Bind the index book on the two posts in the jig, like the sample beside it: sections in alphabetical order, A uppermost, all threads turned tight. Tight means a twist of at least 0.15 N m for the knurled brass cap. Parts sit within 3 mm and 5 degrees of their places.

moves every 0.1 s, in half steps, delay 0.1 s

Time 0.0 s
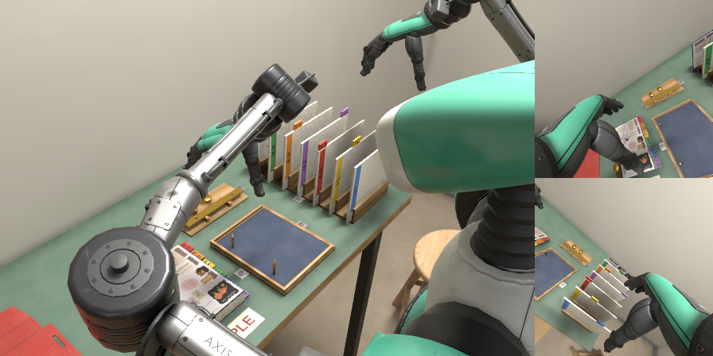C536 R564605477500600501418500558096t515488623i521606624m504606625r487607622l472604602e641613441 L486624419499600500582501443096t515512623i521394624m504394625r487393622l472396602e468593330

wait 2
Ri501500500r500489501l500498501
Ri502500500m501500500r500458494l502476507
Ri502500500m502500500r502437467l506446496
Rm502500500r503450448l507439468
Rl505462455
Rl501489465
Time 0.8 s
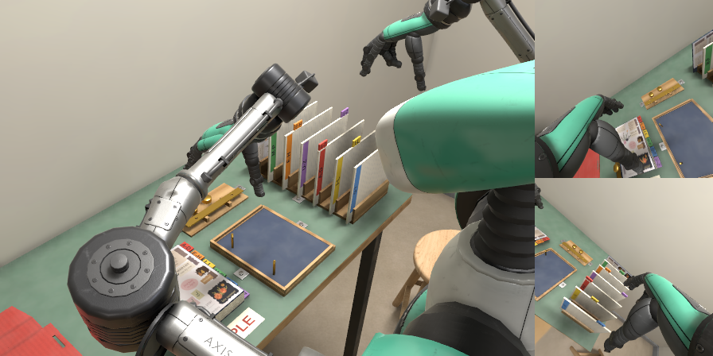C536 R564605477500600501418500558096t515488623i523605624m506606625r489543590l477549597e641613441 L486624419499600500582501443096t515512623i521394624m504394625r487393622l472396602e468593330

Rl500500486
Rr500501495l501500495
Rl501501497
Rl500501497 Li501500500r500511501l500502501
Rr500500499l500501499 Li502500500m501500500r500542494l502524507
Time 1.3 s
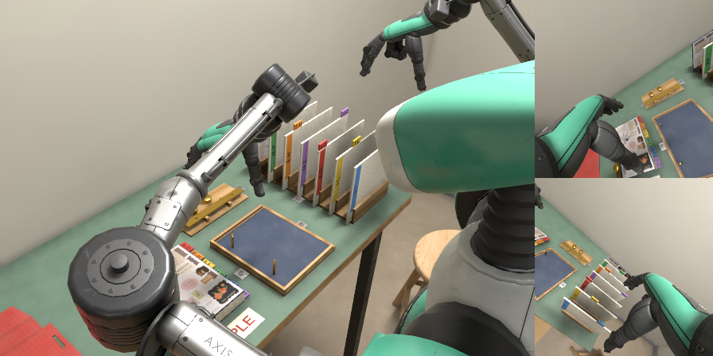C536 R564605477500600501418500558096t515488623i523606624m506606625r490540567l479538561e641613441 L486624419499600500582501443096t515512623i521394624m504394625r487393622l472396602e468593330

Li502500500m502500500r502563467l506554496
Lr503550448l507561468
Ll505538455
Ll501510466
Ll500499484
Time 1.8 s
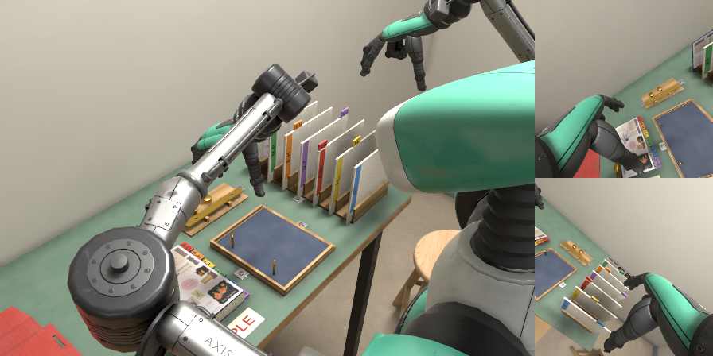C536 R564605477500600501418500558096t515488623i523606624m506606625r490540566l479539560e641613441 L486624419499600500582501443096t515512623i523394624m506394625r490460575l479462577e468593330

Lr500500495l500499494
B500499495
B500498482
B500496465
B500494449
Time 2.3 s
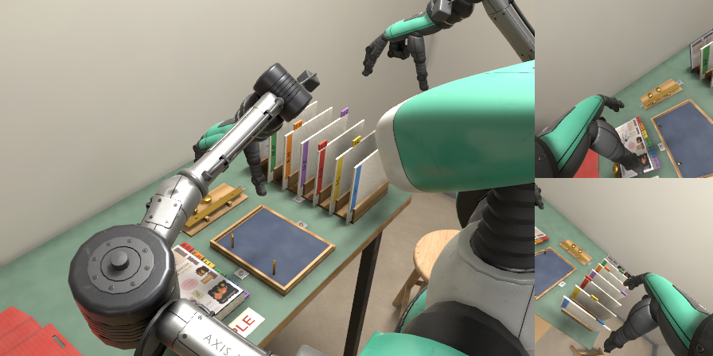C536 R566605477500600501419500559096t515488623i523606624m506606625r490540566l479539560e643613440 L487624421500600500581500441096t515512623i523394624m506394625r490460566l479461560e468593332

B499492437
B499491430
B499491429
B500491434
B500493444
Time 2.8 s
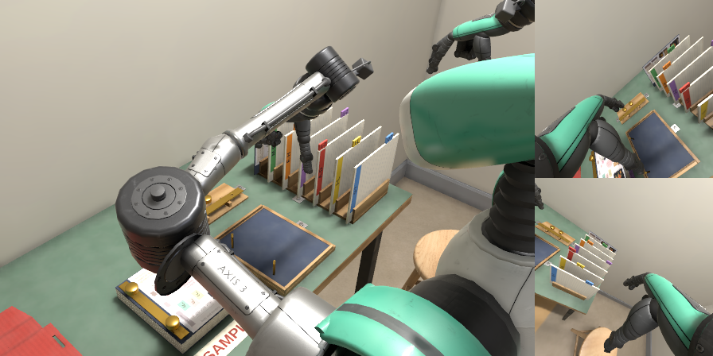C536 R601605478500600500434500575096t515488623i523606624m506606625r490540566l479539560e667613426 L512624441499600500566500425096t515512623i523394624m506394625r490460566l479461560e474593358

B500495458
B499497475
hold
hold
hold
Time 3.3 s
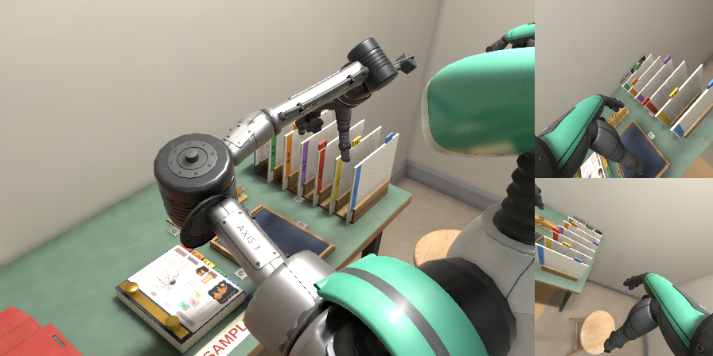C536 R622605475500600501445499583096t515488623i523606624m506606625r490540566l479539560e680613414 L529624449499600500556501417096t515512623i523394624m506394625r490460566l479461560e480593373

hold
hold
hold
hold
hold
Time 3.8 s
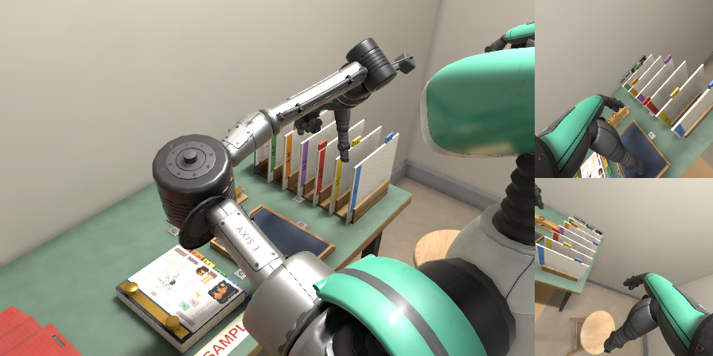C536 R621605475500600501444500583096t515488623i523606624m506606625r490540566l479539560e680613415 L528624449499600500556501417096t515512623i523394624m506394625r490460566l479461560e479593372

hold
hold
R501502502
R500504504499502503500
R499508507498502505500
R499512512496504506500e498514501
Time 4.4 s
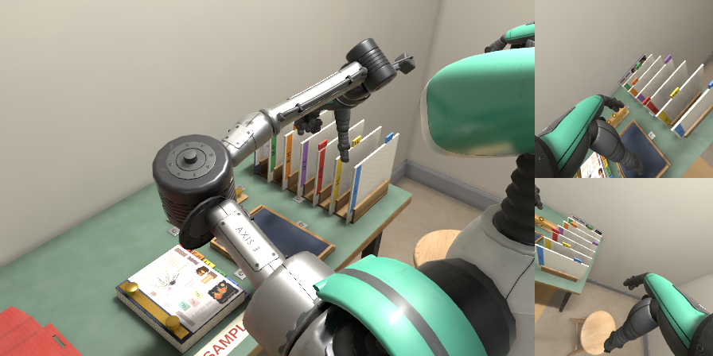C536 R621606476499600500445499584096t515488623i523606624m506606625r490540566l479539560e680613414 L528624449499600500556500417096t515512623i523394624m506394625r490460566l479461560e479593372

R498516514496504506500e496518505
R497516515497504508500e494518505
R493520517496504509500e492522506
R490524521497504511500e490524507
R485528523495504512500e488526511
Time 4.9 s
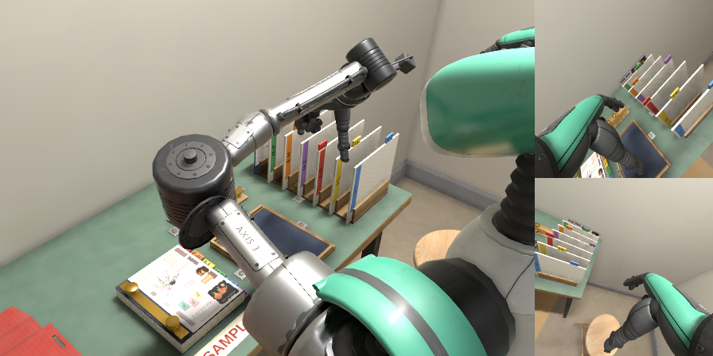C536 R619610480492600497448499585096t515488623i523606624m506606625r490540566l479539560e679617415 L528624449499600500556501417096t515512623i523394624m506394625r490460566l479461560e479593372

R481530525495502512500e488526511
R473530527495502512500e483528515
R466532526495502512500e481528516
R457532526494500514500e475530522
R450532526494498514500e473528523
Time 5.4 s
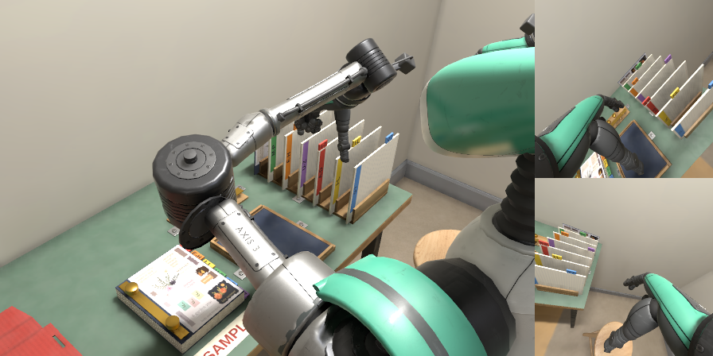C536 R612618486481598492449498586096t515488623i523606624m506606625r490540566l479539560e675623419 L528624449499600500556501417096t515512623i523394624m506394625r490460566l479461560e479593372

R441530526495498512500e469526527
R431528524497496511500e465524532
R423526521497494508500e459522534
R417522518497492508500e457518535
R412516516499492507500e456510536
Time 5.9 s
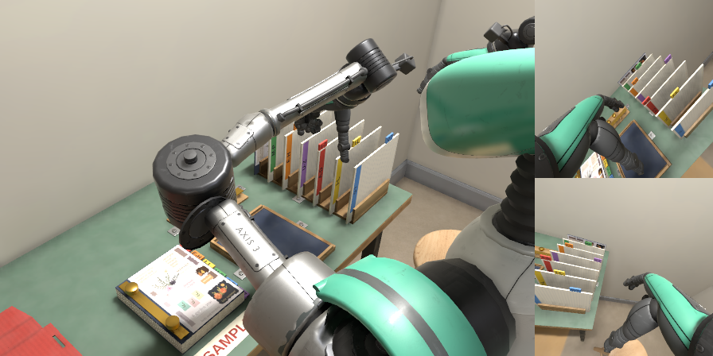C536 R594625492473595486445496584096t515488623i523606624m506606625r490540566l479539560e667629426 L528624449499600500556501417096t515512623i523394624m506394625r490460566l479461560e479593372

R407514512502490504500e454506537
R404508506504490503500e452498538
R403504505505490502500e454492537
R406500501506490499500e456486536
R410496499508490498500e457480534
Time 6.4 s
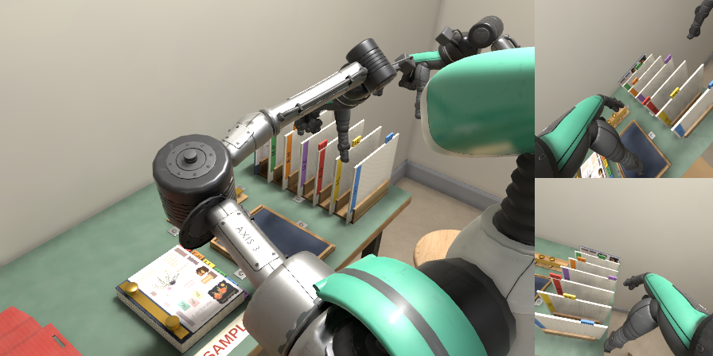C536 R569627494472595486438494578096t515488623i523606624m506606625r490540566l479539560e655629436 L528624449499600500556501417096t515512623i523394624m506394625r490460566l479461560e479593372

R414494495509490495500e457474531
R420492494512490494500e461470529
R427492493512490494500e464468525
R435492495512492494500e466468522
R444490495514494493500e472464519
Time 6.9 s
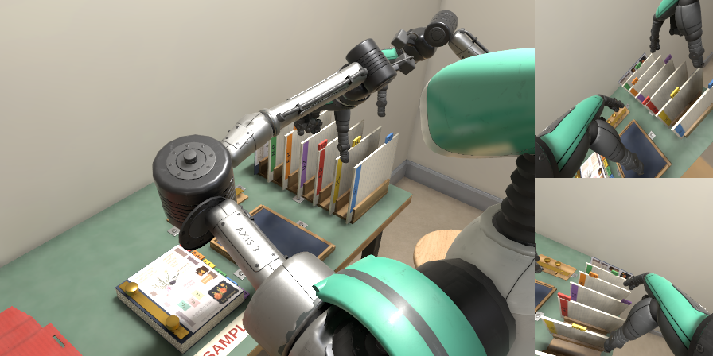C536 R548625492479597492430491571096t515488623i523606624m506606625r490540566l479539560e644623444 L528624449499600500556501417096t515512623i523394624m506394625r490460566l479461560e479593372

R451492496514496493500e472468516
R459490499514496493500e478468514
R466488499512496494500e480468510
R473492500510498493500e484470508
R478492500509498495500e488472506
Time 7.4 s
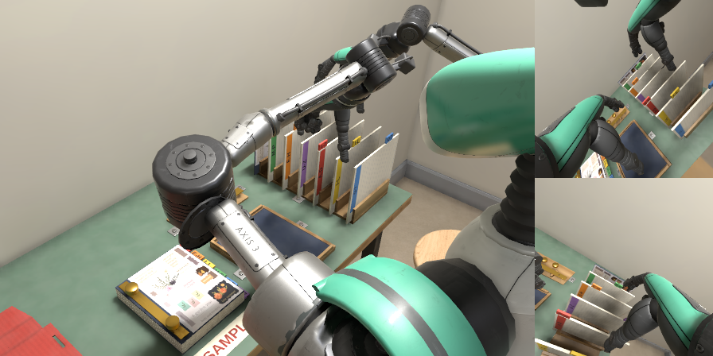C536 R537623492486599503426488566096t515488623i523606624m506606625r490540566l479539560e637614448 L528624449499600500556500417096t515512623i523394624m506394625r490460566l479461560e479593372

R482494500509498495500e491478505
R489494501507500496500e495484503
R494496501505500497500
R496498502
hold
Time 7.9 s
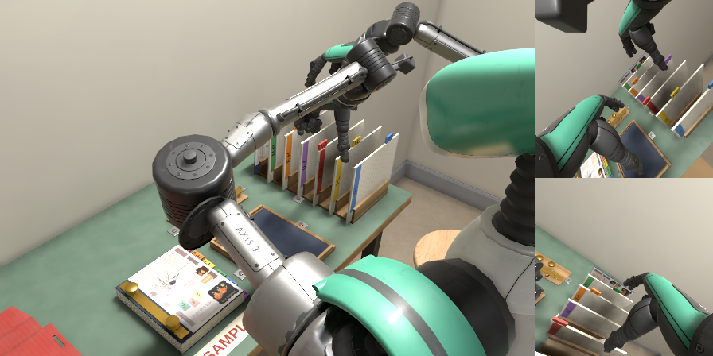C536 R534622492489599509425486565096t515488623i523606624m506606625r490540566l479539560e635609449 L528624449499600500556500417096t515512623i523394624m506394625r490460566l479461560e479593372

R500498500
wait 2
R502504499t500504501i500493501m500496500 L489502492503504501500t500496501i500507501m500504500
R502508499t500509501i500488501m500491500 L475508486504510503500t500491501i500513501m500510500
R499510498t500511501i501486501m500488500 L457516477505516502500t500489501i501514501m500512500
R499512498t500513500i501488500m500488500 L442520469508520503500t500487500i501512500m500512500
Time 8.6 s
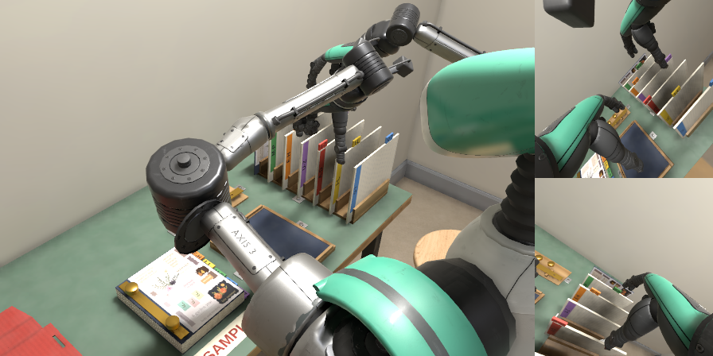C536 R534623493489599509425486565093t515492624i523598625m506602625r490540566l479539560e635609449 L526625448499600502554502416093t515508624i523402625m506398625r490460566l479461560e477594370

R499514498t500512500i500489500m500488500 L433524465511524503500t500488500i500511500m500512500
R501516497t500512500i500489500m500488500 L429524462511526503500t500488500i500511500m500512500e432526411
R501516497t500513500i500489500m500488500 L431526461511526503500t500487500i500511500m500512500e436526402
R502516499t500512500i500488500m500488500 L429526462511526503500t500488500i500512500m500512500e445528398
R500514500t500510500i500488500m500488500 L429528462511526503500t500490500i500512500m500512500e455530395
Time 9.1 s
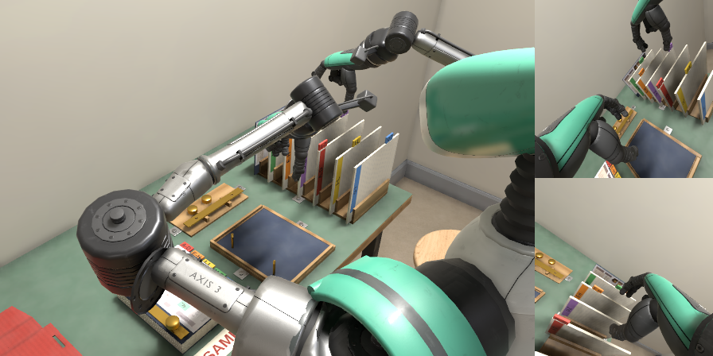C536 R534627492489599509425486565054t515511624i524579626m506582625r490540566l479539560e636611449 L509631440497599511535511407054t515489624i524421626m506418625r490460566l479461560e461601351

R500514500t500509500i500487500m500488500 L427526463511526503500t500491500i500513500m500512500e464526390
R500514500t500509500i500494500m500488500 L428526461511528503500t500491500i500506500m500512500
R500514500t500510500i500495500m500495500 L428526461511528503500t500490500i500505500m500505500
R500512500t500503500m500495500 L427526463511526503500t500501500m500501500
R500510500t500504500 L428526465511526503500t500495499i499505499m500504499r500499499l500500499
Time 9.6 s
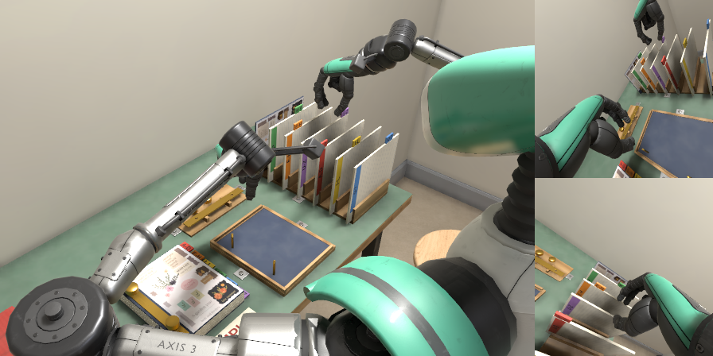C536 R534630492489599509425486565023t515527624i524564626m506565626r490540566l479539560e637611449 L491638431497598521511521403023t515473624i524436626m506436625r490460566l479461560e452607323

R500510500t500503499i499497499m500497499l500500499 L428526465511526503500t500498500i500501500m500503500r500499500
R502510499t501511497i499494498m500495498r500500497l500500498 L432528463511526503500t500494499i500502499m500502499
R502506499t500501500i500499500m500499500r500500499l500500499 L442532469511522503500t501486496i499506498m500505498r500500498l501500498
R500504500i501502501m500501501r500500501l500500501 L454536476508516503500t500499500i500499500m501500500r500501500l501500500
R500504500l500500501 L470540486505510502500t500495499i500501500m500503500r500500499l500500499
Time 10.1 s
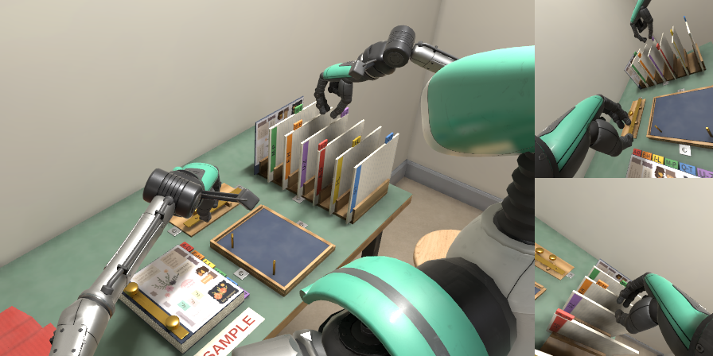C536 R534633492489599509425486565009t516535623i523559625m506560624r490540565l479539559e637612448 L474645422500595531489531405011t515466623i523441625m506439624r490459566l479461559e454609302

R500504500i500502500r500500501 L482540491503506501500t499506502i501495501m500497501r500500501l500500501
L494538496
R500502500 L499534498
L502526499
L500520500
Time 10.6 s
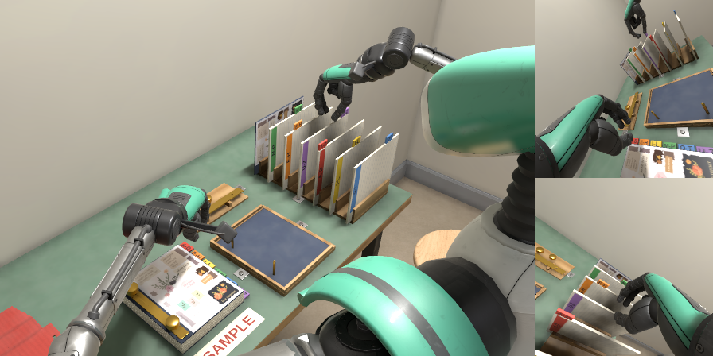C536 R534634492489599509425486565016t515531624i524562625m506562625r490540566l479539560e637613448 L469654420501594533484533407015t515468624i524438625m506438625r490460566l479461559e454611299

R500500500 L500512500
L500508500
R502500499 L500504500
R502500499
hold
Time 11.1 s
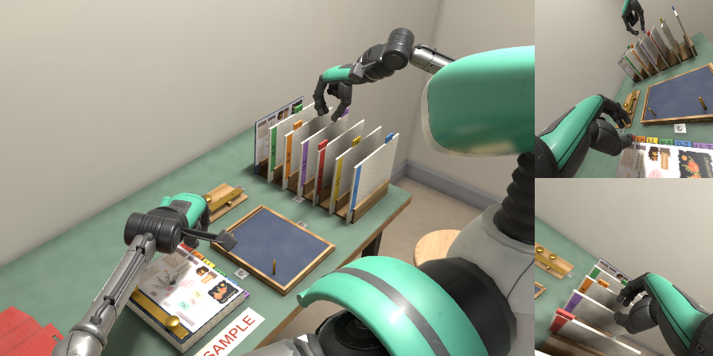C536 R534634492489599509425486565016t515531624i524562625m506562625r490540566l479539560e637613448 L469658420501594533484533407016t515468624i524437625m506438625r490460566l479461559e454612299

R500500500
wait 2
R496516497499498498500
R491532496501494497500
R491546496
R496546497t500503500i500497500m500497500 L500500500
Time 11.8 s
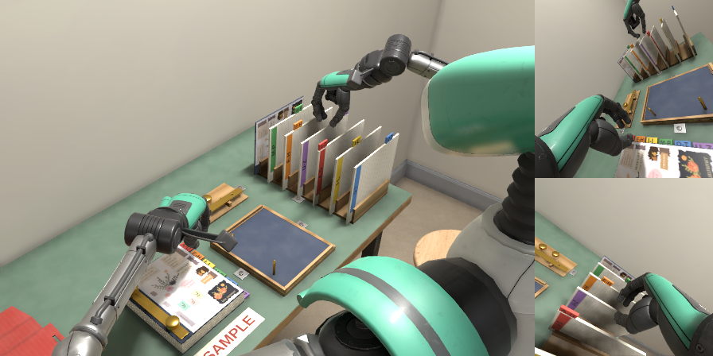C536 R533639492490599509423487563016t515531624i524562625m506562625r490540566l479539560e637614448 L469658420501594533484533407016t515468624i524437625m506438625r490460566l479461559e454612299

R499546498t500505500i500495500m500495500
R502538499t500505500i500495500m500495500
R500524500t500505500i500495500m500494500
Rt500504500i500495500m500494500
R500500500t500504500i500495500m500494500
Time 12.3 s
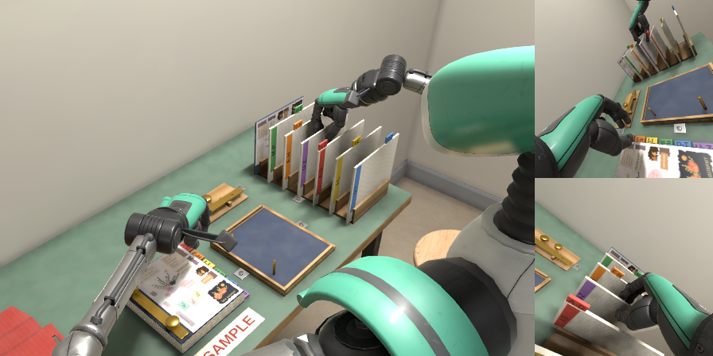C536 R533648492490599509423487563004t515537624i524556626m506555626r490540566l479539560e638617447 L469658420501594533484533407016t515468624i524437625m506438625r490460566l479461559e454612299

Rt500501500i500497500m500499499
Rt501510496i499496498m500496497r500500498l500500499
Rt502520492i498493496m499491495r500500497l501500497
Rt503525488i497489494m499488493
Rt503523489i497489495r500500497l501501497
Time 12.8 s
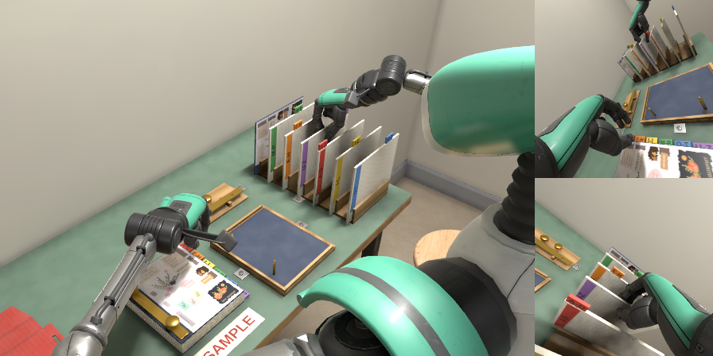C536 R533648492490599509423487563000t515539624i524553625m506553625r490540564l479539558e638618447 L469658420501594533484533407016t515468624i524437625m506438625r490460566l479461559e454612299

Rt503523490m499487493r500500497
R500496500r500500497l500500498
R500478500r500500497l500500498
R500456500
R499426498r500501497l500501498
R499406498
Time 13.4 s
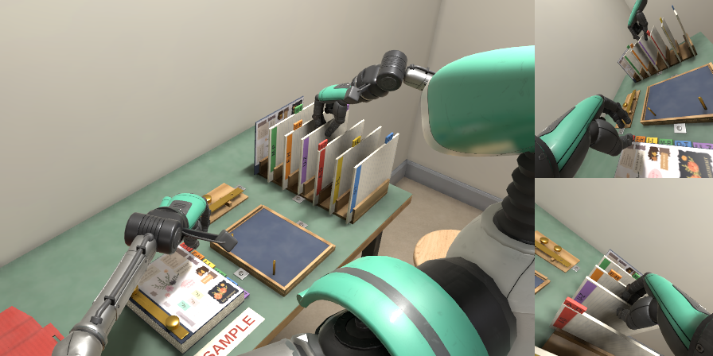C536 R533644492490599509423487563000t515540624i523553625m503553625r491540560l479540554e637616448 L469658420501594533484533407016t515468624i524437625m506438625r490460566l479461559e454612299

R499392498e485458510
R499388498498500501500t502523490i498488495r499501498l500501498 Le498494501
R499386498
R499384498
R499386498500498500500t500523490m502490494r500502499
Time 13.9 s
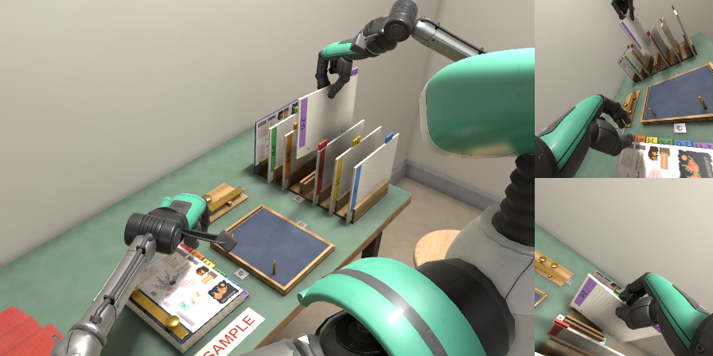C536 R533618492490599509424487563000t517540624i523554625m503551625r490542556l478541551e632607450 L469658420500594533484533407016t515468624i524437625m506438625r490460566l479461559e454611299

R499386498
R497392495496504500500
R495406489491510500500
R490440480484516499500t499523490
R487476475477522498500
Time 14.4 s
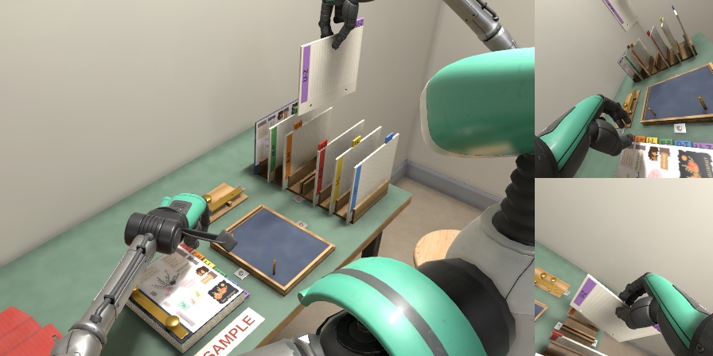C536 R532591491490599506425489565000t517540624i523554625m505552625r490543556l478542551e622595451 L469658420501594533484533407016t515468624i524437625m506438625r490460566l479461559e454611299

R485498472472526499500
R485502472472528499500e476480497
R484502470471526497500
R485500472471526497500t498522490
R484498470472526499500
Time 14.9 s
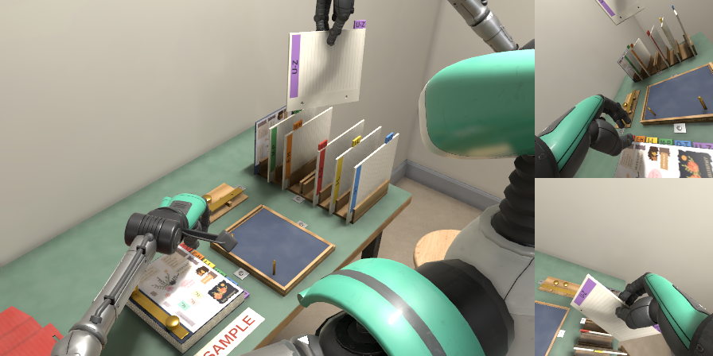C536 R529588483491598485441507581000t517540624i523554625m505552625r490543556l478542551e614590450 L469658420501594533484533407016t515468624i524437625m506438625r490460566l479461559e454612299

R485500472472526499500
R486502469471526497500
R486504469471526497500
R486506469472526499500e487492496
R485506467472526499500t497522490e491486496
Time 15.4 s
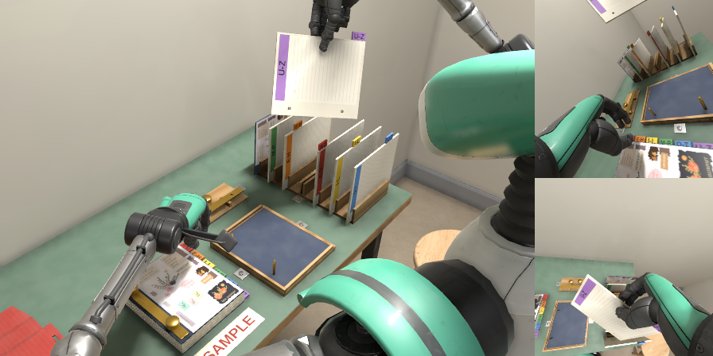C536 R525589474487592464462529588000t516540624i523554625m505552625r490543556l478542551e607588449 L469658420501594533484533407016t515468624i524437625m506438625r490460566l479461559e454612299

R485506467472526499500e497484495
R484512465471526497500e496490497
R484510465472526499500e499490498 L500498500
R484514465471526497500e500494500
R486512464472526499500
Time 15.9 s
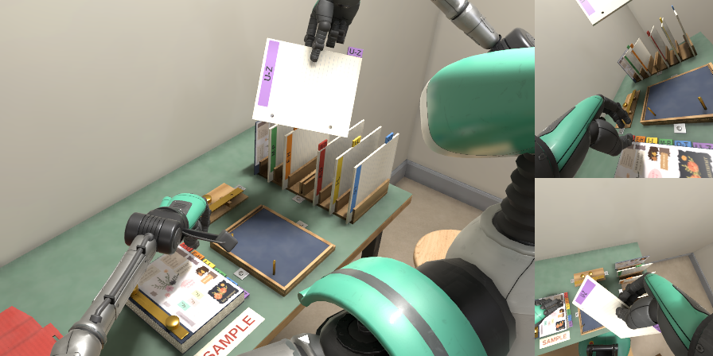C536 R520591465478581446483551584000t516540624i523554625m505552625r490543556l478542551e606585448 L469658420501594533484533407016t515468624i524437625m506438625r490460566l479461559e454611299

R485514463472526499500
R484516461471526497500
R484516464470526498500
R485518463470526499500
R486526464472528499500t496522490m500490495
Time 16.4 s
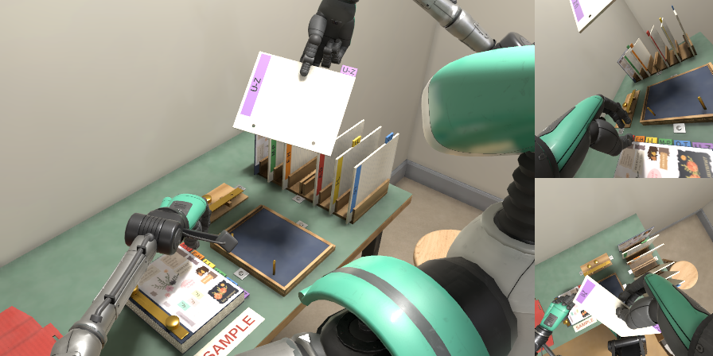C536 R516594455465567434503571571000t516540624i523554625m505552625r490543556l478542551e605587448 L469658420501594533484533407016t515468624i524437625m506438625r490460566l479461559e454611299

R487548466472526499500e516532510
R490572471474526498500
R494598480477522498500
R496606488481518498500
R499614494484514499500
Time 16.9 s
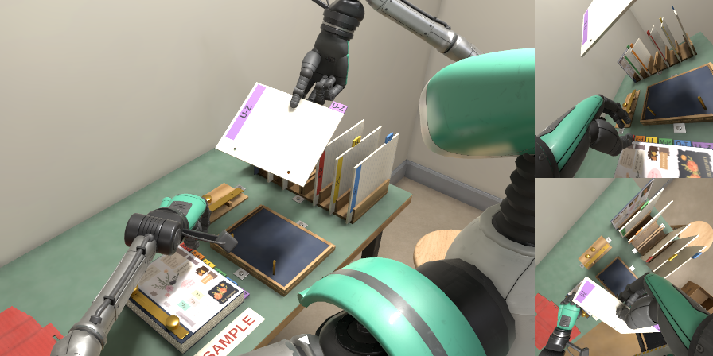C536 R513608447450552430518585550000t515540624i523553625m505553625r490543556l478542551e609597451 L469658420501594533484533407016t515468624i524437625m506438625r490460566l479461559e454611299

R499614494486512498500
R501614493486512498500
R501608493487512497500
R501588497490510498500
R501562497493508499500
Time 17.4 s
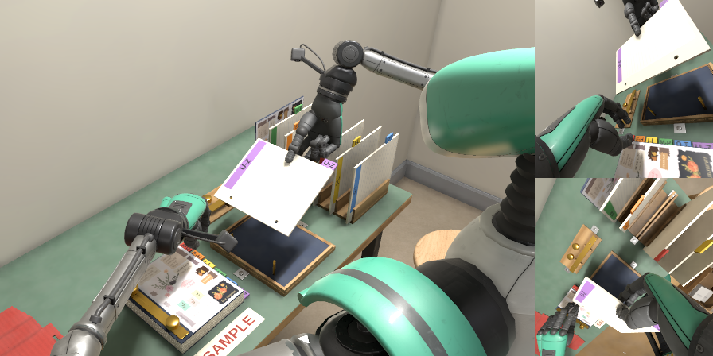C536 R512637445443543430524590536000t515540624i523553625m505553625r490543556l478542551e616613451 L469658420501594533484533407016t515468624i524437625m506438625r490460566l479461559e454611299

R501538497
R501522497498502501500
R500510500
hold
R500500500
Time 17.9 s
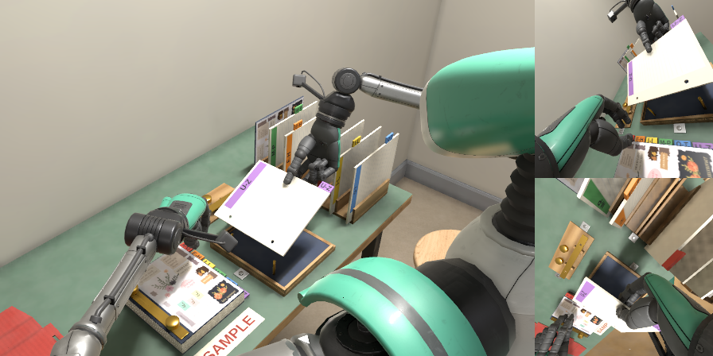C536 R512647444440540431525591532000t515540624i523553625m505553625r490543556l478542551e618618451 L469658420501594533484533407016t515468624i524437625m506438625r490460566l479461559e454611299

hold
hold
R501508497
R503516496501500502500
R503522496
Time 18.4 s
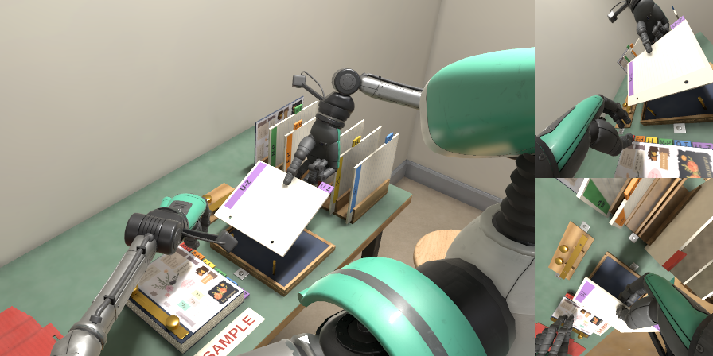C536 R512648444440540431525591532000t515540624i523553625m505553625r490543556l478542551e618618451 L469658420501594533484533407016t515468624i524437625m506438625r490460566l479461559e454611299

R504520498504498503500
R501522497504498503500
R503522496504498503500
R503520496t496523489i498489495m500489494
R502516499503500501500
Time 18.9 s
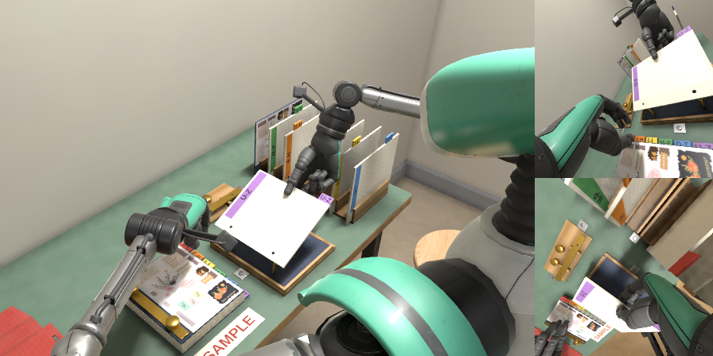C536 R512653443440541431523591534000t515540624i523553625m505553625r490543556l478542551e620621450 L469658420501594533484533407016t515468624i524437625m506438625r490460566l479461559e454611299

R500514500
R500512500504500498500
R501512502503500496500
R503512501504500495500
R505516504504500495500
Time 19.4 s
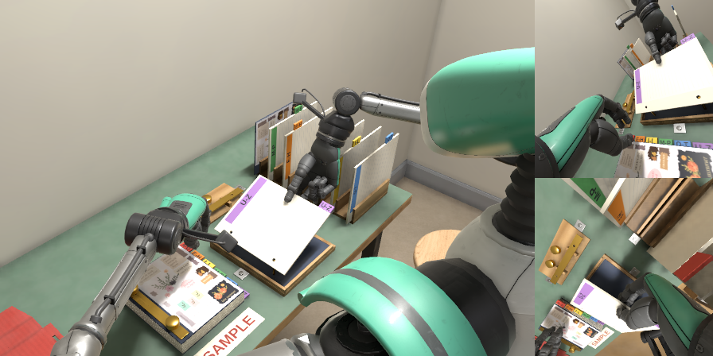C536 R512657443441543432524590536000t514539624i523553625m506553625r490543556l478542551e620622450 L469658420501594533484533407016t515468624i524437625m506438625r490460566l479461559e454611299

R505518504506500495500
R505520504508500494500
R504520503510500493500
R504520503510500493500
R502520504511500490500
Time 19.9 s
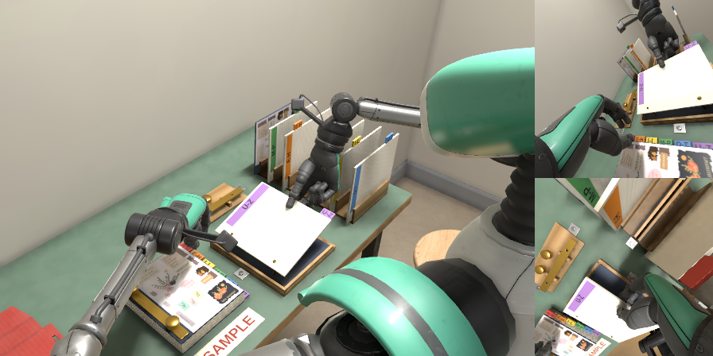C536 R513662444443550435528587541000t514540623i524553625m506553626r490543556l478542551e619622450 L469658420501594533484533407016t515468624i524437625m506438625r490460566l479461559e454611299

R501522502512500489500t497521490
R500524500512500489500
R500524500511500490500
R500520500509500491500
R500512500506500495500
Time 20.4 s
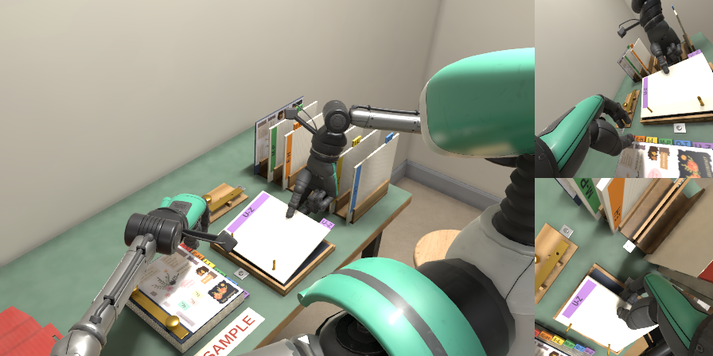C536 R514669445448560440535580549000t514540623i524554625m506554626r490543556l478542551e616622450 L469658420501594533484533407016t515468624i524437625m506438625r490460566l479461559e454611299

hold
hold
Rt498520491m499487492
Rt498516494i498490497m499490495
R501500502503502496500t499505498i499497499m500496498
R503502501507502492500t500499500i500501500m501500500
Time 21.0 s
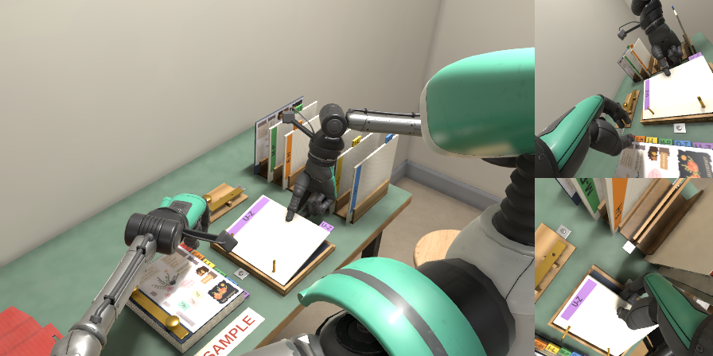C536 R514670445449563441537578551000t514540623i524555625m505554626r490543556l478542551e615622450 L469658420501594533484533407016t515468624i524437625m506438625r490460566l479461559e454611299

R500502500509502486500t500499500m501501500e481484503
R500504500510504484500t500499500i500501500m500502500
R499502498510504484500t500498499i500502499m500502499
R499502498512504485500t500495500i500505499m500507499r500499501l500499501
R503502501514502484500t500490500i500508499m500510498r500499502
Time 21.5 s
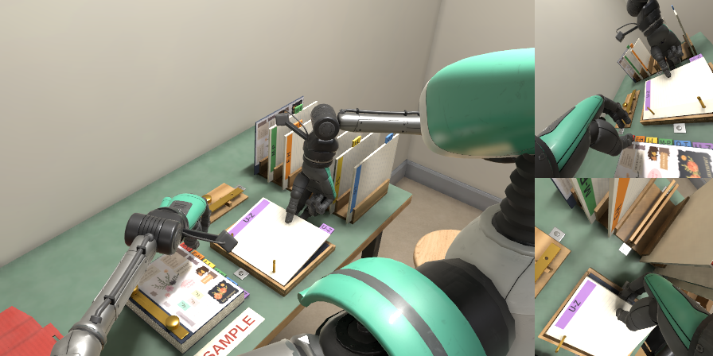C536 R514672445454572447546570555005t515537623i524558626m506557626r490543556l478542551e610619450 L469658420501594533484533407016t515468624i524437625m506438625r490460566l479461559e454611299

R507502505516502483500t500492501m500508499r500498506l500499504
R509500509518500482500t500496501i499505500m500503500r500499504
R508498512519500484500m500499501r500499506l501499506
R510496511517500485500i500499500r500499505
R509494509516498487500l501499504
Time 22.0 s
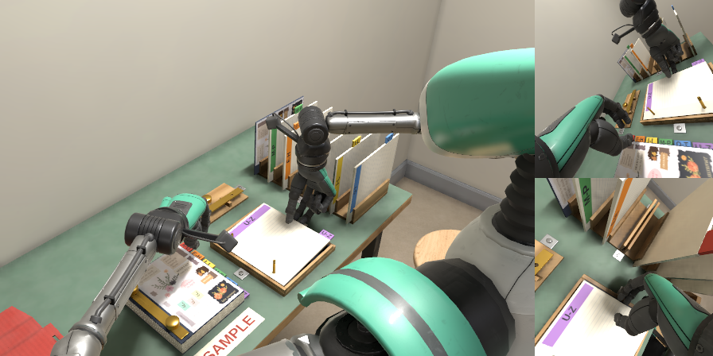C536 R516673447465584459555554564022t515529624i523567625m506566625r490541561l478540556e605616450 L469658420501594533484533407016t515468624i524437625m506438625r490460566l479461559e454611299

R505480504513492491500
R499466498510486497500i500499501r500500501
R495444496512476501500e499466503
R497430495514468502500t500501500i500499500e504458503
R498422496514464502500e508456503
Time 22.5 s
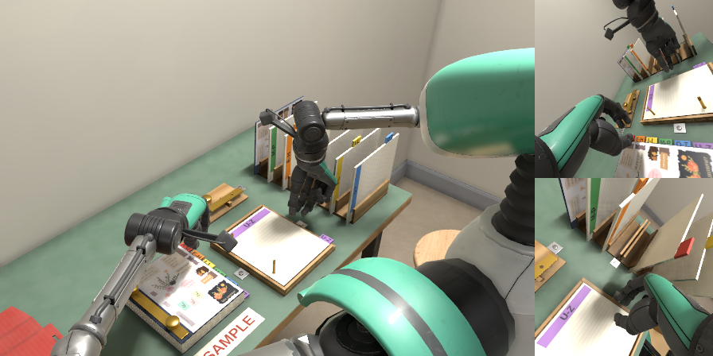C536 R517667449473590467552542574021t515529624i524565626m506564626r490540566l479539559e603611450 L469658420501594533484533407016t515468624i524437625m506438625r490460566l479461559e454611299

R504424498514464502500i500499500m500499500
R511428503516464501500
R518428509516464501500
R521430510516464501500t500501500
R523432510514464502500i500499500m500499500
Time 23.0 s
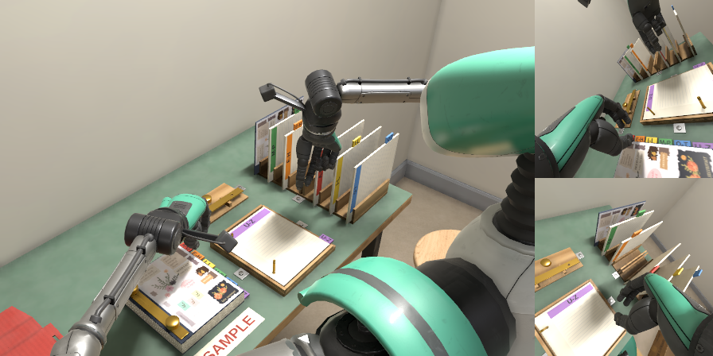C536 R519648449482595473524531592019t515530624i524564626m506563626r490540566l479539559e607602451 L469658420501594533484533407016t515468624i524437625m506438625r490460566l479461559e454611299

R523436510514464502500
R525440514516464501500e542470499
R531452516516464501500
R538462517516464501500
R543476518514464502500
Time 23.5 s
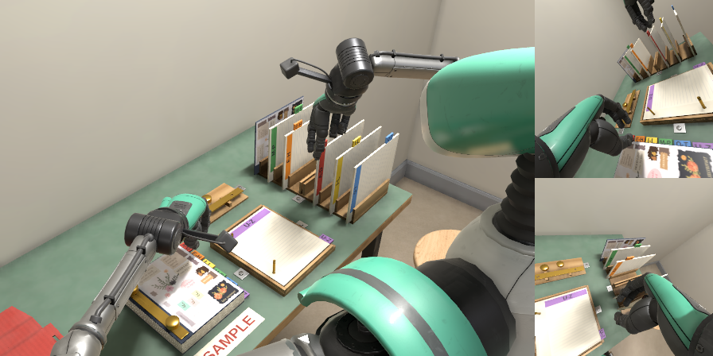C536 R525632453488598482493517598017t515531624i524563626m506563626r490540566l479539559e618595451 L469658420501594533484533407016t515468624i524437625m506438625r490460566l479461559e454611299

R549488520516464501500
R552498523516464501500
R555504524516466501500
R556506525514466502500
R556504525514464502500
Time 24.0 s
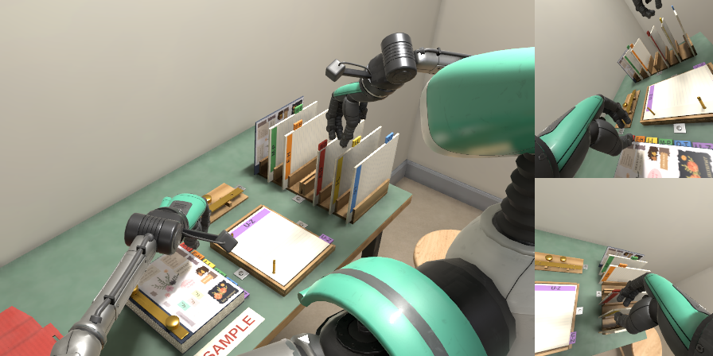C536 R538630459492599493463503593017t515531624i524563626m506563626r490540566l479539559e636597449 L469658420501594533484533407016t515468624i524437625m506438625r490460566l479461559e454611299

R557504523516464501500
R557504523516464501500
R555504524517464503500
R555504524514464502500
R546508519512470501500
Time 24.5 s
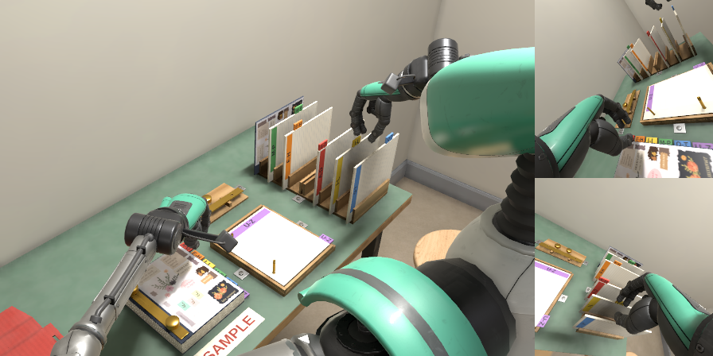C536 R552631466491599504436491576017t515531624i524563626m506563626r490540566l479539559e657602439 L469658420501594533484533407016t515468624i524437625m506438625r490460566l479461559e454611299

R534512514510478502500
R520516508
R508516503502496499500
R501512502
R498508501
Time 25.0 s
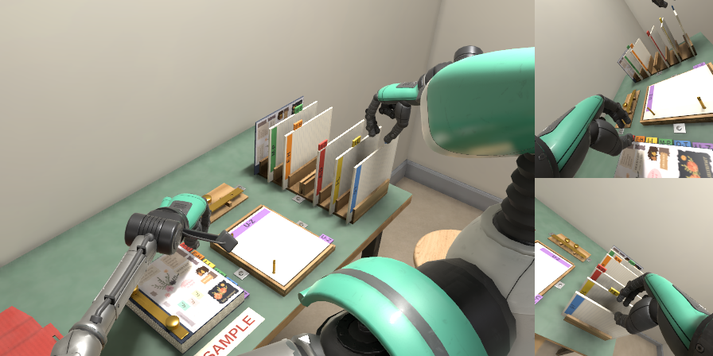C536 R559634470489599510424485563017t515531624i524563626m506563626r490540566l479539559e667603432 L469658420501594533484533407016t515468624i524437625m506438625r490460566l479461559e454611299

hold
hold
hold
R500514500
R500532500500498500500
R500544500
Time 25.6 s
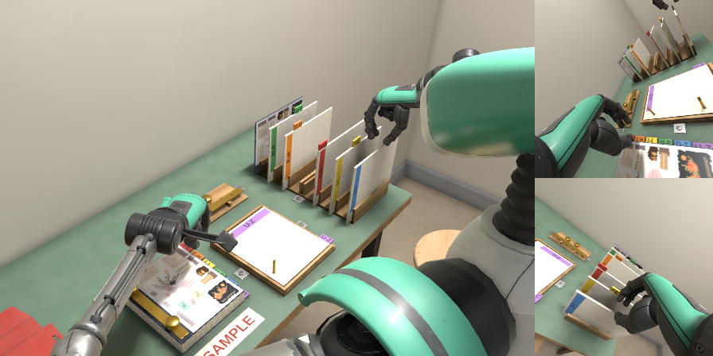C536 R559636470489599510424485563017t515531624i524563626m506563626r490540566l479539559e667604432 L469658420501594533484533407016t515468624i524437625m506438625r490460566l479461559e454611299

R500546500t500502500i500496500m501497500
R500544500t500505500i500494500m501494500
R500538500i500494500
R500522500t500505500i500494500m500494500
Rt500504500i500494500m500494500
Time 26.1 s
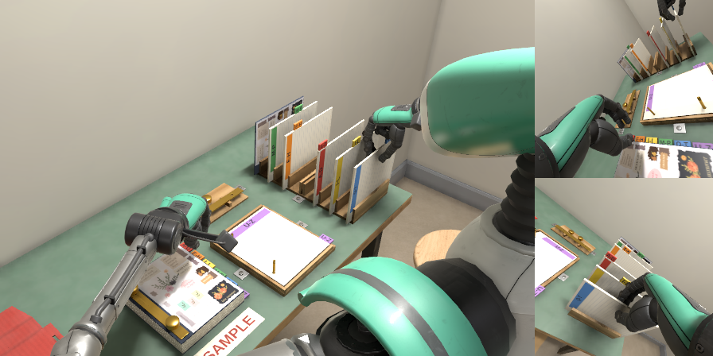C536 R559647470489599509423485562008t515535624i524557626m507558626r490540565l479539559e667606432 L469658420501594533484533407016t515468624i524437625m506438625r490460566l479461559e454611299

Rt500501500m500496500
Rt501506498i499497498m499498498
R501504502t502514495i498494497m499495496r500500497l500500498
Rt503522490i497491495m499491494
Rt503520491l501500497
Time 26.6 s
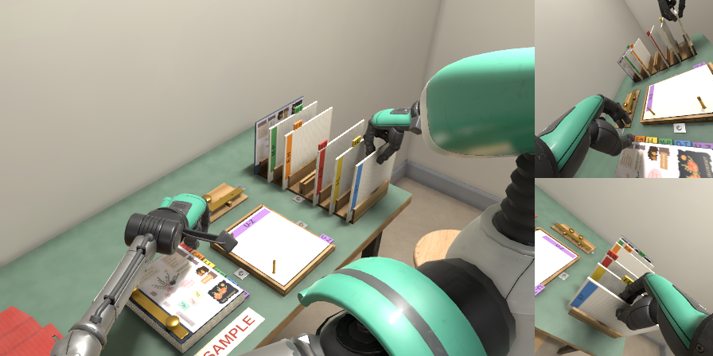C536 R559648470489599510423485562000t515538624i524553625m506553625r490540565l479539559e667606432 L469658420501594533484533407016t515468624i524437625m506438625r490460566l479461559e454611299

Rt503521490i498490495m499490494r500500497l501501497
Rt502514495i499493497m499494497
R500496500t502516494i498492497m499493497r500500497l500500498
R500480500t501514495i498494497m499494497r500500497l500500498
R500456500i498493497l500500498
R500428500498498501500r500501497l500501498
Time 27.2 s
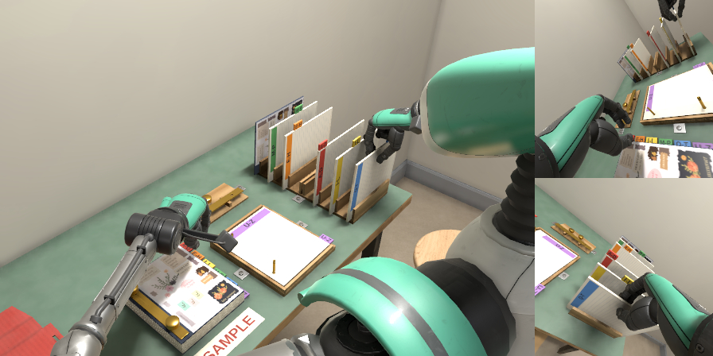C536 R559647470489599509423486563000t515539623i523553625m506553625r490540559l479539554e667606432 L469658420501594533484533407016t515468624i524437625m506438625r490460566l479461559e454611299

R501406497t502515494m500493496l500501498
R501392497t502518493i498491497m500492496e490476512
R498388496t503520492i498490496m500491495r499501499l500501499
R499384498t503521491i498489495m499490495
R499386498t503522491i498488495m499489495r499502499
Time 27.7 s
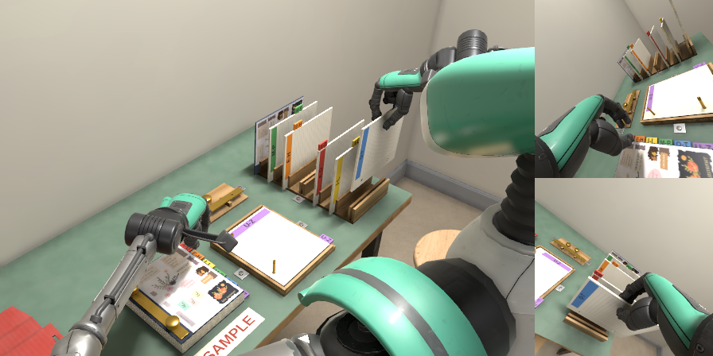C536 R559624470489599509423486562000t514539623i523553625m506553624r490541557l478541551e665601433 L469658420501594533484533407016t515468624i524437625m506438625r490460566l479461559e454611299

R501386497
R501388497
R495394496496502502500e460458518
R488406495491508500500e455456521
R479440490484516499500
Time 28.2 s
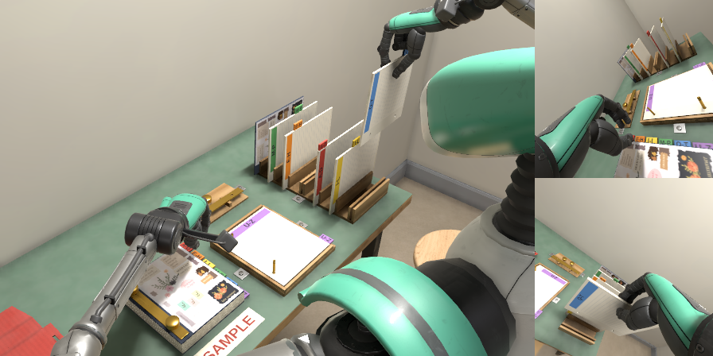C536 R559596469489599508423486563000t515539623i524552625m507553625r490543556l478541551e657594439 L469658420501594533484533407016t515468624i524437625m506438625r490460566l479461559e454611299

R471476488477522498500
R469498487472526499500
R466500486472528499500
R468500485472528499500
R468500485472526499500
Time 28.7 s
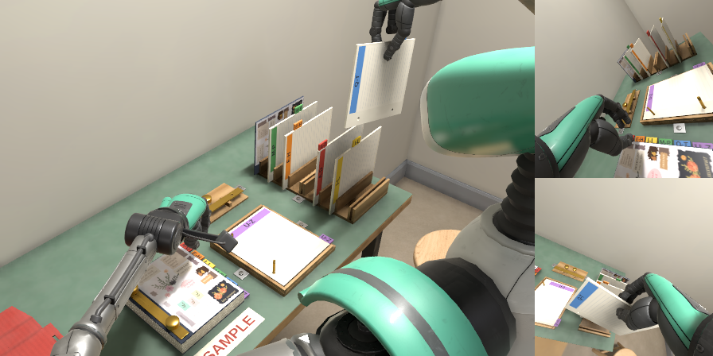C536 R552588466490599491437501578000t515539623i524552625m507553625r490543556l478541551e645587444 L469658420501594533484533407016t515468624i524437625m506438625r490460566l479461559e454611299

R468500485472526499500
R468502485471526497500
R468502485471526497500
R468504485474526498500
R467506483474528498500
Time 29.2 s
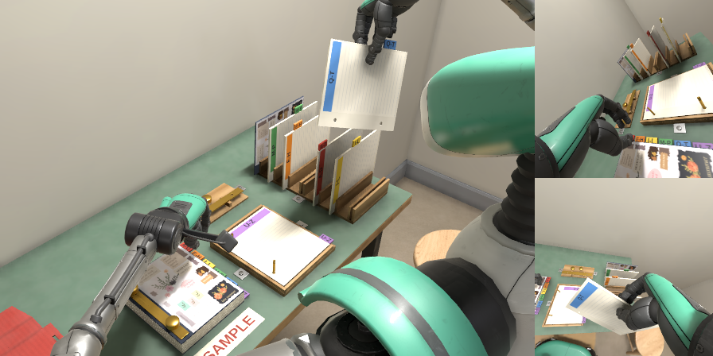C536 R544589461488594469457523587000t515539623i524552625m507553625r490543556l478541551e634583446 L469658420500594533484533407016t515468624i524437625m506438625r490460566l479461559e454611299

R467510483472528499500e470490502
R466512482472526499500i497490496m498489494
R466516482472526499500
R463518481472526499500
R463520481472526499500
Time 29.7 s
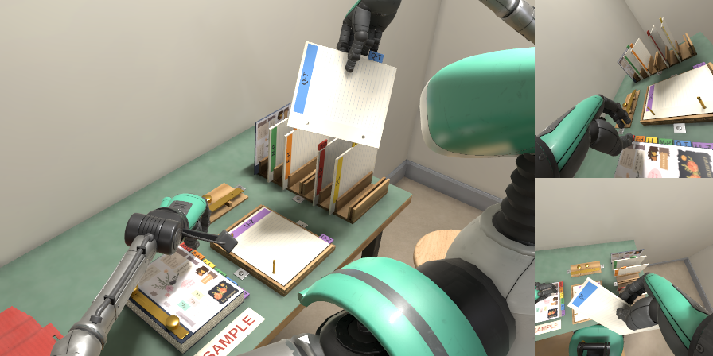C536 R535591456480585451479545587000t515539623i523553625m505553625r490543556l478541551e625581447 L469658420501594533484533407016t515468624i524437625m506438625r490460566l479461559e454611299

R463520481472526499500
R463522481472528499500
R463522481472528499500
R463522481472526499500
R465526480472526499500
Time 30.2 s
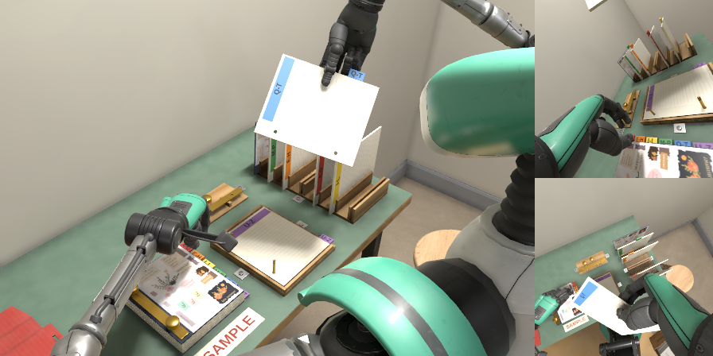C536 R525596450467572438500565576000t514539623i523553625m505553625r490543556l478541551e618583448 L469658420501594533484533407016t515468624i524437625m506438625r490460566l479461559e454611299

R465534480472526499500
R469556482472526499500e496524506
R472578485472524499500t502522491i498489495
R482598491477522498500
R490608494482518500500
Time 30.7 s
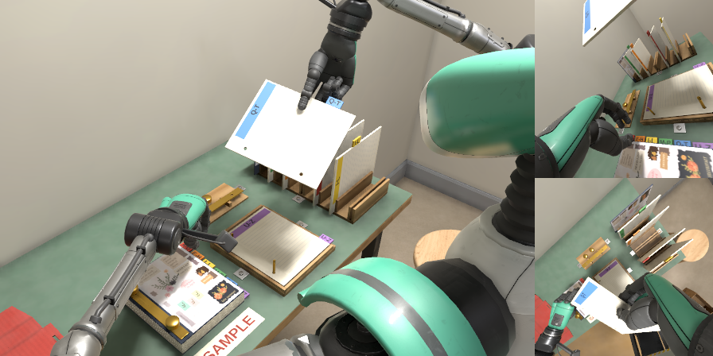C536 R515608445454556432516581556000t514539624i523553625m505553625r490543556l478541551e615589450 L469658420501594533484533407016t515468624i524437625m506438625r490460566l479461559e454611299

R495612498487516500500
R496614497488514499500
R496612497487512497500e513544503
R496606497487512497500e512540501
R496586497490510498500e504532500
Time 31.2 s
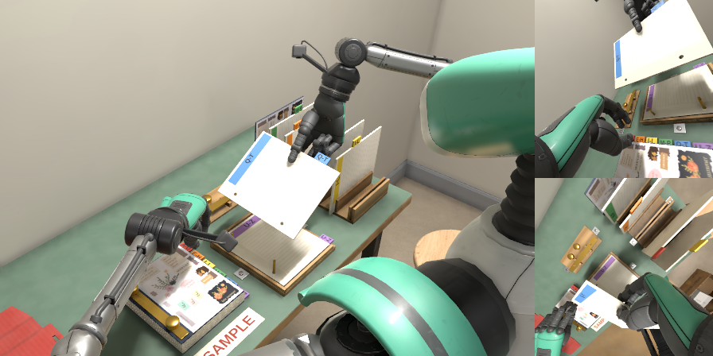C536 R513636443445547431524588541000t514539624i524552625m505553625r490543556l478541551e619603452 L469658420501594533484533407016t515468624i524437625m506438625r490460566l479461559e454611299

R497562499493508499500
R500536500
R502522499498502501500t501520492i497492497m500491496
R499510498498502501500t501517493i498493497m501493496
R500504500t501519492i498492497m500492496
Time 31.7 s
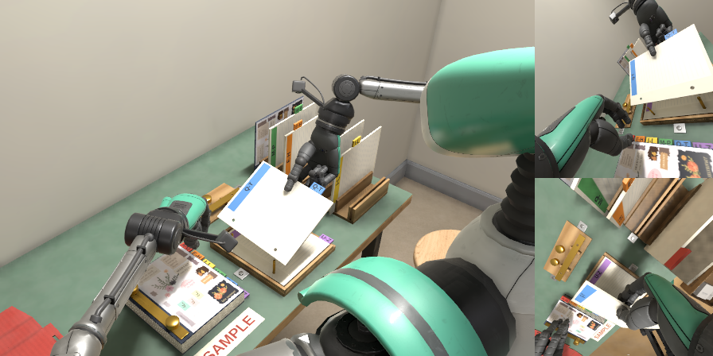C536 R512651443441543432526590535000t514539624i524552625m505553625r490543556l478541551e620609452 L469658420501594533484533407016t515468624i524437625m506438625r490460566l479461559e454611299

R500500500t502522491i498490496m500490495
Rt502523490
hold
hold
hold
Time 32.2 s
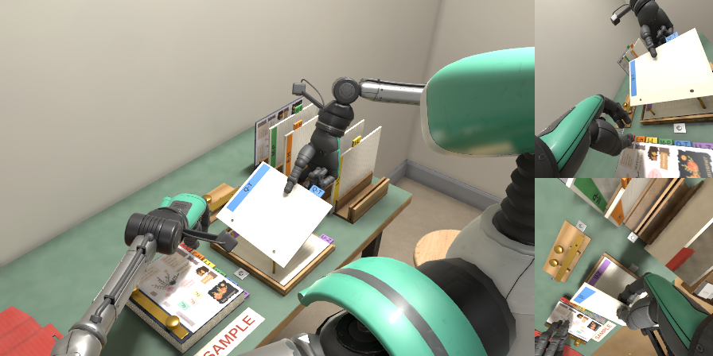C536 R512652443440543432527590534000t514539624i524551625m507553625r490543556l478541551e620609451 L469658420501594533484533407016t515468624i524437625m506438625r490460566l479461559e454611299

R497506499496500497500
R495514498491498496500
R493518499488498495500
R493516499489498497500
R496514500494498496500
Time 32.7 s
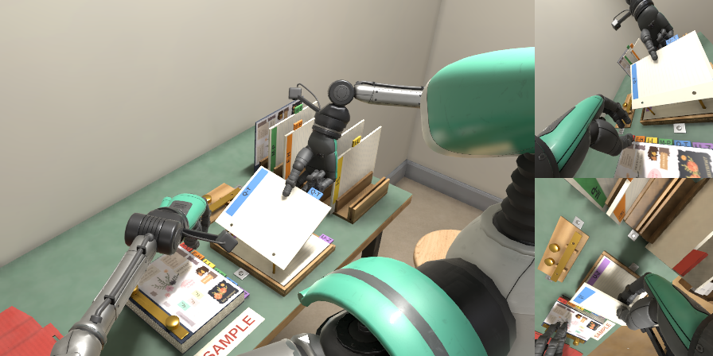C536 R511654443442541430529591530000t514539624i524551625m507553625r490543556l478541551e617610451 L469658420501594533484533407016t515468624i524437625m506438625r490460566l479461559e454611299

R499512498
R501510502501500497500
R501510502504500498500
R501510502504500495500
R504514503504502495500t503523490
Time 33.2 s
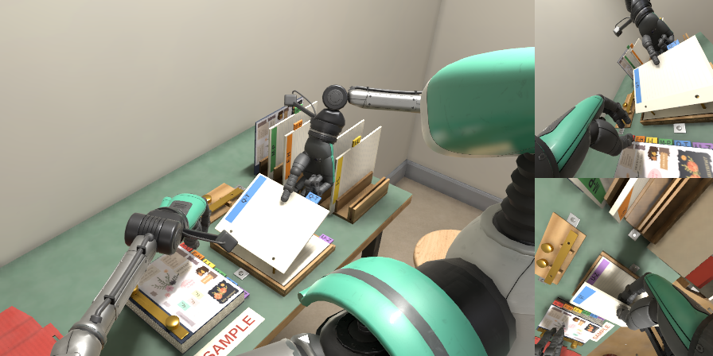C536 R511657443444541428531591528000t514539624i524552625m507553625r490543556l478541551e615612451 L469658420501594533484533407016t515468624i524437625m506438625r490460566l479461559e454611299

R505516504506502495500
R505518506506500495500
R505518504508500494500
R505518504510500493500
R502518504511502490500
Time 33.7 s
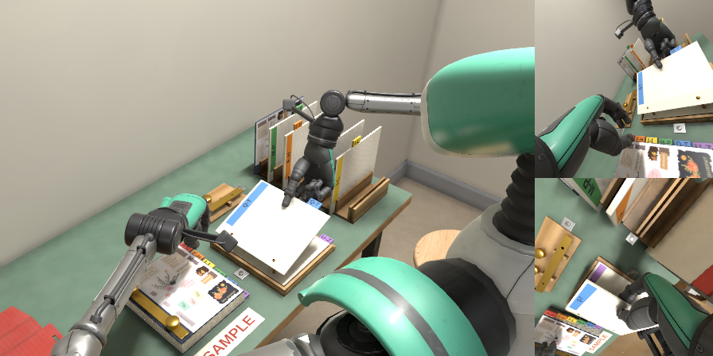C536 R512662444446548431535588533000t514539624i524552625m507553625r489543556l478541551e614612451 L469658420501594533484533407016t515468624i524437625m506438625r490460566l479461559e454611299

R502520504512502489500
R501522502512502489500
R500522500512502489500
R497522499511502490500t505523490i497490495m498489494
R497522499511502490500e484490499
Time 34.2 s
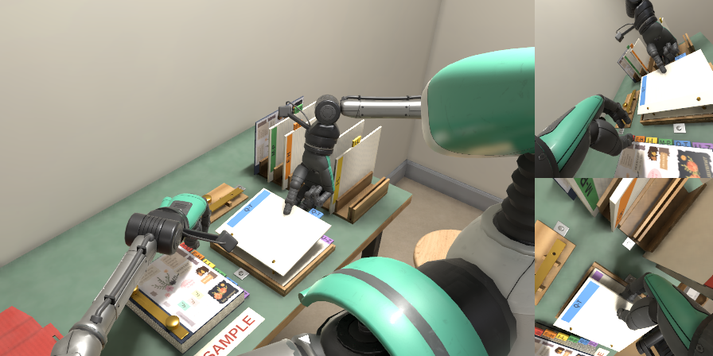C536 R513667445450558436541581541000t513539624i524552625m507553626r489543556l478541551e611611451 L469658420501594533484533407016t515468624i524437625m506438625r490460566l479461559e454611299

hold
R499506498i496486494
hold
hold
R499504498507500496500t503511496i499492497m499494496
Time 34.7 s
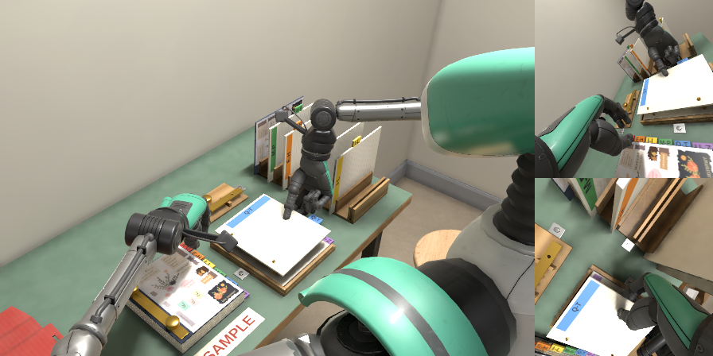C536 R512670445451562438544578543000t513539623i523555625m507554626r489543556l478541551e610610451 L469658420501594533484533407016t515468624i524437625m506438625r490460566l479461559e454611299

R499506498512500494500t501500500i501500500m500499500
R499506498516500492500t500499500i501501500m500501500
R499504498519498493500t500499500i500500499m500502500
R499504498520498492500t500499500i499499499m500502499
R501504497522500491500t500498500i499500499m500502499
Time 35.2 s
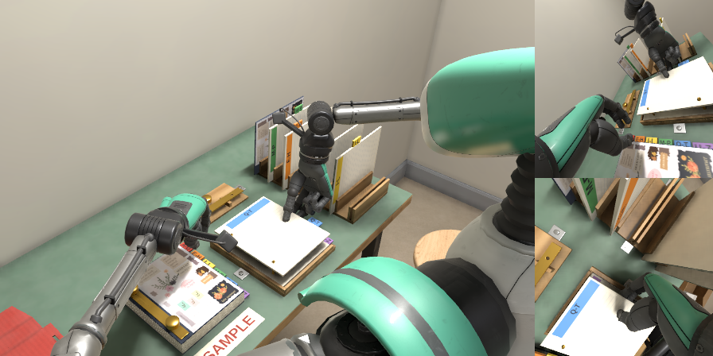C536 R512671445454569444547572550007t512536624i524560626m507556627r489543556l478541551e608608451 L469658420501594533484533407016t515468624i524437625m506438625r490460566l479461559e454611299

R504502500520500487500t502493500i499505499m500510499r500498503l500500502
R505500504520500485500t502491500i500505499m500510499r500499503l500499503
R506500508519500484500t503491500m499507499r500498506l501498506
R509498509519500484500t501497501m499501500r500500504
R510496511517500485500t501502501m499498500r500499503l500500503
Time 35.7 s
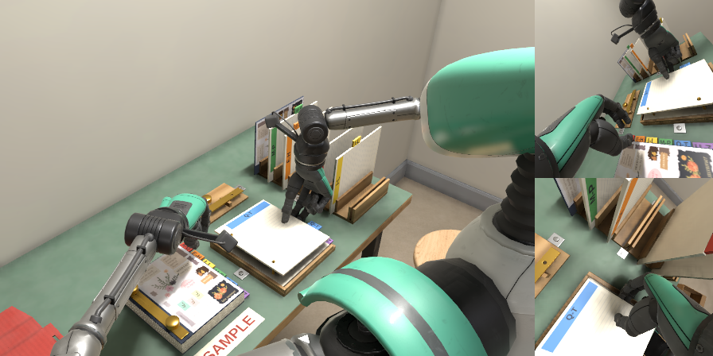C536 R514673446462582457553557562024t514527624i524566625m507566625r490542560l478540554e604605450 L469658420501594533484533407016t515468624i524437625m506438625r490460566l479461559e454611299

R509494509515498486500i500498500r500500502l500500502
R505482504512492492500r500500502
R500466500510486497500r500500502
R497444495511476499500r500500502l501500501e504464498
R495428494513468500500t500501499i500501500m500501500r500499502e505456497
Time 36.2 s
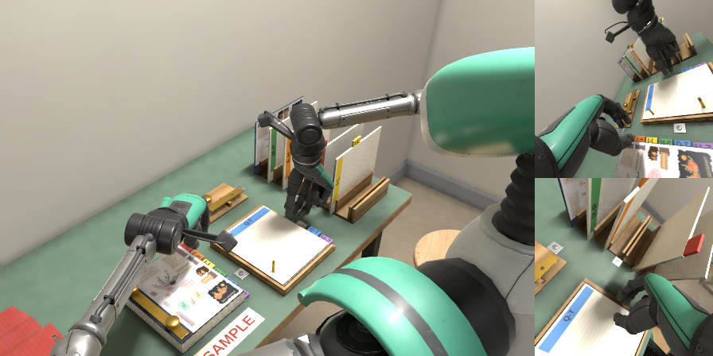C536 R516669449472590466555544571021t515529625i524564625m506565625r490541564l478539558e601601450 L469658420501594533484533407016t515468624i524437625m506438625r490460566l479461559e454611299

R495422498514464502500i500500501m500499500e507456496
R496424505514464502500t500501500i500499500
R497426513516464501500t500504499
R499430521516464501500t499500501
R499432525516464501500t500502500i500498500m500499500
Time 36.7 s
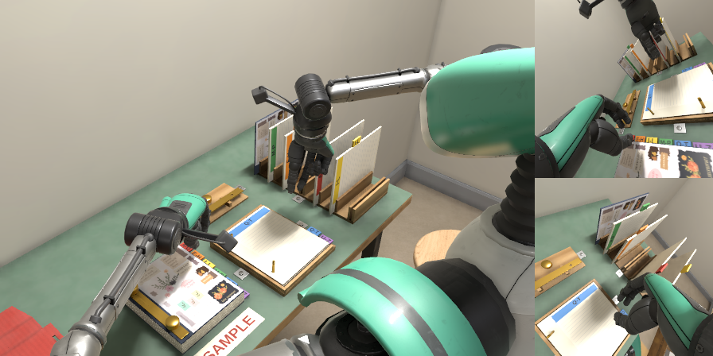C536 R515651450481594471530534589018t516531624i524564625m506564625r490540566l479539559e603591449 L469658420501594533484533407016t515468624i524437625m506438625r490460566l479461559e454611299

R499434528514464502500t500506498i499496499m500496499r500500497l500500498
R499436530515464503500t500499500i500499500m500499500r501500500l500500501e523472497
R501440533517464503500t500498500i500501500m500501500r500500501l500500501e525474496
R501450538516464501500t500496501m500501501e521484498
R498462544516464501500e520490499
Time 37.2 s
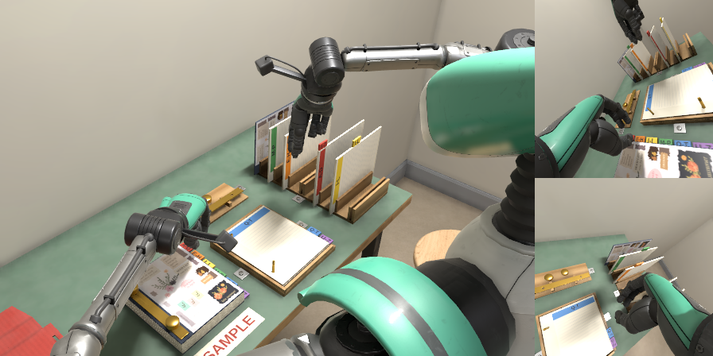C536 R515635457488597480499520598015t515532624i523562625m506562625r490540566l478539559e608584448 L469658420501594533484533407016t515468624i524437625m506438625r490460566l479461559e454611299

R498480553516464501500
R496490558517464503500
R497498564515464503500
R497502564515464503500
R498504566516464501500
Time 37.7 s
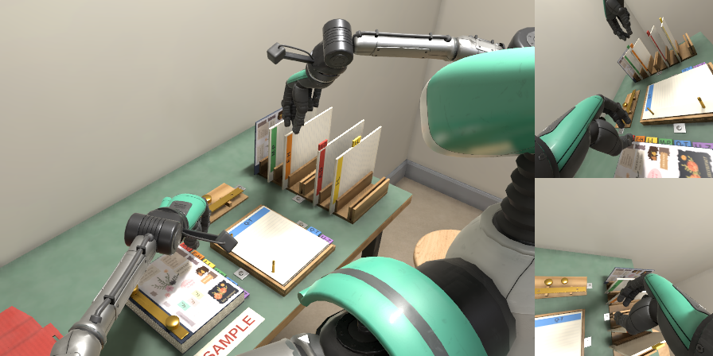C536 R514629471492599490467507594017t515531624i523563625m506562625r490540566l478539560e613585449 L469658420501594533484533407016t515468624i524437625m506438625r490460566l479461559e454611299

R495504565516464501500
R496504567517464503500
R496504567517464503500
R498504566517464503500e508514503
R497504564517466503500e499510503
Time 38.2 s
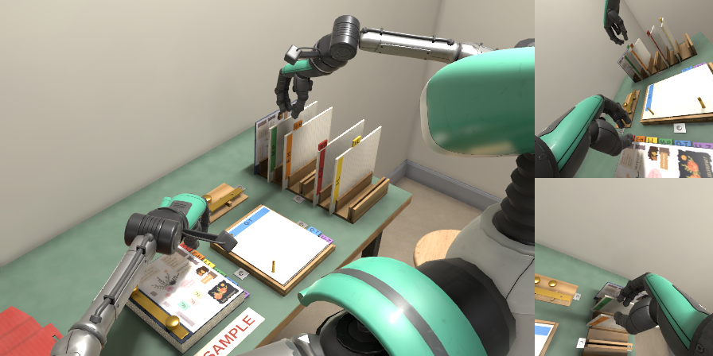C536 R512630489492600501439494579017t515531624i523563625m506562625r490540566l478539560e616590450 L469658420501594533484533407016t515468624i524437625m506438625r490460566l479461559e454611299

R498508553514472502500
R498512539510478502500
R499516521507488501500
R500516509503494501500
R501512502
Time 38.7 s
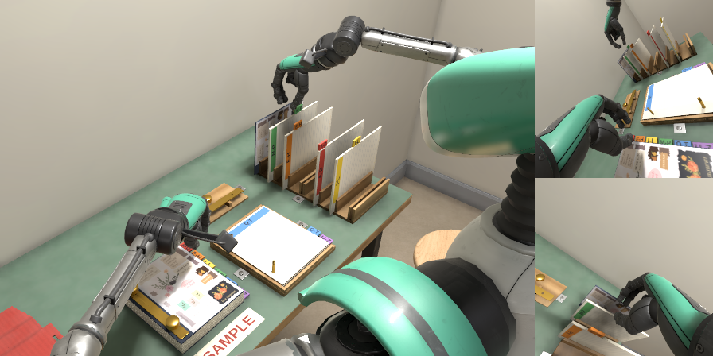C536 R511633501490599509423487563017t515531624i523563625m506562625r490540566l478539560e615593451 L469658420501594533484533407016t515468624i524437625m506438625r490460566l479461559e454611299

hold
hold
hold
R503518501
R505536502500502500500
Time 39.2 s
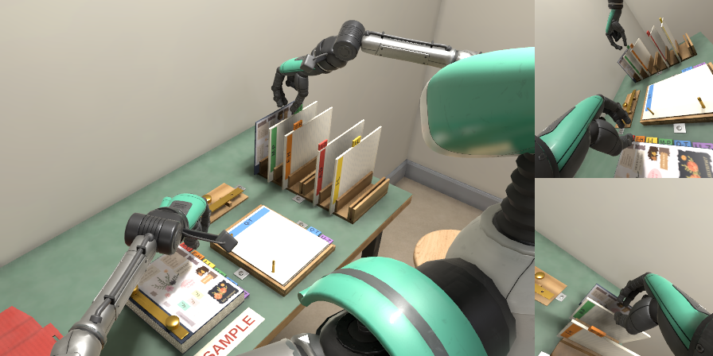C536 R511635501490599509423486562017t515531624i523563625m506562625r490540566l478539560e616594451 L469658420501594533484533407016t515468624i524437625m506438625r490460566l479461559e454611299

R508548503
R505546502t500502500i500499500m500497500
R502546499t500504500i500496500m500495500
R499538498m500495500
R500524500t500504500i500496500m500495499
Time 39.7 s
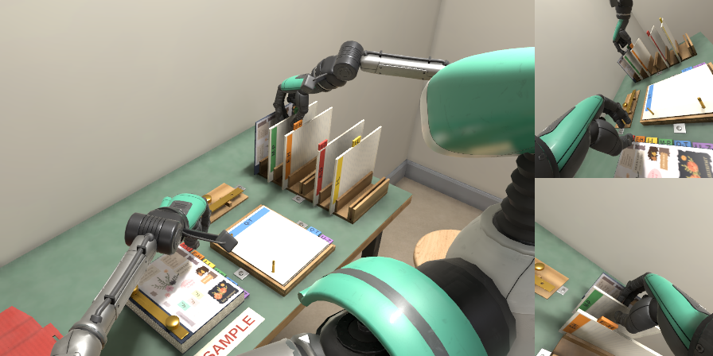C536 R512646502490599509423486562011t515533624i523560625m506559625r490540566l478539560e617599451 L469658420501594533484533407016t515468624i524437625m506438625r490460566l479461559e454611299

Rt500503500i500496500m500495500
Rt500503500i500496500m500495500
Rt499503500i500496500m500495500
Rt499504500i500496500m500501499
Rt500499500i500496500m500501499
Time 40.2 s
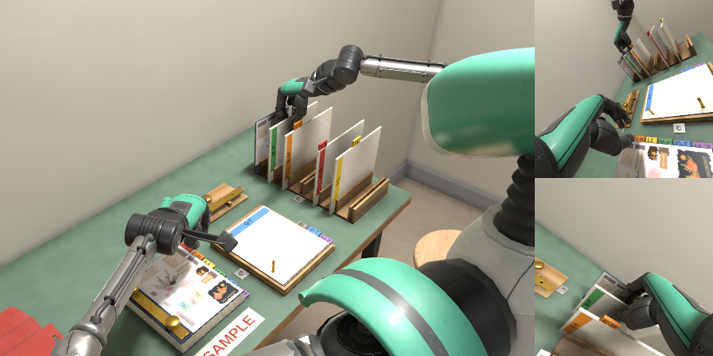C536 R512647502489599510423485562002t515537624i524555625m507554626r490540565l478539560e617600451 L469658420501594533484533407016t515468624i524437625m506438625r490460566l479461559e454611299

Rt500504498i500498499m500495498r500500501
R500512500t501514495i498494497m499490497r500500499l501500498
Rt503523490i497490495m499487494r500500497
R502508499t503525489i497490495m498487493l501500497
R502490499498500501500i498491496r500500497
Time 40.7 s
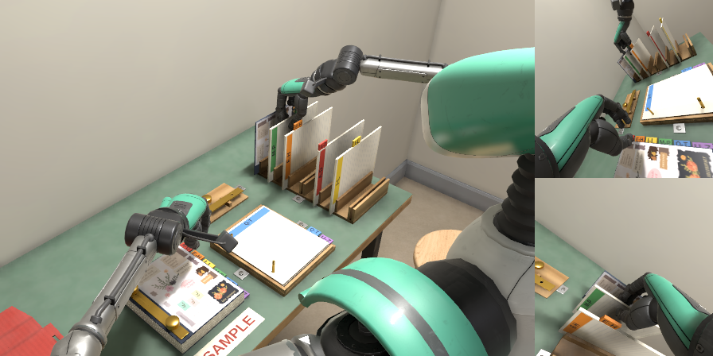C536 R512647502489599510423485562000t515538624i523552624m507552625r490541563l479539558e617600451 L469658420501594533484533407016t515468624i524437625m506438625r490460566l479461559e454611299

R500466500l501500498e504484498
R500430500r500500497l501500498e496466497
R501402497l500500498
R500386496r500501497l500500498
R501386497
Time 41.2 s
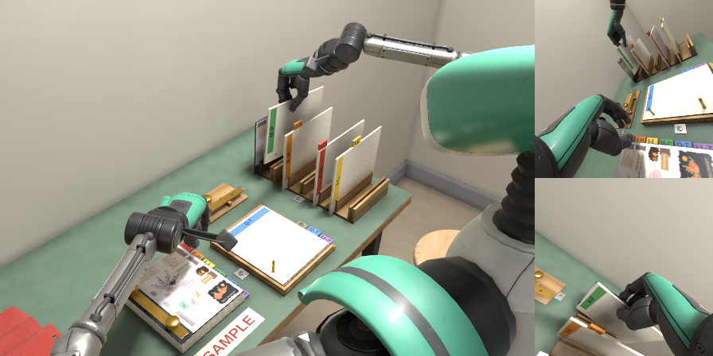C536 R512633502489599509423485563000t515539624i523553625m501551625r490540559l479540554e617594451 L469658420501594533484533407016t515468624i524437625m506438625r490460566l479461559e454611299

R500386500t503524490i498489495r500501498l500501498
R500386500498500501500e479456490
R498386496e477454485
R500384496t502524489m503489493r500501499l500501499e469454484
R500394491496502500500e464458482
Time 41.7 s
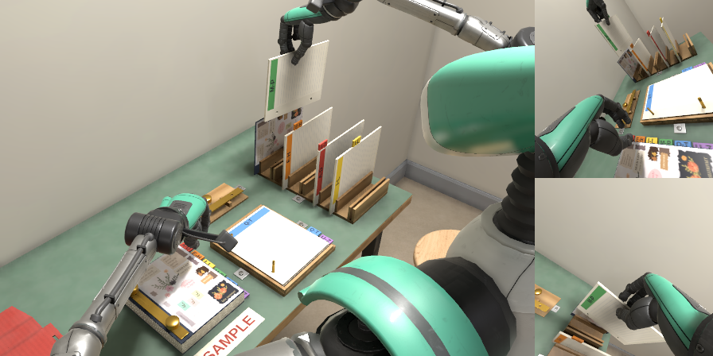C536 R512604502489599509424486563000t515539624i523553625m501551625r490541557l478541552e613584448 L469658420501594533484533407016t515468624i524437625m506438625r490460566l479461559e454611299

R498406487490508498500e459454476
R497442477483516497500
R495476469477522498500t501523490m503488493r499501500l500501499
R496498466472526499500
R496500466472526499500i498488495m501489494
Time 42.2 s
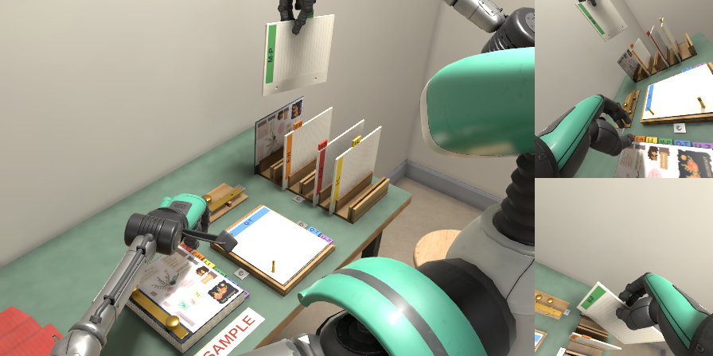C536 R512588496490599497432496573000t515539624i523553625m507551625r490542556l478542551e604575444 L469658420501594533484533407016t515468624i524437625m506438625r490460566l479461559e454611299

R496500466471526497500m497492496
R495500464470526498500
R495500464470526499500i497489495m500488494
R498502465472526499500
R498502465471526497500
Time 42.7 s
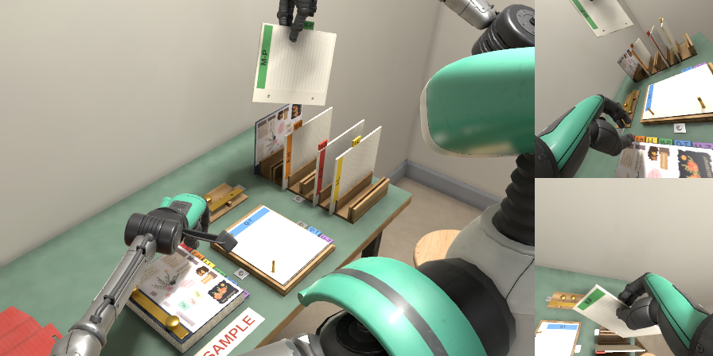C536 R511589486488596474451517585000t514539624i524552625m505552626r489543556l478542551e599573442 L469658420501594533484533407016t515468624i524437625m506438625r490460566l479461559e454611299

R497504463471526497500
R496508462471526497500m501487492
R499512462471526497500
R498514461470526498500m500488493
R497516459470526499500m497491495
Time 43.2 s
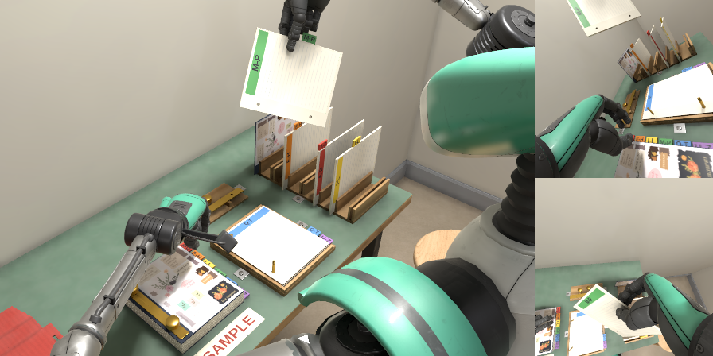C536 R510591476482587455473540588000t515539624i524552624m509552625r489543556l478542551e596573441 L469658420501594533484533407016t515468624i524437625m506438625r490460566l479461559e454611299

R496518457472526499500
R498520456471526497500e513504504
R498522456471526497500i497490496m497488494e514506506
R498522456472526499500
R498522456470526499500m499487493
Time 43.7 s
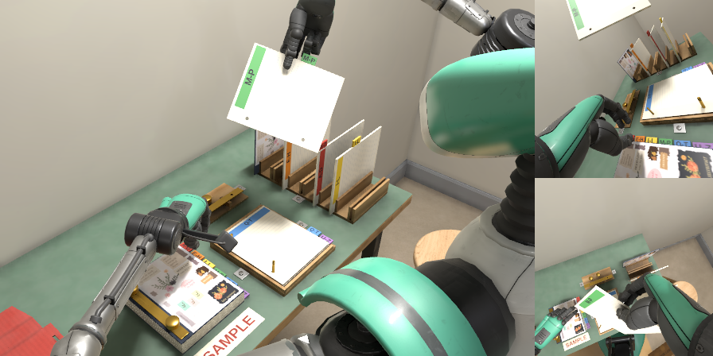C536 R509596464471575440494561579000t514539624i523552625m505552626r489543556l478542551e599575443 L469658420501594533484533407016t515468624i524437625m506438625r490460566l479461559e454611299

R498522456470526498500m501486492
R499526458470526498500
R499534458471526497500m498489494
R498554461472524499500
R499578467472524499500
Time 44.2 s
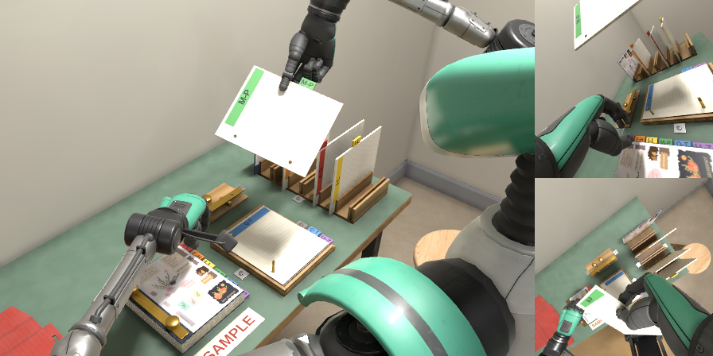C536 R508603453456559432512579561000t515539624i522552625m508552625r489543556l478542551e604581446 L469658420501594533484533407016t515468624i524437625m506438625r490460566l479461559e454611299

R500598478477520498500e533546517
R502608486481518498500e528546515
R502614490486514498500e524550512
R501616493486514498500t502524490i499491496e519554511
R500612496487514500500e515550508
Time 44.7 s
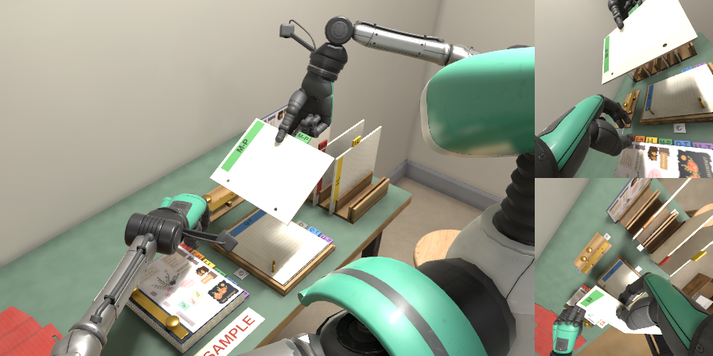C536 R507628448446547430521588543000t515539624i522552625m508552625r489543556l478542551e612592450 L469658420501594533484533407016t515468624i524437625m506438625r490460566l479461559e454611299

R502608495487512500500e512546505
R502588495490510498500
R502562495493508499500
R501538497t502524489i498492496m496488493
R502522499497502499500
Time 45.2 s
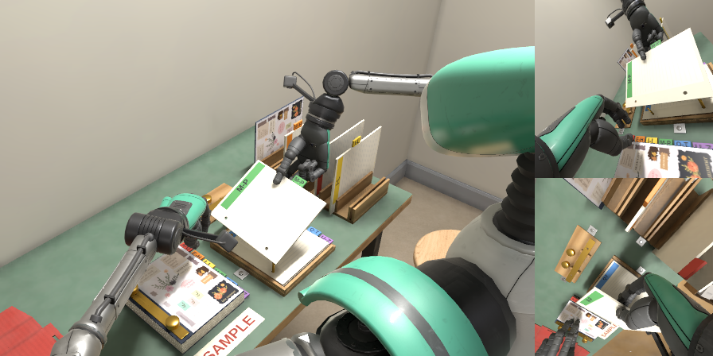C536 R507650446440541431525591532000t515538624i523552624m508552625r489543556l478542551e614603452 L469658420501594533484533407016t515468624i524437625m506438625r490460566l479461559e454611299

R500510500
R500504500m503487492
hold
hold
Rm498489494
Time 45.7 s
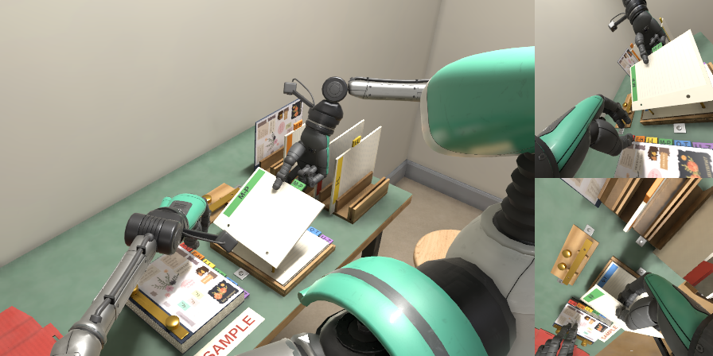C536 R507653446440540431525591532000t516538624i524552624m508551624r489543556l478542551e614605452 L469658420501594533484533407016t515468624i524437625m506438625r490460566l479461559e454611299

hold
hold
hold
R504506498497496504500m500488493
R505512497496492506500
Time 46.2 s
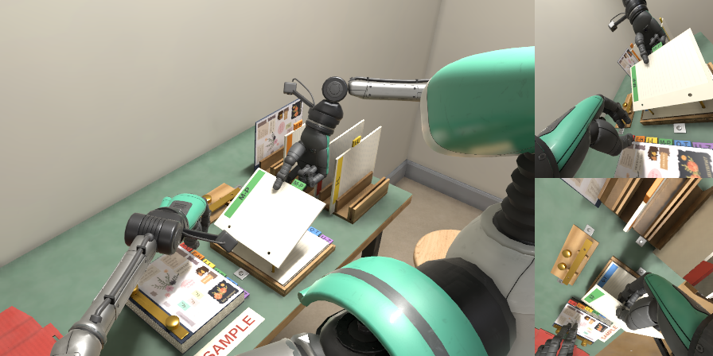C536 R507653446440540431525591532000t515538624i524552624m504551625r489543556l478542551e614605452 L469658420501594533484533407016t515468624i524437625m506438625r490460566l479461559e454611299

R505516497498490505500
R504514498500492504500m503487493
R502512499501494502500
R502510499502498499500
R502510499504500498500t500524489m500488493
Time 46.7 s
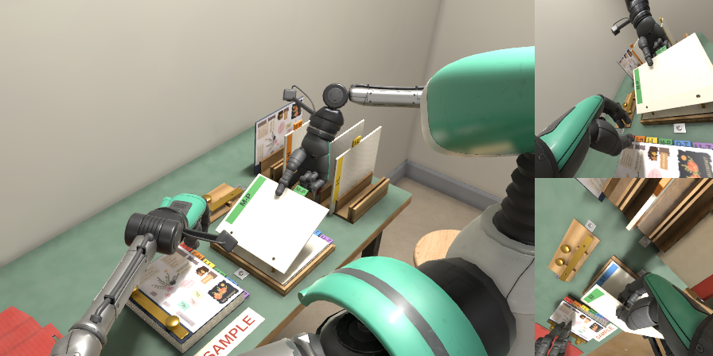C536 R508656446443538427520593532000t516538624i524552624m506551625r489543556l478542551e615608452 L469658420501594533484533407016t515468624i524437625m506438625r490460566l479461559e454611299

R503512501504500495500m499489494
R505514504506500495500
R505516504509500491500m502487492
R505518504511500490500i497490496m500488493
R502518504511500490500
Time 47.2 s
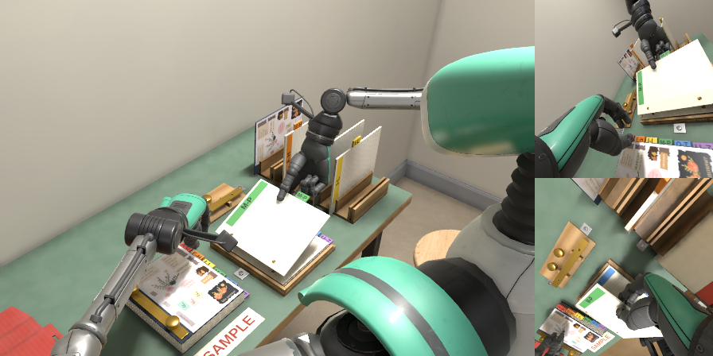C536 R509660447445545429524589538000t515539624i524553624m506552625r489543556l478542551e614607452 L469658420501594533484533407016t515468624i524437625m506438625r490460566l479461559e454611299

R502518504512500489500
R501518502512500489500t501523490m497488494
R502520499512502489500
R502522499512502489500
R500520500512500489500t501521491m499485491e484488499
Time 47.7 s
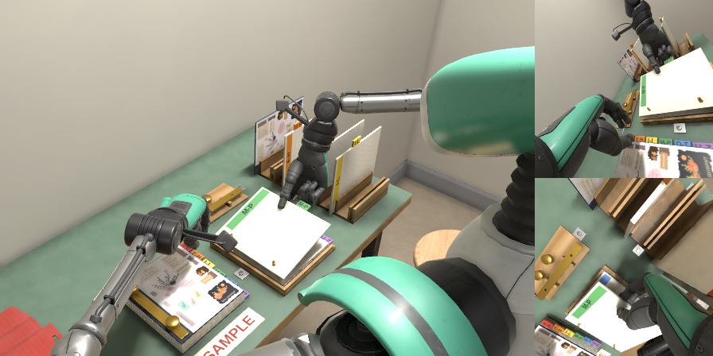C536 R510666448449556435532583546000t514540623i523554625m505553626r489543556l478542551e611606451 L469658420501594533484533407016t515468624i524437625m506438625r490460566l479461559e454611299

R500518500509500491500e484490499
R501510502506500495500
R501504502m496487493
hold
Rt501521491m498485491
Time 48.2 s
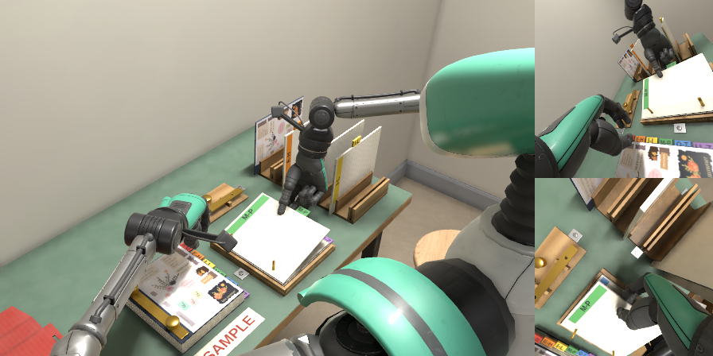C536 R510669448452562438536578551000t514540623i523554625m504553626r489543556l478542551e608604451 L469658420501594533484533407016t515468624i524437625m506438625r490460566l479461559e454611299

Rt503521491m502483489
Rt502516494i499491496m503486492
R502500499503502496500t500506498i500497499m500495498
R502502499507504492500t499500500i500501500m495500500
R499502498510506488500t498499500i499501500m494501500
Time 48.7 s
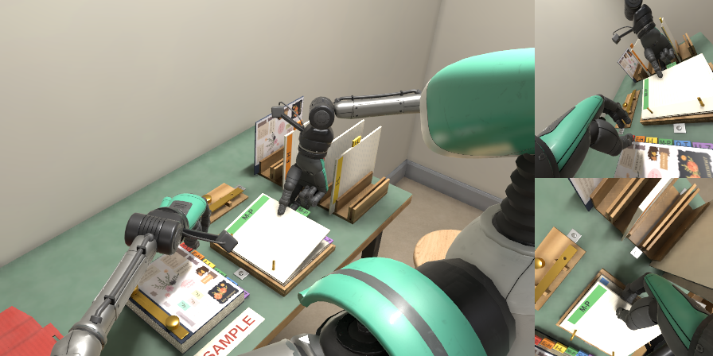C536 R510669448452564439537577552000t515539624i524555625m506554626r489543556l478542551e608604451 L469658420501594533484533407016t515468624i524437625m506438625r490460566l479461559e454611299

R499502498511508487500t499498500i499501500m498501500
R499502498513508486500i499501499m499502499
R501504497515508486500t500494500i500506500m499507499r500499502l501499502
R503502501517504485500t501491500i501508499m502510498r501497504l500499502
R505500506517502485500t502491501i501508500m502508499r500498506l501498505
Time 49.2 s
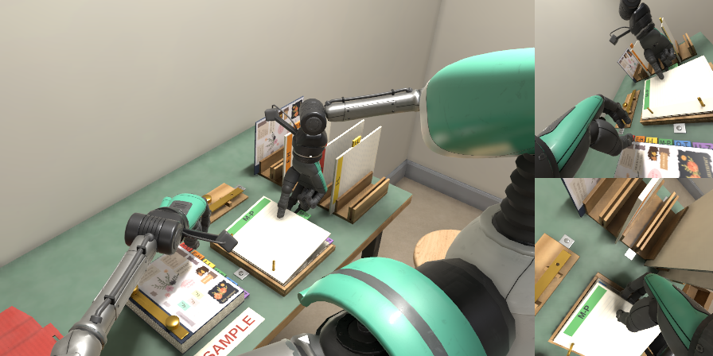C536 R510671448457575450549566557011t513534624i523560625m501560626r490542557l478542552e604601450 L469658420501594533484533407016t515468624i524437625m506438625r490460566l479461559e454611299

R507500510519500484500t501496501i501506500m503503500r500499504l501497504
R509498509519500484500t501500500m503500500l501499505
R509496509517500485500i500499500m502499500r500500502l500499504
R509494509513500486500t500501500i500497500r500500502l500500502e483482493
R505480506512494492500m501499500r500500502l500500501e490476494
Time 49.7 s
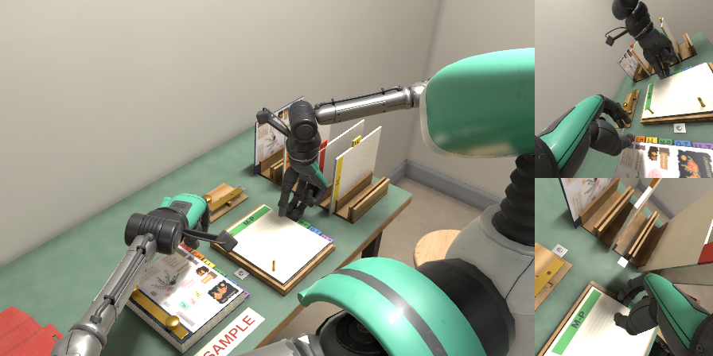C536 R513671451468587463557549566022t515529624i524567625m506565625r490540563l478539559e598598449 L469658420501594533484533407016t515468624i524437625m506438625r490460566l479461559e454611299

R502466499510486497500r500500502l501500501
R497444495512474501500r500500502
R496430493514468502500
R496422497516464501500i500499500
R503426501516464501500i500501500e520458494
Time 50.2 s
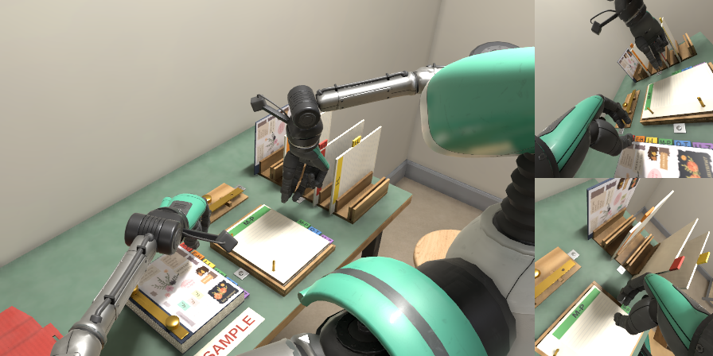C536 R513659451475591468544540581020t515529624i524565625m507564625r490540566l479539560e599591448 L469658420501594533484533407016t515468624i524437625m506438625r490460566l479461559e454611299

R510430506516464501500t500501500i500499500
R517434511516464501500i500501500
R523436515516464501500t500505499i500498500m500498500l500500499
R524438517516464501500t500501500m500499500l500501500
R524440517514464502500t500504499m500498499l500500499
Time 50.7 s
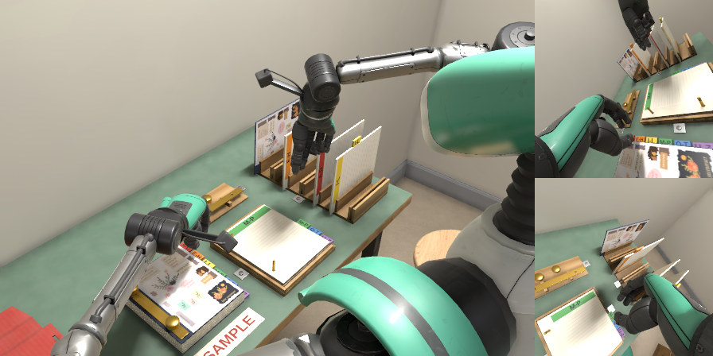C536 R517642454484596475515527595017t515532624i524564625m507563625r490540566l479539559e606582447 L469658420501594533484533407016t515468624i524437625m506438625r490460566l479461559e454611299

R524444517514464502500t500499500i500501500m499500500l500500501e549478495
R531454520517464503500i500499500
R537466524516464501500i500499500m500500501
R543480527516464501500i500499500
R548490532516464501500l500500499
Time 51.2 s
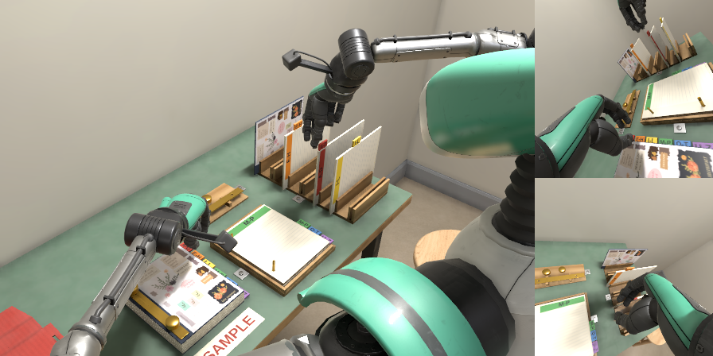C536 R525631460490598484483514598016t515531624i524562625m506563625r490540566l478539560e620578446 L469658420501594533484533407016t515468624i524437625m506438625r490460566l479461559e454611299

R551500534516464501500
R554504535516464501500
R554506535517466503500e579526487
R554506535517466503500e579528482
R554504535516464501500e570528480
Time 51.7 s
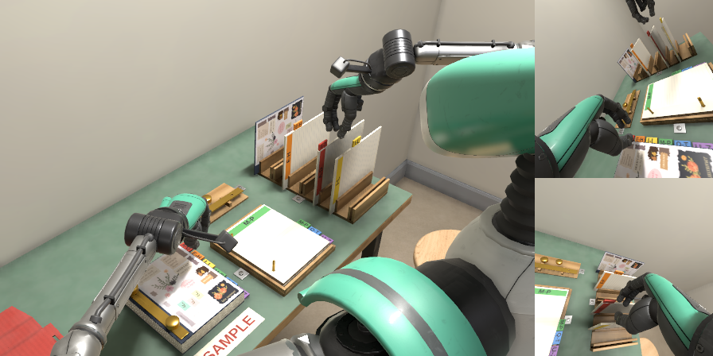C536 R538631470491600496454499589016t515531624i524562625m506562626r490540566l478539559e639584445 L469658420501594533484533407016t515468624i524437625m506438625r490460566l479461559e454611299

R555506537516464501500
R555504537516464501500
R553508533514466502500
R545510526513470503500
R533514521510478502500
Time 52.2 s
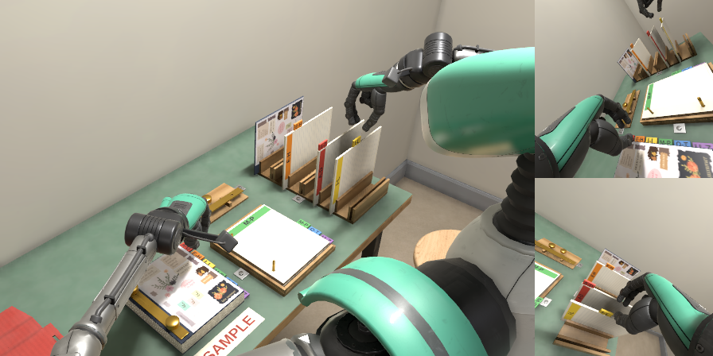C536 R551632479490599507429488569016t515531624i524562625m506562626r490540566l478539559e656592439 L469658420501594533484533407016t515468624i524437625m506438625r490460566l479461559e454611299

R520514512506488499500
R507516505504494498500
R501512502
R500506500500500500500
R500502500
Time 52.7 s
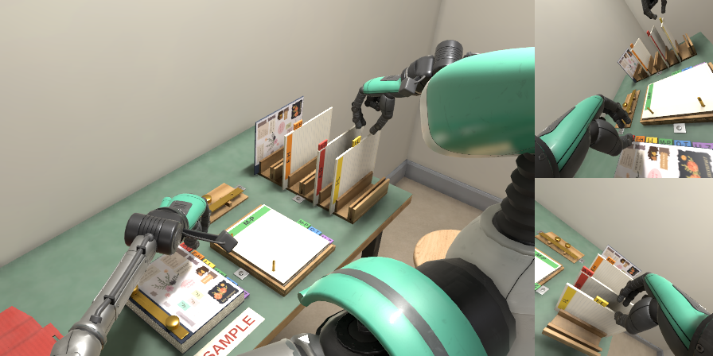C536 R554636482489599510423485562016t515531624i524562625m506562626r490540566l478539559e661596436 L469658420501594533484533407016t515468624i524437625m506438625r490460566l479461559e454611299

hold
hold
hold
R500512500
R500528500
R501540497
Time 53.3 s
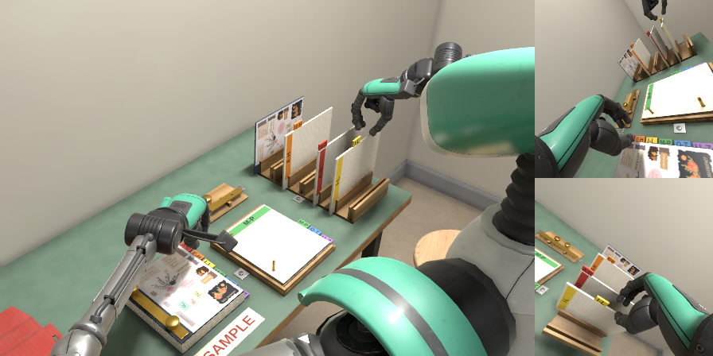C536 R554638482489599510423485562016t515531624i524562625m506562626r490540566l478539559e661596436 L469658420501594533484533407016t515468624i524437625m506438625r490460566l479461559e454611299

R501544497t500502500i500498500m500496499
R500540500498500501500t500504500i500495500m500494499
R500536500m500495500
R500520500t500504500i500495500m500496500
R500508500t500503500i500495500m500496500
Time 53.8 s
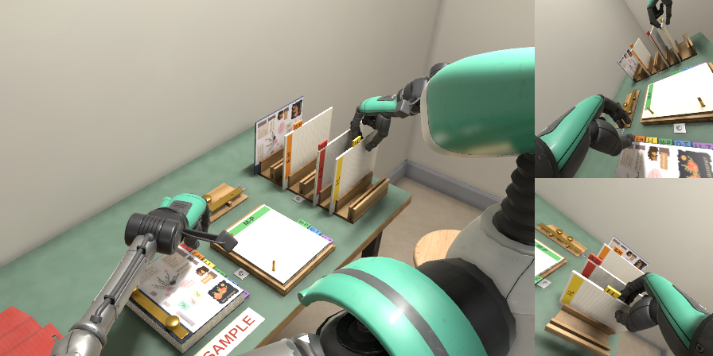C536 R554648481489599509423486563008t515535624i524558625m506557625r490540566l478539559e661599437 L469658420501594533484533407016t515468624i524437625m506438625r490460566l479461559e454611299

Rt500503500i500495500m500495500
Rt500503500i500495500m500495500
Rt500503499i499498499m500499499
Rt501513495i498495497m499495496r500500498l501500498
Rt503522490i497491495m499491494r500500497
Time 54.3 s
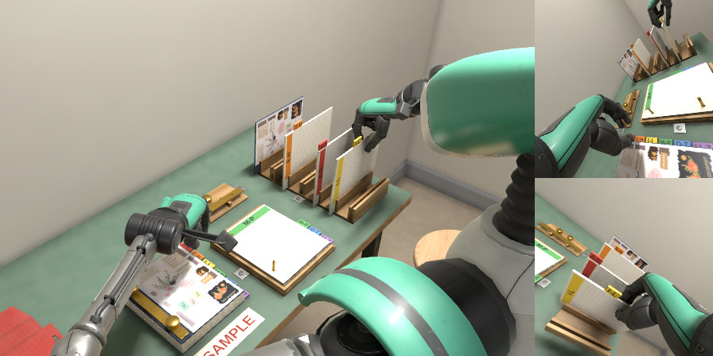C536 R554648481489599509423486562001t515537624i524553625m507553625r490540566l478539559e661599437 L469658420501594533484533407016t515468624i524437625m506438625r490460566l479461559e454611299

Rt503524490i497489495m499489494r500500497l501501497
Rt503522490r500500497
R500496500t503521491r500500497l501500498
R499478498r500500497l500500498
R501456497r500500497l500500498
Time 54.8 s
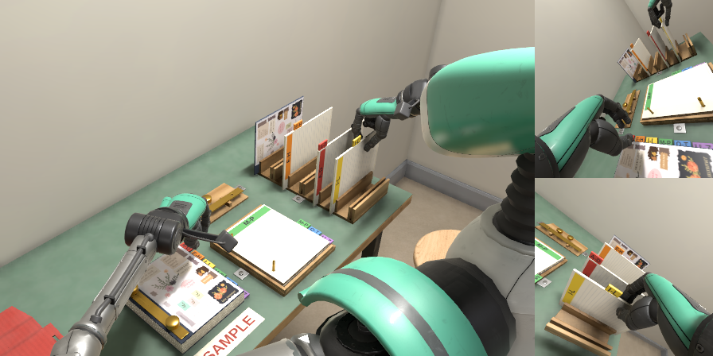C536 R554648481489599509423486563000t515539623i522553625m507553625r490540561l479540555e661599437 L469658420501594533484533407016t515468624i524437625m506438625r490460566l479461559e454611299

R501428497e499478498 Le500502500
R502408499r500501497l500501498
R500390500
R499386498
R499384498r500501499l500501498
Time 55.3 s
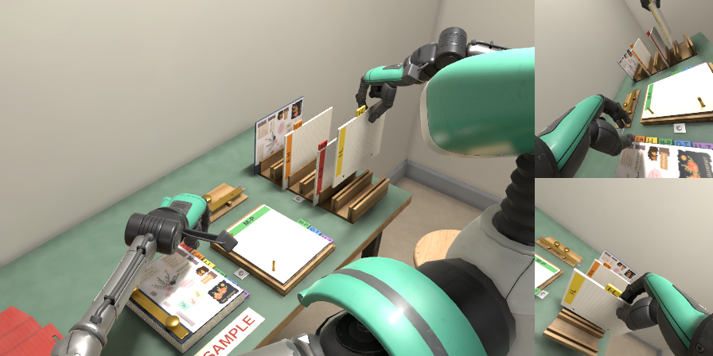C536 R554627481489599509423485563000t515539623i522553625m507553624r490541557l478541552e660595436 L469658420501594533484533407016t515468624i524437625m506438625r490460566l479461559e454611299

R499386498498498501500
R502386499e479456502
R501386497r499501499
R497392495496504500500
R490408489490508498500
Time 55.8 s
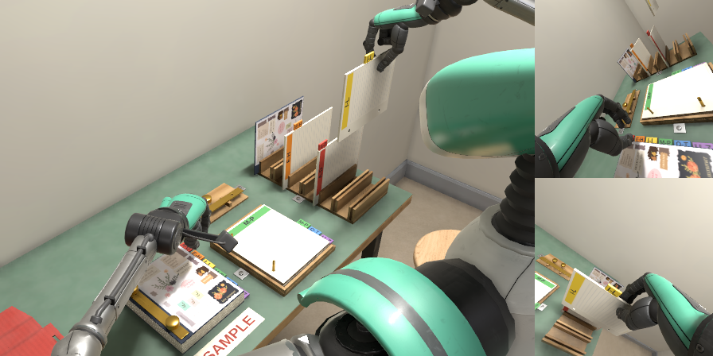C536 R554598481489599508423486563000t515539623i522553625m507553624r490542556l478542551e656585437 L469658420501594533484533407016t515468624i524437625m506438625r490460566l479461559e454612299

R483442484481516498500
R476478479474522498500
R474498475472526499500
R474500475472526499500
R474500475471526497500t502521491r500501500
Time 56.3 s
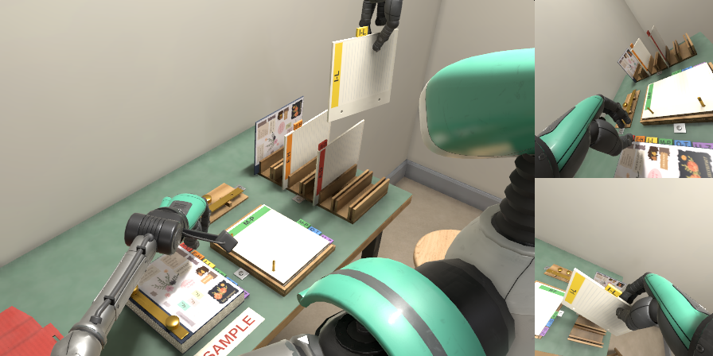C536 R549588476490599492435500576000t515539623i522553625m507552624r489542556l478542551e646577439 L469658420501594533484533407016t515468624i524437625m506438625r490460566l479461559e454612299

R473500473470526498500
R473500473470526498500
R474500475472526499500e469478500
R474502475472526499500
R475504473472526499500
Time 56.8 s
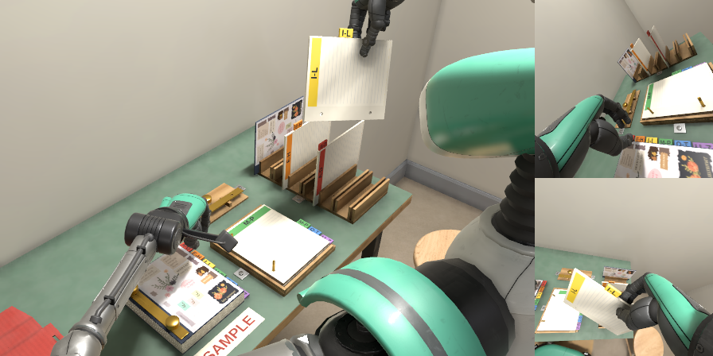C536 R542588468488594469455522586000t515539623i522553625m507552624r490543556l478542551e637572440 L469658420501594533484533407016t515468624i524437625m506438625r490460566l479461559e454611299

R474508471470526498500
R472510472470526498500
R472514472470526499500
R471516470472526499500
R470518468472524499500
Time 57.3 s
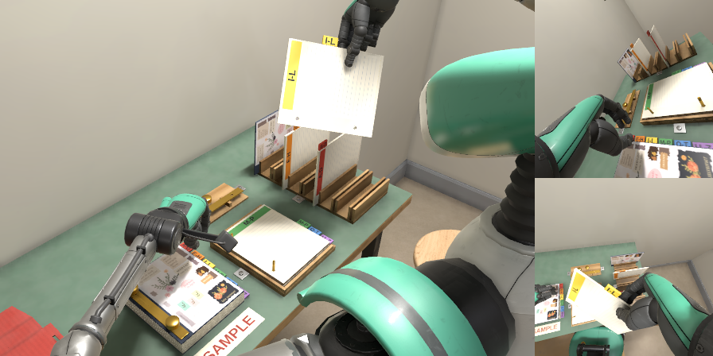C536 R535591460479584450476545586000t515539623i522553625m507552624r490543556l478542551e630570441 L469658420501594533484533407016t515468624i524437625m506438625r490460566l479461559e454611299

R470520468470524498500
R472522467470526498500e485498501
R472522467470526498500
R471522465472526499500
R469524466472526499500
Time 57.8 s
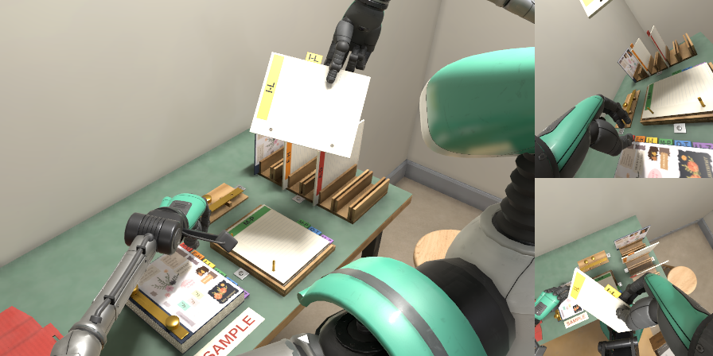C536 R527596451468570436496567575000t515539623i522553625m507552624r490543556l478542551e625570442 L469658420501594533484533407016t515468624i524437625m506438625r490460566l479461559e454611299

R470526468472526499500t501522491i499490496
R473534469470526499500
R476556470470526499500
R478578475472524499500
R485598483477520498500e507534514
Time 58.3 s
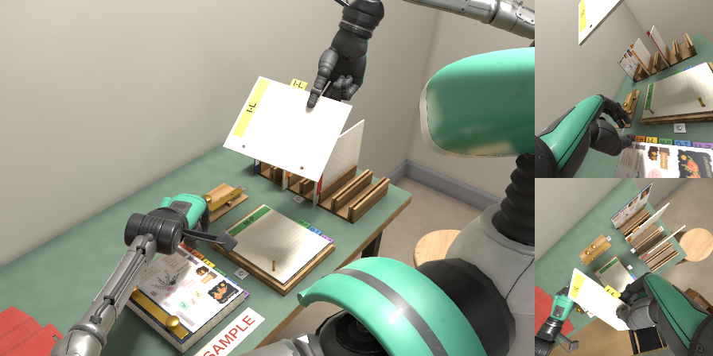C536 R520606442453554430513583555000t515539624i523553625m507552624r490543556l478542551e623573444 L469658420501594533484533407016t515468624i524437625m506438625r490460566l479461559e454611299

R490608489481518498500e507536514
R495612494484516499500e509538513
R497614495486514498500
R497614495486512498500
R495608496488512499500
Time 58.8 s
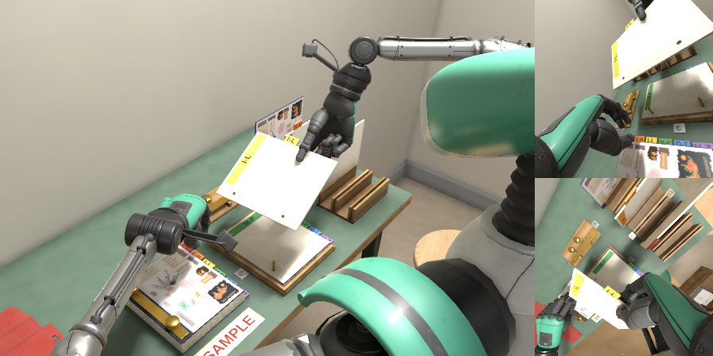C536 R517634440444543429521590538000t515539624i523553625m507552624r490543556l478542551e624583448 L469658420501594533484533407016t515468624i524437625m506438625r490460566l479461559e454611299

R498588496491510500500
R499564498493508499500e498524505
R499538498e496508502
R499520498497502499500
R500510500498502501500
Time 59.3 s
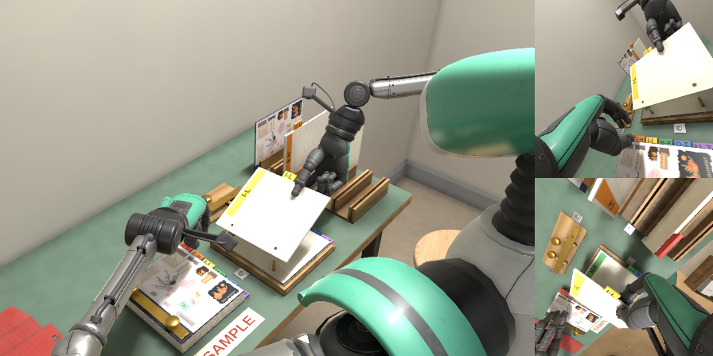C536 R516651439439538430523592530000t515539624i523553625m507552624r490543556l478542551e624592450 L469658420501594533484533407016t515468624i524437625m506438625r490460566l479461559e454611299

R500506500
hold
hold
hold
hold
hold
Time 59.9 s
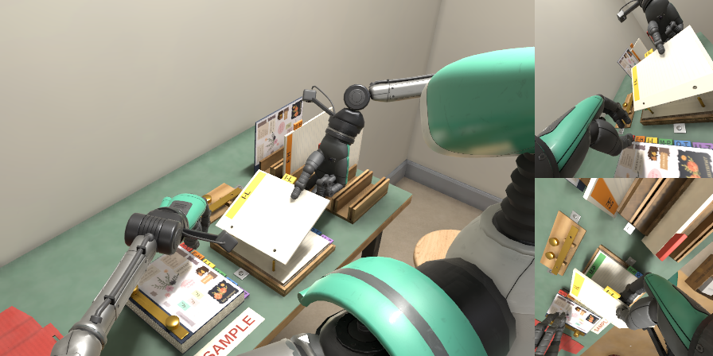C536 R516653439439538430523593530000t515539624i523553625m507552624r490543556l478542551e624592450 L469658420501594533484533407016t515468624i524437625m506438625r490460566l479461559e454611299

R502498499
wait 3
R502506499502500504500
R502514499503502505500
R504520498505502506500
R502520499505502506500
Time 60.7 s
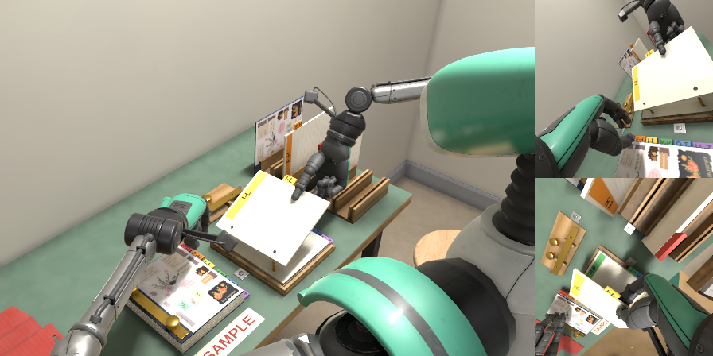C536 R516654439438537431522593530000t515539624i523553625m507552624r490543556l478542551e625593450 L469658420501594533484533407016t515468624i524437625m506438625r490460566l479461559e454611299

R502518499505500504500
R502514499504500503500
R500510500503500501500t501522489i498491496m498491495
R501510502504500498500
R502512504504500495500
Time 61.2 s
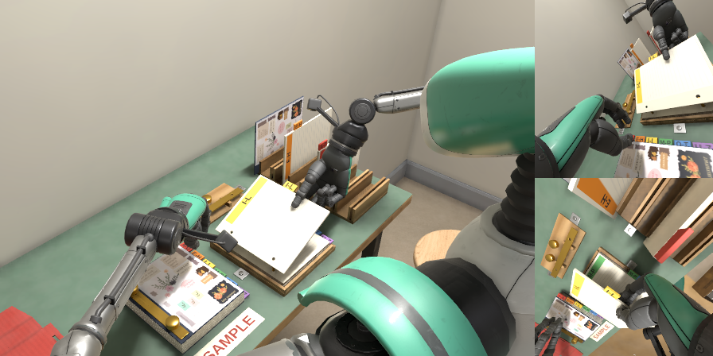C536 R517658438436537433519592534000t515539624i523553625m506552624r490543556l478542551e626594450 L469658420501594533484533407016t515468624i524437625m506438625r490460566l479461559e454611299

R504512503508500494500t501522490m500492496
R504514503511500490500
R504518503512502489500
R502520504512502489500
R502518504512500489500
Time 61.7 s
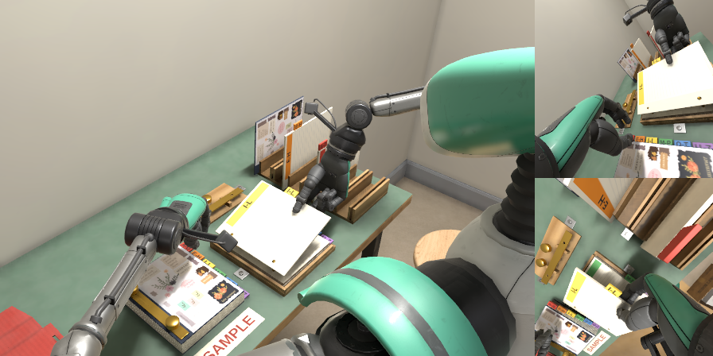C536 R517662439439546436525588540000t515539623i523553625m506552624r490543556l478542551e623593450 L469658420501594533484533407016t515468624i524437625m506438625r490460566l479461559e454611299

R503518501511500487500
R501518502513500486500e474482498
R500516500514500488500e473476496
R500512500512500489500t501520492i498489496m500489495
R500508500510502493500
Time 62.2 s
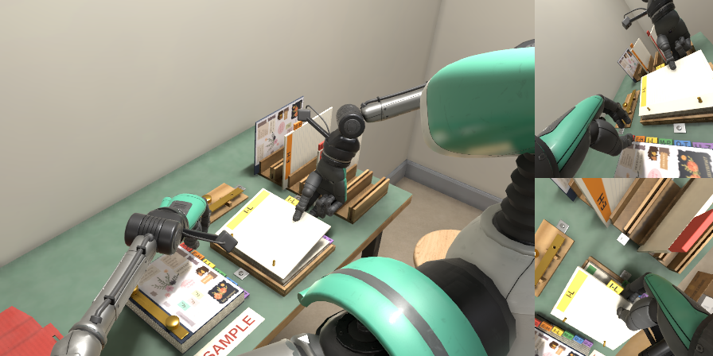C536 R518668440444559442533580550000t515540623i524554625m506553625r490543556l478542551e617589450 L469658420501594533484533407016t515468624i524437625m506438625r490460566l479461559e454611299

hold
R500500500502500499500m498488493
hold
R500500500
Rt500516494i498492497m498491495
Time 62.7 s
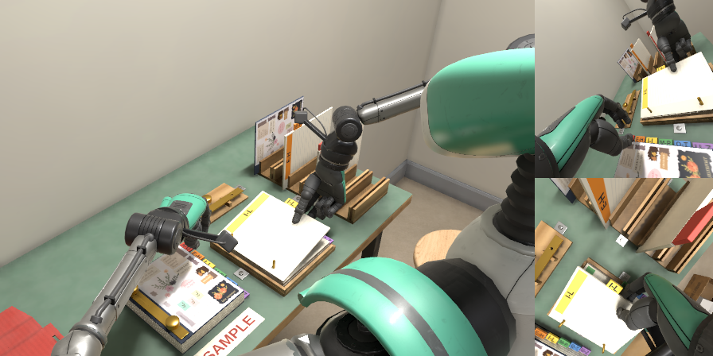C536 R518669440446563444536577553000t515540623i524554626m507553625r490543556l478542551e615587449 L469658420501594533484533407016t515468624i524437625m506438625r490460566l479461559e454611299

R500502500502500495500t500505498i499497499m499497498
R500502500503502489500t500499500i500501500m501500500
R499502498506502486500t500499500i500501500m501501500
R499502498507502483500t500498500i500501500m501502500
R499502498508502480500t500498500i500502500m500502500
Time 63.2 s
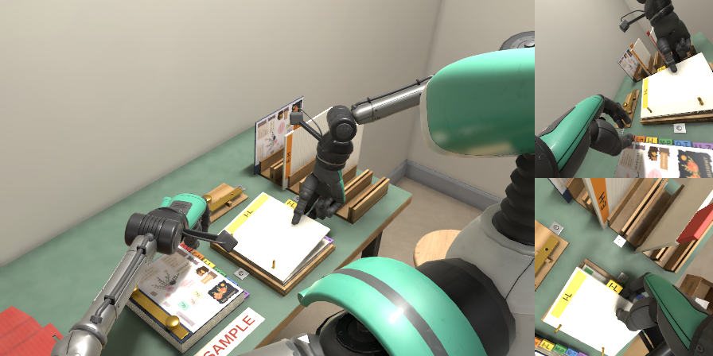C536 R518669440450568447542573554004t515538623i525557626m508555626r490543556l478542551e613586449 L469658420501594533484533407016t515468624i524437625m506438625r490460566l479461559e454611299

R498504501510502479500t500494500i500505499m500507499r500499501l500499501
R501502502513500482500t500491501i500508499m499509500r500500503
R505502504516500483500t500491501i499508499m499507500r500499504l500499504
R508498507519500484500t500497500r500497504l501499503
R510498511519500484500t500501500i499502499r500498506l501499506
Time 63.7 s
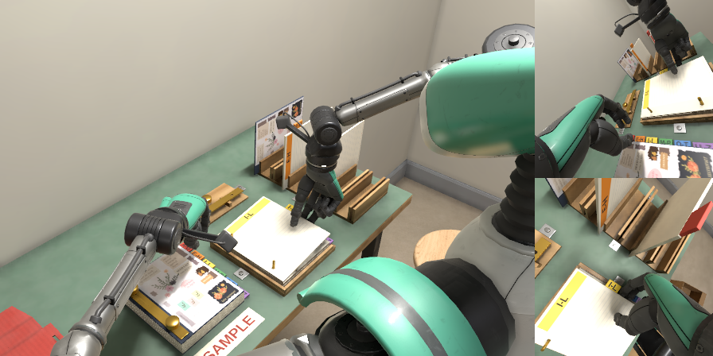C536 R519671442461581455553559561023t515528624i524566625m507564626r490542559l478540553e604583447 L469658420501594533484533407016t515468624i524437625m506438625r490460566l479461559e454611299

R510496511517500485500i500498500
R509494509515500486500l501499504
R505482504512494492500r500500502l500500502e486476487
R500466500510486497500
R497444495512476501500i500499500l500500501
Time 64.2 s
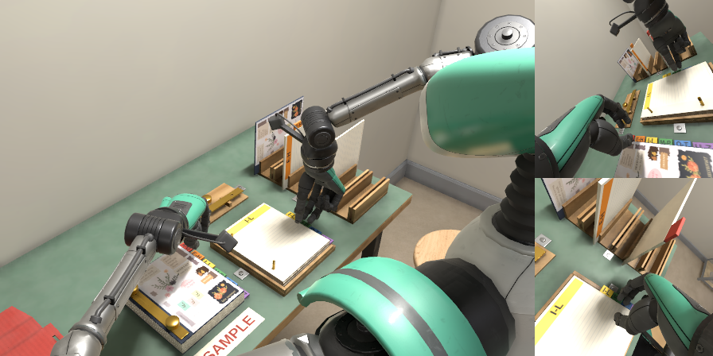C536 R521669444471589466557545569020t515530624i524565625m507565626r490540565l478539559e599578444 L469658420501594533484533407016t515468624i524437625m506438625r490460566l479461559e454611299

R496430493514468502500
R495424498516464501500
R496424506516462501500i500499500
R498430514516462501500t500504499m500497499l501500499e527466486
R502434521516464501500t500501500m500499499l501500500e529470487
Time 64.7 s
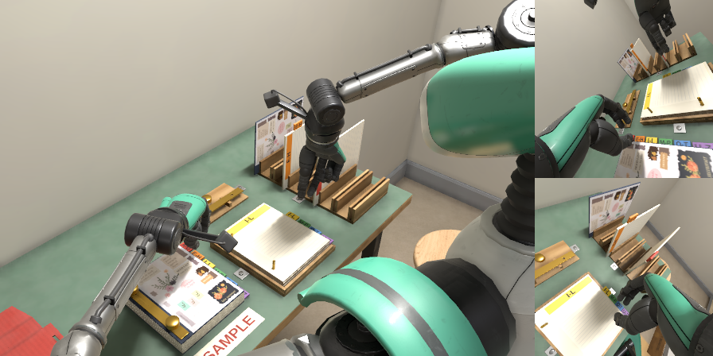C536 R521651445480593471533535588020t515530624i524564625m507565625r490540566l478539560e603570441 L469658420501594533484533407016t515468624i524437625m506438625r490460566l479461559e454611299

R504436525516464501500t500503499m500498499e533476490
R505436527514464502500t501507498i499497499m499496499r500501498l500500498e535484493
R504438529514464502500t500501500i499500500m499500500r501500500l499500500e535484493
R504444534516464501500t500504499i499498499m500498499r500500499l500500499
R504456538516464501500t499497501i500502501m500501501r500500501l500500501
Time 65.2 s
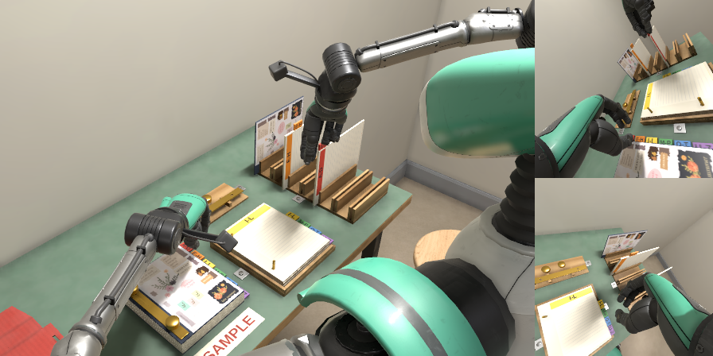C536 R522636452487597478503522597012t516535623i523562625m506561624r490540565l478539559e611564438 L469658420501594533484533407016t515468624i524437625m506438625r490460566l479461559e454611299

R505468545516464501500t500504499i500498500m500497500r500500499l501500499
R506480555517464503500t501510497i500495499m500495498r500500497l501500497
R505490563517464503500t500498501i500501500m500501500r500500501l500500501
R507500566516464501500t499493502i501502501m500504501
R507504566516464501500m500505502r500500502l500500502e525518510
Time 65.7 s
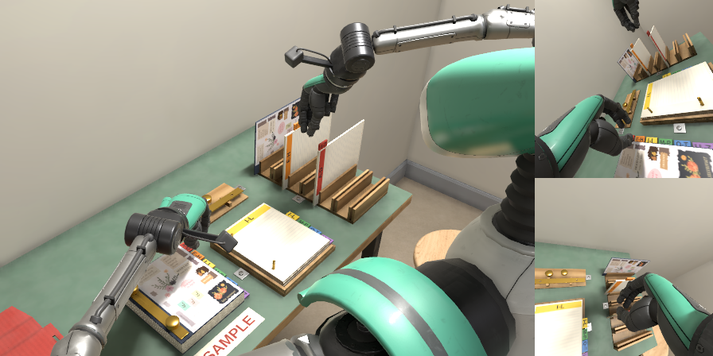C536 R522629466492599489471508595007t516538623i523561624m506559624r490540565l479539558e619566440 L469658420501594533484533407016t515468624i524437625m506438625r490460566l479461559e454611299

R506504569517466503500r500500501
R506502569517466503500
R508504568517464503500
R508506568516464501500
R506506569517464503500
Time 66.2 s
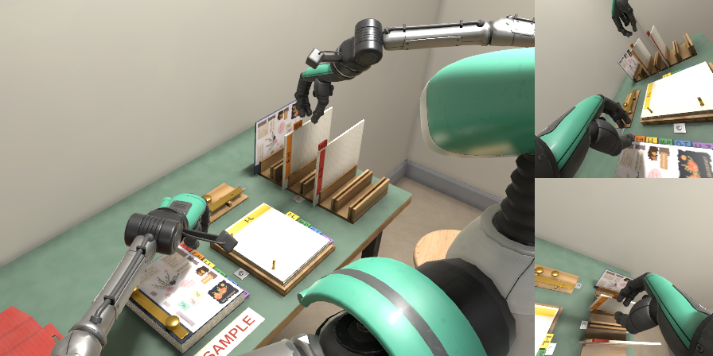C536 R524630484493600500442495581016t515532624i524562625m506563625r490540566l479539559e625572443 L469658420501594533484533407016t515468624i524437625m506438625r490460566l479461559e454611299

R507506566517466503500
R506508555514470502500
R506512542512478501500e499516507
R503514523507488501500
R502514508
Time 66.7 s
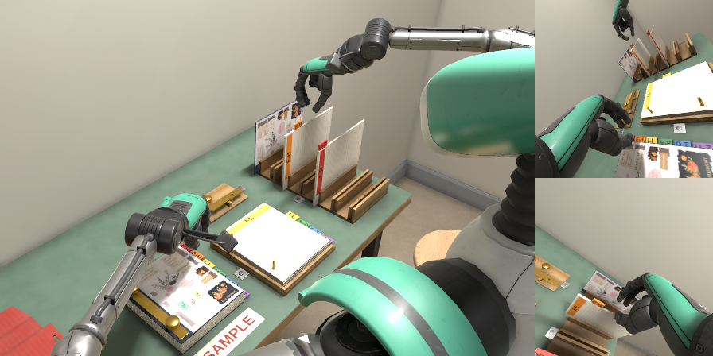C536 R525633498491599509424487563016t515532624i524562625m506563625r490540566l479539559e627579446 L469658420501594533484533407016t515468624i524437625m506438625r490460566l479461559e454611299

R501512502500498500500
hold
R500502500500500500500
hold
hold
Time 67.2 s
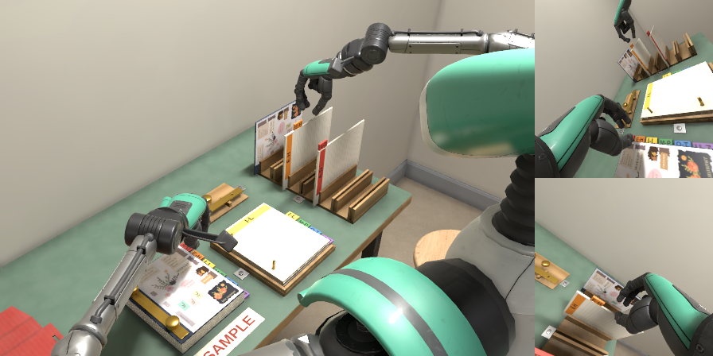C536 R524635499490599510423486562016t515532624i524562625m506563625r490540566l479539559e627580446 L469658420501594533484533407016t515468624i524437625m506438625r490460566l479461559e454611299

hold
R503516501
R503534501498500501500
R503548501
R501546502t500502500i500497500m500498500
R501544502t500505500i500495500m500495500
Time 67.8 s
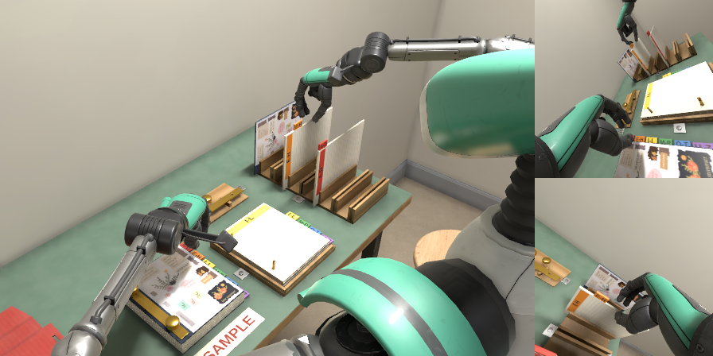C536 R525641499490599509423487562016t515532624i524562625m506563625r490540566l479539559e627582447 L469658420501594533484533407016t515468624i524437625m506438625r490460566l479461559e454611299

R502536499i500495500e502526508
R502522499t500504500i500494500m500495500
Rt500504500i500494500m500495500
R500498500501502502500i500494500m500495500
R500500500m500495500
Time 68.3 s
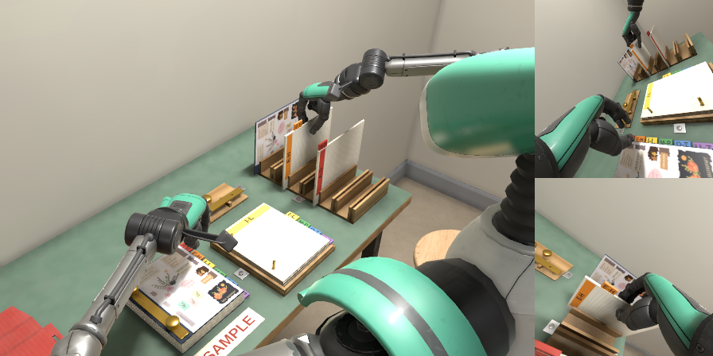C536 R525648499490599509423486562003t515537624i524555626m506556625r490540566l479539559e627587448 L469658420501594533484533407016t515468624i524437625m506438625r490460566l479461559e454611299

Rt501505499i499496499m500498499
Rt502515495i497493497m500495497r500500497l500500498
Rt503524490i496489495m499491495l501500497
Rt503525488i497488494m499490494r500500497
Rt503525489i497486494m499488494r500500497l501501497
R500496500r500500497
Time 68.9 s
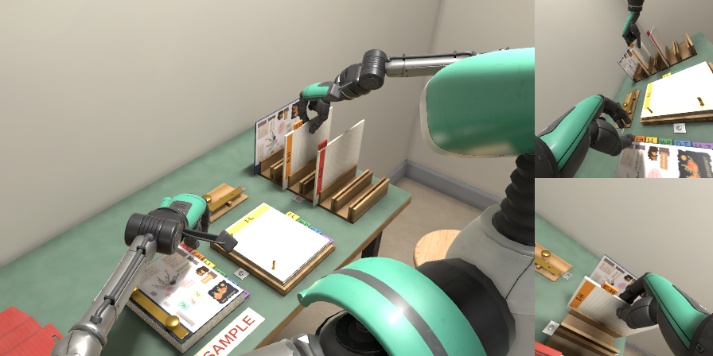C536 R525648499489599509424486563000t515540624i523553626m506553625r490540563l479539557e627587448 L469658420501594533484533407016t515468624i524437625m506438625r490460566l479461559e454611299

R499478498r500500497l500500498
R499456498r500500497l500500498
R501426497
R502406499r500501497l500501498e506472490
R501392497500498500500e503464487
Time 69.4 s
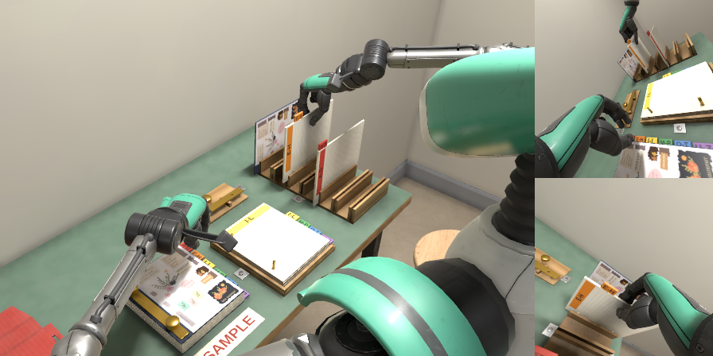C536 R525641499489599509424486563000t515539624i524552626m506553625r491540559l479540553e628585448 L469658420501594533484533407016t515468624i524437625m506438625r490460566l479461559e454611299

R499386498e496466488
R499384498r499501499l500501499e492468488
R499384498e487468489
R499384498498500501500e482464487
R501386497r500502499
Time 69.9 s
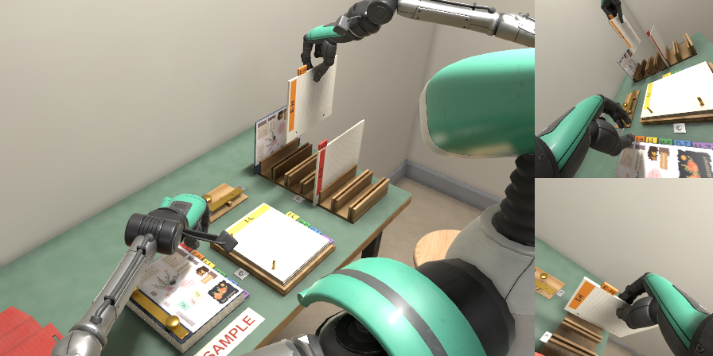C536 R525613499490599509423486563000t515539624i524552626m506553625r490541557l478541551e627576445 L469658420501594533484533407016t515468624i524437625m506438625r490460566l479461559e454611299

R500394491496504500500
R497408486490508498500
R493442477481516498500
R491478469475522499500
R490498467472526499500
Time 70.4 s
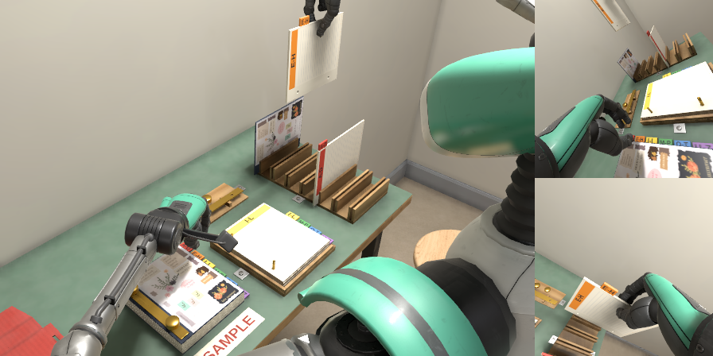C536 R524589496490599503427491568000t515539624i524552626m506553625r490543556l478541551e620568442 L469658420501594533484533407016t515468624i524437625m506438625r490460566l479461559e454611299

R492500466471526497500e477484490
R491500464471526497500e476482488
R490500463471526497500
R491500464470526499500
R491500464470526499500
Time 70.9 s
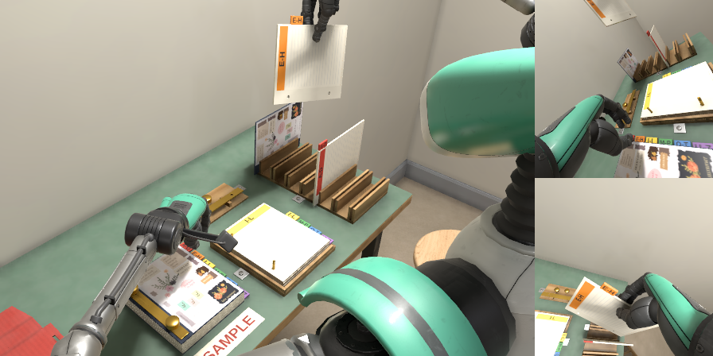C536 R522589486490598481445511583000t515539624i524552626m506553625r490543556l478541551e614565439 L469658420501594533484533407016t515468624i524437625m506438625r490460566l479461559e454611299

R493502465470526498500
R492504462471526497500
R492508462471526497500
R491510460472524499500
R491514460470524499500
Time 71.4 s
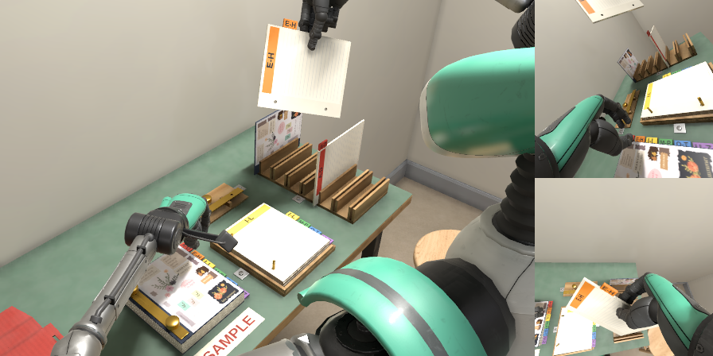C536 R520590476485590460466534588000t515539624i524552626m506553625r490543556l478541551e610564439 L469658420501594533484533407016t515468624i524437625m506438625r490460566l479461559e454611299

R492516459470526499500
R491520457470526498500e500500500
R491520455470526498500
R491522455471526497500
R492524454472526499500
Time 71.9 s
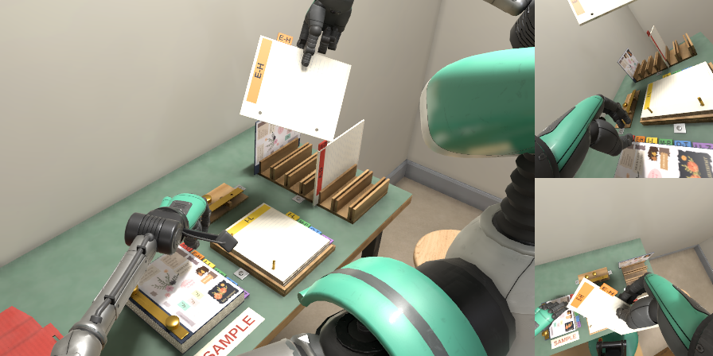C536 R517594464474578443487556582000t514539624i524552626m506553625r490543556l478541551e610564439 L469658420501594533484533407016t515468624i524437625m506438625r490460566l479461559e454611299

R492522454470524499500
R491522455470524499500
R491526457470526498500i497488495m499488493
R491534455471526497500
R492556459472526499500e519516511
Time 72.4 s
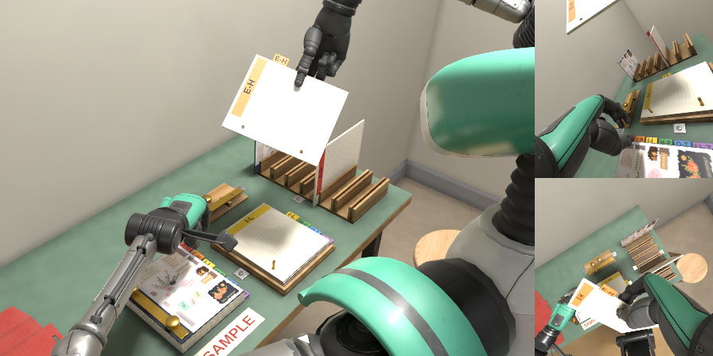C536 R514600453461562433505575566000t515539624i524552626m507553625r490543556l478541551e613567441 L469658420501594533484533407016t515468624i524437625m506438625r490460566l479461559e454611299

R494578467472524499500e523524513
R497598477477520498500e518532518
R500608487481516498500e515538520
R500614491484514499500e510542520
R501616493486514498500e506546520
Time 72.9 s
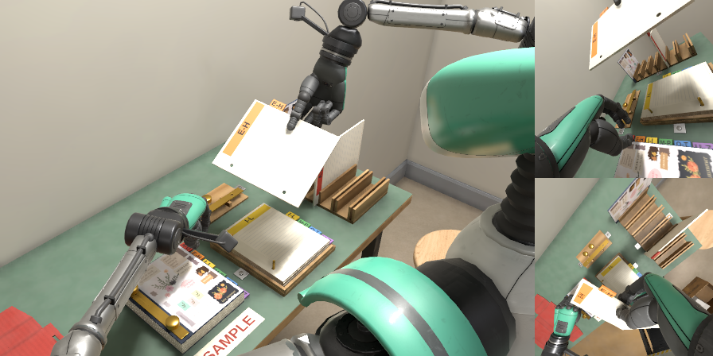C536 R513620445448548430518587546000t515539624i524552626m508552625r490543556l478541551e617574444 L469658420501594533484533407016t515468624i524437625m506438625r490460566l479461559e454611299

R499614494486514498500e502544517
R499606494487512500500e497542515
R500588496490510498500
R503562496493508499500
R501538497
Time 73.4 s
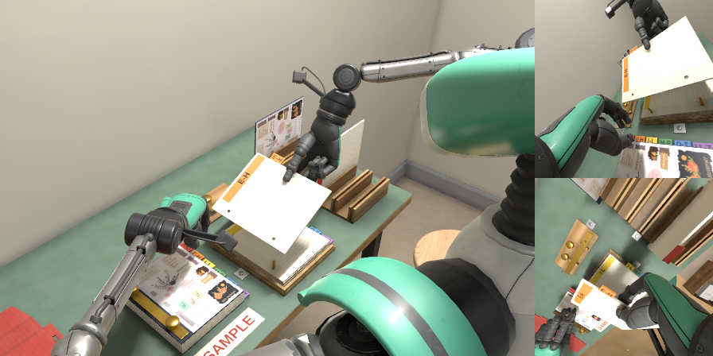C536 R512647443441540430523592533000t515539624i524552626m508552625r490543556l478541551e617584449 L469658420501594533484533407016t515468624i524437625m506438625r490460566l479461559e454611299

R501522497498504501500
R500510500
R500504500
hold
hold
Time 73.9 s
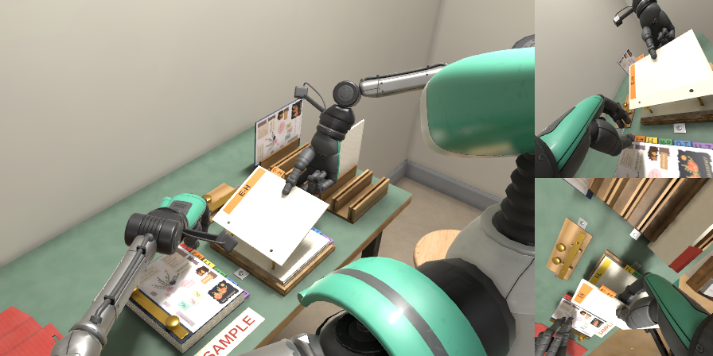C536 R512653442439539431524592530000t515539624i524552626m508552625r490543556l478541551e617587449 L469658420501594533484533407016t515468624i524437625m506438625r490460566l479461559e454611299

hold
R503506501497500499500
R504514500496500497500
R504520500496500497500t504526489i497489496m497488493
R503520501496500497500
R503518501496500497500
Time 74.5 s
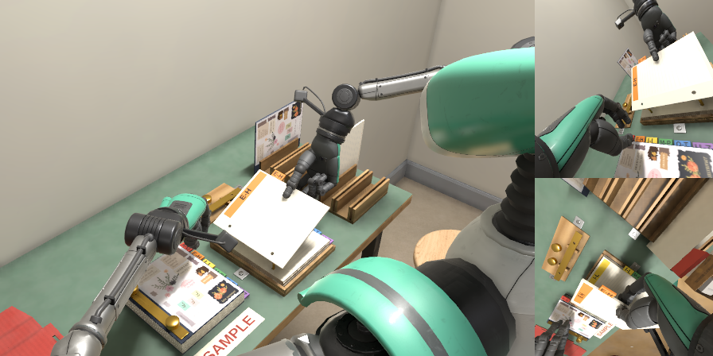C536 R513655442439538431525592529000t515539624i524552626m508552625r490543556l478541551e617589450 L469658420501594533484533407016t515468624i524437625m506438625r490460566l479461559e454611299

R502514499
R502512499501500497500
R501510502
R501510502504500495500
R501512502506500495500
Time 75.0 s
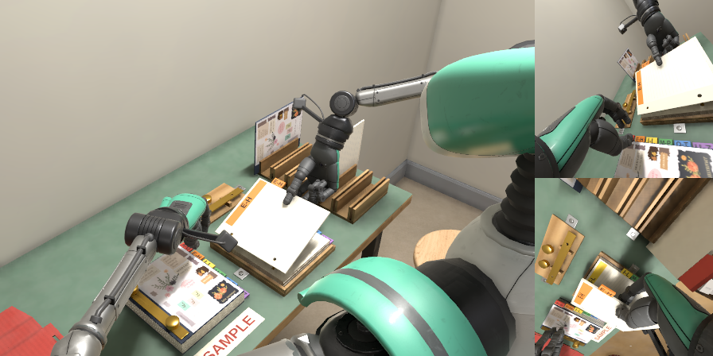C536 R513659442440539430527592528000t516539624i524552626m509552624r490543556l478541551e616590450 L469658420501594533484533407016t515468624i524437625m506438625r490460566l479461559e454611299

R503514501509500491500
R504518503511502490500m496487492
R504518503512502489500
R504518503512500489500e488500499
R504518503513500486500
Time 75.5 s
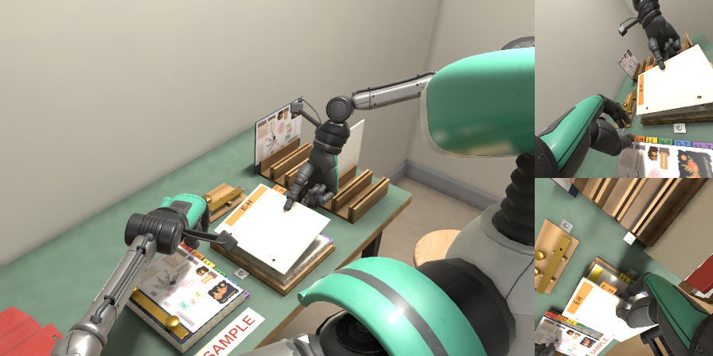C536 R514664443442548434533588535000t516539624i524553626m509553625r490543556l478541551e613589450 L469658420501594533484533407016t515468624i524437625m506438625r490460566l479461559e454611299

R501518502513500486500
R499514498515500486500
R499510498514500488500i498489495m496484491
R499506498509500491500
Rt505525489m497485492
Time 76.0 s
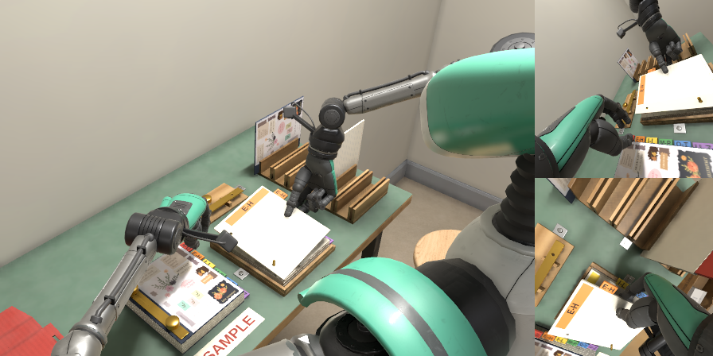C536 R514668444448561440541580544000t515539624i525554626m508555626r490543556l478541551e609587449 L469658420501594533484533407016t515468624i524437625m506438625r490460566l479461559e454611299

Ri496490497m502488494
Rm504490495
hold
R503500496502502499500i496484494m500486492
R503500496502504499500
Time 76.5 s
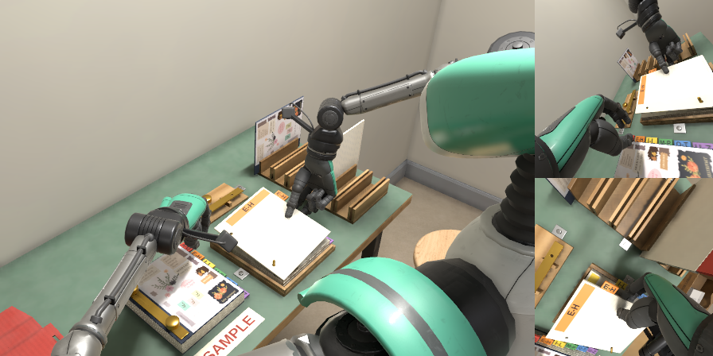C536 R514668444449562441543578545002t513539624i525556627m506555627r490543556l478541551e608586449 L469658420501594533484533407016t515468624i524437625m506438625r490460566l479461559e454611299

R504502495
R503502496501502497500i495487495m498485492
R503502496501502497500
Rt507525489m499486492
Rm502489494
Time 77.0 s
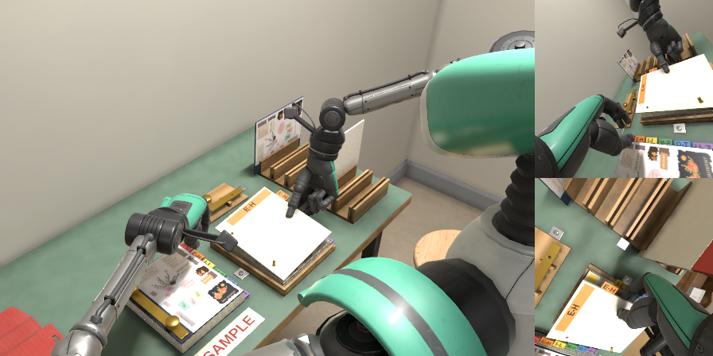C536 R515668444447562442544579544000t513539624i525554626m503555626r490543556l478541551e609586449 L469658420501594533484533407016t515468624i524437625m506438625r490460566l479461559e454611299

hold
hold
R501500497502502499500i496487495m501487493
hold
hold
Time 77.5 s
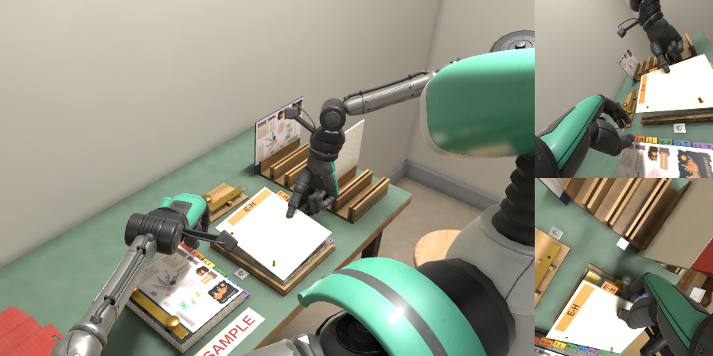C536 R515668444447562442544578544000t513539624i525554626m505555626r490543556l478541551e609586449 L469658420501594533484533407016t515468624i524437625m506438625r490460566l479461559e454611299

R499502498
Rm500486492
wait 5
R500500500502502499500
Rt509525489i495486494m499486491
hold
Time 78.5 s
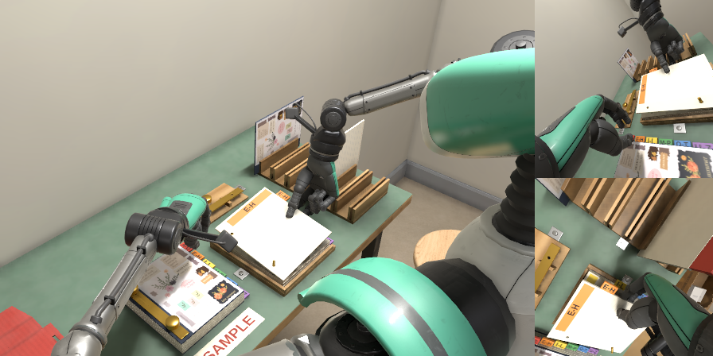C536 R515668444446562443544579543000t514539624i525553626m505553626r490543556l478541551e609586449 L469658420501594533484533407016t515468624i524437625m506438625r490460566l479461559e454611299

R500500500m501489494
Rm504491495
hold
Rt506519492i498490496m501491495
R500502500504500495500t502507498i500496499m500497499
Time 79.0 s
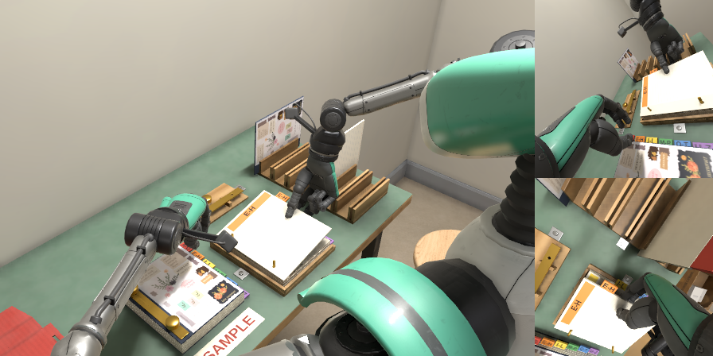C536 R515668444446562443544578544000t514539624i523553626m504554626r490543556l478541551e609586449 L469658420501594533484533407016t515468624i524437625m506438625r490460566l479461559e454611299

R500502500509498491500t499499500i499500500m499500500
R500502500512496489500t499499500i499501500m499501500
R500502500514494488500t500499499i499501499m499502499
R499504498514494488500t500499499i500501499m499503499e480498497
R500504500516494487500t500495500i500506500m499506500r500499501l500499501
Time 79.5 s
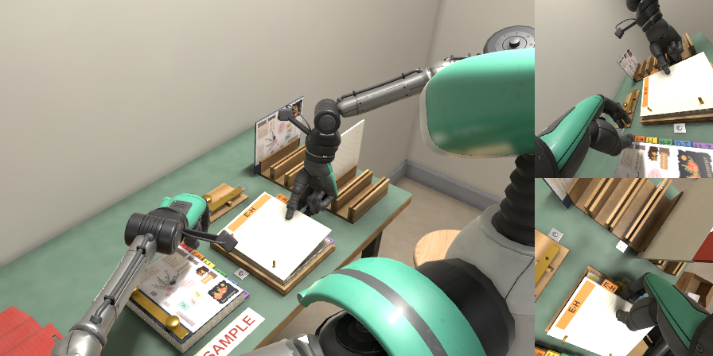C536 R515669444453570447548571551006t514536624i523557626m503556625r490543556l478541551e605584447 L469658420501594533484533407016t515468624i524437625m506438625r490460566l479461559e454611299

R502502504518496486500t501491500i500510499m501509500r500499502l501498503
R505498506520498485500i500509498m502506500r500498506l500498505
R508498507519500484500t501497500i501506498r500499504
R509500509518500482500t501501500i501500500r500499507l500500502e478492491
R510498511517500485500i501498501m501500500r500499505l501500502e484498495
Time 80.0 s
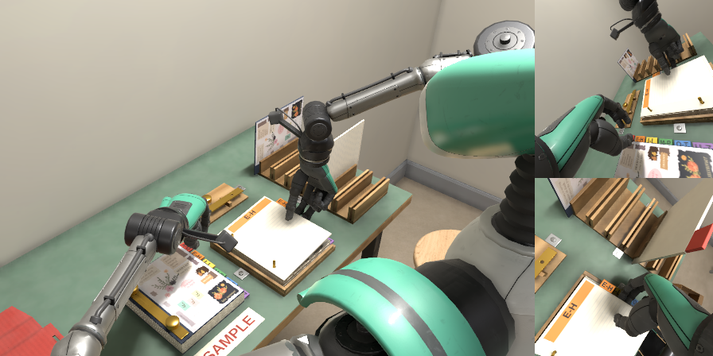C536 R517670446464583458555556563023t515528624i523567624m505564625r490541561l478539556e599581445 L469658420501594533484533407016t515468624i524437625m506438625r490460566l479461559e454612299

R509494509516498487500i500497501m501500500r500499503e487498496
R506484504512494492500m502500500r500500501
R499464498510486497500m501500500l500500502
R495446496512476501500
R495430496514468502500l500500502
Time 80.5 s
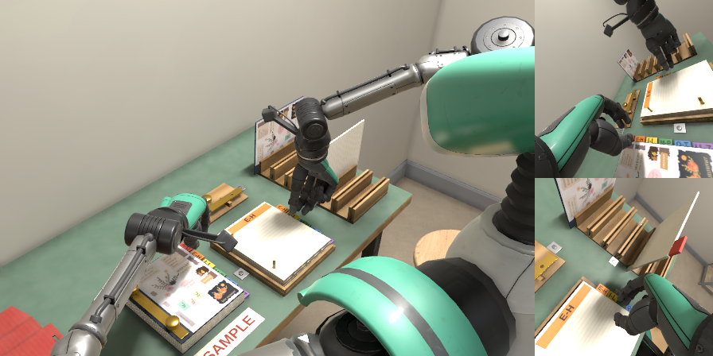C536 R518666448473590466554544572020t515529624i524564625m506564625r490540566l479539558e597579444 L469658420501594533484533407016t515468624i524437625m506438625r490460566l479461559e454611299

R496422497516464501500t500503499i500498499m500498499
R501426502516464501500t500501500i500499500m500499500e522462486
R506430508516464501500t500503499i500498499m500498499e529464487
R512436514516464501500t500499501i500500501m500500501e535468489
R514438518516464501500t500502500i500499500m500498500
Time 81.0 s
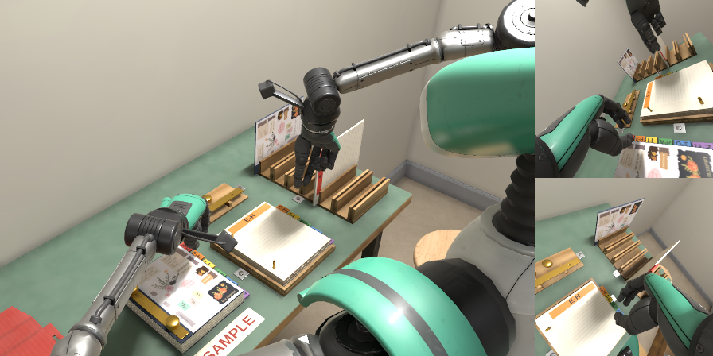C536 R519648449482594472528532591016t515531623i524563625m506563625r490540566l479539560e603570441 L469658420501594533484533407016t515468624i524437625m506438625r490460566l479461559e454611299

R515440520514464502500t501509498i499496499m500495498r500500497l500500498
R515442520516464501500t500500501i501500500m500501500r500500501l501500500
R515446521516464501500t499497501i500502501m500502501r500500501
R517456525516464501500t499495501i500502501l500500501
R523468531516464501500e548496498
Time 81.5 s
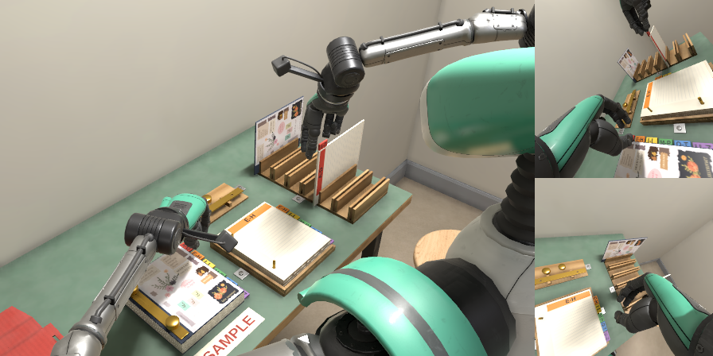C536 R522633455489597481497519598016t515532624i524563625m506563625r490540566l479539560e613565440 L469658420501594533484533407016t515468624i524437625m506438625r490460566l479461559e454611299

R527482535516464501500
R530492541517464503500
R531500543517464503500
R532504544516464501500
R532506544516466501500
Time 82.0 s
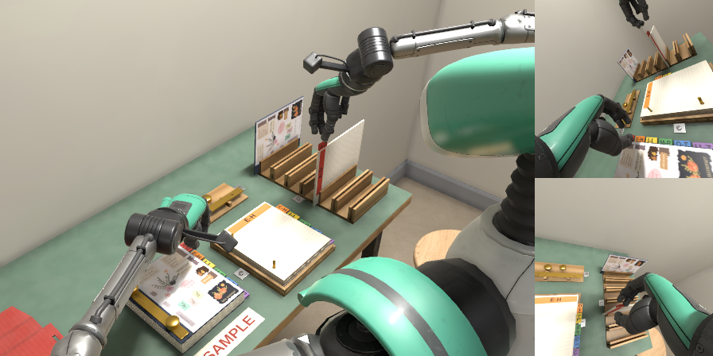C536 R529630465492599492465505594017t515531624i523563625m506563626r490540566l479539560e627567440 L469658420501594533484533407016t515468624i524437625m506438625r490460566l479461559e454611299

R534506545516466501500e558544508
R534506545516464501500
R534504545516464501500
R534504545517464503500
R534506543517466503500
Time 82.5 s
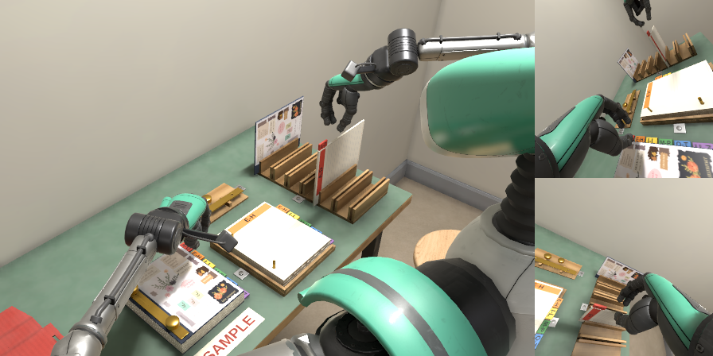C536 R537631477492600503437493578017t515531624i523563625m506563626r490540566l479539560e641577442 L469658420501594533484533407016t515468624i524437625m506438625r490460566l479461559e454611299

R528510537514472502500
R521512528509478500500
R510516515504486500500
R503516505
R501512502
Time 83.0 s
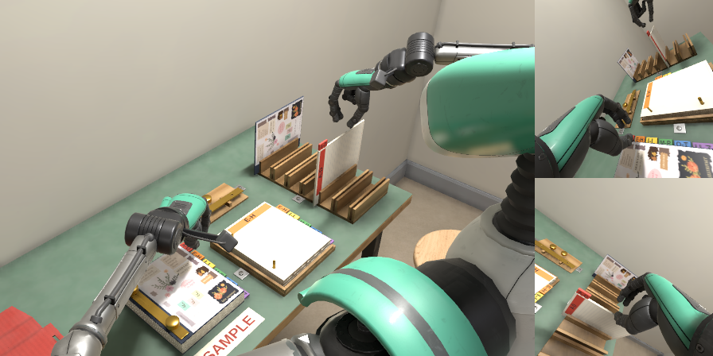C536 R542634485490599510423486562017t515531624i523563625m506563626r490540566l479539560e649584441 L469658420501594533484533407016t515468624i524437625m506438625r490460566l479461559e454611299

R502506499e504514503
hold
hold
hold
hold
R500514500
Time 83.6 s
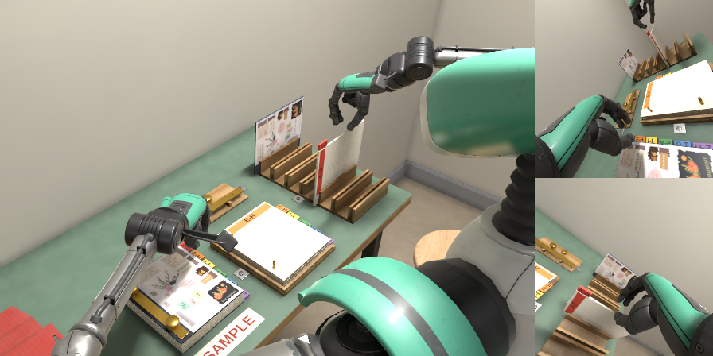C536 R542636485490599510423486563017t515531624i523563625m506563626r490540566l479539560e649586441 L469658420501594533484533407016t515468624i524437625m506438625r490460566l479461559e454611299

R500530500
R500544500
R500544500t500502501i500497500m500496500
R500542500t500504501i500495500m500494500
R500536500t500505500i500495500m500494500
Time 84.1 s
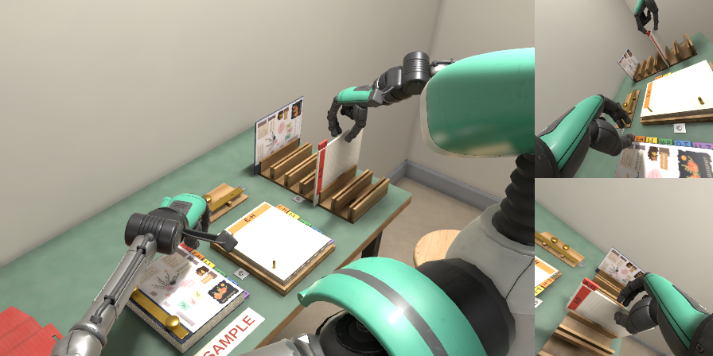C536 R542644485490599510423486563014t515532625i523561626m506561626r490540566l479539560e649588442 L469658420501594533484533407016t515468624i524437625m506438625r490460566l479461559e454611299

R500522500t500507500i500494500m500494500
Rt500506500i500494500m500494500
Rt500505500i500494500m500494500
Rt500505498i500498499m500497498
Rt501515494i499494497m499494496r500500498l500500498
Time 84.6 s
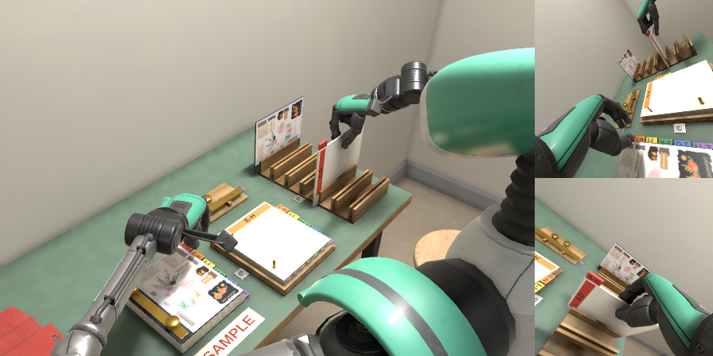C536 R542648484489599510423486562001t515537625i524554626m507553627r490540566l479539560e649590443 L469658420501594533484533407016t515468624i524437625m506438625r490460566l479461559e454611299

Rt503524489i498491495m499490493r500500497l501500497
R500500500t503526488i497489495m499488493
Ri497488495m499487493r500500497l501501497
Rt503524489r500500497
R500496500l500500498
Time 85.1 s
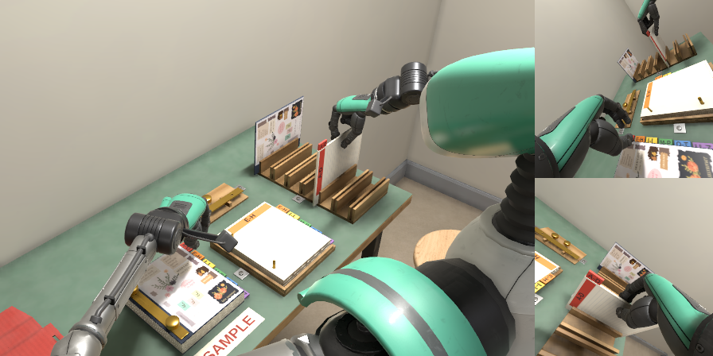C536 R542648485490599510423486562000t516540624i524553625m509553625r490540562l479540556e649590443 L469658420501594533484533407016t515468624i524437625m506438625r490460566l479461559e454611299

R500478500r500500497l500500498
R500454500e504482494
R499426498r500501497l500501498e503474492
R499406498e503476492
R501392497498500501500e502472490
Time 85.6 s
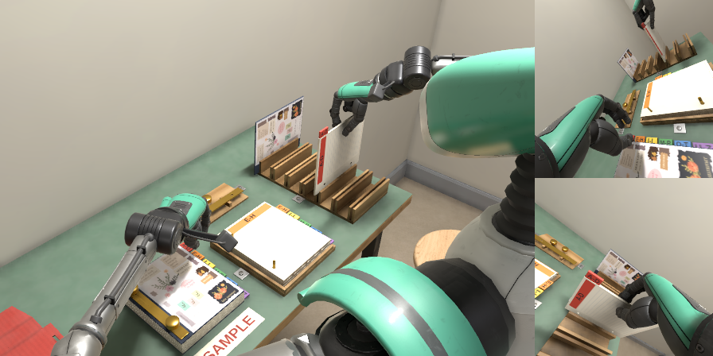C536 R542638485490599510423486563000t516540624i524553625m509553625r490541558l479540553e649587442 L469658420501594533484533407016t515468624i524437625m506438625r490460566l479461559e454611299

R501390497m496487493r499501499l500501498e495468491
R499384498e494468492
R499384498e490470494
R501386497t503524489i497489495r500501499e486468494
R500386496e482462491
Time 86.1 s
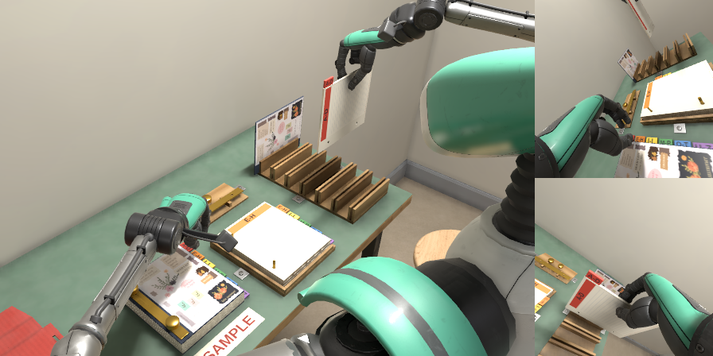C536 R542609484489599509424486563000t516540624i524553625m509553625r490542557l478541551e648580440 L469658420501594533484533407016t515468624i524437625m506438625r490460566l479461559e454611299

R496394493496502500500e475458490
R493406490489508501500e469458491
R487442484482516500500
R482476478477522498500
R478498475472526499500
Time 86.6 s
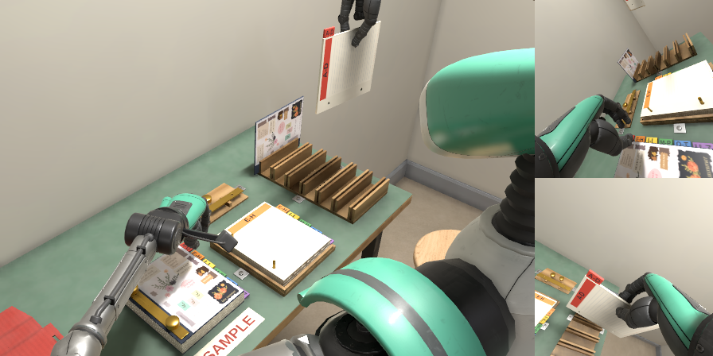C536 R540588482490600501429492570000t516540624i523553625m509553625r490542556l478541551e641570438 L469658420501594533484533407016t515468624i524437625m506438625r490460566l479461559e454611299

R478500475472526499500
R480500474471526497500
R480500474471526497500
R480500474470526499500
R480502474470526499500
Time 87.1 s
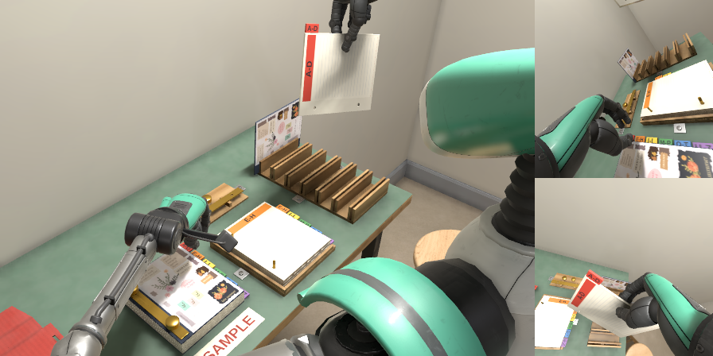C536 R535588474490597479447513584000t516540624i523553625m509553625r490542556l478541551e632566438 L469658420501594533484533407016t515468624i524437625m506438625r490460566l479461559e454611299

R480504474470526499500
R479504472471526497500
R479506472471526497500e473488496
R478510471472526499500m496486492r500501500
R478514471472526499500
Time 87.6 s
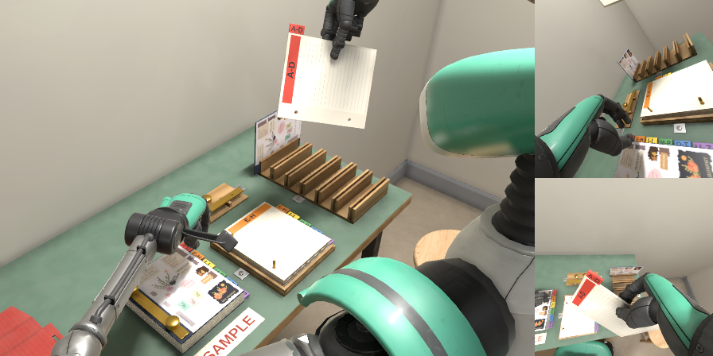C536 R530590467484589458468535588000t516540624i523553625m509553625r490542556l478541551e625563438 L469658420501594533484533407016t515468624i524437625m506438625r490460566l479461559e454611299

R479518468470526499500
R477520469470526499500
R477522469472526499500
R477522469471526497500
R478524466470526498500
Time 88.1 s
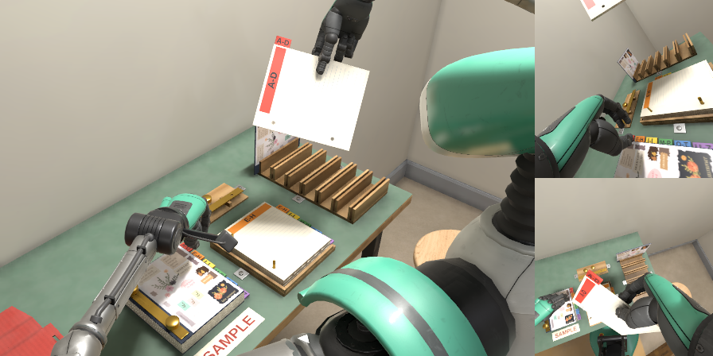C536 R523595458473577443489557582000t516540624i523553625m509552625r490543556l478541551e620564439 L469658420501594533484533407016t515468624i524437625m506438625r490460566l479461559e454611299

R478524466470526499500
R478524466472526499500e491506505
R478528466472526499500e493504504
R476534467470526499500e496510506
R481556472470526499500e502520513
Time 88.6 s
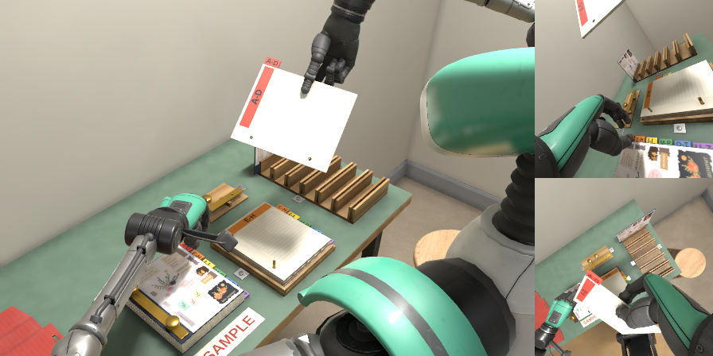C536 R517601449459562433508575565000t516539624i523553625m509552625r490543556l478541551e618565440 L469658420501594533484533407016t515468624i524437625m506438625r490460566l479461559e454611299

R484580477472524499500e505530518
R490600485477520498500e507534519
R493608490481518498500t503525489i498490496
R497614495486514498500
R497614495487514500500
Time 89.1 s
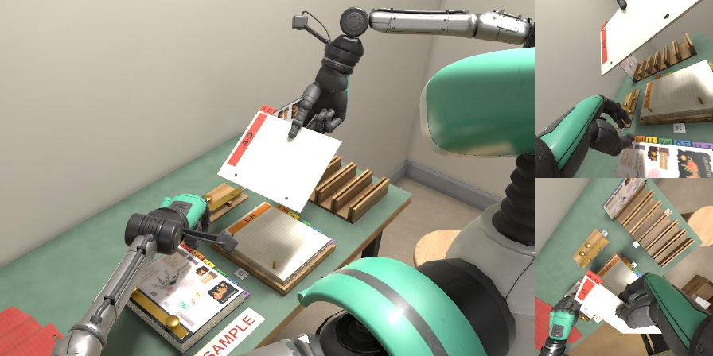C536 R514623444447548430520587545000t516539624i524553625m509552625r490543556l478541551e618573444 L469658420501594533484533407016t515468624i524437625m506438625r490460566l479461559e454611299

R498614496487514500500e500544518
R498608496488512499500e494538514
R498586496490510498500e492532511
R500562496493508499500e496528509
R501540497e494518505
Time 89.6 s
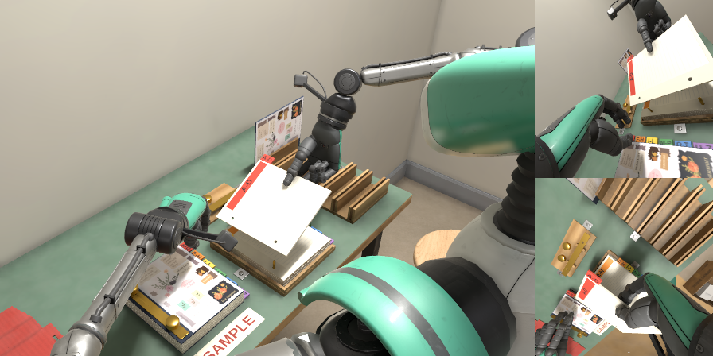C536 R513649442440541431524591534000t516539624i524553625m509552625r490543556l478541551e618583448 L469658420501594533484533407016t515468624i524437625m506438625r490460566l479461559e454611299

R500520500498502501500
R500510500
hold
R500500500500502500500
hold
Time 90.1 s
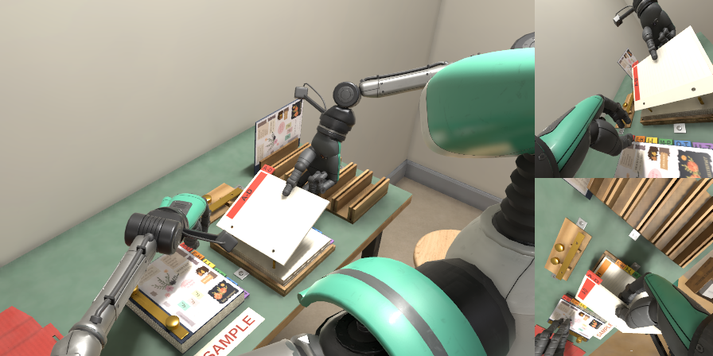C536 R513653442439540432525592532000t517539624i524553625m509552625r490543556l478541551e617586449 L469658420501594533484533407016t515468624i524437625m506438625r490460566l479461559e454611299

hold
hold
R502508499502498504500
R503516496506496508500
R504520495507496510500
R504516498506498508500
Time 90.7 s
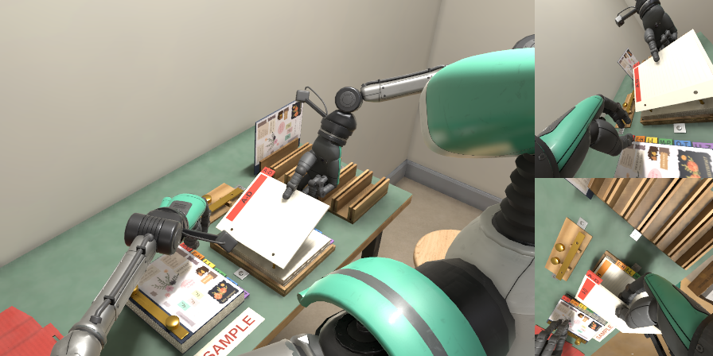C536 R513656442439540432521591534000t517539624i524553625m509552625r490543556l478541551e618587449 L469658420501594533484533407016t515468624i524437625m506438625r490460566l479461559e454611299

R502512499505498504500
R500510500504500500500
R501510502504500495500
R501512502504500495500
R504516503506500495500
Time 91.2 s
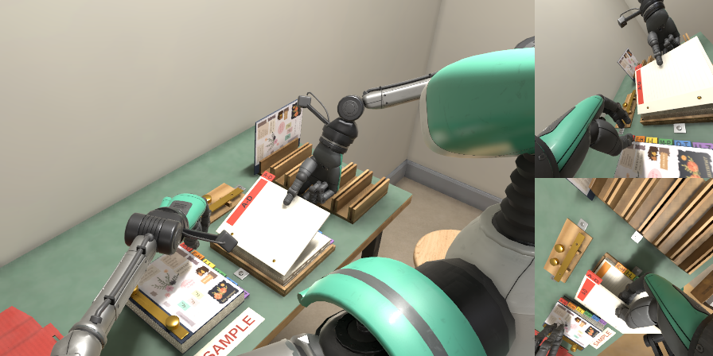C536 R513659442439542433520590538000t516539624i524553625m509552625r490543556l478541551e619588450 L469658420501594533484533407016t515468624i524437625m506438625r490460566l479461559e454611299

R505520504508500494500
R505520504509500491500
R502520504511500490500
R502518504511502490500e486498498
R503516501509502491500e489506501
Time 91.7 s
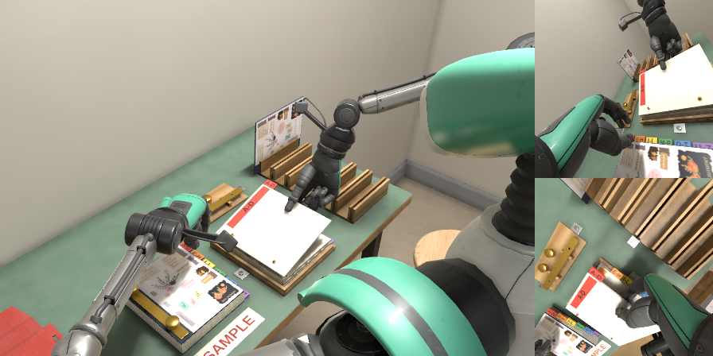C536 R514665443442551436525586545000t517540624i524554625m509552625r490543556l478541551e616587449 L469658420501594533484533407016t515468624i524437625m506438625r490460566l479461559e454611299

R503510501e498504501
hold
hold
hold
R500500500505500493500t501519492i498492497m496489494
R500502500508502485500t500507498i500497499m498496498
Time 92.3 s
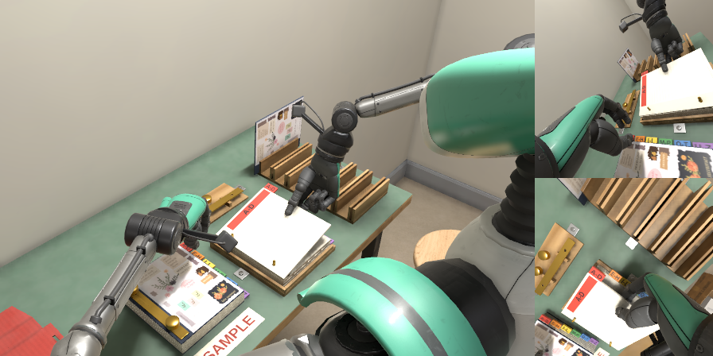C536 R514666443443554438528584547000t517540624i524554625m509553625r490543556l478541551e615587449 L469658420501594533484533407016t515468624i524437625m506438625r490460566l479461559e454611299

R499500498511504478500t500499500i500501500m501500500
R499502498514506475500t501498500m503501500
R499502498515506472500t500498500i499501500m501501499e459484490
R499502498515504472500t500498500i500501500m500502499
R501502502517502476500t500495500i500504499m500506499r500499501l500499501
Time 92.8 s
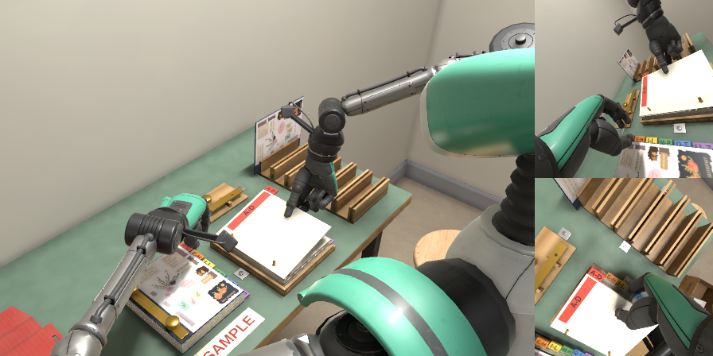C536 R515668444452570447544572554005t516537624i524557626m509555626r490543556l478541551e606582447 L469658420501594533484533407016t515468624i524437625m506438625r490460566l479461559e454611299

R505500504519500479500t500491500i500509499m500511499r500500503
R508500507519500484500t499491500i499508499m498508500r500498506l500499504
R509498509519500484500t499496500i499507499m498504500r500499503e479490490
R510498511517500485500t499500500i499500500r500497504l501499506e486496494
R509494509515500486500i500498500m499499500r500498504e485502497
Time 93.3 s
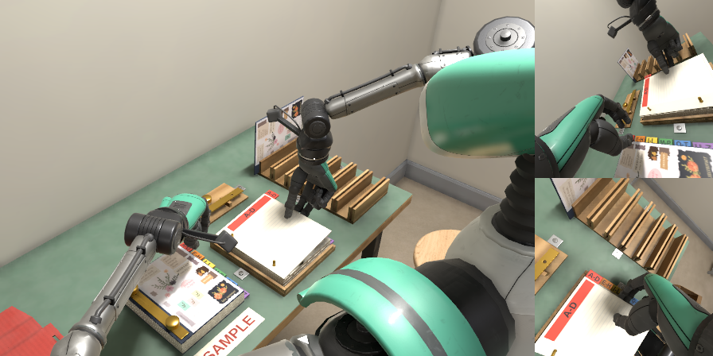C536 R517669446465584459555554563024t516527624i524567625m507566625r490541561l478540554e598579444 L469658420501594533484533407016t515468624i524437625m506438625r490460566l479461559e454611299

R505482504512494492500l501499504e497490495
R502466499510486497500t500501500i500498500l500500502
R497444495512476501500r500501501
R495428494514468502500m500499500r500501501
R493424499516464501500t500504499m500498500
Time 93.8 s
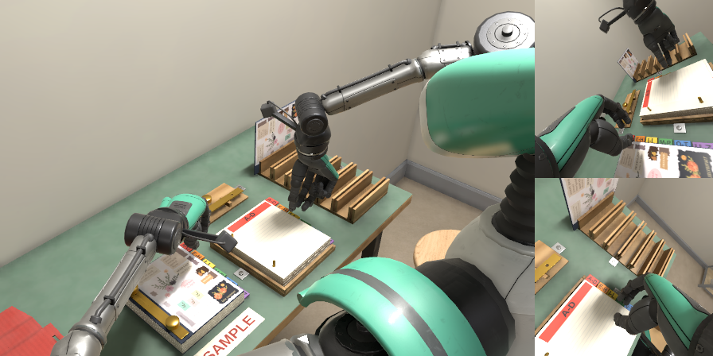C536 R518662447473590467552543574021t515529624i523565625m506565625r490540565l479539559e597576442 L469658420501594533484533407016t515468624i524437625m506438625r490460566l479461559e454611299

R495428507516462501500t500501500i500499500m500499500
R496434518517462503500t500504499m500499500e520468487
R498440526517464503500t500499500
R499442532516464501500
R498444535516464501500i500501500
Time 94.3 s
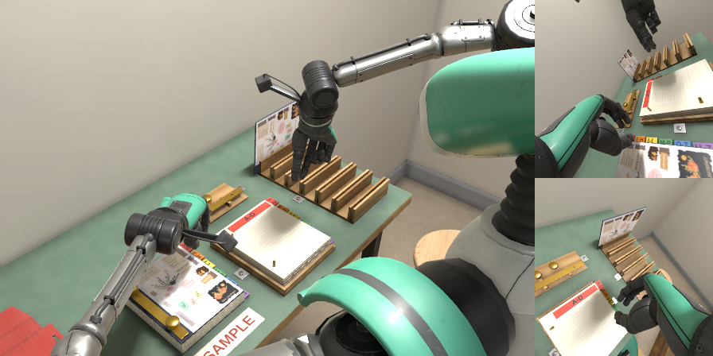C536 R517645450482595473524531592016t515532624i523564625m506563625r490540566l479539560e603567439 L469658420501594533484533407016t515468624i524437625m506438625r490460566l479461559e454611299

R497446538517464503500t500504500i500499500m500498500
R497450538517464503500t500501500m500499500
R496460545518464500500t500504499i500498499m500498499
R494470555518464500500t500498500i500499500m500501500e517500503
R494482566517464503500e514506506
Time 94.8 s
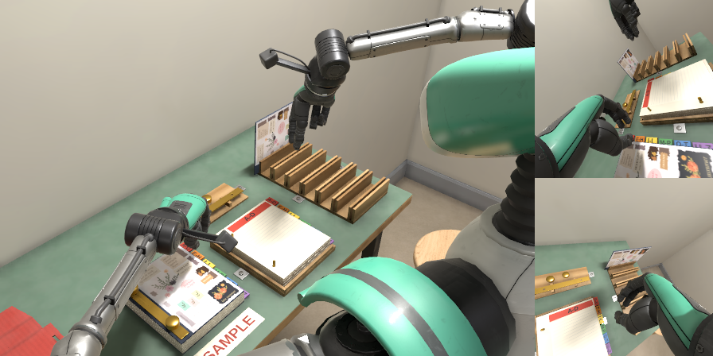C536 R516632460489598482493517598014t515533624i523562625m506561625r490540566l479539560e609566440 L469658420501594533484533407016t515468624i524437625m506438625r490460566l479461559e454611299

R493492573517464503500
R492500581517466503500
R490504582517466503500
R489504584517464503500
R491506583519464502500e498528514
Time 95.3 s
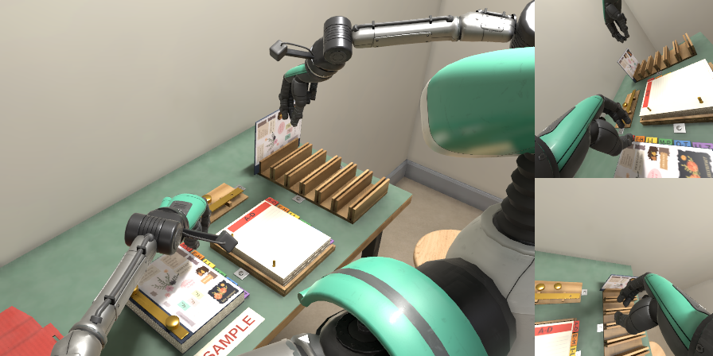C536 R513630480492599493462503592016t515531624i523562625m506563625r490540566l479539560e611570443 L469658420501594533484533407016t515468624i524437625m506438625r490460566l479461559e454611299

R491506583519464502500
R491506583517464503500
R491504583517464503500
R492506581517466503500
R493510569514470502500
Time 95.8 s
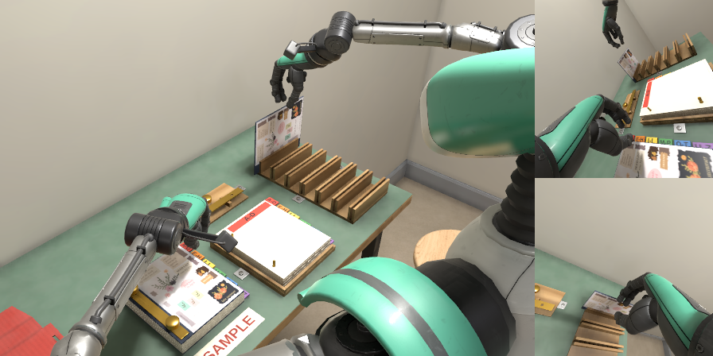C536 R510631501491599505434490575016t515531624i523562625m506563625r490540566l479539560e610580447 L469658420501594533484533407016t515468624i524437625m506438625r490460566l479461559e454611299

R495514552510478502500
R497516529507488501500
R498516510505494502500
R500512500
R500506500
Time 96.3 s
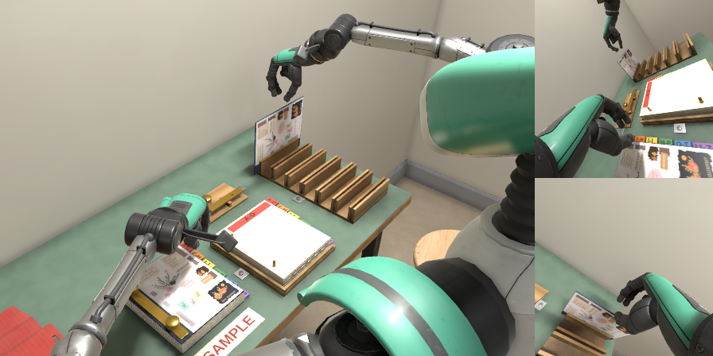C536 R508635513489599511423484562016t515531624i523562625m506563625r490540566l479539560e606588449 L469658420501594533484533407016t515468624i524437625m506438625r490460566l479461559e454611299

R500502500
hold
hold
hold
R500514500497500499500e495500498
R500530500
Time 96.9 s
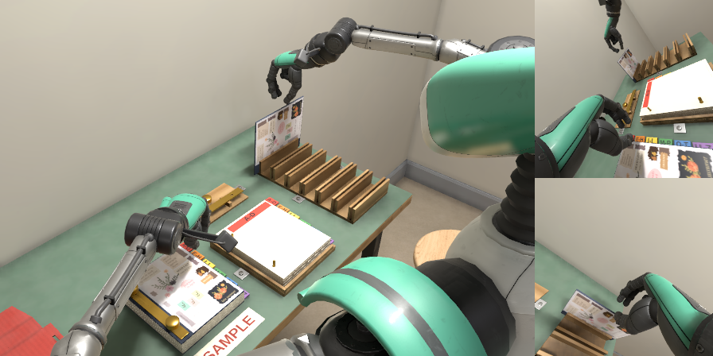C536 R508636513488599512423484561016t515531624i523562625m506563625r490540566l479539560e606588449 L469658420501594533484533407016t515468624i524437625m506438625r490460566l479461559e454611299

R500542500497502499500
R500548500497502499500t500501500i500498500m500498500
R498544501t500504500i500496500m500496500
R499536503497500499500m500496500
R501520502i500496500m500495500
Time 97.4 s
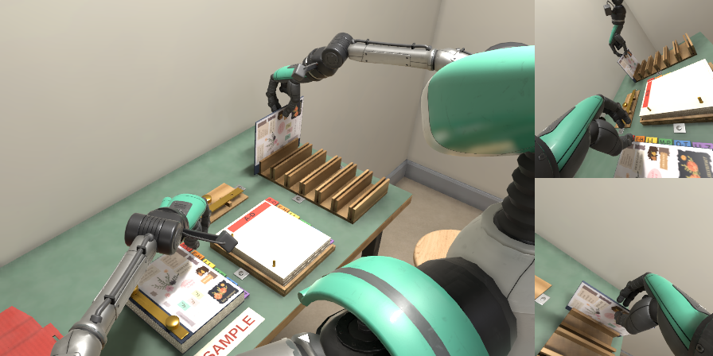C536 R508646513489599509423486562013t515532624i523560625m506561625r490540566l479539560e605592449 L469658420501594533484533407016t515468624i524437625m506438625r490460566l479461559e454611299

Rt500503500i500496500m500495500
R499500498t500503500i500496500m500495500
Rt500503500i500495500m500495500
Rt500503500i500495500m500496500
Rt500499500i500498500m500499500
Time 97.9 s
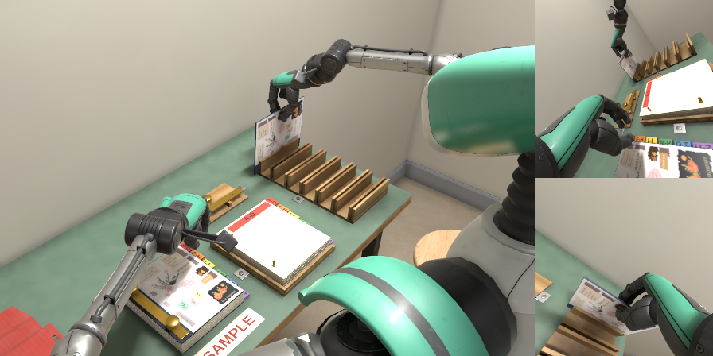C536 R508648513489599508423487562002t515537624i523554625m507554625r490540566l479539560e604593450 L469658420501594533484533407016t515468624i524437625m506438625r490460566l479461559e454611299

Rt501509497i499497498m499496498r500500499l500500499
Rt502519492i498493496m499492495r500500497l501500497
Rt503525489i498490495m499490493
R502496499t503523490m499490494r500500497l501501497
R502478499t502522491m499489494r500500497l500500498
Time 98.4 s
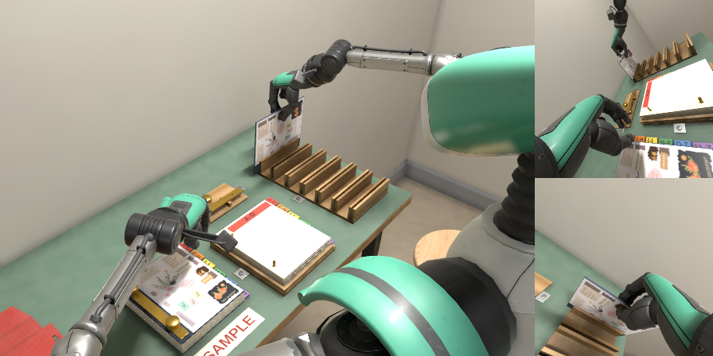C536 R508648513489599508423487562000t515539623i523552625m506552625r490540563l479539557e604593450 L469658420501594533484533407016t515468624i524437625m506438625r490460566l479461559e454611299

R500454500l500500498
R499426498r500500497l500500498e499468494
R501408497e498464492
R502392499r500501497l500501498e495460489
R500386500498500501500e488464486
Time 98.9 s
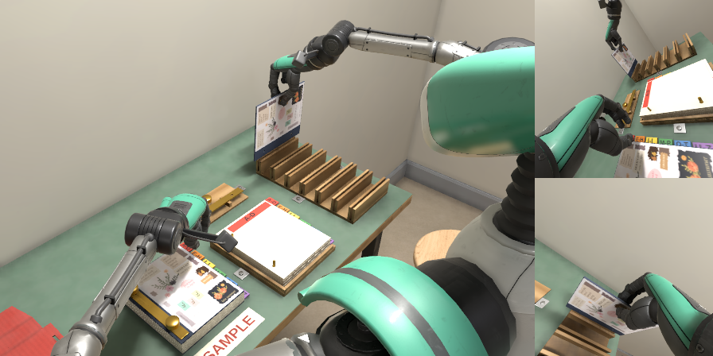C536 R508636513490599509423486562000t516540623i524552625m508552625r490540559l479540554e605588449 L469658420501594533484533407016t515468624i524437625m506438625r490460566l479461559e454611299

R499386498e482464482
R499384498r499501499l500501498e476464479
R501386497e464466478
R501386497e452466473
R501394493496502500500r500501499
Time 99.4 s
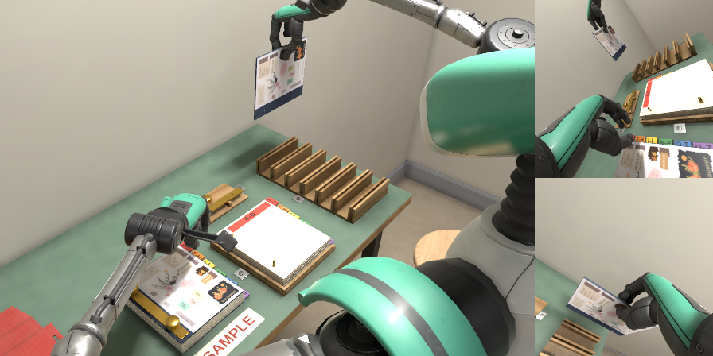C536 R508607513489599508423487563000t516540623i524552625m508552625r490542557l478541551e599579444 L469658420501594533484533407016t515468624i524437625m506438625r490460566l479461559e454611299

R501408484491508500500
R501444470482516500500
R502476461477522498500
R502496456472526499500
R504502455471528497500
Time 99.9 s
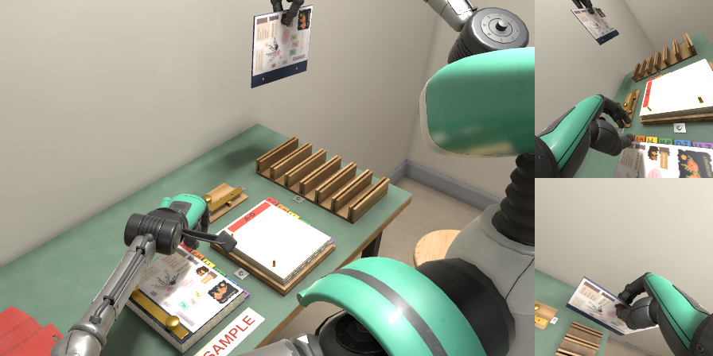C536 R508588507490599498430494571000t516540623i524552625m508552625r490542556l478542551e587573437 L469658420501594533484533407016t515468624i524437625m506438625r490460566l479461559e454611299

R503500453471526497500
R503500453471526497500
R503500453470526499500t503522491m497488494r500501499
R503502453470526499500
R505502453470526498500
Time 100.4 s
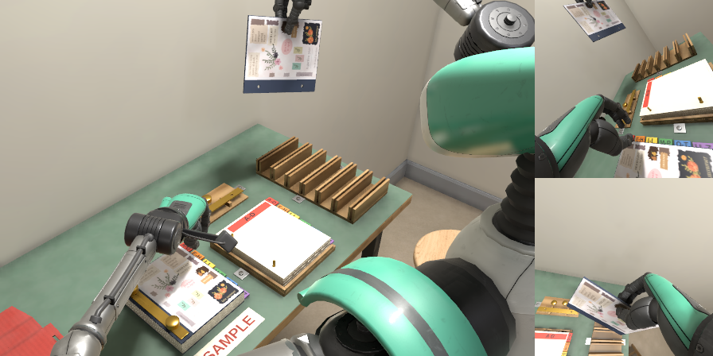C536 R509589495489596476449515585000t516540623i524552625m507552625r490543556l478542551e589570437 L469658420501594533484533407016t515468624i524437625m506438625r490460566l479461559e454611299

R504504451470526498500
R503508449471526497500e519490502
R505510448471526497500e524490503
R505512448470526498500e527494504
R507518447470526499500e531496511
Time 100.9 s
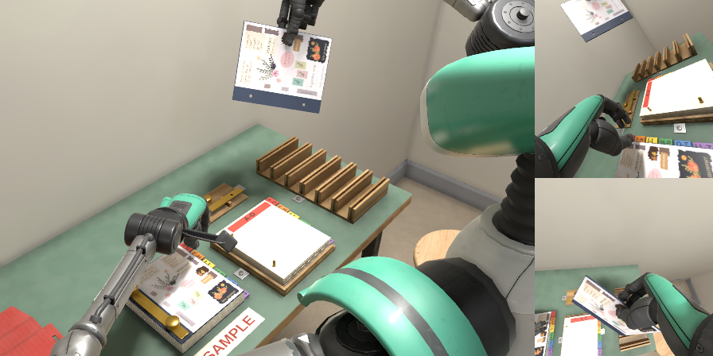C536 R510590482483588456471538588000t516539624i524552625m503551624r490543556l478542551e594568437 L469658420501594533484533407016t515468624i524437625m506438625r490460566l479461559e454611299

R506520445470526499500
R505522444471524497500t502523489i497489495m502490494
R504522442471524497500
R504524442470526498500
R505524444470526499500
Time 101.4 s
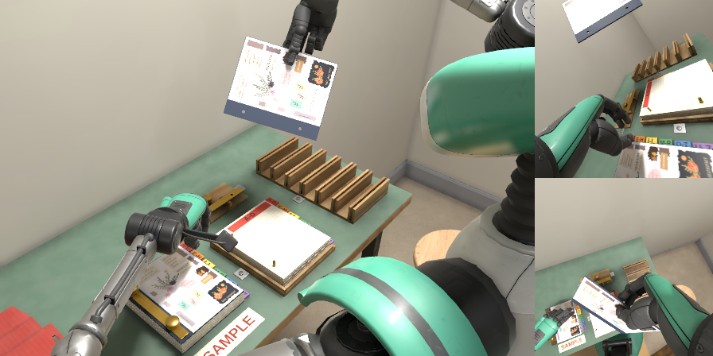C536 R511595467472576441491559580000t516539624i525552625m506551625r490543556l478542551e602568440 L469658420501594533484533407016t515468624i524437625m506438625r490460566l479461559e454611299

R507524443470526498500
R507528443471526497500e533506508
R505534444471526497500e535508507
R503554449472526499500e535516511
R503578458472524499500e535528516
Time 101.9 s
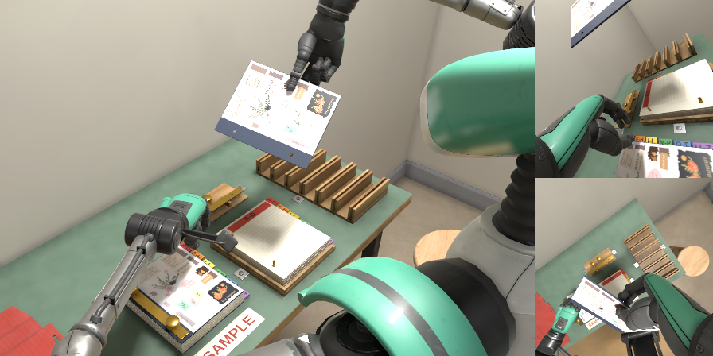C536 R512602452458560432510577563000t516539623i525552625m507551625r490543556l478542551e611570442 L469658420501594533484533407016t515468624i524437625m506438625r490460566l479461559e454611299

R505600470477520498500e530536518
R504610482481516498500e521540519
R503614487484514499500
R502614490486514498500
R503614492486514498500
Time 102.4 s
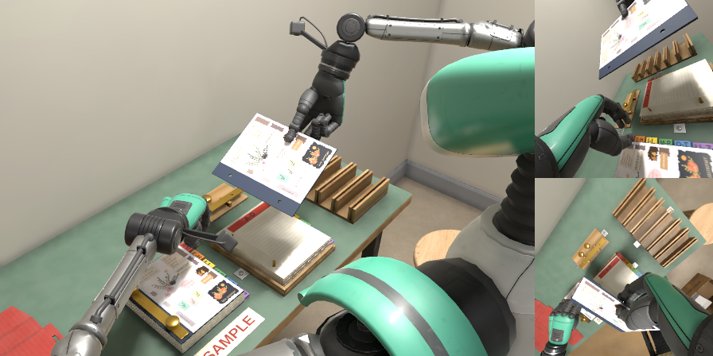C536 R512626444446547430520588544000t516539623i525552625m507551625r490543556l478542551e618579447 L469658420501594533484533407016t515468624i524437625m506438625r490460566l479461559e454611299

R503606492488512499500e502540513
R501588493490510498500e499528507
R502562495493508499500
R501538497
R502520499498502501500
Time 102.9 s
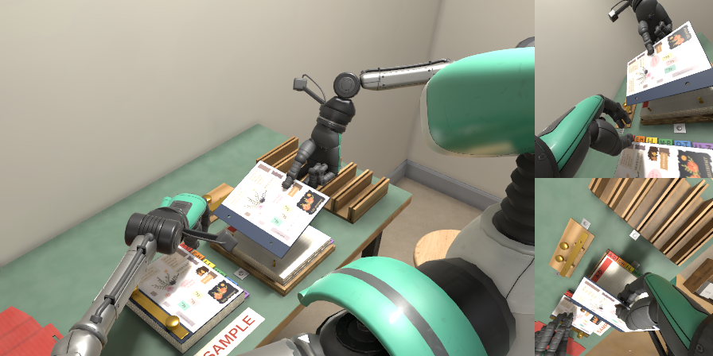C536 R512650442440541431525591532000t516539623i525552625m507551625r490543556l478542551e618589450 L469658420501594533484533407016t515468624i524437625m506438625r490460566l479461559e454611299

R501510497
R500506500500502500500
R500502500
hold
hold
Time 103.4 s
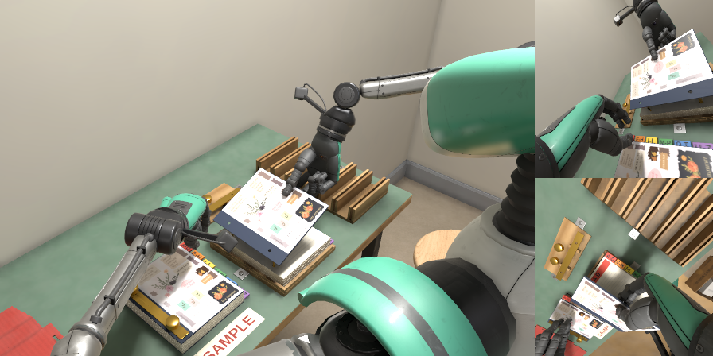C536 R512653442439540432525592531000t516539623i525552625m507551625r490543556l478542551e618590450 L469658420501594533484533407016t515468624i524437625m506438625r490460566l479461559e454611299

hold
R503506501500498500500
R503514501500496500500
R504522503499496503500
R504522503499496503500
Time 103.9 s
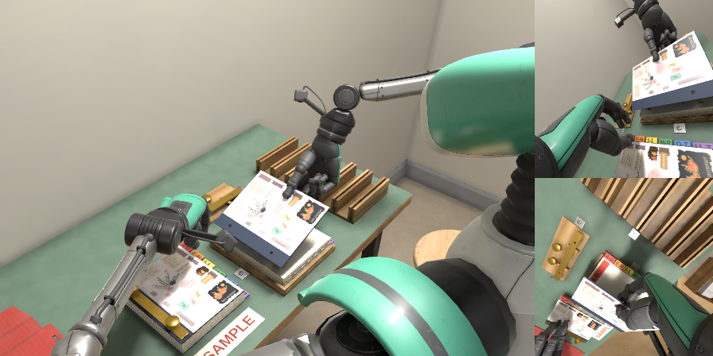C536 R513655442440540431524592532000t516539623i525552625m507551625r490543556l478542551e618591450 L469658420501594533484533407016t515468624i524437625m506438625r490460566l479461559e454611299

R504520503
R502514504502498499500
R501512502504498498500
R500510500504500498500
R502512499504500495500
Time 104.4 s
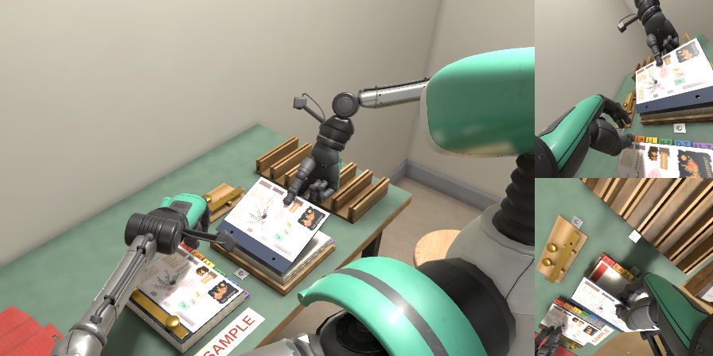C536 R513660443441540430523591533000t516539623i525552625m507551625r490543556l478542551e618594451 L469658420501594533484533407016t515468624i524437625m506438625r490460566l479461559e454611299

R503514501508500494500
R502514504511500490500
R502516504512500489500
R504518503512500489500
R503516501511502490500
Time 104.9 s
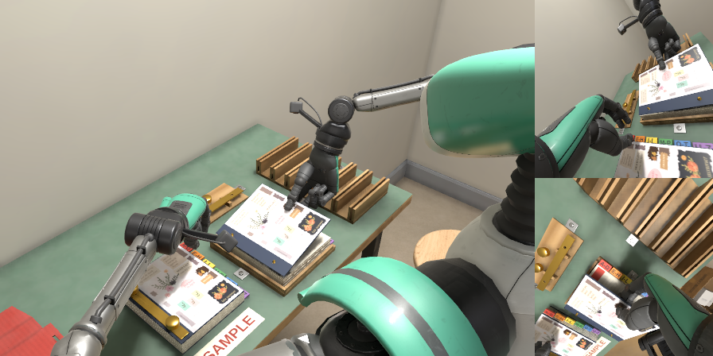C536 R514664443445550433530587540000t516540623i525552625m507552625r490543556l478542551e615592450 L469658420501594533484533407016t515468624i524437625m506438625r490460566l479461559e454611299

R501508502
R501502502503500496500e492490497
hold
Rt502521491i495488495
R500500500t501516493i496491496m498492495
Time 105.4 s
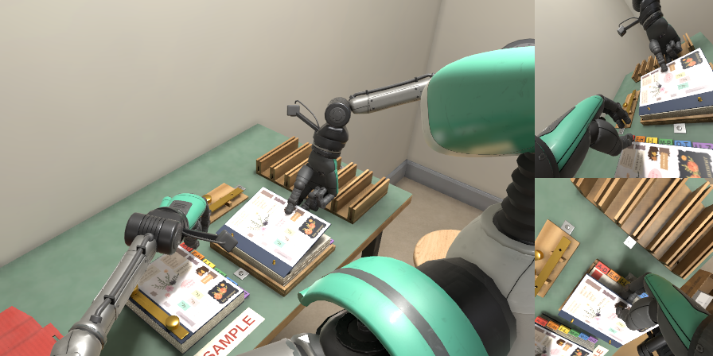C536 R514666444446555436533584543000t516540623i525553625m507552625r490543556l478542551e613590450 L469658420501594533484533407016t515468624i524437625m506438625r490460566l479461559e454611299

R500500500504502495500t500506498i499497498m499497498
R499500498511502490500t500499500i501500500m501500500
R499500498516502483500t500498500i502501500m501501500
R499502498519502479500t500498500i501501500m500501500
R498502496520504478500t500498500i501502499m500502499
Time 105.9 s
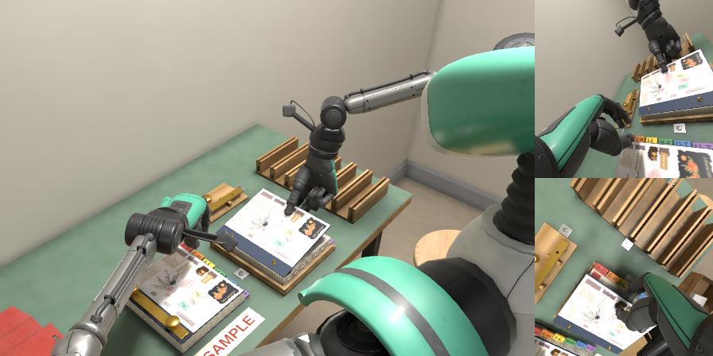C536 R514667444450564441540577549002t516538623i525555625m508555626r490543556l478542551e610587449 L469658420501594533484533407016t515468624i524437625m506438625r490460566l479461559e454611299

R499502498520504478500t500494500i500506499m500507499r500499501l500499501 Lt500501500
R503500501521502480500t500490501i500510500m500510500r500499502 L500498509497494499500
R507500505519502481500t499490501i498509500m499508500r500498506l500499504 L502494521495486498500t500502500i500499500m500499500
R508500507519500484500t499496501i499504501r500499504 L506490538494478496500
R510500511519500484500t499500500i499500500m499500500r500497504l501499506e478496493 L507488548491470496500t500502500i500498500m500498500
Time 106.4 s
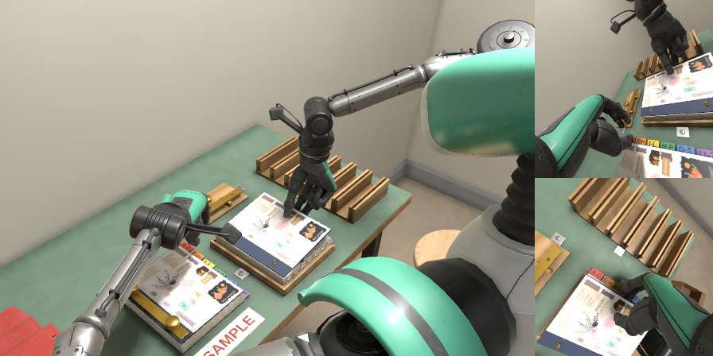C536 R516668445461581455553559561022t515528624i525566625m507564625r490541560l478540553e601581445 L469657423500595531490531405018t515470624i524437625m506437625r490460566l479461559e454611301

R510498511517500485500t500502500r500498504l500500503e480494492 L506488555491464496500
R510494511513500486500l500500503e485492492 L506488555491464496500i500498500m500498500
R507478510509500491500l500500502 L506488555491464496500
R511466508503500496500r500501502l501499502 L505490554489464497500t500501500
R522446511497500504500 L506496555489464497500
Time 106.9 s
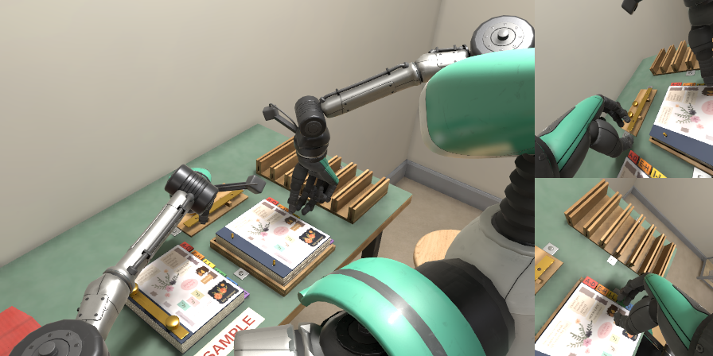C536 R518666448470589466559545567020t515529624i524565625m506564625r490539564l478540559e597578443 L470655436496597522521522405022t515471624i524435625m506435625r490460566l479461559e452614318

R540440516492500506500 L506506555490464494500i500499500m500499500
R564454519485500514500 L506514555491464496500e521502584
R583480521479500520500 L505520554491464496500
R591498519475500522500 L508526554489464497500
R585504517476498519500e618548507 L508530554489464497500
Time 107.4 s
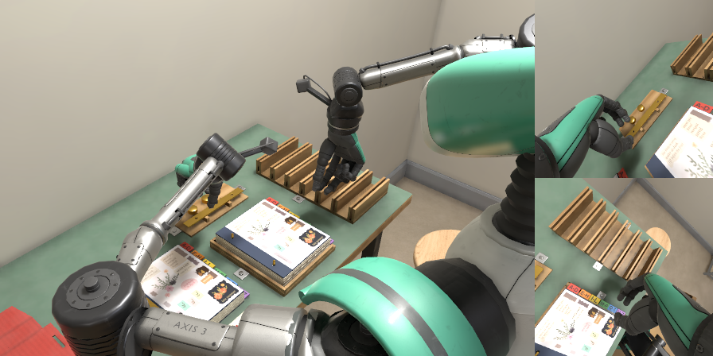C536 R532655452461581456553559561020t515529624i524565625m506564625r490540566l479539560e616576446 L471658450496599512551512415023t514472624i524434625m506434625r490460566l479461559e457615340

R565504514483498515500e590546501 L505528554491464496500
R546502510488500511500e561530496 L501526551491468496500
R521500502e528514497 L502522539494474496500
L500514527495482498500
L501508515497488499500
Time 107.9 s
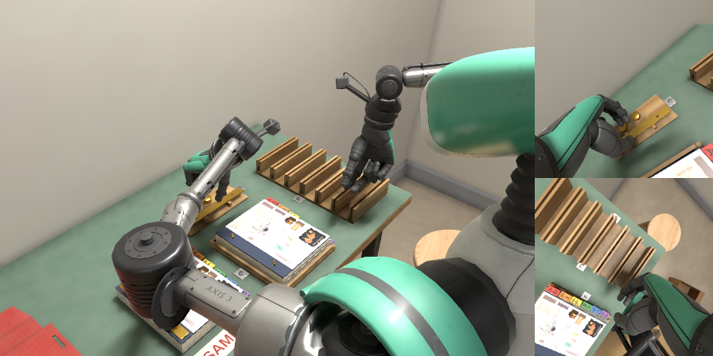C536 R544656455453571447546571553020t515529624i524565625m506564625r490540566l479539560e637585446 L473664462498600503572504431023t514472624i524434625m506434625r490460566l479461559e467617359

L502506508
L500504504500496500500
hold
hold
hold
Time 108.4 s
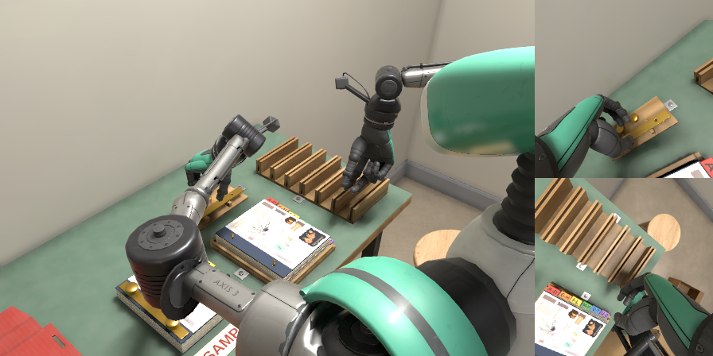C536 R544656455454571447547571553020t515529624i524565625m506564625r490540566l479539560e637585446 L473666464498600502576502435023t514472624i524434625m506434625r490460566l479461559e470618363

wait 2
L498512496
L496526493
L496534493
L496532497
L500528500
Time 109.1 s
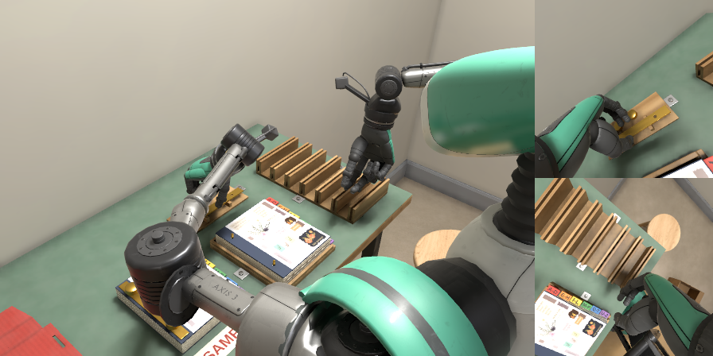C536 R544656455454571447547571553020t515529624i524565625m506564625r490540566l479539560e636585446 L472671463498600502576502435023t514472624i524434625m506434625r490460566l479461559e470620362

L502522499
L502512499
hold
hold
Lt501498500i500502500m500502500
L500500500t501496500i500504500m500504500
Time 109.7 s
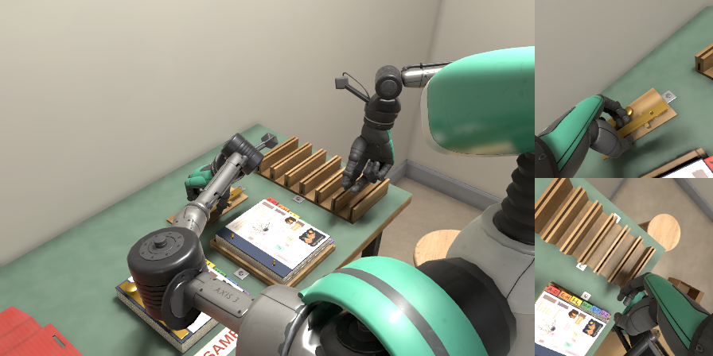C536 R544656455454571447547571553020t515529624i524565625m506564625r490540566l479539560e636585446 L472675463498600502576502435023t514472624i524434625m506434625r490460566l479461559e471622362

Li500504500m500504500
Lt500496500i500505500m500504500
Lt500497500i500505500m500504500
Lt500499500i499500500m500501500
Lt500495498i499501499m500501499r500500499l500500499
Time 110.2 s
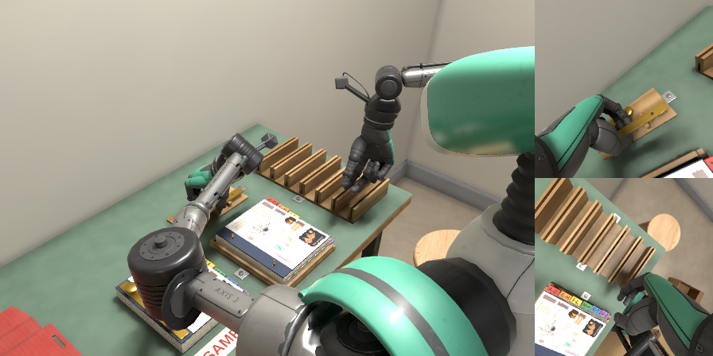C536 R544656455454571447547571553020t515529624i524565625m506564625r490540566l479539560e636585446 L472675463498600502576502435015t515469625i524439626m506439625r490460566l479461559e471622362

Lt501493498i499502499m500502499r500500497l500500497
Lt501492498i500504499m500504499l501500497
Lr500500497
Lr500500497l501499498
Ll500500498
Lr500500497l500500498
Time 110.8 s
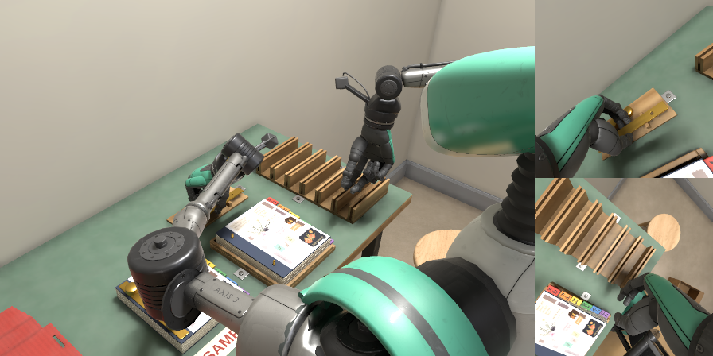C536 R544656455454571447547571553020t515529624i524565625m506564625r490540566l479539560e636585446 L472675463498600502576502435014t515468624i524438625m506439625r491460562l479461556e471622362

L500498500
L500490500r499499498l500499498
L500482500
L500472500500504500500
L499466498500506500500r500499499l500499499e490480498
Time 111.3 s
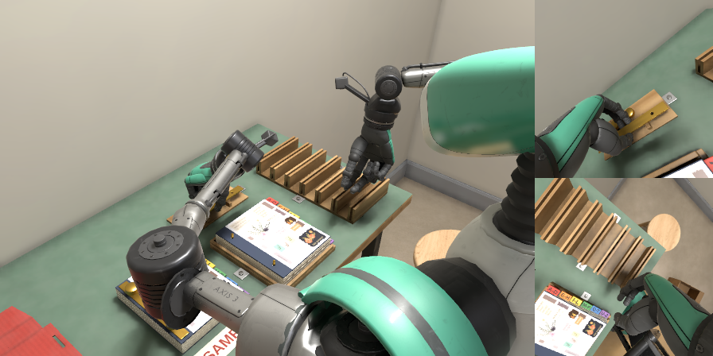C536 R544656455454571447547571553020t515529624i524565625m506564625r490540566l479539560e636585446 L472673463498600502575502434014t515468624i524438625m506439626r490459559l479460553e471621362

L499452498500510500500
L503444496500516500500
R502498499 L509452486500524500500
L514470475500532500500
L517484467500536500500
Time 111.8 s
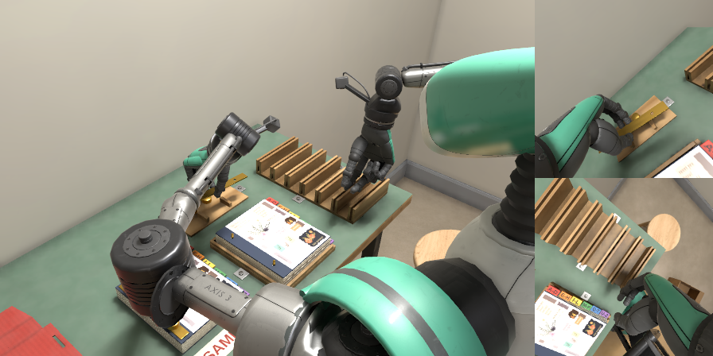C536 R544656455454571447547571553020t515529624i524565625m506564625r490540566l479539560e637585446 L473662461498600502565503424014t515468624i524438625m506439626r490458558l478459552e467616360

L519490463500538500500
L523496461500540500500
L522496460499540498500
L522496460499540498500e476494454
L523494461499540498500e480492456
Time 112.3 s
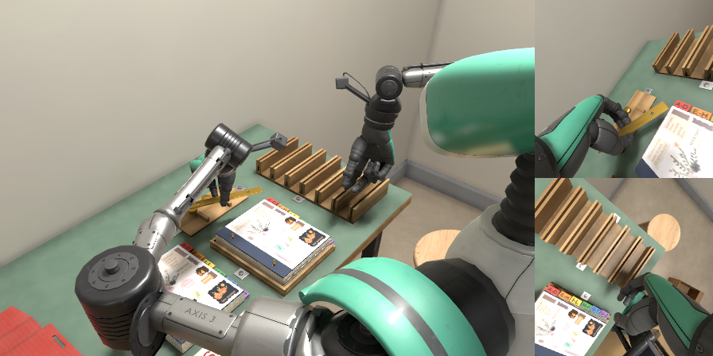C536 R544656455454571447547571553020t515529624i524565625m506564625r490540566l479539560e637585446 L478660452499600502536503407014t515468624i524438625m506439626r490458558l478459552e460617348

L523496461500540500500e483496459
L521496462499540498500e486498460
R500500500 L520498460499540498500
L521496462499540498500
L521498462500540500500
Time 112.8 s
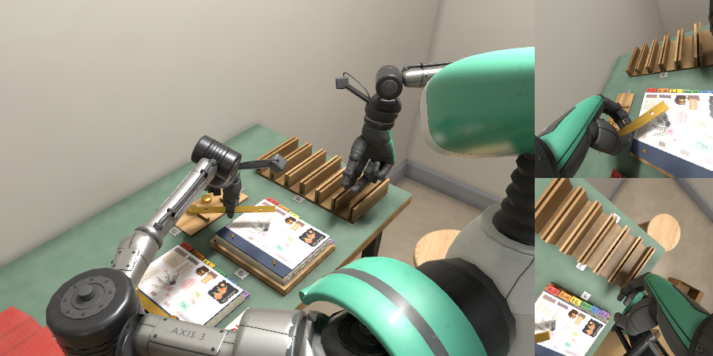C536 R544656455454571447547571553020t515529624i524565625m506564625r490540566l479539560e637585446 L484659442500600502501502400014t515468624i524438625m506439626r490458558l478459552e456616337

L522498464500540500500
L521500462499540498500
L521500462499540498500
L521498462499540498500
L519498463500540500500
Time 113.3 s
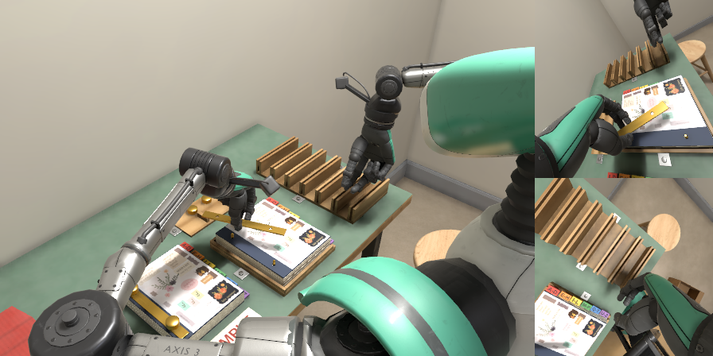C536 R544656455454571447547571553020t515529624i524565625m506564625r490540566l479539560e637585446 L489659433500600502466502406014t515468624i524438625m506439626r490458558l478459552e454616330

L518500466500538500500
L518502469500536500500
L513510477499528498500
L507518487499522498500
L504520494500514500500
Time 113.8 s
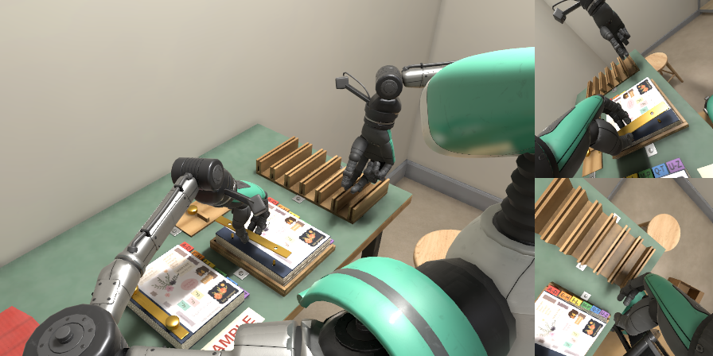C536 R544656455454571447547571553020t515529624i524565625m506564625r490540566l479539560e637585446 L494661425501600502440502420014t515468624i524438625m506439626r490458558l478459552e454618326

L502514499500508500500e500498504
L500510500500504500500
L500504500
hold
hold
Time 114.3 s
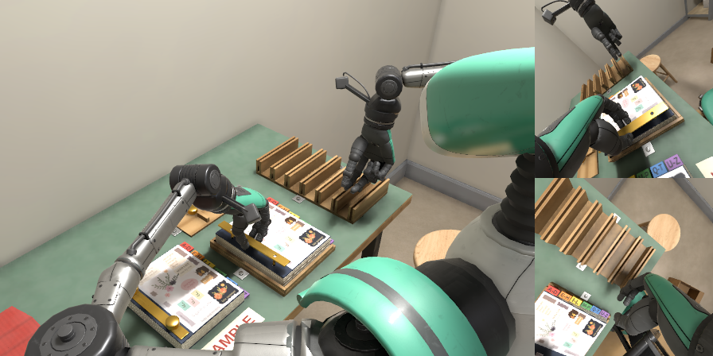C536 R544656455454571447547571553020t515529624i524565625m506564625r490540566l479539560e637585446 L494664425501600502435503424014t515468624i524438625m506439626r490458558l478459552e454618326

hold
L501506502500502500500
L503514501
L503516501t500494498m500504497r500499499
L502512499
L500508500
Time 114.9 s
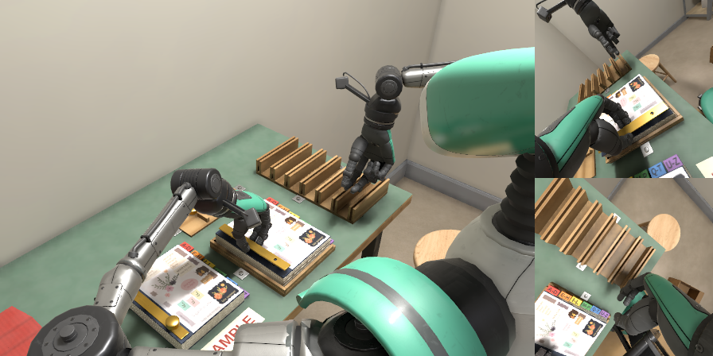C536 R544656455454571447547571553020t515529624i524565625m506564625r490540566l479539560e637585446 L494666425501600502434502425014t515468624i524439625m506439625r490458557l478459552e454619327

L500506500
L500506500
hold
hold
L500504500i499502499m499503500
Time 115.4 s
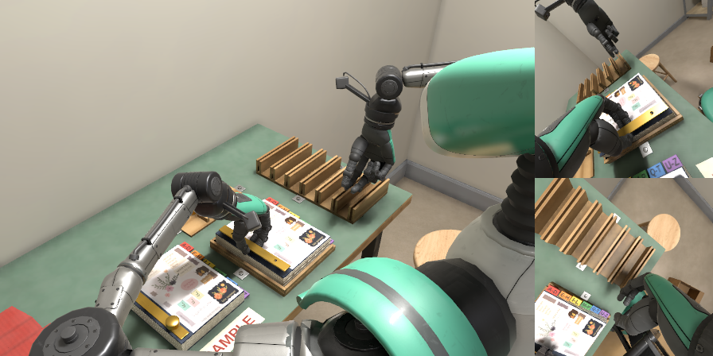C536 R544656455454571447547571553020t515529624i524565625m506564625r490540566l479539560e637585446 L494668425502600502434503425014t515468624i524439625m507439624r490458557l478459552e454620327

hold
hold
hold
L499498503500502500500i500502500
L501498502t500498500i500502500
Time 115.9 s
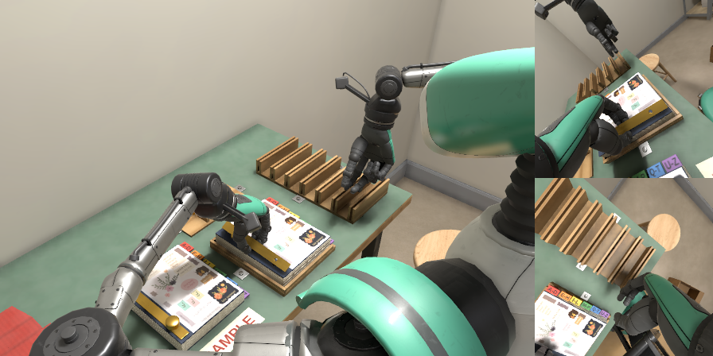C536 R544656455454571447547571553020t515529624i524565625m506564625r490540566l479539560e637585446 L494668425502600502434502425008t515464623i523440625m506442624r490458557l478459552e454620327

L501498502
Lt500498500
Lt500498500i500501500
Lt500503502i501500501m501500502r500502509l501502508
Lt500500502i501502501m501502502
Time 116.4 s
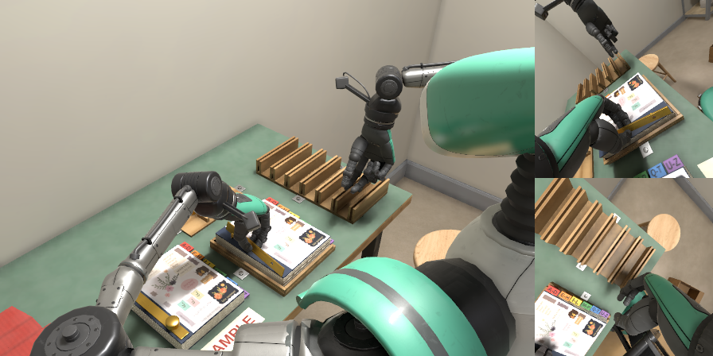C536 R544656455454571447547571553020t515529624i524565625m506564625r490540566l479539560e637585446 L494668425502600502433502425004t515461623i523442625m506442624r490458557l478459552e454620327

L499498498500504500500t500499501i500503501m500503501
L499498498500510500500t500496500i500505500m500506499
L499496498500512500500t500495500i500506500m500506500
L499496498500512500500t500498499i500502499m500501499
L499496498500510500500t500494497i499503498m500502498r500500499l500500499
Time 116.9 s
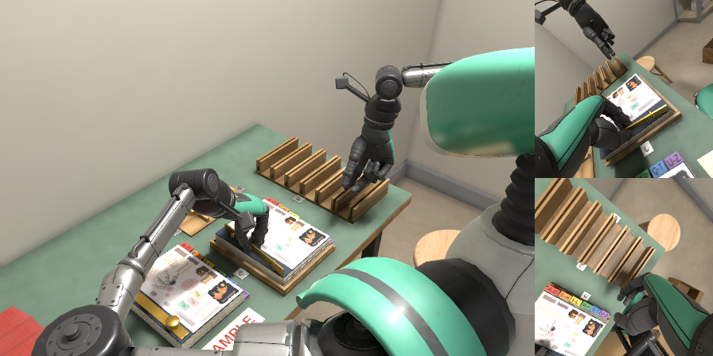C536 R544656455454571447547571553020t515529624i524565625m506564625r490540566l479539560e637585446 L494668425502600502429502430000t515461625i524446626m507446627r490460566l479461560e454620328

Lt501489496i498504498m499504497r500500497l500500497
L500498500500504500500t501488496i498504498m499505497
L500498500i499505498r500500497l501500497
Li499506498r500500497l501499497
Lm500505498
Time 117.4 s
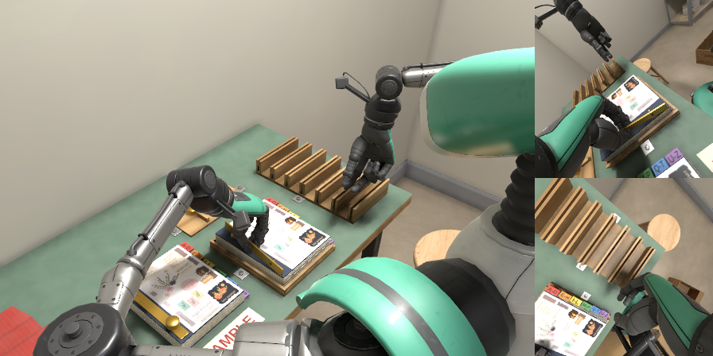C536 R544656455454571447547571553020t515529624i524565625m506564625r490540566l479539560e637585446 L494667425502600502426502433000t515460624i524446625m506446625r490460562l479461556e455621329

Lr500500497l500500498
Ll500500498
Lr500499497l500500498
hold
Ll500499498
Lr499499498
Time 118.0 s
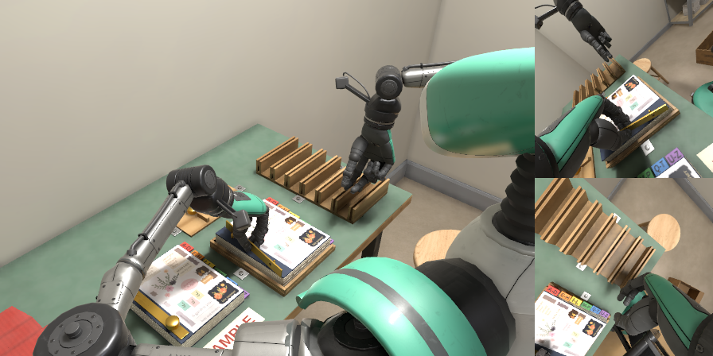C536 R544656455454571447547571553020t515529624i524565625m506564625r490540566l479539560e637585446 L494667425502600502426502433000t515460624i524446626m506446625r490459558l479460552e455621329

hold
L500490500
L500482500r500498499l500499500
L500476500500498500500
L500474500498494501500
L499472503497488499500
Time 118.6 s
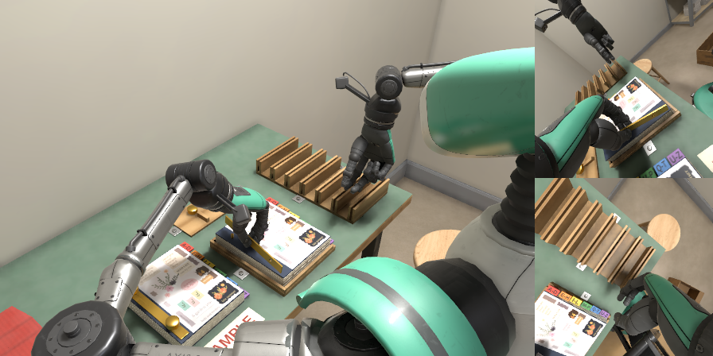C536 R544656455454571447547571553020t515529624i524565625m506564625r490540566l479539560e637585446 L494664425502600502427502432000t515460624i524446626m506446625r490457556l478458551e454620329

L496470506496482500500
L490478516493472499500
L486488525490466498500
L484498531488462499500
L482498531489462501500e503484523
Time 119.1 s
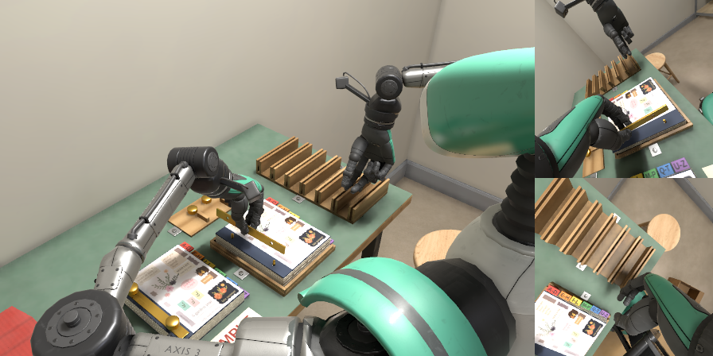C536 R544656455454571447547571553020t515529624i524565625m506564625r490540566l479539560e637585446 L492659429503600496443498418000t515460624i524446626m506446625r490457556l478458551e454617331

L481498532491462500500
L481496532491462500500
L482498531490462498500
L481498532490462498500
L481498532488462499500
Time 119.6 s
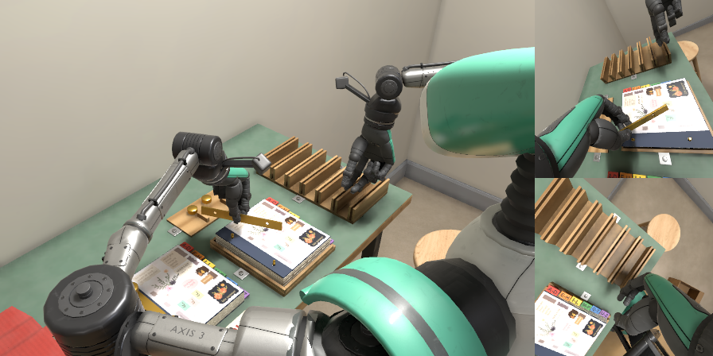C536 R544656455454571447547571553020t515529624i524565625m506564625r490540566l479539560e637585446 L487659437507599488474491404000t515460624i524446626m506446625r490457556l478458551e456614337

L481496532489460501500
L482498531491460500500
L482502530491462500500
L482502530489462501500e515484537
L481502532489462501500
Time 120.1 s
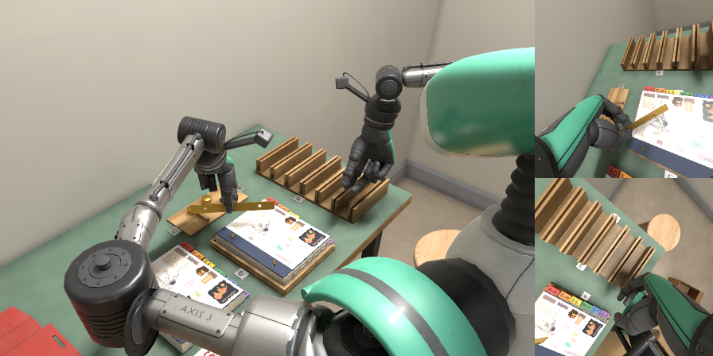C536 R544656455454571447547571553020t515529624i524565625m506564625r490540566l479539560e637585446 L482659445513598482507481402000t515460624i524446626m506446625r490457556l478458551e458612346

L481504532490462498500
L480506531490462498500
L480506531491460500500
L482504530489460501500
L482504530489462501500
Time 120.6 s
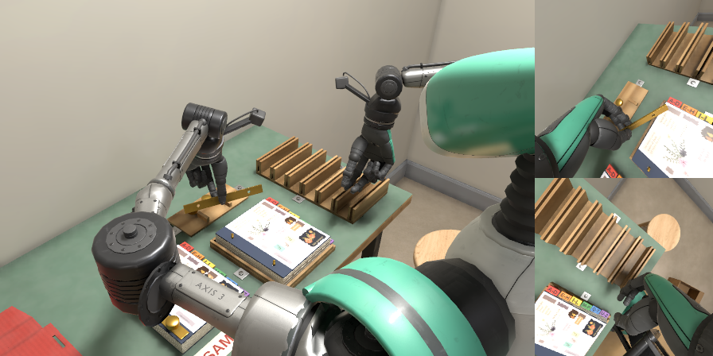C536 R544656455454571447547571553020t515529624i524565625m506564625r490540566l479539560e637585446 L477660453521596479540472413000t515460624i524446626m506446625r490457556l478458551e463610356

L480504531489462501500
L482506530491462500500
L483508529491464500500
L486516521493470499500
L491526514494476501500
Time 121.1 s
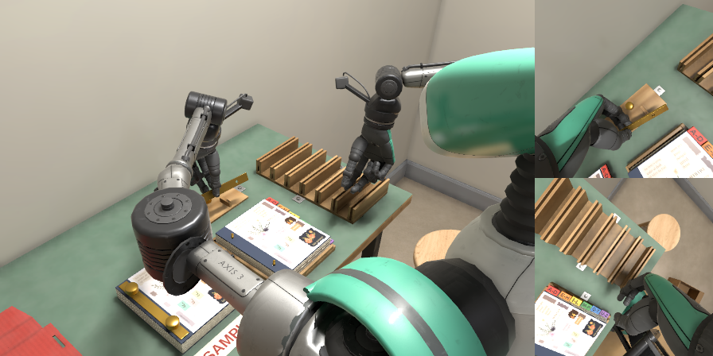C536 R544656455454571447547571553020t515529624i524565625m506564625r490540566l479539560e637585446 L473662460529593479565465433000t515460624i524446626m506446625r490457556l478458551e472609367

L496538505496484500500
L499540503497490499500e513510507
L498532501500494500500
L500520500500496500500
L499512498
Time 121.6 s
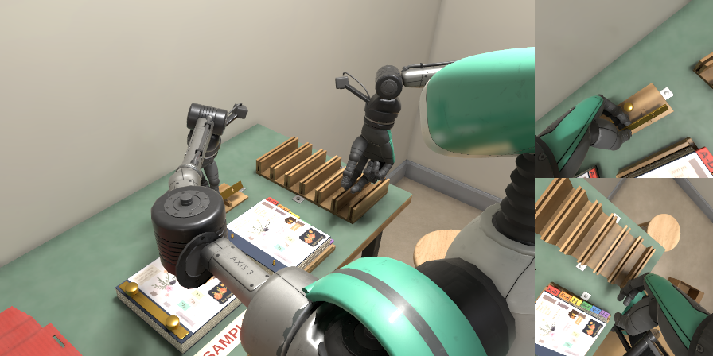C536 R544656455454571447547571553020t515529624i524565625m506564625r490540566l479539560e637585446 L472670462532593480572463442000t515460624i524446626m506446625r490457556l478458551e477612371

L502506499498498501500
L500500500
hold
hold
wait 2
L500504500502500499500
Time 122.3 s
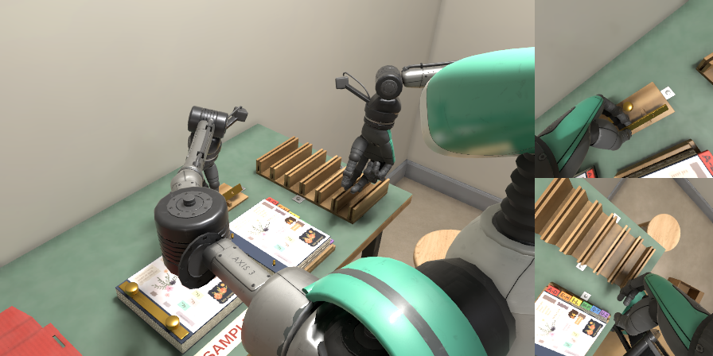C536 R544656455454571447547571553020t515529624i524565625m506564625r490540566l479539560e637585446 L472672462532593479573462443000t515460624i524446626m506446625r490457556l478458551e478612372

L500508500
L501510497
L502508499t501493498i499505498m500503499
Lt500498499i500502499m500501499
L500502500t500501500i500499500m500499500
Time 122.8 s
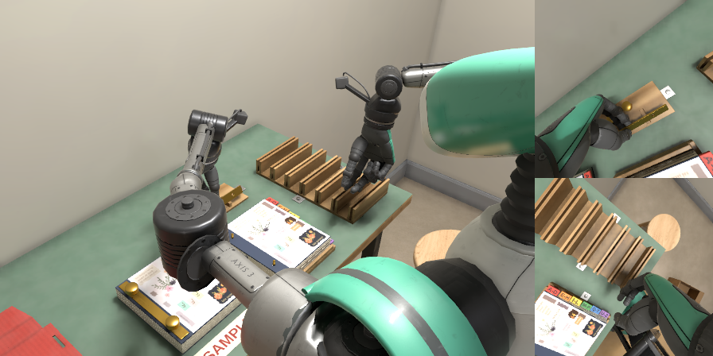C536 R544656455454571447547571553020t515529624i524565625m506564625r490540566l479539560e637585446 L472673461532593480573462443000t515460624i524446626m506446625r490457556l478458551e477613371

Lt500501500i500498500m500498500
Lt500501500i500498500m500498500
Lt500502500i500497500m500497500
Lt500506500i500493500m500495500r500501501l500501501
Lt500510500i500490500m500492500r500501502l500500503
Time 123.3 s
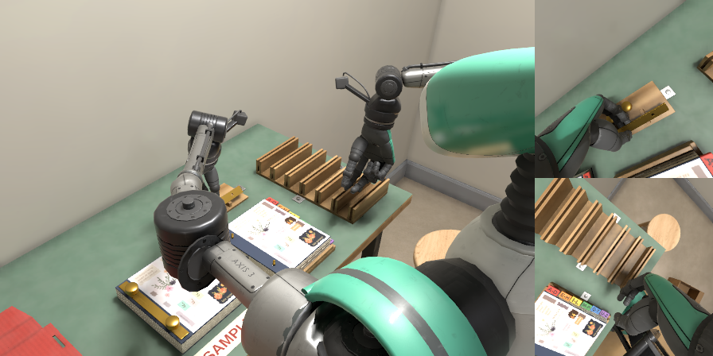C536 R544656455454571447547571553020t515529624i524565625m506564625r490540566l479539560e637585446 L472674462532593480573462443004t515462624i524444626m506443625r490457556l478458551e477614371

Lt500508500i500493500r500502506l500501504
Lm500496500r500501504l501503504
Lm500498500r500502506l501502505
Lr500501505
L500498500501500502500
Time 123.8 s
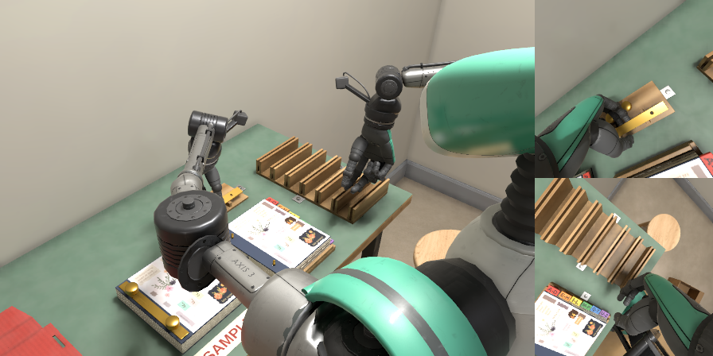C536 R544656455454571447547571553020t515529624i524565625m506564625r490540566l479539560e637585446 L472674462532593480573462443022t515471624i524435626m506435625r490459562l478461556e477614371

L500498500505500506500r500500502l500500502
L500500500508502512500
L501500497513504516500
L502500499515504521500
L502500499517504525500m500501500
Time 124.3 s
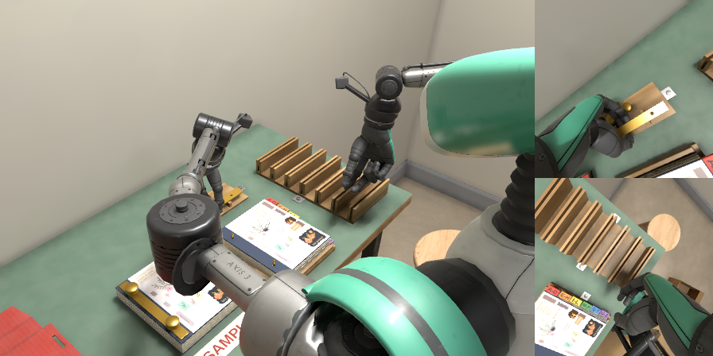C536 R544656455454571447547571553020t515529624i524565625m506564625r490540566l479539560e637585446 L472674462525596484575471440023t515472624i524434626m506434625r490460566l478461560e475613369

L502500499518504527500
L504502498517504525500
L504502498515504521500e486492487
L502502499512504514500
L500500500507502510500
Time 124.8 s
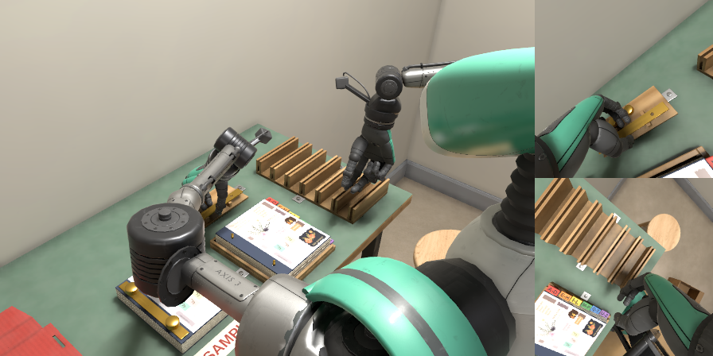C536 R544656455454571447547571553020t515529624i524565625m506564625r490540566l479539560e637585446 L472675462503600499576497435022t515472624i524434626m506435625r490460566l478461560e470612364

L500500500505500504500
L500500500502500504500
hold
hold
L502498499499498498500
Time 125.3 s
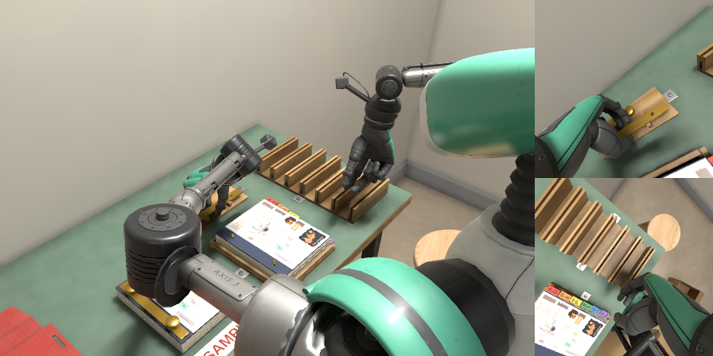C536 R544656455454571447547571553020t515529624i524565625m506564625r490540566l479539560e637585446 L471675462498600502576503435022t515472624i524434626m506435625r490460566l478461560e469612363

L504498498t500498500i500504500m500503500
L504500498498498501500t500495500i500506500m500505500
L502500499i500506500m500505500
Lt500496500i499506500m500505500
Lt500497499i499502499m500501499
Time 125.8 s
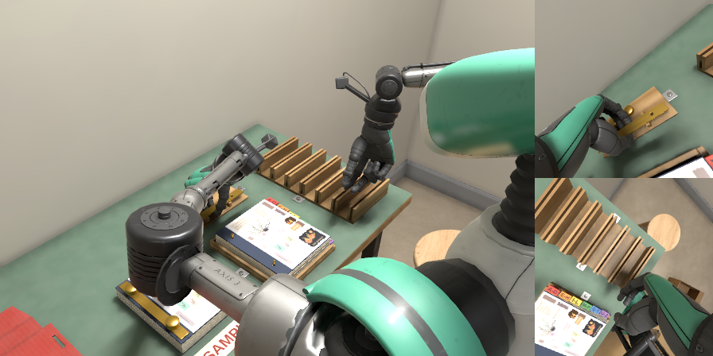C536 R544656455454571447547571553020t515529624i524565625m506564625r490540566l479539560e637585446 L472675462498600501576502435016t515470625i524439626m506439626r490460566l478461560e469612364

Lt501492498i499503498m500502498r500500498l501500498
Lr500500497
Lt501492498i499505499m500504499l501500497
Lr500500497l501500497
Lr500500497
Lr500500497l500500498
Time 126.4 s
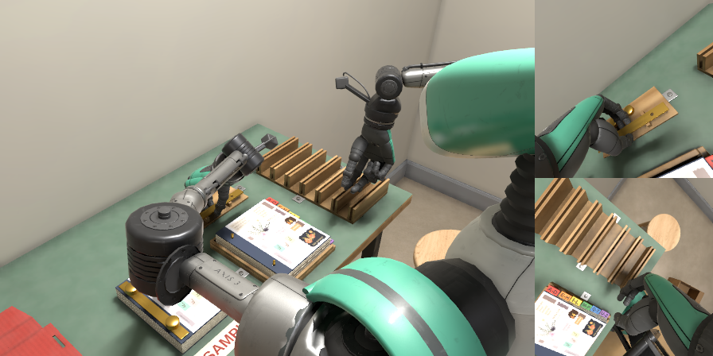C536 R544656455454571447547571553020t515529624i524565625m506564625r490540566l479539560e637585446 L472675462498600501576502435014t515469624i524440626m507439625r490460563l479461557e469612364

L500498500r500500497l500500498
L500490500
L500482500r500499498l500499498
L500472500502502499500
L502464499502506499500
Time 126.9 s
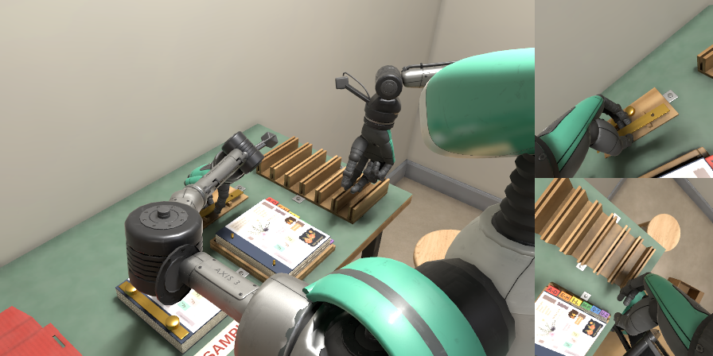C536 R544656455454571447547571553020t515529624i524565625m506564625r490540566l479539560e637585446 L472673462498600501576502435014t515469624i524440626m507439626r490460559l479461553e469611363

L501452497500512500500r499499499l500499499
L500446496500518500500
L507454487500524500500
L515470477499530498500e475482465
L519484468499536498500e471486456
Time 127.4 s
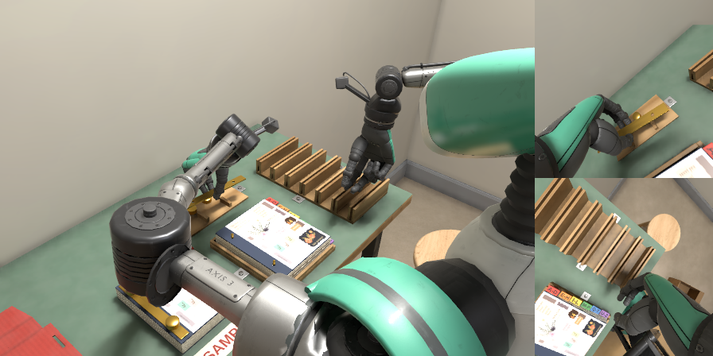C536 R544656455454571447547571553020t515529624i524565625m506564625r490540566l479539560e637585446 L472662461498600502568503427014t515469624i524440626m507439626r490459557l478459552e466607359

L520490465500540500500
L521496462500540500500
L521494462500540500500
L521496462499540498500
L523496461501540497500
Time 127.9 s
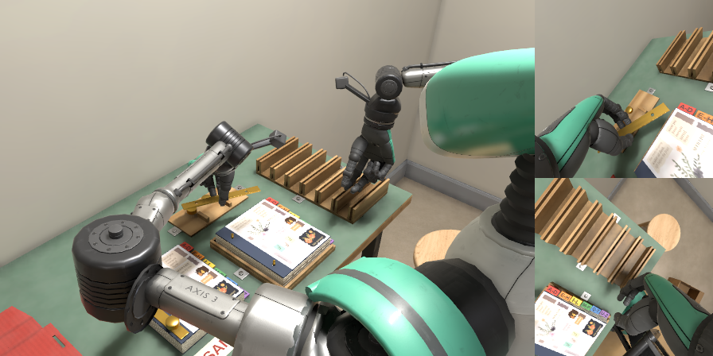C536 R544656455454571447547571553020t515529624i524565625m506564625r490540566l479539560e637585446 L477660452498600502540503408014t515469624i524440626m507439626r490459557l478459552e459606348

L524496463501540497500
L522496464500540500500
L522496464500540500500e489494465
L522498464499540498500
L519498463499540498500
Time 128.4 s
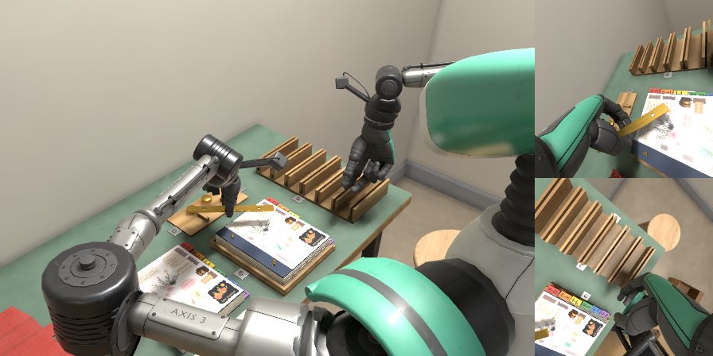C536 R544656455454571447547571553020t515529624i524565625m506564625r490540566l479539560e637585446 L483659443500600503505503400014t515469624i524440626m507439626r490459557l478459552e455606338

L519500463499542498500
L520498465500542500500
L520498465500540500500
L520500465500540500500
L522500464499540498500
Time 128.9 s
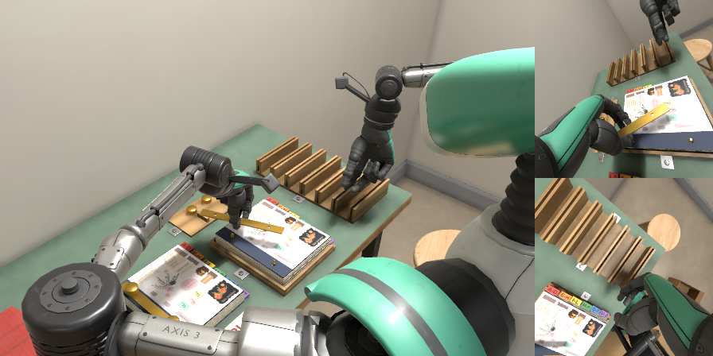C536 R544656455454571447547571553020t515529624i524565625m506564625r490540566l479539560e637585446 L488659434501600502470502405014t515469624i524440626m507439626r490459557l478459552e453607330

L521500467499538498500
L518502470500536500500
L511512478500530500500
L507520487500522500500e500506500
L504522494499514498500
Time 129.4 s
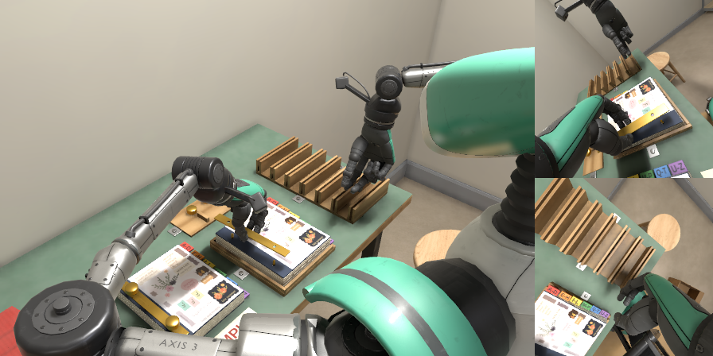C536 R544656455454571447547571553020t515529624i524565625m506564625r490540566l479539560e637585446 L493660426501600502441503419014t515469624i524440626m507439626r490459557l478459552e453610327

L501516497500508500500
L500510500500504500500
L500504500
L500502500
hold
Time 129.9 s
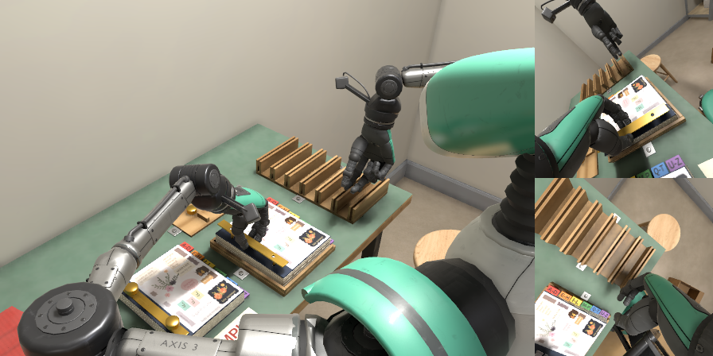C536 R544656455454571447547571553020t515529624i524565625m506564625r490540566l479539560e637585446 L494664426502600502435503424014t515469624i524440626m507439626r490459557l478459552e453611328

hold
hold
L503502501
L504506500499498498500
L504508498
L502508499
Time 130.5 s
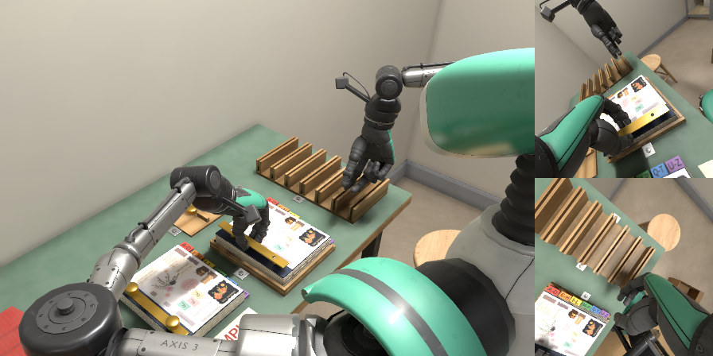C536 R544656455454571447547571553020t515529624i524565625m506564625r490540566l479539560e637585446 L494665426502600502435503424014t515469624i524440626m507439626r490459557l478459552e453611328

hold
L500502500
hold
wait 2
L502502499
L502504499
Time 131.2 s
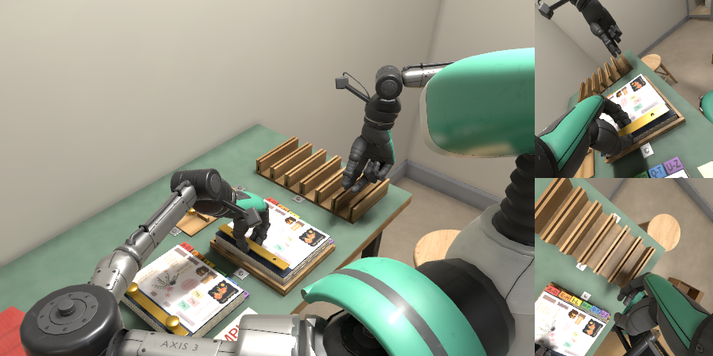C536 R544656455454571447547571553020t515529624i524565625m506564625r490540566l479539560e637585446 L494667426503600501436503423014t515469624i523440626m507439626r490459557l478459552e453612328

L500506500
L500504500
hold
hold
hold
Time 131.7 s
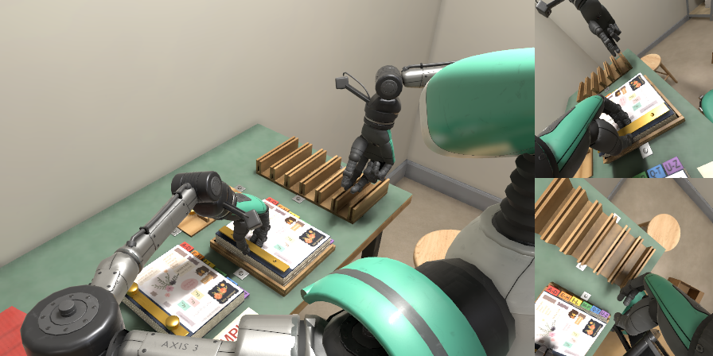C536 R544656455454571447547571553020t515529624i524565625m506564625r490540566l479539560e637585446 L494668426503600501436503423014t515469624i523440626m507439626r490459557l478459552e453612328

hold
Lt500494499i500503499m499503499r500499500
Lt500498500i500501500m500501500
Lt500501500i500499500m500499500r500501500
Li500498500m500498500r500501500
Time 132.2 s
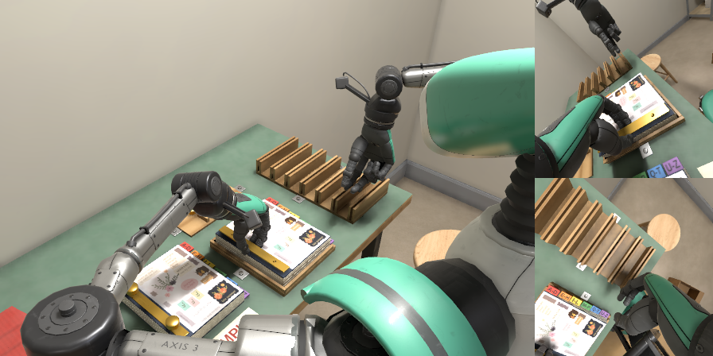C536 R544656455454571447547571553020t515529624i524565625m506564625r490540566l479539560e637585446 L494668426503600501436503423016t515470625i524439626m506439626r490458557l478459552e453612328

Lt500502500i500498500m500498500
Lt500503500i500496500m500496500r500500501l500500501
Li500495500m500496500r500500502l500501504
Lr500501506
Ll500500502
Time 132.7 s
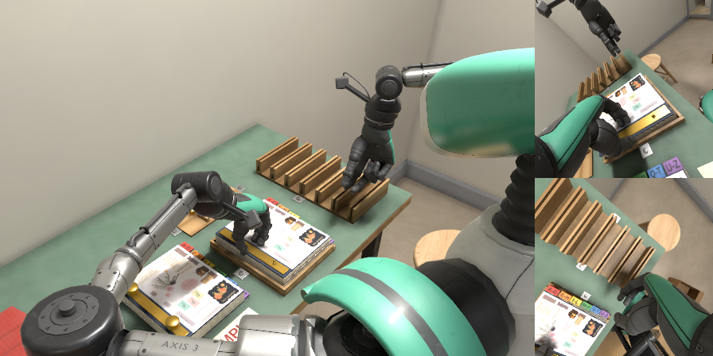C536 R544656455454571447547571553020t515529624i524565625m506564625r490540566l479539560e637585446 L494668426503600501436503423024t515473625i524434626m506434626r490459559l478460554e453612328

Lr500500504l501500502
Lr500500502
Lr500500502l500500502
Lr500500502l500500502
hold
L500496500
L500480500l501501501
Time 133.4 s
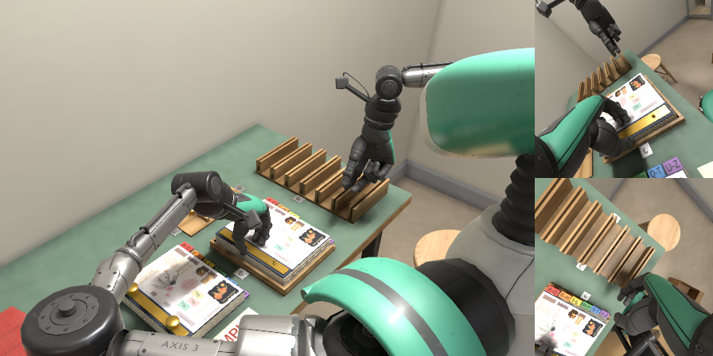C536 R544656455454571447547571553020t515529624i524565625m506564625r490540566l479539560e637585446 L494668426503600501436503423025t515473625i524433626m506434626r490460566l478460559e453612328

L498462501
L489454513500490500500
L475458526498480501500t500501500i500499500m500498500
L465472541498470501500e503478519
L459486548498466501500
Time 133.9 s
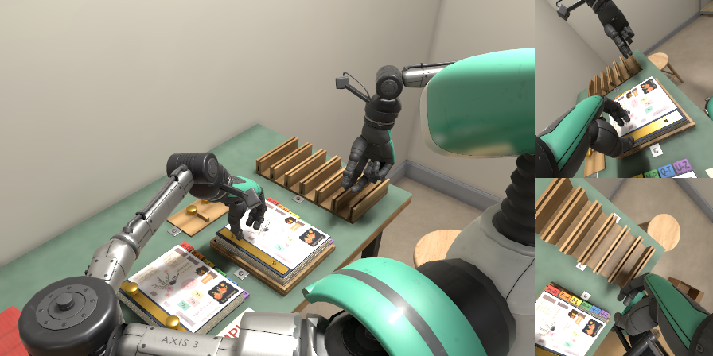C536 R544656455454571447547571553020t515529624i524565625m506564625r490540566l479539560e637585446 L491659429502600501443502418026t514474625i524433626m506433626r490460566l479461559e453610329

L455492552500464500500t501501500i500499500
L456494550501464502500
L456492550499462503500t500502499i500498499m500499499
L457494551499462503500i500499499
L457496551499462503500t500502500i500498500m500498500
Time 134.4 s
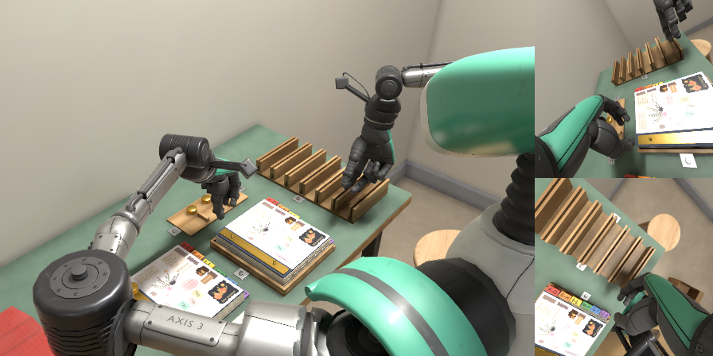C536 R544656455454571447547571553020t515529624i524565625m506564625r490540566l479539560e637585446 L480657442502600500472501404029t515475624i524431625m506431625r490460566l479461559e455606336

L457502551501462502500e512488537
L456512550501462502500i500499500e514490540
L456524550501464502500
L458536549499464503500
L460544545499466503500
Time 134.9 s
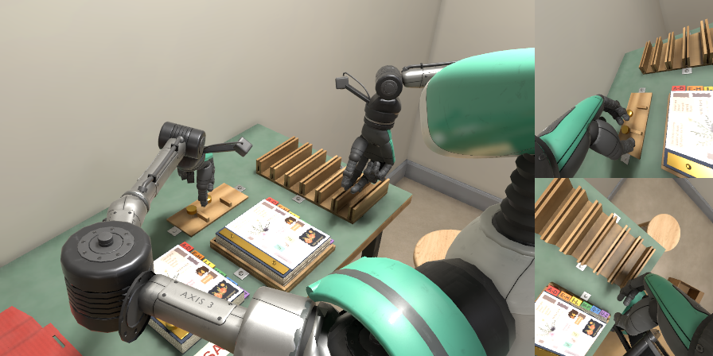C536 R544656455454571447547571553020t515529624i524565625m506564625r490540566l479539560e637585446 L468660455501600500505500400032t515477624i524430625m506430625r490460566l479461559e458605346

L469540536499474503500
L477530525501482502500
L487518514500488500500
L492512506500492500500
L497506504
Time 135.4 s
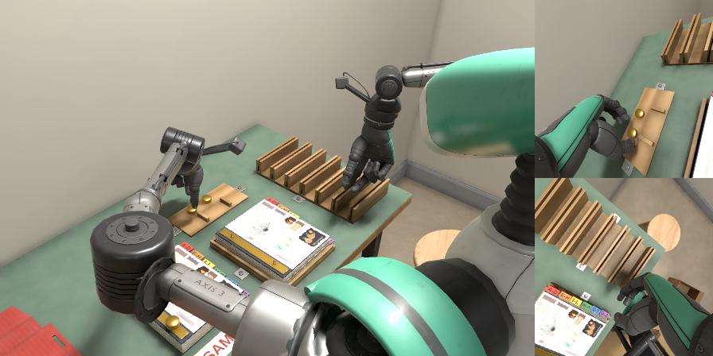C536 R544656455454571447547571553020t515529624i524565625m506564625r490540566l479539560e637585446 L462667462501600500524500403032t515477624i524430625m506430625r490460566l479461559e462608354

L499504503
hold
hold
hold
L495510498501498502500
L493520499
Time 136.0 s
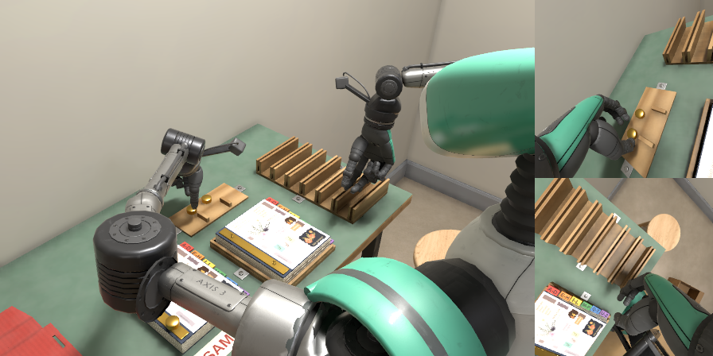C536 R544656455454571447547571553020t515529624i524565625m506564625r490540566l479539560e637585446 L461668463500600500524500403032t515477624i524430625m506430625r490460566l479461559e463609355

L493528499
L496526500
L499524498e503504505
L502518499
hold
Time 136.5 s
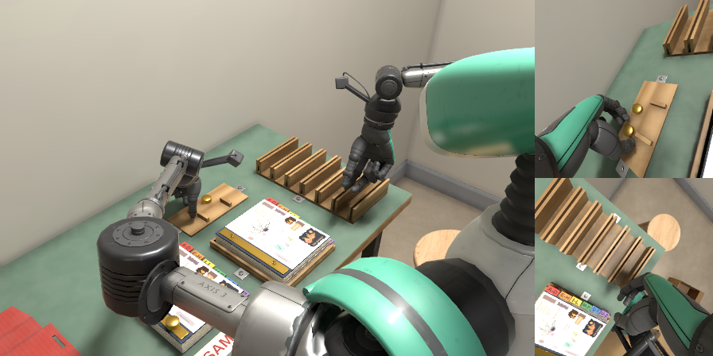C536 R544656455454571447547571553020t515529624i524565625m506564625r490540566l479539560e637585446 L460675463500600500525500403032t515477624i524430625m506430625r490460566l479461559e463611355

L500504500
L500500500
Lt500494500i500505500m500505500
hold
Lt500495500i500505500m500506500
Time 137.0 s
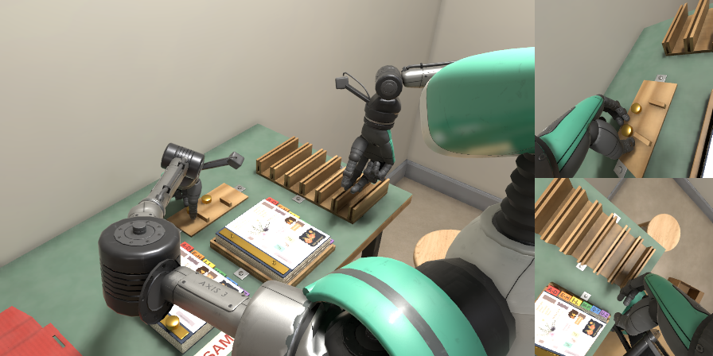C536 R544656455454571447547571553020t515529624i524565625m506564625r490540566l479539560e637585446 L460676463500600500525500403027t515474625i524432625m506432626r490460566l479461559e464611356

Lt500495500i500505500m500506500
Li500505500m500506500
Lt500495500i500505500m500506500
Lt500500499i500505500m500500499
Lt500495498i499501499m500503498
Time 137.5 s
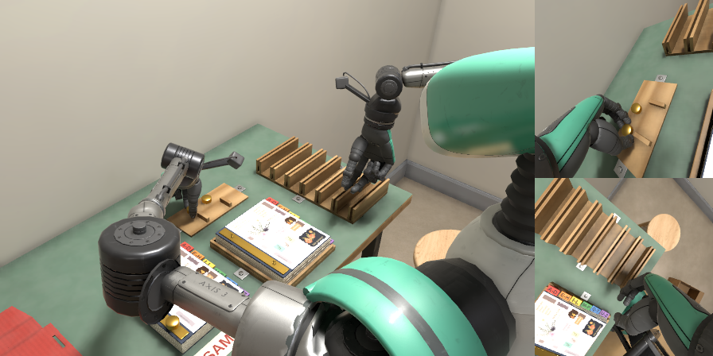C536 R544656455454571447547571553020t515529624i524565625m506564625r490540566l479539560e637585446 L460676463500600500525500403017t515471625i524439626m507439626r490460566l479461559e464611356

Lt501488497i499503499m500505498r500500498l500500498
Lt501484496i499504498m499507498r500500497
Lt501488497m499506498l501500497
Lt501490497r500500497
L500490500r500500497l501499498
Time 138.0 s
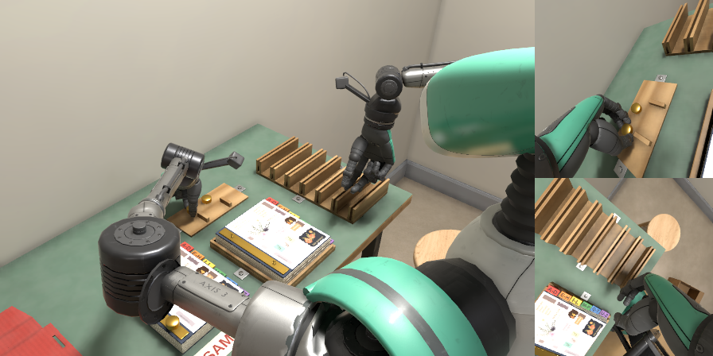C536 R544656455454571447547571553020t515529624i524565625m506564625r490540566l479539560e637585446 L460676463500600500525500403015t515469624i524438625m506438626r490460563l479461557e464611356

L500472500t500490497r500500497l500500498
L504454495500494500500
L512444485500484500500r500500497l500500498
L520444474500474500500
L526448467500466500500t501488497i499505498m500507497r500499497l500499498
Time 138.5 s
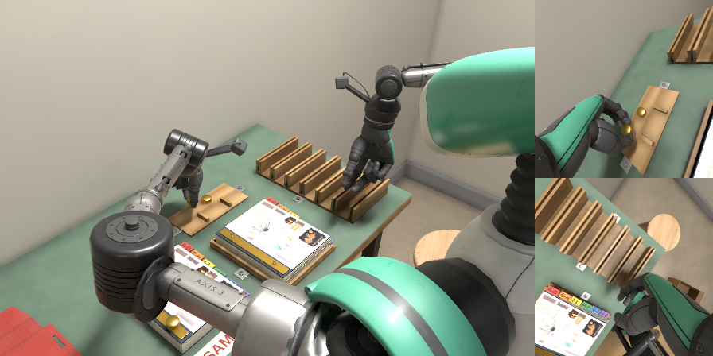C536 R544656455454571447547571553020t515529624i524565625m506564625r490540566l479539560e637585446 L462667461500600500532500405015t515469624i524439625m506439626r490460559l479460554e462608354

L530460462500462500500t501487496i499506498l500499498e492466484
L533472463500462500500t501485496i499507498m500508496
L532484461498462501500r500499499l500499499
L534494460497460499500l500499499
L532496461499460498500m500508497r499498499
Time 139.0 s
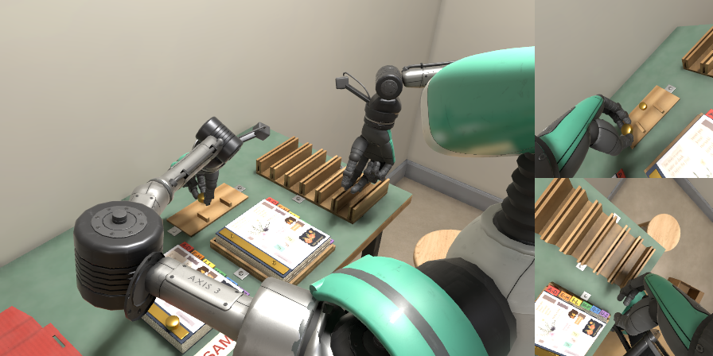C536 R544656455454571447547571553020t515529624i524565625m506564625r490540566l479539560e637585446 L469659451499600501561501421015t515469624i524439625m506439625r490459557l478459551e460601350

L532496461500460500500
L534496460498460501500e505490511
L534496462497460499500e508490516
L534498460497460499500e511490517
L532494461498462501500
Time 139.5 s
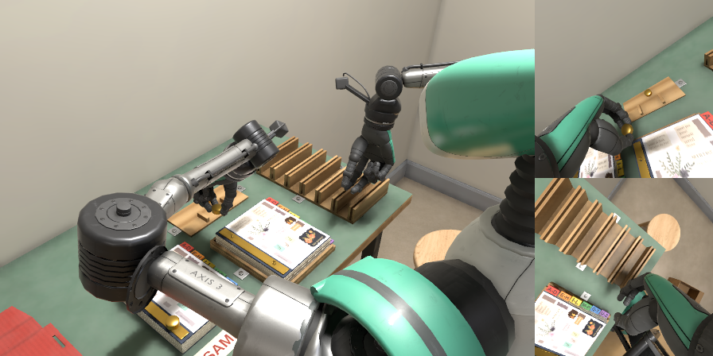C536 R544656455454571447547571553020t515529624i524565625m506564625r490540566l479539560e637586446 L478658441500600501585501447015t515469625i524439625m506439626r490457556l478458551e461599351

L531500464498464501500
L526510471499470498500
L516514483499478498500
L507518492500488500500
L503518496498494501500
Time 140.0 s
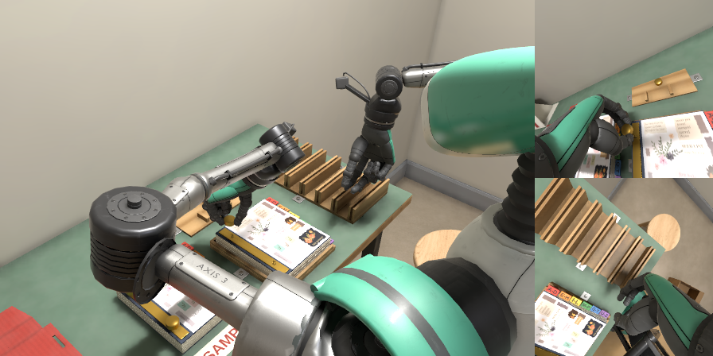C536 R544656455454571447547571553020t515529624i524565625m506564625r490540566l479539560e637585446 L484660434500600501596500471015t515469625i524439625m506439626r490457556l478458551e463599355

L501512497
L502504499499498498500
hold
L500500500
hold
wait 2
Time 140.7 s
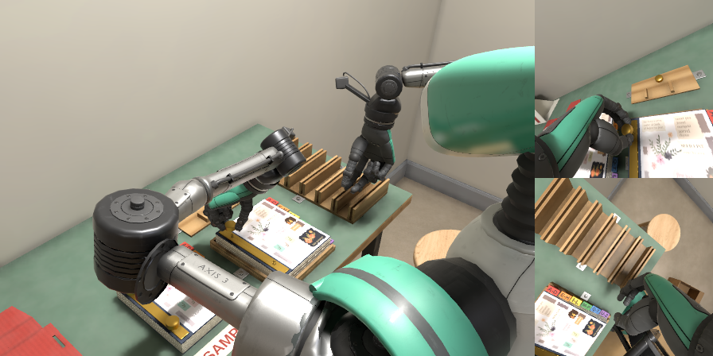C536 R544656455454571447547571553020t515529624i524565625m506564625r490540566l479539560e637585446 L484662434500600500596500473015t515469625i524439625m506439626r490457556l478458551e463601356

L502504499
L504510498501500502500
L504514498
L503512496
L501510497
L499508498
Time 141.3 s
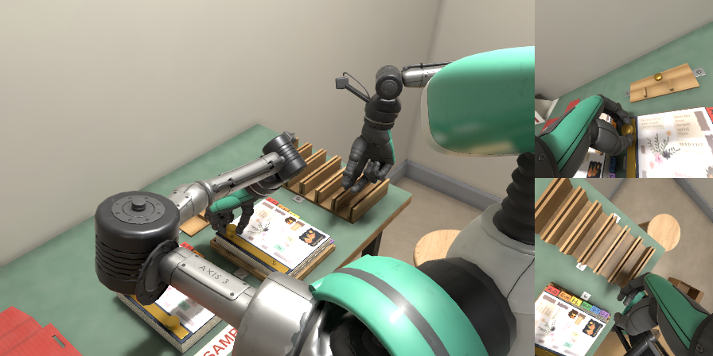C536 R544656455454571447547571553020t515529624i524565625m506564625r490540566l479539560e637585446 L484665434499600501596501473015t515469625i524439625m506439626r490457556l478458551e464602356

L500506500
hold
hold
hold
L500500500
L500502500500508500500
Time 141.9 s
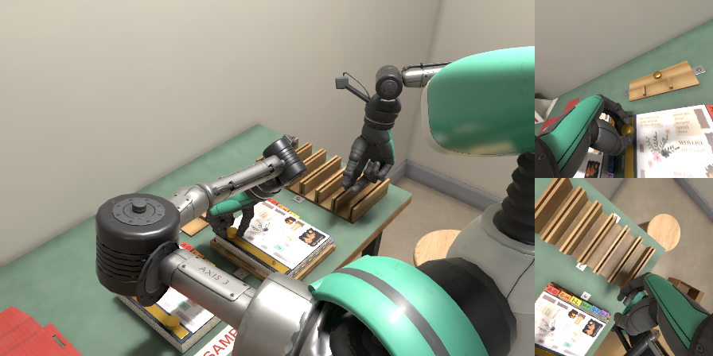C536 R544656455454571447547571553020t515529624i524565625m506564625r490540566l479539560e637585446 L484666434499600500596501473015t515469625i524440625m506439625r490457556l478458551e464603356

L500502500500546500500e481490467
L500502500499588498500t501486495i498506498m500506497
L499502498499612498500e456490410
L499502498500616500500
L499500498502612499500
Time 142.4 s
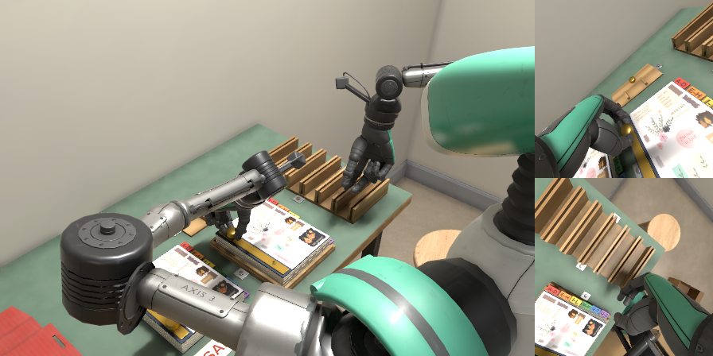C536 R544656455454571447547571553020t515529624i524565625m506564625r490540566l479539560e637585446 L484666434499600500564500423015t516469624i523439625m507439625r490457556l478458551e458601345

L501500497501604497500e483490441
L501502497499596498500
L499500498500588500500
L500500500501582497500
L498500501501580497500
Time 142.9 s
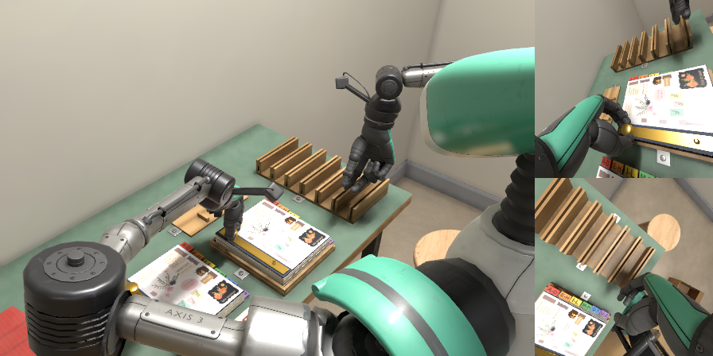C536 R544656455454571447547571553020t515529624i524565625m506564625r490540566l479539560e637585446 L484666434498600500483499401015t516469624i523438625m507439625r490457556l478458551e454600332

L498502501499582498500e503544519
L500502500500586500500t499487497i499507498m499506498
L499502498499598498500
L499502498499610498500
L500502500499618498500e543520597
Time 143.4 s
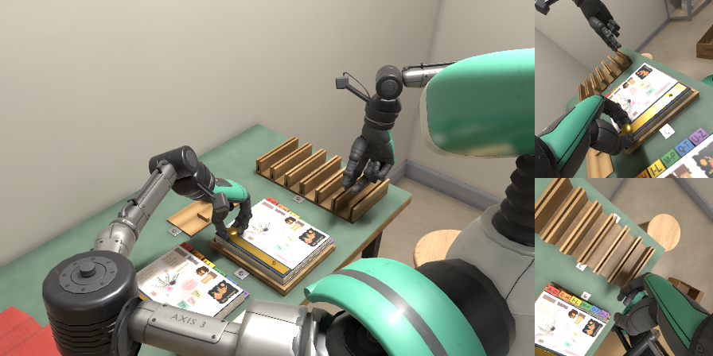C536 R544655455454571447547571553020t515529624i524565625m506564625r490540566l479539560e637585446 L484666434499600500419500442015t516468624i524438625m506439625r490457556l478458551e455609338

L500502500498620501500
L500502500498620501500
L500502500498614501500t499490497i499506498m500506498
L502498499497578499500t500496499i500502499m500502499
L502496499496530502500t500501500i500499500m500499500e524490528
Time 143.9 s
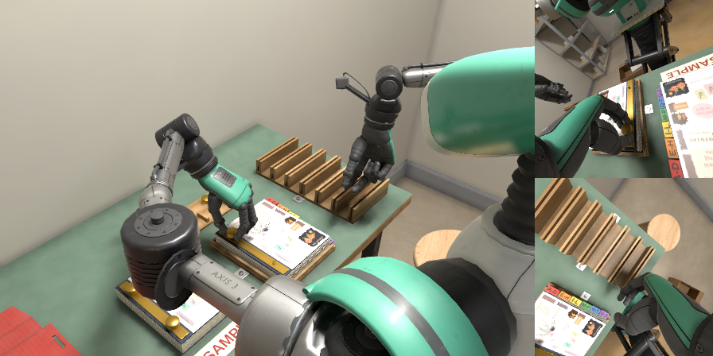C536 R544656455454571447547571553020t515529624i524565625m506564625r490540566l479539560e637585446 L484666434500600502407500537015t516468624i524438625m506439625r490457556l478458551e469612363

L502496499497466504500t500501500i500498500m500498500
L501498497499416503500t500501500i500498500m500498500
L498498496500388500500t500501500i500498500m500497500e428500400
L500498496500382500500t500505500i500495500m500495500r500500501l500500501
L502496499502380499500m500495500r500500503l500501504e447484392
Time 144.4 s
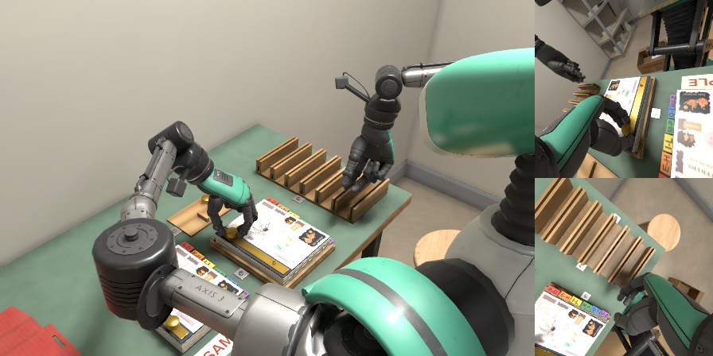C536 R544655455454571447547571553020t515529624i524565625m506564625r490540566l479539560e637585446 L484666434499600500401499487021t516471625i524435625m506435625r490457556l478458551e463612355

L502498499502382499500r500501503l500501503
L502496499502392499500t499501500r500502506l501502505e473460426
L502498499502406499500r500501504l501500503
L502498499502414499500m501500500r500500504l500499503
L502500499502418499500r500500502l500500502e498460483
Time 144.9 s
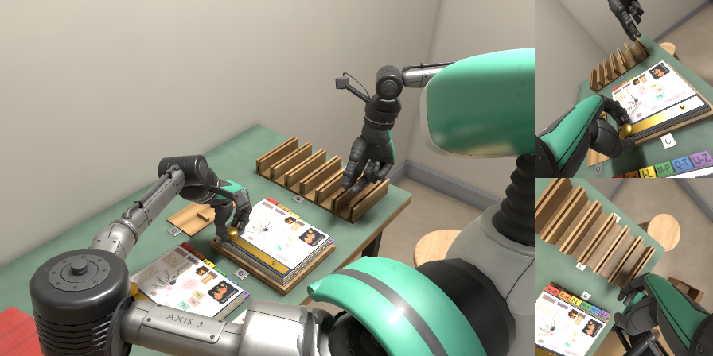C536 R544656455454571447547571553020t515529624i524565625m506564625r490540566l479539560e637585446 L484666434499600499452499412029t515475625i524431625m506431625r490459562l478460556e454604334

L504498500500418500500r500500502e500478496
L504498500500416500500r500500502e501516506
L501500502500404500500l501500501e503538519
L496498502501392502500r500501501l501500501
L499498503501384502500
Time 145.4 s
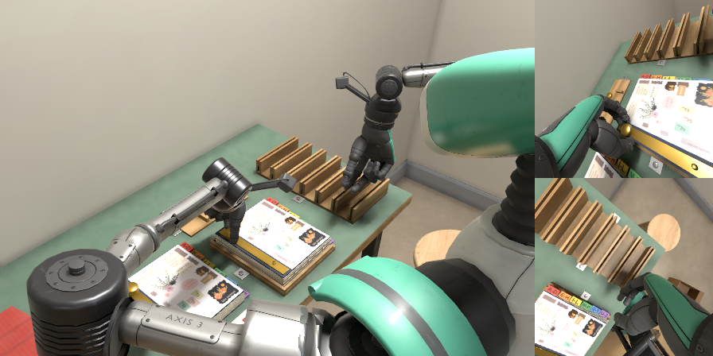C536 R544655455454571447547571553020t515529624i524565625m506564625r490540566l479539560e637585446 L485666434500600499527499404029t515475625i524431625m507431625r490459565l478460559e454603333

L501500502501380502500t500495500i500503500m500504500l500501501e531506587
L501502502501380502500t500493500i500505500m500505500
L498500501499380503500i500505500m500505500
L500500500498380501500t500499500i500501500m500501500e557516594
L500500500498390501500t501495498i499501499m500501499l501500499e557506581
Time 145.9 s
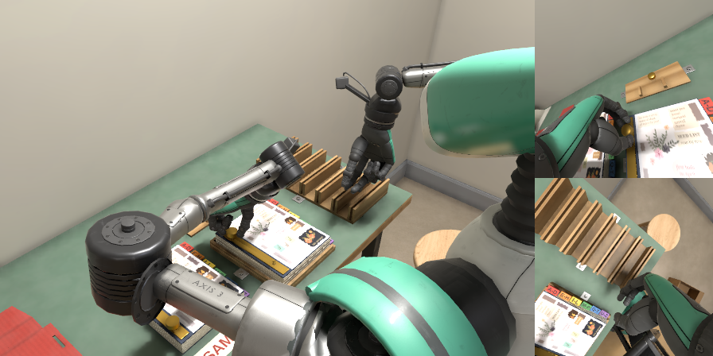C536 R544656455454571447547571553020t515529624i524565625m506564625r490540566l479539560e637585446 L484666434500600501596501474020t514471625i524436625m507436625r490460566l478461560e462607353

L502500499496432502500t502490497i499503499m499503498r500500497l501500497
L501500497497484499500t502487496i499505499m499505498
L499500498497546499500r500500497l501500497
L497500499499590498500t501489497i500504499m500506498r500500497l501499497e456478441
L499500498500614500500
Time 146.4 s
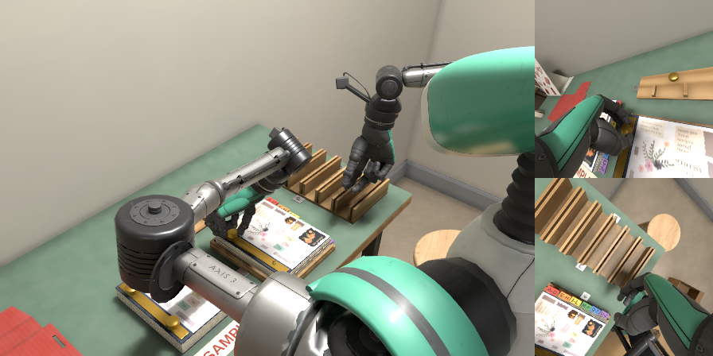C536 R544656455454571447547571553020t515529624i524565625m506564625r490540566l479539560e637585446 L485666434500600500600500492016t515468624i523437625m506437625r490460563l479461556e467608361

L499498498500618500500r500500497l500500498
L499500498500620500500m500504499r500499497l500500498e453490405
L500500500500618500500t499489497l500500498
L499498498501614497500
L499498498501608497500r500499498l500499498e484496438
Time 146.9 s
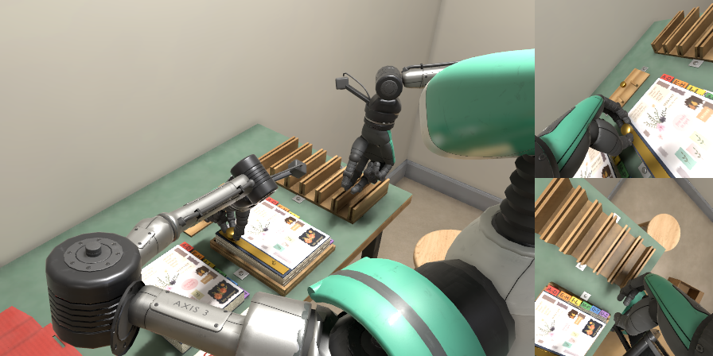C536 R544656455454571447547571553020t515529624i524565625m506564625r490540566l479539560e637586446 L485666434499600499545500411016t515468624i524438625m506437625r490459558l479460553e456604340

L500500500501598497500
L500500500502590499500
L498500501502586499500i499504499m500505498r500499499l500499499
L498500501502586499500
L499500503502588499500e506520529
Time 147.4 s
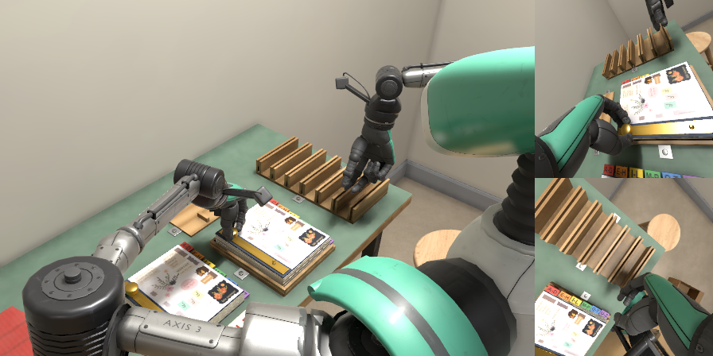C536 R544656455454571447547571553020t515529624i524565625m506564625r490540566l479539560e637585446 L484666433499600500465499406016t515468624i524438625m506437625r490458556l478459551e454604331

L499500503499592498500
L499500503499602498500
L501500502500614500500e533524586
L501500502500620500500
L501500502498620501500
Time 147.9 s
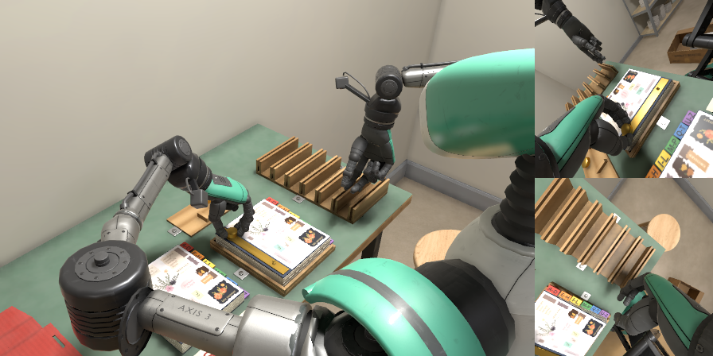C536 R544655455454571447547571553020t515529624i524565625m506564625r490540566l479539560e637585446 L484666434499600501405499467016t515468624i523438625m506437625r490458556l478458551e457611344

L503500501497620499500e575500612
L503500501498602501500t499493498i499503499m500503499r500499500
L503498501498560501500t500499500i500501500m500501500r500499500
L502498499498504501500t500501500i500499500m500499500r500501500
L501498497499444503500t499501500i500498500m500498500r500501500
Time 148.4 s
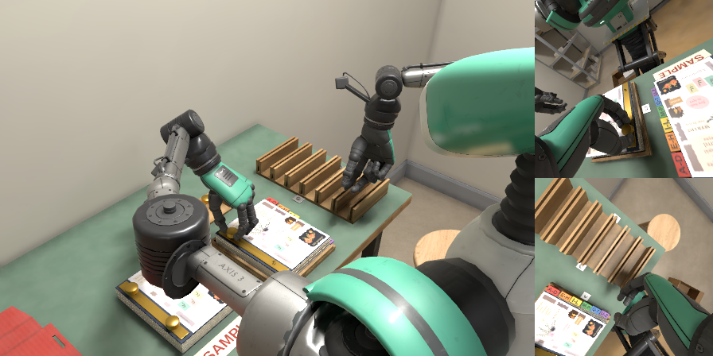C536 R544656455454571447547571553020t515529624i524565625m506564625r490540566l479539560e637585446 L484666434500600501410500543017t516470625i523437625m506437625r490457556l478458550e472611366

L499498498499402503500t499501500i500497500m500497500e434498415
L499498498498384501500t499502500i500497500m500497500
L501498497500382500500t500503499i500497500m500497500
L501498497502380499500t500504499r500500502l500501501e451482395
L501498497502386499500t500503500m500498500r500500504l501502505
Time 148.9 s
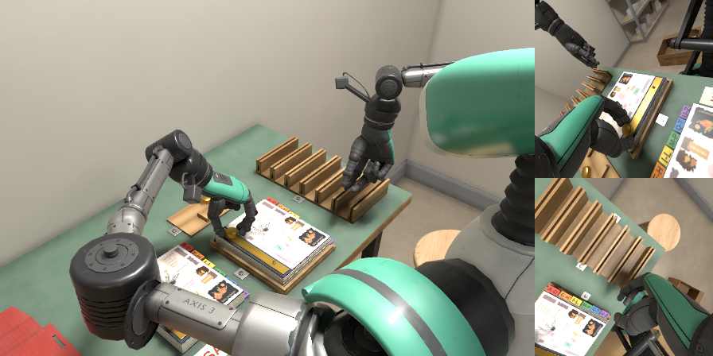C536 R544656455454571447547571553020t515529624i524565625m506564625r490540566l479539560e637585446 L484666434499600500409499459025t515473624i523433625m506433625r490458556l478458550e459611347

L502498499502398499500i500499500r500501503l500501504e479454437
L502498499501410502500r500501506l501502504
L500498500501416502500l500501504
L502500499502420499500r499500504
L504500498502420499500l500499503e500494496
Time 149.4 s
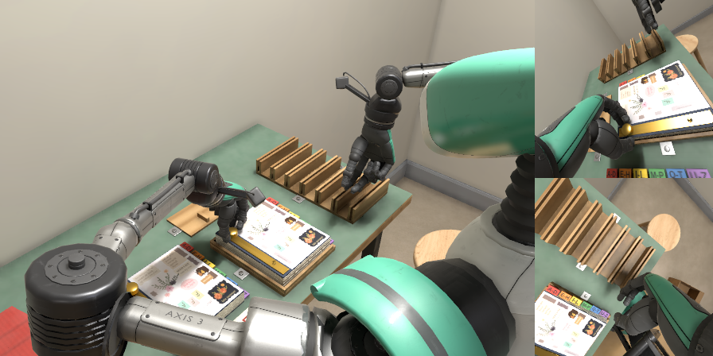C536 R544656455454571447547571553020t515529624i524565625m506564625r490540566l479539560e637585446 L484666434499600500470499405029t515475624i523432625m506432625r491460563l478461557e454601333

L502500499500414500500r500500502l501500502e500526504
L501498502500400500500
L499500503500390500500
L499498503501384502500
L499500503499380503500t500495500i500503500m500504500
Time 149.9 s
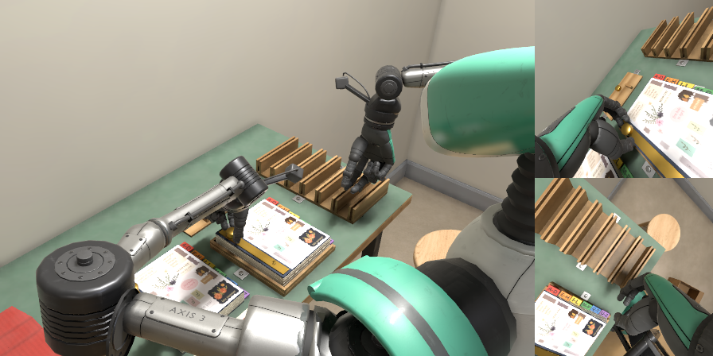C536 R544656455454571447547571553020t515529624i524565625m506564625r490540566l479539560e637585446 L485666434500600500551500414029t515475624i523432625m506432625r490459566l479461560e455604337

L499500503499380503500e544512599
L500500500498380501500t500495500i500503500m500504500
L499502498498380501500t500497500i500503500m500503500e558512592
L501500497498400501500t501499499i500499500m500499500e553498572
L502500499496444502500t501495499i500501500m500501500r500500499l500499499
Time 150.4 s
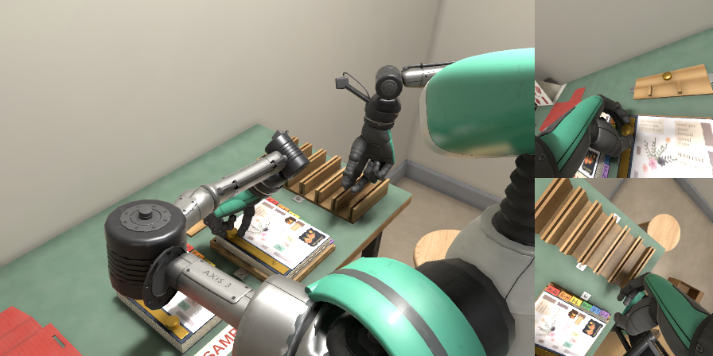C536 R544655455454571447547571553020t515529624i524565625m506564625r490540566l479539560e637585446 L484666434500600501600500500020t514471625i523436625m506437625r490459566l479461560e465607359

Lt502490497i500502499m500503498r500500497l500500497
Lt501488497i499504499m500505498
Lr500500497l501500497
L499498498500500500500i499504499m500505499r500500497
L499498498500506500500i500504499l501499498
L497498499500542500500t500490497r500500497l500500498
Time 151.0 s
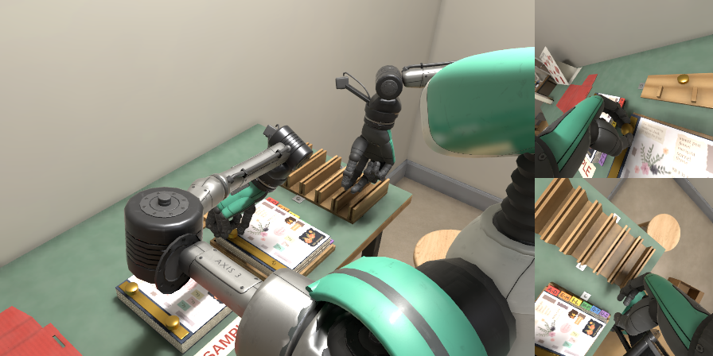C536 R544656455454571447547571553020t515529624i524565625m506564625r490540566l479539560e637585446 L485666434499600500599501514016t515468624i523437625m506437624r490459562l479461556e470607364

L497500499500584500500t500489497l500500498e458476445
L499500498500610500500m500505498r500500497l500500498
L499498498500618500500l500499498
L499498498499620498500e452488401
L499500498501620497500r499499499l500499499
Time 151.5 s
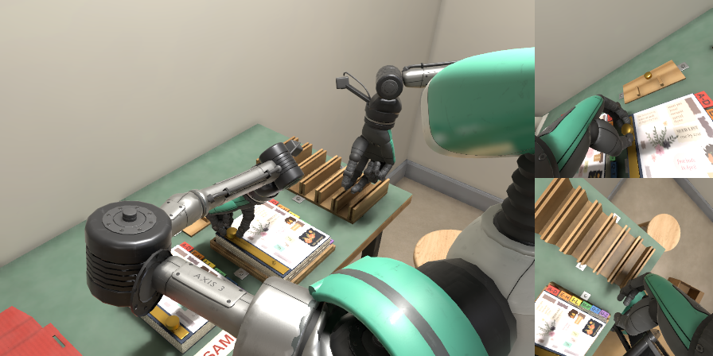C536 R544655455454571447547571553020t515529624i524565625m506564625r490540566l479539560e637585446 L485666434499600500586501448016t515468624i524437624m506438625r491460558l479460553e460603350

L500498500502614499500
L502500499502608499500e481490436
L500500500501600497500r500499499l500499499
L500498500501592497500
L500498500502584499500
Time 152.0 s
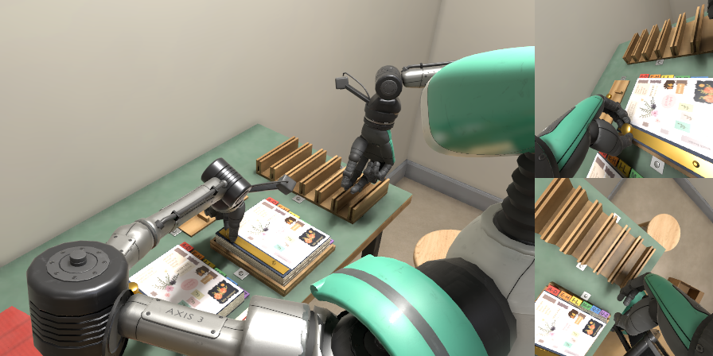C536 R544656455454571447547571553020t515529624i524565625m506564625r490540566l479539560e637585446 L484666433499600499506499400016t515468624i524437624m506437625r490459557l478459551e454601333

L498500501502582499500
L499500503502582499500
L501498502502586499500e507550532
L501500502500598500500
L501500502497610499500
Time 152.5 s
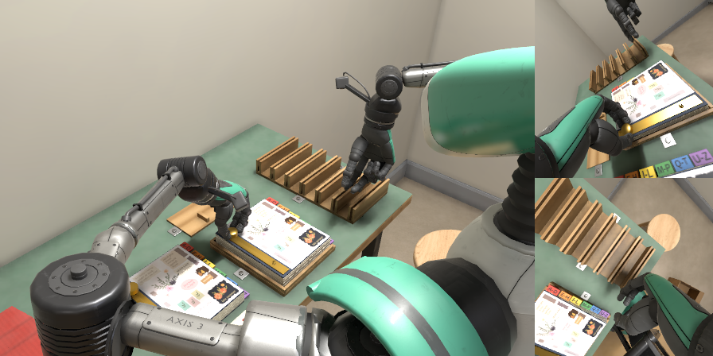C536 R544655455454571447547571553020t515529624i524565625m506564625r490540566l479539560e637585446 L484666434499600500438500422016t516468624i524437624m506437625r490458556l478458551e454607335

L503500501499618498500
L503500501499620498500
L502500499500620500500e567494614
L502500499498616501500t499491498m500504499r500499500
L504498498498578501500t500497499i500501500m500501500
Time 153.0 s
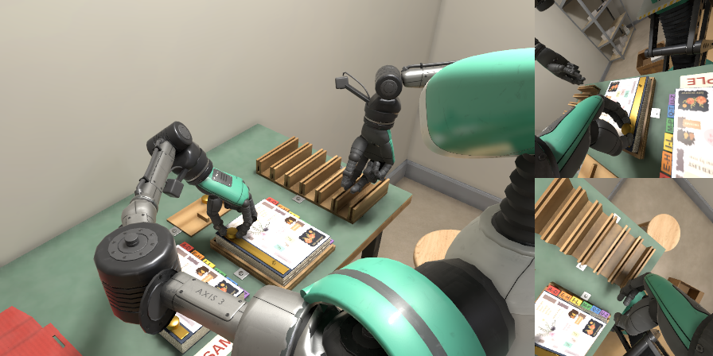C536 R544656455454571447547571553020t515529624i524565625m506564625r490540566l479539560e637585446 L484666434500600501401500510016t516468624i524437625m506437625r490458556l478458551e465613358

L504498498496530502500t500501500i500499500m500499500r500501500
L501498497499466503500i500498500m500498500r500501500e476494474
L501498497499416503500t499501500i500497500m500497500
L498498496499388503500t499501500i500497500m500497500
L500500496498382501500t500502500i500497500m500497500e435496392
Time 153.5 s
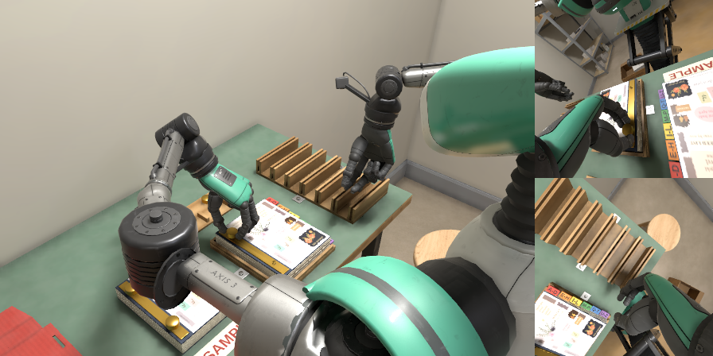C536 R544656455454571447547571553020t515529624i524565625m506564625r490540566l479539560e637585446 L485666434500600501401499517020t516471624i524435625m506436625r490458556l478458551e467612360

L499498498500380500500t501502499i500499500
L502498499502382499500t500503500m500498500r500501502l500501502e458474400
L502498499503392501500i500499500r500501504l500501503
L502498499503404501500i500499501l501502506
L502496499502410499500r500500506l500501504
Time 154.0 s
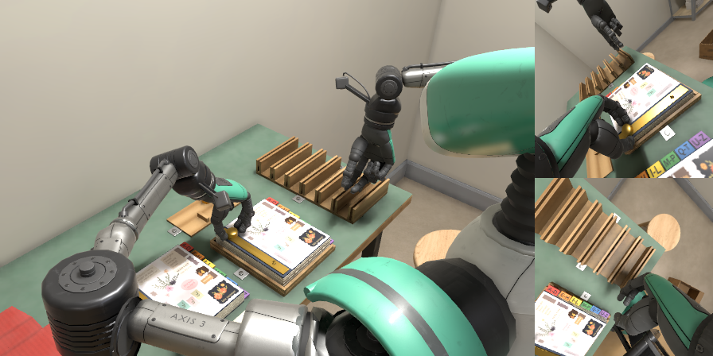C536 R544656455454571447547571553020t515529624i524565625m506564625r490540566l479539560e637585446 L484666434499600499433499426027t515474624i524433625m506432625r490459558l478459552e455608336

L504498498502416499500i500499500
L504498498500418500500m500499501r500500504l500500502e498498492
L502500499500414500500i500499500e501532502
L499500503500398500500r500500502l501500502e506542524
L499498503501386502500
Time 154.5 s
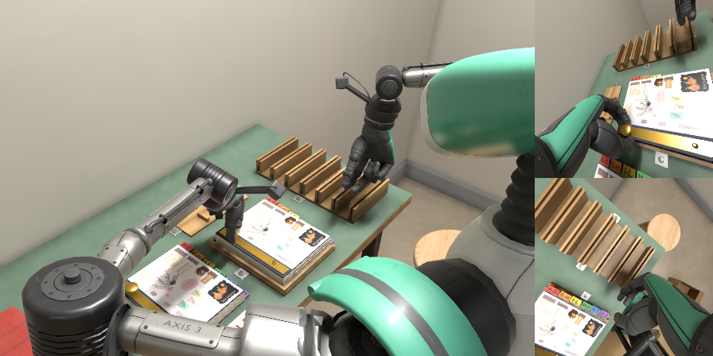C536 R544656455454571447547571553020t515529624i524565625m506564625r490540566l479539560e637585446 L485666433500600499502499400029t515475624i524431625m506431626r490460565l478461558e453606331

L499500503501382502500
L499498503501380502500t500495500i500504500m500505500l500500501e531508587
L498500501498380501500i500505500m500506500
L500500500498380501500t500495500i500505500m500506499
L502502499496380502500t500499500i500501500m500501499e560508595
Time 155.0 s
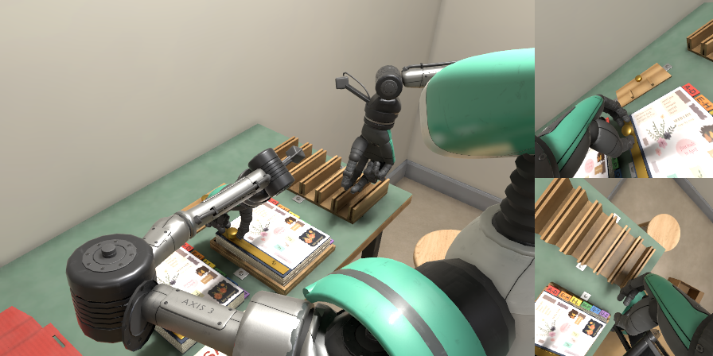C536 R544656455454571447547571553020t515529624i524565625m506564625r490540566l479539560e637585446 L484666434500600501586500449022t515472624i524434625m506435626r490460566l479461559e459611348

L502502499496398502500t500495499i500501500m500501499r500500499l500500499e555486580
L500498500496440502500t501491497i499503499m500503498r500500497l500500497
L499500498498496501500t501488496i499504498m500505498l501500497
L499500498500556500500t501490497m500505498r500500497e473482465
L499498498500598500500t501489497i500504499m500507498r500500497l501499498
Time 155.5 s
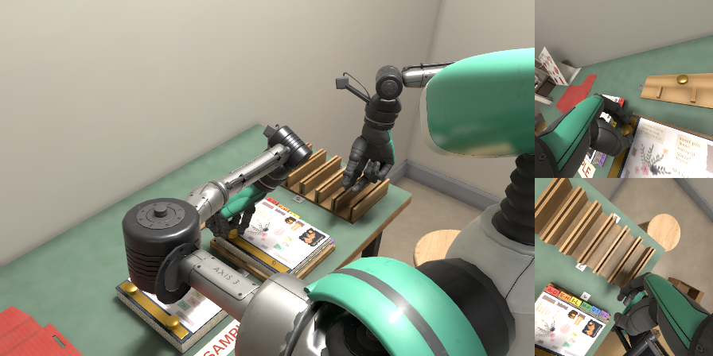C536 R544656455454571447547571553020t515529624i524565625m506564625r490540566l479539560e637585446 L485666434499600500599501511017t515469624i523437625m506437625r490460564l479460557e469610363

L499498498499616498500l500500498
L499498498499620498500r500500497l500500498e447482406
L499498498500620500500t499489497r500500497l500500498
L501498497500618500500
L501498497502612499500r500499497l500499498e477494424
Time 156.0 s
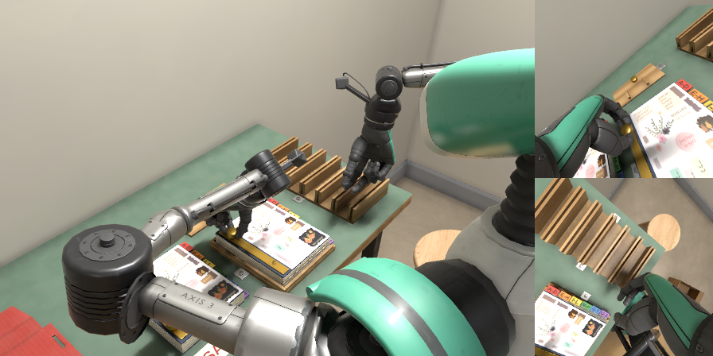C536 R544656455454571447547571553020t515529624i524565625m506564625r490540566l479539560e637585446 L485666434500600500567500426016t517469624i524438624m507438625r491460560l479460554e457606343

L499498498502606499500
L499498498502598499500
L500500500501590497500t498490497r499499499l500499499
L498498501501586497500
L498498501502586499500
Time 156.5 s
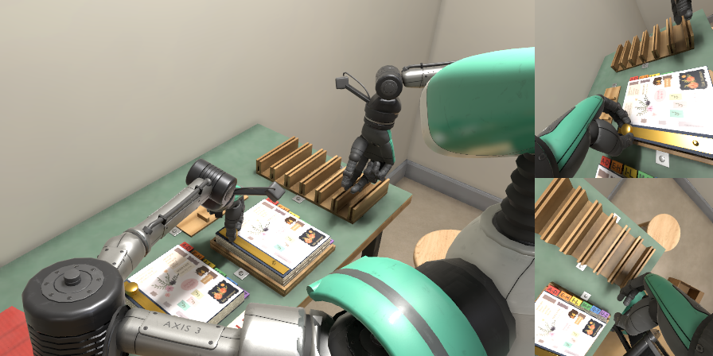C536 R544656455454571447547571553020t515529624i524565625m506564625r490540566l479539560e637585446 L485666434499600499484499401016t516468624i524438625m507437625r490459557l478459552e453605331

L499498503502588499500t498490497r500499499e508538529
L498500501500594500500
L500500500499606498500
L501500502499614498500
L501500502499618498500
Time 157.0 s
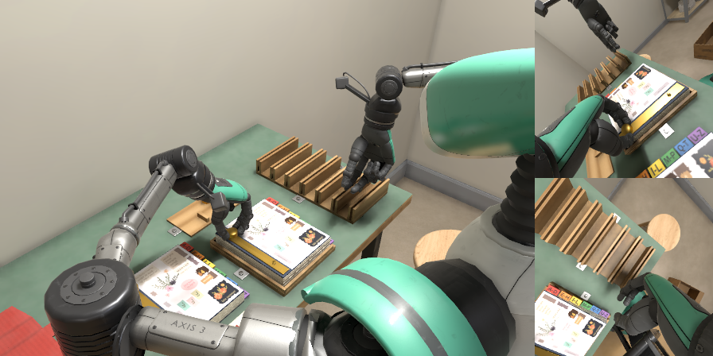C536 R544655455454571447547571553020t515529624i524565625m506564625r490540566l479539560e637585446 L484666434499600500417499444016t516468624i524438625m507437625r490457556l478458551e456613340

L501500502500620500500e564496611
L502500499498620501500
L502498499498596501500t499495499i500501500m500503499e565482588
L502498499498550501500t500499500i500500501m500500501
L502496499499490503500t500501500i500499500m500499500
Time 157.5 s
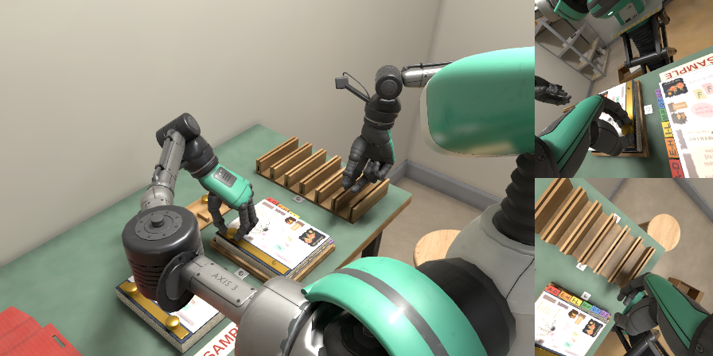C536 R544656455454571447547571553020t515529624i524565625m506564625r490540566l479539560e637585446 L484666434500600501407500537016t516469624i524438625m507438625r490457556l478458551e471613365

L499498498499434503500i500498500m500498500
L499500498498398501500t499501499i500497499m500497499e436504409
L499498498500384500500t500502500i500497500m500496500
L501498497500380500500t500503500
L501498497500380500500i500498500m500497500r500501502l500501501e453484396
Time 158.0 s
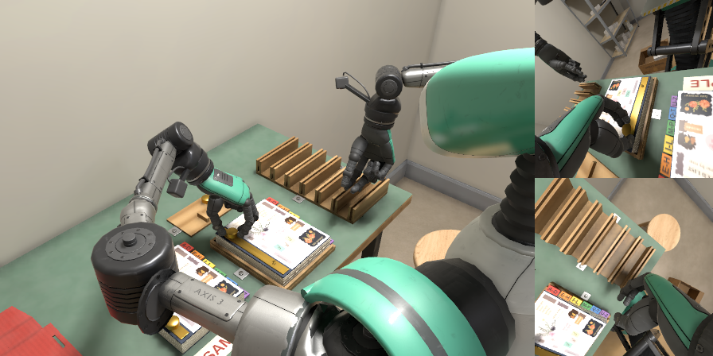C536 R544655455454571447547571553020t515529624i524565625m506564625r490540566l479539560e637585446 L484666434499600500401499485022t516472624i524435625m507434625r490457556l478458551e461613352

L502498499502386499500t499502500i500498500m500498500r500501504l501502503
L502498499502398499500l501502505
L502500499502408499500r500501506l500500504
L502498499503414501500t499501500i500499500l500501503
L503498501501416502500r500501505l500500502
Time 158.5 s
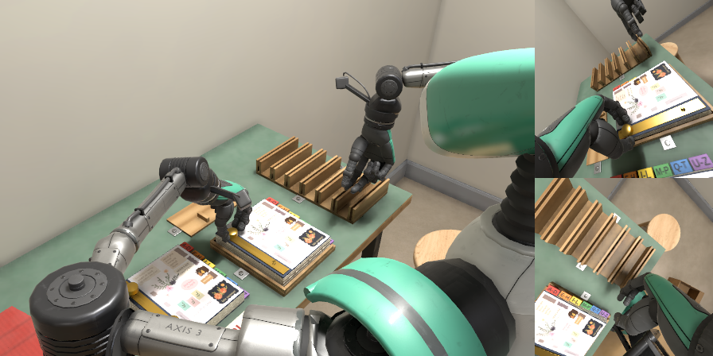C536 R544656455454571447547571553020t515529624i524565625m506564625r490540566l479539560e637585446 L484666434500600499454499411028t516474624i524432625m507431625r490459561l479460556e454608332

L503498501500414500500r500500502l500500502e501518502
L501500502500402500500r500500502l500500502e506546517
L498500501500390500500
L499498503501382502500
L501500502501380502500t500498500i500501500m500502500l501500501
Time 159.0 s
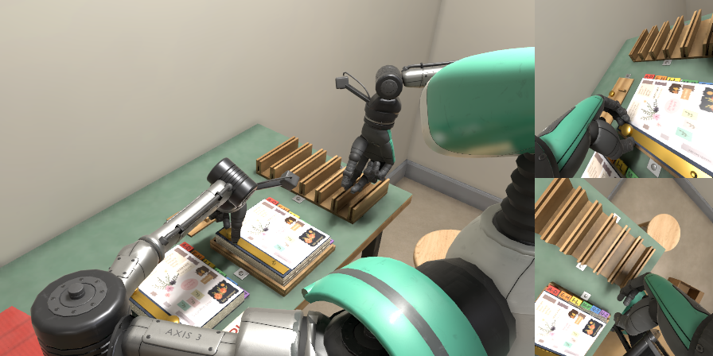C536 R544655455454571447547571553020t515529624i524565625m506564625r490540566l479539560e637585446 L485666434500600500534500406029t515475624i524432625m507431625r490460566l478461559e454612334

L500502500499380503500t500496500i500503500m500504500e540514596
L498502501498380501500t500496500m500504500
L500502500498380501500t500496500i500503500m500504500e556504597
L501502497498388501500t500499500i500503500m500503500e555480586
L501498497496426502500t500502500i500503500
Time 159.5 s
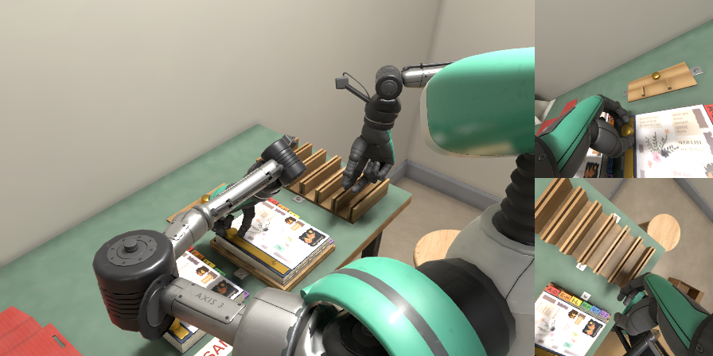C536 R544656455454571447547571553020t515529624i524565625m506564625r490540566l479539560e637585446 L484666434500600502598500482021t515471624i524435625m507436625r490460566l479461560e464615356

Lt500497499i499500500
L501500497497494499500t501491498i499501500m499503499r500500497l500500498
Lt501487497i499503499m499505498
L500500500500508500500t500493498i500501499m500503498r500500497l501500497e496486497
L500500500500546500500t500492498i500503499m500505498r500500497e476460474
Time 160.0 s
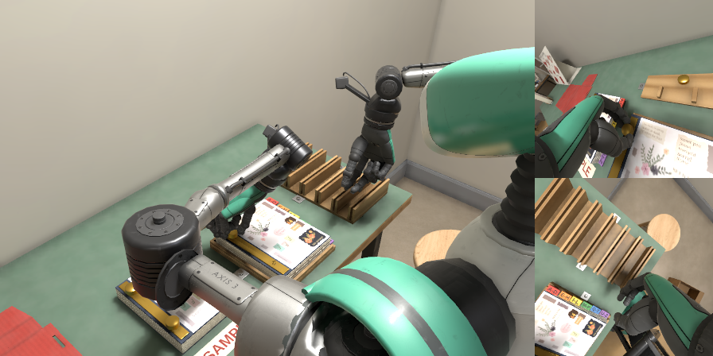C536 R544656455454571447547571553020t515529624i524565625m506564625r490540566l479539560e637585446 L485666434500600500599500514017t515469624i523437625m506437625r490460564l479461558e469613363

L499498498500588500500t500492498r500500497l501500498
L498498496499612498500r500500497l500500498
L499498498499618498500t500490497i499503499m500505498r500500497l500500498
L500498500500618500500i499504499m500505498l500500498
L500498500502618499500t499489497r500499497l500499498e464494408
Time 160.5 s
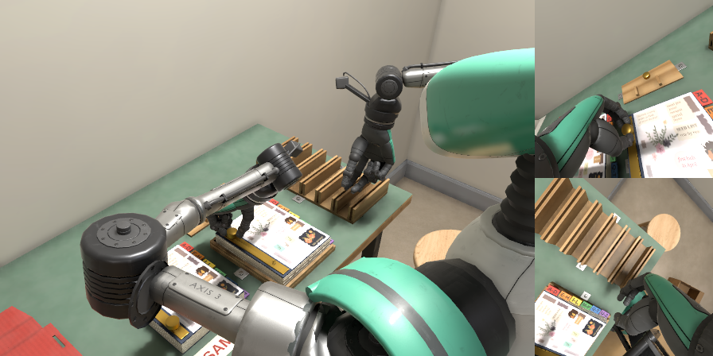C536 R544655455454571447547571553020t515529624i524565625m506564625r490540566l479539560e637585446 L485666434500600500584500446016t516468624i523437624m506438625r490460560l479460555e459606349

L500498500502614499500l500499498
L500498500502608499500
L500500500501598497500
L500500500501590497500t499490497m500506498r499499499l500499499
L500498500502586499500
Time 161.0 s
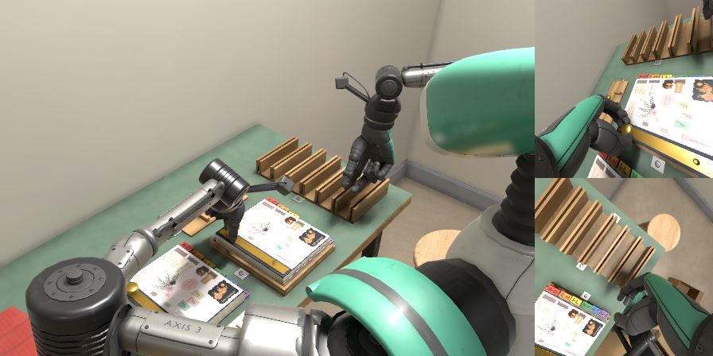C536 R544656455454571447547571553020t515529624i524565625m506564625r490540566l479539560e637585446 L485666434499600499504499400016t516468624i523437625m506437625r491459557l479459552e454606332

L500498500502586499500
L500500500500586500500r500498499e507512526
L500500500500590500500
L501500502500602500500
L501500502499614498500e532522585
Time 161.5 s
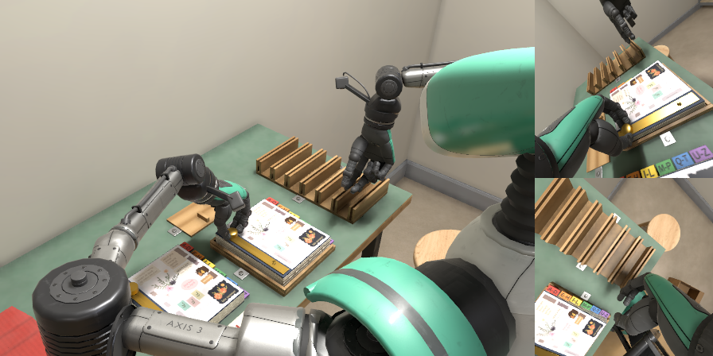C536 R544655455454571447547571553020t515529624i524565625m506564625r490540566l479539560e637585446 L484666434499600500434499425016t516468624i523437625m506438625r490457556l478458551e455609335

L500500500499620498500
L502500499500620500500
L502500499500620500500e572498609
L502498499498606501500t499493498i500502499m500503499
L502496499498564501500t500498500i500501500m500501500
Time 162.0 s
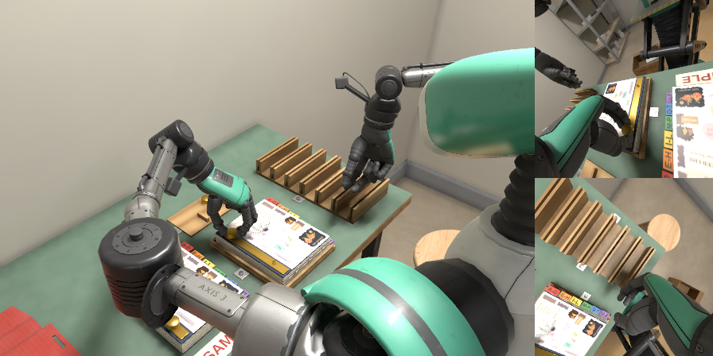C536 R544656455454571447547571553020t515529624i524565625m506564625r490540566l479539560e637585446 L484666434500600501401500517015t516468624i523438625m506438625r490457556l478458551e466613359

L502498499499510503500t500501500i500499500m500499500
L501498497499450503500t499501500i500498500m500498500
L499500498499406503500t499501500i500498500m500497500e437502420
L499498498498386501500t499501499i500497500m500497500
L499498498500380500500t500502499m500497500e438490392
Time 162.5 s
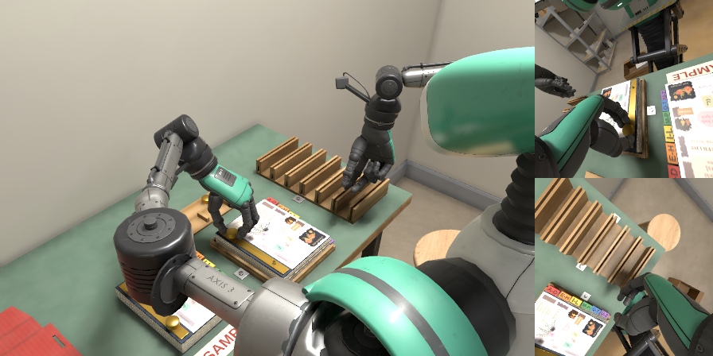C536 R544656455454571447547571553020t515529624i524565625m506564625r490540566l479539560e637585446 L485666434499600501401499511020t515471624i523436625m506436625r490457556l478458551e466613358

L501498497502380499500t500503500m500497500r500501502l500501501
L501498497502384499500r500502504
L501500497502396499500i500499500m500498500r500501503l501502505e475468430
L502498499503406501500t500501500r500502506l501501505
L502498499503412501500i500498500r500501505l500501503
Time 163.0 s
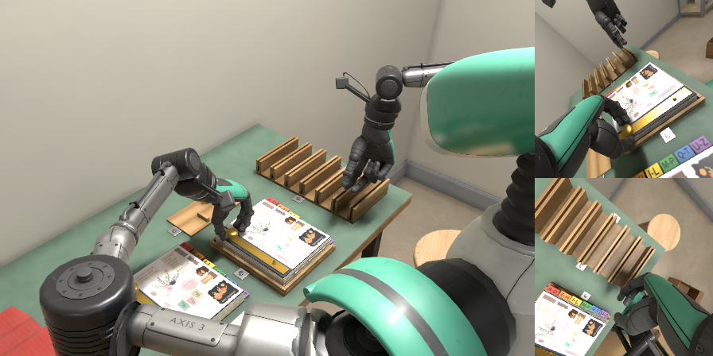C536 R544656455454571447547571553020t515529624i524565625m506564625r490540566l479539560e637585446 L484666434499600499437499422027t515474624i523433625m506432625r490458559l478460553e454608335

L504498500500416500500r500501505l500500502e496484484
L504500498499418498500i500499501r500500502l500500502e500514496
L502500499500410500500r500500502e503540510
L498498501501396502500l500500502
L499500503501384502500
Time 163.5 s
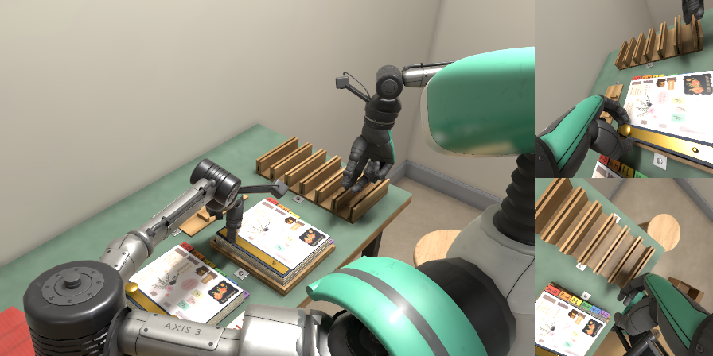C536 R544655455454571447547571553020t515529624i524565625m506564625r490540566l479539560e637585446 L485666433500600499507499400028t515475624i523431625m506431625r490460565l478461558e454607331

L498498505501380502500t500501501i500501500l501500501
L499500503501380502500t500497501i500506500m500504501
L500500500499380503500t500496500m500504500
L500502500498380501500t500494500i500505500m500505500e556512597
L502502499497382499500t500496499i500502499m500502499e559484593
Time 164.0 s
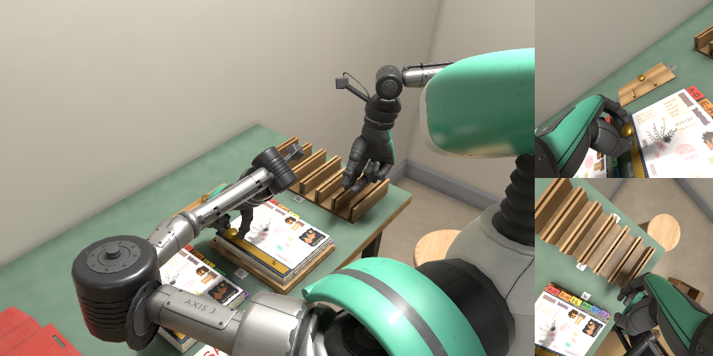C536 R544656455454571447547571553020t515529624i524565625m506564625r490540566l479539560e637585446 L484666434500600501589501455023t515473625i523436626m506434626r490460566l479461559e460613350

L502500499498410501500t500493498i500503499m500503499r500500498l500500499e547468570
L501500497496454502500t501489497i499505498m500505498r500500497l500500497e525472536
L499498498498516501500t501489497i499506498m500506498e495466496
L499498498498572501500r500500497l501500497
L499498498499606498500r500500497
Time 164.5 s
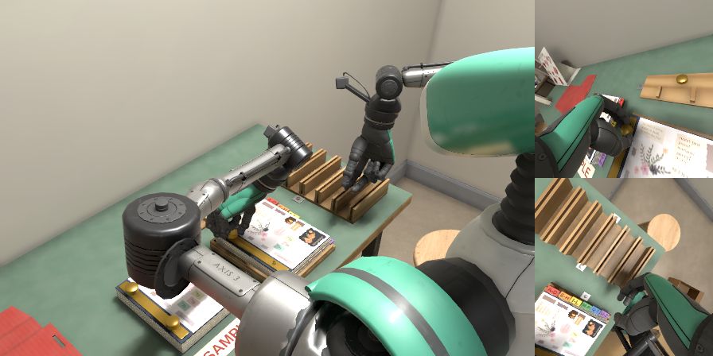C536 R544656455454571447547571553020t515529624i524565625m506564625r490540566l479539560e637585446 L485667434499600501600500508016t515468624i523438625m506437625r490460563l479461557e468607363

L499498498499618498500t501489497l501499498
L499498498500620500500r500500497l500500498
L501498497500618500500e458494405
L501498497502614499500r500499497l500500498
L499498498501610497500
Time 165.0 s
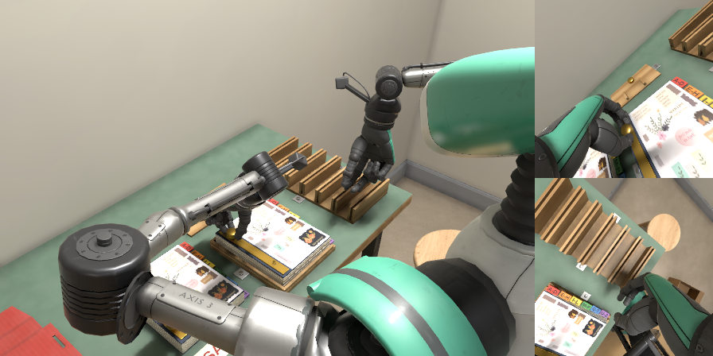C536 R544656455454571447547571553020t515529624i524565625m506564625r490540566l479539560e637585446 L485667434499600499562500422016t516468624i523438625m506438625r491460559l479460554e457604342

L500498500501604497500e488496455
L500498500502594499500t500490497r499499499l500499499
L500498500502588499500
L498498501502584499500
L498498501502586499500r500499499l500499499e505518518
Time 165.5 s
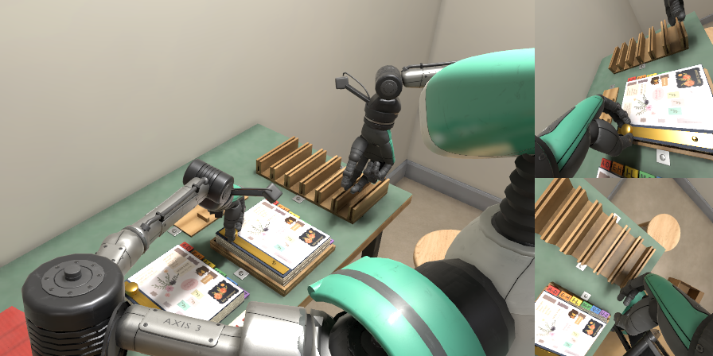C536 R544656455454571447547571553020t515529624i524565625m506564625r490540566l479539560e637585446 L485667434499600499479499402016t515468624i523438625m506437625r490459557l479459552e453604331

L498498501502588499500
L499498503500598500500
L501500502499610498500e528526580
L501500502499618498500
L501498502500620500500
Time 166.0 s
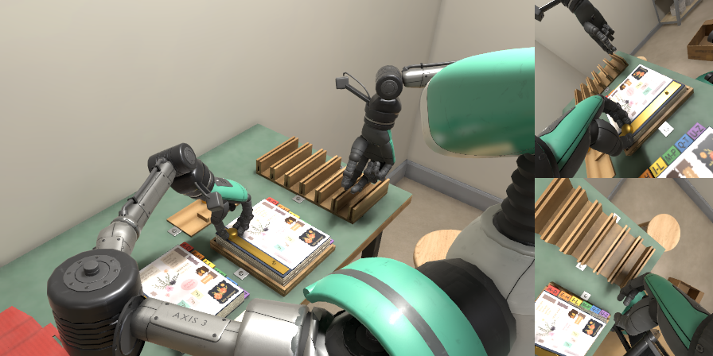C536 R544656455454571447547571553020t515529624i524565625m506564625r490540566l479539560e637585446 L484667434499600500414499449016t516468624i524438625m506438625r490458556l478458551e457610342

L502500499498620501500e568504611
L502500499498616501500
L502498499498582501500
L502498499498538501500t498490497r500499500
hold
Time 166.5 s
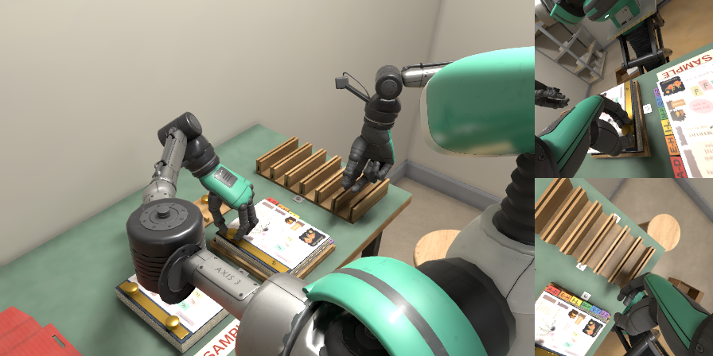C536 R544656455454571447547571553020t515529624i524565625m506564625r490540566l479539560e637585446 L484666434501600501408500540016t517469624i524438625m506438624r490458556l478458551e471612365

hold
Lt498491497i499505499
L501496502498492501500t500496499i500502499m500502499
L501498502499454503500t501500500i500499500m500499500
L500498500501412502500t501501500i500499500e437498426
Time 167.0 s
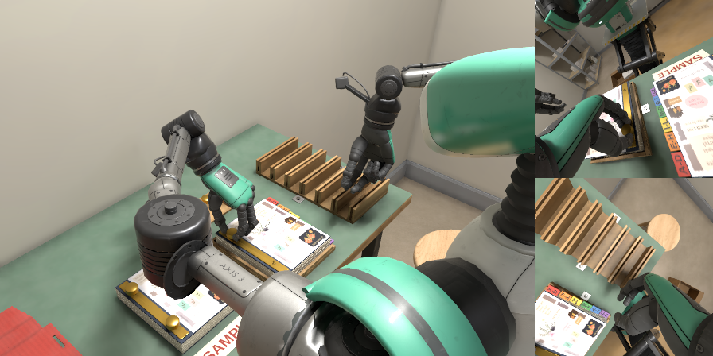C536 R544656455454571447547571553020t515529624i524565625m506564625r490540566l479539560e637585446 L484666434500600500409500542016t515469624i524438625m506438625r490457556l478458551e472612367

L499498498500388500500t500501500i500498500m500498500
L498498496502382499500t500502500i500498500m500497500e434490394
L501498497502380499500t500503500i500497500m500496500
L502498499502384499500
L502498499502394499500t500502500i500498500m500498500r500502503l500501503e475460430
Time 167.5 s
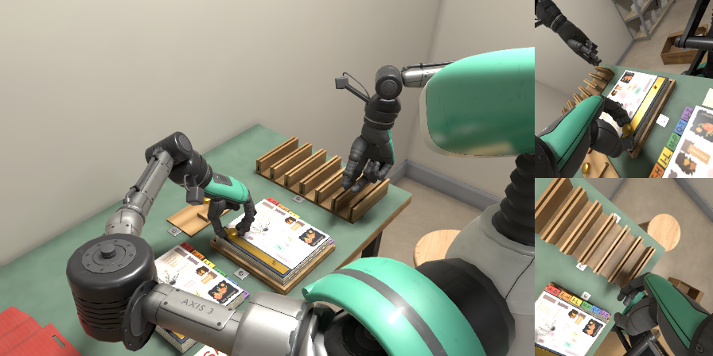C536 R544656455454571447547571553020t515529624i524565625m506564625r490540566l479539560e637585446 L484666434499600500411499455023t516472624i524435625m506434625r490457556l478458551e457610344

L500498500503408501500t500502500i500498500m500498500r500501503
L499498498502414499500r500502506l501502506
L502500499500418500500r500500504
L502500499500420500500r500500502l500500503
L504500500500418500500r500500502l500500502e500514504
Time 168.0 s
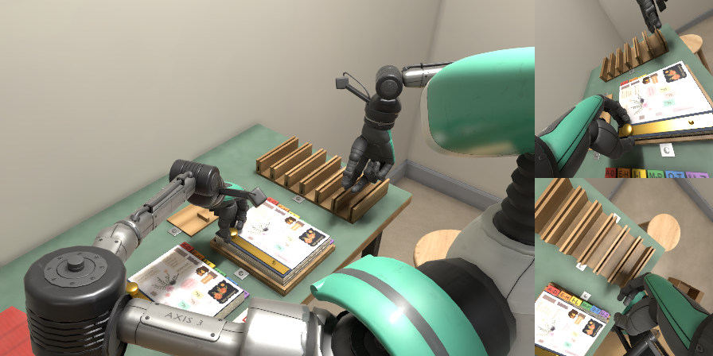C536 R544656455454571447547571553020t515529624i524565625m506564625r490540566l479539560e637585446 L484666434499600500473499404028t515475624i524432625m506431625r490459562l479461557e454601332

L503500501500406500500l500500502e503536519
L498498501500392500500i500499500r500500502
L497496504501384502500r500500502
L499500503501382502500t500497500i500502500m500502500r500501502e531506587
L499502503499380503500t500496500i500504500m500504500
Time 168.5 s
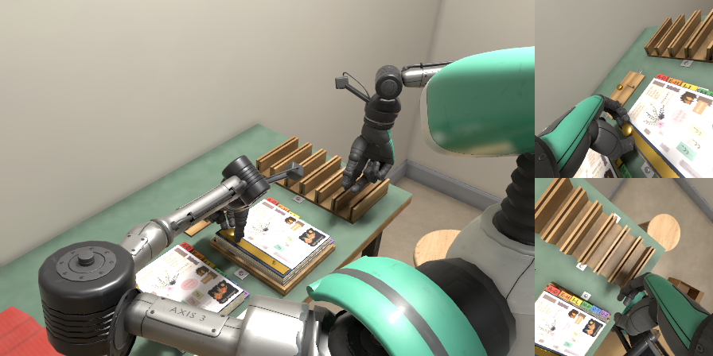C536 R544655455454571447547571553020t515529624i524565625m506564625r490540566l479539560e637585446 L484666434500600500555500416029t515475624i524431625m506431625r490459565l478460559e456605339

L498500501499380503500
L500500500498380501500t499496500i500504500m500504500e556516591
L501502497498390501500t499500500i500499500m500499500e556508579
L501500497498432501500t500496499i499501500m500501500r500500499
L501500497497484499500t501492498i499502499m500502499r500500497l500500498
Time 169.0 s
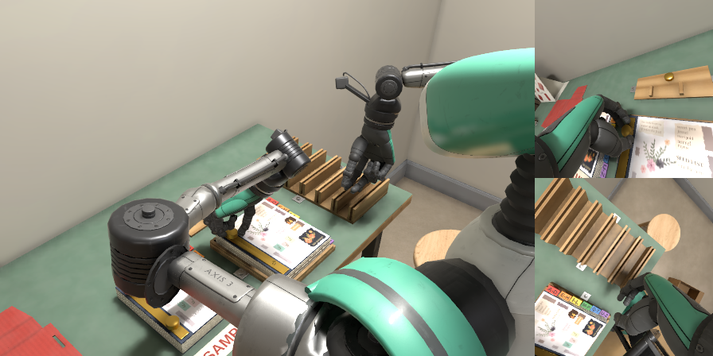C536 R544656455454571447547571553020t515529624i524565625m506564625r490540566l479539560e637585446 L484666434500600501600500503021t515471624i524436625m506436625r490460566l478460559e467608361

L499500498497546499500t501488497i499506499m500506499l501500497
L499500498498590501500r500500497e456478441
L499498498500614500500m500505498r500500497l501499498
L499498498500618500500t500489497i500504499r500500497l500500498e449480409
L499500498500620500500m499505498r500500497l500500498
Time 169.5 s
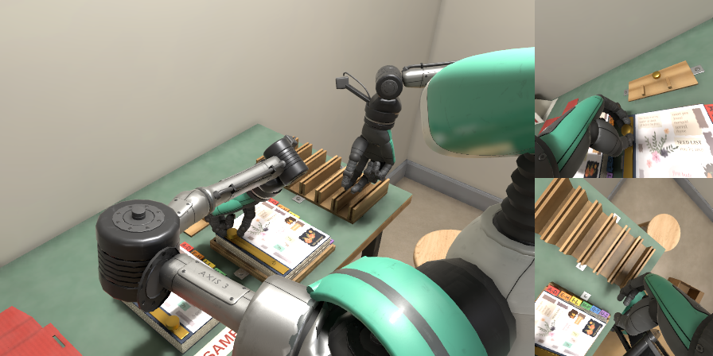C536 R544656455454571447547571553020t515529624i524565625m506564625r490540566l479539560e637585446 L485666434499600500593501463016t516469624i523438625m506437625r490460562l479460556e462605354

L499500498500618500500t499488497r500500497l500500498
L499498498501614497500m500505499l500499498e472496420
L499498498501608497500
L498500501501598497500t498490497r499499498l500499498
L498500501502590499500
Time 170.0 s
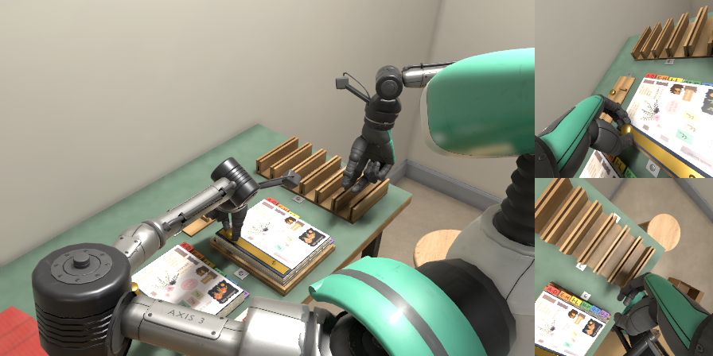C536 R544656455454571447547571553020t515529624i524565625m506564625r490540566l479539560e637585446 L485667434499600499519499402015t516467624i524438625m506437625r491460558l479459553e454603334

L496498502502586499500
L496500502502586499500m500506498r500498499
L497500504501588497500e507518528
L497500504501592497500
L499500503499604498500
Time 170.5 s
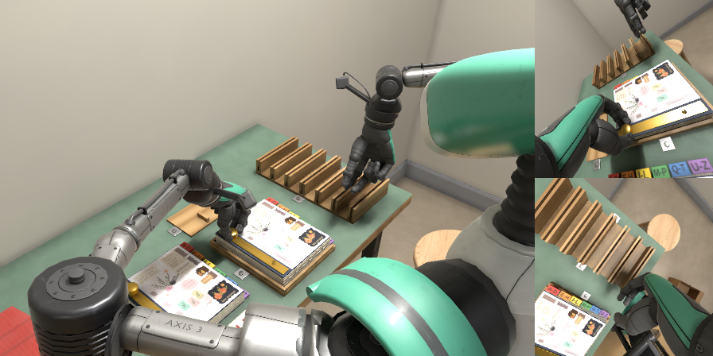C536 R544655455454571447547571553020t515529624i524565625m506564625r490540566l479539560e637585446 L485667433499600499445499416015t517468624i524438625m506437625r490458556l478459551e454606334

L499500503499614498500e533526586
L499500503501620497500t496490497
L499500503501620497500
L501500502499620498500e575500612
L503498501497602499500
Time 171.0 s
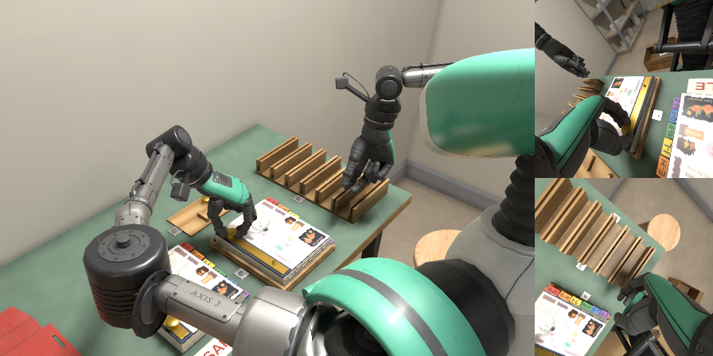C536 R544656455454571447547571553020t515529624i524565625m506564625r490540566l479539560e637585446 L484666434499600501400499498015t517468624i524438625m506437625r490458556l478459551e463612354

L504498503497560499500
L503500501500522500500t495490497
hold
L503498501500502500500
hold
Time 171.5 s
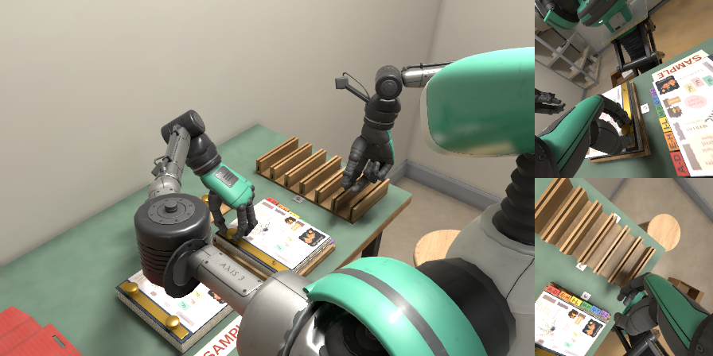C536 R544656455454571447547571553020t515529624i524565625m506564625r490540566l479539560e637585446 L484666434499600501410499543015t517468624i524438625m506437625r490458556l478459551e472611367

hold
Rt500504500i500497500m500496500 Lt496494498i500502499m500503498
Rm500495500 L502498499500492500500t499499500i500501500m500501500
Rt500504500i500496500m500495500 L502498499500454500500t500501500i500499500m500499500
Rt500504500i500496500m500495500 L500498500502412499500t500501500i500498500m500498500e437500425
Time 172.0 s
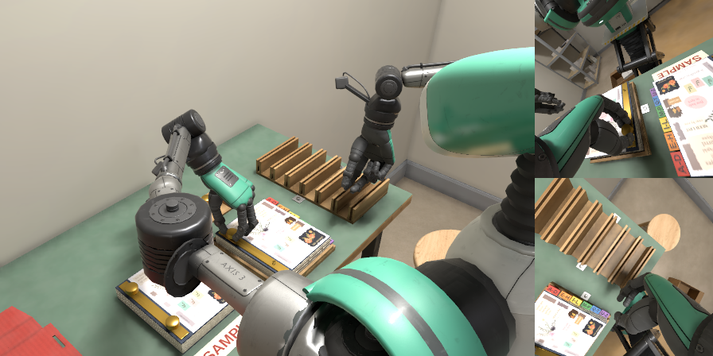C536 R544656455454571447547571553015t515532624i524563625m506561625r490540566l479539560e637585446 L484666434499600500409499542016t517469624i524438625m506437625r490458556l478459551e472611367

Rt500504500m500495500 L500498500502388499500t500501500i500497500m500498500
Rt500504500i499496500m500495500 L499498498502382499500t500502500i500497500m500497500
Rt500504500i499496500m500495500 L501498497502382499500t500504500i500496500m500496500e448484394
Rt500504500i500496500m500496500 L502498499502384499500i500498500r500501502l500501502
Rt500504500i500496500m500497500 L502496499502394499500t499503500i500498500r500501504e474458428
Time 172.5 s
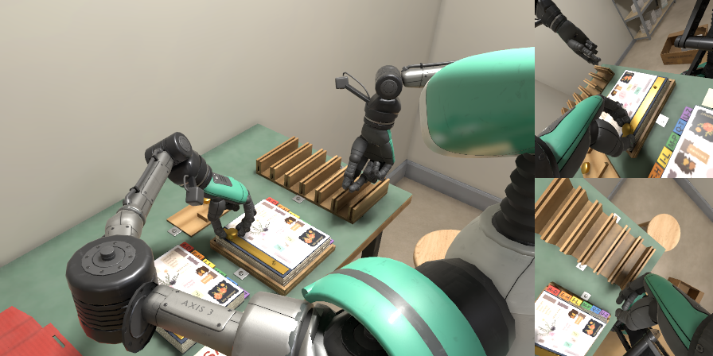C536 R544656455454571447547571553003t515538624i524557625m506553625r490540566l479539560e637585446 L484666434499600499411499455024t517472624i524434625m506433625r490458556l478459551e457610344

Rt500504500i500496500 L502498499502406499500l501502505
Ri500496500 L500498500502414499500t498501500r500501506
Rt500504499i500499500m500497499 L502500499502418499500l500500502e499458485
Rt500509497i499497499m500495498r500501498l500500498 L502500499500422500500r500501505l500500502e501480497
Rt501513495i498495498m499494497r500500497l501500497 L504500500500418500500t500496500i500502500m500503500l500500503e500516504
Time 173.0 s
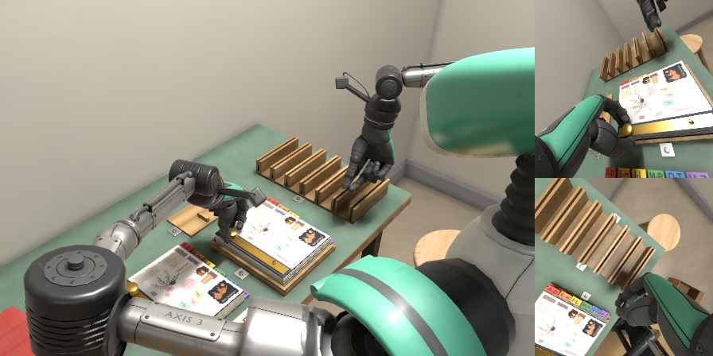C536 R544656455454571447547571553000t516541625i524552625m506551626r490540566l479539560e637585446 L484666434499600500473500404028t515475624i524432625m506431625r490460563l479461556e454600332

Rt500504499i500499500m500498499r500500497 L501500502500404500500t500495500i500503500m500505500e503538519
R496500497i500499499r500500497l501500497 L499498503501392502500t500495500i500503500
R483502489i500499499 L499498503501384502500t500496500i500503500m500504500
R467508474500504500500r500501498l500501498 L500500500501392502500i500503500m500503500e527506578
R442510458500506500500 L498500501501432502500t500498499i499500500m500501499
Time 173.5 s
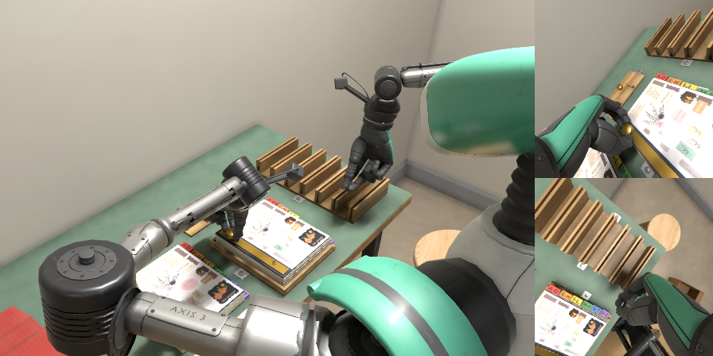C536 R543656454454571447547571553000t516542624i524552625m507550625r490540561l479539555e636585446 L485666434500600500555500416019t515470625i524435625m506436625r490460566l478461559e456604339

R424514444498508501500e435488509 L497500499498484501500t501493498i499501500m500504498r500499498l501500499
R413512437499508503500e424482505 L497500499498544501500t501487496i499503499m499506497r500500497l501500497
R415514436501508502500 L498500496498588501500t502486496i500504499r500500497
R420514440500508500500 L498498496500606500500t501486496i500504499m500506498r500500497l501500497
R424514444500508500500 L497500499499608498500t498488496m500506498r500500497e484496443
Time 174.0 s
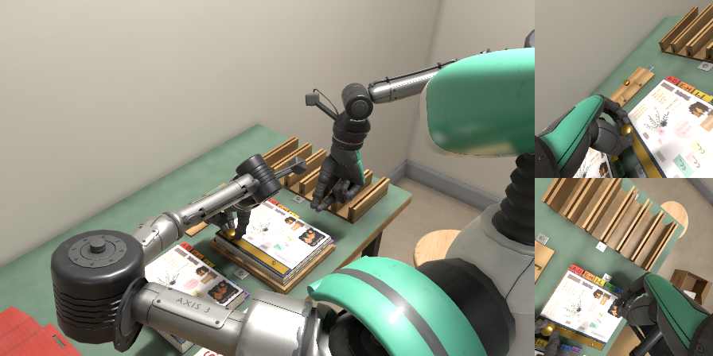C536 R525659440450570449549571550000t516543624i524553625m507550626r491541560l479540554e619582448 L485667434499600500554500416016t517468624i523437625m506437624r490460563l479461557e456604339

R431514450498506501500 L498500501499600498500i499506498r500500497l500500498
R436510454499506503500 L499498503502590499500t496489496r500500497l500500498
R442512458 L501498502502586499500l500500498
R452512464501504502500e449500488 L500498500502586499500t495493498i500503499m501503499r500499497l500499498
R464514469e456500489 L501498502502588499500t495491497i499504499l500499498
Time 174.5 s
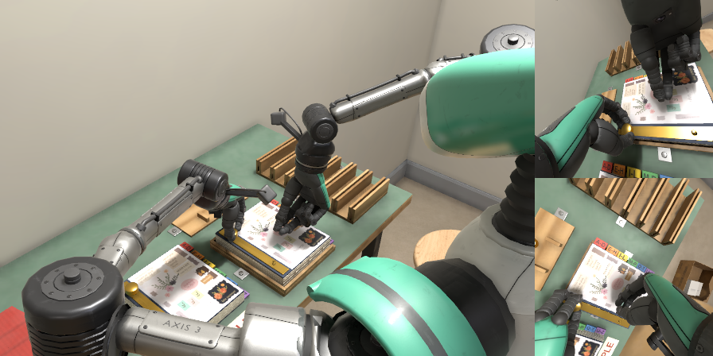C536 R507663427447570452552572547000t516543624i524553625m507550626r491541560l479540554e600583446 L484667434499600499473499404015t518467624i523437625m505439624r490460559l479461554e453605331

R471516474500502500500e466502491 L501500502500592500500t495490497m501504499e514546540
R476518476 L503500501500604500500t495491497m500503499r499499499l500499499
R484524481 L502500499499614498500t495490497
R490522489 L502500499499620498500t495489497i500506499m500504499r499499499l500499499e546510602
R496518497m499499499 L504500498500620500500t497488496i500507498r500498499
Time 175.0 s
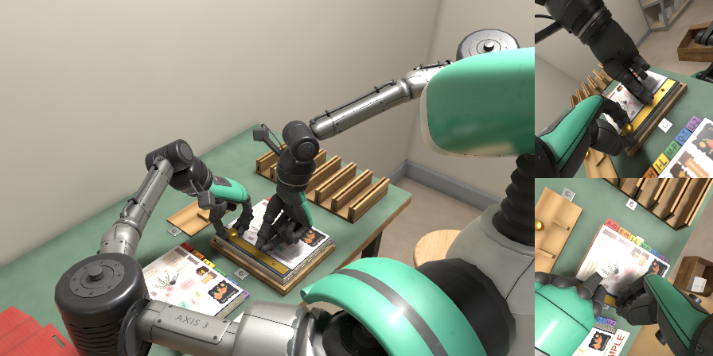C536 R500668420446570452552572546000t516543624i524553625m507550626r491541560l479540554e591584444 L484666434499600500410499457016t516468624i523436625m506438625r490459557l478459551e458614344

R502516499 L504500498498620501500t499489497e573486611
R502518499 L503498496498604501500t502489497i499510497
R503520496t500504498 L501498497498562501500
R502522495 L498500496
Li499507498m501500500
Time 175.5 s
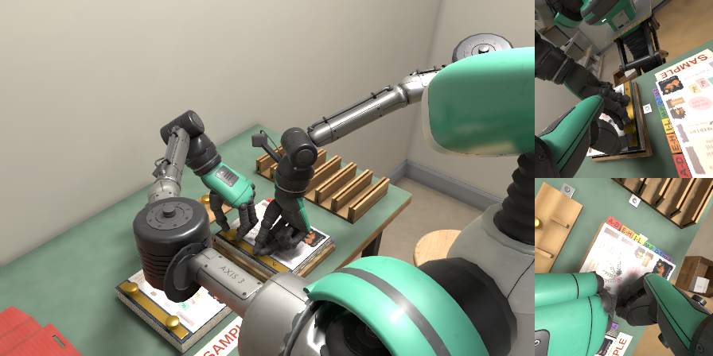C536 R499670420446569453552572546000t515540625i523548623m506545623r491541560l479540554e590586444 L485666434501600501409500542014t514468624i524437625m506442624r490457556l478458551e472613367

Lt500489497i499506498m500499500
Lt500490497
Rt501506498 Lt501491498i499505499m500499501
Lt500494498i499503499
L496498497t500499500i500501500m500501500
Ri501505502m500506503 L496498497499482503500t500501500i500499500m500500499
L496500497499440503500t500501500i500498500m500499499e454500445
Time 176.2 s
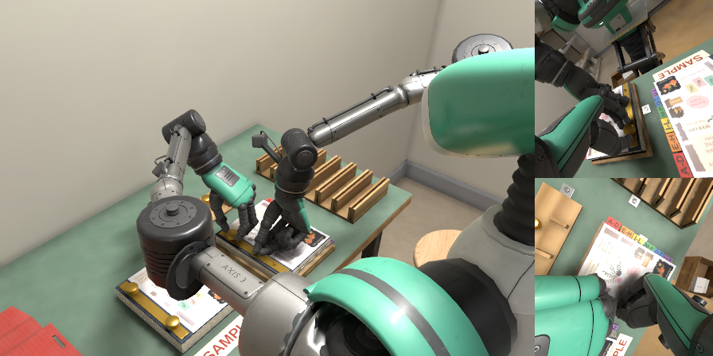C536 R499671420446570453552572546000t515538625i522547623m505544622r491541560l479540554e590586444 L485666434500600500410500543017t514470624i524437625m506440625r490457556l478458551e473613367

L495502498499402503500t500501500i500497500m500498500
L494500496501384502500t501502500i500497500m500497500e428498391
R501518493t500506498 L496500497501380502500t501504499i500496500m500493500r500502502l500501502
L499500498502378499500i500498500m500493500r500501504l500501503e450482393
L500502500502384499500t501495500i500504500m500502501r500502510l501502509
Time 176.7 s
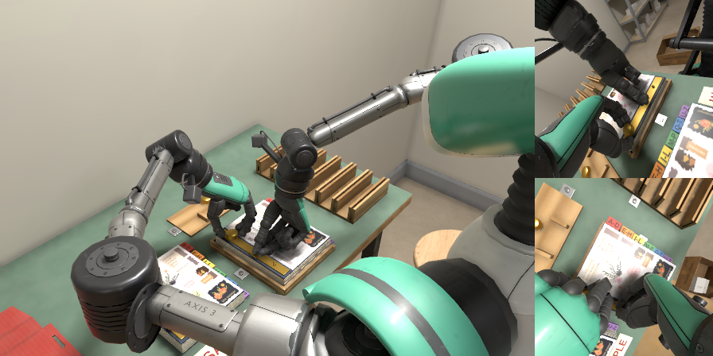C536 R499671420446570453552572546000t515538624i522547623m505544622r491541560l479540554e590586444 L484666433498600499409498459025t514474624i524432625m506434624r490458557l478459552e459612347

Ri502506502 L500500500502396499500t501495500i500504500m500503501
Rt500505498m500507503 L500500500502406499500i500504500
L501498502504434498500t501499500i499500500l500500501
L501498502504468500500t501495499i499501500m500502499r500500499l500500499
Lt502488497i499504499m500505498r500500497l500500497e499490498
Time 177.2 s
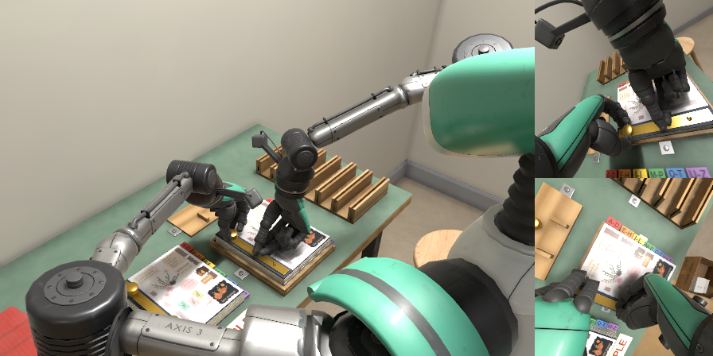C536 R499671420446570453552572546000t515538624i522547622m505544622r491541560l479540554e590586444 L485666434500600500463500407021t514472624i523436625m506436625r490459566l479461560e454606332

Rm499507503 Lt502483495i499507498m500507497l501500497
Rt501505498 Lr500500497
Lt503483495i500506498m500506498r500500497l501499498
L501500502500522500500l500500498
Rm500508504 L499500503498554501500r500500497l500500498
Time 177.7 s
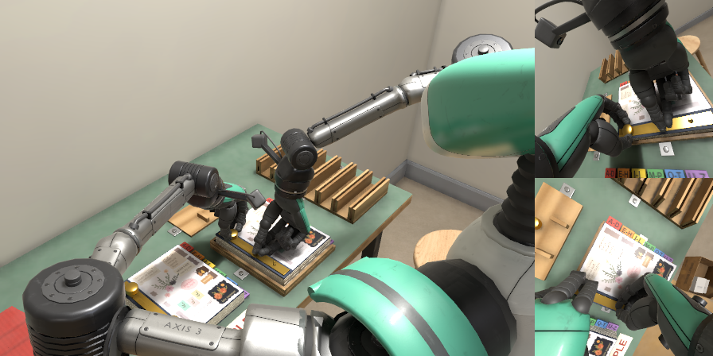C536 R499671420446570453552572546000t515538624i522547622m505543621r491541560l479540554e590586444 L484666433499600501464500407016t514469624i524438624m506439624r490459562l479460556e453605331

L499500503497580499500l500500498e511542535
Rt500505499i502507503 L499502503499598498500t501484495r500499497l500499498
L500502500499612498500
L502502499499620498500t496485495i498507498r500499498l500499498
L500502500499620498500e553506608
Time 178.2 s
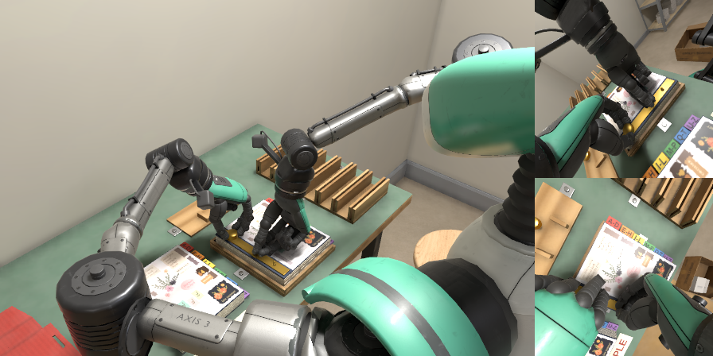C536 R499671420446570453552572546000t515538624i523547622m505544622r491541560l479540554e590586444 L484666434499600500409499460015t519468624i524437625m506440624r490459558l479459553e457613342

L500502500499620498500t495486495r499499498
L500502500498614501500e574484604
L499500498497578499500
L499500498498534501500t494485495m500504498r500499499l500499499
Rt500504498
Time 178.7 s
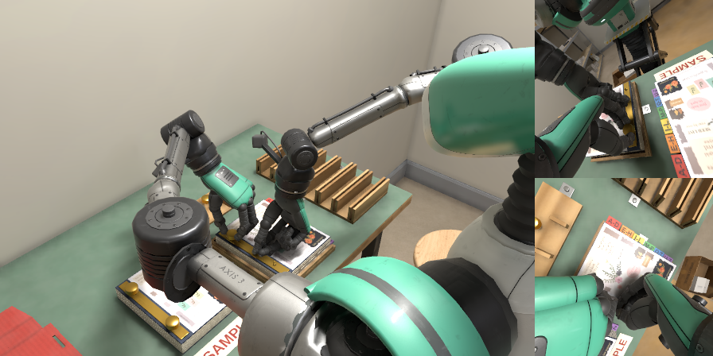C536 R499671420446569453552572546000t515538624i523547622m505543622r491541560l479540554e590586444 L485666434500600500410500543015t518468624i523437625m506440624r490458556l478459551e472612366

hold
Lt494488496i500506498m500503498
Lt498496499i500502500m500501500
Rm499508504 L498498496500496500500t500501500i500499500m500499500
L498498496500458500500t500501500
L499500498500414500500t500501500i500498500m500498500e439502426
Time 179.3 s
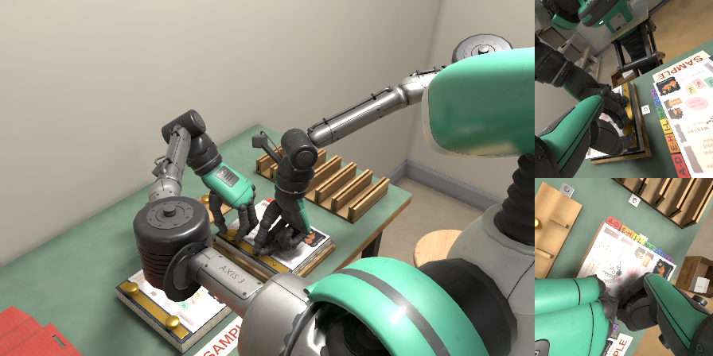C536 R499671420446569453552572546000t515538623i523547622m505543622r491541560l479540554e590586444 L485666433500600500409499541018t518470624i523437625m505439624r490457556l478458551e472612366

L497500499500388500500t500501500i500497500m500498500
Ri502508503m499509504 L497500499500382500500t501503500i500496500m500497500
L500500500502380499500i500499500m500497500e447490392
L500502500502380499500t497497500i501501501m501500501r500503510l501503509
L500500500504392498500t497495500i501503500m501503501
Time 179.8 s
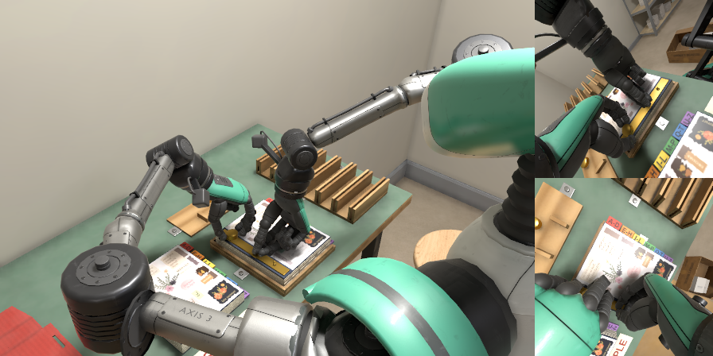C536 R499671420446569453552572546000t515538623i522547622m505543621r491541560l479540554e590586444 L485666433499600499414498448024t518473624i523433625m505435624r490457556l478458551e458612344

L501498502504404498500t497495500i500504500e483468446
L501498502502420499500t499498500i500501500m500500499
L501500502502452499500t501491497i499503499m500503498r500499499l500500499
Lt503484495i499506498m499506497r500500497l501500497
Lr500500497
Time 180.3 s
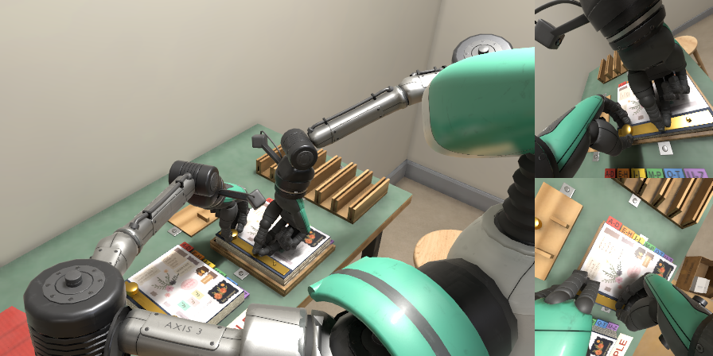C536 R499671420446569453552572546000t515538623i522547622m505543621r491541560l479540554e590586444 L485666433499600500464500407017t514469624i523437625m506436625r490460565l479461559e453605331

Lt503484495i499506499m500507498r500500497l501499497
Rt500504499 Li499506498r500500497
L499498503500508500500t502483495i499507498m500507498l500500498
L499500503500538500500t502482494m500508497r500499497l500500498
L498500501500568500500t502485496i499505499m500506498l500500498
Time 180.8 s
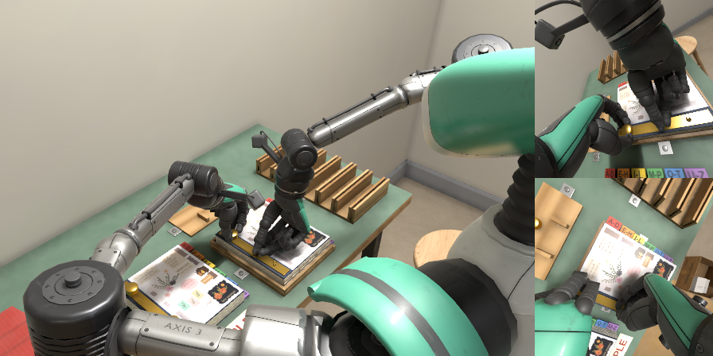C536 R499671420446569453552572546000t515538623i522547622m505543621r491541560l479540554e590586444 L485666433499600500460500408015t515468624i523438625m506437625r490460560l479460555e453606331

L498500501499588498500t501482494i499507498m500507497r500499497l500499498e513542543
L498502501499604498500l500499498
L501502502499614498500t498484494r500499498
L500502500499620498500t496484494l500499499
L498500501500620500500e559498611
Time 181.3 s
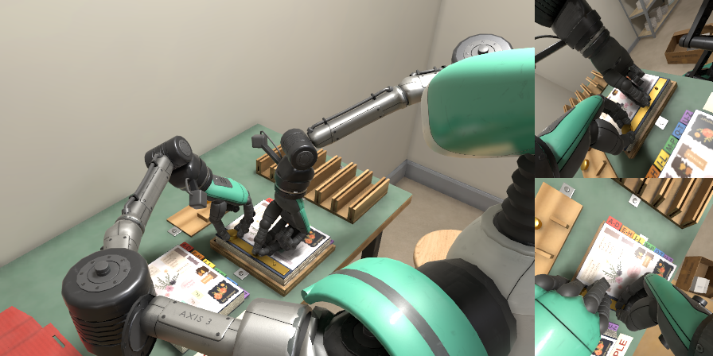C536 R499671420446570453552572546000t515538623i522547622m505543621r491541560l479540554e590586444 L485666433499600500405500469013t521466624i523439625m506438624r490459557l478459552e458614344

L499500503498620501500t492486495r499499499e571482612
L498498505500598500500t491487496i500504499m500508497
L499498507500554500500t488489496
Lt493488496i500503499r500499500
Lt493490496
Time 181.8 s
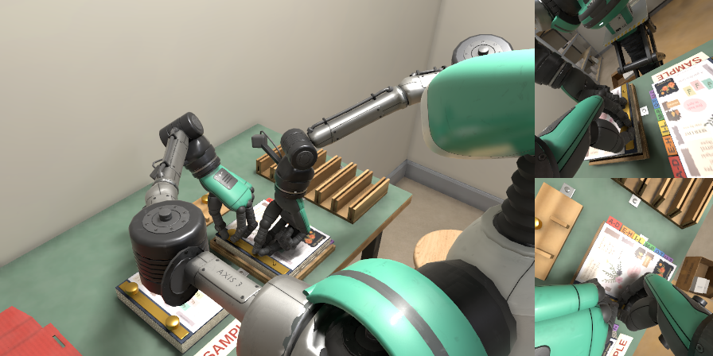C536 R499671420446570453552572546000t515538623i522547622m505544621r491541560l479540554e590586444 L484666432501600500410501543006t524461622i523443624m506438625r490458556l478459551e471613365

Lt493492498i499502500m499507498
R501510493 Lt494495498i499500500m499506498
R501494493i503508503 Lt492503500i500495500m500500499r500501502l501501502
R502476495 Lt491512501i501489501m501494500r500502506l501502505
R504458498 Lt490515502i501487502m501491501r500502509l501502507
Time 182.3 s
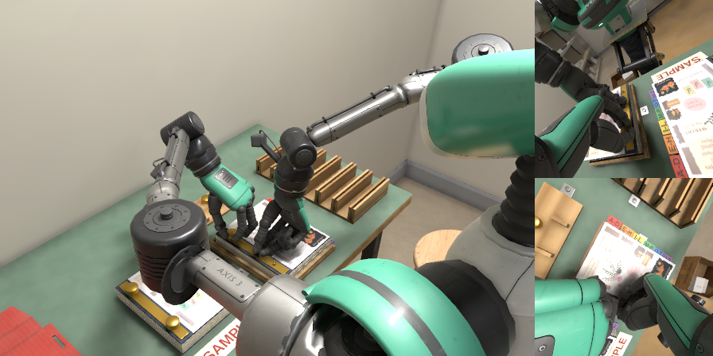C536 R499670420446570453552572546000t515540623i524552624m504548624r491541560l479540554e590586444 L484666433501600500410501544010t524463623i523440624m506438624r490458557l478459552e471613366

R514448513t500506498i499499499m500499499l500500501e525474501 Lt491513501m500492501
R534450536t501511496i498495498m500495497r499501499l500500499e547476508 L500500500499500503500i500496500r500501504l500500504
R556460557t500495502i500498501m501501501r500499506l500499505e567480513 L499492498t499503500m500499500
R570474567498498501500t500494502i500499501r500499506 L499474498t501500500l500500501
R578482568500494500500t500495502m502502501 L496458506501494502500t501499500
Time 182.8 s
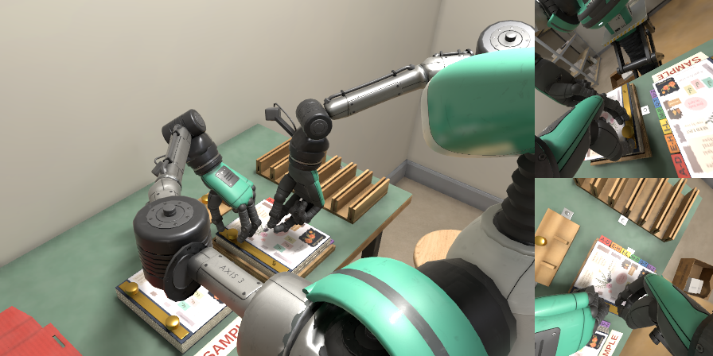C536 R507659428446570453552572546000t515542623i525553626m504551625r490540563l479539557e599581445 L485665433500600500410500544034t514478624i524429625m506429625r490460566l479461560e472612366

R583488565500492500500t500499501m501500500 L493456513500484500500
R586494559502490499500i500499500e586504505 L491468518500474500500
R588498558502490499500t500502501e581508501 L489482526500468500500
R586498557501490497500t500503500e575510497 L488494529500464500500
R583500556499490498500t500502499i499498499m500499499e572514495 L487500531500462500500
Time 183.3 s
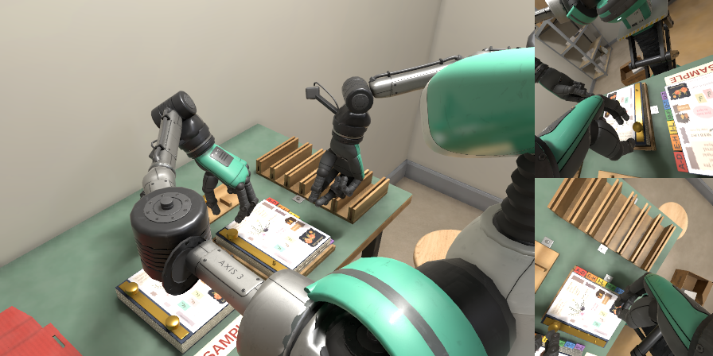C536 R528656444450570449549571550000t515540624i524551626m505552626r490540566l479539559e621582448 L482657437500600500403500526033t515477624i524429625m507429625r490460566l478461560e472609366

R570498549499490498500t501507497i498495498m500495498r500500498l500500498 L487498531500460500500
R554500535501492497500t501513495i498493497m500492496r500500497 L489498531501462502500
R534498523502496499500t501511496i498494498m500494497l501500497 L486498530501462502500
R520498512t500502500i500498500m501499500r500500497l501501497 L486498530503462501500e495492498
R511500508500498500500i500499500r500500497 L486498530502462499500
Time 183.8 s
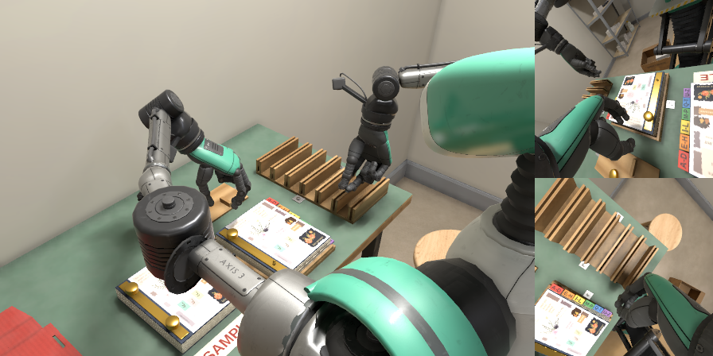C536 R543656454454570446546571553000t515543623i524550625m506549624r490540563l479539557e635585446 L479656445499600500400499492033t515477624i524429625m507429625r490460566l478461560e472609367

R505500504m500499500l500501498 L487496531500462500500
Rr499501498 L487498531500462500500
Ri499498499 L489498531501462502500
Rr500501500 L486498530503462501500
Rt500503499 L486496530502462499500
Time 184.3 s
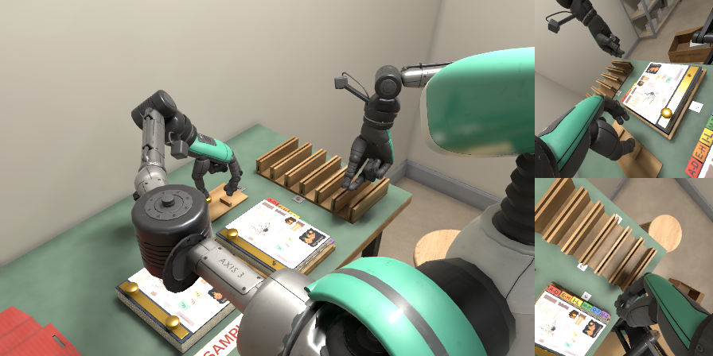C536 R544656455454570446546571554000t515541624i524550625m506550625r490541560l479540554e636586446 L476656453499600500409499460033t515477624i524429625m507429625r490460566l478461560e472608367

L486500530500462500500
L489504531501462502500
L489510531501462502500
L486518530501462502500
L486526530502462499500e500502500
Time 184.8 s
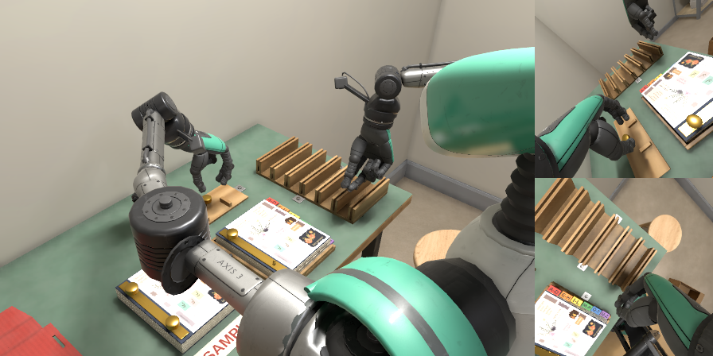C536 R544656455454570446546571554000t515541624i524550625m506550625r490541560l479541554e636586446 L472657461500600500427499431033t515477624i524429625m507429625r490460566l478461560e472608366

L489530531502462499500
L489532531501462502500
L489532531501464502500
L489530526501468502500
L490522521500474500500
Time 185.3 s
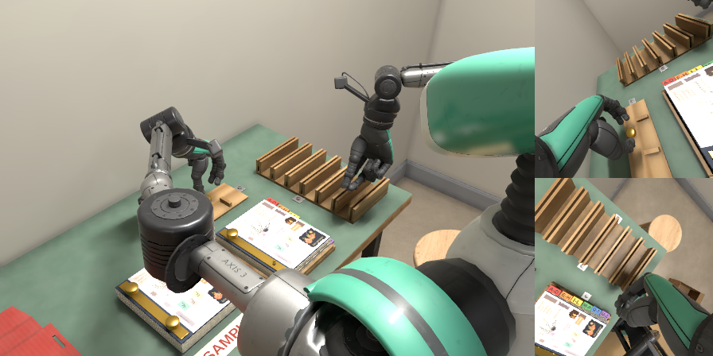C536 R544656455454570446546571554000t515541624i524550625m506550625r490541560l479541554e636585446 L469665469500600500454500411033t515477624i524429625m507429625r490460566l478461560e473610368

L493514513500482500500
L496508506501490502500
L499504503
L499500503502498499500
L501500502502498499500
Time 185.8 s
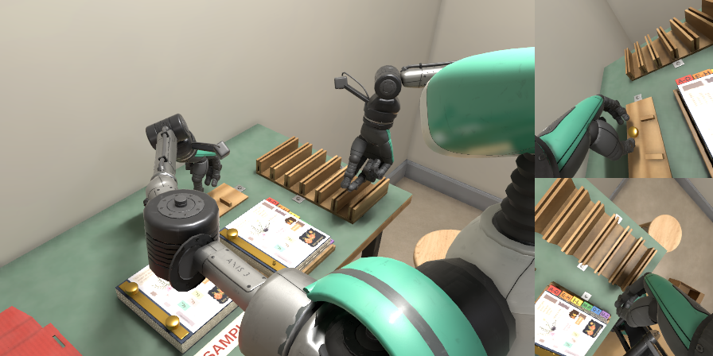C536 R544656455454570446546571554000t515541624i524550625m506550625r490541560l479540554e636585446 L468668472499600500464500407033t515477624i524429625m507429625r490460566l478461560e474611369

L500500500
hold
hold
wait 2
L500508500
L500516500
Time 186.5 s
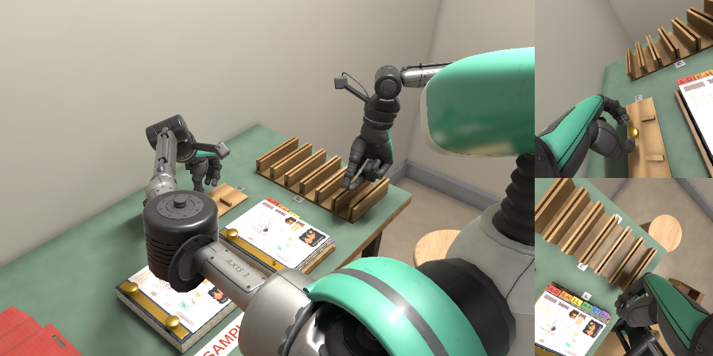C536 R544656455454570446546571554000t515541624i524550625m506550625r490541560l479541554e636586446 L468668472500600501465500406033t515477624i524429625m507429625r490460566l478461560e474611369

L500524500498500501500
L500526500
L500524500
L500518500
L500510500
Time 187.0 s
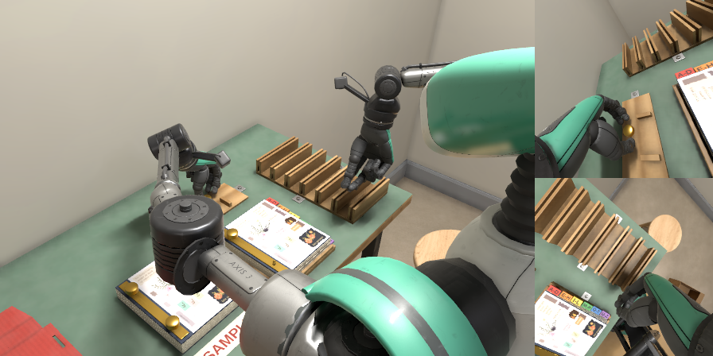C536 R544656455454570446546571554000t515541624i524550625m506550625r490541560l479540554e636586446 L468674472499600500465500406033t515477624i524429625m507429625r490460566l478461560e476614370

hold
L500500500
Lt500498500i500502500m500503500
L500500500499500498500t500496500i500504500m500505500
Lt500496500m500505500
Lt500496500i500504500m500505500
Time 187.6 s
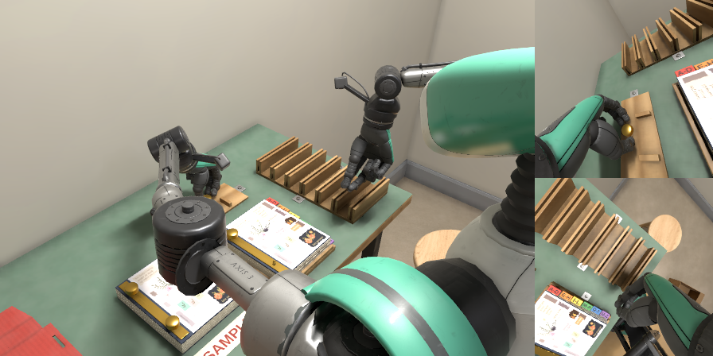C536 R544656455454570446546571554000t515541624i524550625m506550625r490541560l479541554e636585446 L468675472500600499465500406028t515475624i524432625m507433625r490460566l478461560e477615370

Lt500497500i500504500m500505500
Lt500497500i500504500m500505500
Lt500497500i500504500m500505500
Lt500499500i500504500m500501499
Lt500501500i500504500m500500499
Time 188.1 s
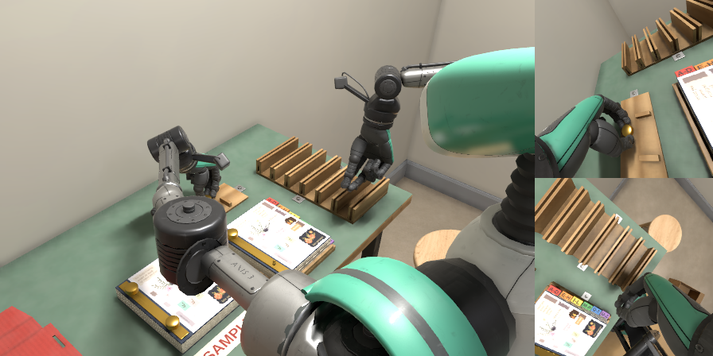C536 R544656455454570446546571554000t515541624i524550625m506550625r490541560l479540554e636586446 L468675472500600499465499406018t515471624i524438625m507439626r490460566l478461560e477615371

Li500504500
Lt500498500i499500500m500501500
Lt500491498i499501499m500503499r500500499l500500499
Lt501487497i499503498m499505498r500500497l501500497
Lt501491498
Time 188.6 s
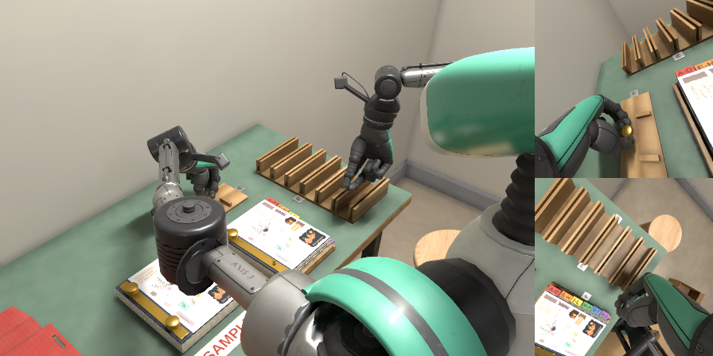C536 R544656455454570446546571554000t515541624i524550625m506550625r490541560l479541554e636586446 L468675472500600499465499406017t515471624i523439625m507439625r490460565l478461559e477615371

Lt501491498i500505499r500500497l501499497
Lr500500497l501500497
L499496498l500500498
L500484500t500490497m500505498r500500497l500500498
L501468497l500500498
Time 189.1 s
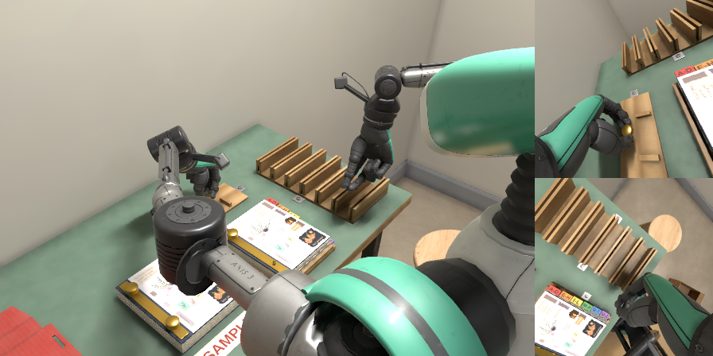C536 R544656455454570446546571554000t515541624i524550625m506550625r490541560l479540554e636586446 L467675472500600499465499406016t515470624i524440625m506439625r490460561l479460555e477615370

L511452486500496500500i499505498r500499497l500499498e467462470
L523442466501492502500l500499498
L538444442500486500500t501489497i499506498m500506498l500499498
L548452423500482500500t501487497r500499499
L557462414499478498500l500499499
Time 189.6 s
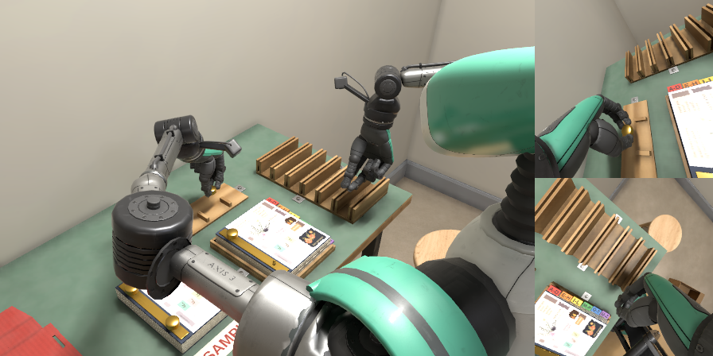C536 R544656455454570446546571554000t515541624i524550625m506550625r490541560l479541554e636585446 L473663464499600500472500404015t515470624i524440625m506439625r490459557l478459552e467605361

L560472411499478498500m500507497r500499499e463438420
L562480410499478498500r499499499
L562484410499478498500
R502500499 L562488410497478499500
L560488411497478499500e489472447
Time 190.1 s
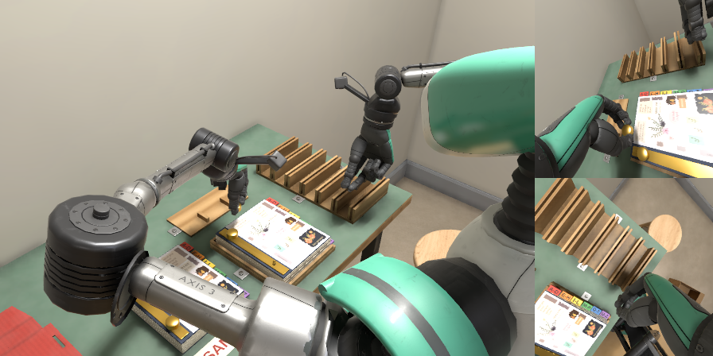C536 R544656455454570446546571554000t515541624i524550625m506550625r490541560l479541554e636585446 L488657441500600500492500400015t515469624i524440625m506439625r490458556l478458551e457592341

L559488409498476501500e492474450
L558488412498476501500
L553496419498480501500
L545504434498482501500
L528520459497488499500
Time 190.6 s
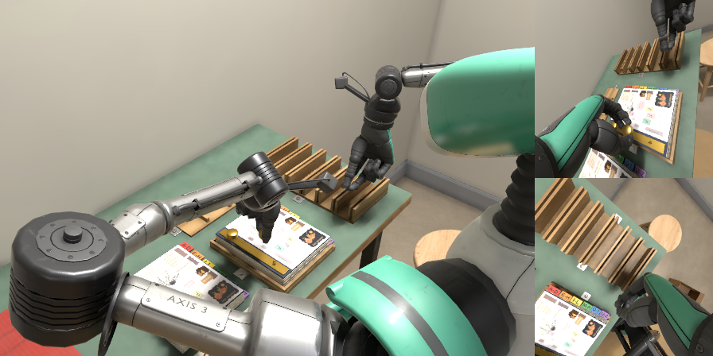C536 R544656455454570446546571554000t515541624i524550625m506550625r490541560l479541554e636586446 L502655420500600500511500401015t515469624i524440625m506439625r490458556l478458551e455587329

L513530482497494499500
L503526496e499506507
L502518499e501500506
L500508500500498500500
hold
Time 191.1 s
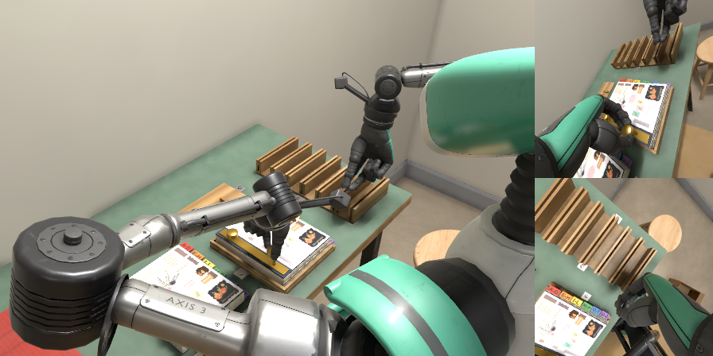C536 R544656455454570446546571554000t515541624i524550625m506550625r490541560l479540554e636586446 L505661416500600499516499401015t515469624i524440625m506439625r490458556l478458551e455589329

L500500500
hold
Lt502487496i498507498r500499499
hold
hold
L502504499
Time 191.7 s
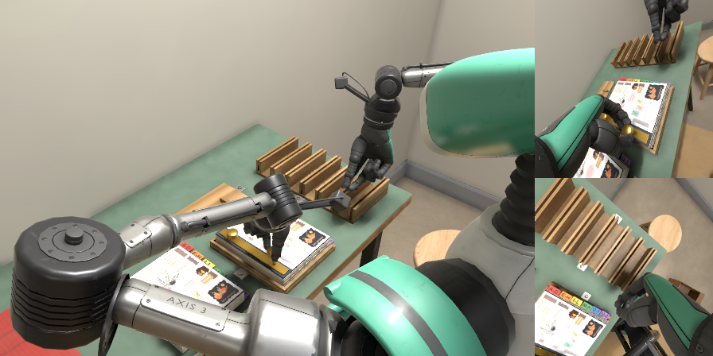C536 R544656455454570446546571554000t515541624i524550625m506550625r490541560l479540554e637586446 L505661416500600499516499401015t515469624i523440625m506439625r490457556l478458551e455589329

L503510501
L504514500502502499500
L503512501
L502510499
L502508499
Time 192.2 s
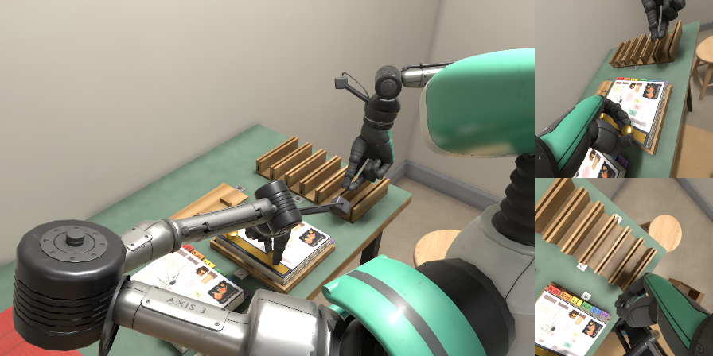C536 R544656455454570446546571554000t515541624i524550625m506550625r490541560l479540554e637586446 L505664416500600500516500401015t516469624i523440625m506439625r490457556l478458551e455591330

L502506499
L500506500
L500504500
L500504500
hold
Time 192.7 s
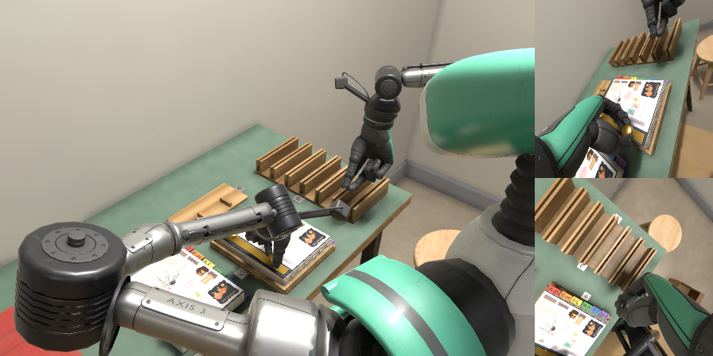C536 R544656455454570446546571554000t515541624i524550625m506550625r490541560l479540554e637586446 L505666416500600500516500401015t516470624i523440625m506439625r490457556l478458551e455592330

hold
L500500500
L500502500
hold
L500504500t500487496m500505498
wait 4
L500504500500506500500
L500506500500534500500
L501506497500566500500e499480476
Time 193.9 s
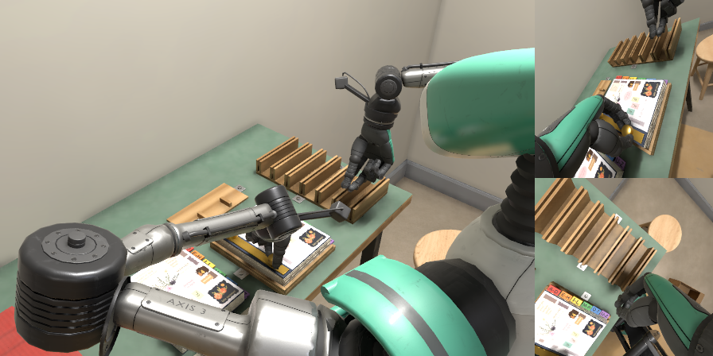C536 R544656455454570446546571554000t515541624i524550625m506550625r490541560l479540554e637586446 L505666416500600500514500401015t515470624i523441625m506440625r490457556l478458551e454592330

L499506498500580500500t500487496i499505498
L499504498500576500500
L498504501500570500500e495508496
L498504501500568500500
L498504501502574499500
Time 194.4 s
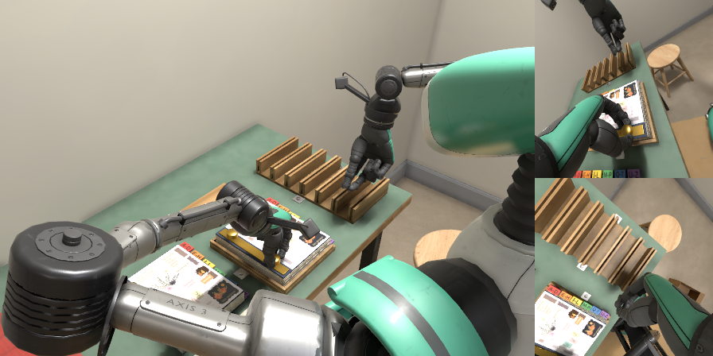C536 R544656455454570446546571554000t515541624i524550625m506550625r490541560l479540554e636585446 L505666416499600500456499410015t515470624i523440625m506440624r490457556l478458551e455589327

L498504501502580499500
L498504501499586498500
L498504501499600498500
L498504501499612498500e519538580
L498504501499618498500e530524593
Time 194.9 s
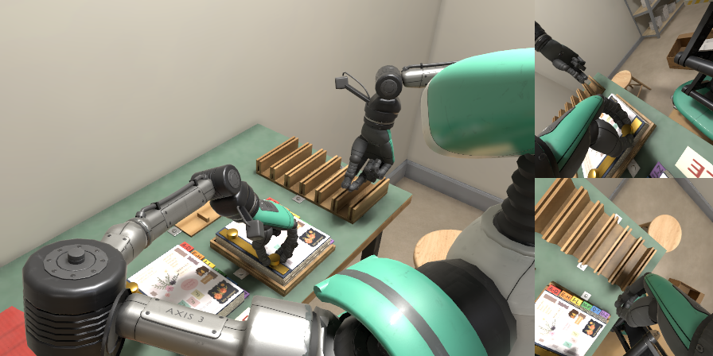C536 R544656455454570446546571554000t515541624i524550625m506550625r490541560l479541554e636586446 L505666416499600500408499462015t516470624i523440625m506440624r490457556l478458551e454600334

L499504503500620500500t499489497m500504499
L499504503500620500500e549512601
L499504503500620500500e556504595
L499504503500620500500
L499504503500612500500t499492498i499505499m500504499e553494567
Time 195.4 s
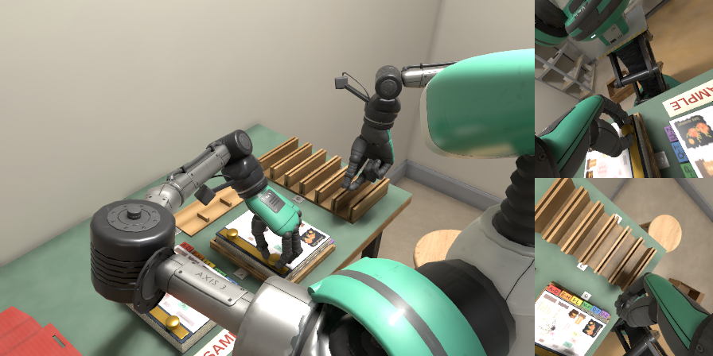C536 R544656455454571446546571554000t515541624i524550625m506550625r490541560l479540554e636586446 L505666416500600501420499560015t516469624i523439625m506439625r490457556l478458551e464604357

L498502501498574501500t500498499i500502499m500502499
L499500498498524501500t500501500i500500499m500499500
L498502496500460500500t500502500i500499500m500499500
L499502498500412500500t500502500i500498500m500498500e461504450
L497500499500388500500t500502500i500497500m500498500
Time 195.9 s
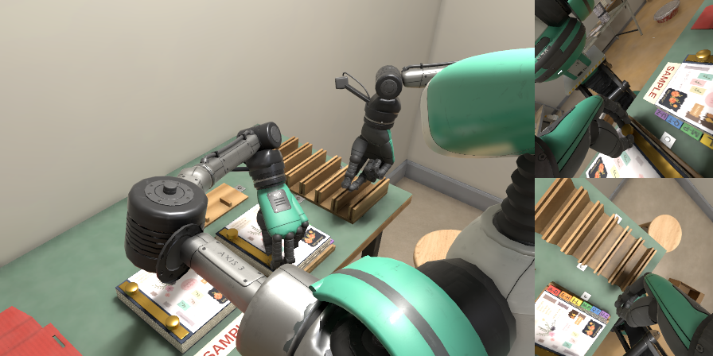C536 R544656455454570446546571554000t515541624i524550625m506550625r490541560l479540554e637586446 L505666416500600500451500587018t516471624i524438625m507438625r490457556l478458551e469603364

L499498498500382500500t500503500i500496500m500496500e447496419
L499498498500380500500t500502500
L500498500500380500500t500501500i500497500m500497500r500500501l500500501e455490404
L500496500500382500500i500498500m500498500r500501504l501502503
L501496497502384499500t500501500m500498500r500503505l501503504e474470405
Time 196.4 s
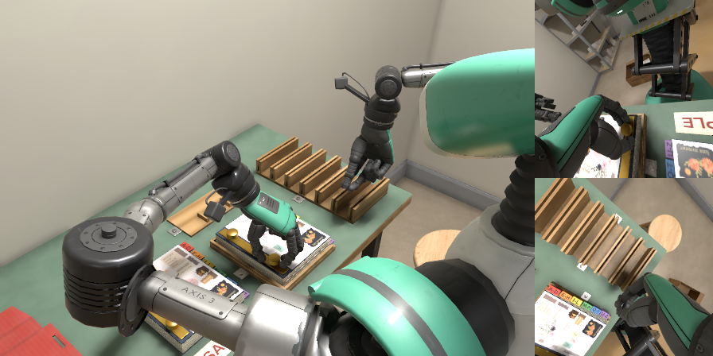C536 R544656455454570446546571554000t515541624i524550625m506550625r490541560l479541554e637586446 L505667416499600500400499505026t516474624i524433625m507433625r490457556l478458551e457602343

L501496497502394499500r500502506l501502506
L502498499502406499500r500501503e495446446
L502502499502416499500t499498500i500502500m500504500r500500505l500500504
L503498501502424499500t499497500i500504500m500505500
L504498498499430498500m500505500e503472487
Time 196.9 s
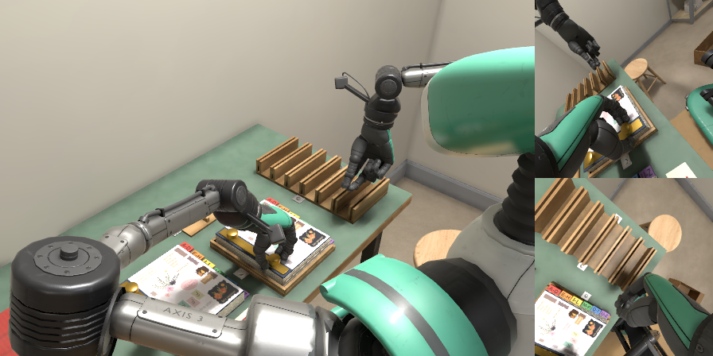C536 R544656455454570446546571554000t515541624i524550625m506550625r490541560l479541554e636585446 L505667415499600500434499425027t515475624i524432625m507432625r490460563l478461558e454592327

Re498502501 L504498498499432498500t500497500i500504500m500504500e497508490
Re500502500 L502502499498424501500t500497501m500501500e491546496
L500500500499412503500m500501500e489562510
Re500500500 L496498502501416502500t500501500i500499500m500502499
L496500502503448501500t501497498i500502499m499505498r500500499l501500499
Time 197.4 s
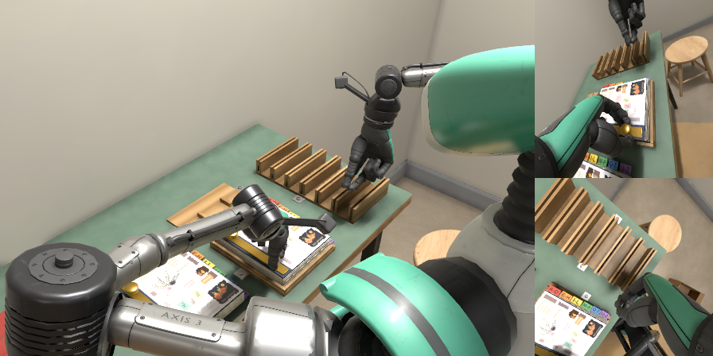C536 R544655455454570446545571554000t515541624i524550625m506550625r490541560l479540554e637586446 L506667415500600499493499400019t515470625i524437625m507435626r490460566l478461559e453595326

L499496503503494501500t501492498i499504499m499507498r500500497l501500497
L501504497498544501500t501489497i499505499m499506498
L498502496497576499500m500505498r500500497l501500497
L499500498499586498500t501490497i499506498m500507497r500500497l501499497
L500500500502582499500t500491498i499507498m500507498
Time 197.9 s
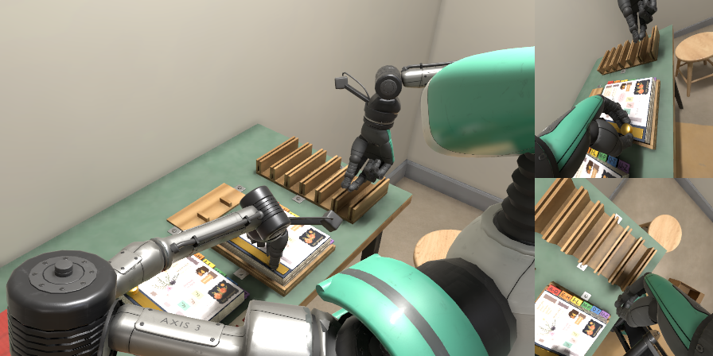C536 R544656455454570446546571554000t515541624i524550625m506550625r490541560l479540554e636586446 L505667415499600499488499401015t516468623i523437625m506438625r490460563l479461556e453597325

L500500500502580499500t499491498r500500497l500500498
L499500498500578500500m500506498r500499497l500500498
L499500498500580500500e502522530
L500502500502584499500
L500502500501594497500t498491497r500499498l500499499e510528558
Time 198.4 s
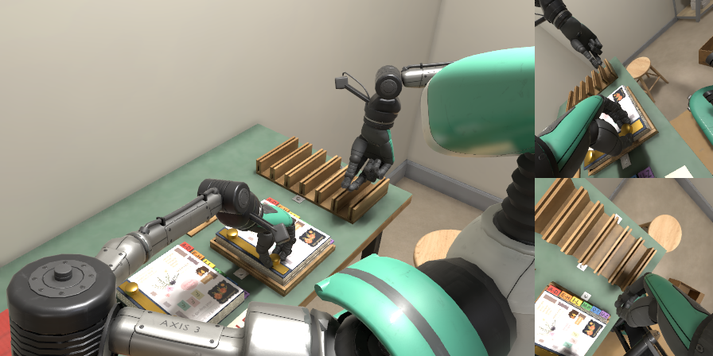C536 R544656455454570446546571554000t515541624i524550625m506550625r490541560l479540554e637586446 L505667416499600500426499432015t516468624i523438625m506439625r490460558l479460553e453599327

L499500498500608500500
L499500498500616500500
L500502500500620500500r499499499l500499499e538516595
L500502500500620500500
L500500500500618500500e553498594
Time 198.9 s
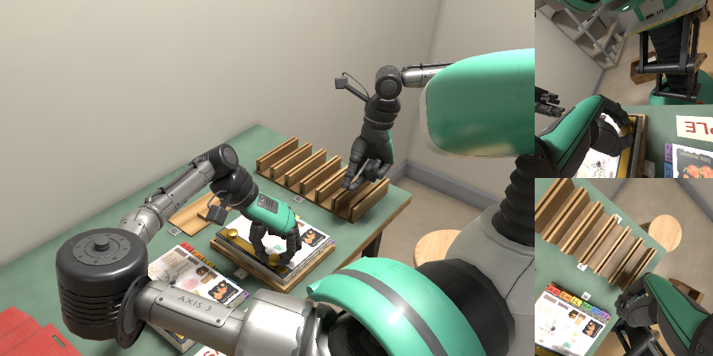C536 R544656455454570446546571554000t515541624i524550625m506550625r490541560l479540554e637586446 L505667416500600501402500519015t515469624i523439625m506439625r490458556l478459552e458605346

L500502500500618500500
L500500500501616502500i500504499m500504498r500499500e553492572
L500500500499582503500t500496499i500501500m500502500
L499498498499534503500t500501500i500499500m500499500r500501500
L499498498501472502500m500499500r500501500
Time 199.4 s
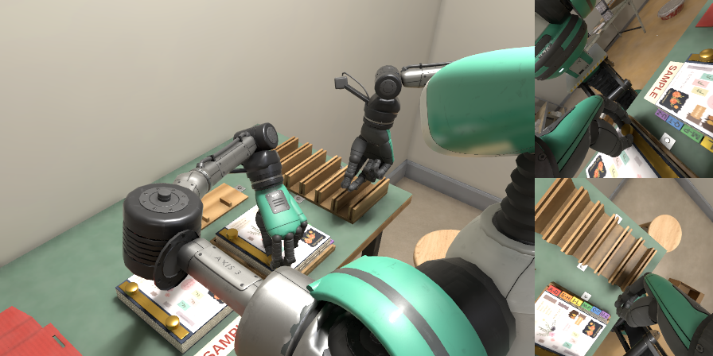C536 R544656455454570446546571554000t515541624i524550625m506550625r490541560l479540554e636586446 L505667416501600500458500591016t515470624i524439625m506439625r490457556l478458551e470605364

L499500498501420502500t499501500i500498500m500498500e464502456
L499500498501390502500t500502500i500498500m500497500
L499498498500382500500t500503500i500496500m500496500e446498417
L500498500500380500500m500496500r500500501l500500501
L500498500500380500500i500497500m500497500r500500503l500501504e454490402
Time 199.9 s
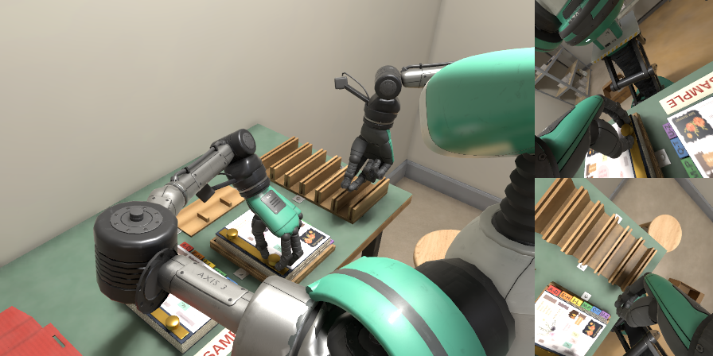C536 R544656455454570446546571554000t515541624i524550625m506550625r490541560l479540554e637586446 L505667416500600500413499549023t515473624i524436625m506435625r490458556l478458551e462605353

L499500498500380500500i500498500m500498500r500501503l500501503
L499498498502382499500i500498500r500501506l501502505e469476401
L502496499502392499500r500501505l501500503
L502496499502404499500r500500504l500500503e492456446
L502498499502412499500t501498500i500501500m501502500r500500504l501501503
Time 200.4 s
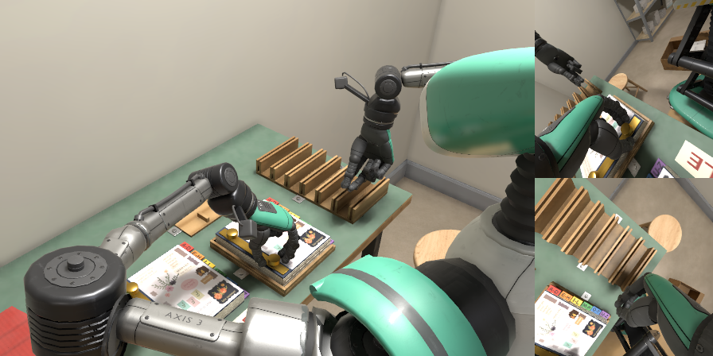C536 R544656455454570446546571554000t515541624i524550625m506550625r490541560l479540554e637586446 L505667415499600499413499451028t514475624i524432625m506432625r490460563l478460557e453601331

L502500499502420499500t501496500i500503500m501504500
L504498498500426500500m500504500e501482484
Re497492499 L504500498500426500500t500496500i500504500m500504500e497514490
L502500499500418500500i500503500e494548496
L499496503500408500500t500501500i500499500m500501500e496554513
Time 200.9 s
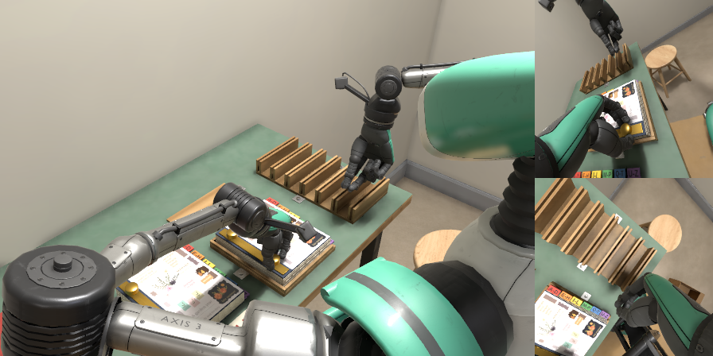C536 R544656455454570446546571554000t515541624i524550625m506550625r490541560l479540554e637586446 L505667415500600499465499406021t515470624i524435625m506435625r490460566l479461560e453595324

L498502501500418500500t500497499i499500500m500502499r500500499l500500499
L499498503503454501500t501492498i499502499m499505498r500500497l500500498
L500500500501502502500t501489497i499505499m499506497l501500497
L499500498498552501500r500500497
L499500498498582501500t501489497i500504499m500506498r500500497l501499497e499480471
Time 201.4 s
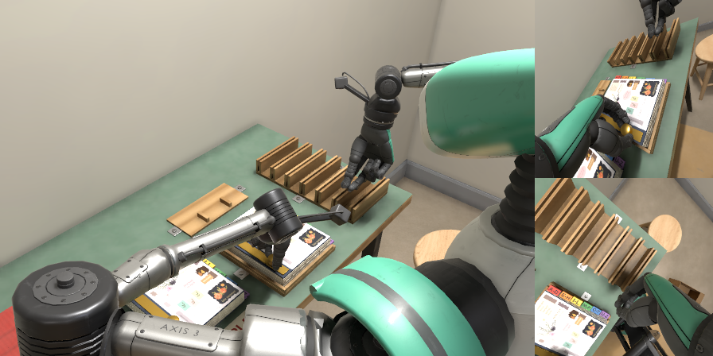C536 R544656455454570446546571554000t515541624i524550625m506550625r490541560l479540554e636586446 L505667415500600501512501401017t515469624i523437625m506437625r490460564l479461558e453602327

L500500500500588500500t500490497r500500497e501464484
L498500501502582499500r500500497l500500498
L498500501502580499500r500500497l500500498
L498500501502582499500
L501500502499586498500t498491497r500499497l500499498
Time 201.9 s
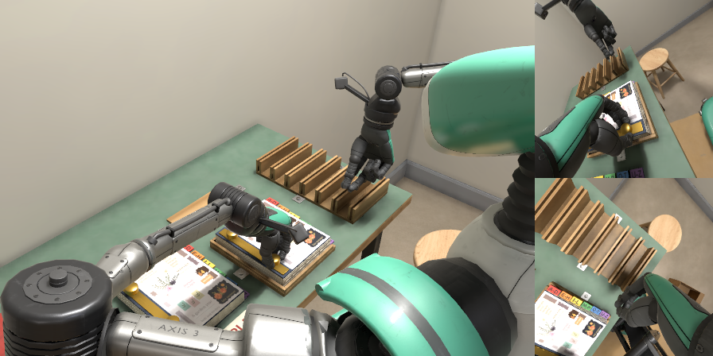C536 R544656455454570446546571554000t515541624i524550625m506550625r490541560l479540554e636585446 L505667415499600500444500417015t516468623i523437625m506437625r490460560l479461554e453598324

L501500502499592498500e507526553
L500500500500604500500
L502500499500614500500m500504499r500499499l500499499
L502500499500620500500e533516595
L502500499500622500500
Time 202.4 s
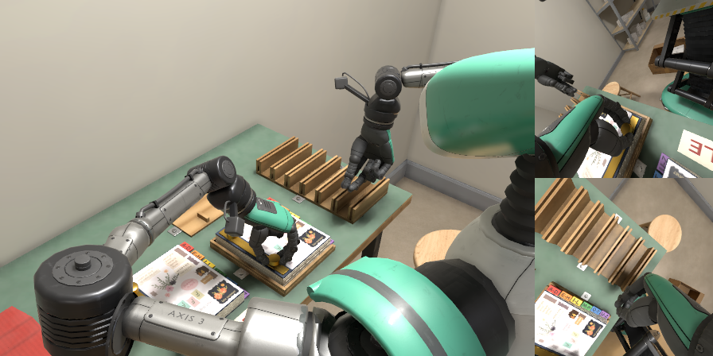C536 R544656455454570446546571554000t515541624i524550625m506550625r490541560l479540554e636585446 L505667416499600501401500487016t516468623i523437625m506437625r490459557l479459552e455605338

L502498499500620500500r499499499e550502602
L502500499498620501500
L502500499499620503500e555494582
L501498497499604503500
L501498497499560503500
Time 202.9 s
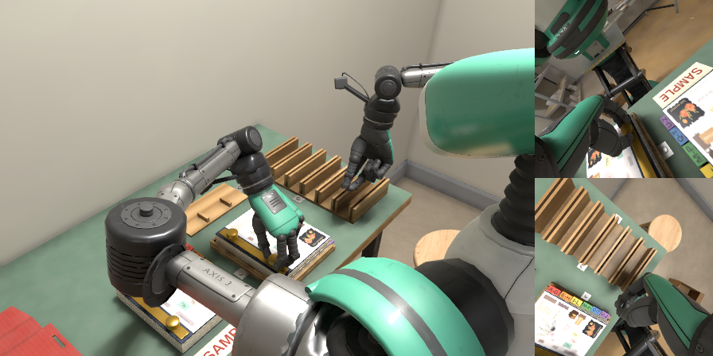C536 R544656455454570446546571554000t515541624i524550625m506550625r490541560l479540554e636586446 L505667416501600501439500579016t516468623i523437625m506438625r490458556l478459551e467606361

hold
L501500497499504503500t497490497i499504499r500499500l500499500
hold
L501498497t499494498i500503499m500503499
Lt500499500i500501500m500501500r500501500l500501500
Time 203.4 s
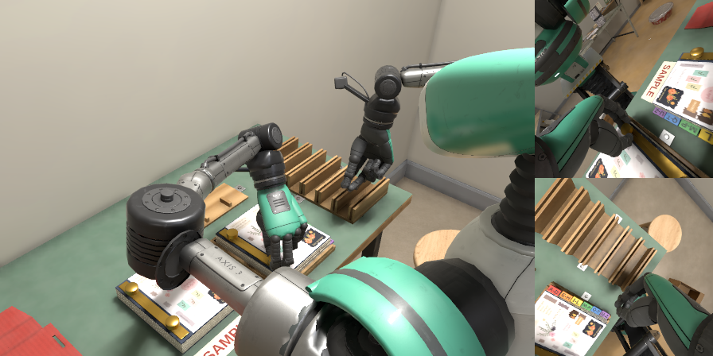C536 R544656455454570446546571554000t515541624i524550625m506550625r490541560l479540554e636585446 L505667416501600501462500592016t515468623i523437625m506438625r490457556l478458551e470606365

L502498499499482503500t501501500i500499500m500499500
L502498499499440503500t500501500i500498500m500498500e476502472
L499498498500402500500t500501500i500497500m500497500
L499498498500386500500t500502500i500497500m500497500e447502424
L499500498500382500500i500498500
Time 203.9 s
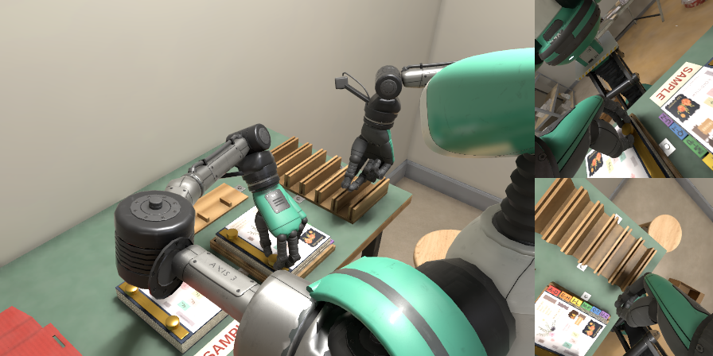C536 R544656455454570446546571554000t515541624i524550625m506550625r490541560l479540554e636586446 L506667416500600501431499573020t516471624i523435625m506436625r490458556l478459551e466606359

L499498498500380500500m500498500e451492404
L499500498500380500500t500501500m500497500r500501502l501500501
L499498498500380500500t499502500i500499500r500501506l501502505e466480403
L501498497502386499500i500498501l500501504
L501498497502398499500l500501503e487462430
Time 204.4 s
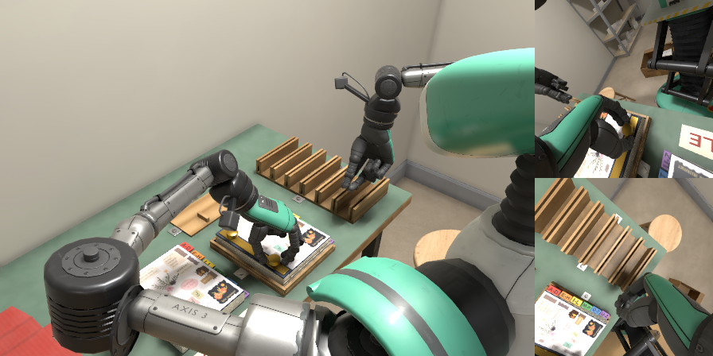C536 R544656455454570446546571554000t515541624i524550625m506550625r490541560l479540554e636586446 L505667416499600500403499478026t516473624i523433625m506432625r490459559l478460553e455604337

L502500499502410499500t500501500r500500502l500500502
L502498499500418500500t500496501i500505500m500505500r500500504l501501504e499452467
L503502496500422500500t500497501i500506500e500470478
L502500499500424500500t500496500i500506500m501505500e496506484
L504500498500420500500i500502500m500501500e493540490
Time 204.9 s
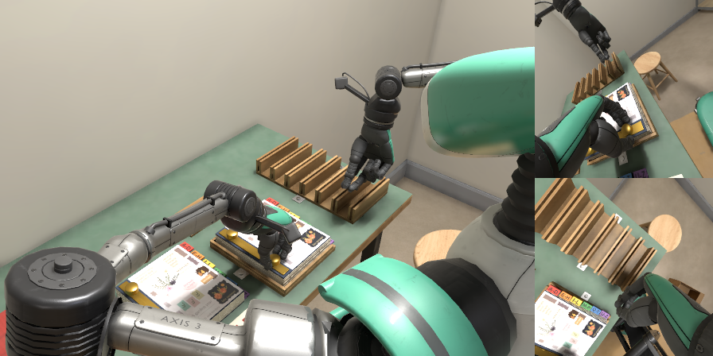C536 R544656455454570446546571554000t515541624i524550625m506550625r490541560l479540554e636585446 L505667415499600500448499415022t515472625i524435626m506435625r490460565l478461559e453595325

L502502499500408500500t500493498i500503499m500503499r500500499l500499499e495560507
L497496504502408499500t501489497i499505498m500506498r500500497l501500497
L499496503503440501500t501488497i499506498m500507497l501499497
L499496503501486502500r500500497
L498498501498540501500t501490497i500504499m500505498r500500497l501499498
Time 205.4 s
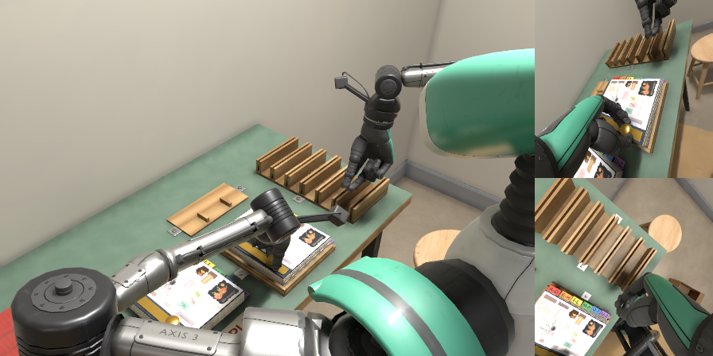C536 R544656455454570446546571554000t515541624i524550625m506550625r490541560l479540554e636586446 L506667415500600501514500401016t515469624i523439625m506437625r490459563l479461557e453604327

L499500498498578501500t501491498i500502500m500504499l500500498e499472471
L499498498502590499500t501490497i499503499r500500497l500500498e503448483
L500498500502584499500t500489497i499505498m500505498l500500498
L499500503502578499500t500491497i499505498r500499497l500499498
L499498503500580500500l500499498
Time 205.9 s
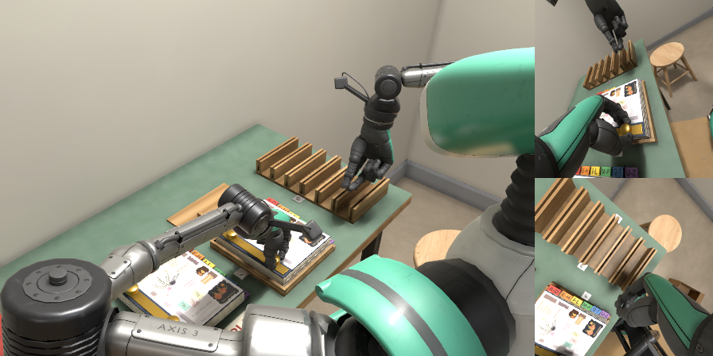C536 R544656455454570446546571554000t515541624i524550625m506550625r490541560l479540554e636586446 L505667415499600500459500409016t516468624i524438625m506437625r490459559l479460554e453597324

L498498501502584499500t500489497r500499498
L500498500501588497500t499488497r500499498l500499499e506526542
L500498500499600498500i499505499l500499499
L501498502500612500500r499499499
L503500501500618500500e530522593
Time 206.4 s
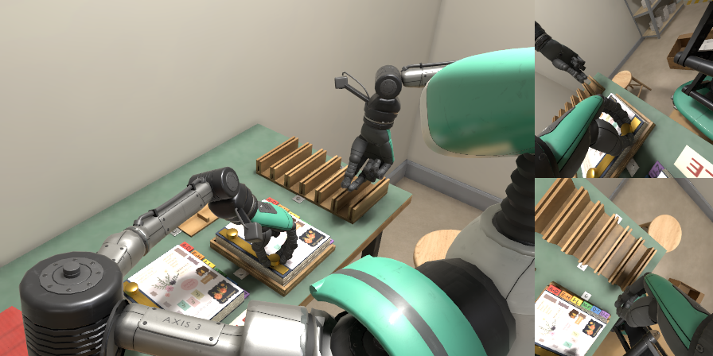C536 R544656455454570446546571554000t515541624i524550625m506550625r490541560l479540554e636585446 L505667415500600500408500462015t517468624i524438625m507437625r490458556l478458551e454603333

L503500501500620500500t498491497m500504499
L503498501500620500500t498492498i499504499m500503499e548504601
L502498499498620501500t497493498
L502500499498620501500t497493498m500502499r500499500e557496585
L502498499498614501500t498495498i500502499
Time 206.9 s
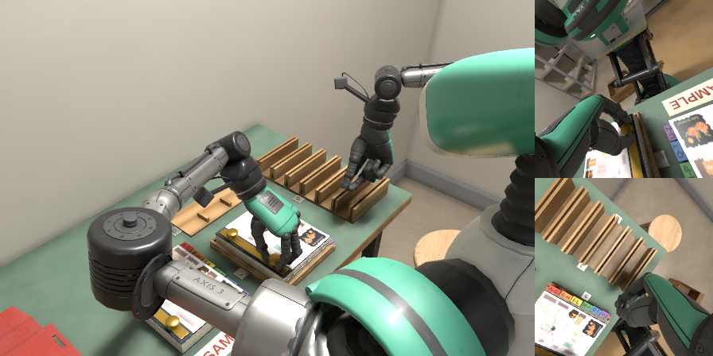C536 R544656455454571446546571554000t515541624i524550625m506550625r490541560l479540554e636586446 L505667416501600501420500559016t516468624i523438625m507437625r489458556l478458551e463606356

L504498498499574503500t500498500i500501500m500501500r500500499
L504498498499524503500t501500500i500499500m500499500r500501500
L499498498499460503500t501501500i500498500e484498481
L499498498498412501500t500501500i500498500m500498500
L496498497498388501500t500502500i500497500m500497500e448502430
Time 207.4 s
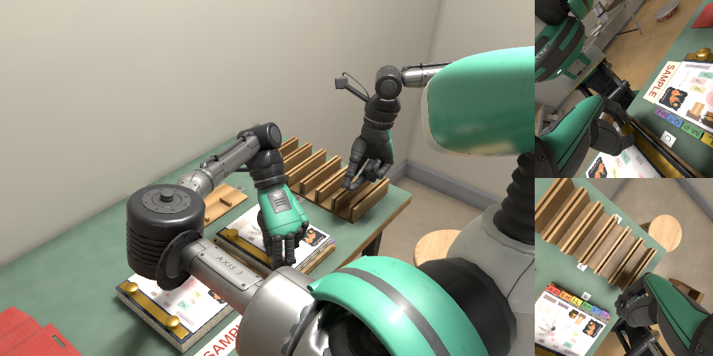C536 R544656455454570446546571554000t515541624i524550625m506550625r490541560l479540554e636585446 L506667416500600501451500587019t517470625i524437626m507436625r490458556l478458551e469605363

L499498498500382500500t499504500i500495500m500495500r500500501l500501501
L499500498500380500500t499504500m500497500r500502503e449496405
L501498497500380500500t499503500r500501506l501502505
L501498497500382500500l501501503e463482402
L501500497500384500500r500500503l501501506
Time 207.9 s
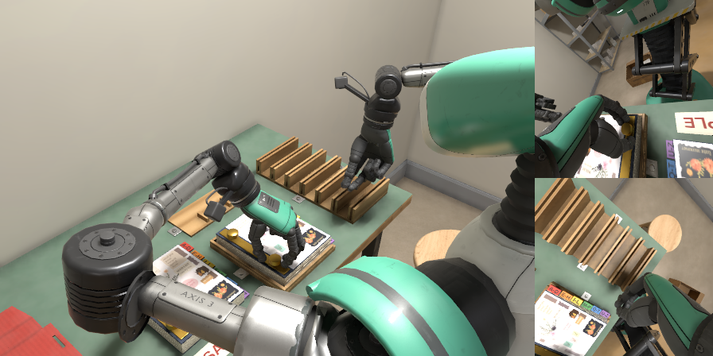C536 R544656455454570446546571554000t515541624i524550625m506550625r490541560l479540554e636585446 L505667416499600500400499505028t516475625i524431626m507431625r490460559l478460553e457605343

L500500500502394499500r500500502e483468423
L500498500502406499500t499500500r500500502e493458447
L501498497500416500500t499495500i500504500m500504500r500500503l500500502
L503502496500422500500i500506500m500505500
L504498498500426500500t500495500m500505500e500488482
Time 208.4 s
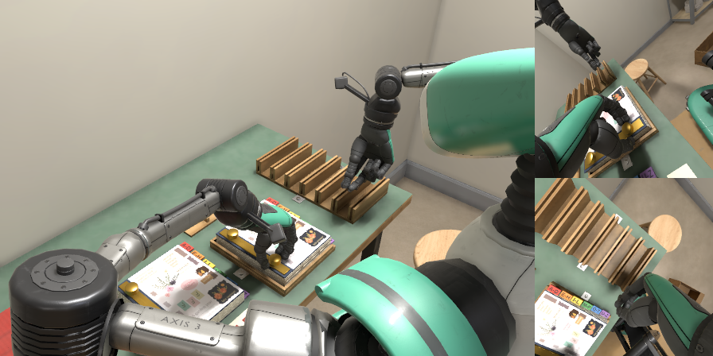C536 R544656455454570446546571554000t515541624i524550625m506550625r490541560l479540554e636586446 L505667416499600500434499425027t515474625i524432626m507432625r490459564l479461559e453597326

L504500498500424500500t500497499i500502499m500502499e497522490
L502500499500414500500t501493498i499503499m499503499r500500499l501500498e496554500
L498502501500404500500t501488496i499505498m499506497r500500497e498562521
L497498504502426499500t501489497i499506499l501500497
L497498504503464501500m500507498r500500497
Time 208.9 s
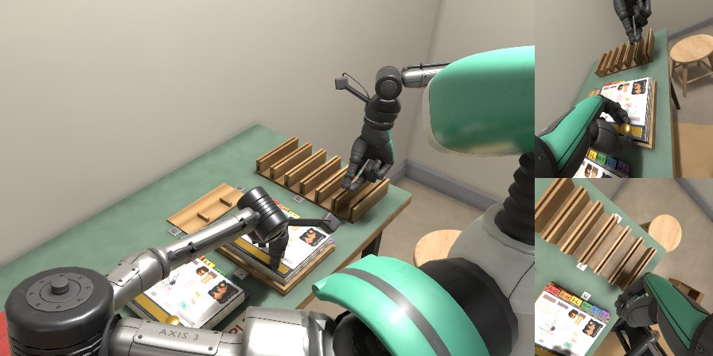C536 R544656455454570446546571554000t515541624i524550625m506550625r490541560l479540554e636585446 L506667415500600500500500400016t515467623i524437625m506436625r490459564l479461558e453603326

L498498501501518502500r500500497l501500498
L497500499498566501500t501489497i499503499m500505499l501500498e498476474
L497500499498590501500m500505498r500500497l500500498e501450479
L497500499500588500500e503444492
L498500501502580499500t499490497i499505498r500499497l500500498
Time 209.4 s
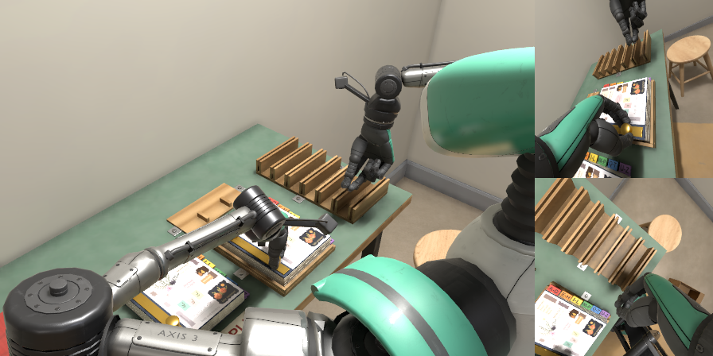C536 R544656455454570446546571554000t515541624i524550625m506550625r490541560l479540554e636585446 L506667415500600499478499402015t516467624i523437625m506437625r490460560l479461555e453600324

L496500502502578499500
L498500501499580498500r500499498l500499498
L499500503499584498500
L499500503501592497500
L501500502501606497500r500499499l500499499e515528569
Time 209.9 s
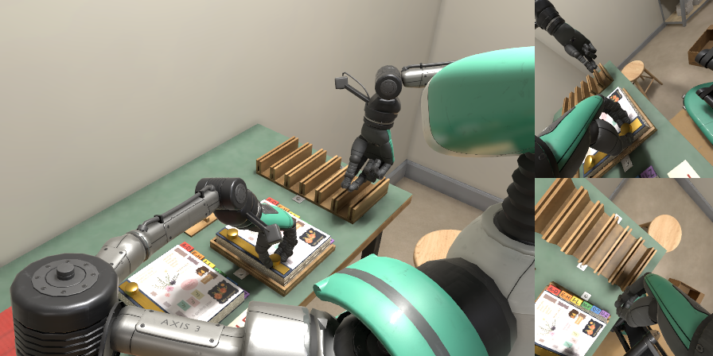C536 R544656455454570446546571554000t515541624i524550625m506550625r490541560l479540554e636585446 L505667415499600500420499440015t516467624i523437625m506437625r490459557l478460552e453600328

L501500502499614498500
L501500502500618500500e535514599
L503500501500620500500
L502498499500620500500e550504598
L502498499499620498500t498491497i500505499r499499500
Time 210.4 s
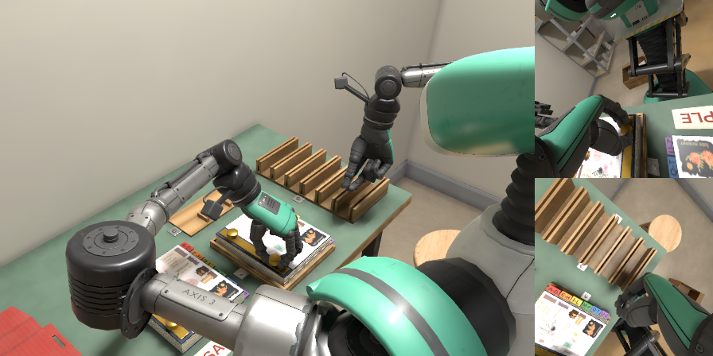C536 R544656455454570446546571554000t515541624i524550625m506550625r490541560l479540554e636585446 L505667416499600501405499532015t516467624i523437625m506437625r490458556l478459551e460606349

L502500499498620501500e556492579
L502498499498596501500t500495499i500502500m500503499
L502496499498550501500t501499500i499499500m500499500r501501500
L502498499498490501500t501500500i499498500
L501498497500434500500t500501500i500498500m500498500e472502467
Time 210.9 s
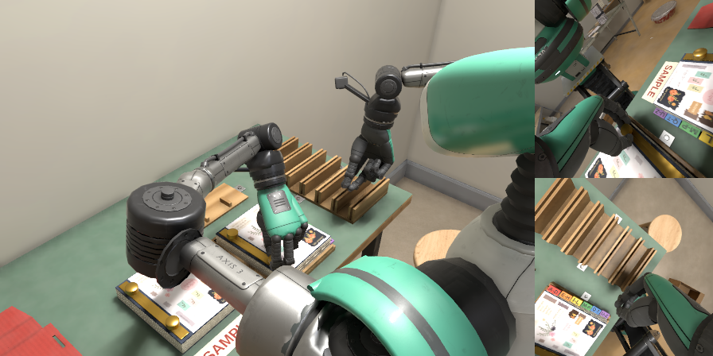C536 R544656455454570446546571554000t515541624i524550625m506550625r490541560l479540554e636585446 L505667416500600501461499592017t515469624i523438625m506437625r490457556l478459551e470605365

L499500498500398500500t500501500i500497500m500497500
L499498498500384500500t500502500i500497500m500497500e446500422
L499498498499380498500i500498500m500497500
L502496499500380500500t500503500i500498500m500498500r500502502l501502502e452492403
L502498499500380500500t500503500r499501506l501502505
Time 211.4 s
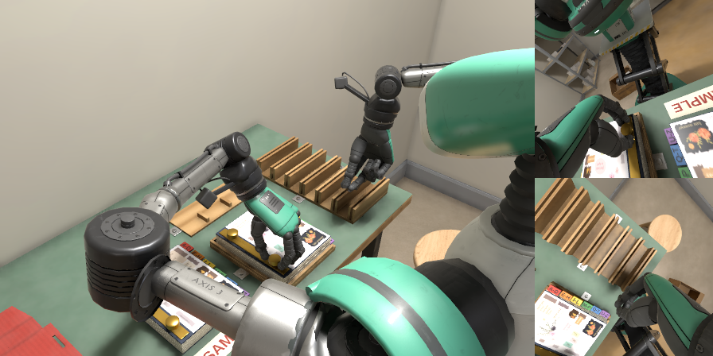C536 R544656455454570446546571554000t515541624i524550625m506550625r490541560l479540554e636586446 L505667416499600500406499535023t515472624i523434625m506433625r491458556l478459551e460606350

L500496500502380499500l500500504e468476402
L502500499501388497500i501499500r500500504l500500503
L502498499502402499500t500501500r500500502l500500502e489460438
L502498499502412499500t500499500m500501500r500500504l501501504
L502498499502418499500t500495500i500503500m500505500e501454472
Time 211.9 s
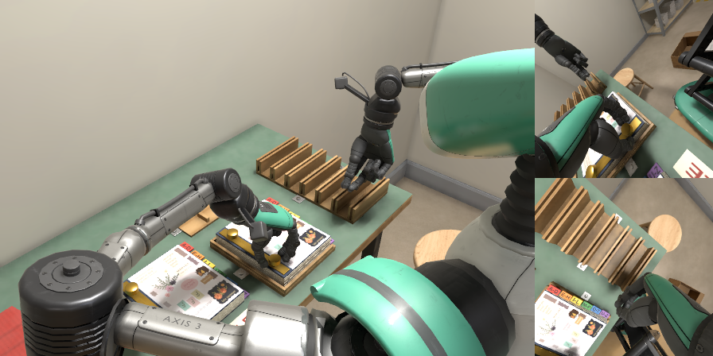C536 R544656455454570446546571554000t515541624i524550625m506550625r490541560l479540554e636586446 L505667416499600499419499442028t515474624i524432625m506432625r490460563l478460556e453600329

L504498498500422500500e501470479
L504500498500426500500t500496500i500504500m500505500e498506487
L502498499500422500500t500498500i500504500m501500500e494540492
L500504500500412500500i500499500m500501499e497564511
L497500504500410500500t501495498i499500499m500504498r500500499l500500499
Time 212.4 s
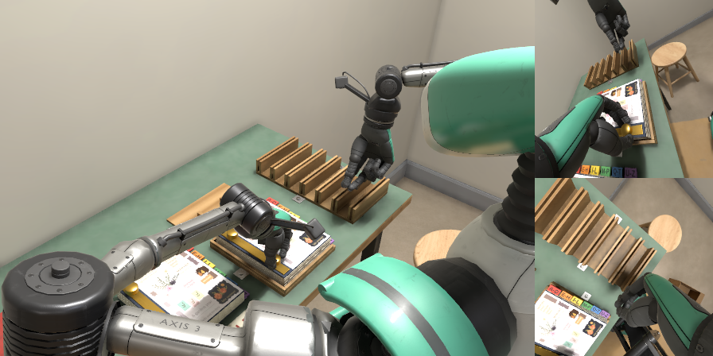C536 R544656455454570446546571554000t515541624i524550625m506550625r490541560l479540554e636585446 L506667415500600500474500403019t515470624i524436625m506435626r490459566l479461560e453597324

L497496504503440501500t501490497i499503499m499507498r500500497l500500497
Lt501488496l501500497
Lr500500497
Lt501493498i500501500m500503499r500500497l501499497
L498500501500508500500t501492498i500502500
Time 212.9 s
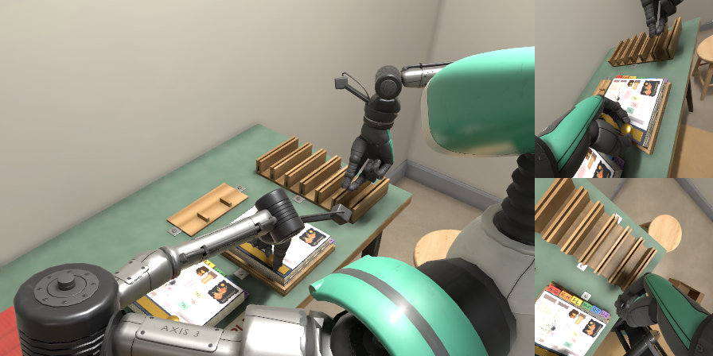C536 R544656455454570446546571554000t515541624i524550625m506550625r490541560l479540554e636585446 L505667416500600501516501401016t515468624i523437625m506437625r490460563l479461557e453603328

L500500500497542499500t501490497i500503499m500504498r500500497l500500498
L499502498497576499500t501489497i499504499r500500497l500500498e496476471
L499500498500590500500l500500498e502456481
L500498500502584499500m500505499r500499498l500499498
L498498501502578499500r500499498
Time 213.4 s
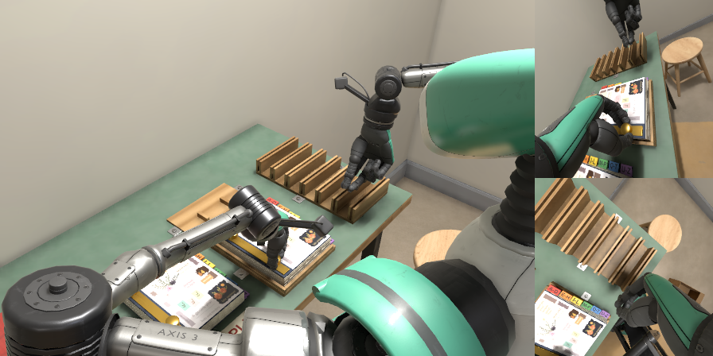C536 R544656455454570446546571554000t515541624i524550625m506550625r490541560l479540554e636585446 L505667415500600499473499404015t516467623i523437625m506437624r490460559l479460553e453599324

L498502501502578499500i500505499l500499499
L500500500500582500500
L500500500500588500500t499490497r499499499l500499499e504524543
L500500500500600500500
L502500499500612500500
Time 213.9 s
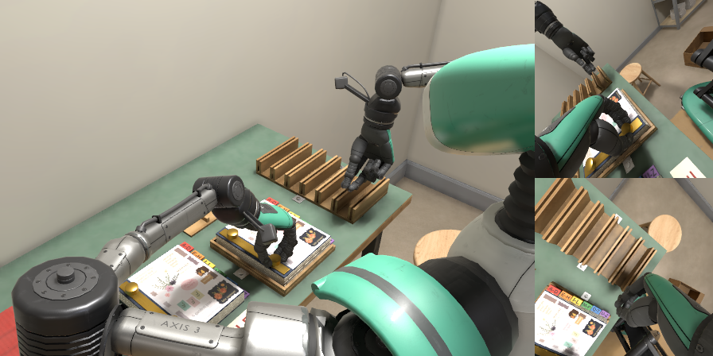C536 R544656455454570446546571554000t515541624i524550625m506550625r490541560l479540554e636585446 L505667416500600500417500444015t516467624i524437625m506438625r490459557l478459551e453601329

L502500499500618500500e530520593
L502500499500620500500
L501500497498620501500e548504601
L501500497498620501500t498490497i499505498r500499500
L501500497498620501500e555496586
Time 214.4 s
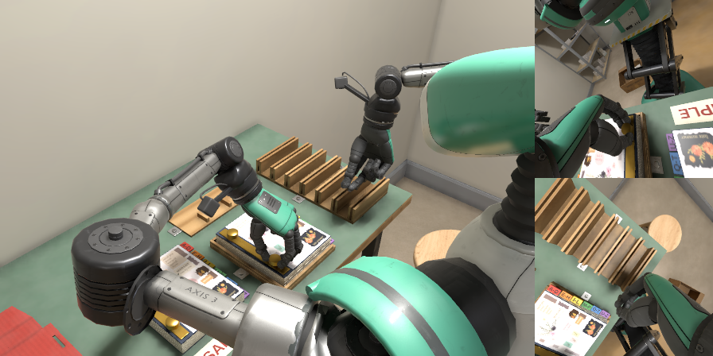C536 R544656455454570446546571554000t515541624i524550625m506550625r490541560l479540554e636585446 L505667416500600502408500540015t516467624i524437625m506438625r490458556l478458551e461606351

L501500497499616503500t499492498i499504499m500504499
L501498497499578503500t500497499i500501500m500501499
L500498496499530503500t501500500i500499500m500499500r500501500
L498498496499466503500t500501500i500498500m500498500e487498484
L498498496499416503500i500498500m500498500
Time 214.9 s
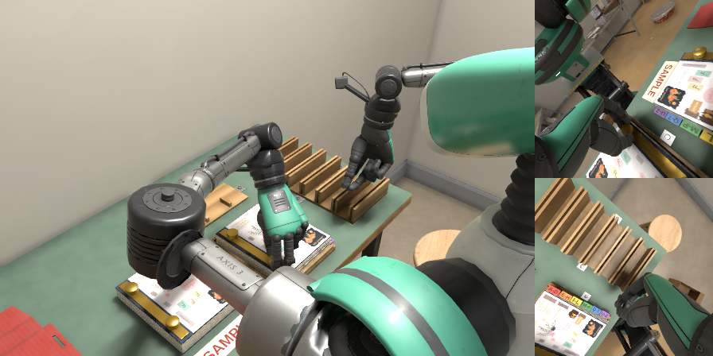C536 R544656455454570446546571554000t515541624i524550625m506550625r490541560l479540554e636585446 L506667416501600501460500592017t516469624i524437625m506437625r490457556l478458551e470606365

L499500498498388501500t500501499i500497500m500497500e451502431
L499500498500382500500t500503499i500497500m500496500
L499498498500380500500m500497500e448496408
L501498497500380500500t500502500m500498500r500501502l500501501
L501500497499380498500t500502501i500499500m500499500r500503503l501503503e461486398
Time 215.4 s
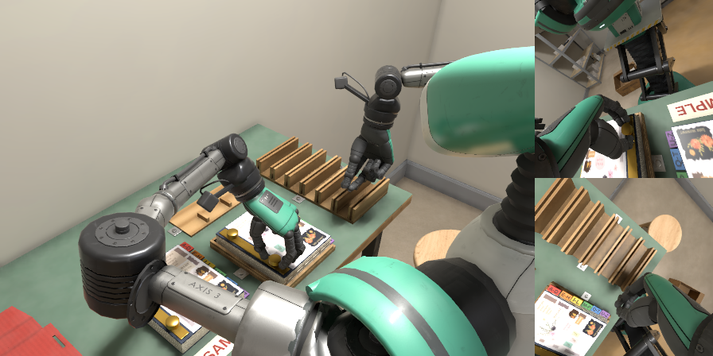C536 R544656455454570446546571554000t515541624i524550625m506550625r490541560l479540554e636585446 L505667416499600501404499528025t515472623i524433625m506433625r490458556l478458551e459606348

L499498498502382499500r500501506l501502505
L501498497502392499500e482468421
L502498499502404499500t500501500r500500503l500500502e492456446
L502498499500414500500t500497500i500502500m501503500r500500504l500500504
L502498499500422500500t500495500i500503500m501505500
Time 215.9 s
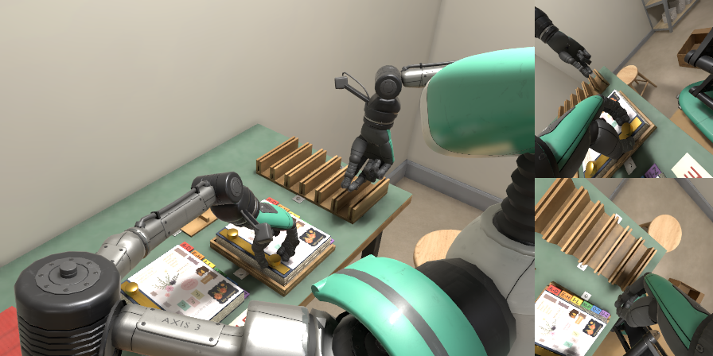C536 R544656455454570446546571554000t515541624i524550625m506550625r490541560l479540554e636585446 L505667416499600500423499436028t515475624i524432625m506432625r490460562l479461556e453599328

L504500498499426498500t500496500e498492483
L504500498499424498500t500496500i500503500m500504500e496522488
L502502499500416500500i500503500m499500500e495554498
L500498500501404502500t500498499i499500500m499502499e497554517
L498500501503422501500t501493498i500501499m500505498r500499498l500500498
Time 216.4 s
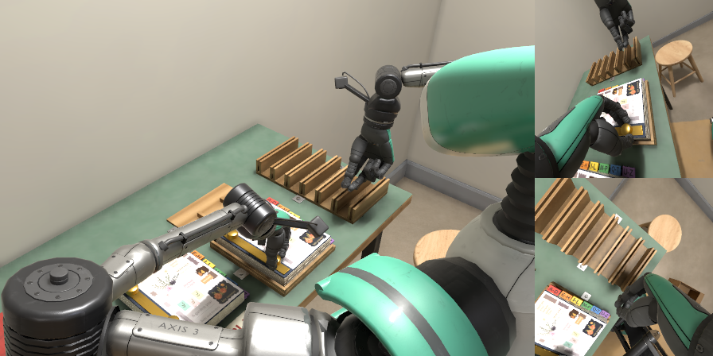C536 R544655455454570446545571554000t515541624i524550625m506550625r490541560l479540554e636585446 L506667416500600499481499402019t515470624i524436625m506435626r490460566l479461559e453599324

L499496503503460501500t501490497i499504499m500507498r500500497l501500497
L498498501500514500500m500506498r500500497
L499500498498562501500t501488496m500505498r500500497l501499497e498482474
L499500498498588501500t501492498i500502500m500504499r500500497e500454478
L500500500500588500500t500492498i500503499r500500497l500500498e504446494
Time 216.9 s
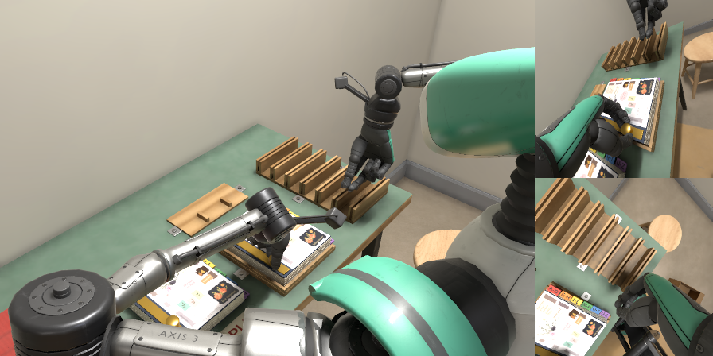C536 R544656455454570446546571554000t515541624i524550625m506550625r490541560l479540554e636585446 L505667415500600500497500400016t516468624i523436625m506437625r490460562l479461556e452603325

L500500500502580499500t499491498i500505499m500506498r500500497l500500498
L498500501502576499500t499490497l500500498
L498500501500580500500t499489497i499505499m500506498r500499497l500499498
L500500500500584500500
L500500500501592497500l500499499
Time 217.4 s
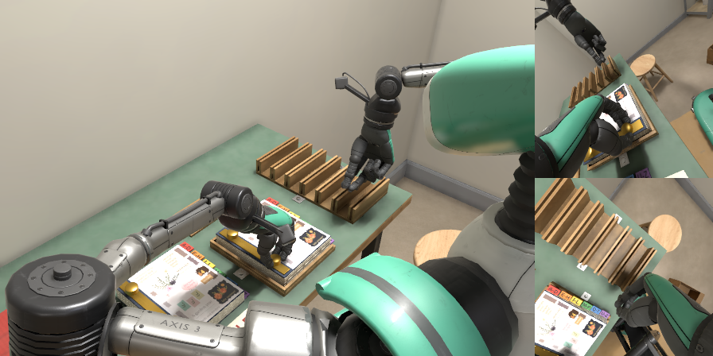C536 R544656455454570446546571554000t515541624i524550625m506550625r490541560l479540554e636585446 L505667416499600500431499427015t516467624i524437625m506437625r490459558l479460553e453598326

L502500499499604498500e513528570
L502500499500614500500r499499499l500499499
L502500499500618500500e533514595
L502500499500620500500
L501500497500620500500e550502593
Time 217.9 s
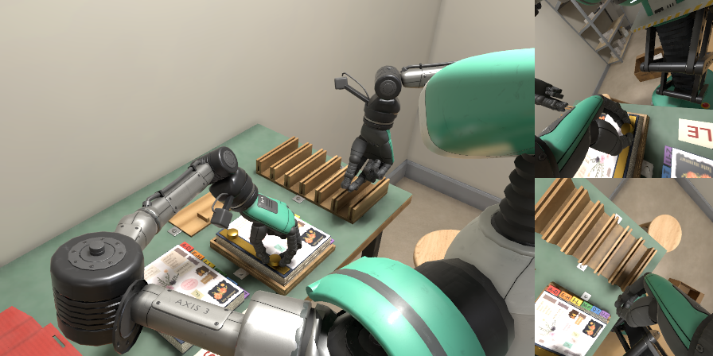C536 R544656455454570446546571554000t515541624i524550625m506550625r490541560l479540554e636585446 L505667416500600500401500510015t516467624i523437625m506437625r490458556l478458551e457605344

L501500497500618500500
L501500497501618502500t499490497i500503499m500505498r500499500e554492578
L499500498501598502500t500495498i500502499m500503499
L499498498499556503500t500499500i499500500m500500501r500501500
L499498498499498503500t500501500i500499500m500499500r500501500
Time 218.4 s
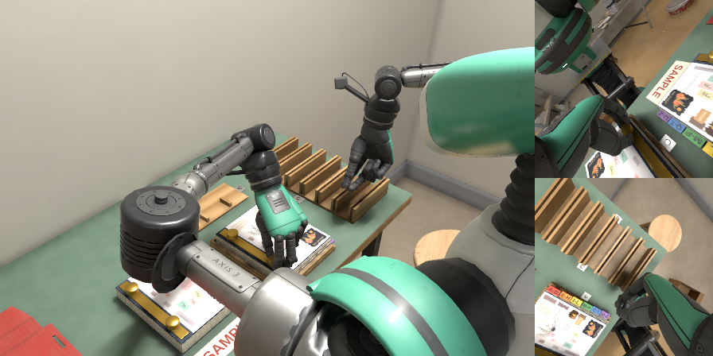C536 R544656455454570446546571554000t515541624i524550625m506550625r490541560l479540554e636585446 L506667416501600501454500589016t516469624i524437625m506438625r490458556l478458551e469605364

L499498498499438503500i500498500m500498500e475500468
L497500499501398502500t500501500i500497500m500497499
L497500499500382500500t500502500i500497500m500497500e446500422
L499500498500380500500t500504500i500497500m500496500r500501502l500501501
L499498498500380500500r500501506l501502505e450492402
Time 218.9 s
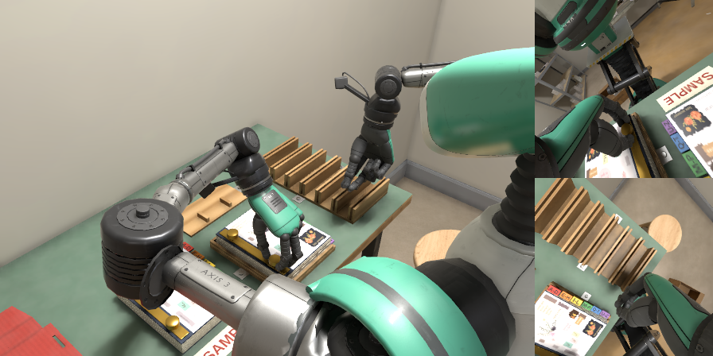C536 R544656455454570446546571554000t515541624i524550625m506550625r490541560l479540554e636585446 L505667416500600500417500556022t516471624i523434625m506435625r490459556l478458551e463606355

L502498499502380499500i500498500r500501505l500501504
L500498500502380499500t500501500m500499500l500501503e466480398
L500498500502386499500t500495500i500504500m500505500r500500505l501501505
L502496499502400499500i500504500e488458437
L504498498502410499500t500495500m500505500
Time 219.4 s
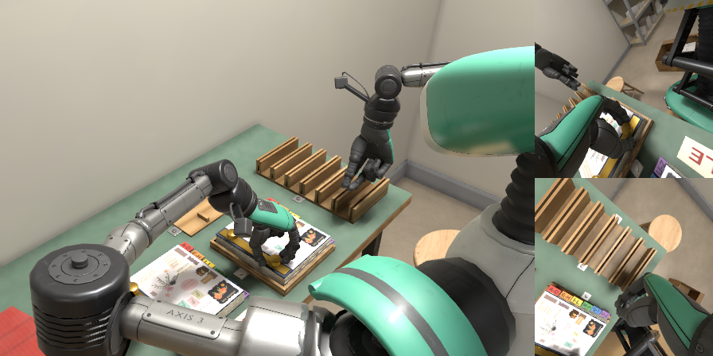C536 R544656455454570446545571554000t515541624i524550625m506550625r490541560l479540554e636585446 L505667416499600499409499457026t515474624i523432625m506432626r490460563l478461556e454602332

L502498499502416499500t499500500i500499500m500501500l500500501
L502498499502422499500t500497499i500501500m500502499r500500499l500500499
L504500498500426500500t501492497i500503499m500504498r500500497l500500498e498502487
L502498499500440500500t501487496i500507498m500506497l501500497e495528491
L501498502502466499500m500507498r500500497
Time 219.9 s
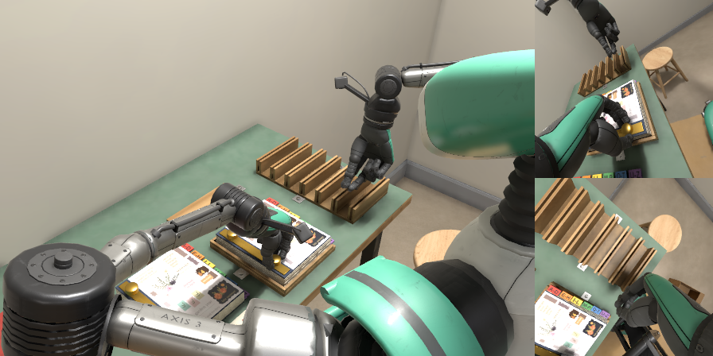C536 R544656455454570446546571554000t515541624i524550625m506550625r490541560l479540554e636586446 L505667415500600500460500408018t514469624i523436625m506437625r490460565l479461559e453594325

L501498502500502500500i499505499r500500497l501499497
L500498500500540500500t503489497e500506500
L500498500500566500500r500500497l500500498
L500500500500578500500l500500498
L500500500500584500500r500499497l500500498e502516526
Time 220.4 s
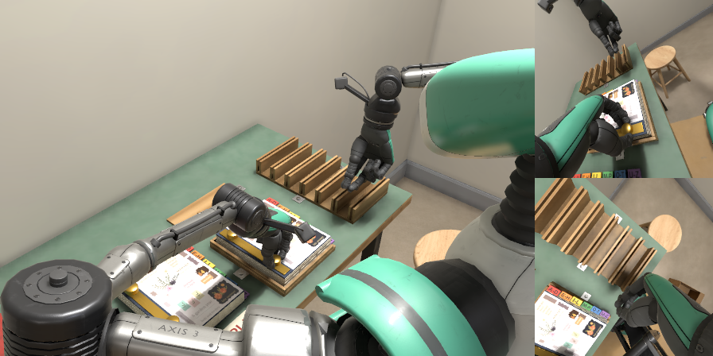C536 R544656455454570446546571554000t515541624i524550625m506550625r490541560l479540554e636586446 L505667416500600500451500413016t516468624i523437625m506438625r490460560l479460555e453598324

L502498499500588500500
L502498499502598499500t499490498r500499498l500499498
L502500499499608498500e517528577
L502500499499616498500
L502500499500618500500t499492497i500504499m500504498r500499499l500499499e537512598
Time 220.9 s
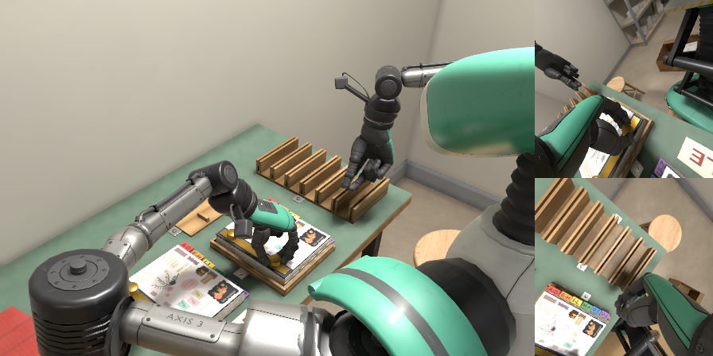C536 R544656455454570446546571554000t515541624i524550625m506550625r490541560l479540554e636585446 L505667416500600500403500475016t516468624i523436625m506438625r490459557l478459552e455604336

L501500497502620499500t499494498i500503499m500503498
L499500498500620500500r499499499e552498592
L499500498500618500500r499499499
L499498498501616502500t500491497m500504498e553490572
L498498496499586503500t500493498i499502500m500504499r500499500
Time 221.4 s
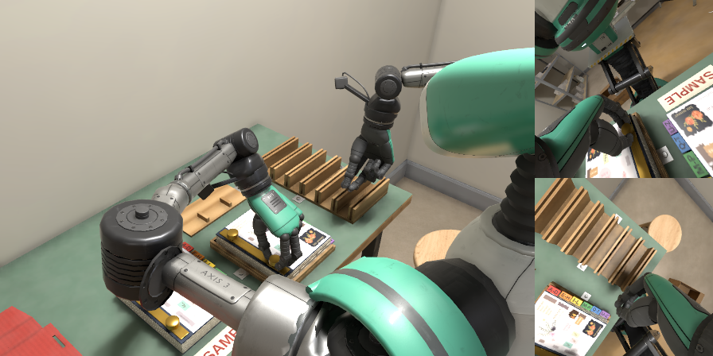C536 R544656455454570446546571554000t515541624i524550625m506550625r490541560l479540554e636585446 L506667416501600501430500571016t515468624i524437625m506438625r490458556l478459551e466606359

L498498496499542503500
hold
Lt500491498i500503499
hold
Lt500496499i500501500m500502499
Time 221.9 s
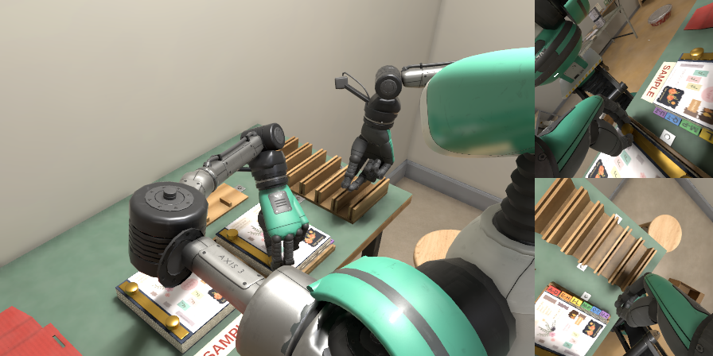C536 R544656455454570446546571554000t515541624i524550625m506550625r490541560l479540554e636585446 L506667416500600500462500593016t515469624i523437625m506438625r490457556l478458551e471605365

L499498498500496500500t500501500i500499500m500499500
L501498497500464500500i500498500
L501498497500422500500t500502500i500498500m500498500e466504459
L499498498500392500500t500502500i500497500m500498500
L499498498500382500500t501503500i500496500m500496500e446500417
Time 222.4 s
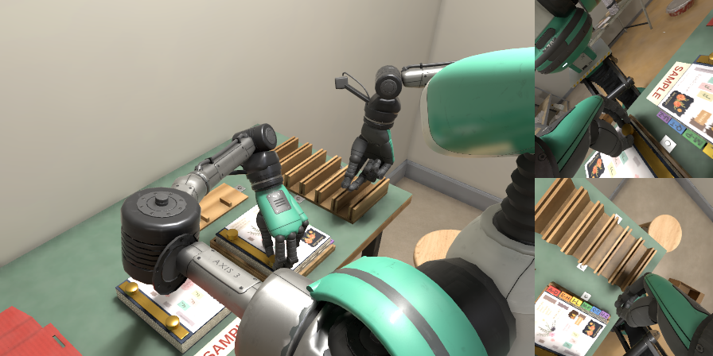C536 R544656455454570446546571554000t515541624i524550625m506550625r490541560l479540554e636585446 L506667416500600500441500581020t514471624i523435625m506437625r490457556l478458551e468606362

L500498500500380500500i500498500m500496500r500501501l500500501
L500498500500380500500t500502500i500498500m500496500r500503503l500501504e452490399
L502500499502380499500m500498500r500502506l501503504
L500498500502380499500t500498500i500500501m500501500r500501509l501502508e468476402
L502498499502390499500t500495500i500504500m500505500
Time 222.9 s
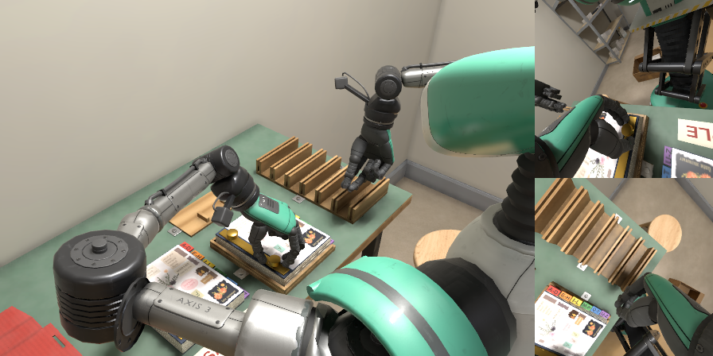C536 R544656455454570446546571554000t515541624i524550625m506550625r490541560l479540554e636585446 L505667416499600500400499491028t515474624i523432625m506431625r490460559l478460554e456605340

L502498499502402499500i500505500r500500504e490460440
L502498499502412499500t500498500i500503500m500502500
L502498499502418499500t500497499i500502499m500501499r500500499l500500499
L504498498502424499500t501491498i500504499m500504499r500500497l501500497
L504498498502428499500t501487496i499506498m500506498e498510487
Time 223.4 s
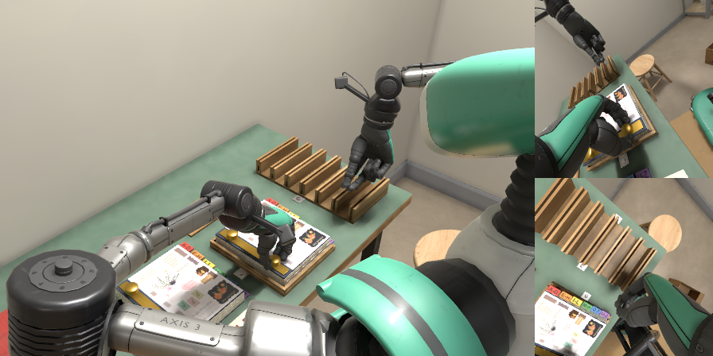C536 R544656455454570446546571554000t515541624i524550625m506550625r490541560l479540554e636585446 L505667415499600500441499419019t515470624i523436625m506436625r490460566l478461560e453596326

L503498501502446499500r500500497l501499497
Li499505499r500500497l501500497
L501498502498514501500l500500498e501490506
L501500502498550501500t503489497r500500497l500500498
L500500500500570500500l500500498e502494508
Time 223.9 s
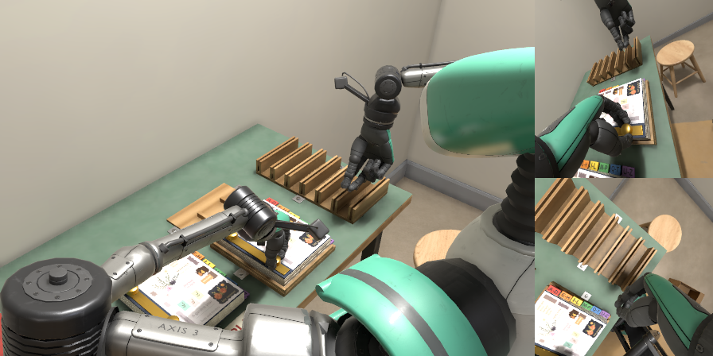C536 R544656455454571446546571554000t515541624i524550625m506550625r490541560l479540554e636585446 L505667415500600500470500405016t514468624i523438625m507437625r490460561l479461555e453597324

L500498500500576500500
L500500500500580500500t500488497r500499497l500499498
L501500502499586498500
L500500500501596497500
L502500499502608499500e518526574
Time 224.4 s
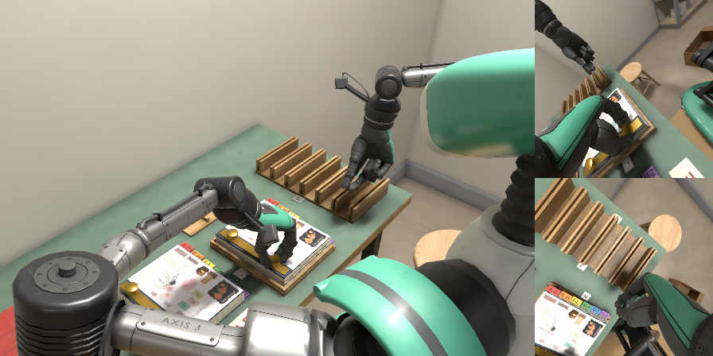C536 R544656455454570446546571554000t515541624i524550625m506550625r490541560l479540554e636585446 L505667416499600500418499443016t516468624i523438625m507438624r490459557l478460552e453600329

L502500499502616499500t499489497r500499499l500499499
L502498499500620500500e538512600
L502500499500620500500
L502500499500620500500r499498499e553500594
L502500499501618502500
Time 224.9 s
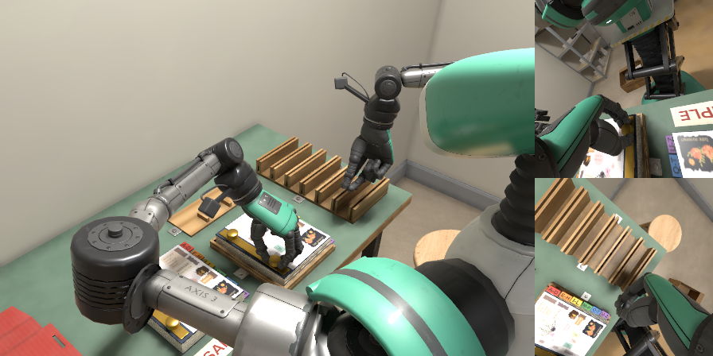C536 R544656455454570446546571554000t515541624i524550625m506550625r490541560l479540554e636586446 L505667416501600501408500538016t515468624i523438625m507438625r490458556l478459551e460606351

L502498499501616502500t499491497i500504499m500503499r500499500e555488573
L500498500499582503500t500496499i500502500m500501500r500501500
L499498498499534503500t500500499i500499500m500499500
L499498498499470503500t500501500m500499500r500501500
L499498498501420502500t499501500i500498500m500498500
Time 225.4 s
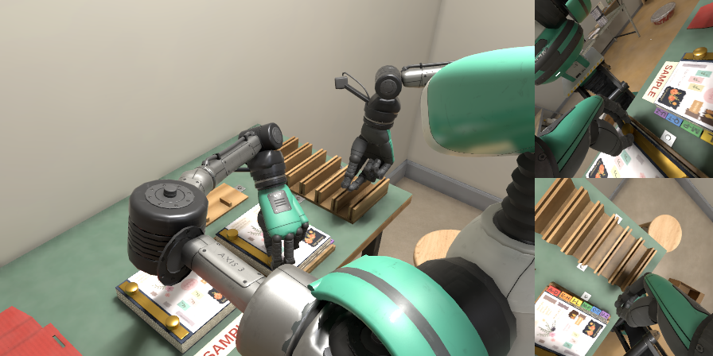C536 R544656455454570446546571554000t515541624i524550625m506550625r490541560l479540554e636585446 L506667416501600500460500592017t516470624i524437626m507438625r490458556l478458551e470604365

L497500499501390502500t500501500i500497500m500497500e449504432
L499500498501382502500t500503500i500496500m500496500
L499498498500380500500e447492406
L499498498500380500500t500503500m500498500r500501502l500501501
L499498498500380500500i500499500m500498500r500501506l501502505e461482403
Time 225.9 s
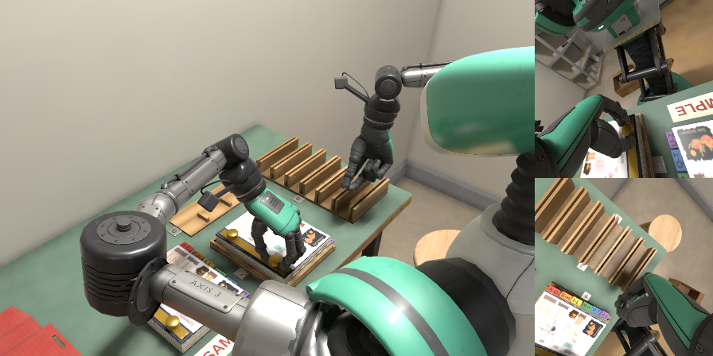C536 R544656455454570446546571554000t515541624i524550625m506550625r490541560l479540554e636585446 L506667416499600500404499529025t515473624i524433625m507433625r490458556l478458551e460605349

L500500500500382500500t500498500i500501500m500501500r500501510l501502508
L500500500502392499500t500495500i500505500m500504500l501501507e481468420
L500498500502404499500e491452439
L502498499503414501500t500496500i500504500m500504500r500500501
L504500498502422499500t500496499m500501500
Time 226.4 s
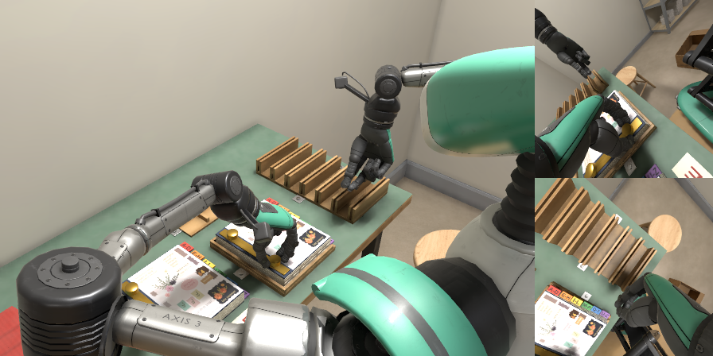C536 R544655455454570446545571554000t515541624i524550625m506550625r490541560l479540554e636585446 L505667416500600499422499438020t515471624i524436625m507436625r490459566l479461559e453598329

L504500498500426500500t501492498i499503499m500502499r500500497l500500498e500482482
Re500504500 L502500499500428500500t501488496i499505498m499504498e496516488
L503498501502448499500t502489497r500500497l501500497
Lt503488497i499505499m500505499r500500497e495528496
L501496502500516500500m500505499r500500497l501499498
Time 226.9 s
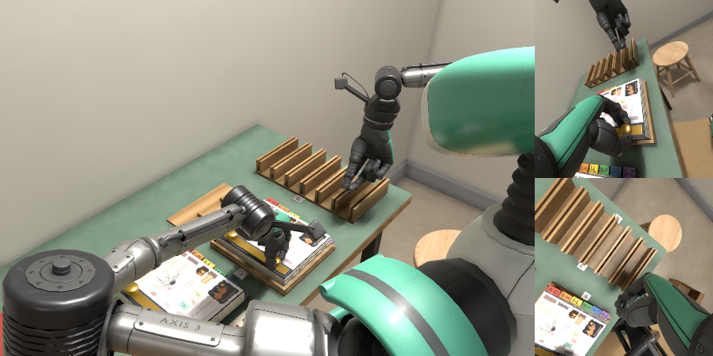C536 R544657455454571446546571554000t515541624i524550625m506550625r490541560l479540554e636586446 L506668415500600500472500404016t514468624i523438625m506437624r490459563l479461557e453596324

L500500500498550501500r500500497l500500498
L498500501498570501500r500500497l500500498
L498500501500578500500
L500500500502580499500t500490497r500499497l500499498e502520526
L500500500502584499500i500505498m500503499l500499498
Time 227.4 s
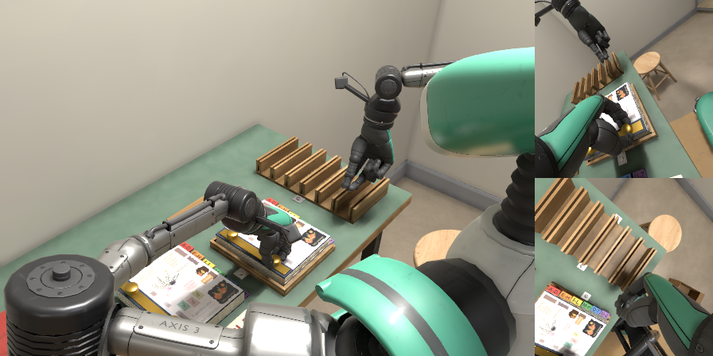C536 R544656455454570446546571554000t515541624i524550625m506550625r490541560l479540554e636585446 L505667416500600500437499423015t517468624i523438625m506438625r490460559l479460554e453598326

L500498500500594500500t499491497l500499498
L502500499500608500500r499499499e518528574
L502500499500616500500t499490497m500504498l500499499
L502500499502618499500r500499499e537512598
L502500499500618500500t500489497i499506498r500499499
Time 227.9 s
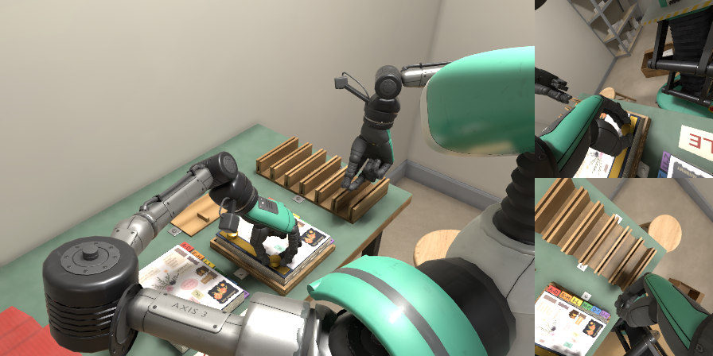C536 R544656455454570446546571554000t515541624i524550625m506550625r490541560l479540554e636585446 L505667416500600500400500498015t516468624i524438625m506438625r490458557l478459552e456605341

L500498500500620500500r500499499e552502592
L500498500501620502500i499505499
L502500499501616502500e553490572
L501500497499582503500
L499498498499538503500
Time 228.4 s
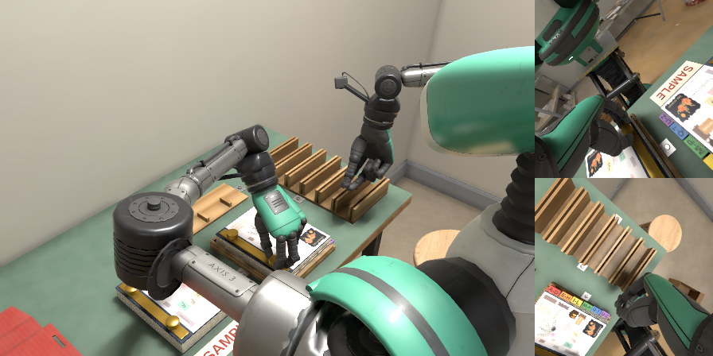C536 R544656455454570446546571554000t515541624i524550625m506550625r490541560l479540554e636585446 L506667416501600501447500585015t516469624i524438625m506439624r490457556l478458551e468605362

Lt498488496
hold
Lt498490497m500503499
Lt500496499i500502500m500501500
L500498500501496502500t501500500i500499500m500499500
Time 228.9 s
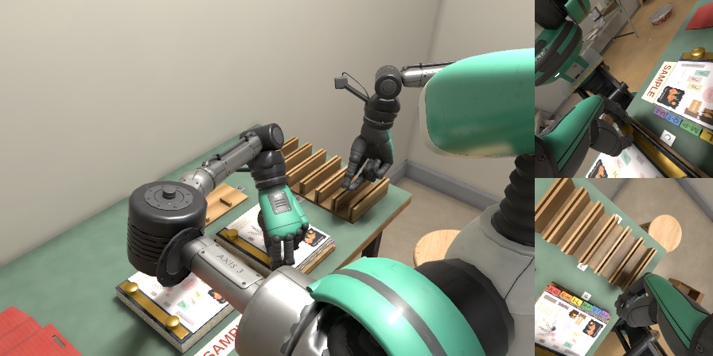C536 R544656455454570446546571554000t515541624i524550625m506550625r490541560l479540554e636585446 L506667416501600500462500592016t515469624i524438625m506439624r490457556l478458551e470605365

L499498498501462502500t501501500i500499500
L499498498500418500500t500502500i500498500m500498500e464504456
L499498498500390500500t500502500i500497500m500498500
L497498499500382500500t500503500i500496500m500496500e447500419
L499500498500382500500i500496500r500501501l500501501
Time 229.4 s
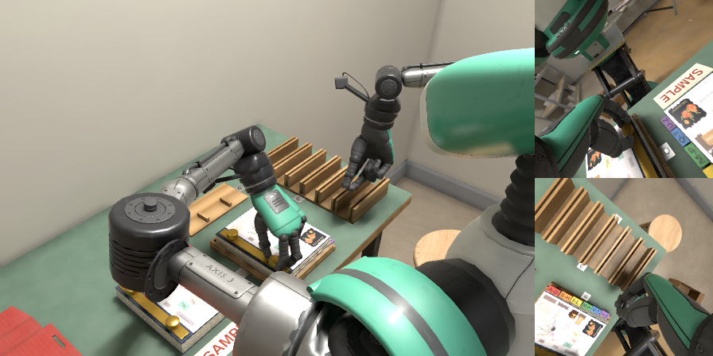C536 R544656455454570446546571554000t515541624i524550625m506550625r490541560l479540554e636585446 L506667416500600500424499565021t516472624i524436625m506436625r490457556l478458551e465605358

L500498500500380500500m500497500r500503503l500501504e454490402
L502498499502380499500t499501500r500502506l500501503
L500498500502382499500t499498500i500502500m500500501r500501509l501502507e470474403
L501500497502392499500t499495500i500505500m500503501
L500498500502404499500i500505500m500504500e491454444
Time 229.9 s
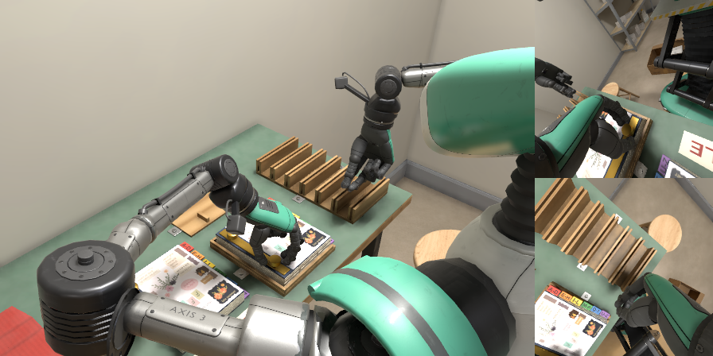C536 R544656455454570446546571554000t515541624i524550625m506550625r490541560l479540554e636585446 L505667416499600500405499468027t515474624i524432625m506432625r490460562l478460555e454603334

R499500498 L502500499502414499500t500496500i500504500m500505500
R493502490500502500500 L502498499500420500500t500497499i500502499m500502499
R485506483500504500500 L504498498500424500500t501492498i499504499m500503499r500500497l500499498e501482484
R480510474500506500500 L502498499500428500500t502487496i499506498m500505498l501500497e496516488
R467516458500510500500 L501498502502450499500r500500497l501500497
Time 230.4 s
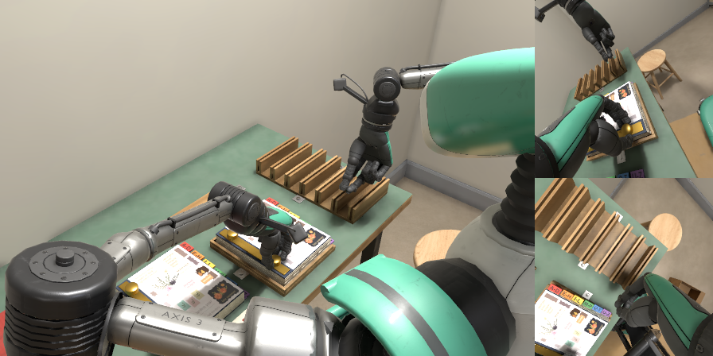C536 R542656454453570446546571553000t515541624i524550625m506550625r490541560l479540554e635585446 L506667415499600500453499411017t514469624i524438625m506437625r490460565l479461559e453593325

R450524438499514503500 Lt503487496i499506498m500507497r500500497l501499497e495524496
R444526434499514503500 L501498502500518500500r500500497l500500498
R451524440501512502500 L500500500498554501500r500500497l500500498
R456520446501510502500 L498498501500572500500t503487497m500506498r500500497l500500498
R462520452498510501500 L500500500502580499500
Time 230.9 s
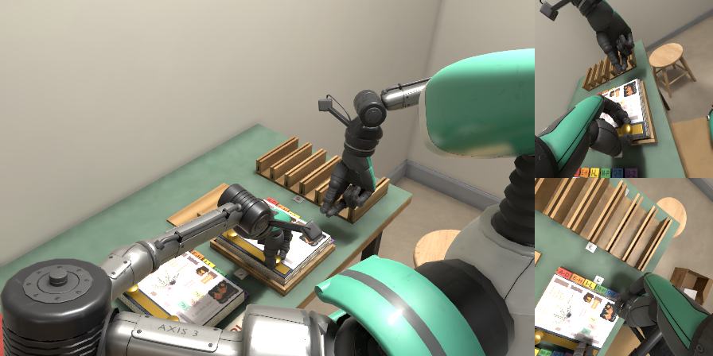C536 R531662440447570451550572548000t515541624i524550625m506550625r490541560l479540554e626584448 L505667415500600500458499409015t515468624i524438625m506438624r490460560l479461555e453598324

R468520460498508501500e457496504 L500500500502584499500m500504498r500499497l500499498e503520532
R472520467e460498500 L500500500500592500500
R477522473e467502501 L500500500500602500500
R480524479e470508502 L502500499500612500500t498489496r499499499l500499499
R489522488e480504501 L502500499501618497500
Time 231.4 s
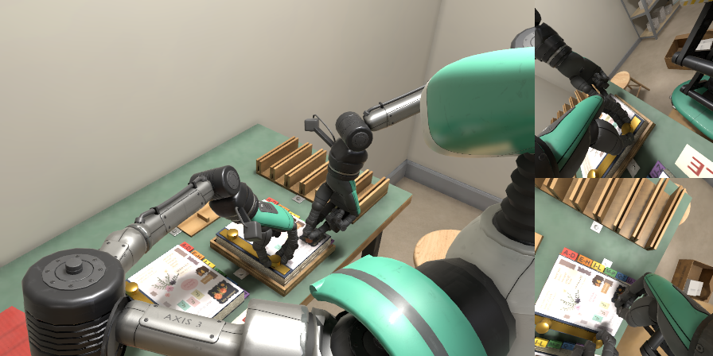C536 R523668430444569454552572545000t515541624i524550625m506550625r490541560l479540554e615584448 L505667416499600500407499464015t517467624i524437625m506438624r490459557l479460552e454602333

R495520494500502500500e487506502 L502500499499620498500
R499520498t500504499e493508504 L502500499500620500500t499488496r500498499
R501524497e493510504 L502500499501620502500
R500526496 L500498500501618502500
R498526496m500507503 L499500498500608500500e549494565
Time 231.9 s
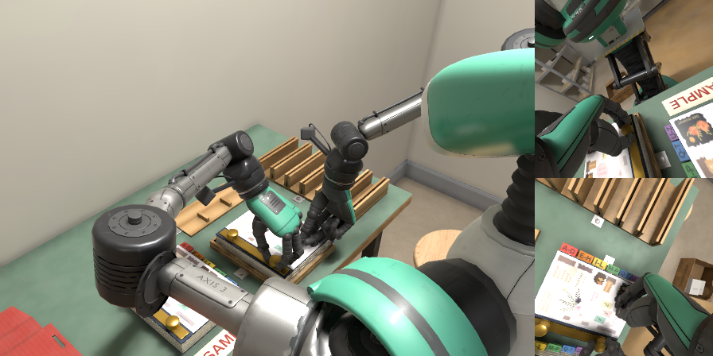C536 R522671429444569455553572545000t515539625i523548624m505542622r490541560l479540554e613585449 L506667416500600501421500562015t516469624i523438625m506439624r490457556l478459551e464606357

R497526495t500506498i500502501l500500501 L498500501498568501500
L498498501499528503500t497486496m500502500
Ri501503501 L497500499
hold
Lt498490497i500503499m500502499
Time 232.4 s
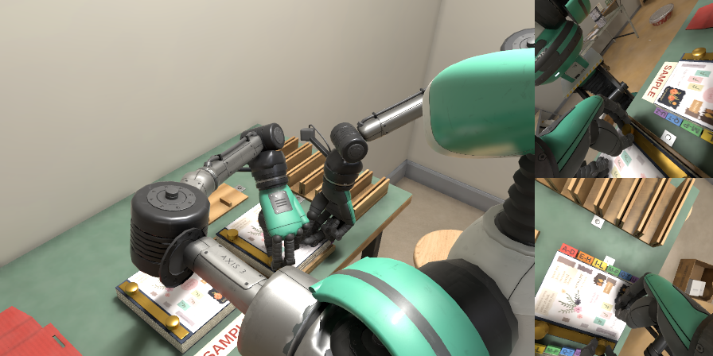C536 R522672429444570455553572545000t515537625i522545623m505540620r490541561l478541555e612585449 L506667416500600500462500592016t516469624i523439625m506439624r490457556l478459551e471605365

Rm500510504 L498498501t500497500i500501500m500501500
Ri501504501 L498498501501490502500t501501500i500499500m500499500
L498498501501450502500t500501500i500498500m500498500
Rt500506498m500511505 L498500501501408502500t500501500i500498500m500497500e457504443
L496500500500384500500t500501500i500497500m500497500
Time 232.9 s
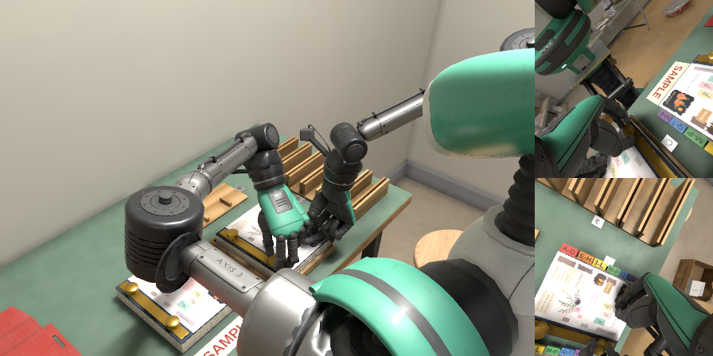C536 R521672429444570455553572546000t516537625i522546623m505540620r490541561l478541555e612585449 L506667416500600500443500582020t516472625i524437625m506438624r490457556l478459551e469606364

L496500500500380500500t500503499i500496500m500496500e445496414
Ri502504502 L496502500500380500500i500497500
L496502502502380499500t499498500i500503501m500502501r500503510l501502509e454488398
Rm499511505 L496500502502380499500t499500501
Rt499505498i501505502 L496500502502390499500t499501500i500505500m500504500e474476414
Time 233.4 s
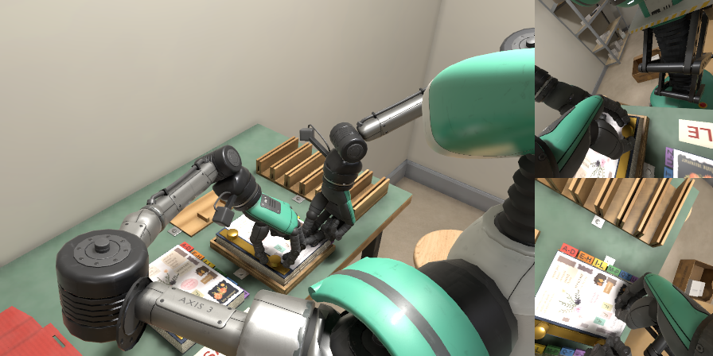C536 R521672429445570455553571546000t516537625i523546623m505540620r490541561l478541555e612585449 L506667416499600500400499492024t516474624i524435626m506435625r490459561l479460556e457605343

L498500501501432497500t500495499l500500501
R501524493 L498500501501474497500t500488497i499505498m500504498r500500499l500500498
Lt500495500i500501500m501500500r500500501l500501500
Ri502505502m499512505 Lt500498500i500502500m500501500
Lt500492498i499504499m500504499r500499498l500500499
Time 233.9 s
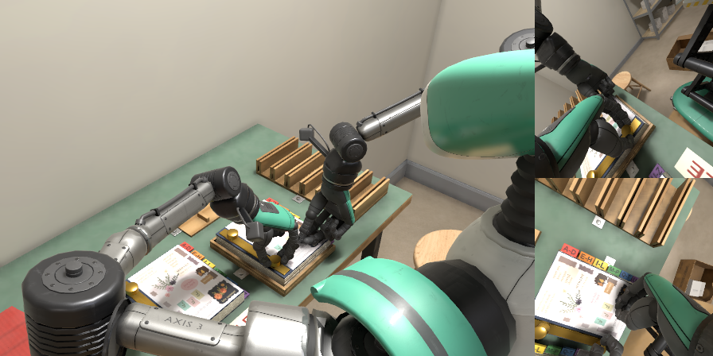C536 R521672429444570455553572546000t516537624i522546623m505540620r490541561l478541555e612585449 L506667415500600500411500453018t515471624i524439625m507438625r490460566l479461559e453602331

Rt500505498 L499502503500510500500t501485495i499508497m499508497r500500497l501499497
L496502502501550502500t501485495r500500497
Rt500504498 L496502502500592500500t501484495i499508498m500509497r500500497l501499497e520518569
Ri502506502 L499502503500614500500r500500497
L499500503500618500500t498486496r500500497l500500498e541508598
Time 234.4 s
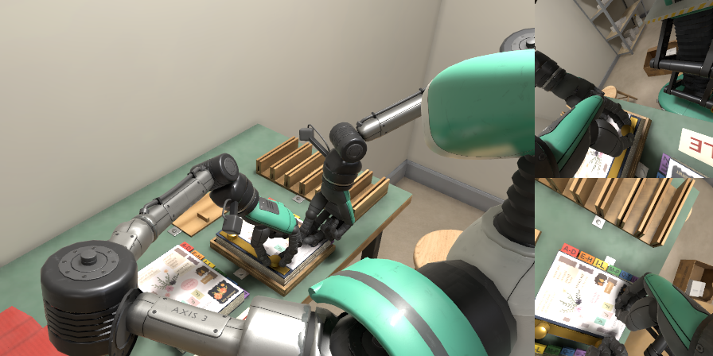C536 R521672429445570455553571546000t516537624i523546623m505540619r490541561l478541555e612585449 L506667415500600500400500494014t519469624i524441625m506439625r490460562l479460556e455605338

L499502503500618500500t496486496m499507497r500500497l500500498
L499502503500620500500t494487497i499506498m499506498l500499498e555500593
Ri502506502 L499502503498620501500t494489497m500505498r500499497l500499498
Rt500504499 L499500503498608501500t493491497i499505498m500503498l500499498e551490568
L500502504498568501500t492493498i499504499m501503499
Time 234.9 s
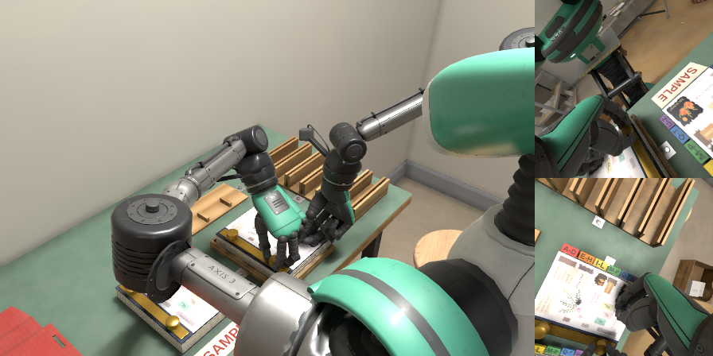C536 R521672429445570455553571546000t516537624i523546623m505540619r490541561l478541555e611585448 L506667415500600501444500583014t520470624i524441625m506440625r490459558l478459552e467606360

Lt493495498i499502499m500501499r500499499l500499499
L499500503501506502500t493494498i499503499r499498500
Rm498513505
Lt497492498i499506498m500503499l500500501
Rm498513506 Lt499493498i499505498m500502499
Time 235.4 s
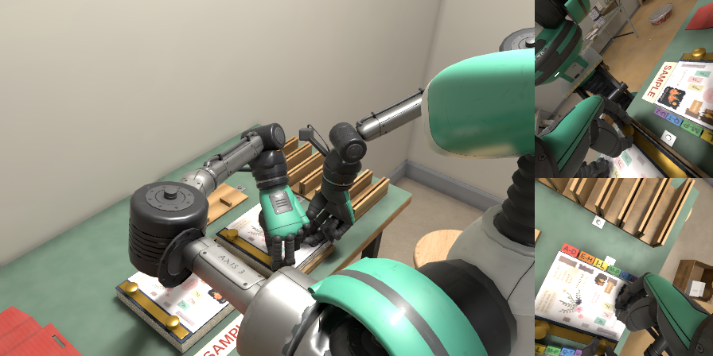C536 R521672429445570455553571546000t516537624i523546623m505540619r490541561l478541555e612585449 L506667416500600500462500592016t514471624i524440626m506440625r490457557l478458551e471605365

Ri502506502 Lt500498500i500501500m500501500l501500500
R503524492t500503499 L499498503500488500500t500501500i500499500m500499500r500501500l500500499
L498498501500450500500t500502500i500498500m500498500
L498500501500408500500t500502500i500498500m500498500e459506447
L497502499500386500500t500503500i500498500m500497500
L498502501499382498500t500504500i500494500m500494500r500500501l501500501e447498415
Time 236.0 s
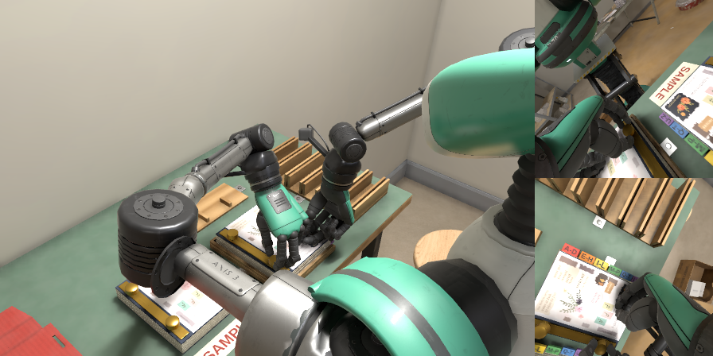C536 R521671429445570455553571546000t516537623i523546623m505540619r490541561l478541555e611585449 L506667416499600501434499575020t514473624i524437626m506438625r490458557l478458551e467606360

L498502501499382498500t500503500r500500503l501501504
L498500501500382500500t501495500i500504499m500503500r500502509l501503509e455488404
L498500501502382499500i500506500m500504501
L500502500501392497500e474478414
Rm498513506 L500500500501432497500t500499500i499500500m500499500
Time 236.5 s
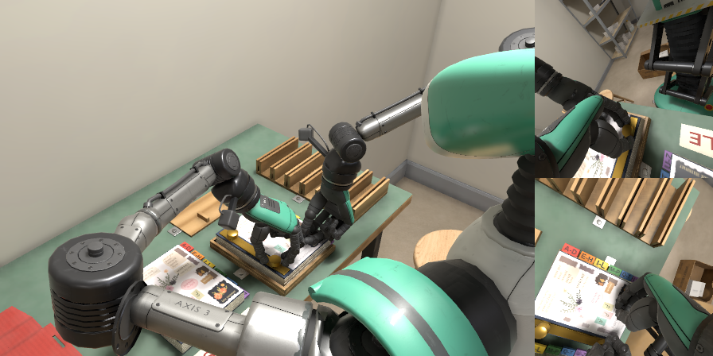C536 R521671429445570455553571546000t516537623i523546623m505540619r490541561l478541555e611585449 L506667416499600500402499482020t515472624i524437625m506436625r490460565l478461559e455604338

Lt501494499i499501499m500502499r500500499l501499499
Ri502506503 Lt501487496i499505498m500505497r500500497l501500497
Lt502481494i499507498m500508497l501500497
Li499506498r500500497l501500497
L501500502500510500500i499507498m500507498r500500497l501500497
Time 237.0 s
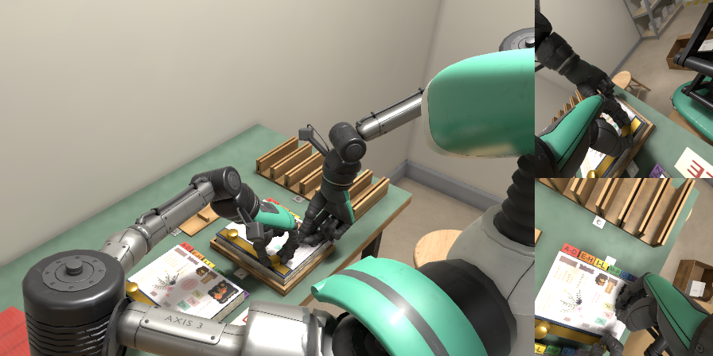C536 R521671429445570455553571546000t516537623i523546623m505540619r490541561l478541555e612585449 L506667415500600500411500454015t515470624i523440625m506439624r490460564l479461557e453602331

Ri502507502 L499500503500550500500t502483495
L499502503500592500500r500500497l500500498
Rt500502499 L501502502500614500500r500499497l500500498e531518592
L500502500500620500500
L501500502500620500500t494484494r500499498l500499498e548502599
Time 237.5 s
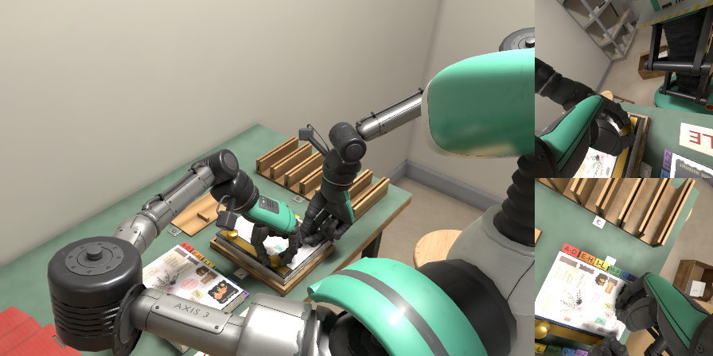C536 R521671429445570455553571546000t516537623i523547623m505540619r490541561l478541555e611585448 L506667416500600500400500504014t520468624i523439625m506440624r490460559l479461554e457606342

L499502503500620500500
L499500503498620501500t491486495m500505498r500499498e556494583
L501500502498610501500
Rm497514506 L501500502498570501500t490485495r500499499l500499499
hold
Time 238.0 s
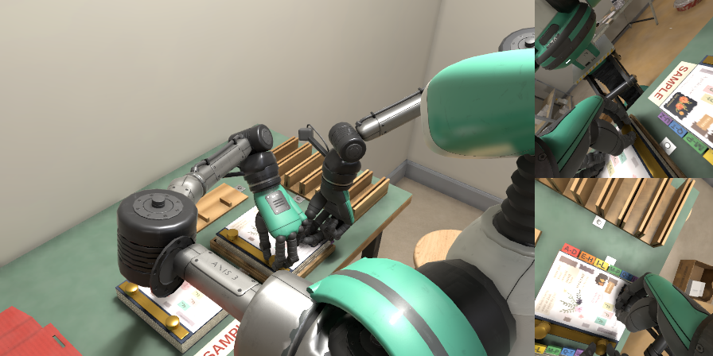C536 R521671429445570455553571546000t516537623i523547622m505540619r490541561l478541555e611585448 L506667416500600501451500587013t521468624i523439625m506440624r490459557l478460552e469606363

hold
Lt495485495m500504498r500499499l500499500
Lt497493498i500504499m500502499r500499500
Lt501500500i500499500m501500500r500501500l500501500
Lt500501500m500499500r500501500l500501500
Lt500501500i500498500m500498500
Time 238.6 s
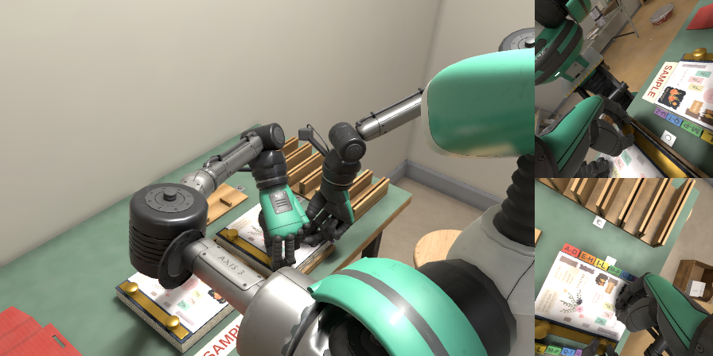C536 R521671429445570455553571546000t516537623i523547622m505540619r490541561l478541555e611585449 L506667416500600500461500592016t517470624i524438625m506440624r490458556l478459551e470606365

Lt499501500i500498500m500497500
Lt499503500i500497500m500496500
Rt501502499 Lt498505500i500495500m500494501r500501504l501501502
Lt498504500l501501505
Lt498501500m500496501r500501507l501501504
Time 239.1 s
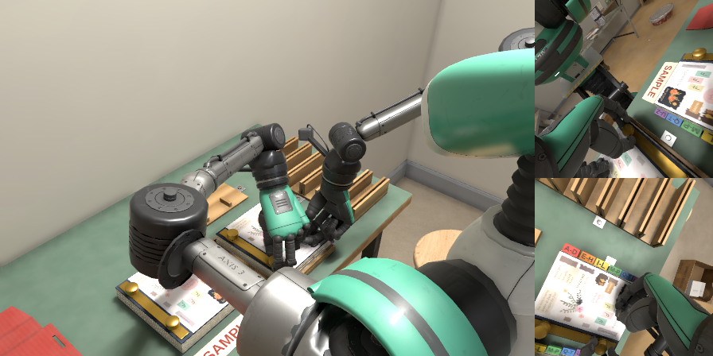C536 R521671429445570455553571546000t516537623i523547622m505540619r490541561l478541555e611585449 L506667416500600500461500592027t517475624i524433625m506434625r490460558l478460552e470606365

hold
Lr500500504l500500502
hold
Lr500500502l500500502
Ll500500502
hold
Ll500500502
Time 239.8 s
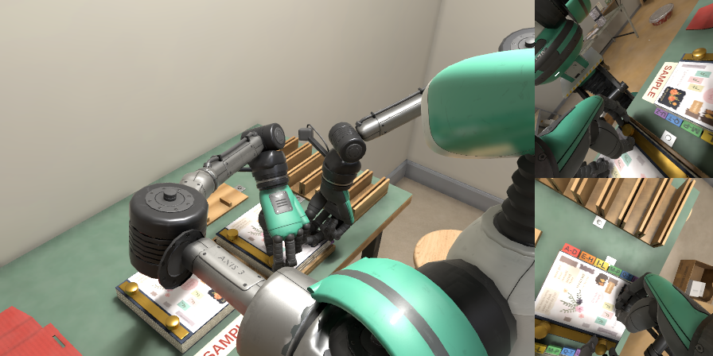C536 R521671429445570455553571546000t516537623i523547622m505540619r490541561l478541555e611585449 L506667416500600500461500592029t515475624i524432625m506431626r490460566l478461559e470606365

Ri503507503 Ll501500501
hold
hold
L497502504
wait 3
L497500499
L497498499500492500500
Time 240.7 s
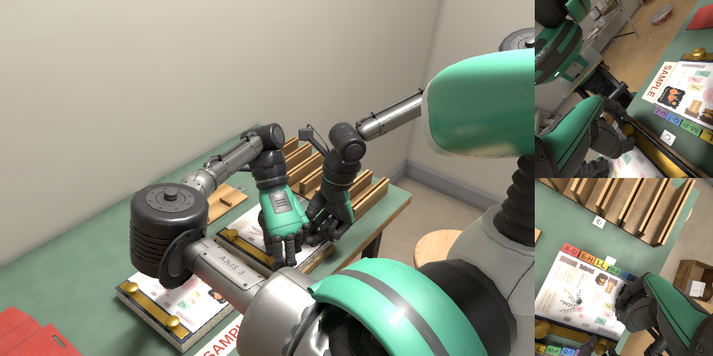C536 R521671429445570455553571546000t516537623i523546623m505540619r490541561l478541555e611585449 L506667416500600500461500592029t515475624i524432625m506431626r490460566l479461559e471606365

Rm498514506 L497498499500454500500e478500475
L498500501500412500500
L496502500500388500500e449500427
Rm498513506 L498500501499382498500
L498500501499380498500e449494405
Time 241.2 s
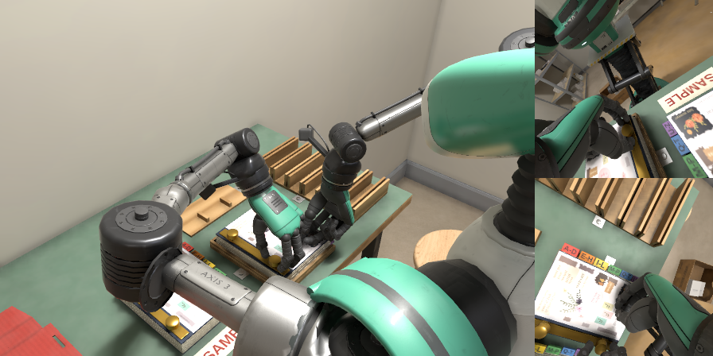C536 R521671429445570455553571546000t516537623i523547623m505540619r490541561l478541555e611585448 L505667415499600500416499554029t515475624i524432625m506431626r490460566l479461559e464606357

L500502500500380500500
L498502501502380499500e462484400
L499500503502384499500t500497500i500502500m501503500
L499500503501394497500t500495500i500504500m501506500e483468428
L501500502502406499500t500495500i500504500m500506500e492454446
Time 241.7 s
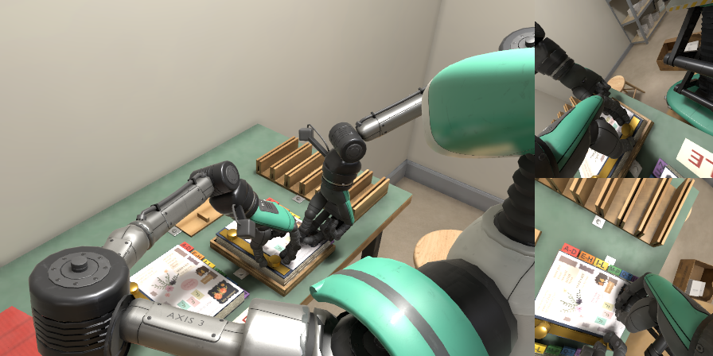C536 R521671429444570455553571546000t516537623i523547623m505540619r490541561l478541555e611584448 L506667415499600500410499456026t515474624i524433625m506433626r490460566l479461559e454603334

L500500500502424499500t500495500i500505500m500505500
L501498502502456499500t500498499i500501500m500502499
Lt501492498i499503499m500504498r500499498l500500499
Lt502485495i499505498m499507496r500500497l500500497
Lt502484495i499506498m499508497
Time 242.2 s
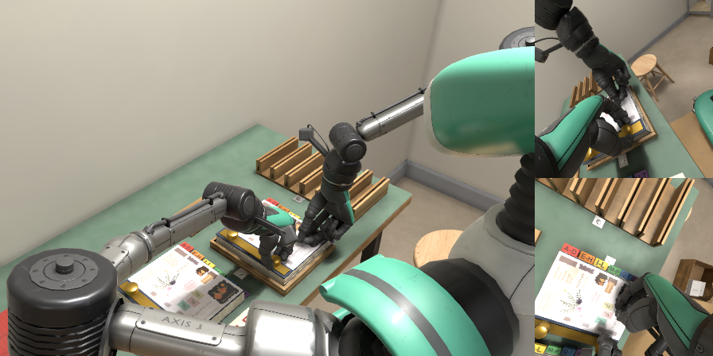C536 R521671429444570455553571546000t516537623i523547623m505540619r490541561l478541555e611584448 L506667415500600501438500422017t515470624i523438625m507437625r490460565l479461559e453596326

Lt501487497i500504499m500507498r500500497l501500497e500492500
L498500501500510500500t501489497r500500497
L498502501498540501500t500490497i499503499m500506498l500499498
L497502504499566498500r500500497l500500498e502528530
Rm498512506 L499502503499586498500l500500498
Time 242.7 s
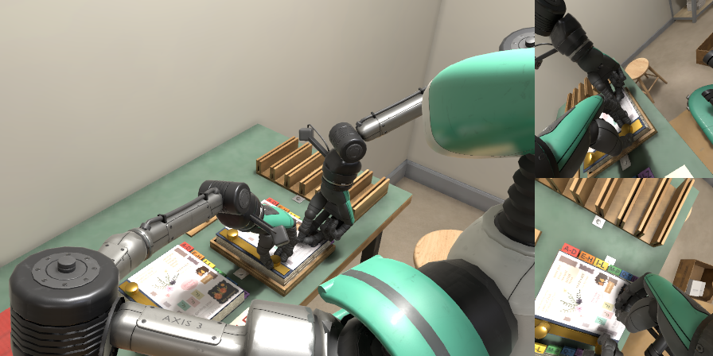C536 R521671429444570455553571546000t516537623i523547623m505540619r490541561l478541555e611585448 L506667415499600500425499434016t516468624i523438625m506438625r491460561l479460555e453596327

L498502501500602500500r499499497l500499498
L498502501500616500500e523526585
L498502501499620498500t496489497i500506499l500499498
L499500503500620500500t495488496m500507497r500499499e544508599
L499502503500618500500t493487496m500508497l500499499
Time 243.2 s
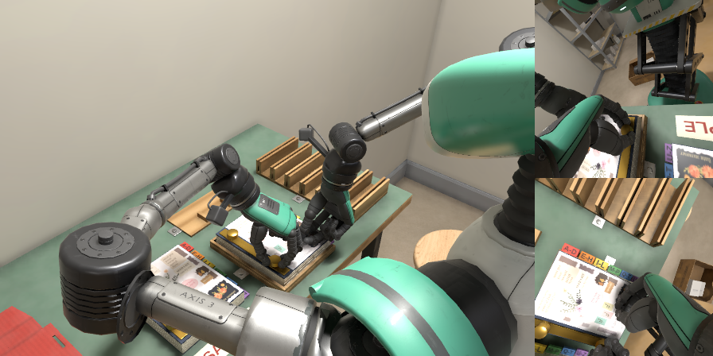C536 R521671429444570455553571546000t516537623i523546623m505540619r490541561l478541555e611585448 L506667415500600501402500521014t520468624i523439625m506438625r490459557l478459552e457604344

Rm499512506 L498500505500618500500r500499499e555498589
L498502505500620500500t492486496r500499499
L500500504501600502500t490487496r500498499e546490559
L503500505501556502500t487491496i500501499m500506497
Lt487493497i500500499m501505498
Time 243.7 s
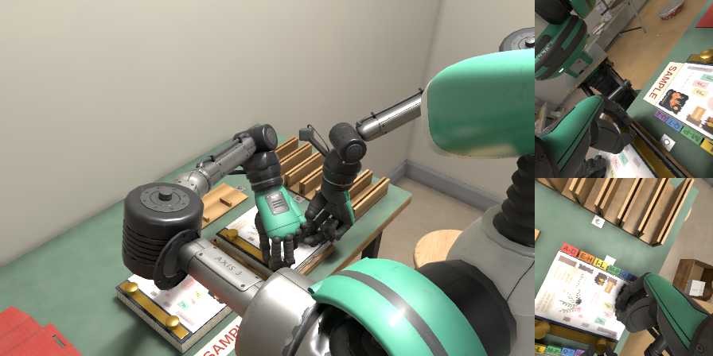C536 R521671429444570455553571546000t516537623i523547623m505540619r490541561l478541555e611585448 L505667415501600500459500591010t523465624i523441624m506439625r490457556l478458551e469604364

Lt488495498i500499500m501504498
Lt489493497m500506497
Lt494496499m500503499
L502500504t500499500i500501500m499500500
L501500502501478502500t501500500i500500499m500499500
L499500503501436502500t500501500i500499500m500498500
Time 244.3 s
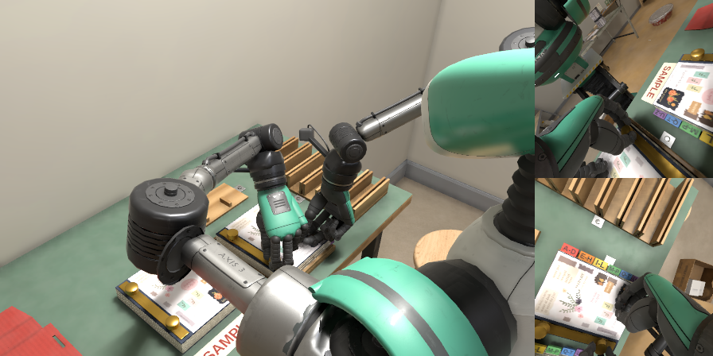C536 R521671429444570455553571546000t516537623i523546623m505540619r490541561l478541555e611584448 L505667415501600500461500592014t523468624i524440624m506438625r490457556l478458551e470604365

L497502504501398502500t498501500i500498500m500498500e455502442
Rm499511506 L496502502500384500500t498502499i500497500m500497500
L496502502500382500500t496504500i500493501m500495500r500501502l500501501e447494410
L498502501500380500500t495505500i500493501r500502506l501502505
L498500501500380500500t494497500i500501501m500505500r500503510l501503508e458484400
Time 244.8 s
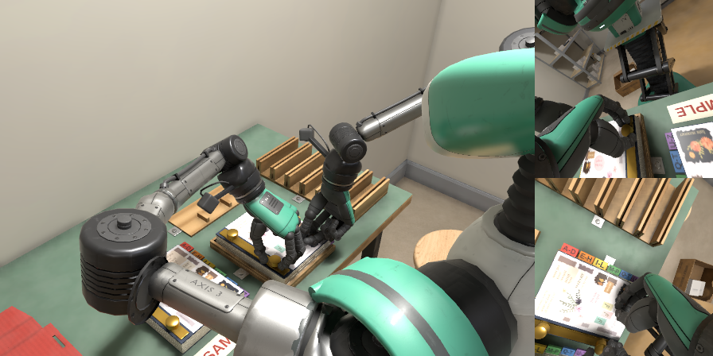C536 R521671429444570455553571545000t516537623i523546623m505540619r490541561l478541555e611585448 L506667415500600500404499528023t520472624i524434625m506433625r490458557l478459552e461604351

L496502502500380500500t496496500i500503500m500505500
L496500502502402499500i500504500m500505500
L499500503502446499500t499500500i499500500m500501499e491484460
Lt500493498i499503499m500505498r500499499l500499499
Lt501486496i499506498m500508497r500500497l501500497
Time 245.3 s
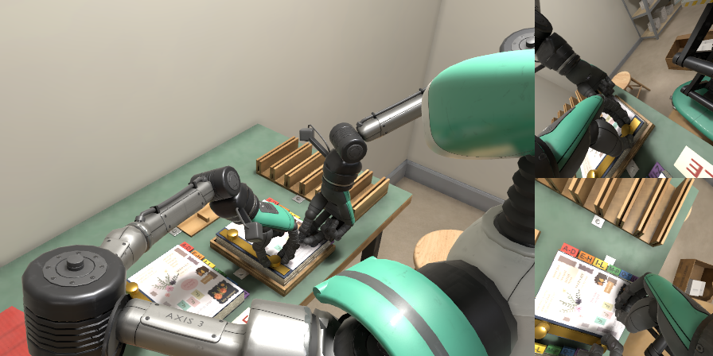C536 R521672429444570455553571546000t516536623i523546623m505540619r490541561l478541555e612585449 L506667415500600500411500454019t515470624i523436625m506436625r490460566l479461559e454600332

Lt501491497i500503499m500504498l501500497
Lt501491498i500502500m500504499r500500497l501500497
L498502501500522500500t501489497i500503499m500505498r500500497
L496502502500564500500r500500497l500500498
L496502502500600500500i499505499m500507498r500500497l500500498e522520578
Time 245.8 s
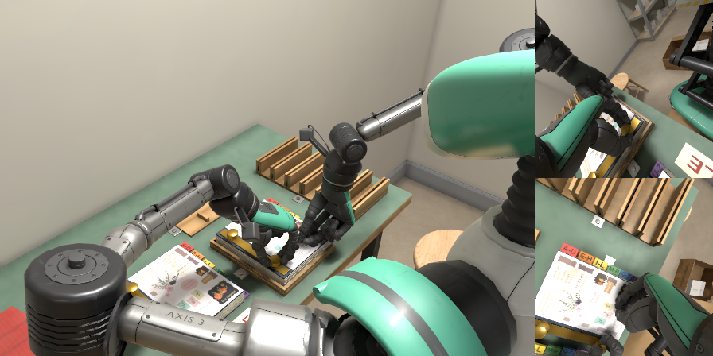C536 R521672429444570455553571546000t516536623i523546623m505540619r490541561l478541555e612585449 L505667415499600501407500463016t516468624i523437625m506437625r490460561l479461555e454600332

L499502503499616498500t499490497r500500497l500500498
L499502503499618498500t497489497i499505499m500508497l500499498e543508597
L498502501500618500500t496490497m500507497r499499498
L498500501500618500500t495488496i500505498l500499499e554498587
L499502503498620501500t493487495i500505498m500508496l500499499
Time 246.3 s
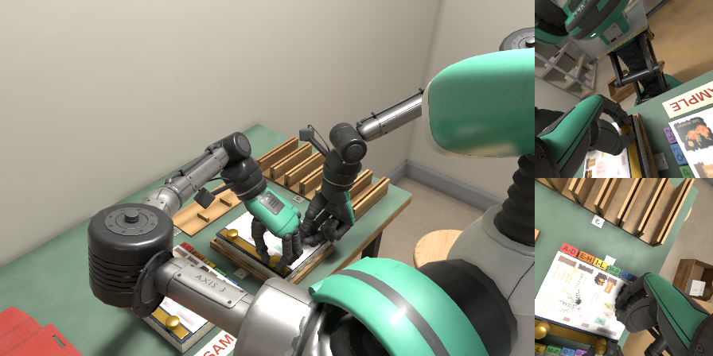C536 R521672429444570455553571546000t516536623i523546623m505540619r490541561l478541555e611585448 L505667415500600501419500558013t521467624i523439624m506438625r490460558l479460552e462604353

Rm500511505 L500500504500598500500t492486495r500499499
L503500505500554500500t490488496m500508497l500499499e527492531
L503500505501518502500t488489496i500501500r500499499
hold
Lt487489495m499509496r500498499
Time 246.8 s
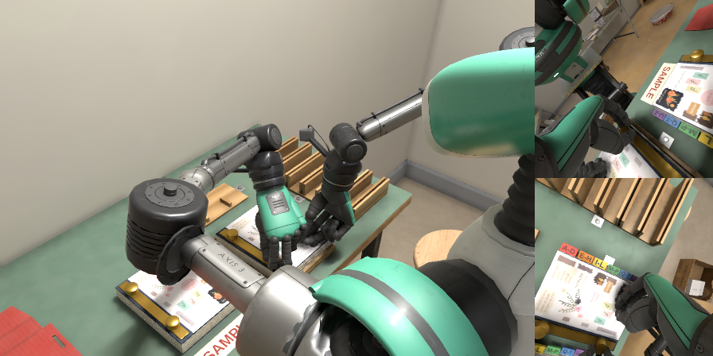C536 R521672429444570456553571545000t516536623i523546623m505540619r490541561l478541555e612584448 L505667415500600500461500592009t523464623i523442623m507438625r490458556l478458551e470603365

Lt493494498m500505498r500499500
Lt500499500i500500499m500501500r500501500
Lt500501500i500499500m500499500
Lt499501500i500498500m500498500
Lt498502500i500498501m500498500
Lt498502500i500497500m500497500
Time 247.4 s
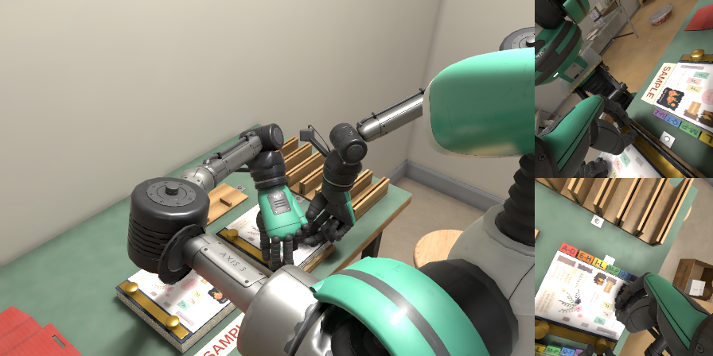C536 R521672429444570456553571545000t516536623i523546623m505540619r490541561l478541555e611584448 L505667415500600500462500592013t525466623i523440623m506437625r490459556l478458551e471603365

Lt495508501i500491501m500493500r500500503l500501501
L499502503t491510501i500488501r500501503l501502505
Lt490511500i500493501r500501507l500501504
Rm500510506 Lt494505500l500501503
Lt499501500r500501503l500500502
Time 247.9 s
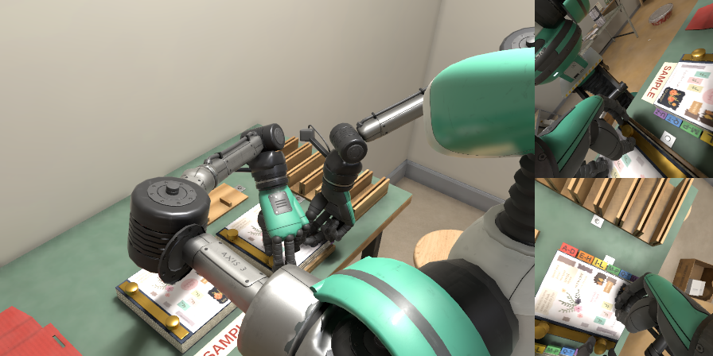C536 R521672429444570456553571545000t516536623i523546623m505540619r490541561l478541555e611584448 L506667415500600500462499592034t515478624i524429625m506429625r490460562l478460555e471603365

Rm500510505 Lr500500502
Ri502507503 Lr500500502l500500502
hold
L496490502r500500502l500500502
L496470502500496500500
L491462509500490500500l501500501
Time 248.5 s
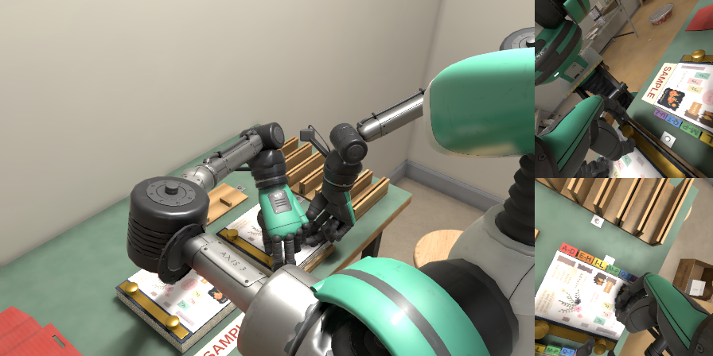C536 R521672429444570455553571545000t516536623i523546623m505539619r490541561l478541555e611584448 L505665415500600501461499592033t515478624i523430625m506429625r490460566l478460558e471603365

L477470521499478498500l501501501
L464486534499466498500
L456496541500460500500
L452502543498460501500e505502506
L452502543500460500500
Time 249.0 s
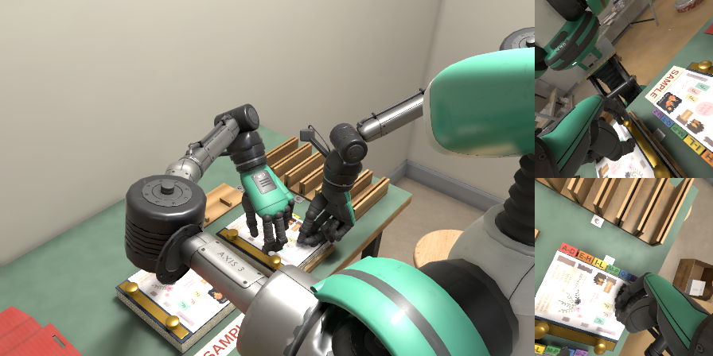C536 R521672429444570455553571545000t516536623i523546623m505539619r490541561l478541555e611584448 L498660422500600501440499580033t515478624i523430625m506429625r490460566l479461559e470602364

L454500542500460500500
L454502542500460500500
L457504538500464500500
L461508534501468502500
L474516524501476502500
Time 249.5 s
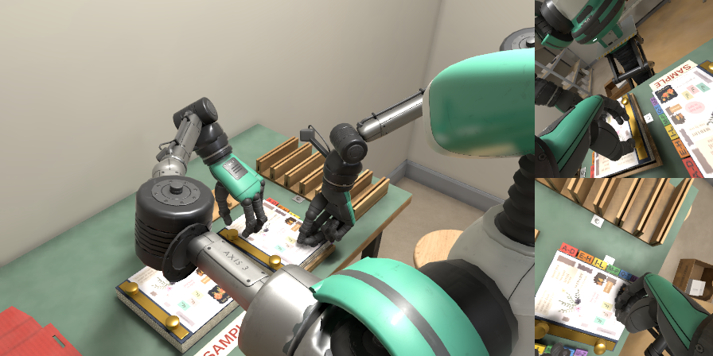C536 R521672429444570455553571545000t516536623i523546623m505539619r490541561l478541555e612585448 L487660431500600500416500555033t515478624i523430625m506429625r490460566l479461559e472604367

L485528514500486500500
L495532507500494500500
L497528504
L499518503
L498510501500498500500e498496501
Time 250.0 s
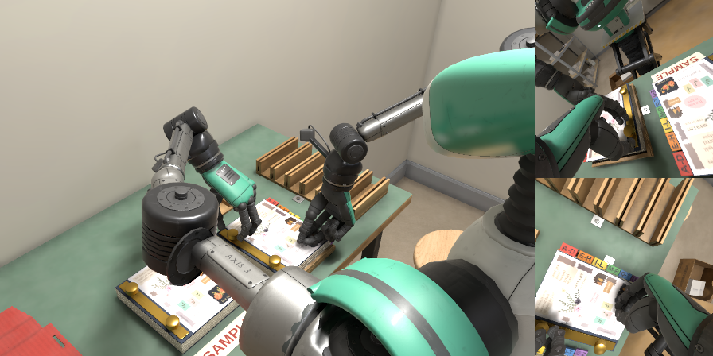C536 R521672429444570455553571545000t516536623i523546623m505539619r490541561l478541555e612585448 L485665433500600500412500547033t515478624i523430625m506429625r490460566l479461559e473607368

L498506501
hold
Ri502508502
hold
Ri502508503
Rm501510505
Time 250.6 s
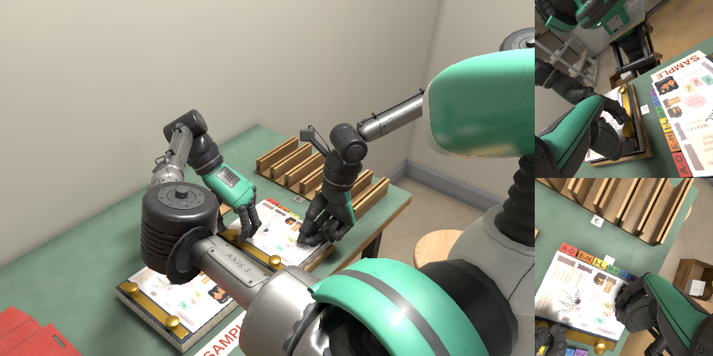C536 R521672429444570455553571545000t516536623i523546622m505539619r490541561l478541555e612585448 L485666433500600500411500546033t515478624i523430625m506429625r490460566l479461559e473607368

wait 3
L497504504
hold
L497504504
Rt500503499
L497502504
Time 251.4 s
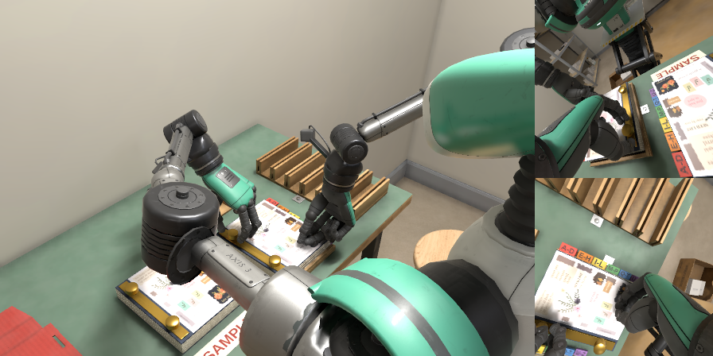C536 R521672428444570455553571545000t516536623i523546622m505539619r490541561l478541555e612585448 L485667433500600500411500546033t515478624i523430625m506429625r490460566l479461559e473607368

Lt500499500m500502500
Lt500498500m500501500r500499499
L497500504499496498500t500493499i500502500m500503499r500499498l500499499
L496500505499460498500t500501500i500499500m499500500r500499500l500499500
L495502503500416500500t500495499i500502500m500503499r500500499e438494428
L494502501500388500500t500502501i500500501m500500501r500500501l500500501
L497502499500380500500t500497500i500501500m500501500l500501500e430480394
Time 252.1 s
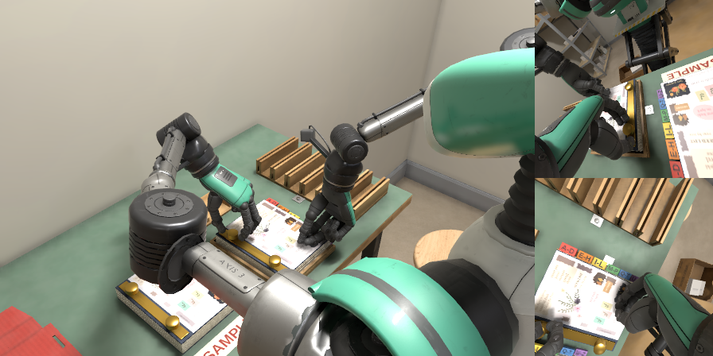C536 R522672428444570455553572545000t516536623i523546622m505539619r490541561l478541555e611585448 L485666434500600500402500520029t515474624i523430625m506432625r490459566l479460559e468607362

L498502501500380500500t500502501m500499501
L499502503500382500500t500499500i500502500m500502500e460464408
L499500503502394499500t500497500i500504500m500505500e475452425
L499502503502408499500t500496500e491434453
Rm501509505 L499502503502422499500t500496500i500504500m500505500
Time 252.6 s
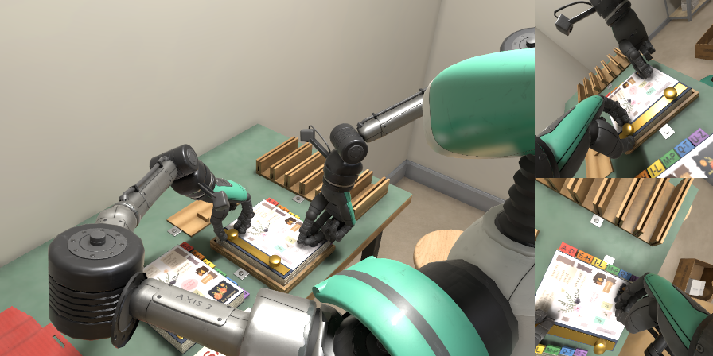C536 R521672428444570455553571545000t516536623i523546622m505539619r490541561l478541555e612585449 L484667434499600499431499428025t515473624i523433625m506434625r490459566l478461559e456599339

L499502503501450497500t500497500i500504500
Lt500499500i500499500m500500499
Ri503508503 Lt501493498i500501499m500502499r500500498l500499499
Lt502488497i499503499m500504498r500500497l501500497
Lt502486496i499505499m500505498l501499497
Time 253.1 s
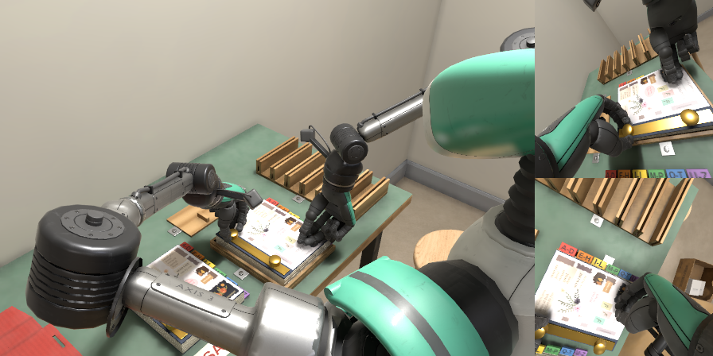C536 R522672428444570455553571545000t516536623i523546622m505539619r490541561l478541555e612585449 L484667434500600500462500408019t514471624i523436625m506438624r490459566l478461559e456590336

L499502503500506500500t502485496i499505499m500505498r500500497
L500502504500534500500t502485495r500500497l501500498e492548502
L500502504500566500500t503484495i500507498m500507498l500500498e491582509
L497502504499588498500r500500497l500500498
L499502503499604498500t501484495l500500498
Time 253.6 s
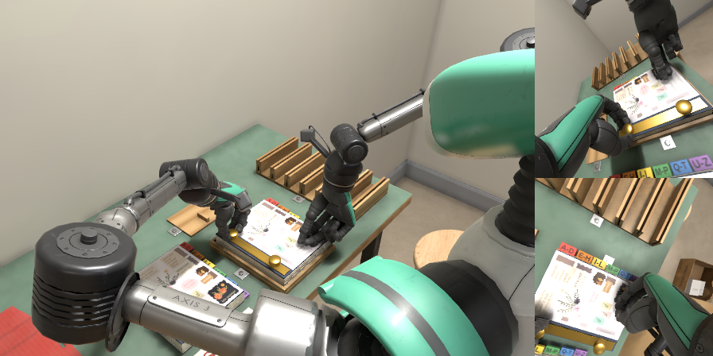C536 R522672428444570455553571545000t516536623i523546622m505539619r490541561l478541555e612585449 L484667434499600500443500418015t516469624i523437625m506440624r490460561l479460555e455598336

L501502502499614498500t498485496r500500497l500499498
Rm501510505 L501504502499618498500
L500504500499620498500t496485495r499499498l500499498e564516607
L498504501499620498500t495486495m500505498
L498502501500602500500t495487496l500499499e573494590
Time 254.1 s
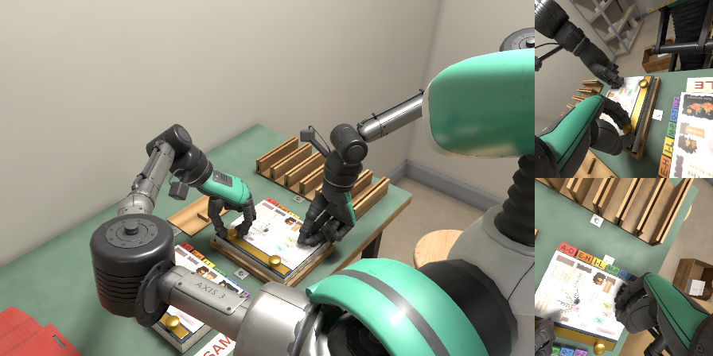C536 R522672428444570455553571545000t516536623i523546622m505539619r490541561l478541555e612585449 L485666434500600501400500501014t518468624i524437625m506440624r490459558l479459552e464609357

L497502499498558501500t495489496i499506498m500505498r500499499
L496502500498522501500t494488496m500504498
Lr500498499
hold
Lt497492498i499504499m500503499
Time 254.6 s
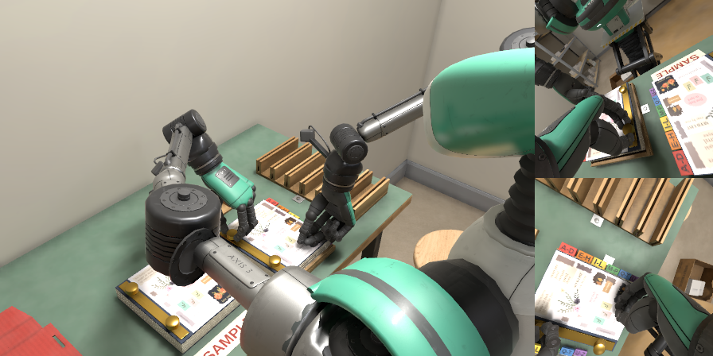C536 R522672428444570455553571545000t516536623i523546622m505539619r490541561l478541555e611585448 L485666434501600500412501547015t517469624i524437625m506440624r490458556l478458551e474608369

L496500500t500499500i500501500m500501500r500501500
L497500499499482503500t502501500i500499500m500499500
L496502500499438503500t501501500i500499500m500498500
L496502500500400500500t501501500i500498500m500498500e426492412
Rt500503499 L496502500500382500500t500502500i500497500m500497500
L496500500500380500500t500504500i500495500m500494500r500501502l500501502e434478390
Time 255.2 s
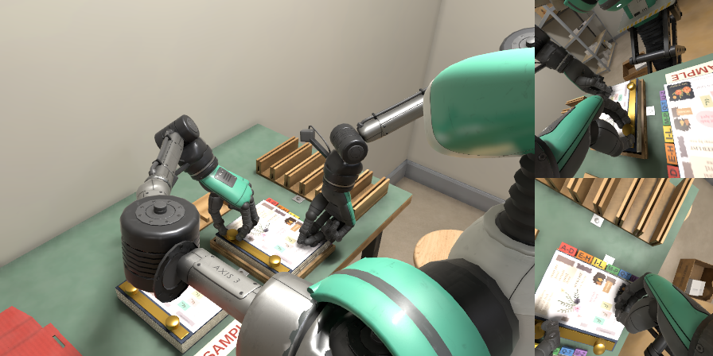C536 R522672428444570455553571545000t516536623i523546622m505539619r490541561l478541555e611585448 L485666434499600500401499512020t517471625i524436625m506438625r490458556l478458551e466608360

L496500502500380500500t499504500i500497500m500493500r500501504l501503503
L499500503502384499500t498495500i500504501m501503501r500501509l501502508e465460410
L499500503504398498500i500504501m500504501r500501508e481446436
L499500503504410498500i500505500m500505500
L499502503502430499500t500496499
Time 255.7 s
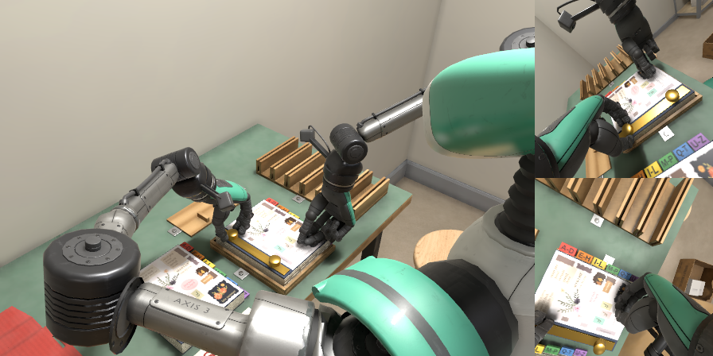C536 R521672428444570455553571545000t516535623i523546622m505539619r490541561l478541555e612585448 L484666433499600499435499424020t515470625i524435626m506436626r490460564l479461558e455599338

L502500504502462499500t501491497i499505498m500504498r500500498l500500499
Lt503485495i499507498m500506497r500500497l500500497
L499502503499500498500t503484495m500506497r500500497
Lt504483495i499507498r500500497l501499497
Lt503483495m500506498r500500497
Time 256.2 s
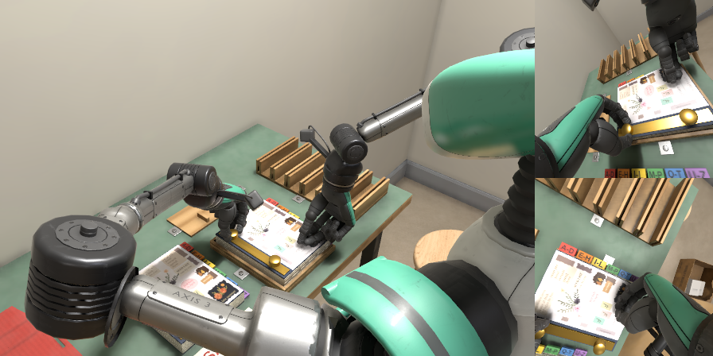C536 R522672428444570455553571545000t516535623i523546622m505539619r490541561l478541555e612585449 L484667433500600500462500407015t514468624i524438625m506438624r490460563l479461557e455593335

L500500504500516500500r500500497l501499498
L500500504500548500500r500500497l500500498e495556507
L500500504500574500500t503485495i498506498m500505498l500500498e497582517
L497502504501594497500t502486496m500503499r500499497l500500498
L499502503501610497500t501488496i499506498l500499498
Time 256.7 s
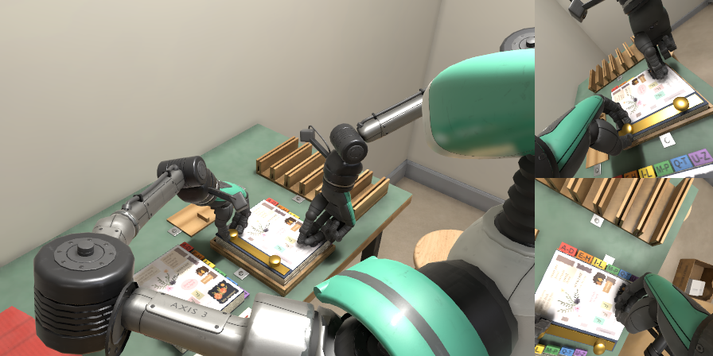C536 R522672428444570455553571545000t516535623i523546622m505539619r490541561l478541555e612585448 L484667433499600500438499421015t516468624i524437625m506439624r490460559l479460553e455602336

L501502502499618498500t498488496
L501502502499620498500t496490497m500502499r499499499l500499499e555516607
L499502503499620498500t494487496i499508498m500503499
L497502504499618498500t493485495m500506497r500499499e581496609
L499502503497586499500i499508498r500498499
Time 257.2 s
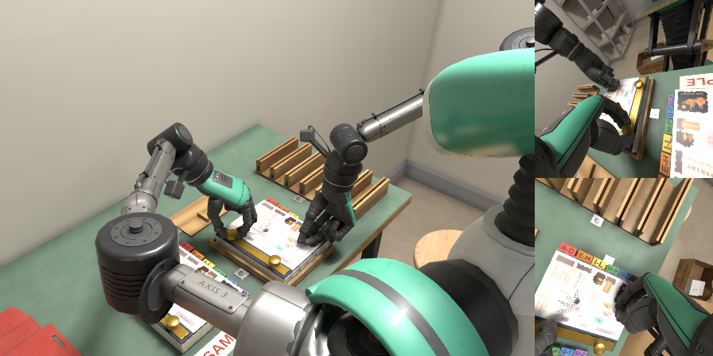C536 R521672428444570455553571545000t516535623i523546622m505539619r490541561l478541555e611584448 L484666434500600501400500510015t519467624i524437625m506438625r490459557l478458551e465610358

L499500503498542501500i499507498
Lt492486495i499506498
Lm500505498
Lt495488496i499505498m500504498
R499510498 Lt499494498i500502499m500502499
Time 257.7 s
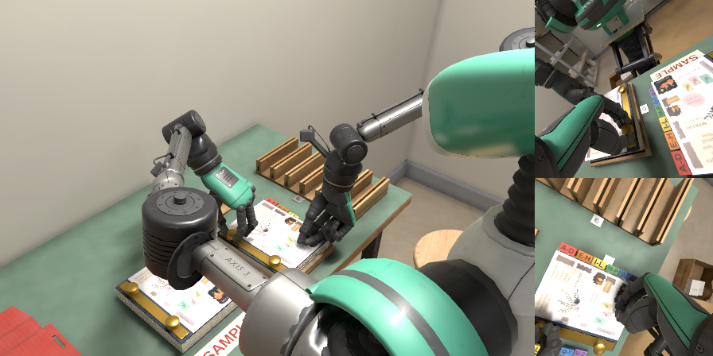C536 R521672428444570455553571545000t516535623i523546622m505539619r490541561l478541555e612585448 L484667433500600500411500546015t516468624i524438625m506438624r490457556l478458551e473609368

R499492498 Lt501500500i500500501m501500500
R499474498 Lt501501500i500499500m500499500
R501456502 Lt500502500i500499500m500498500
R514446515t500504499i499499500m500501501 Lt500502500i500499499m500498500
R535448534t500510497i498494498m500497498r500500499l500500499 L499500498t500504500i500497500m500496500
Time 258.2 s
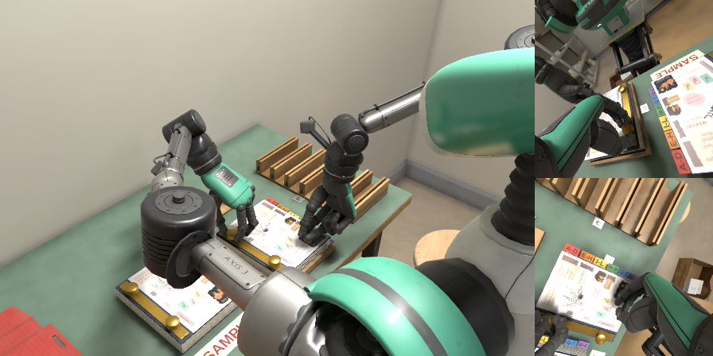C536 R521665428444569454553572545000t517538622i526554625m506548624r490541561l478541555e613583448 L484667434500600500411500546019t517470624i524435626m506436625r490457556l478458551e473609368

R553458556498496501500t500512497i498493498m500495498r500501498l500501498 L500486500t499507500i499493500m500492500r500502504l501502502
R563468571500492500500m500496498r500500497e578502494 L500466500t499502500i499499500m500497500r500501503l501503503
R568480580500488500500t499500501i499500500m500501500r499501497l500501498e570504491 L496448500500492500500t499505500i500496500m500495500r500503504l500502505
R567488578501484497500t499498501i499500500m499501500 L488444495500480500500t499502500i500499500m500500501r500501505
R555494564501484497500r500500501l501499500 L480448492500470500500t499505500i500496500m500497500l500500503
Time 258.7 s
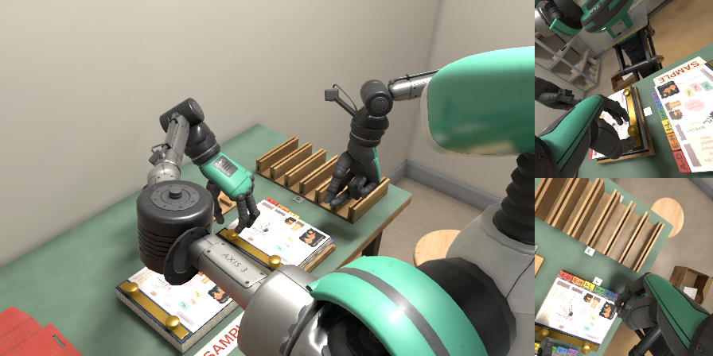C536 R536657445447569451550572548000t517542622i524551625m506548624r490542557l478542553e630583447 L484659434500600500410500543031t516476624i524430625m506429625r490460560l478461555e473606367

R539496545501486497500l501499501 L478456491500464500500t499502500i500499500m501500500r500500504
R524498528501490497500t499500500r500500502l501499502 L478462491500460500500t499504500i500497500m500497500l501500502e467480458
R514500518r500500502 L477464490500460500500t499501500i500499500m500499500r500500502e469478457
R507500510502498499500t499501500 L477466490499460498500t500504500i500496500m500496500l500500502e472482458
R505500504i500498499 L477464490499462498500t500501500i500499500m500499500r500500501
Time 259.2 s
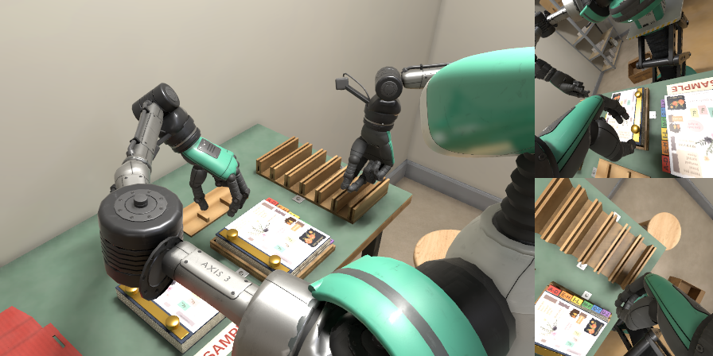C536 R544656454453570447547571553000t516541623i524552625m506549624r490542560l479541554e637585446 L478648431500600500401500512038t515480624i524427626m506427625r490460565l479461558e465601358

L480470492500468500500t500503500i500497500m500497500l500500501
L484476495500476500500t500501500i500499500m500499500
Rt499501500i499498500 L491486496500484500500t500502500i500498500m500498500
R500500500 L495492498500490500500
L497496499500494500500
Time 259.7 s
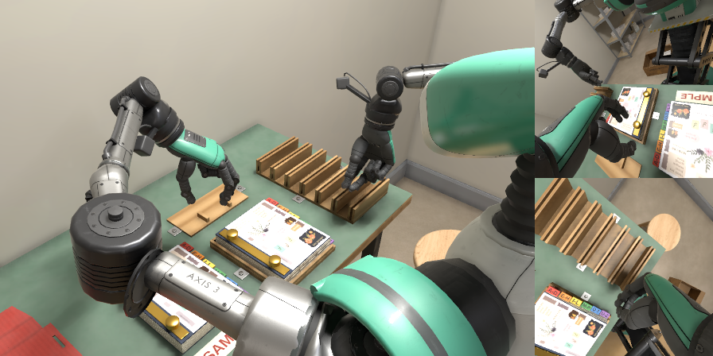C536 R544656455453571447547571553000t516541623i524551625m506549624r490542560l479541554e637586446 L474642430500600500401500489044t515483624i524424626m506423625r490460566l479461560e460598350

hold
Ri499498499
Rt499502500
Ri499498499
hold
Ri499497499 L500498500
hold
Ri499498499
Rt499496501i500503500m501505501r500500502l500500502
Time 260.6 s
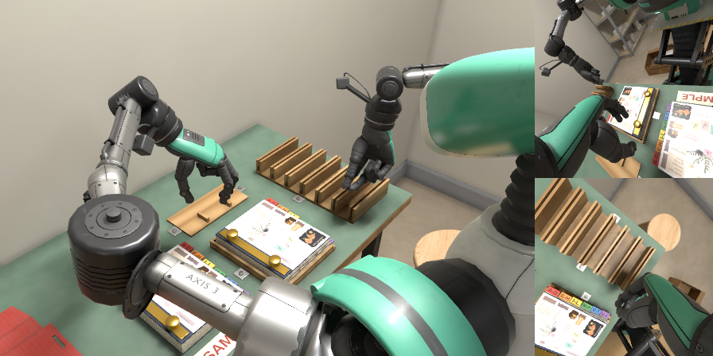C536 R544656455453571447547571553000t516542624i524551625m506549624r490542560l479541554e637586446 L474642430501600500401501487045t515483624i524423626m506423625r490460566l479461560e460598349

Rt499488501i502512501m501513501r500499504l501498503
Rt499484501i502514500m500514500r500499505l500498503
Ri500512500m500512500r500499503l500499503
Rt500494500m500507500r500500502
hold
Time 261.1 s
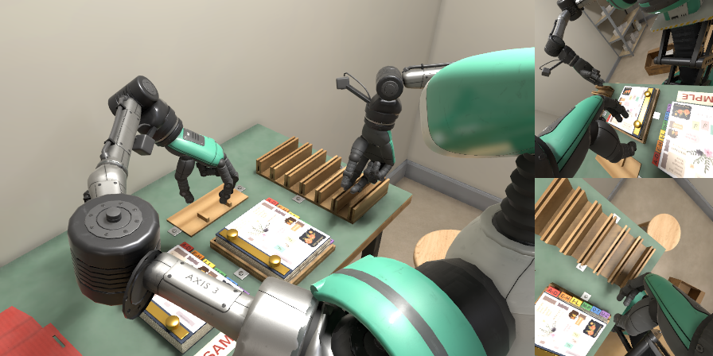C536 R544656455453571447547571553023t515527625i524565625m506565625r490540565l479539559e637586446 L474642430501600500401501487045t515483624i524423626m506423625r490460566l479461560e460598349

hold
Rt500501500
hold
hold
hold
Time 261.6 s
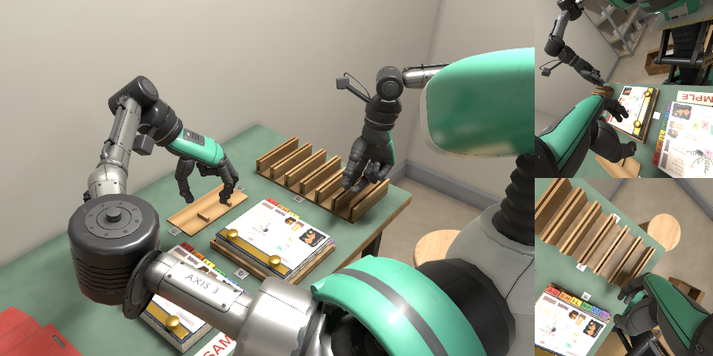C536 R544656455453571447547571553025t515527625i524567625m506567625r490541566l479539559e637586446 L474642430501600500401501487045t515483624i524423626m506423625r490460566l479461560e460598349

hold
hold
hold
hold
hold
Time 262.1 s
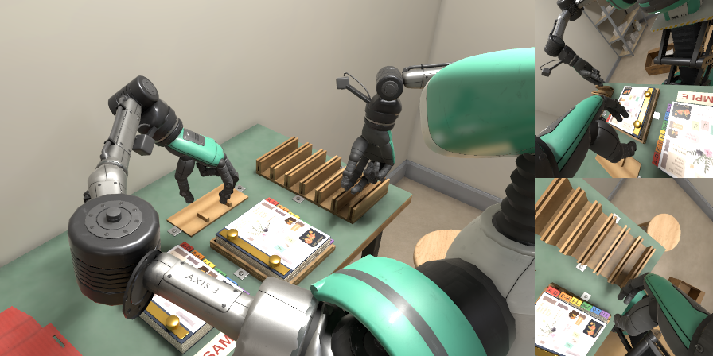C536 R544656455453571447547571553025t515527625i524567625m506567625r490541566l479539559e637586446 L474642430501600500401501487045t515483624i524423626m506423625r490460566l479461560e460598349

done
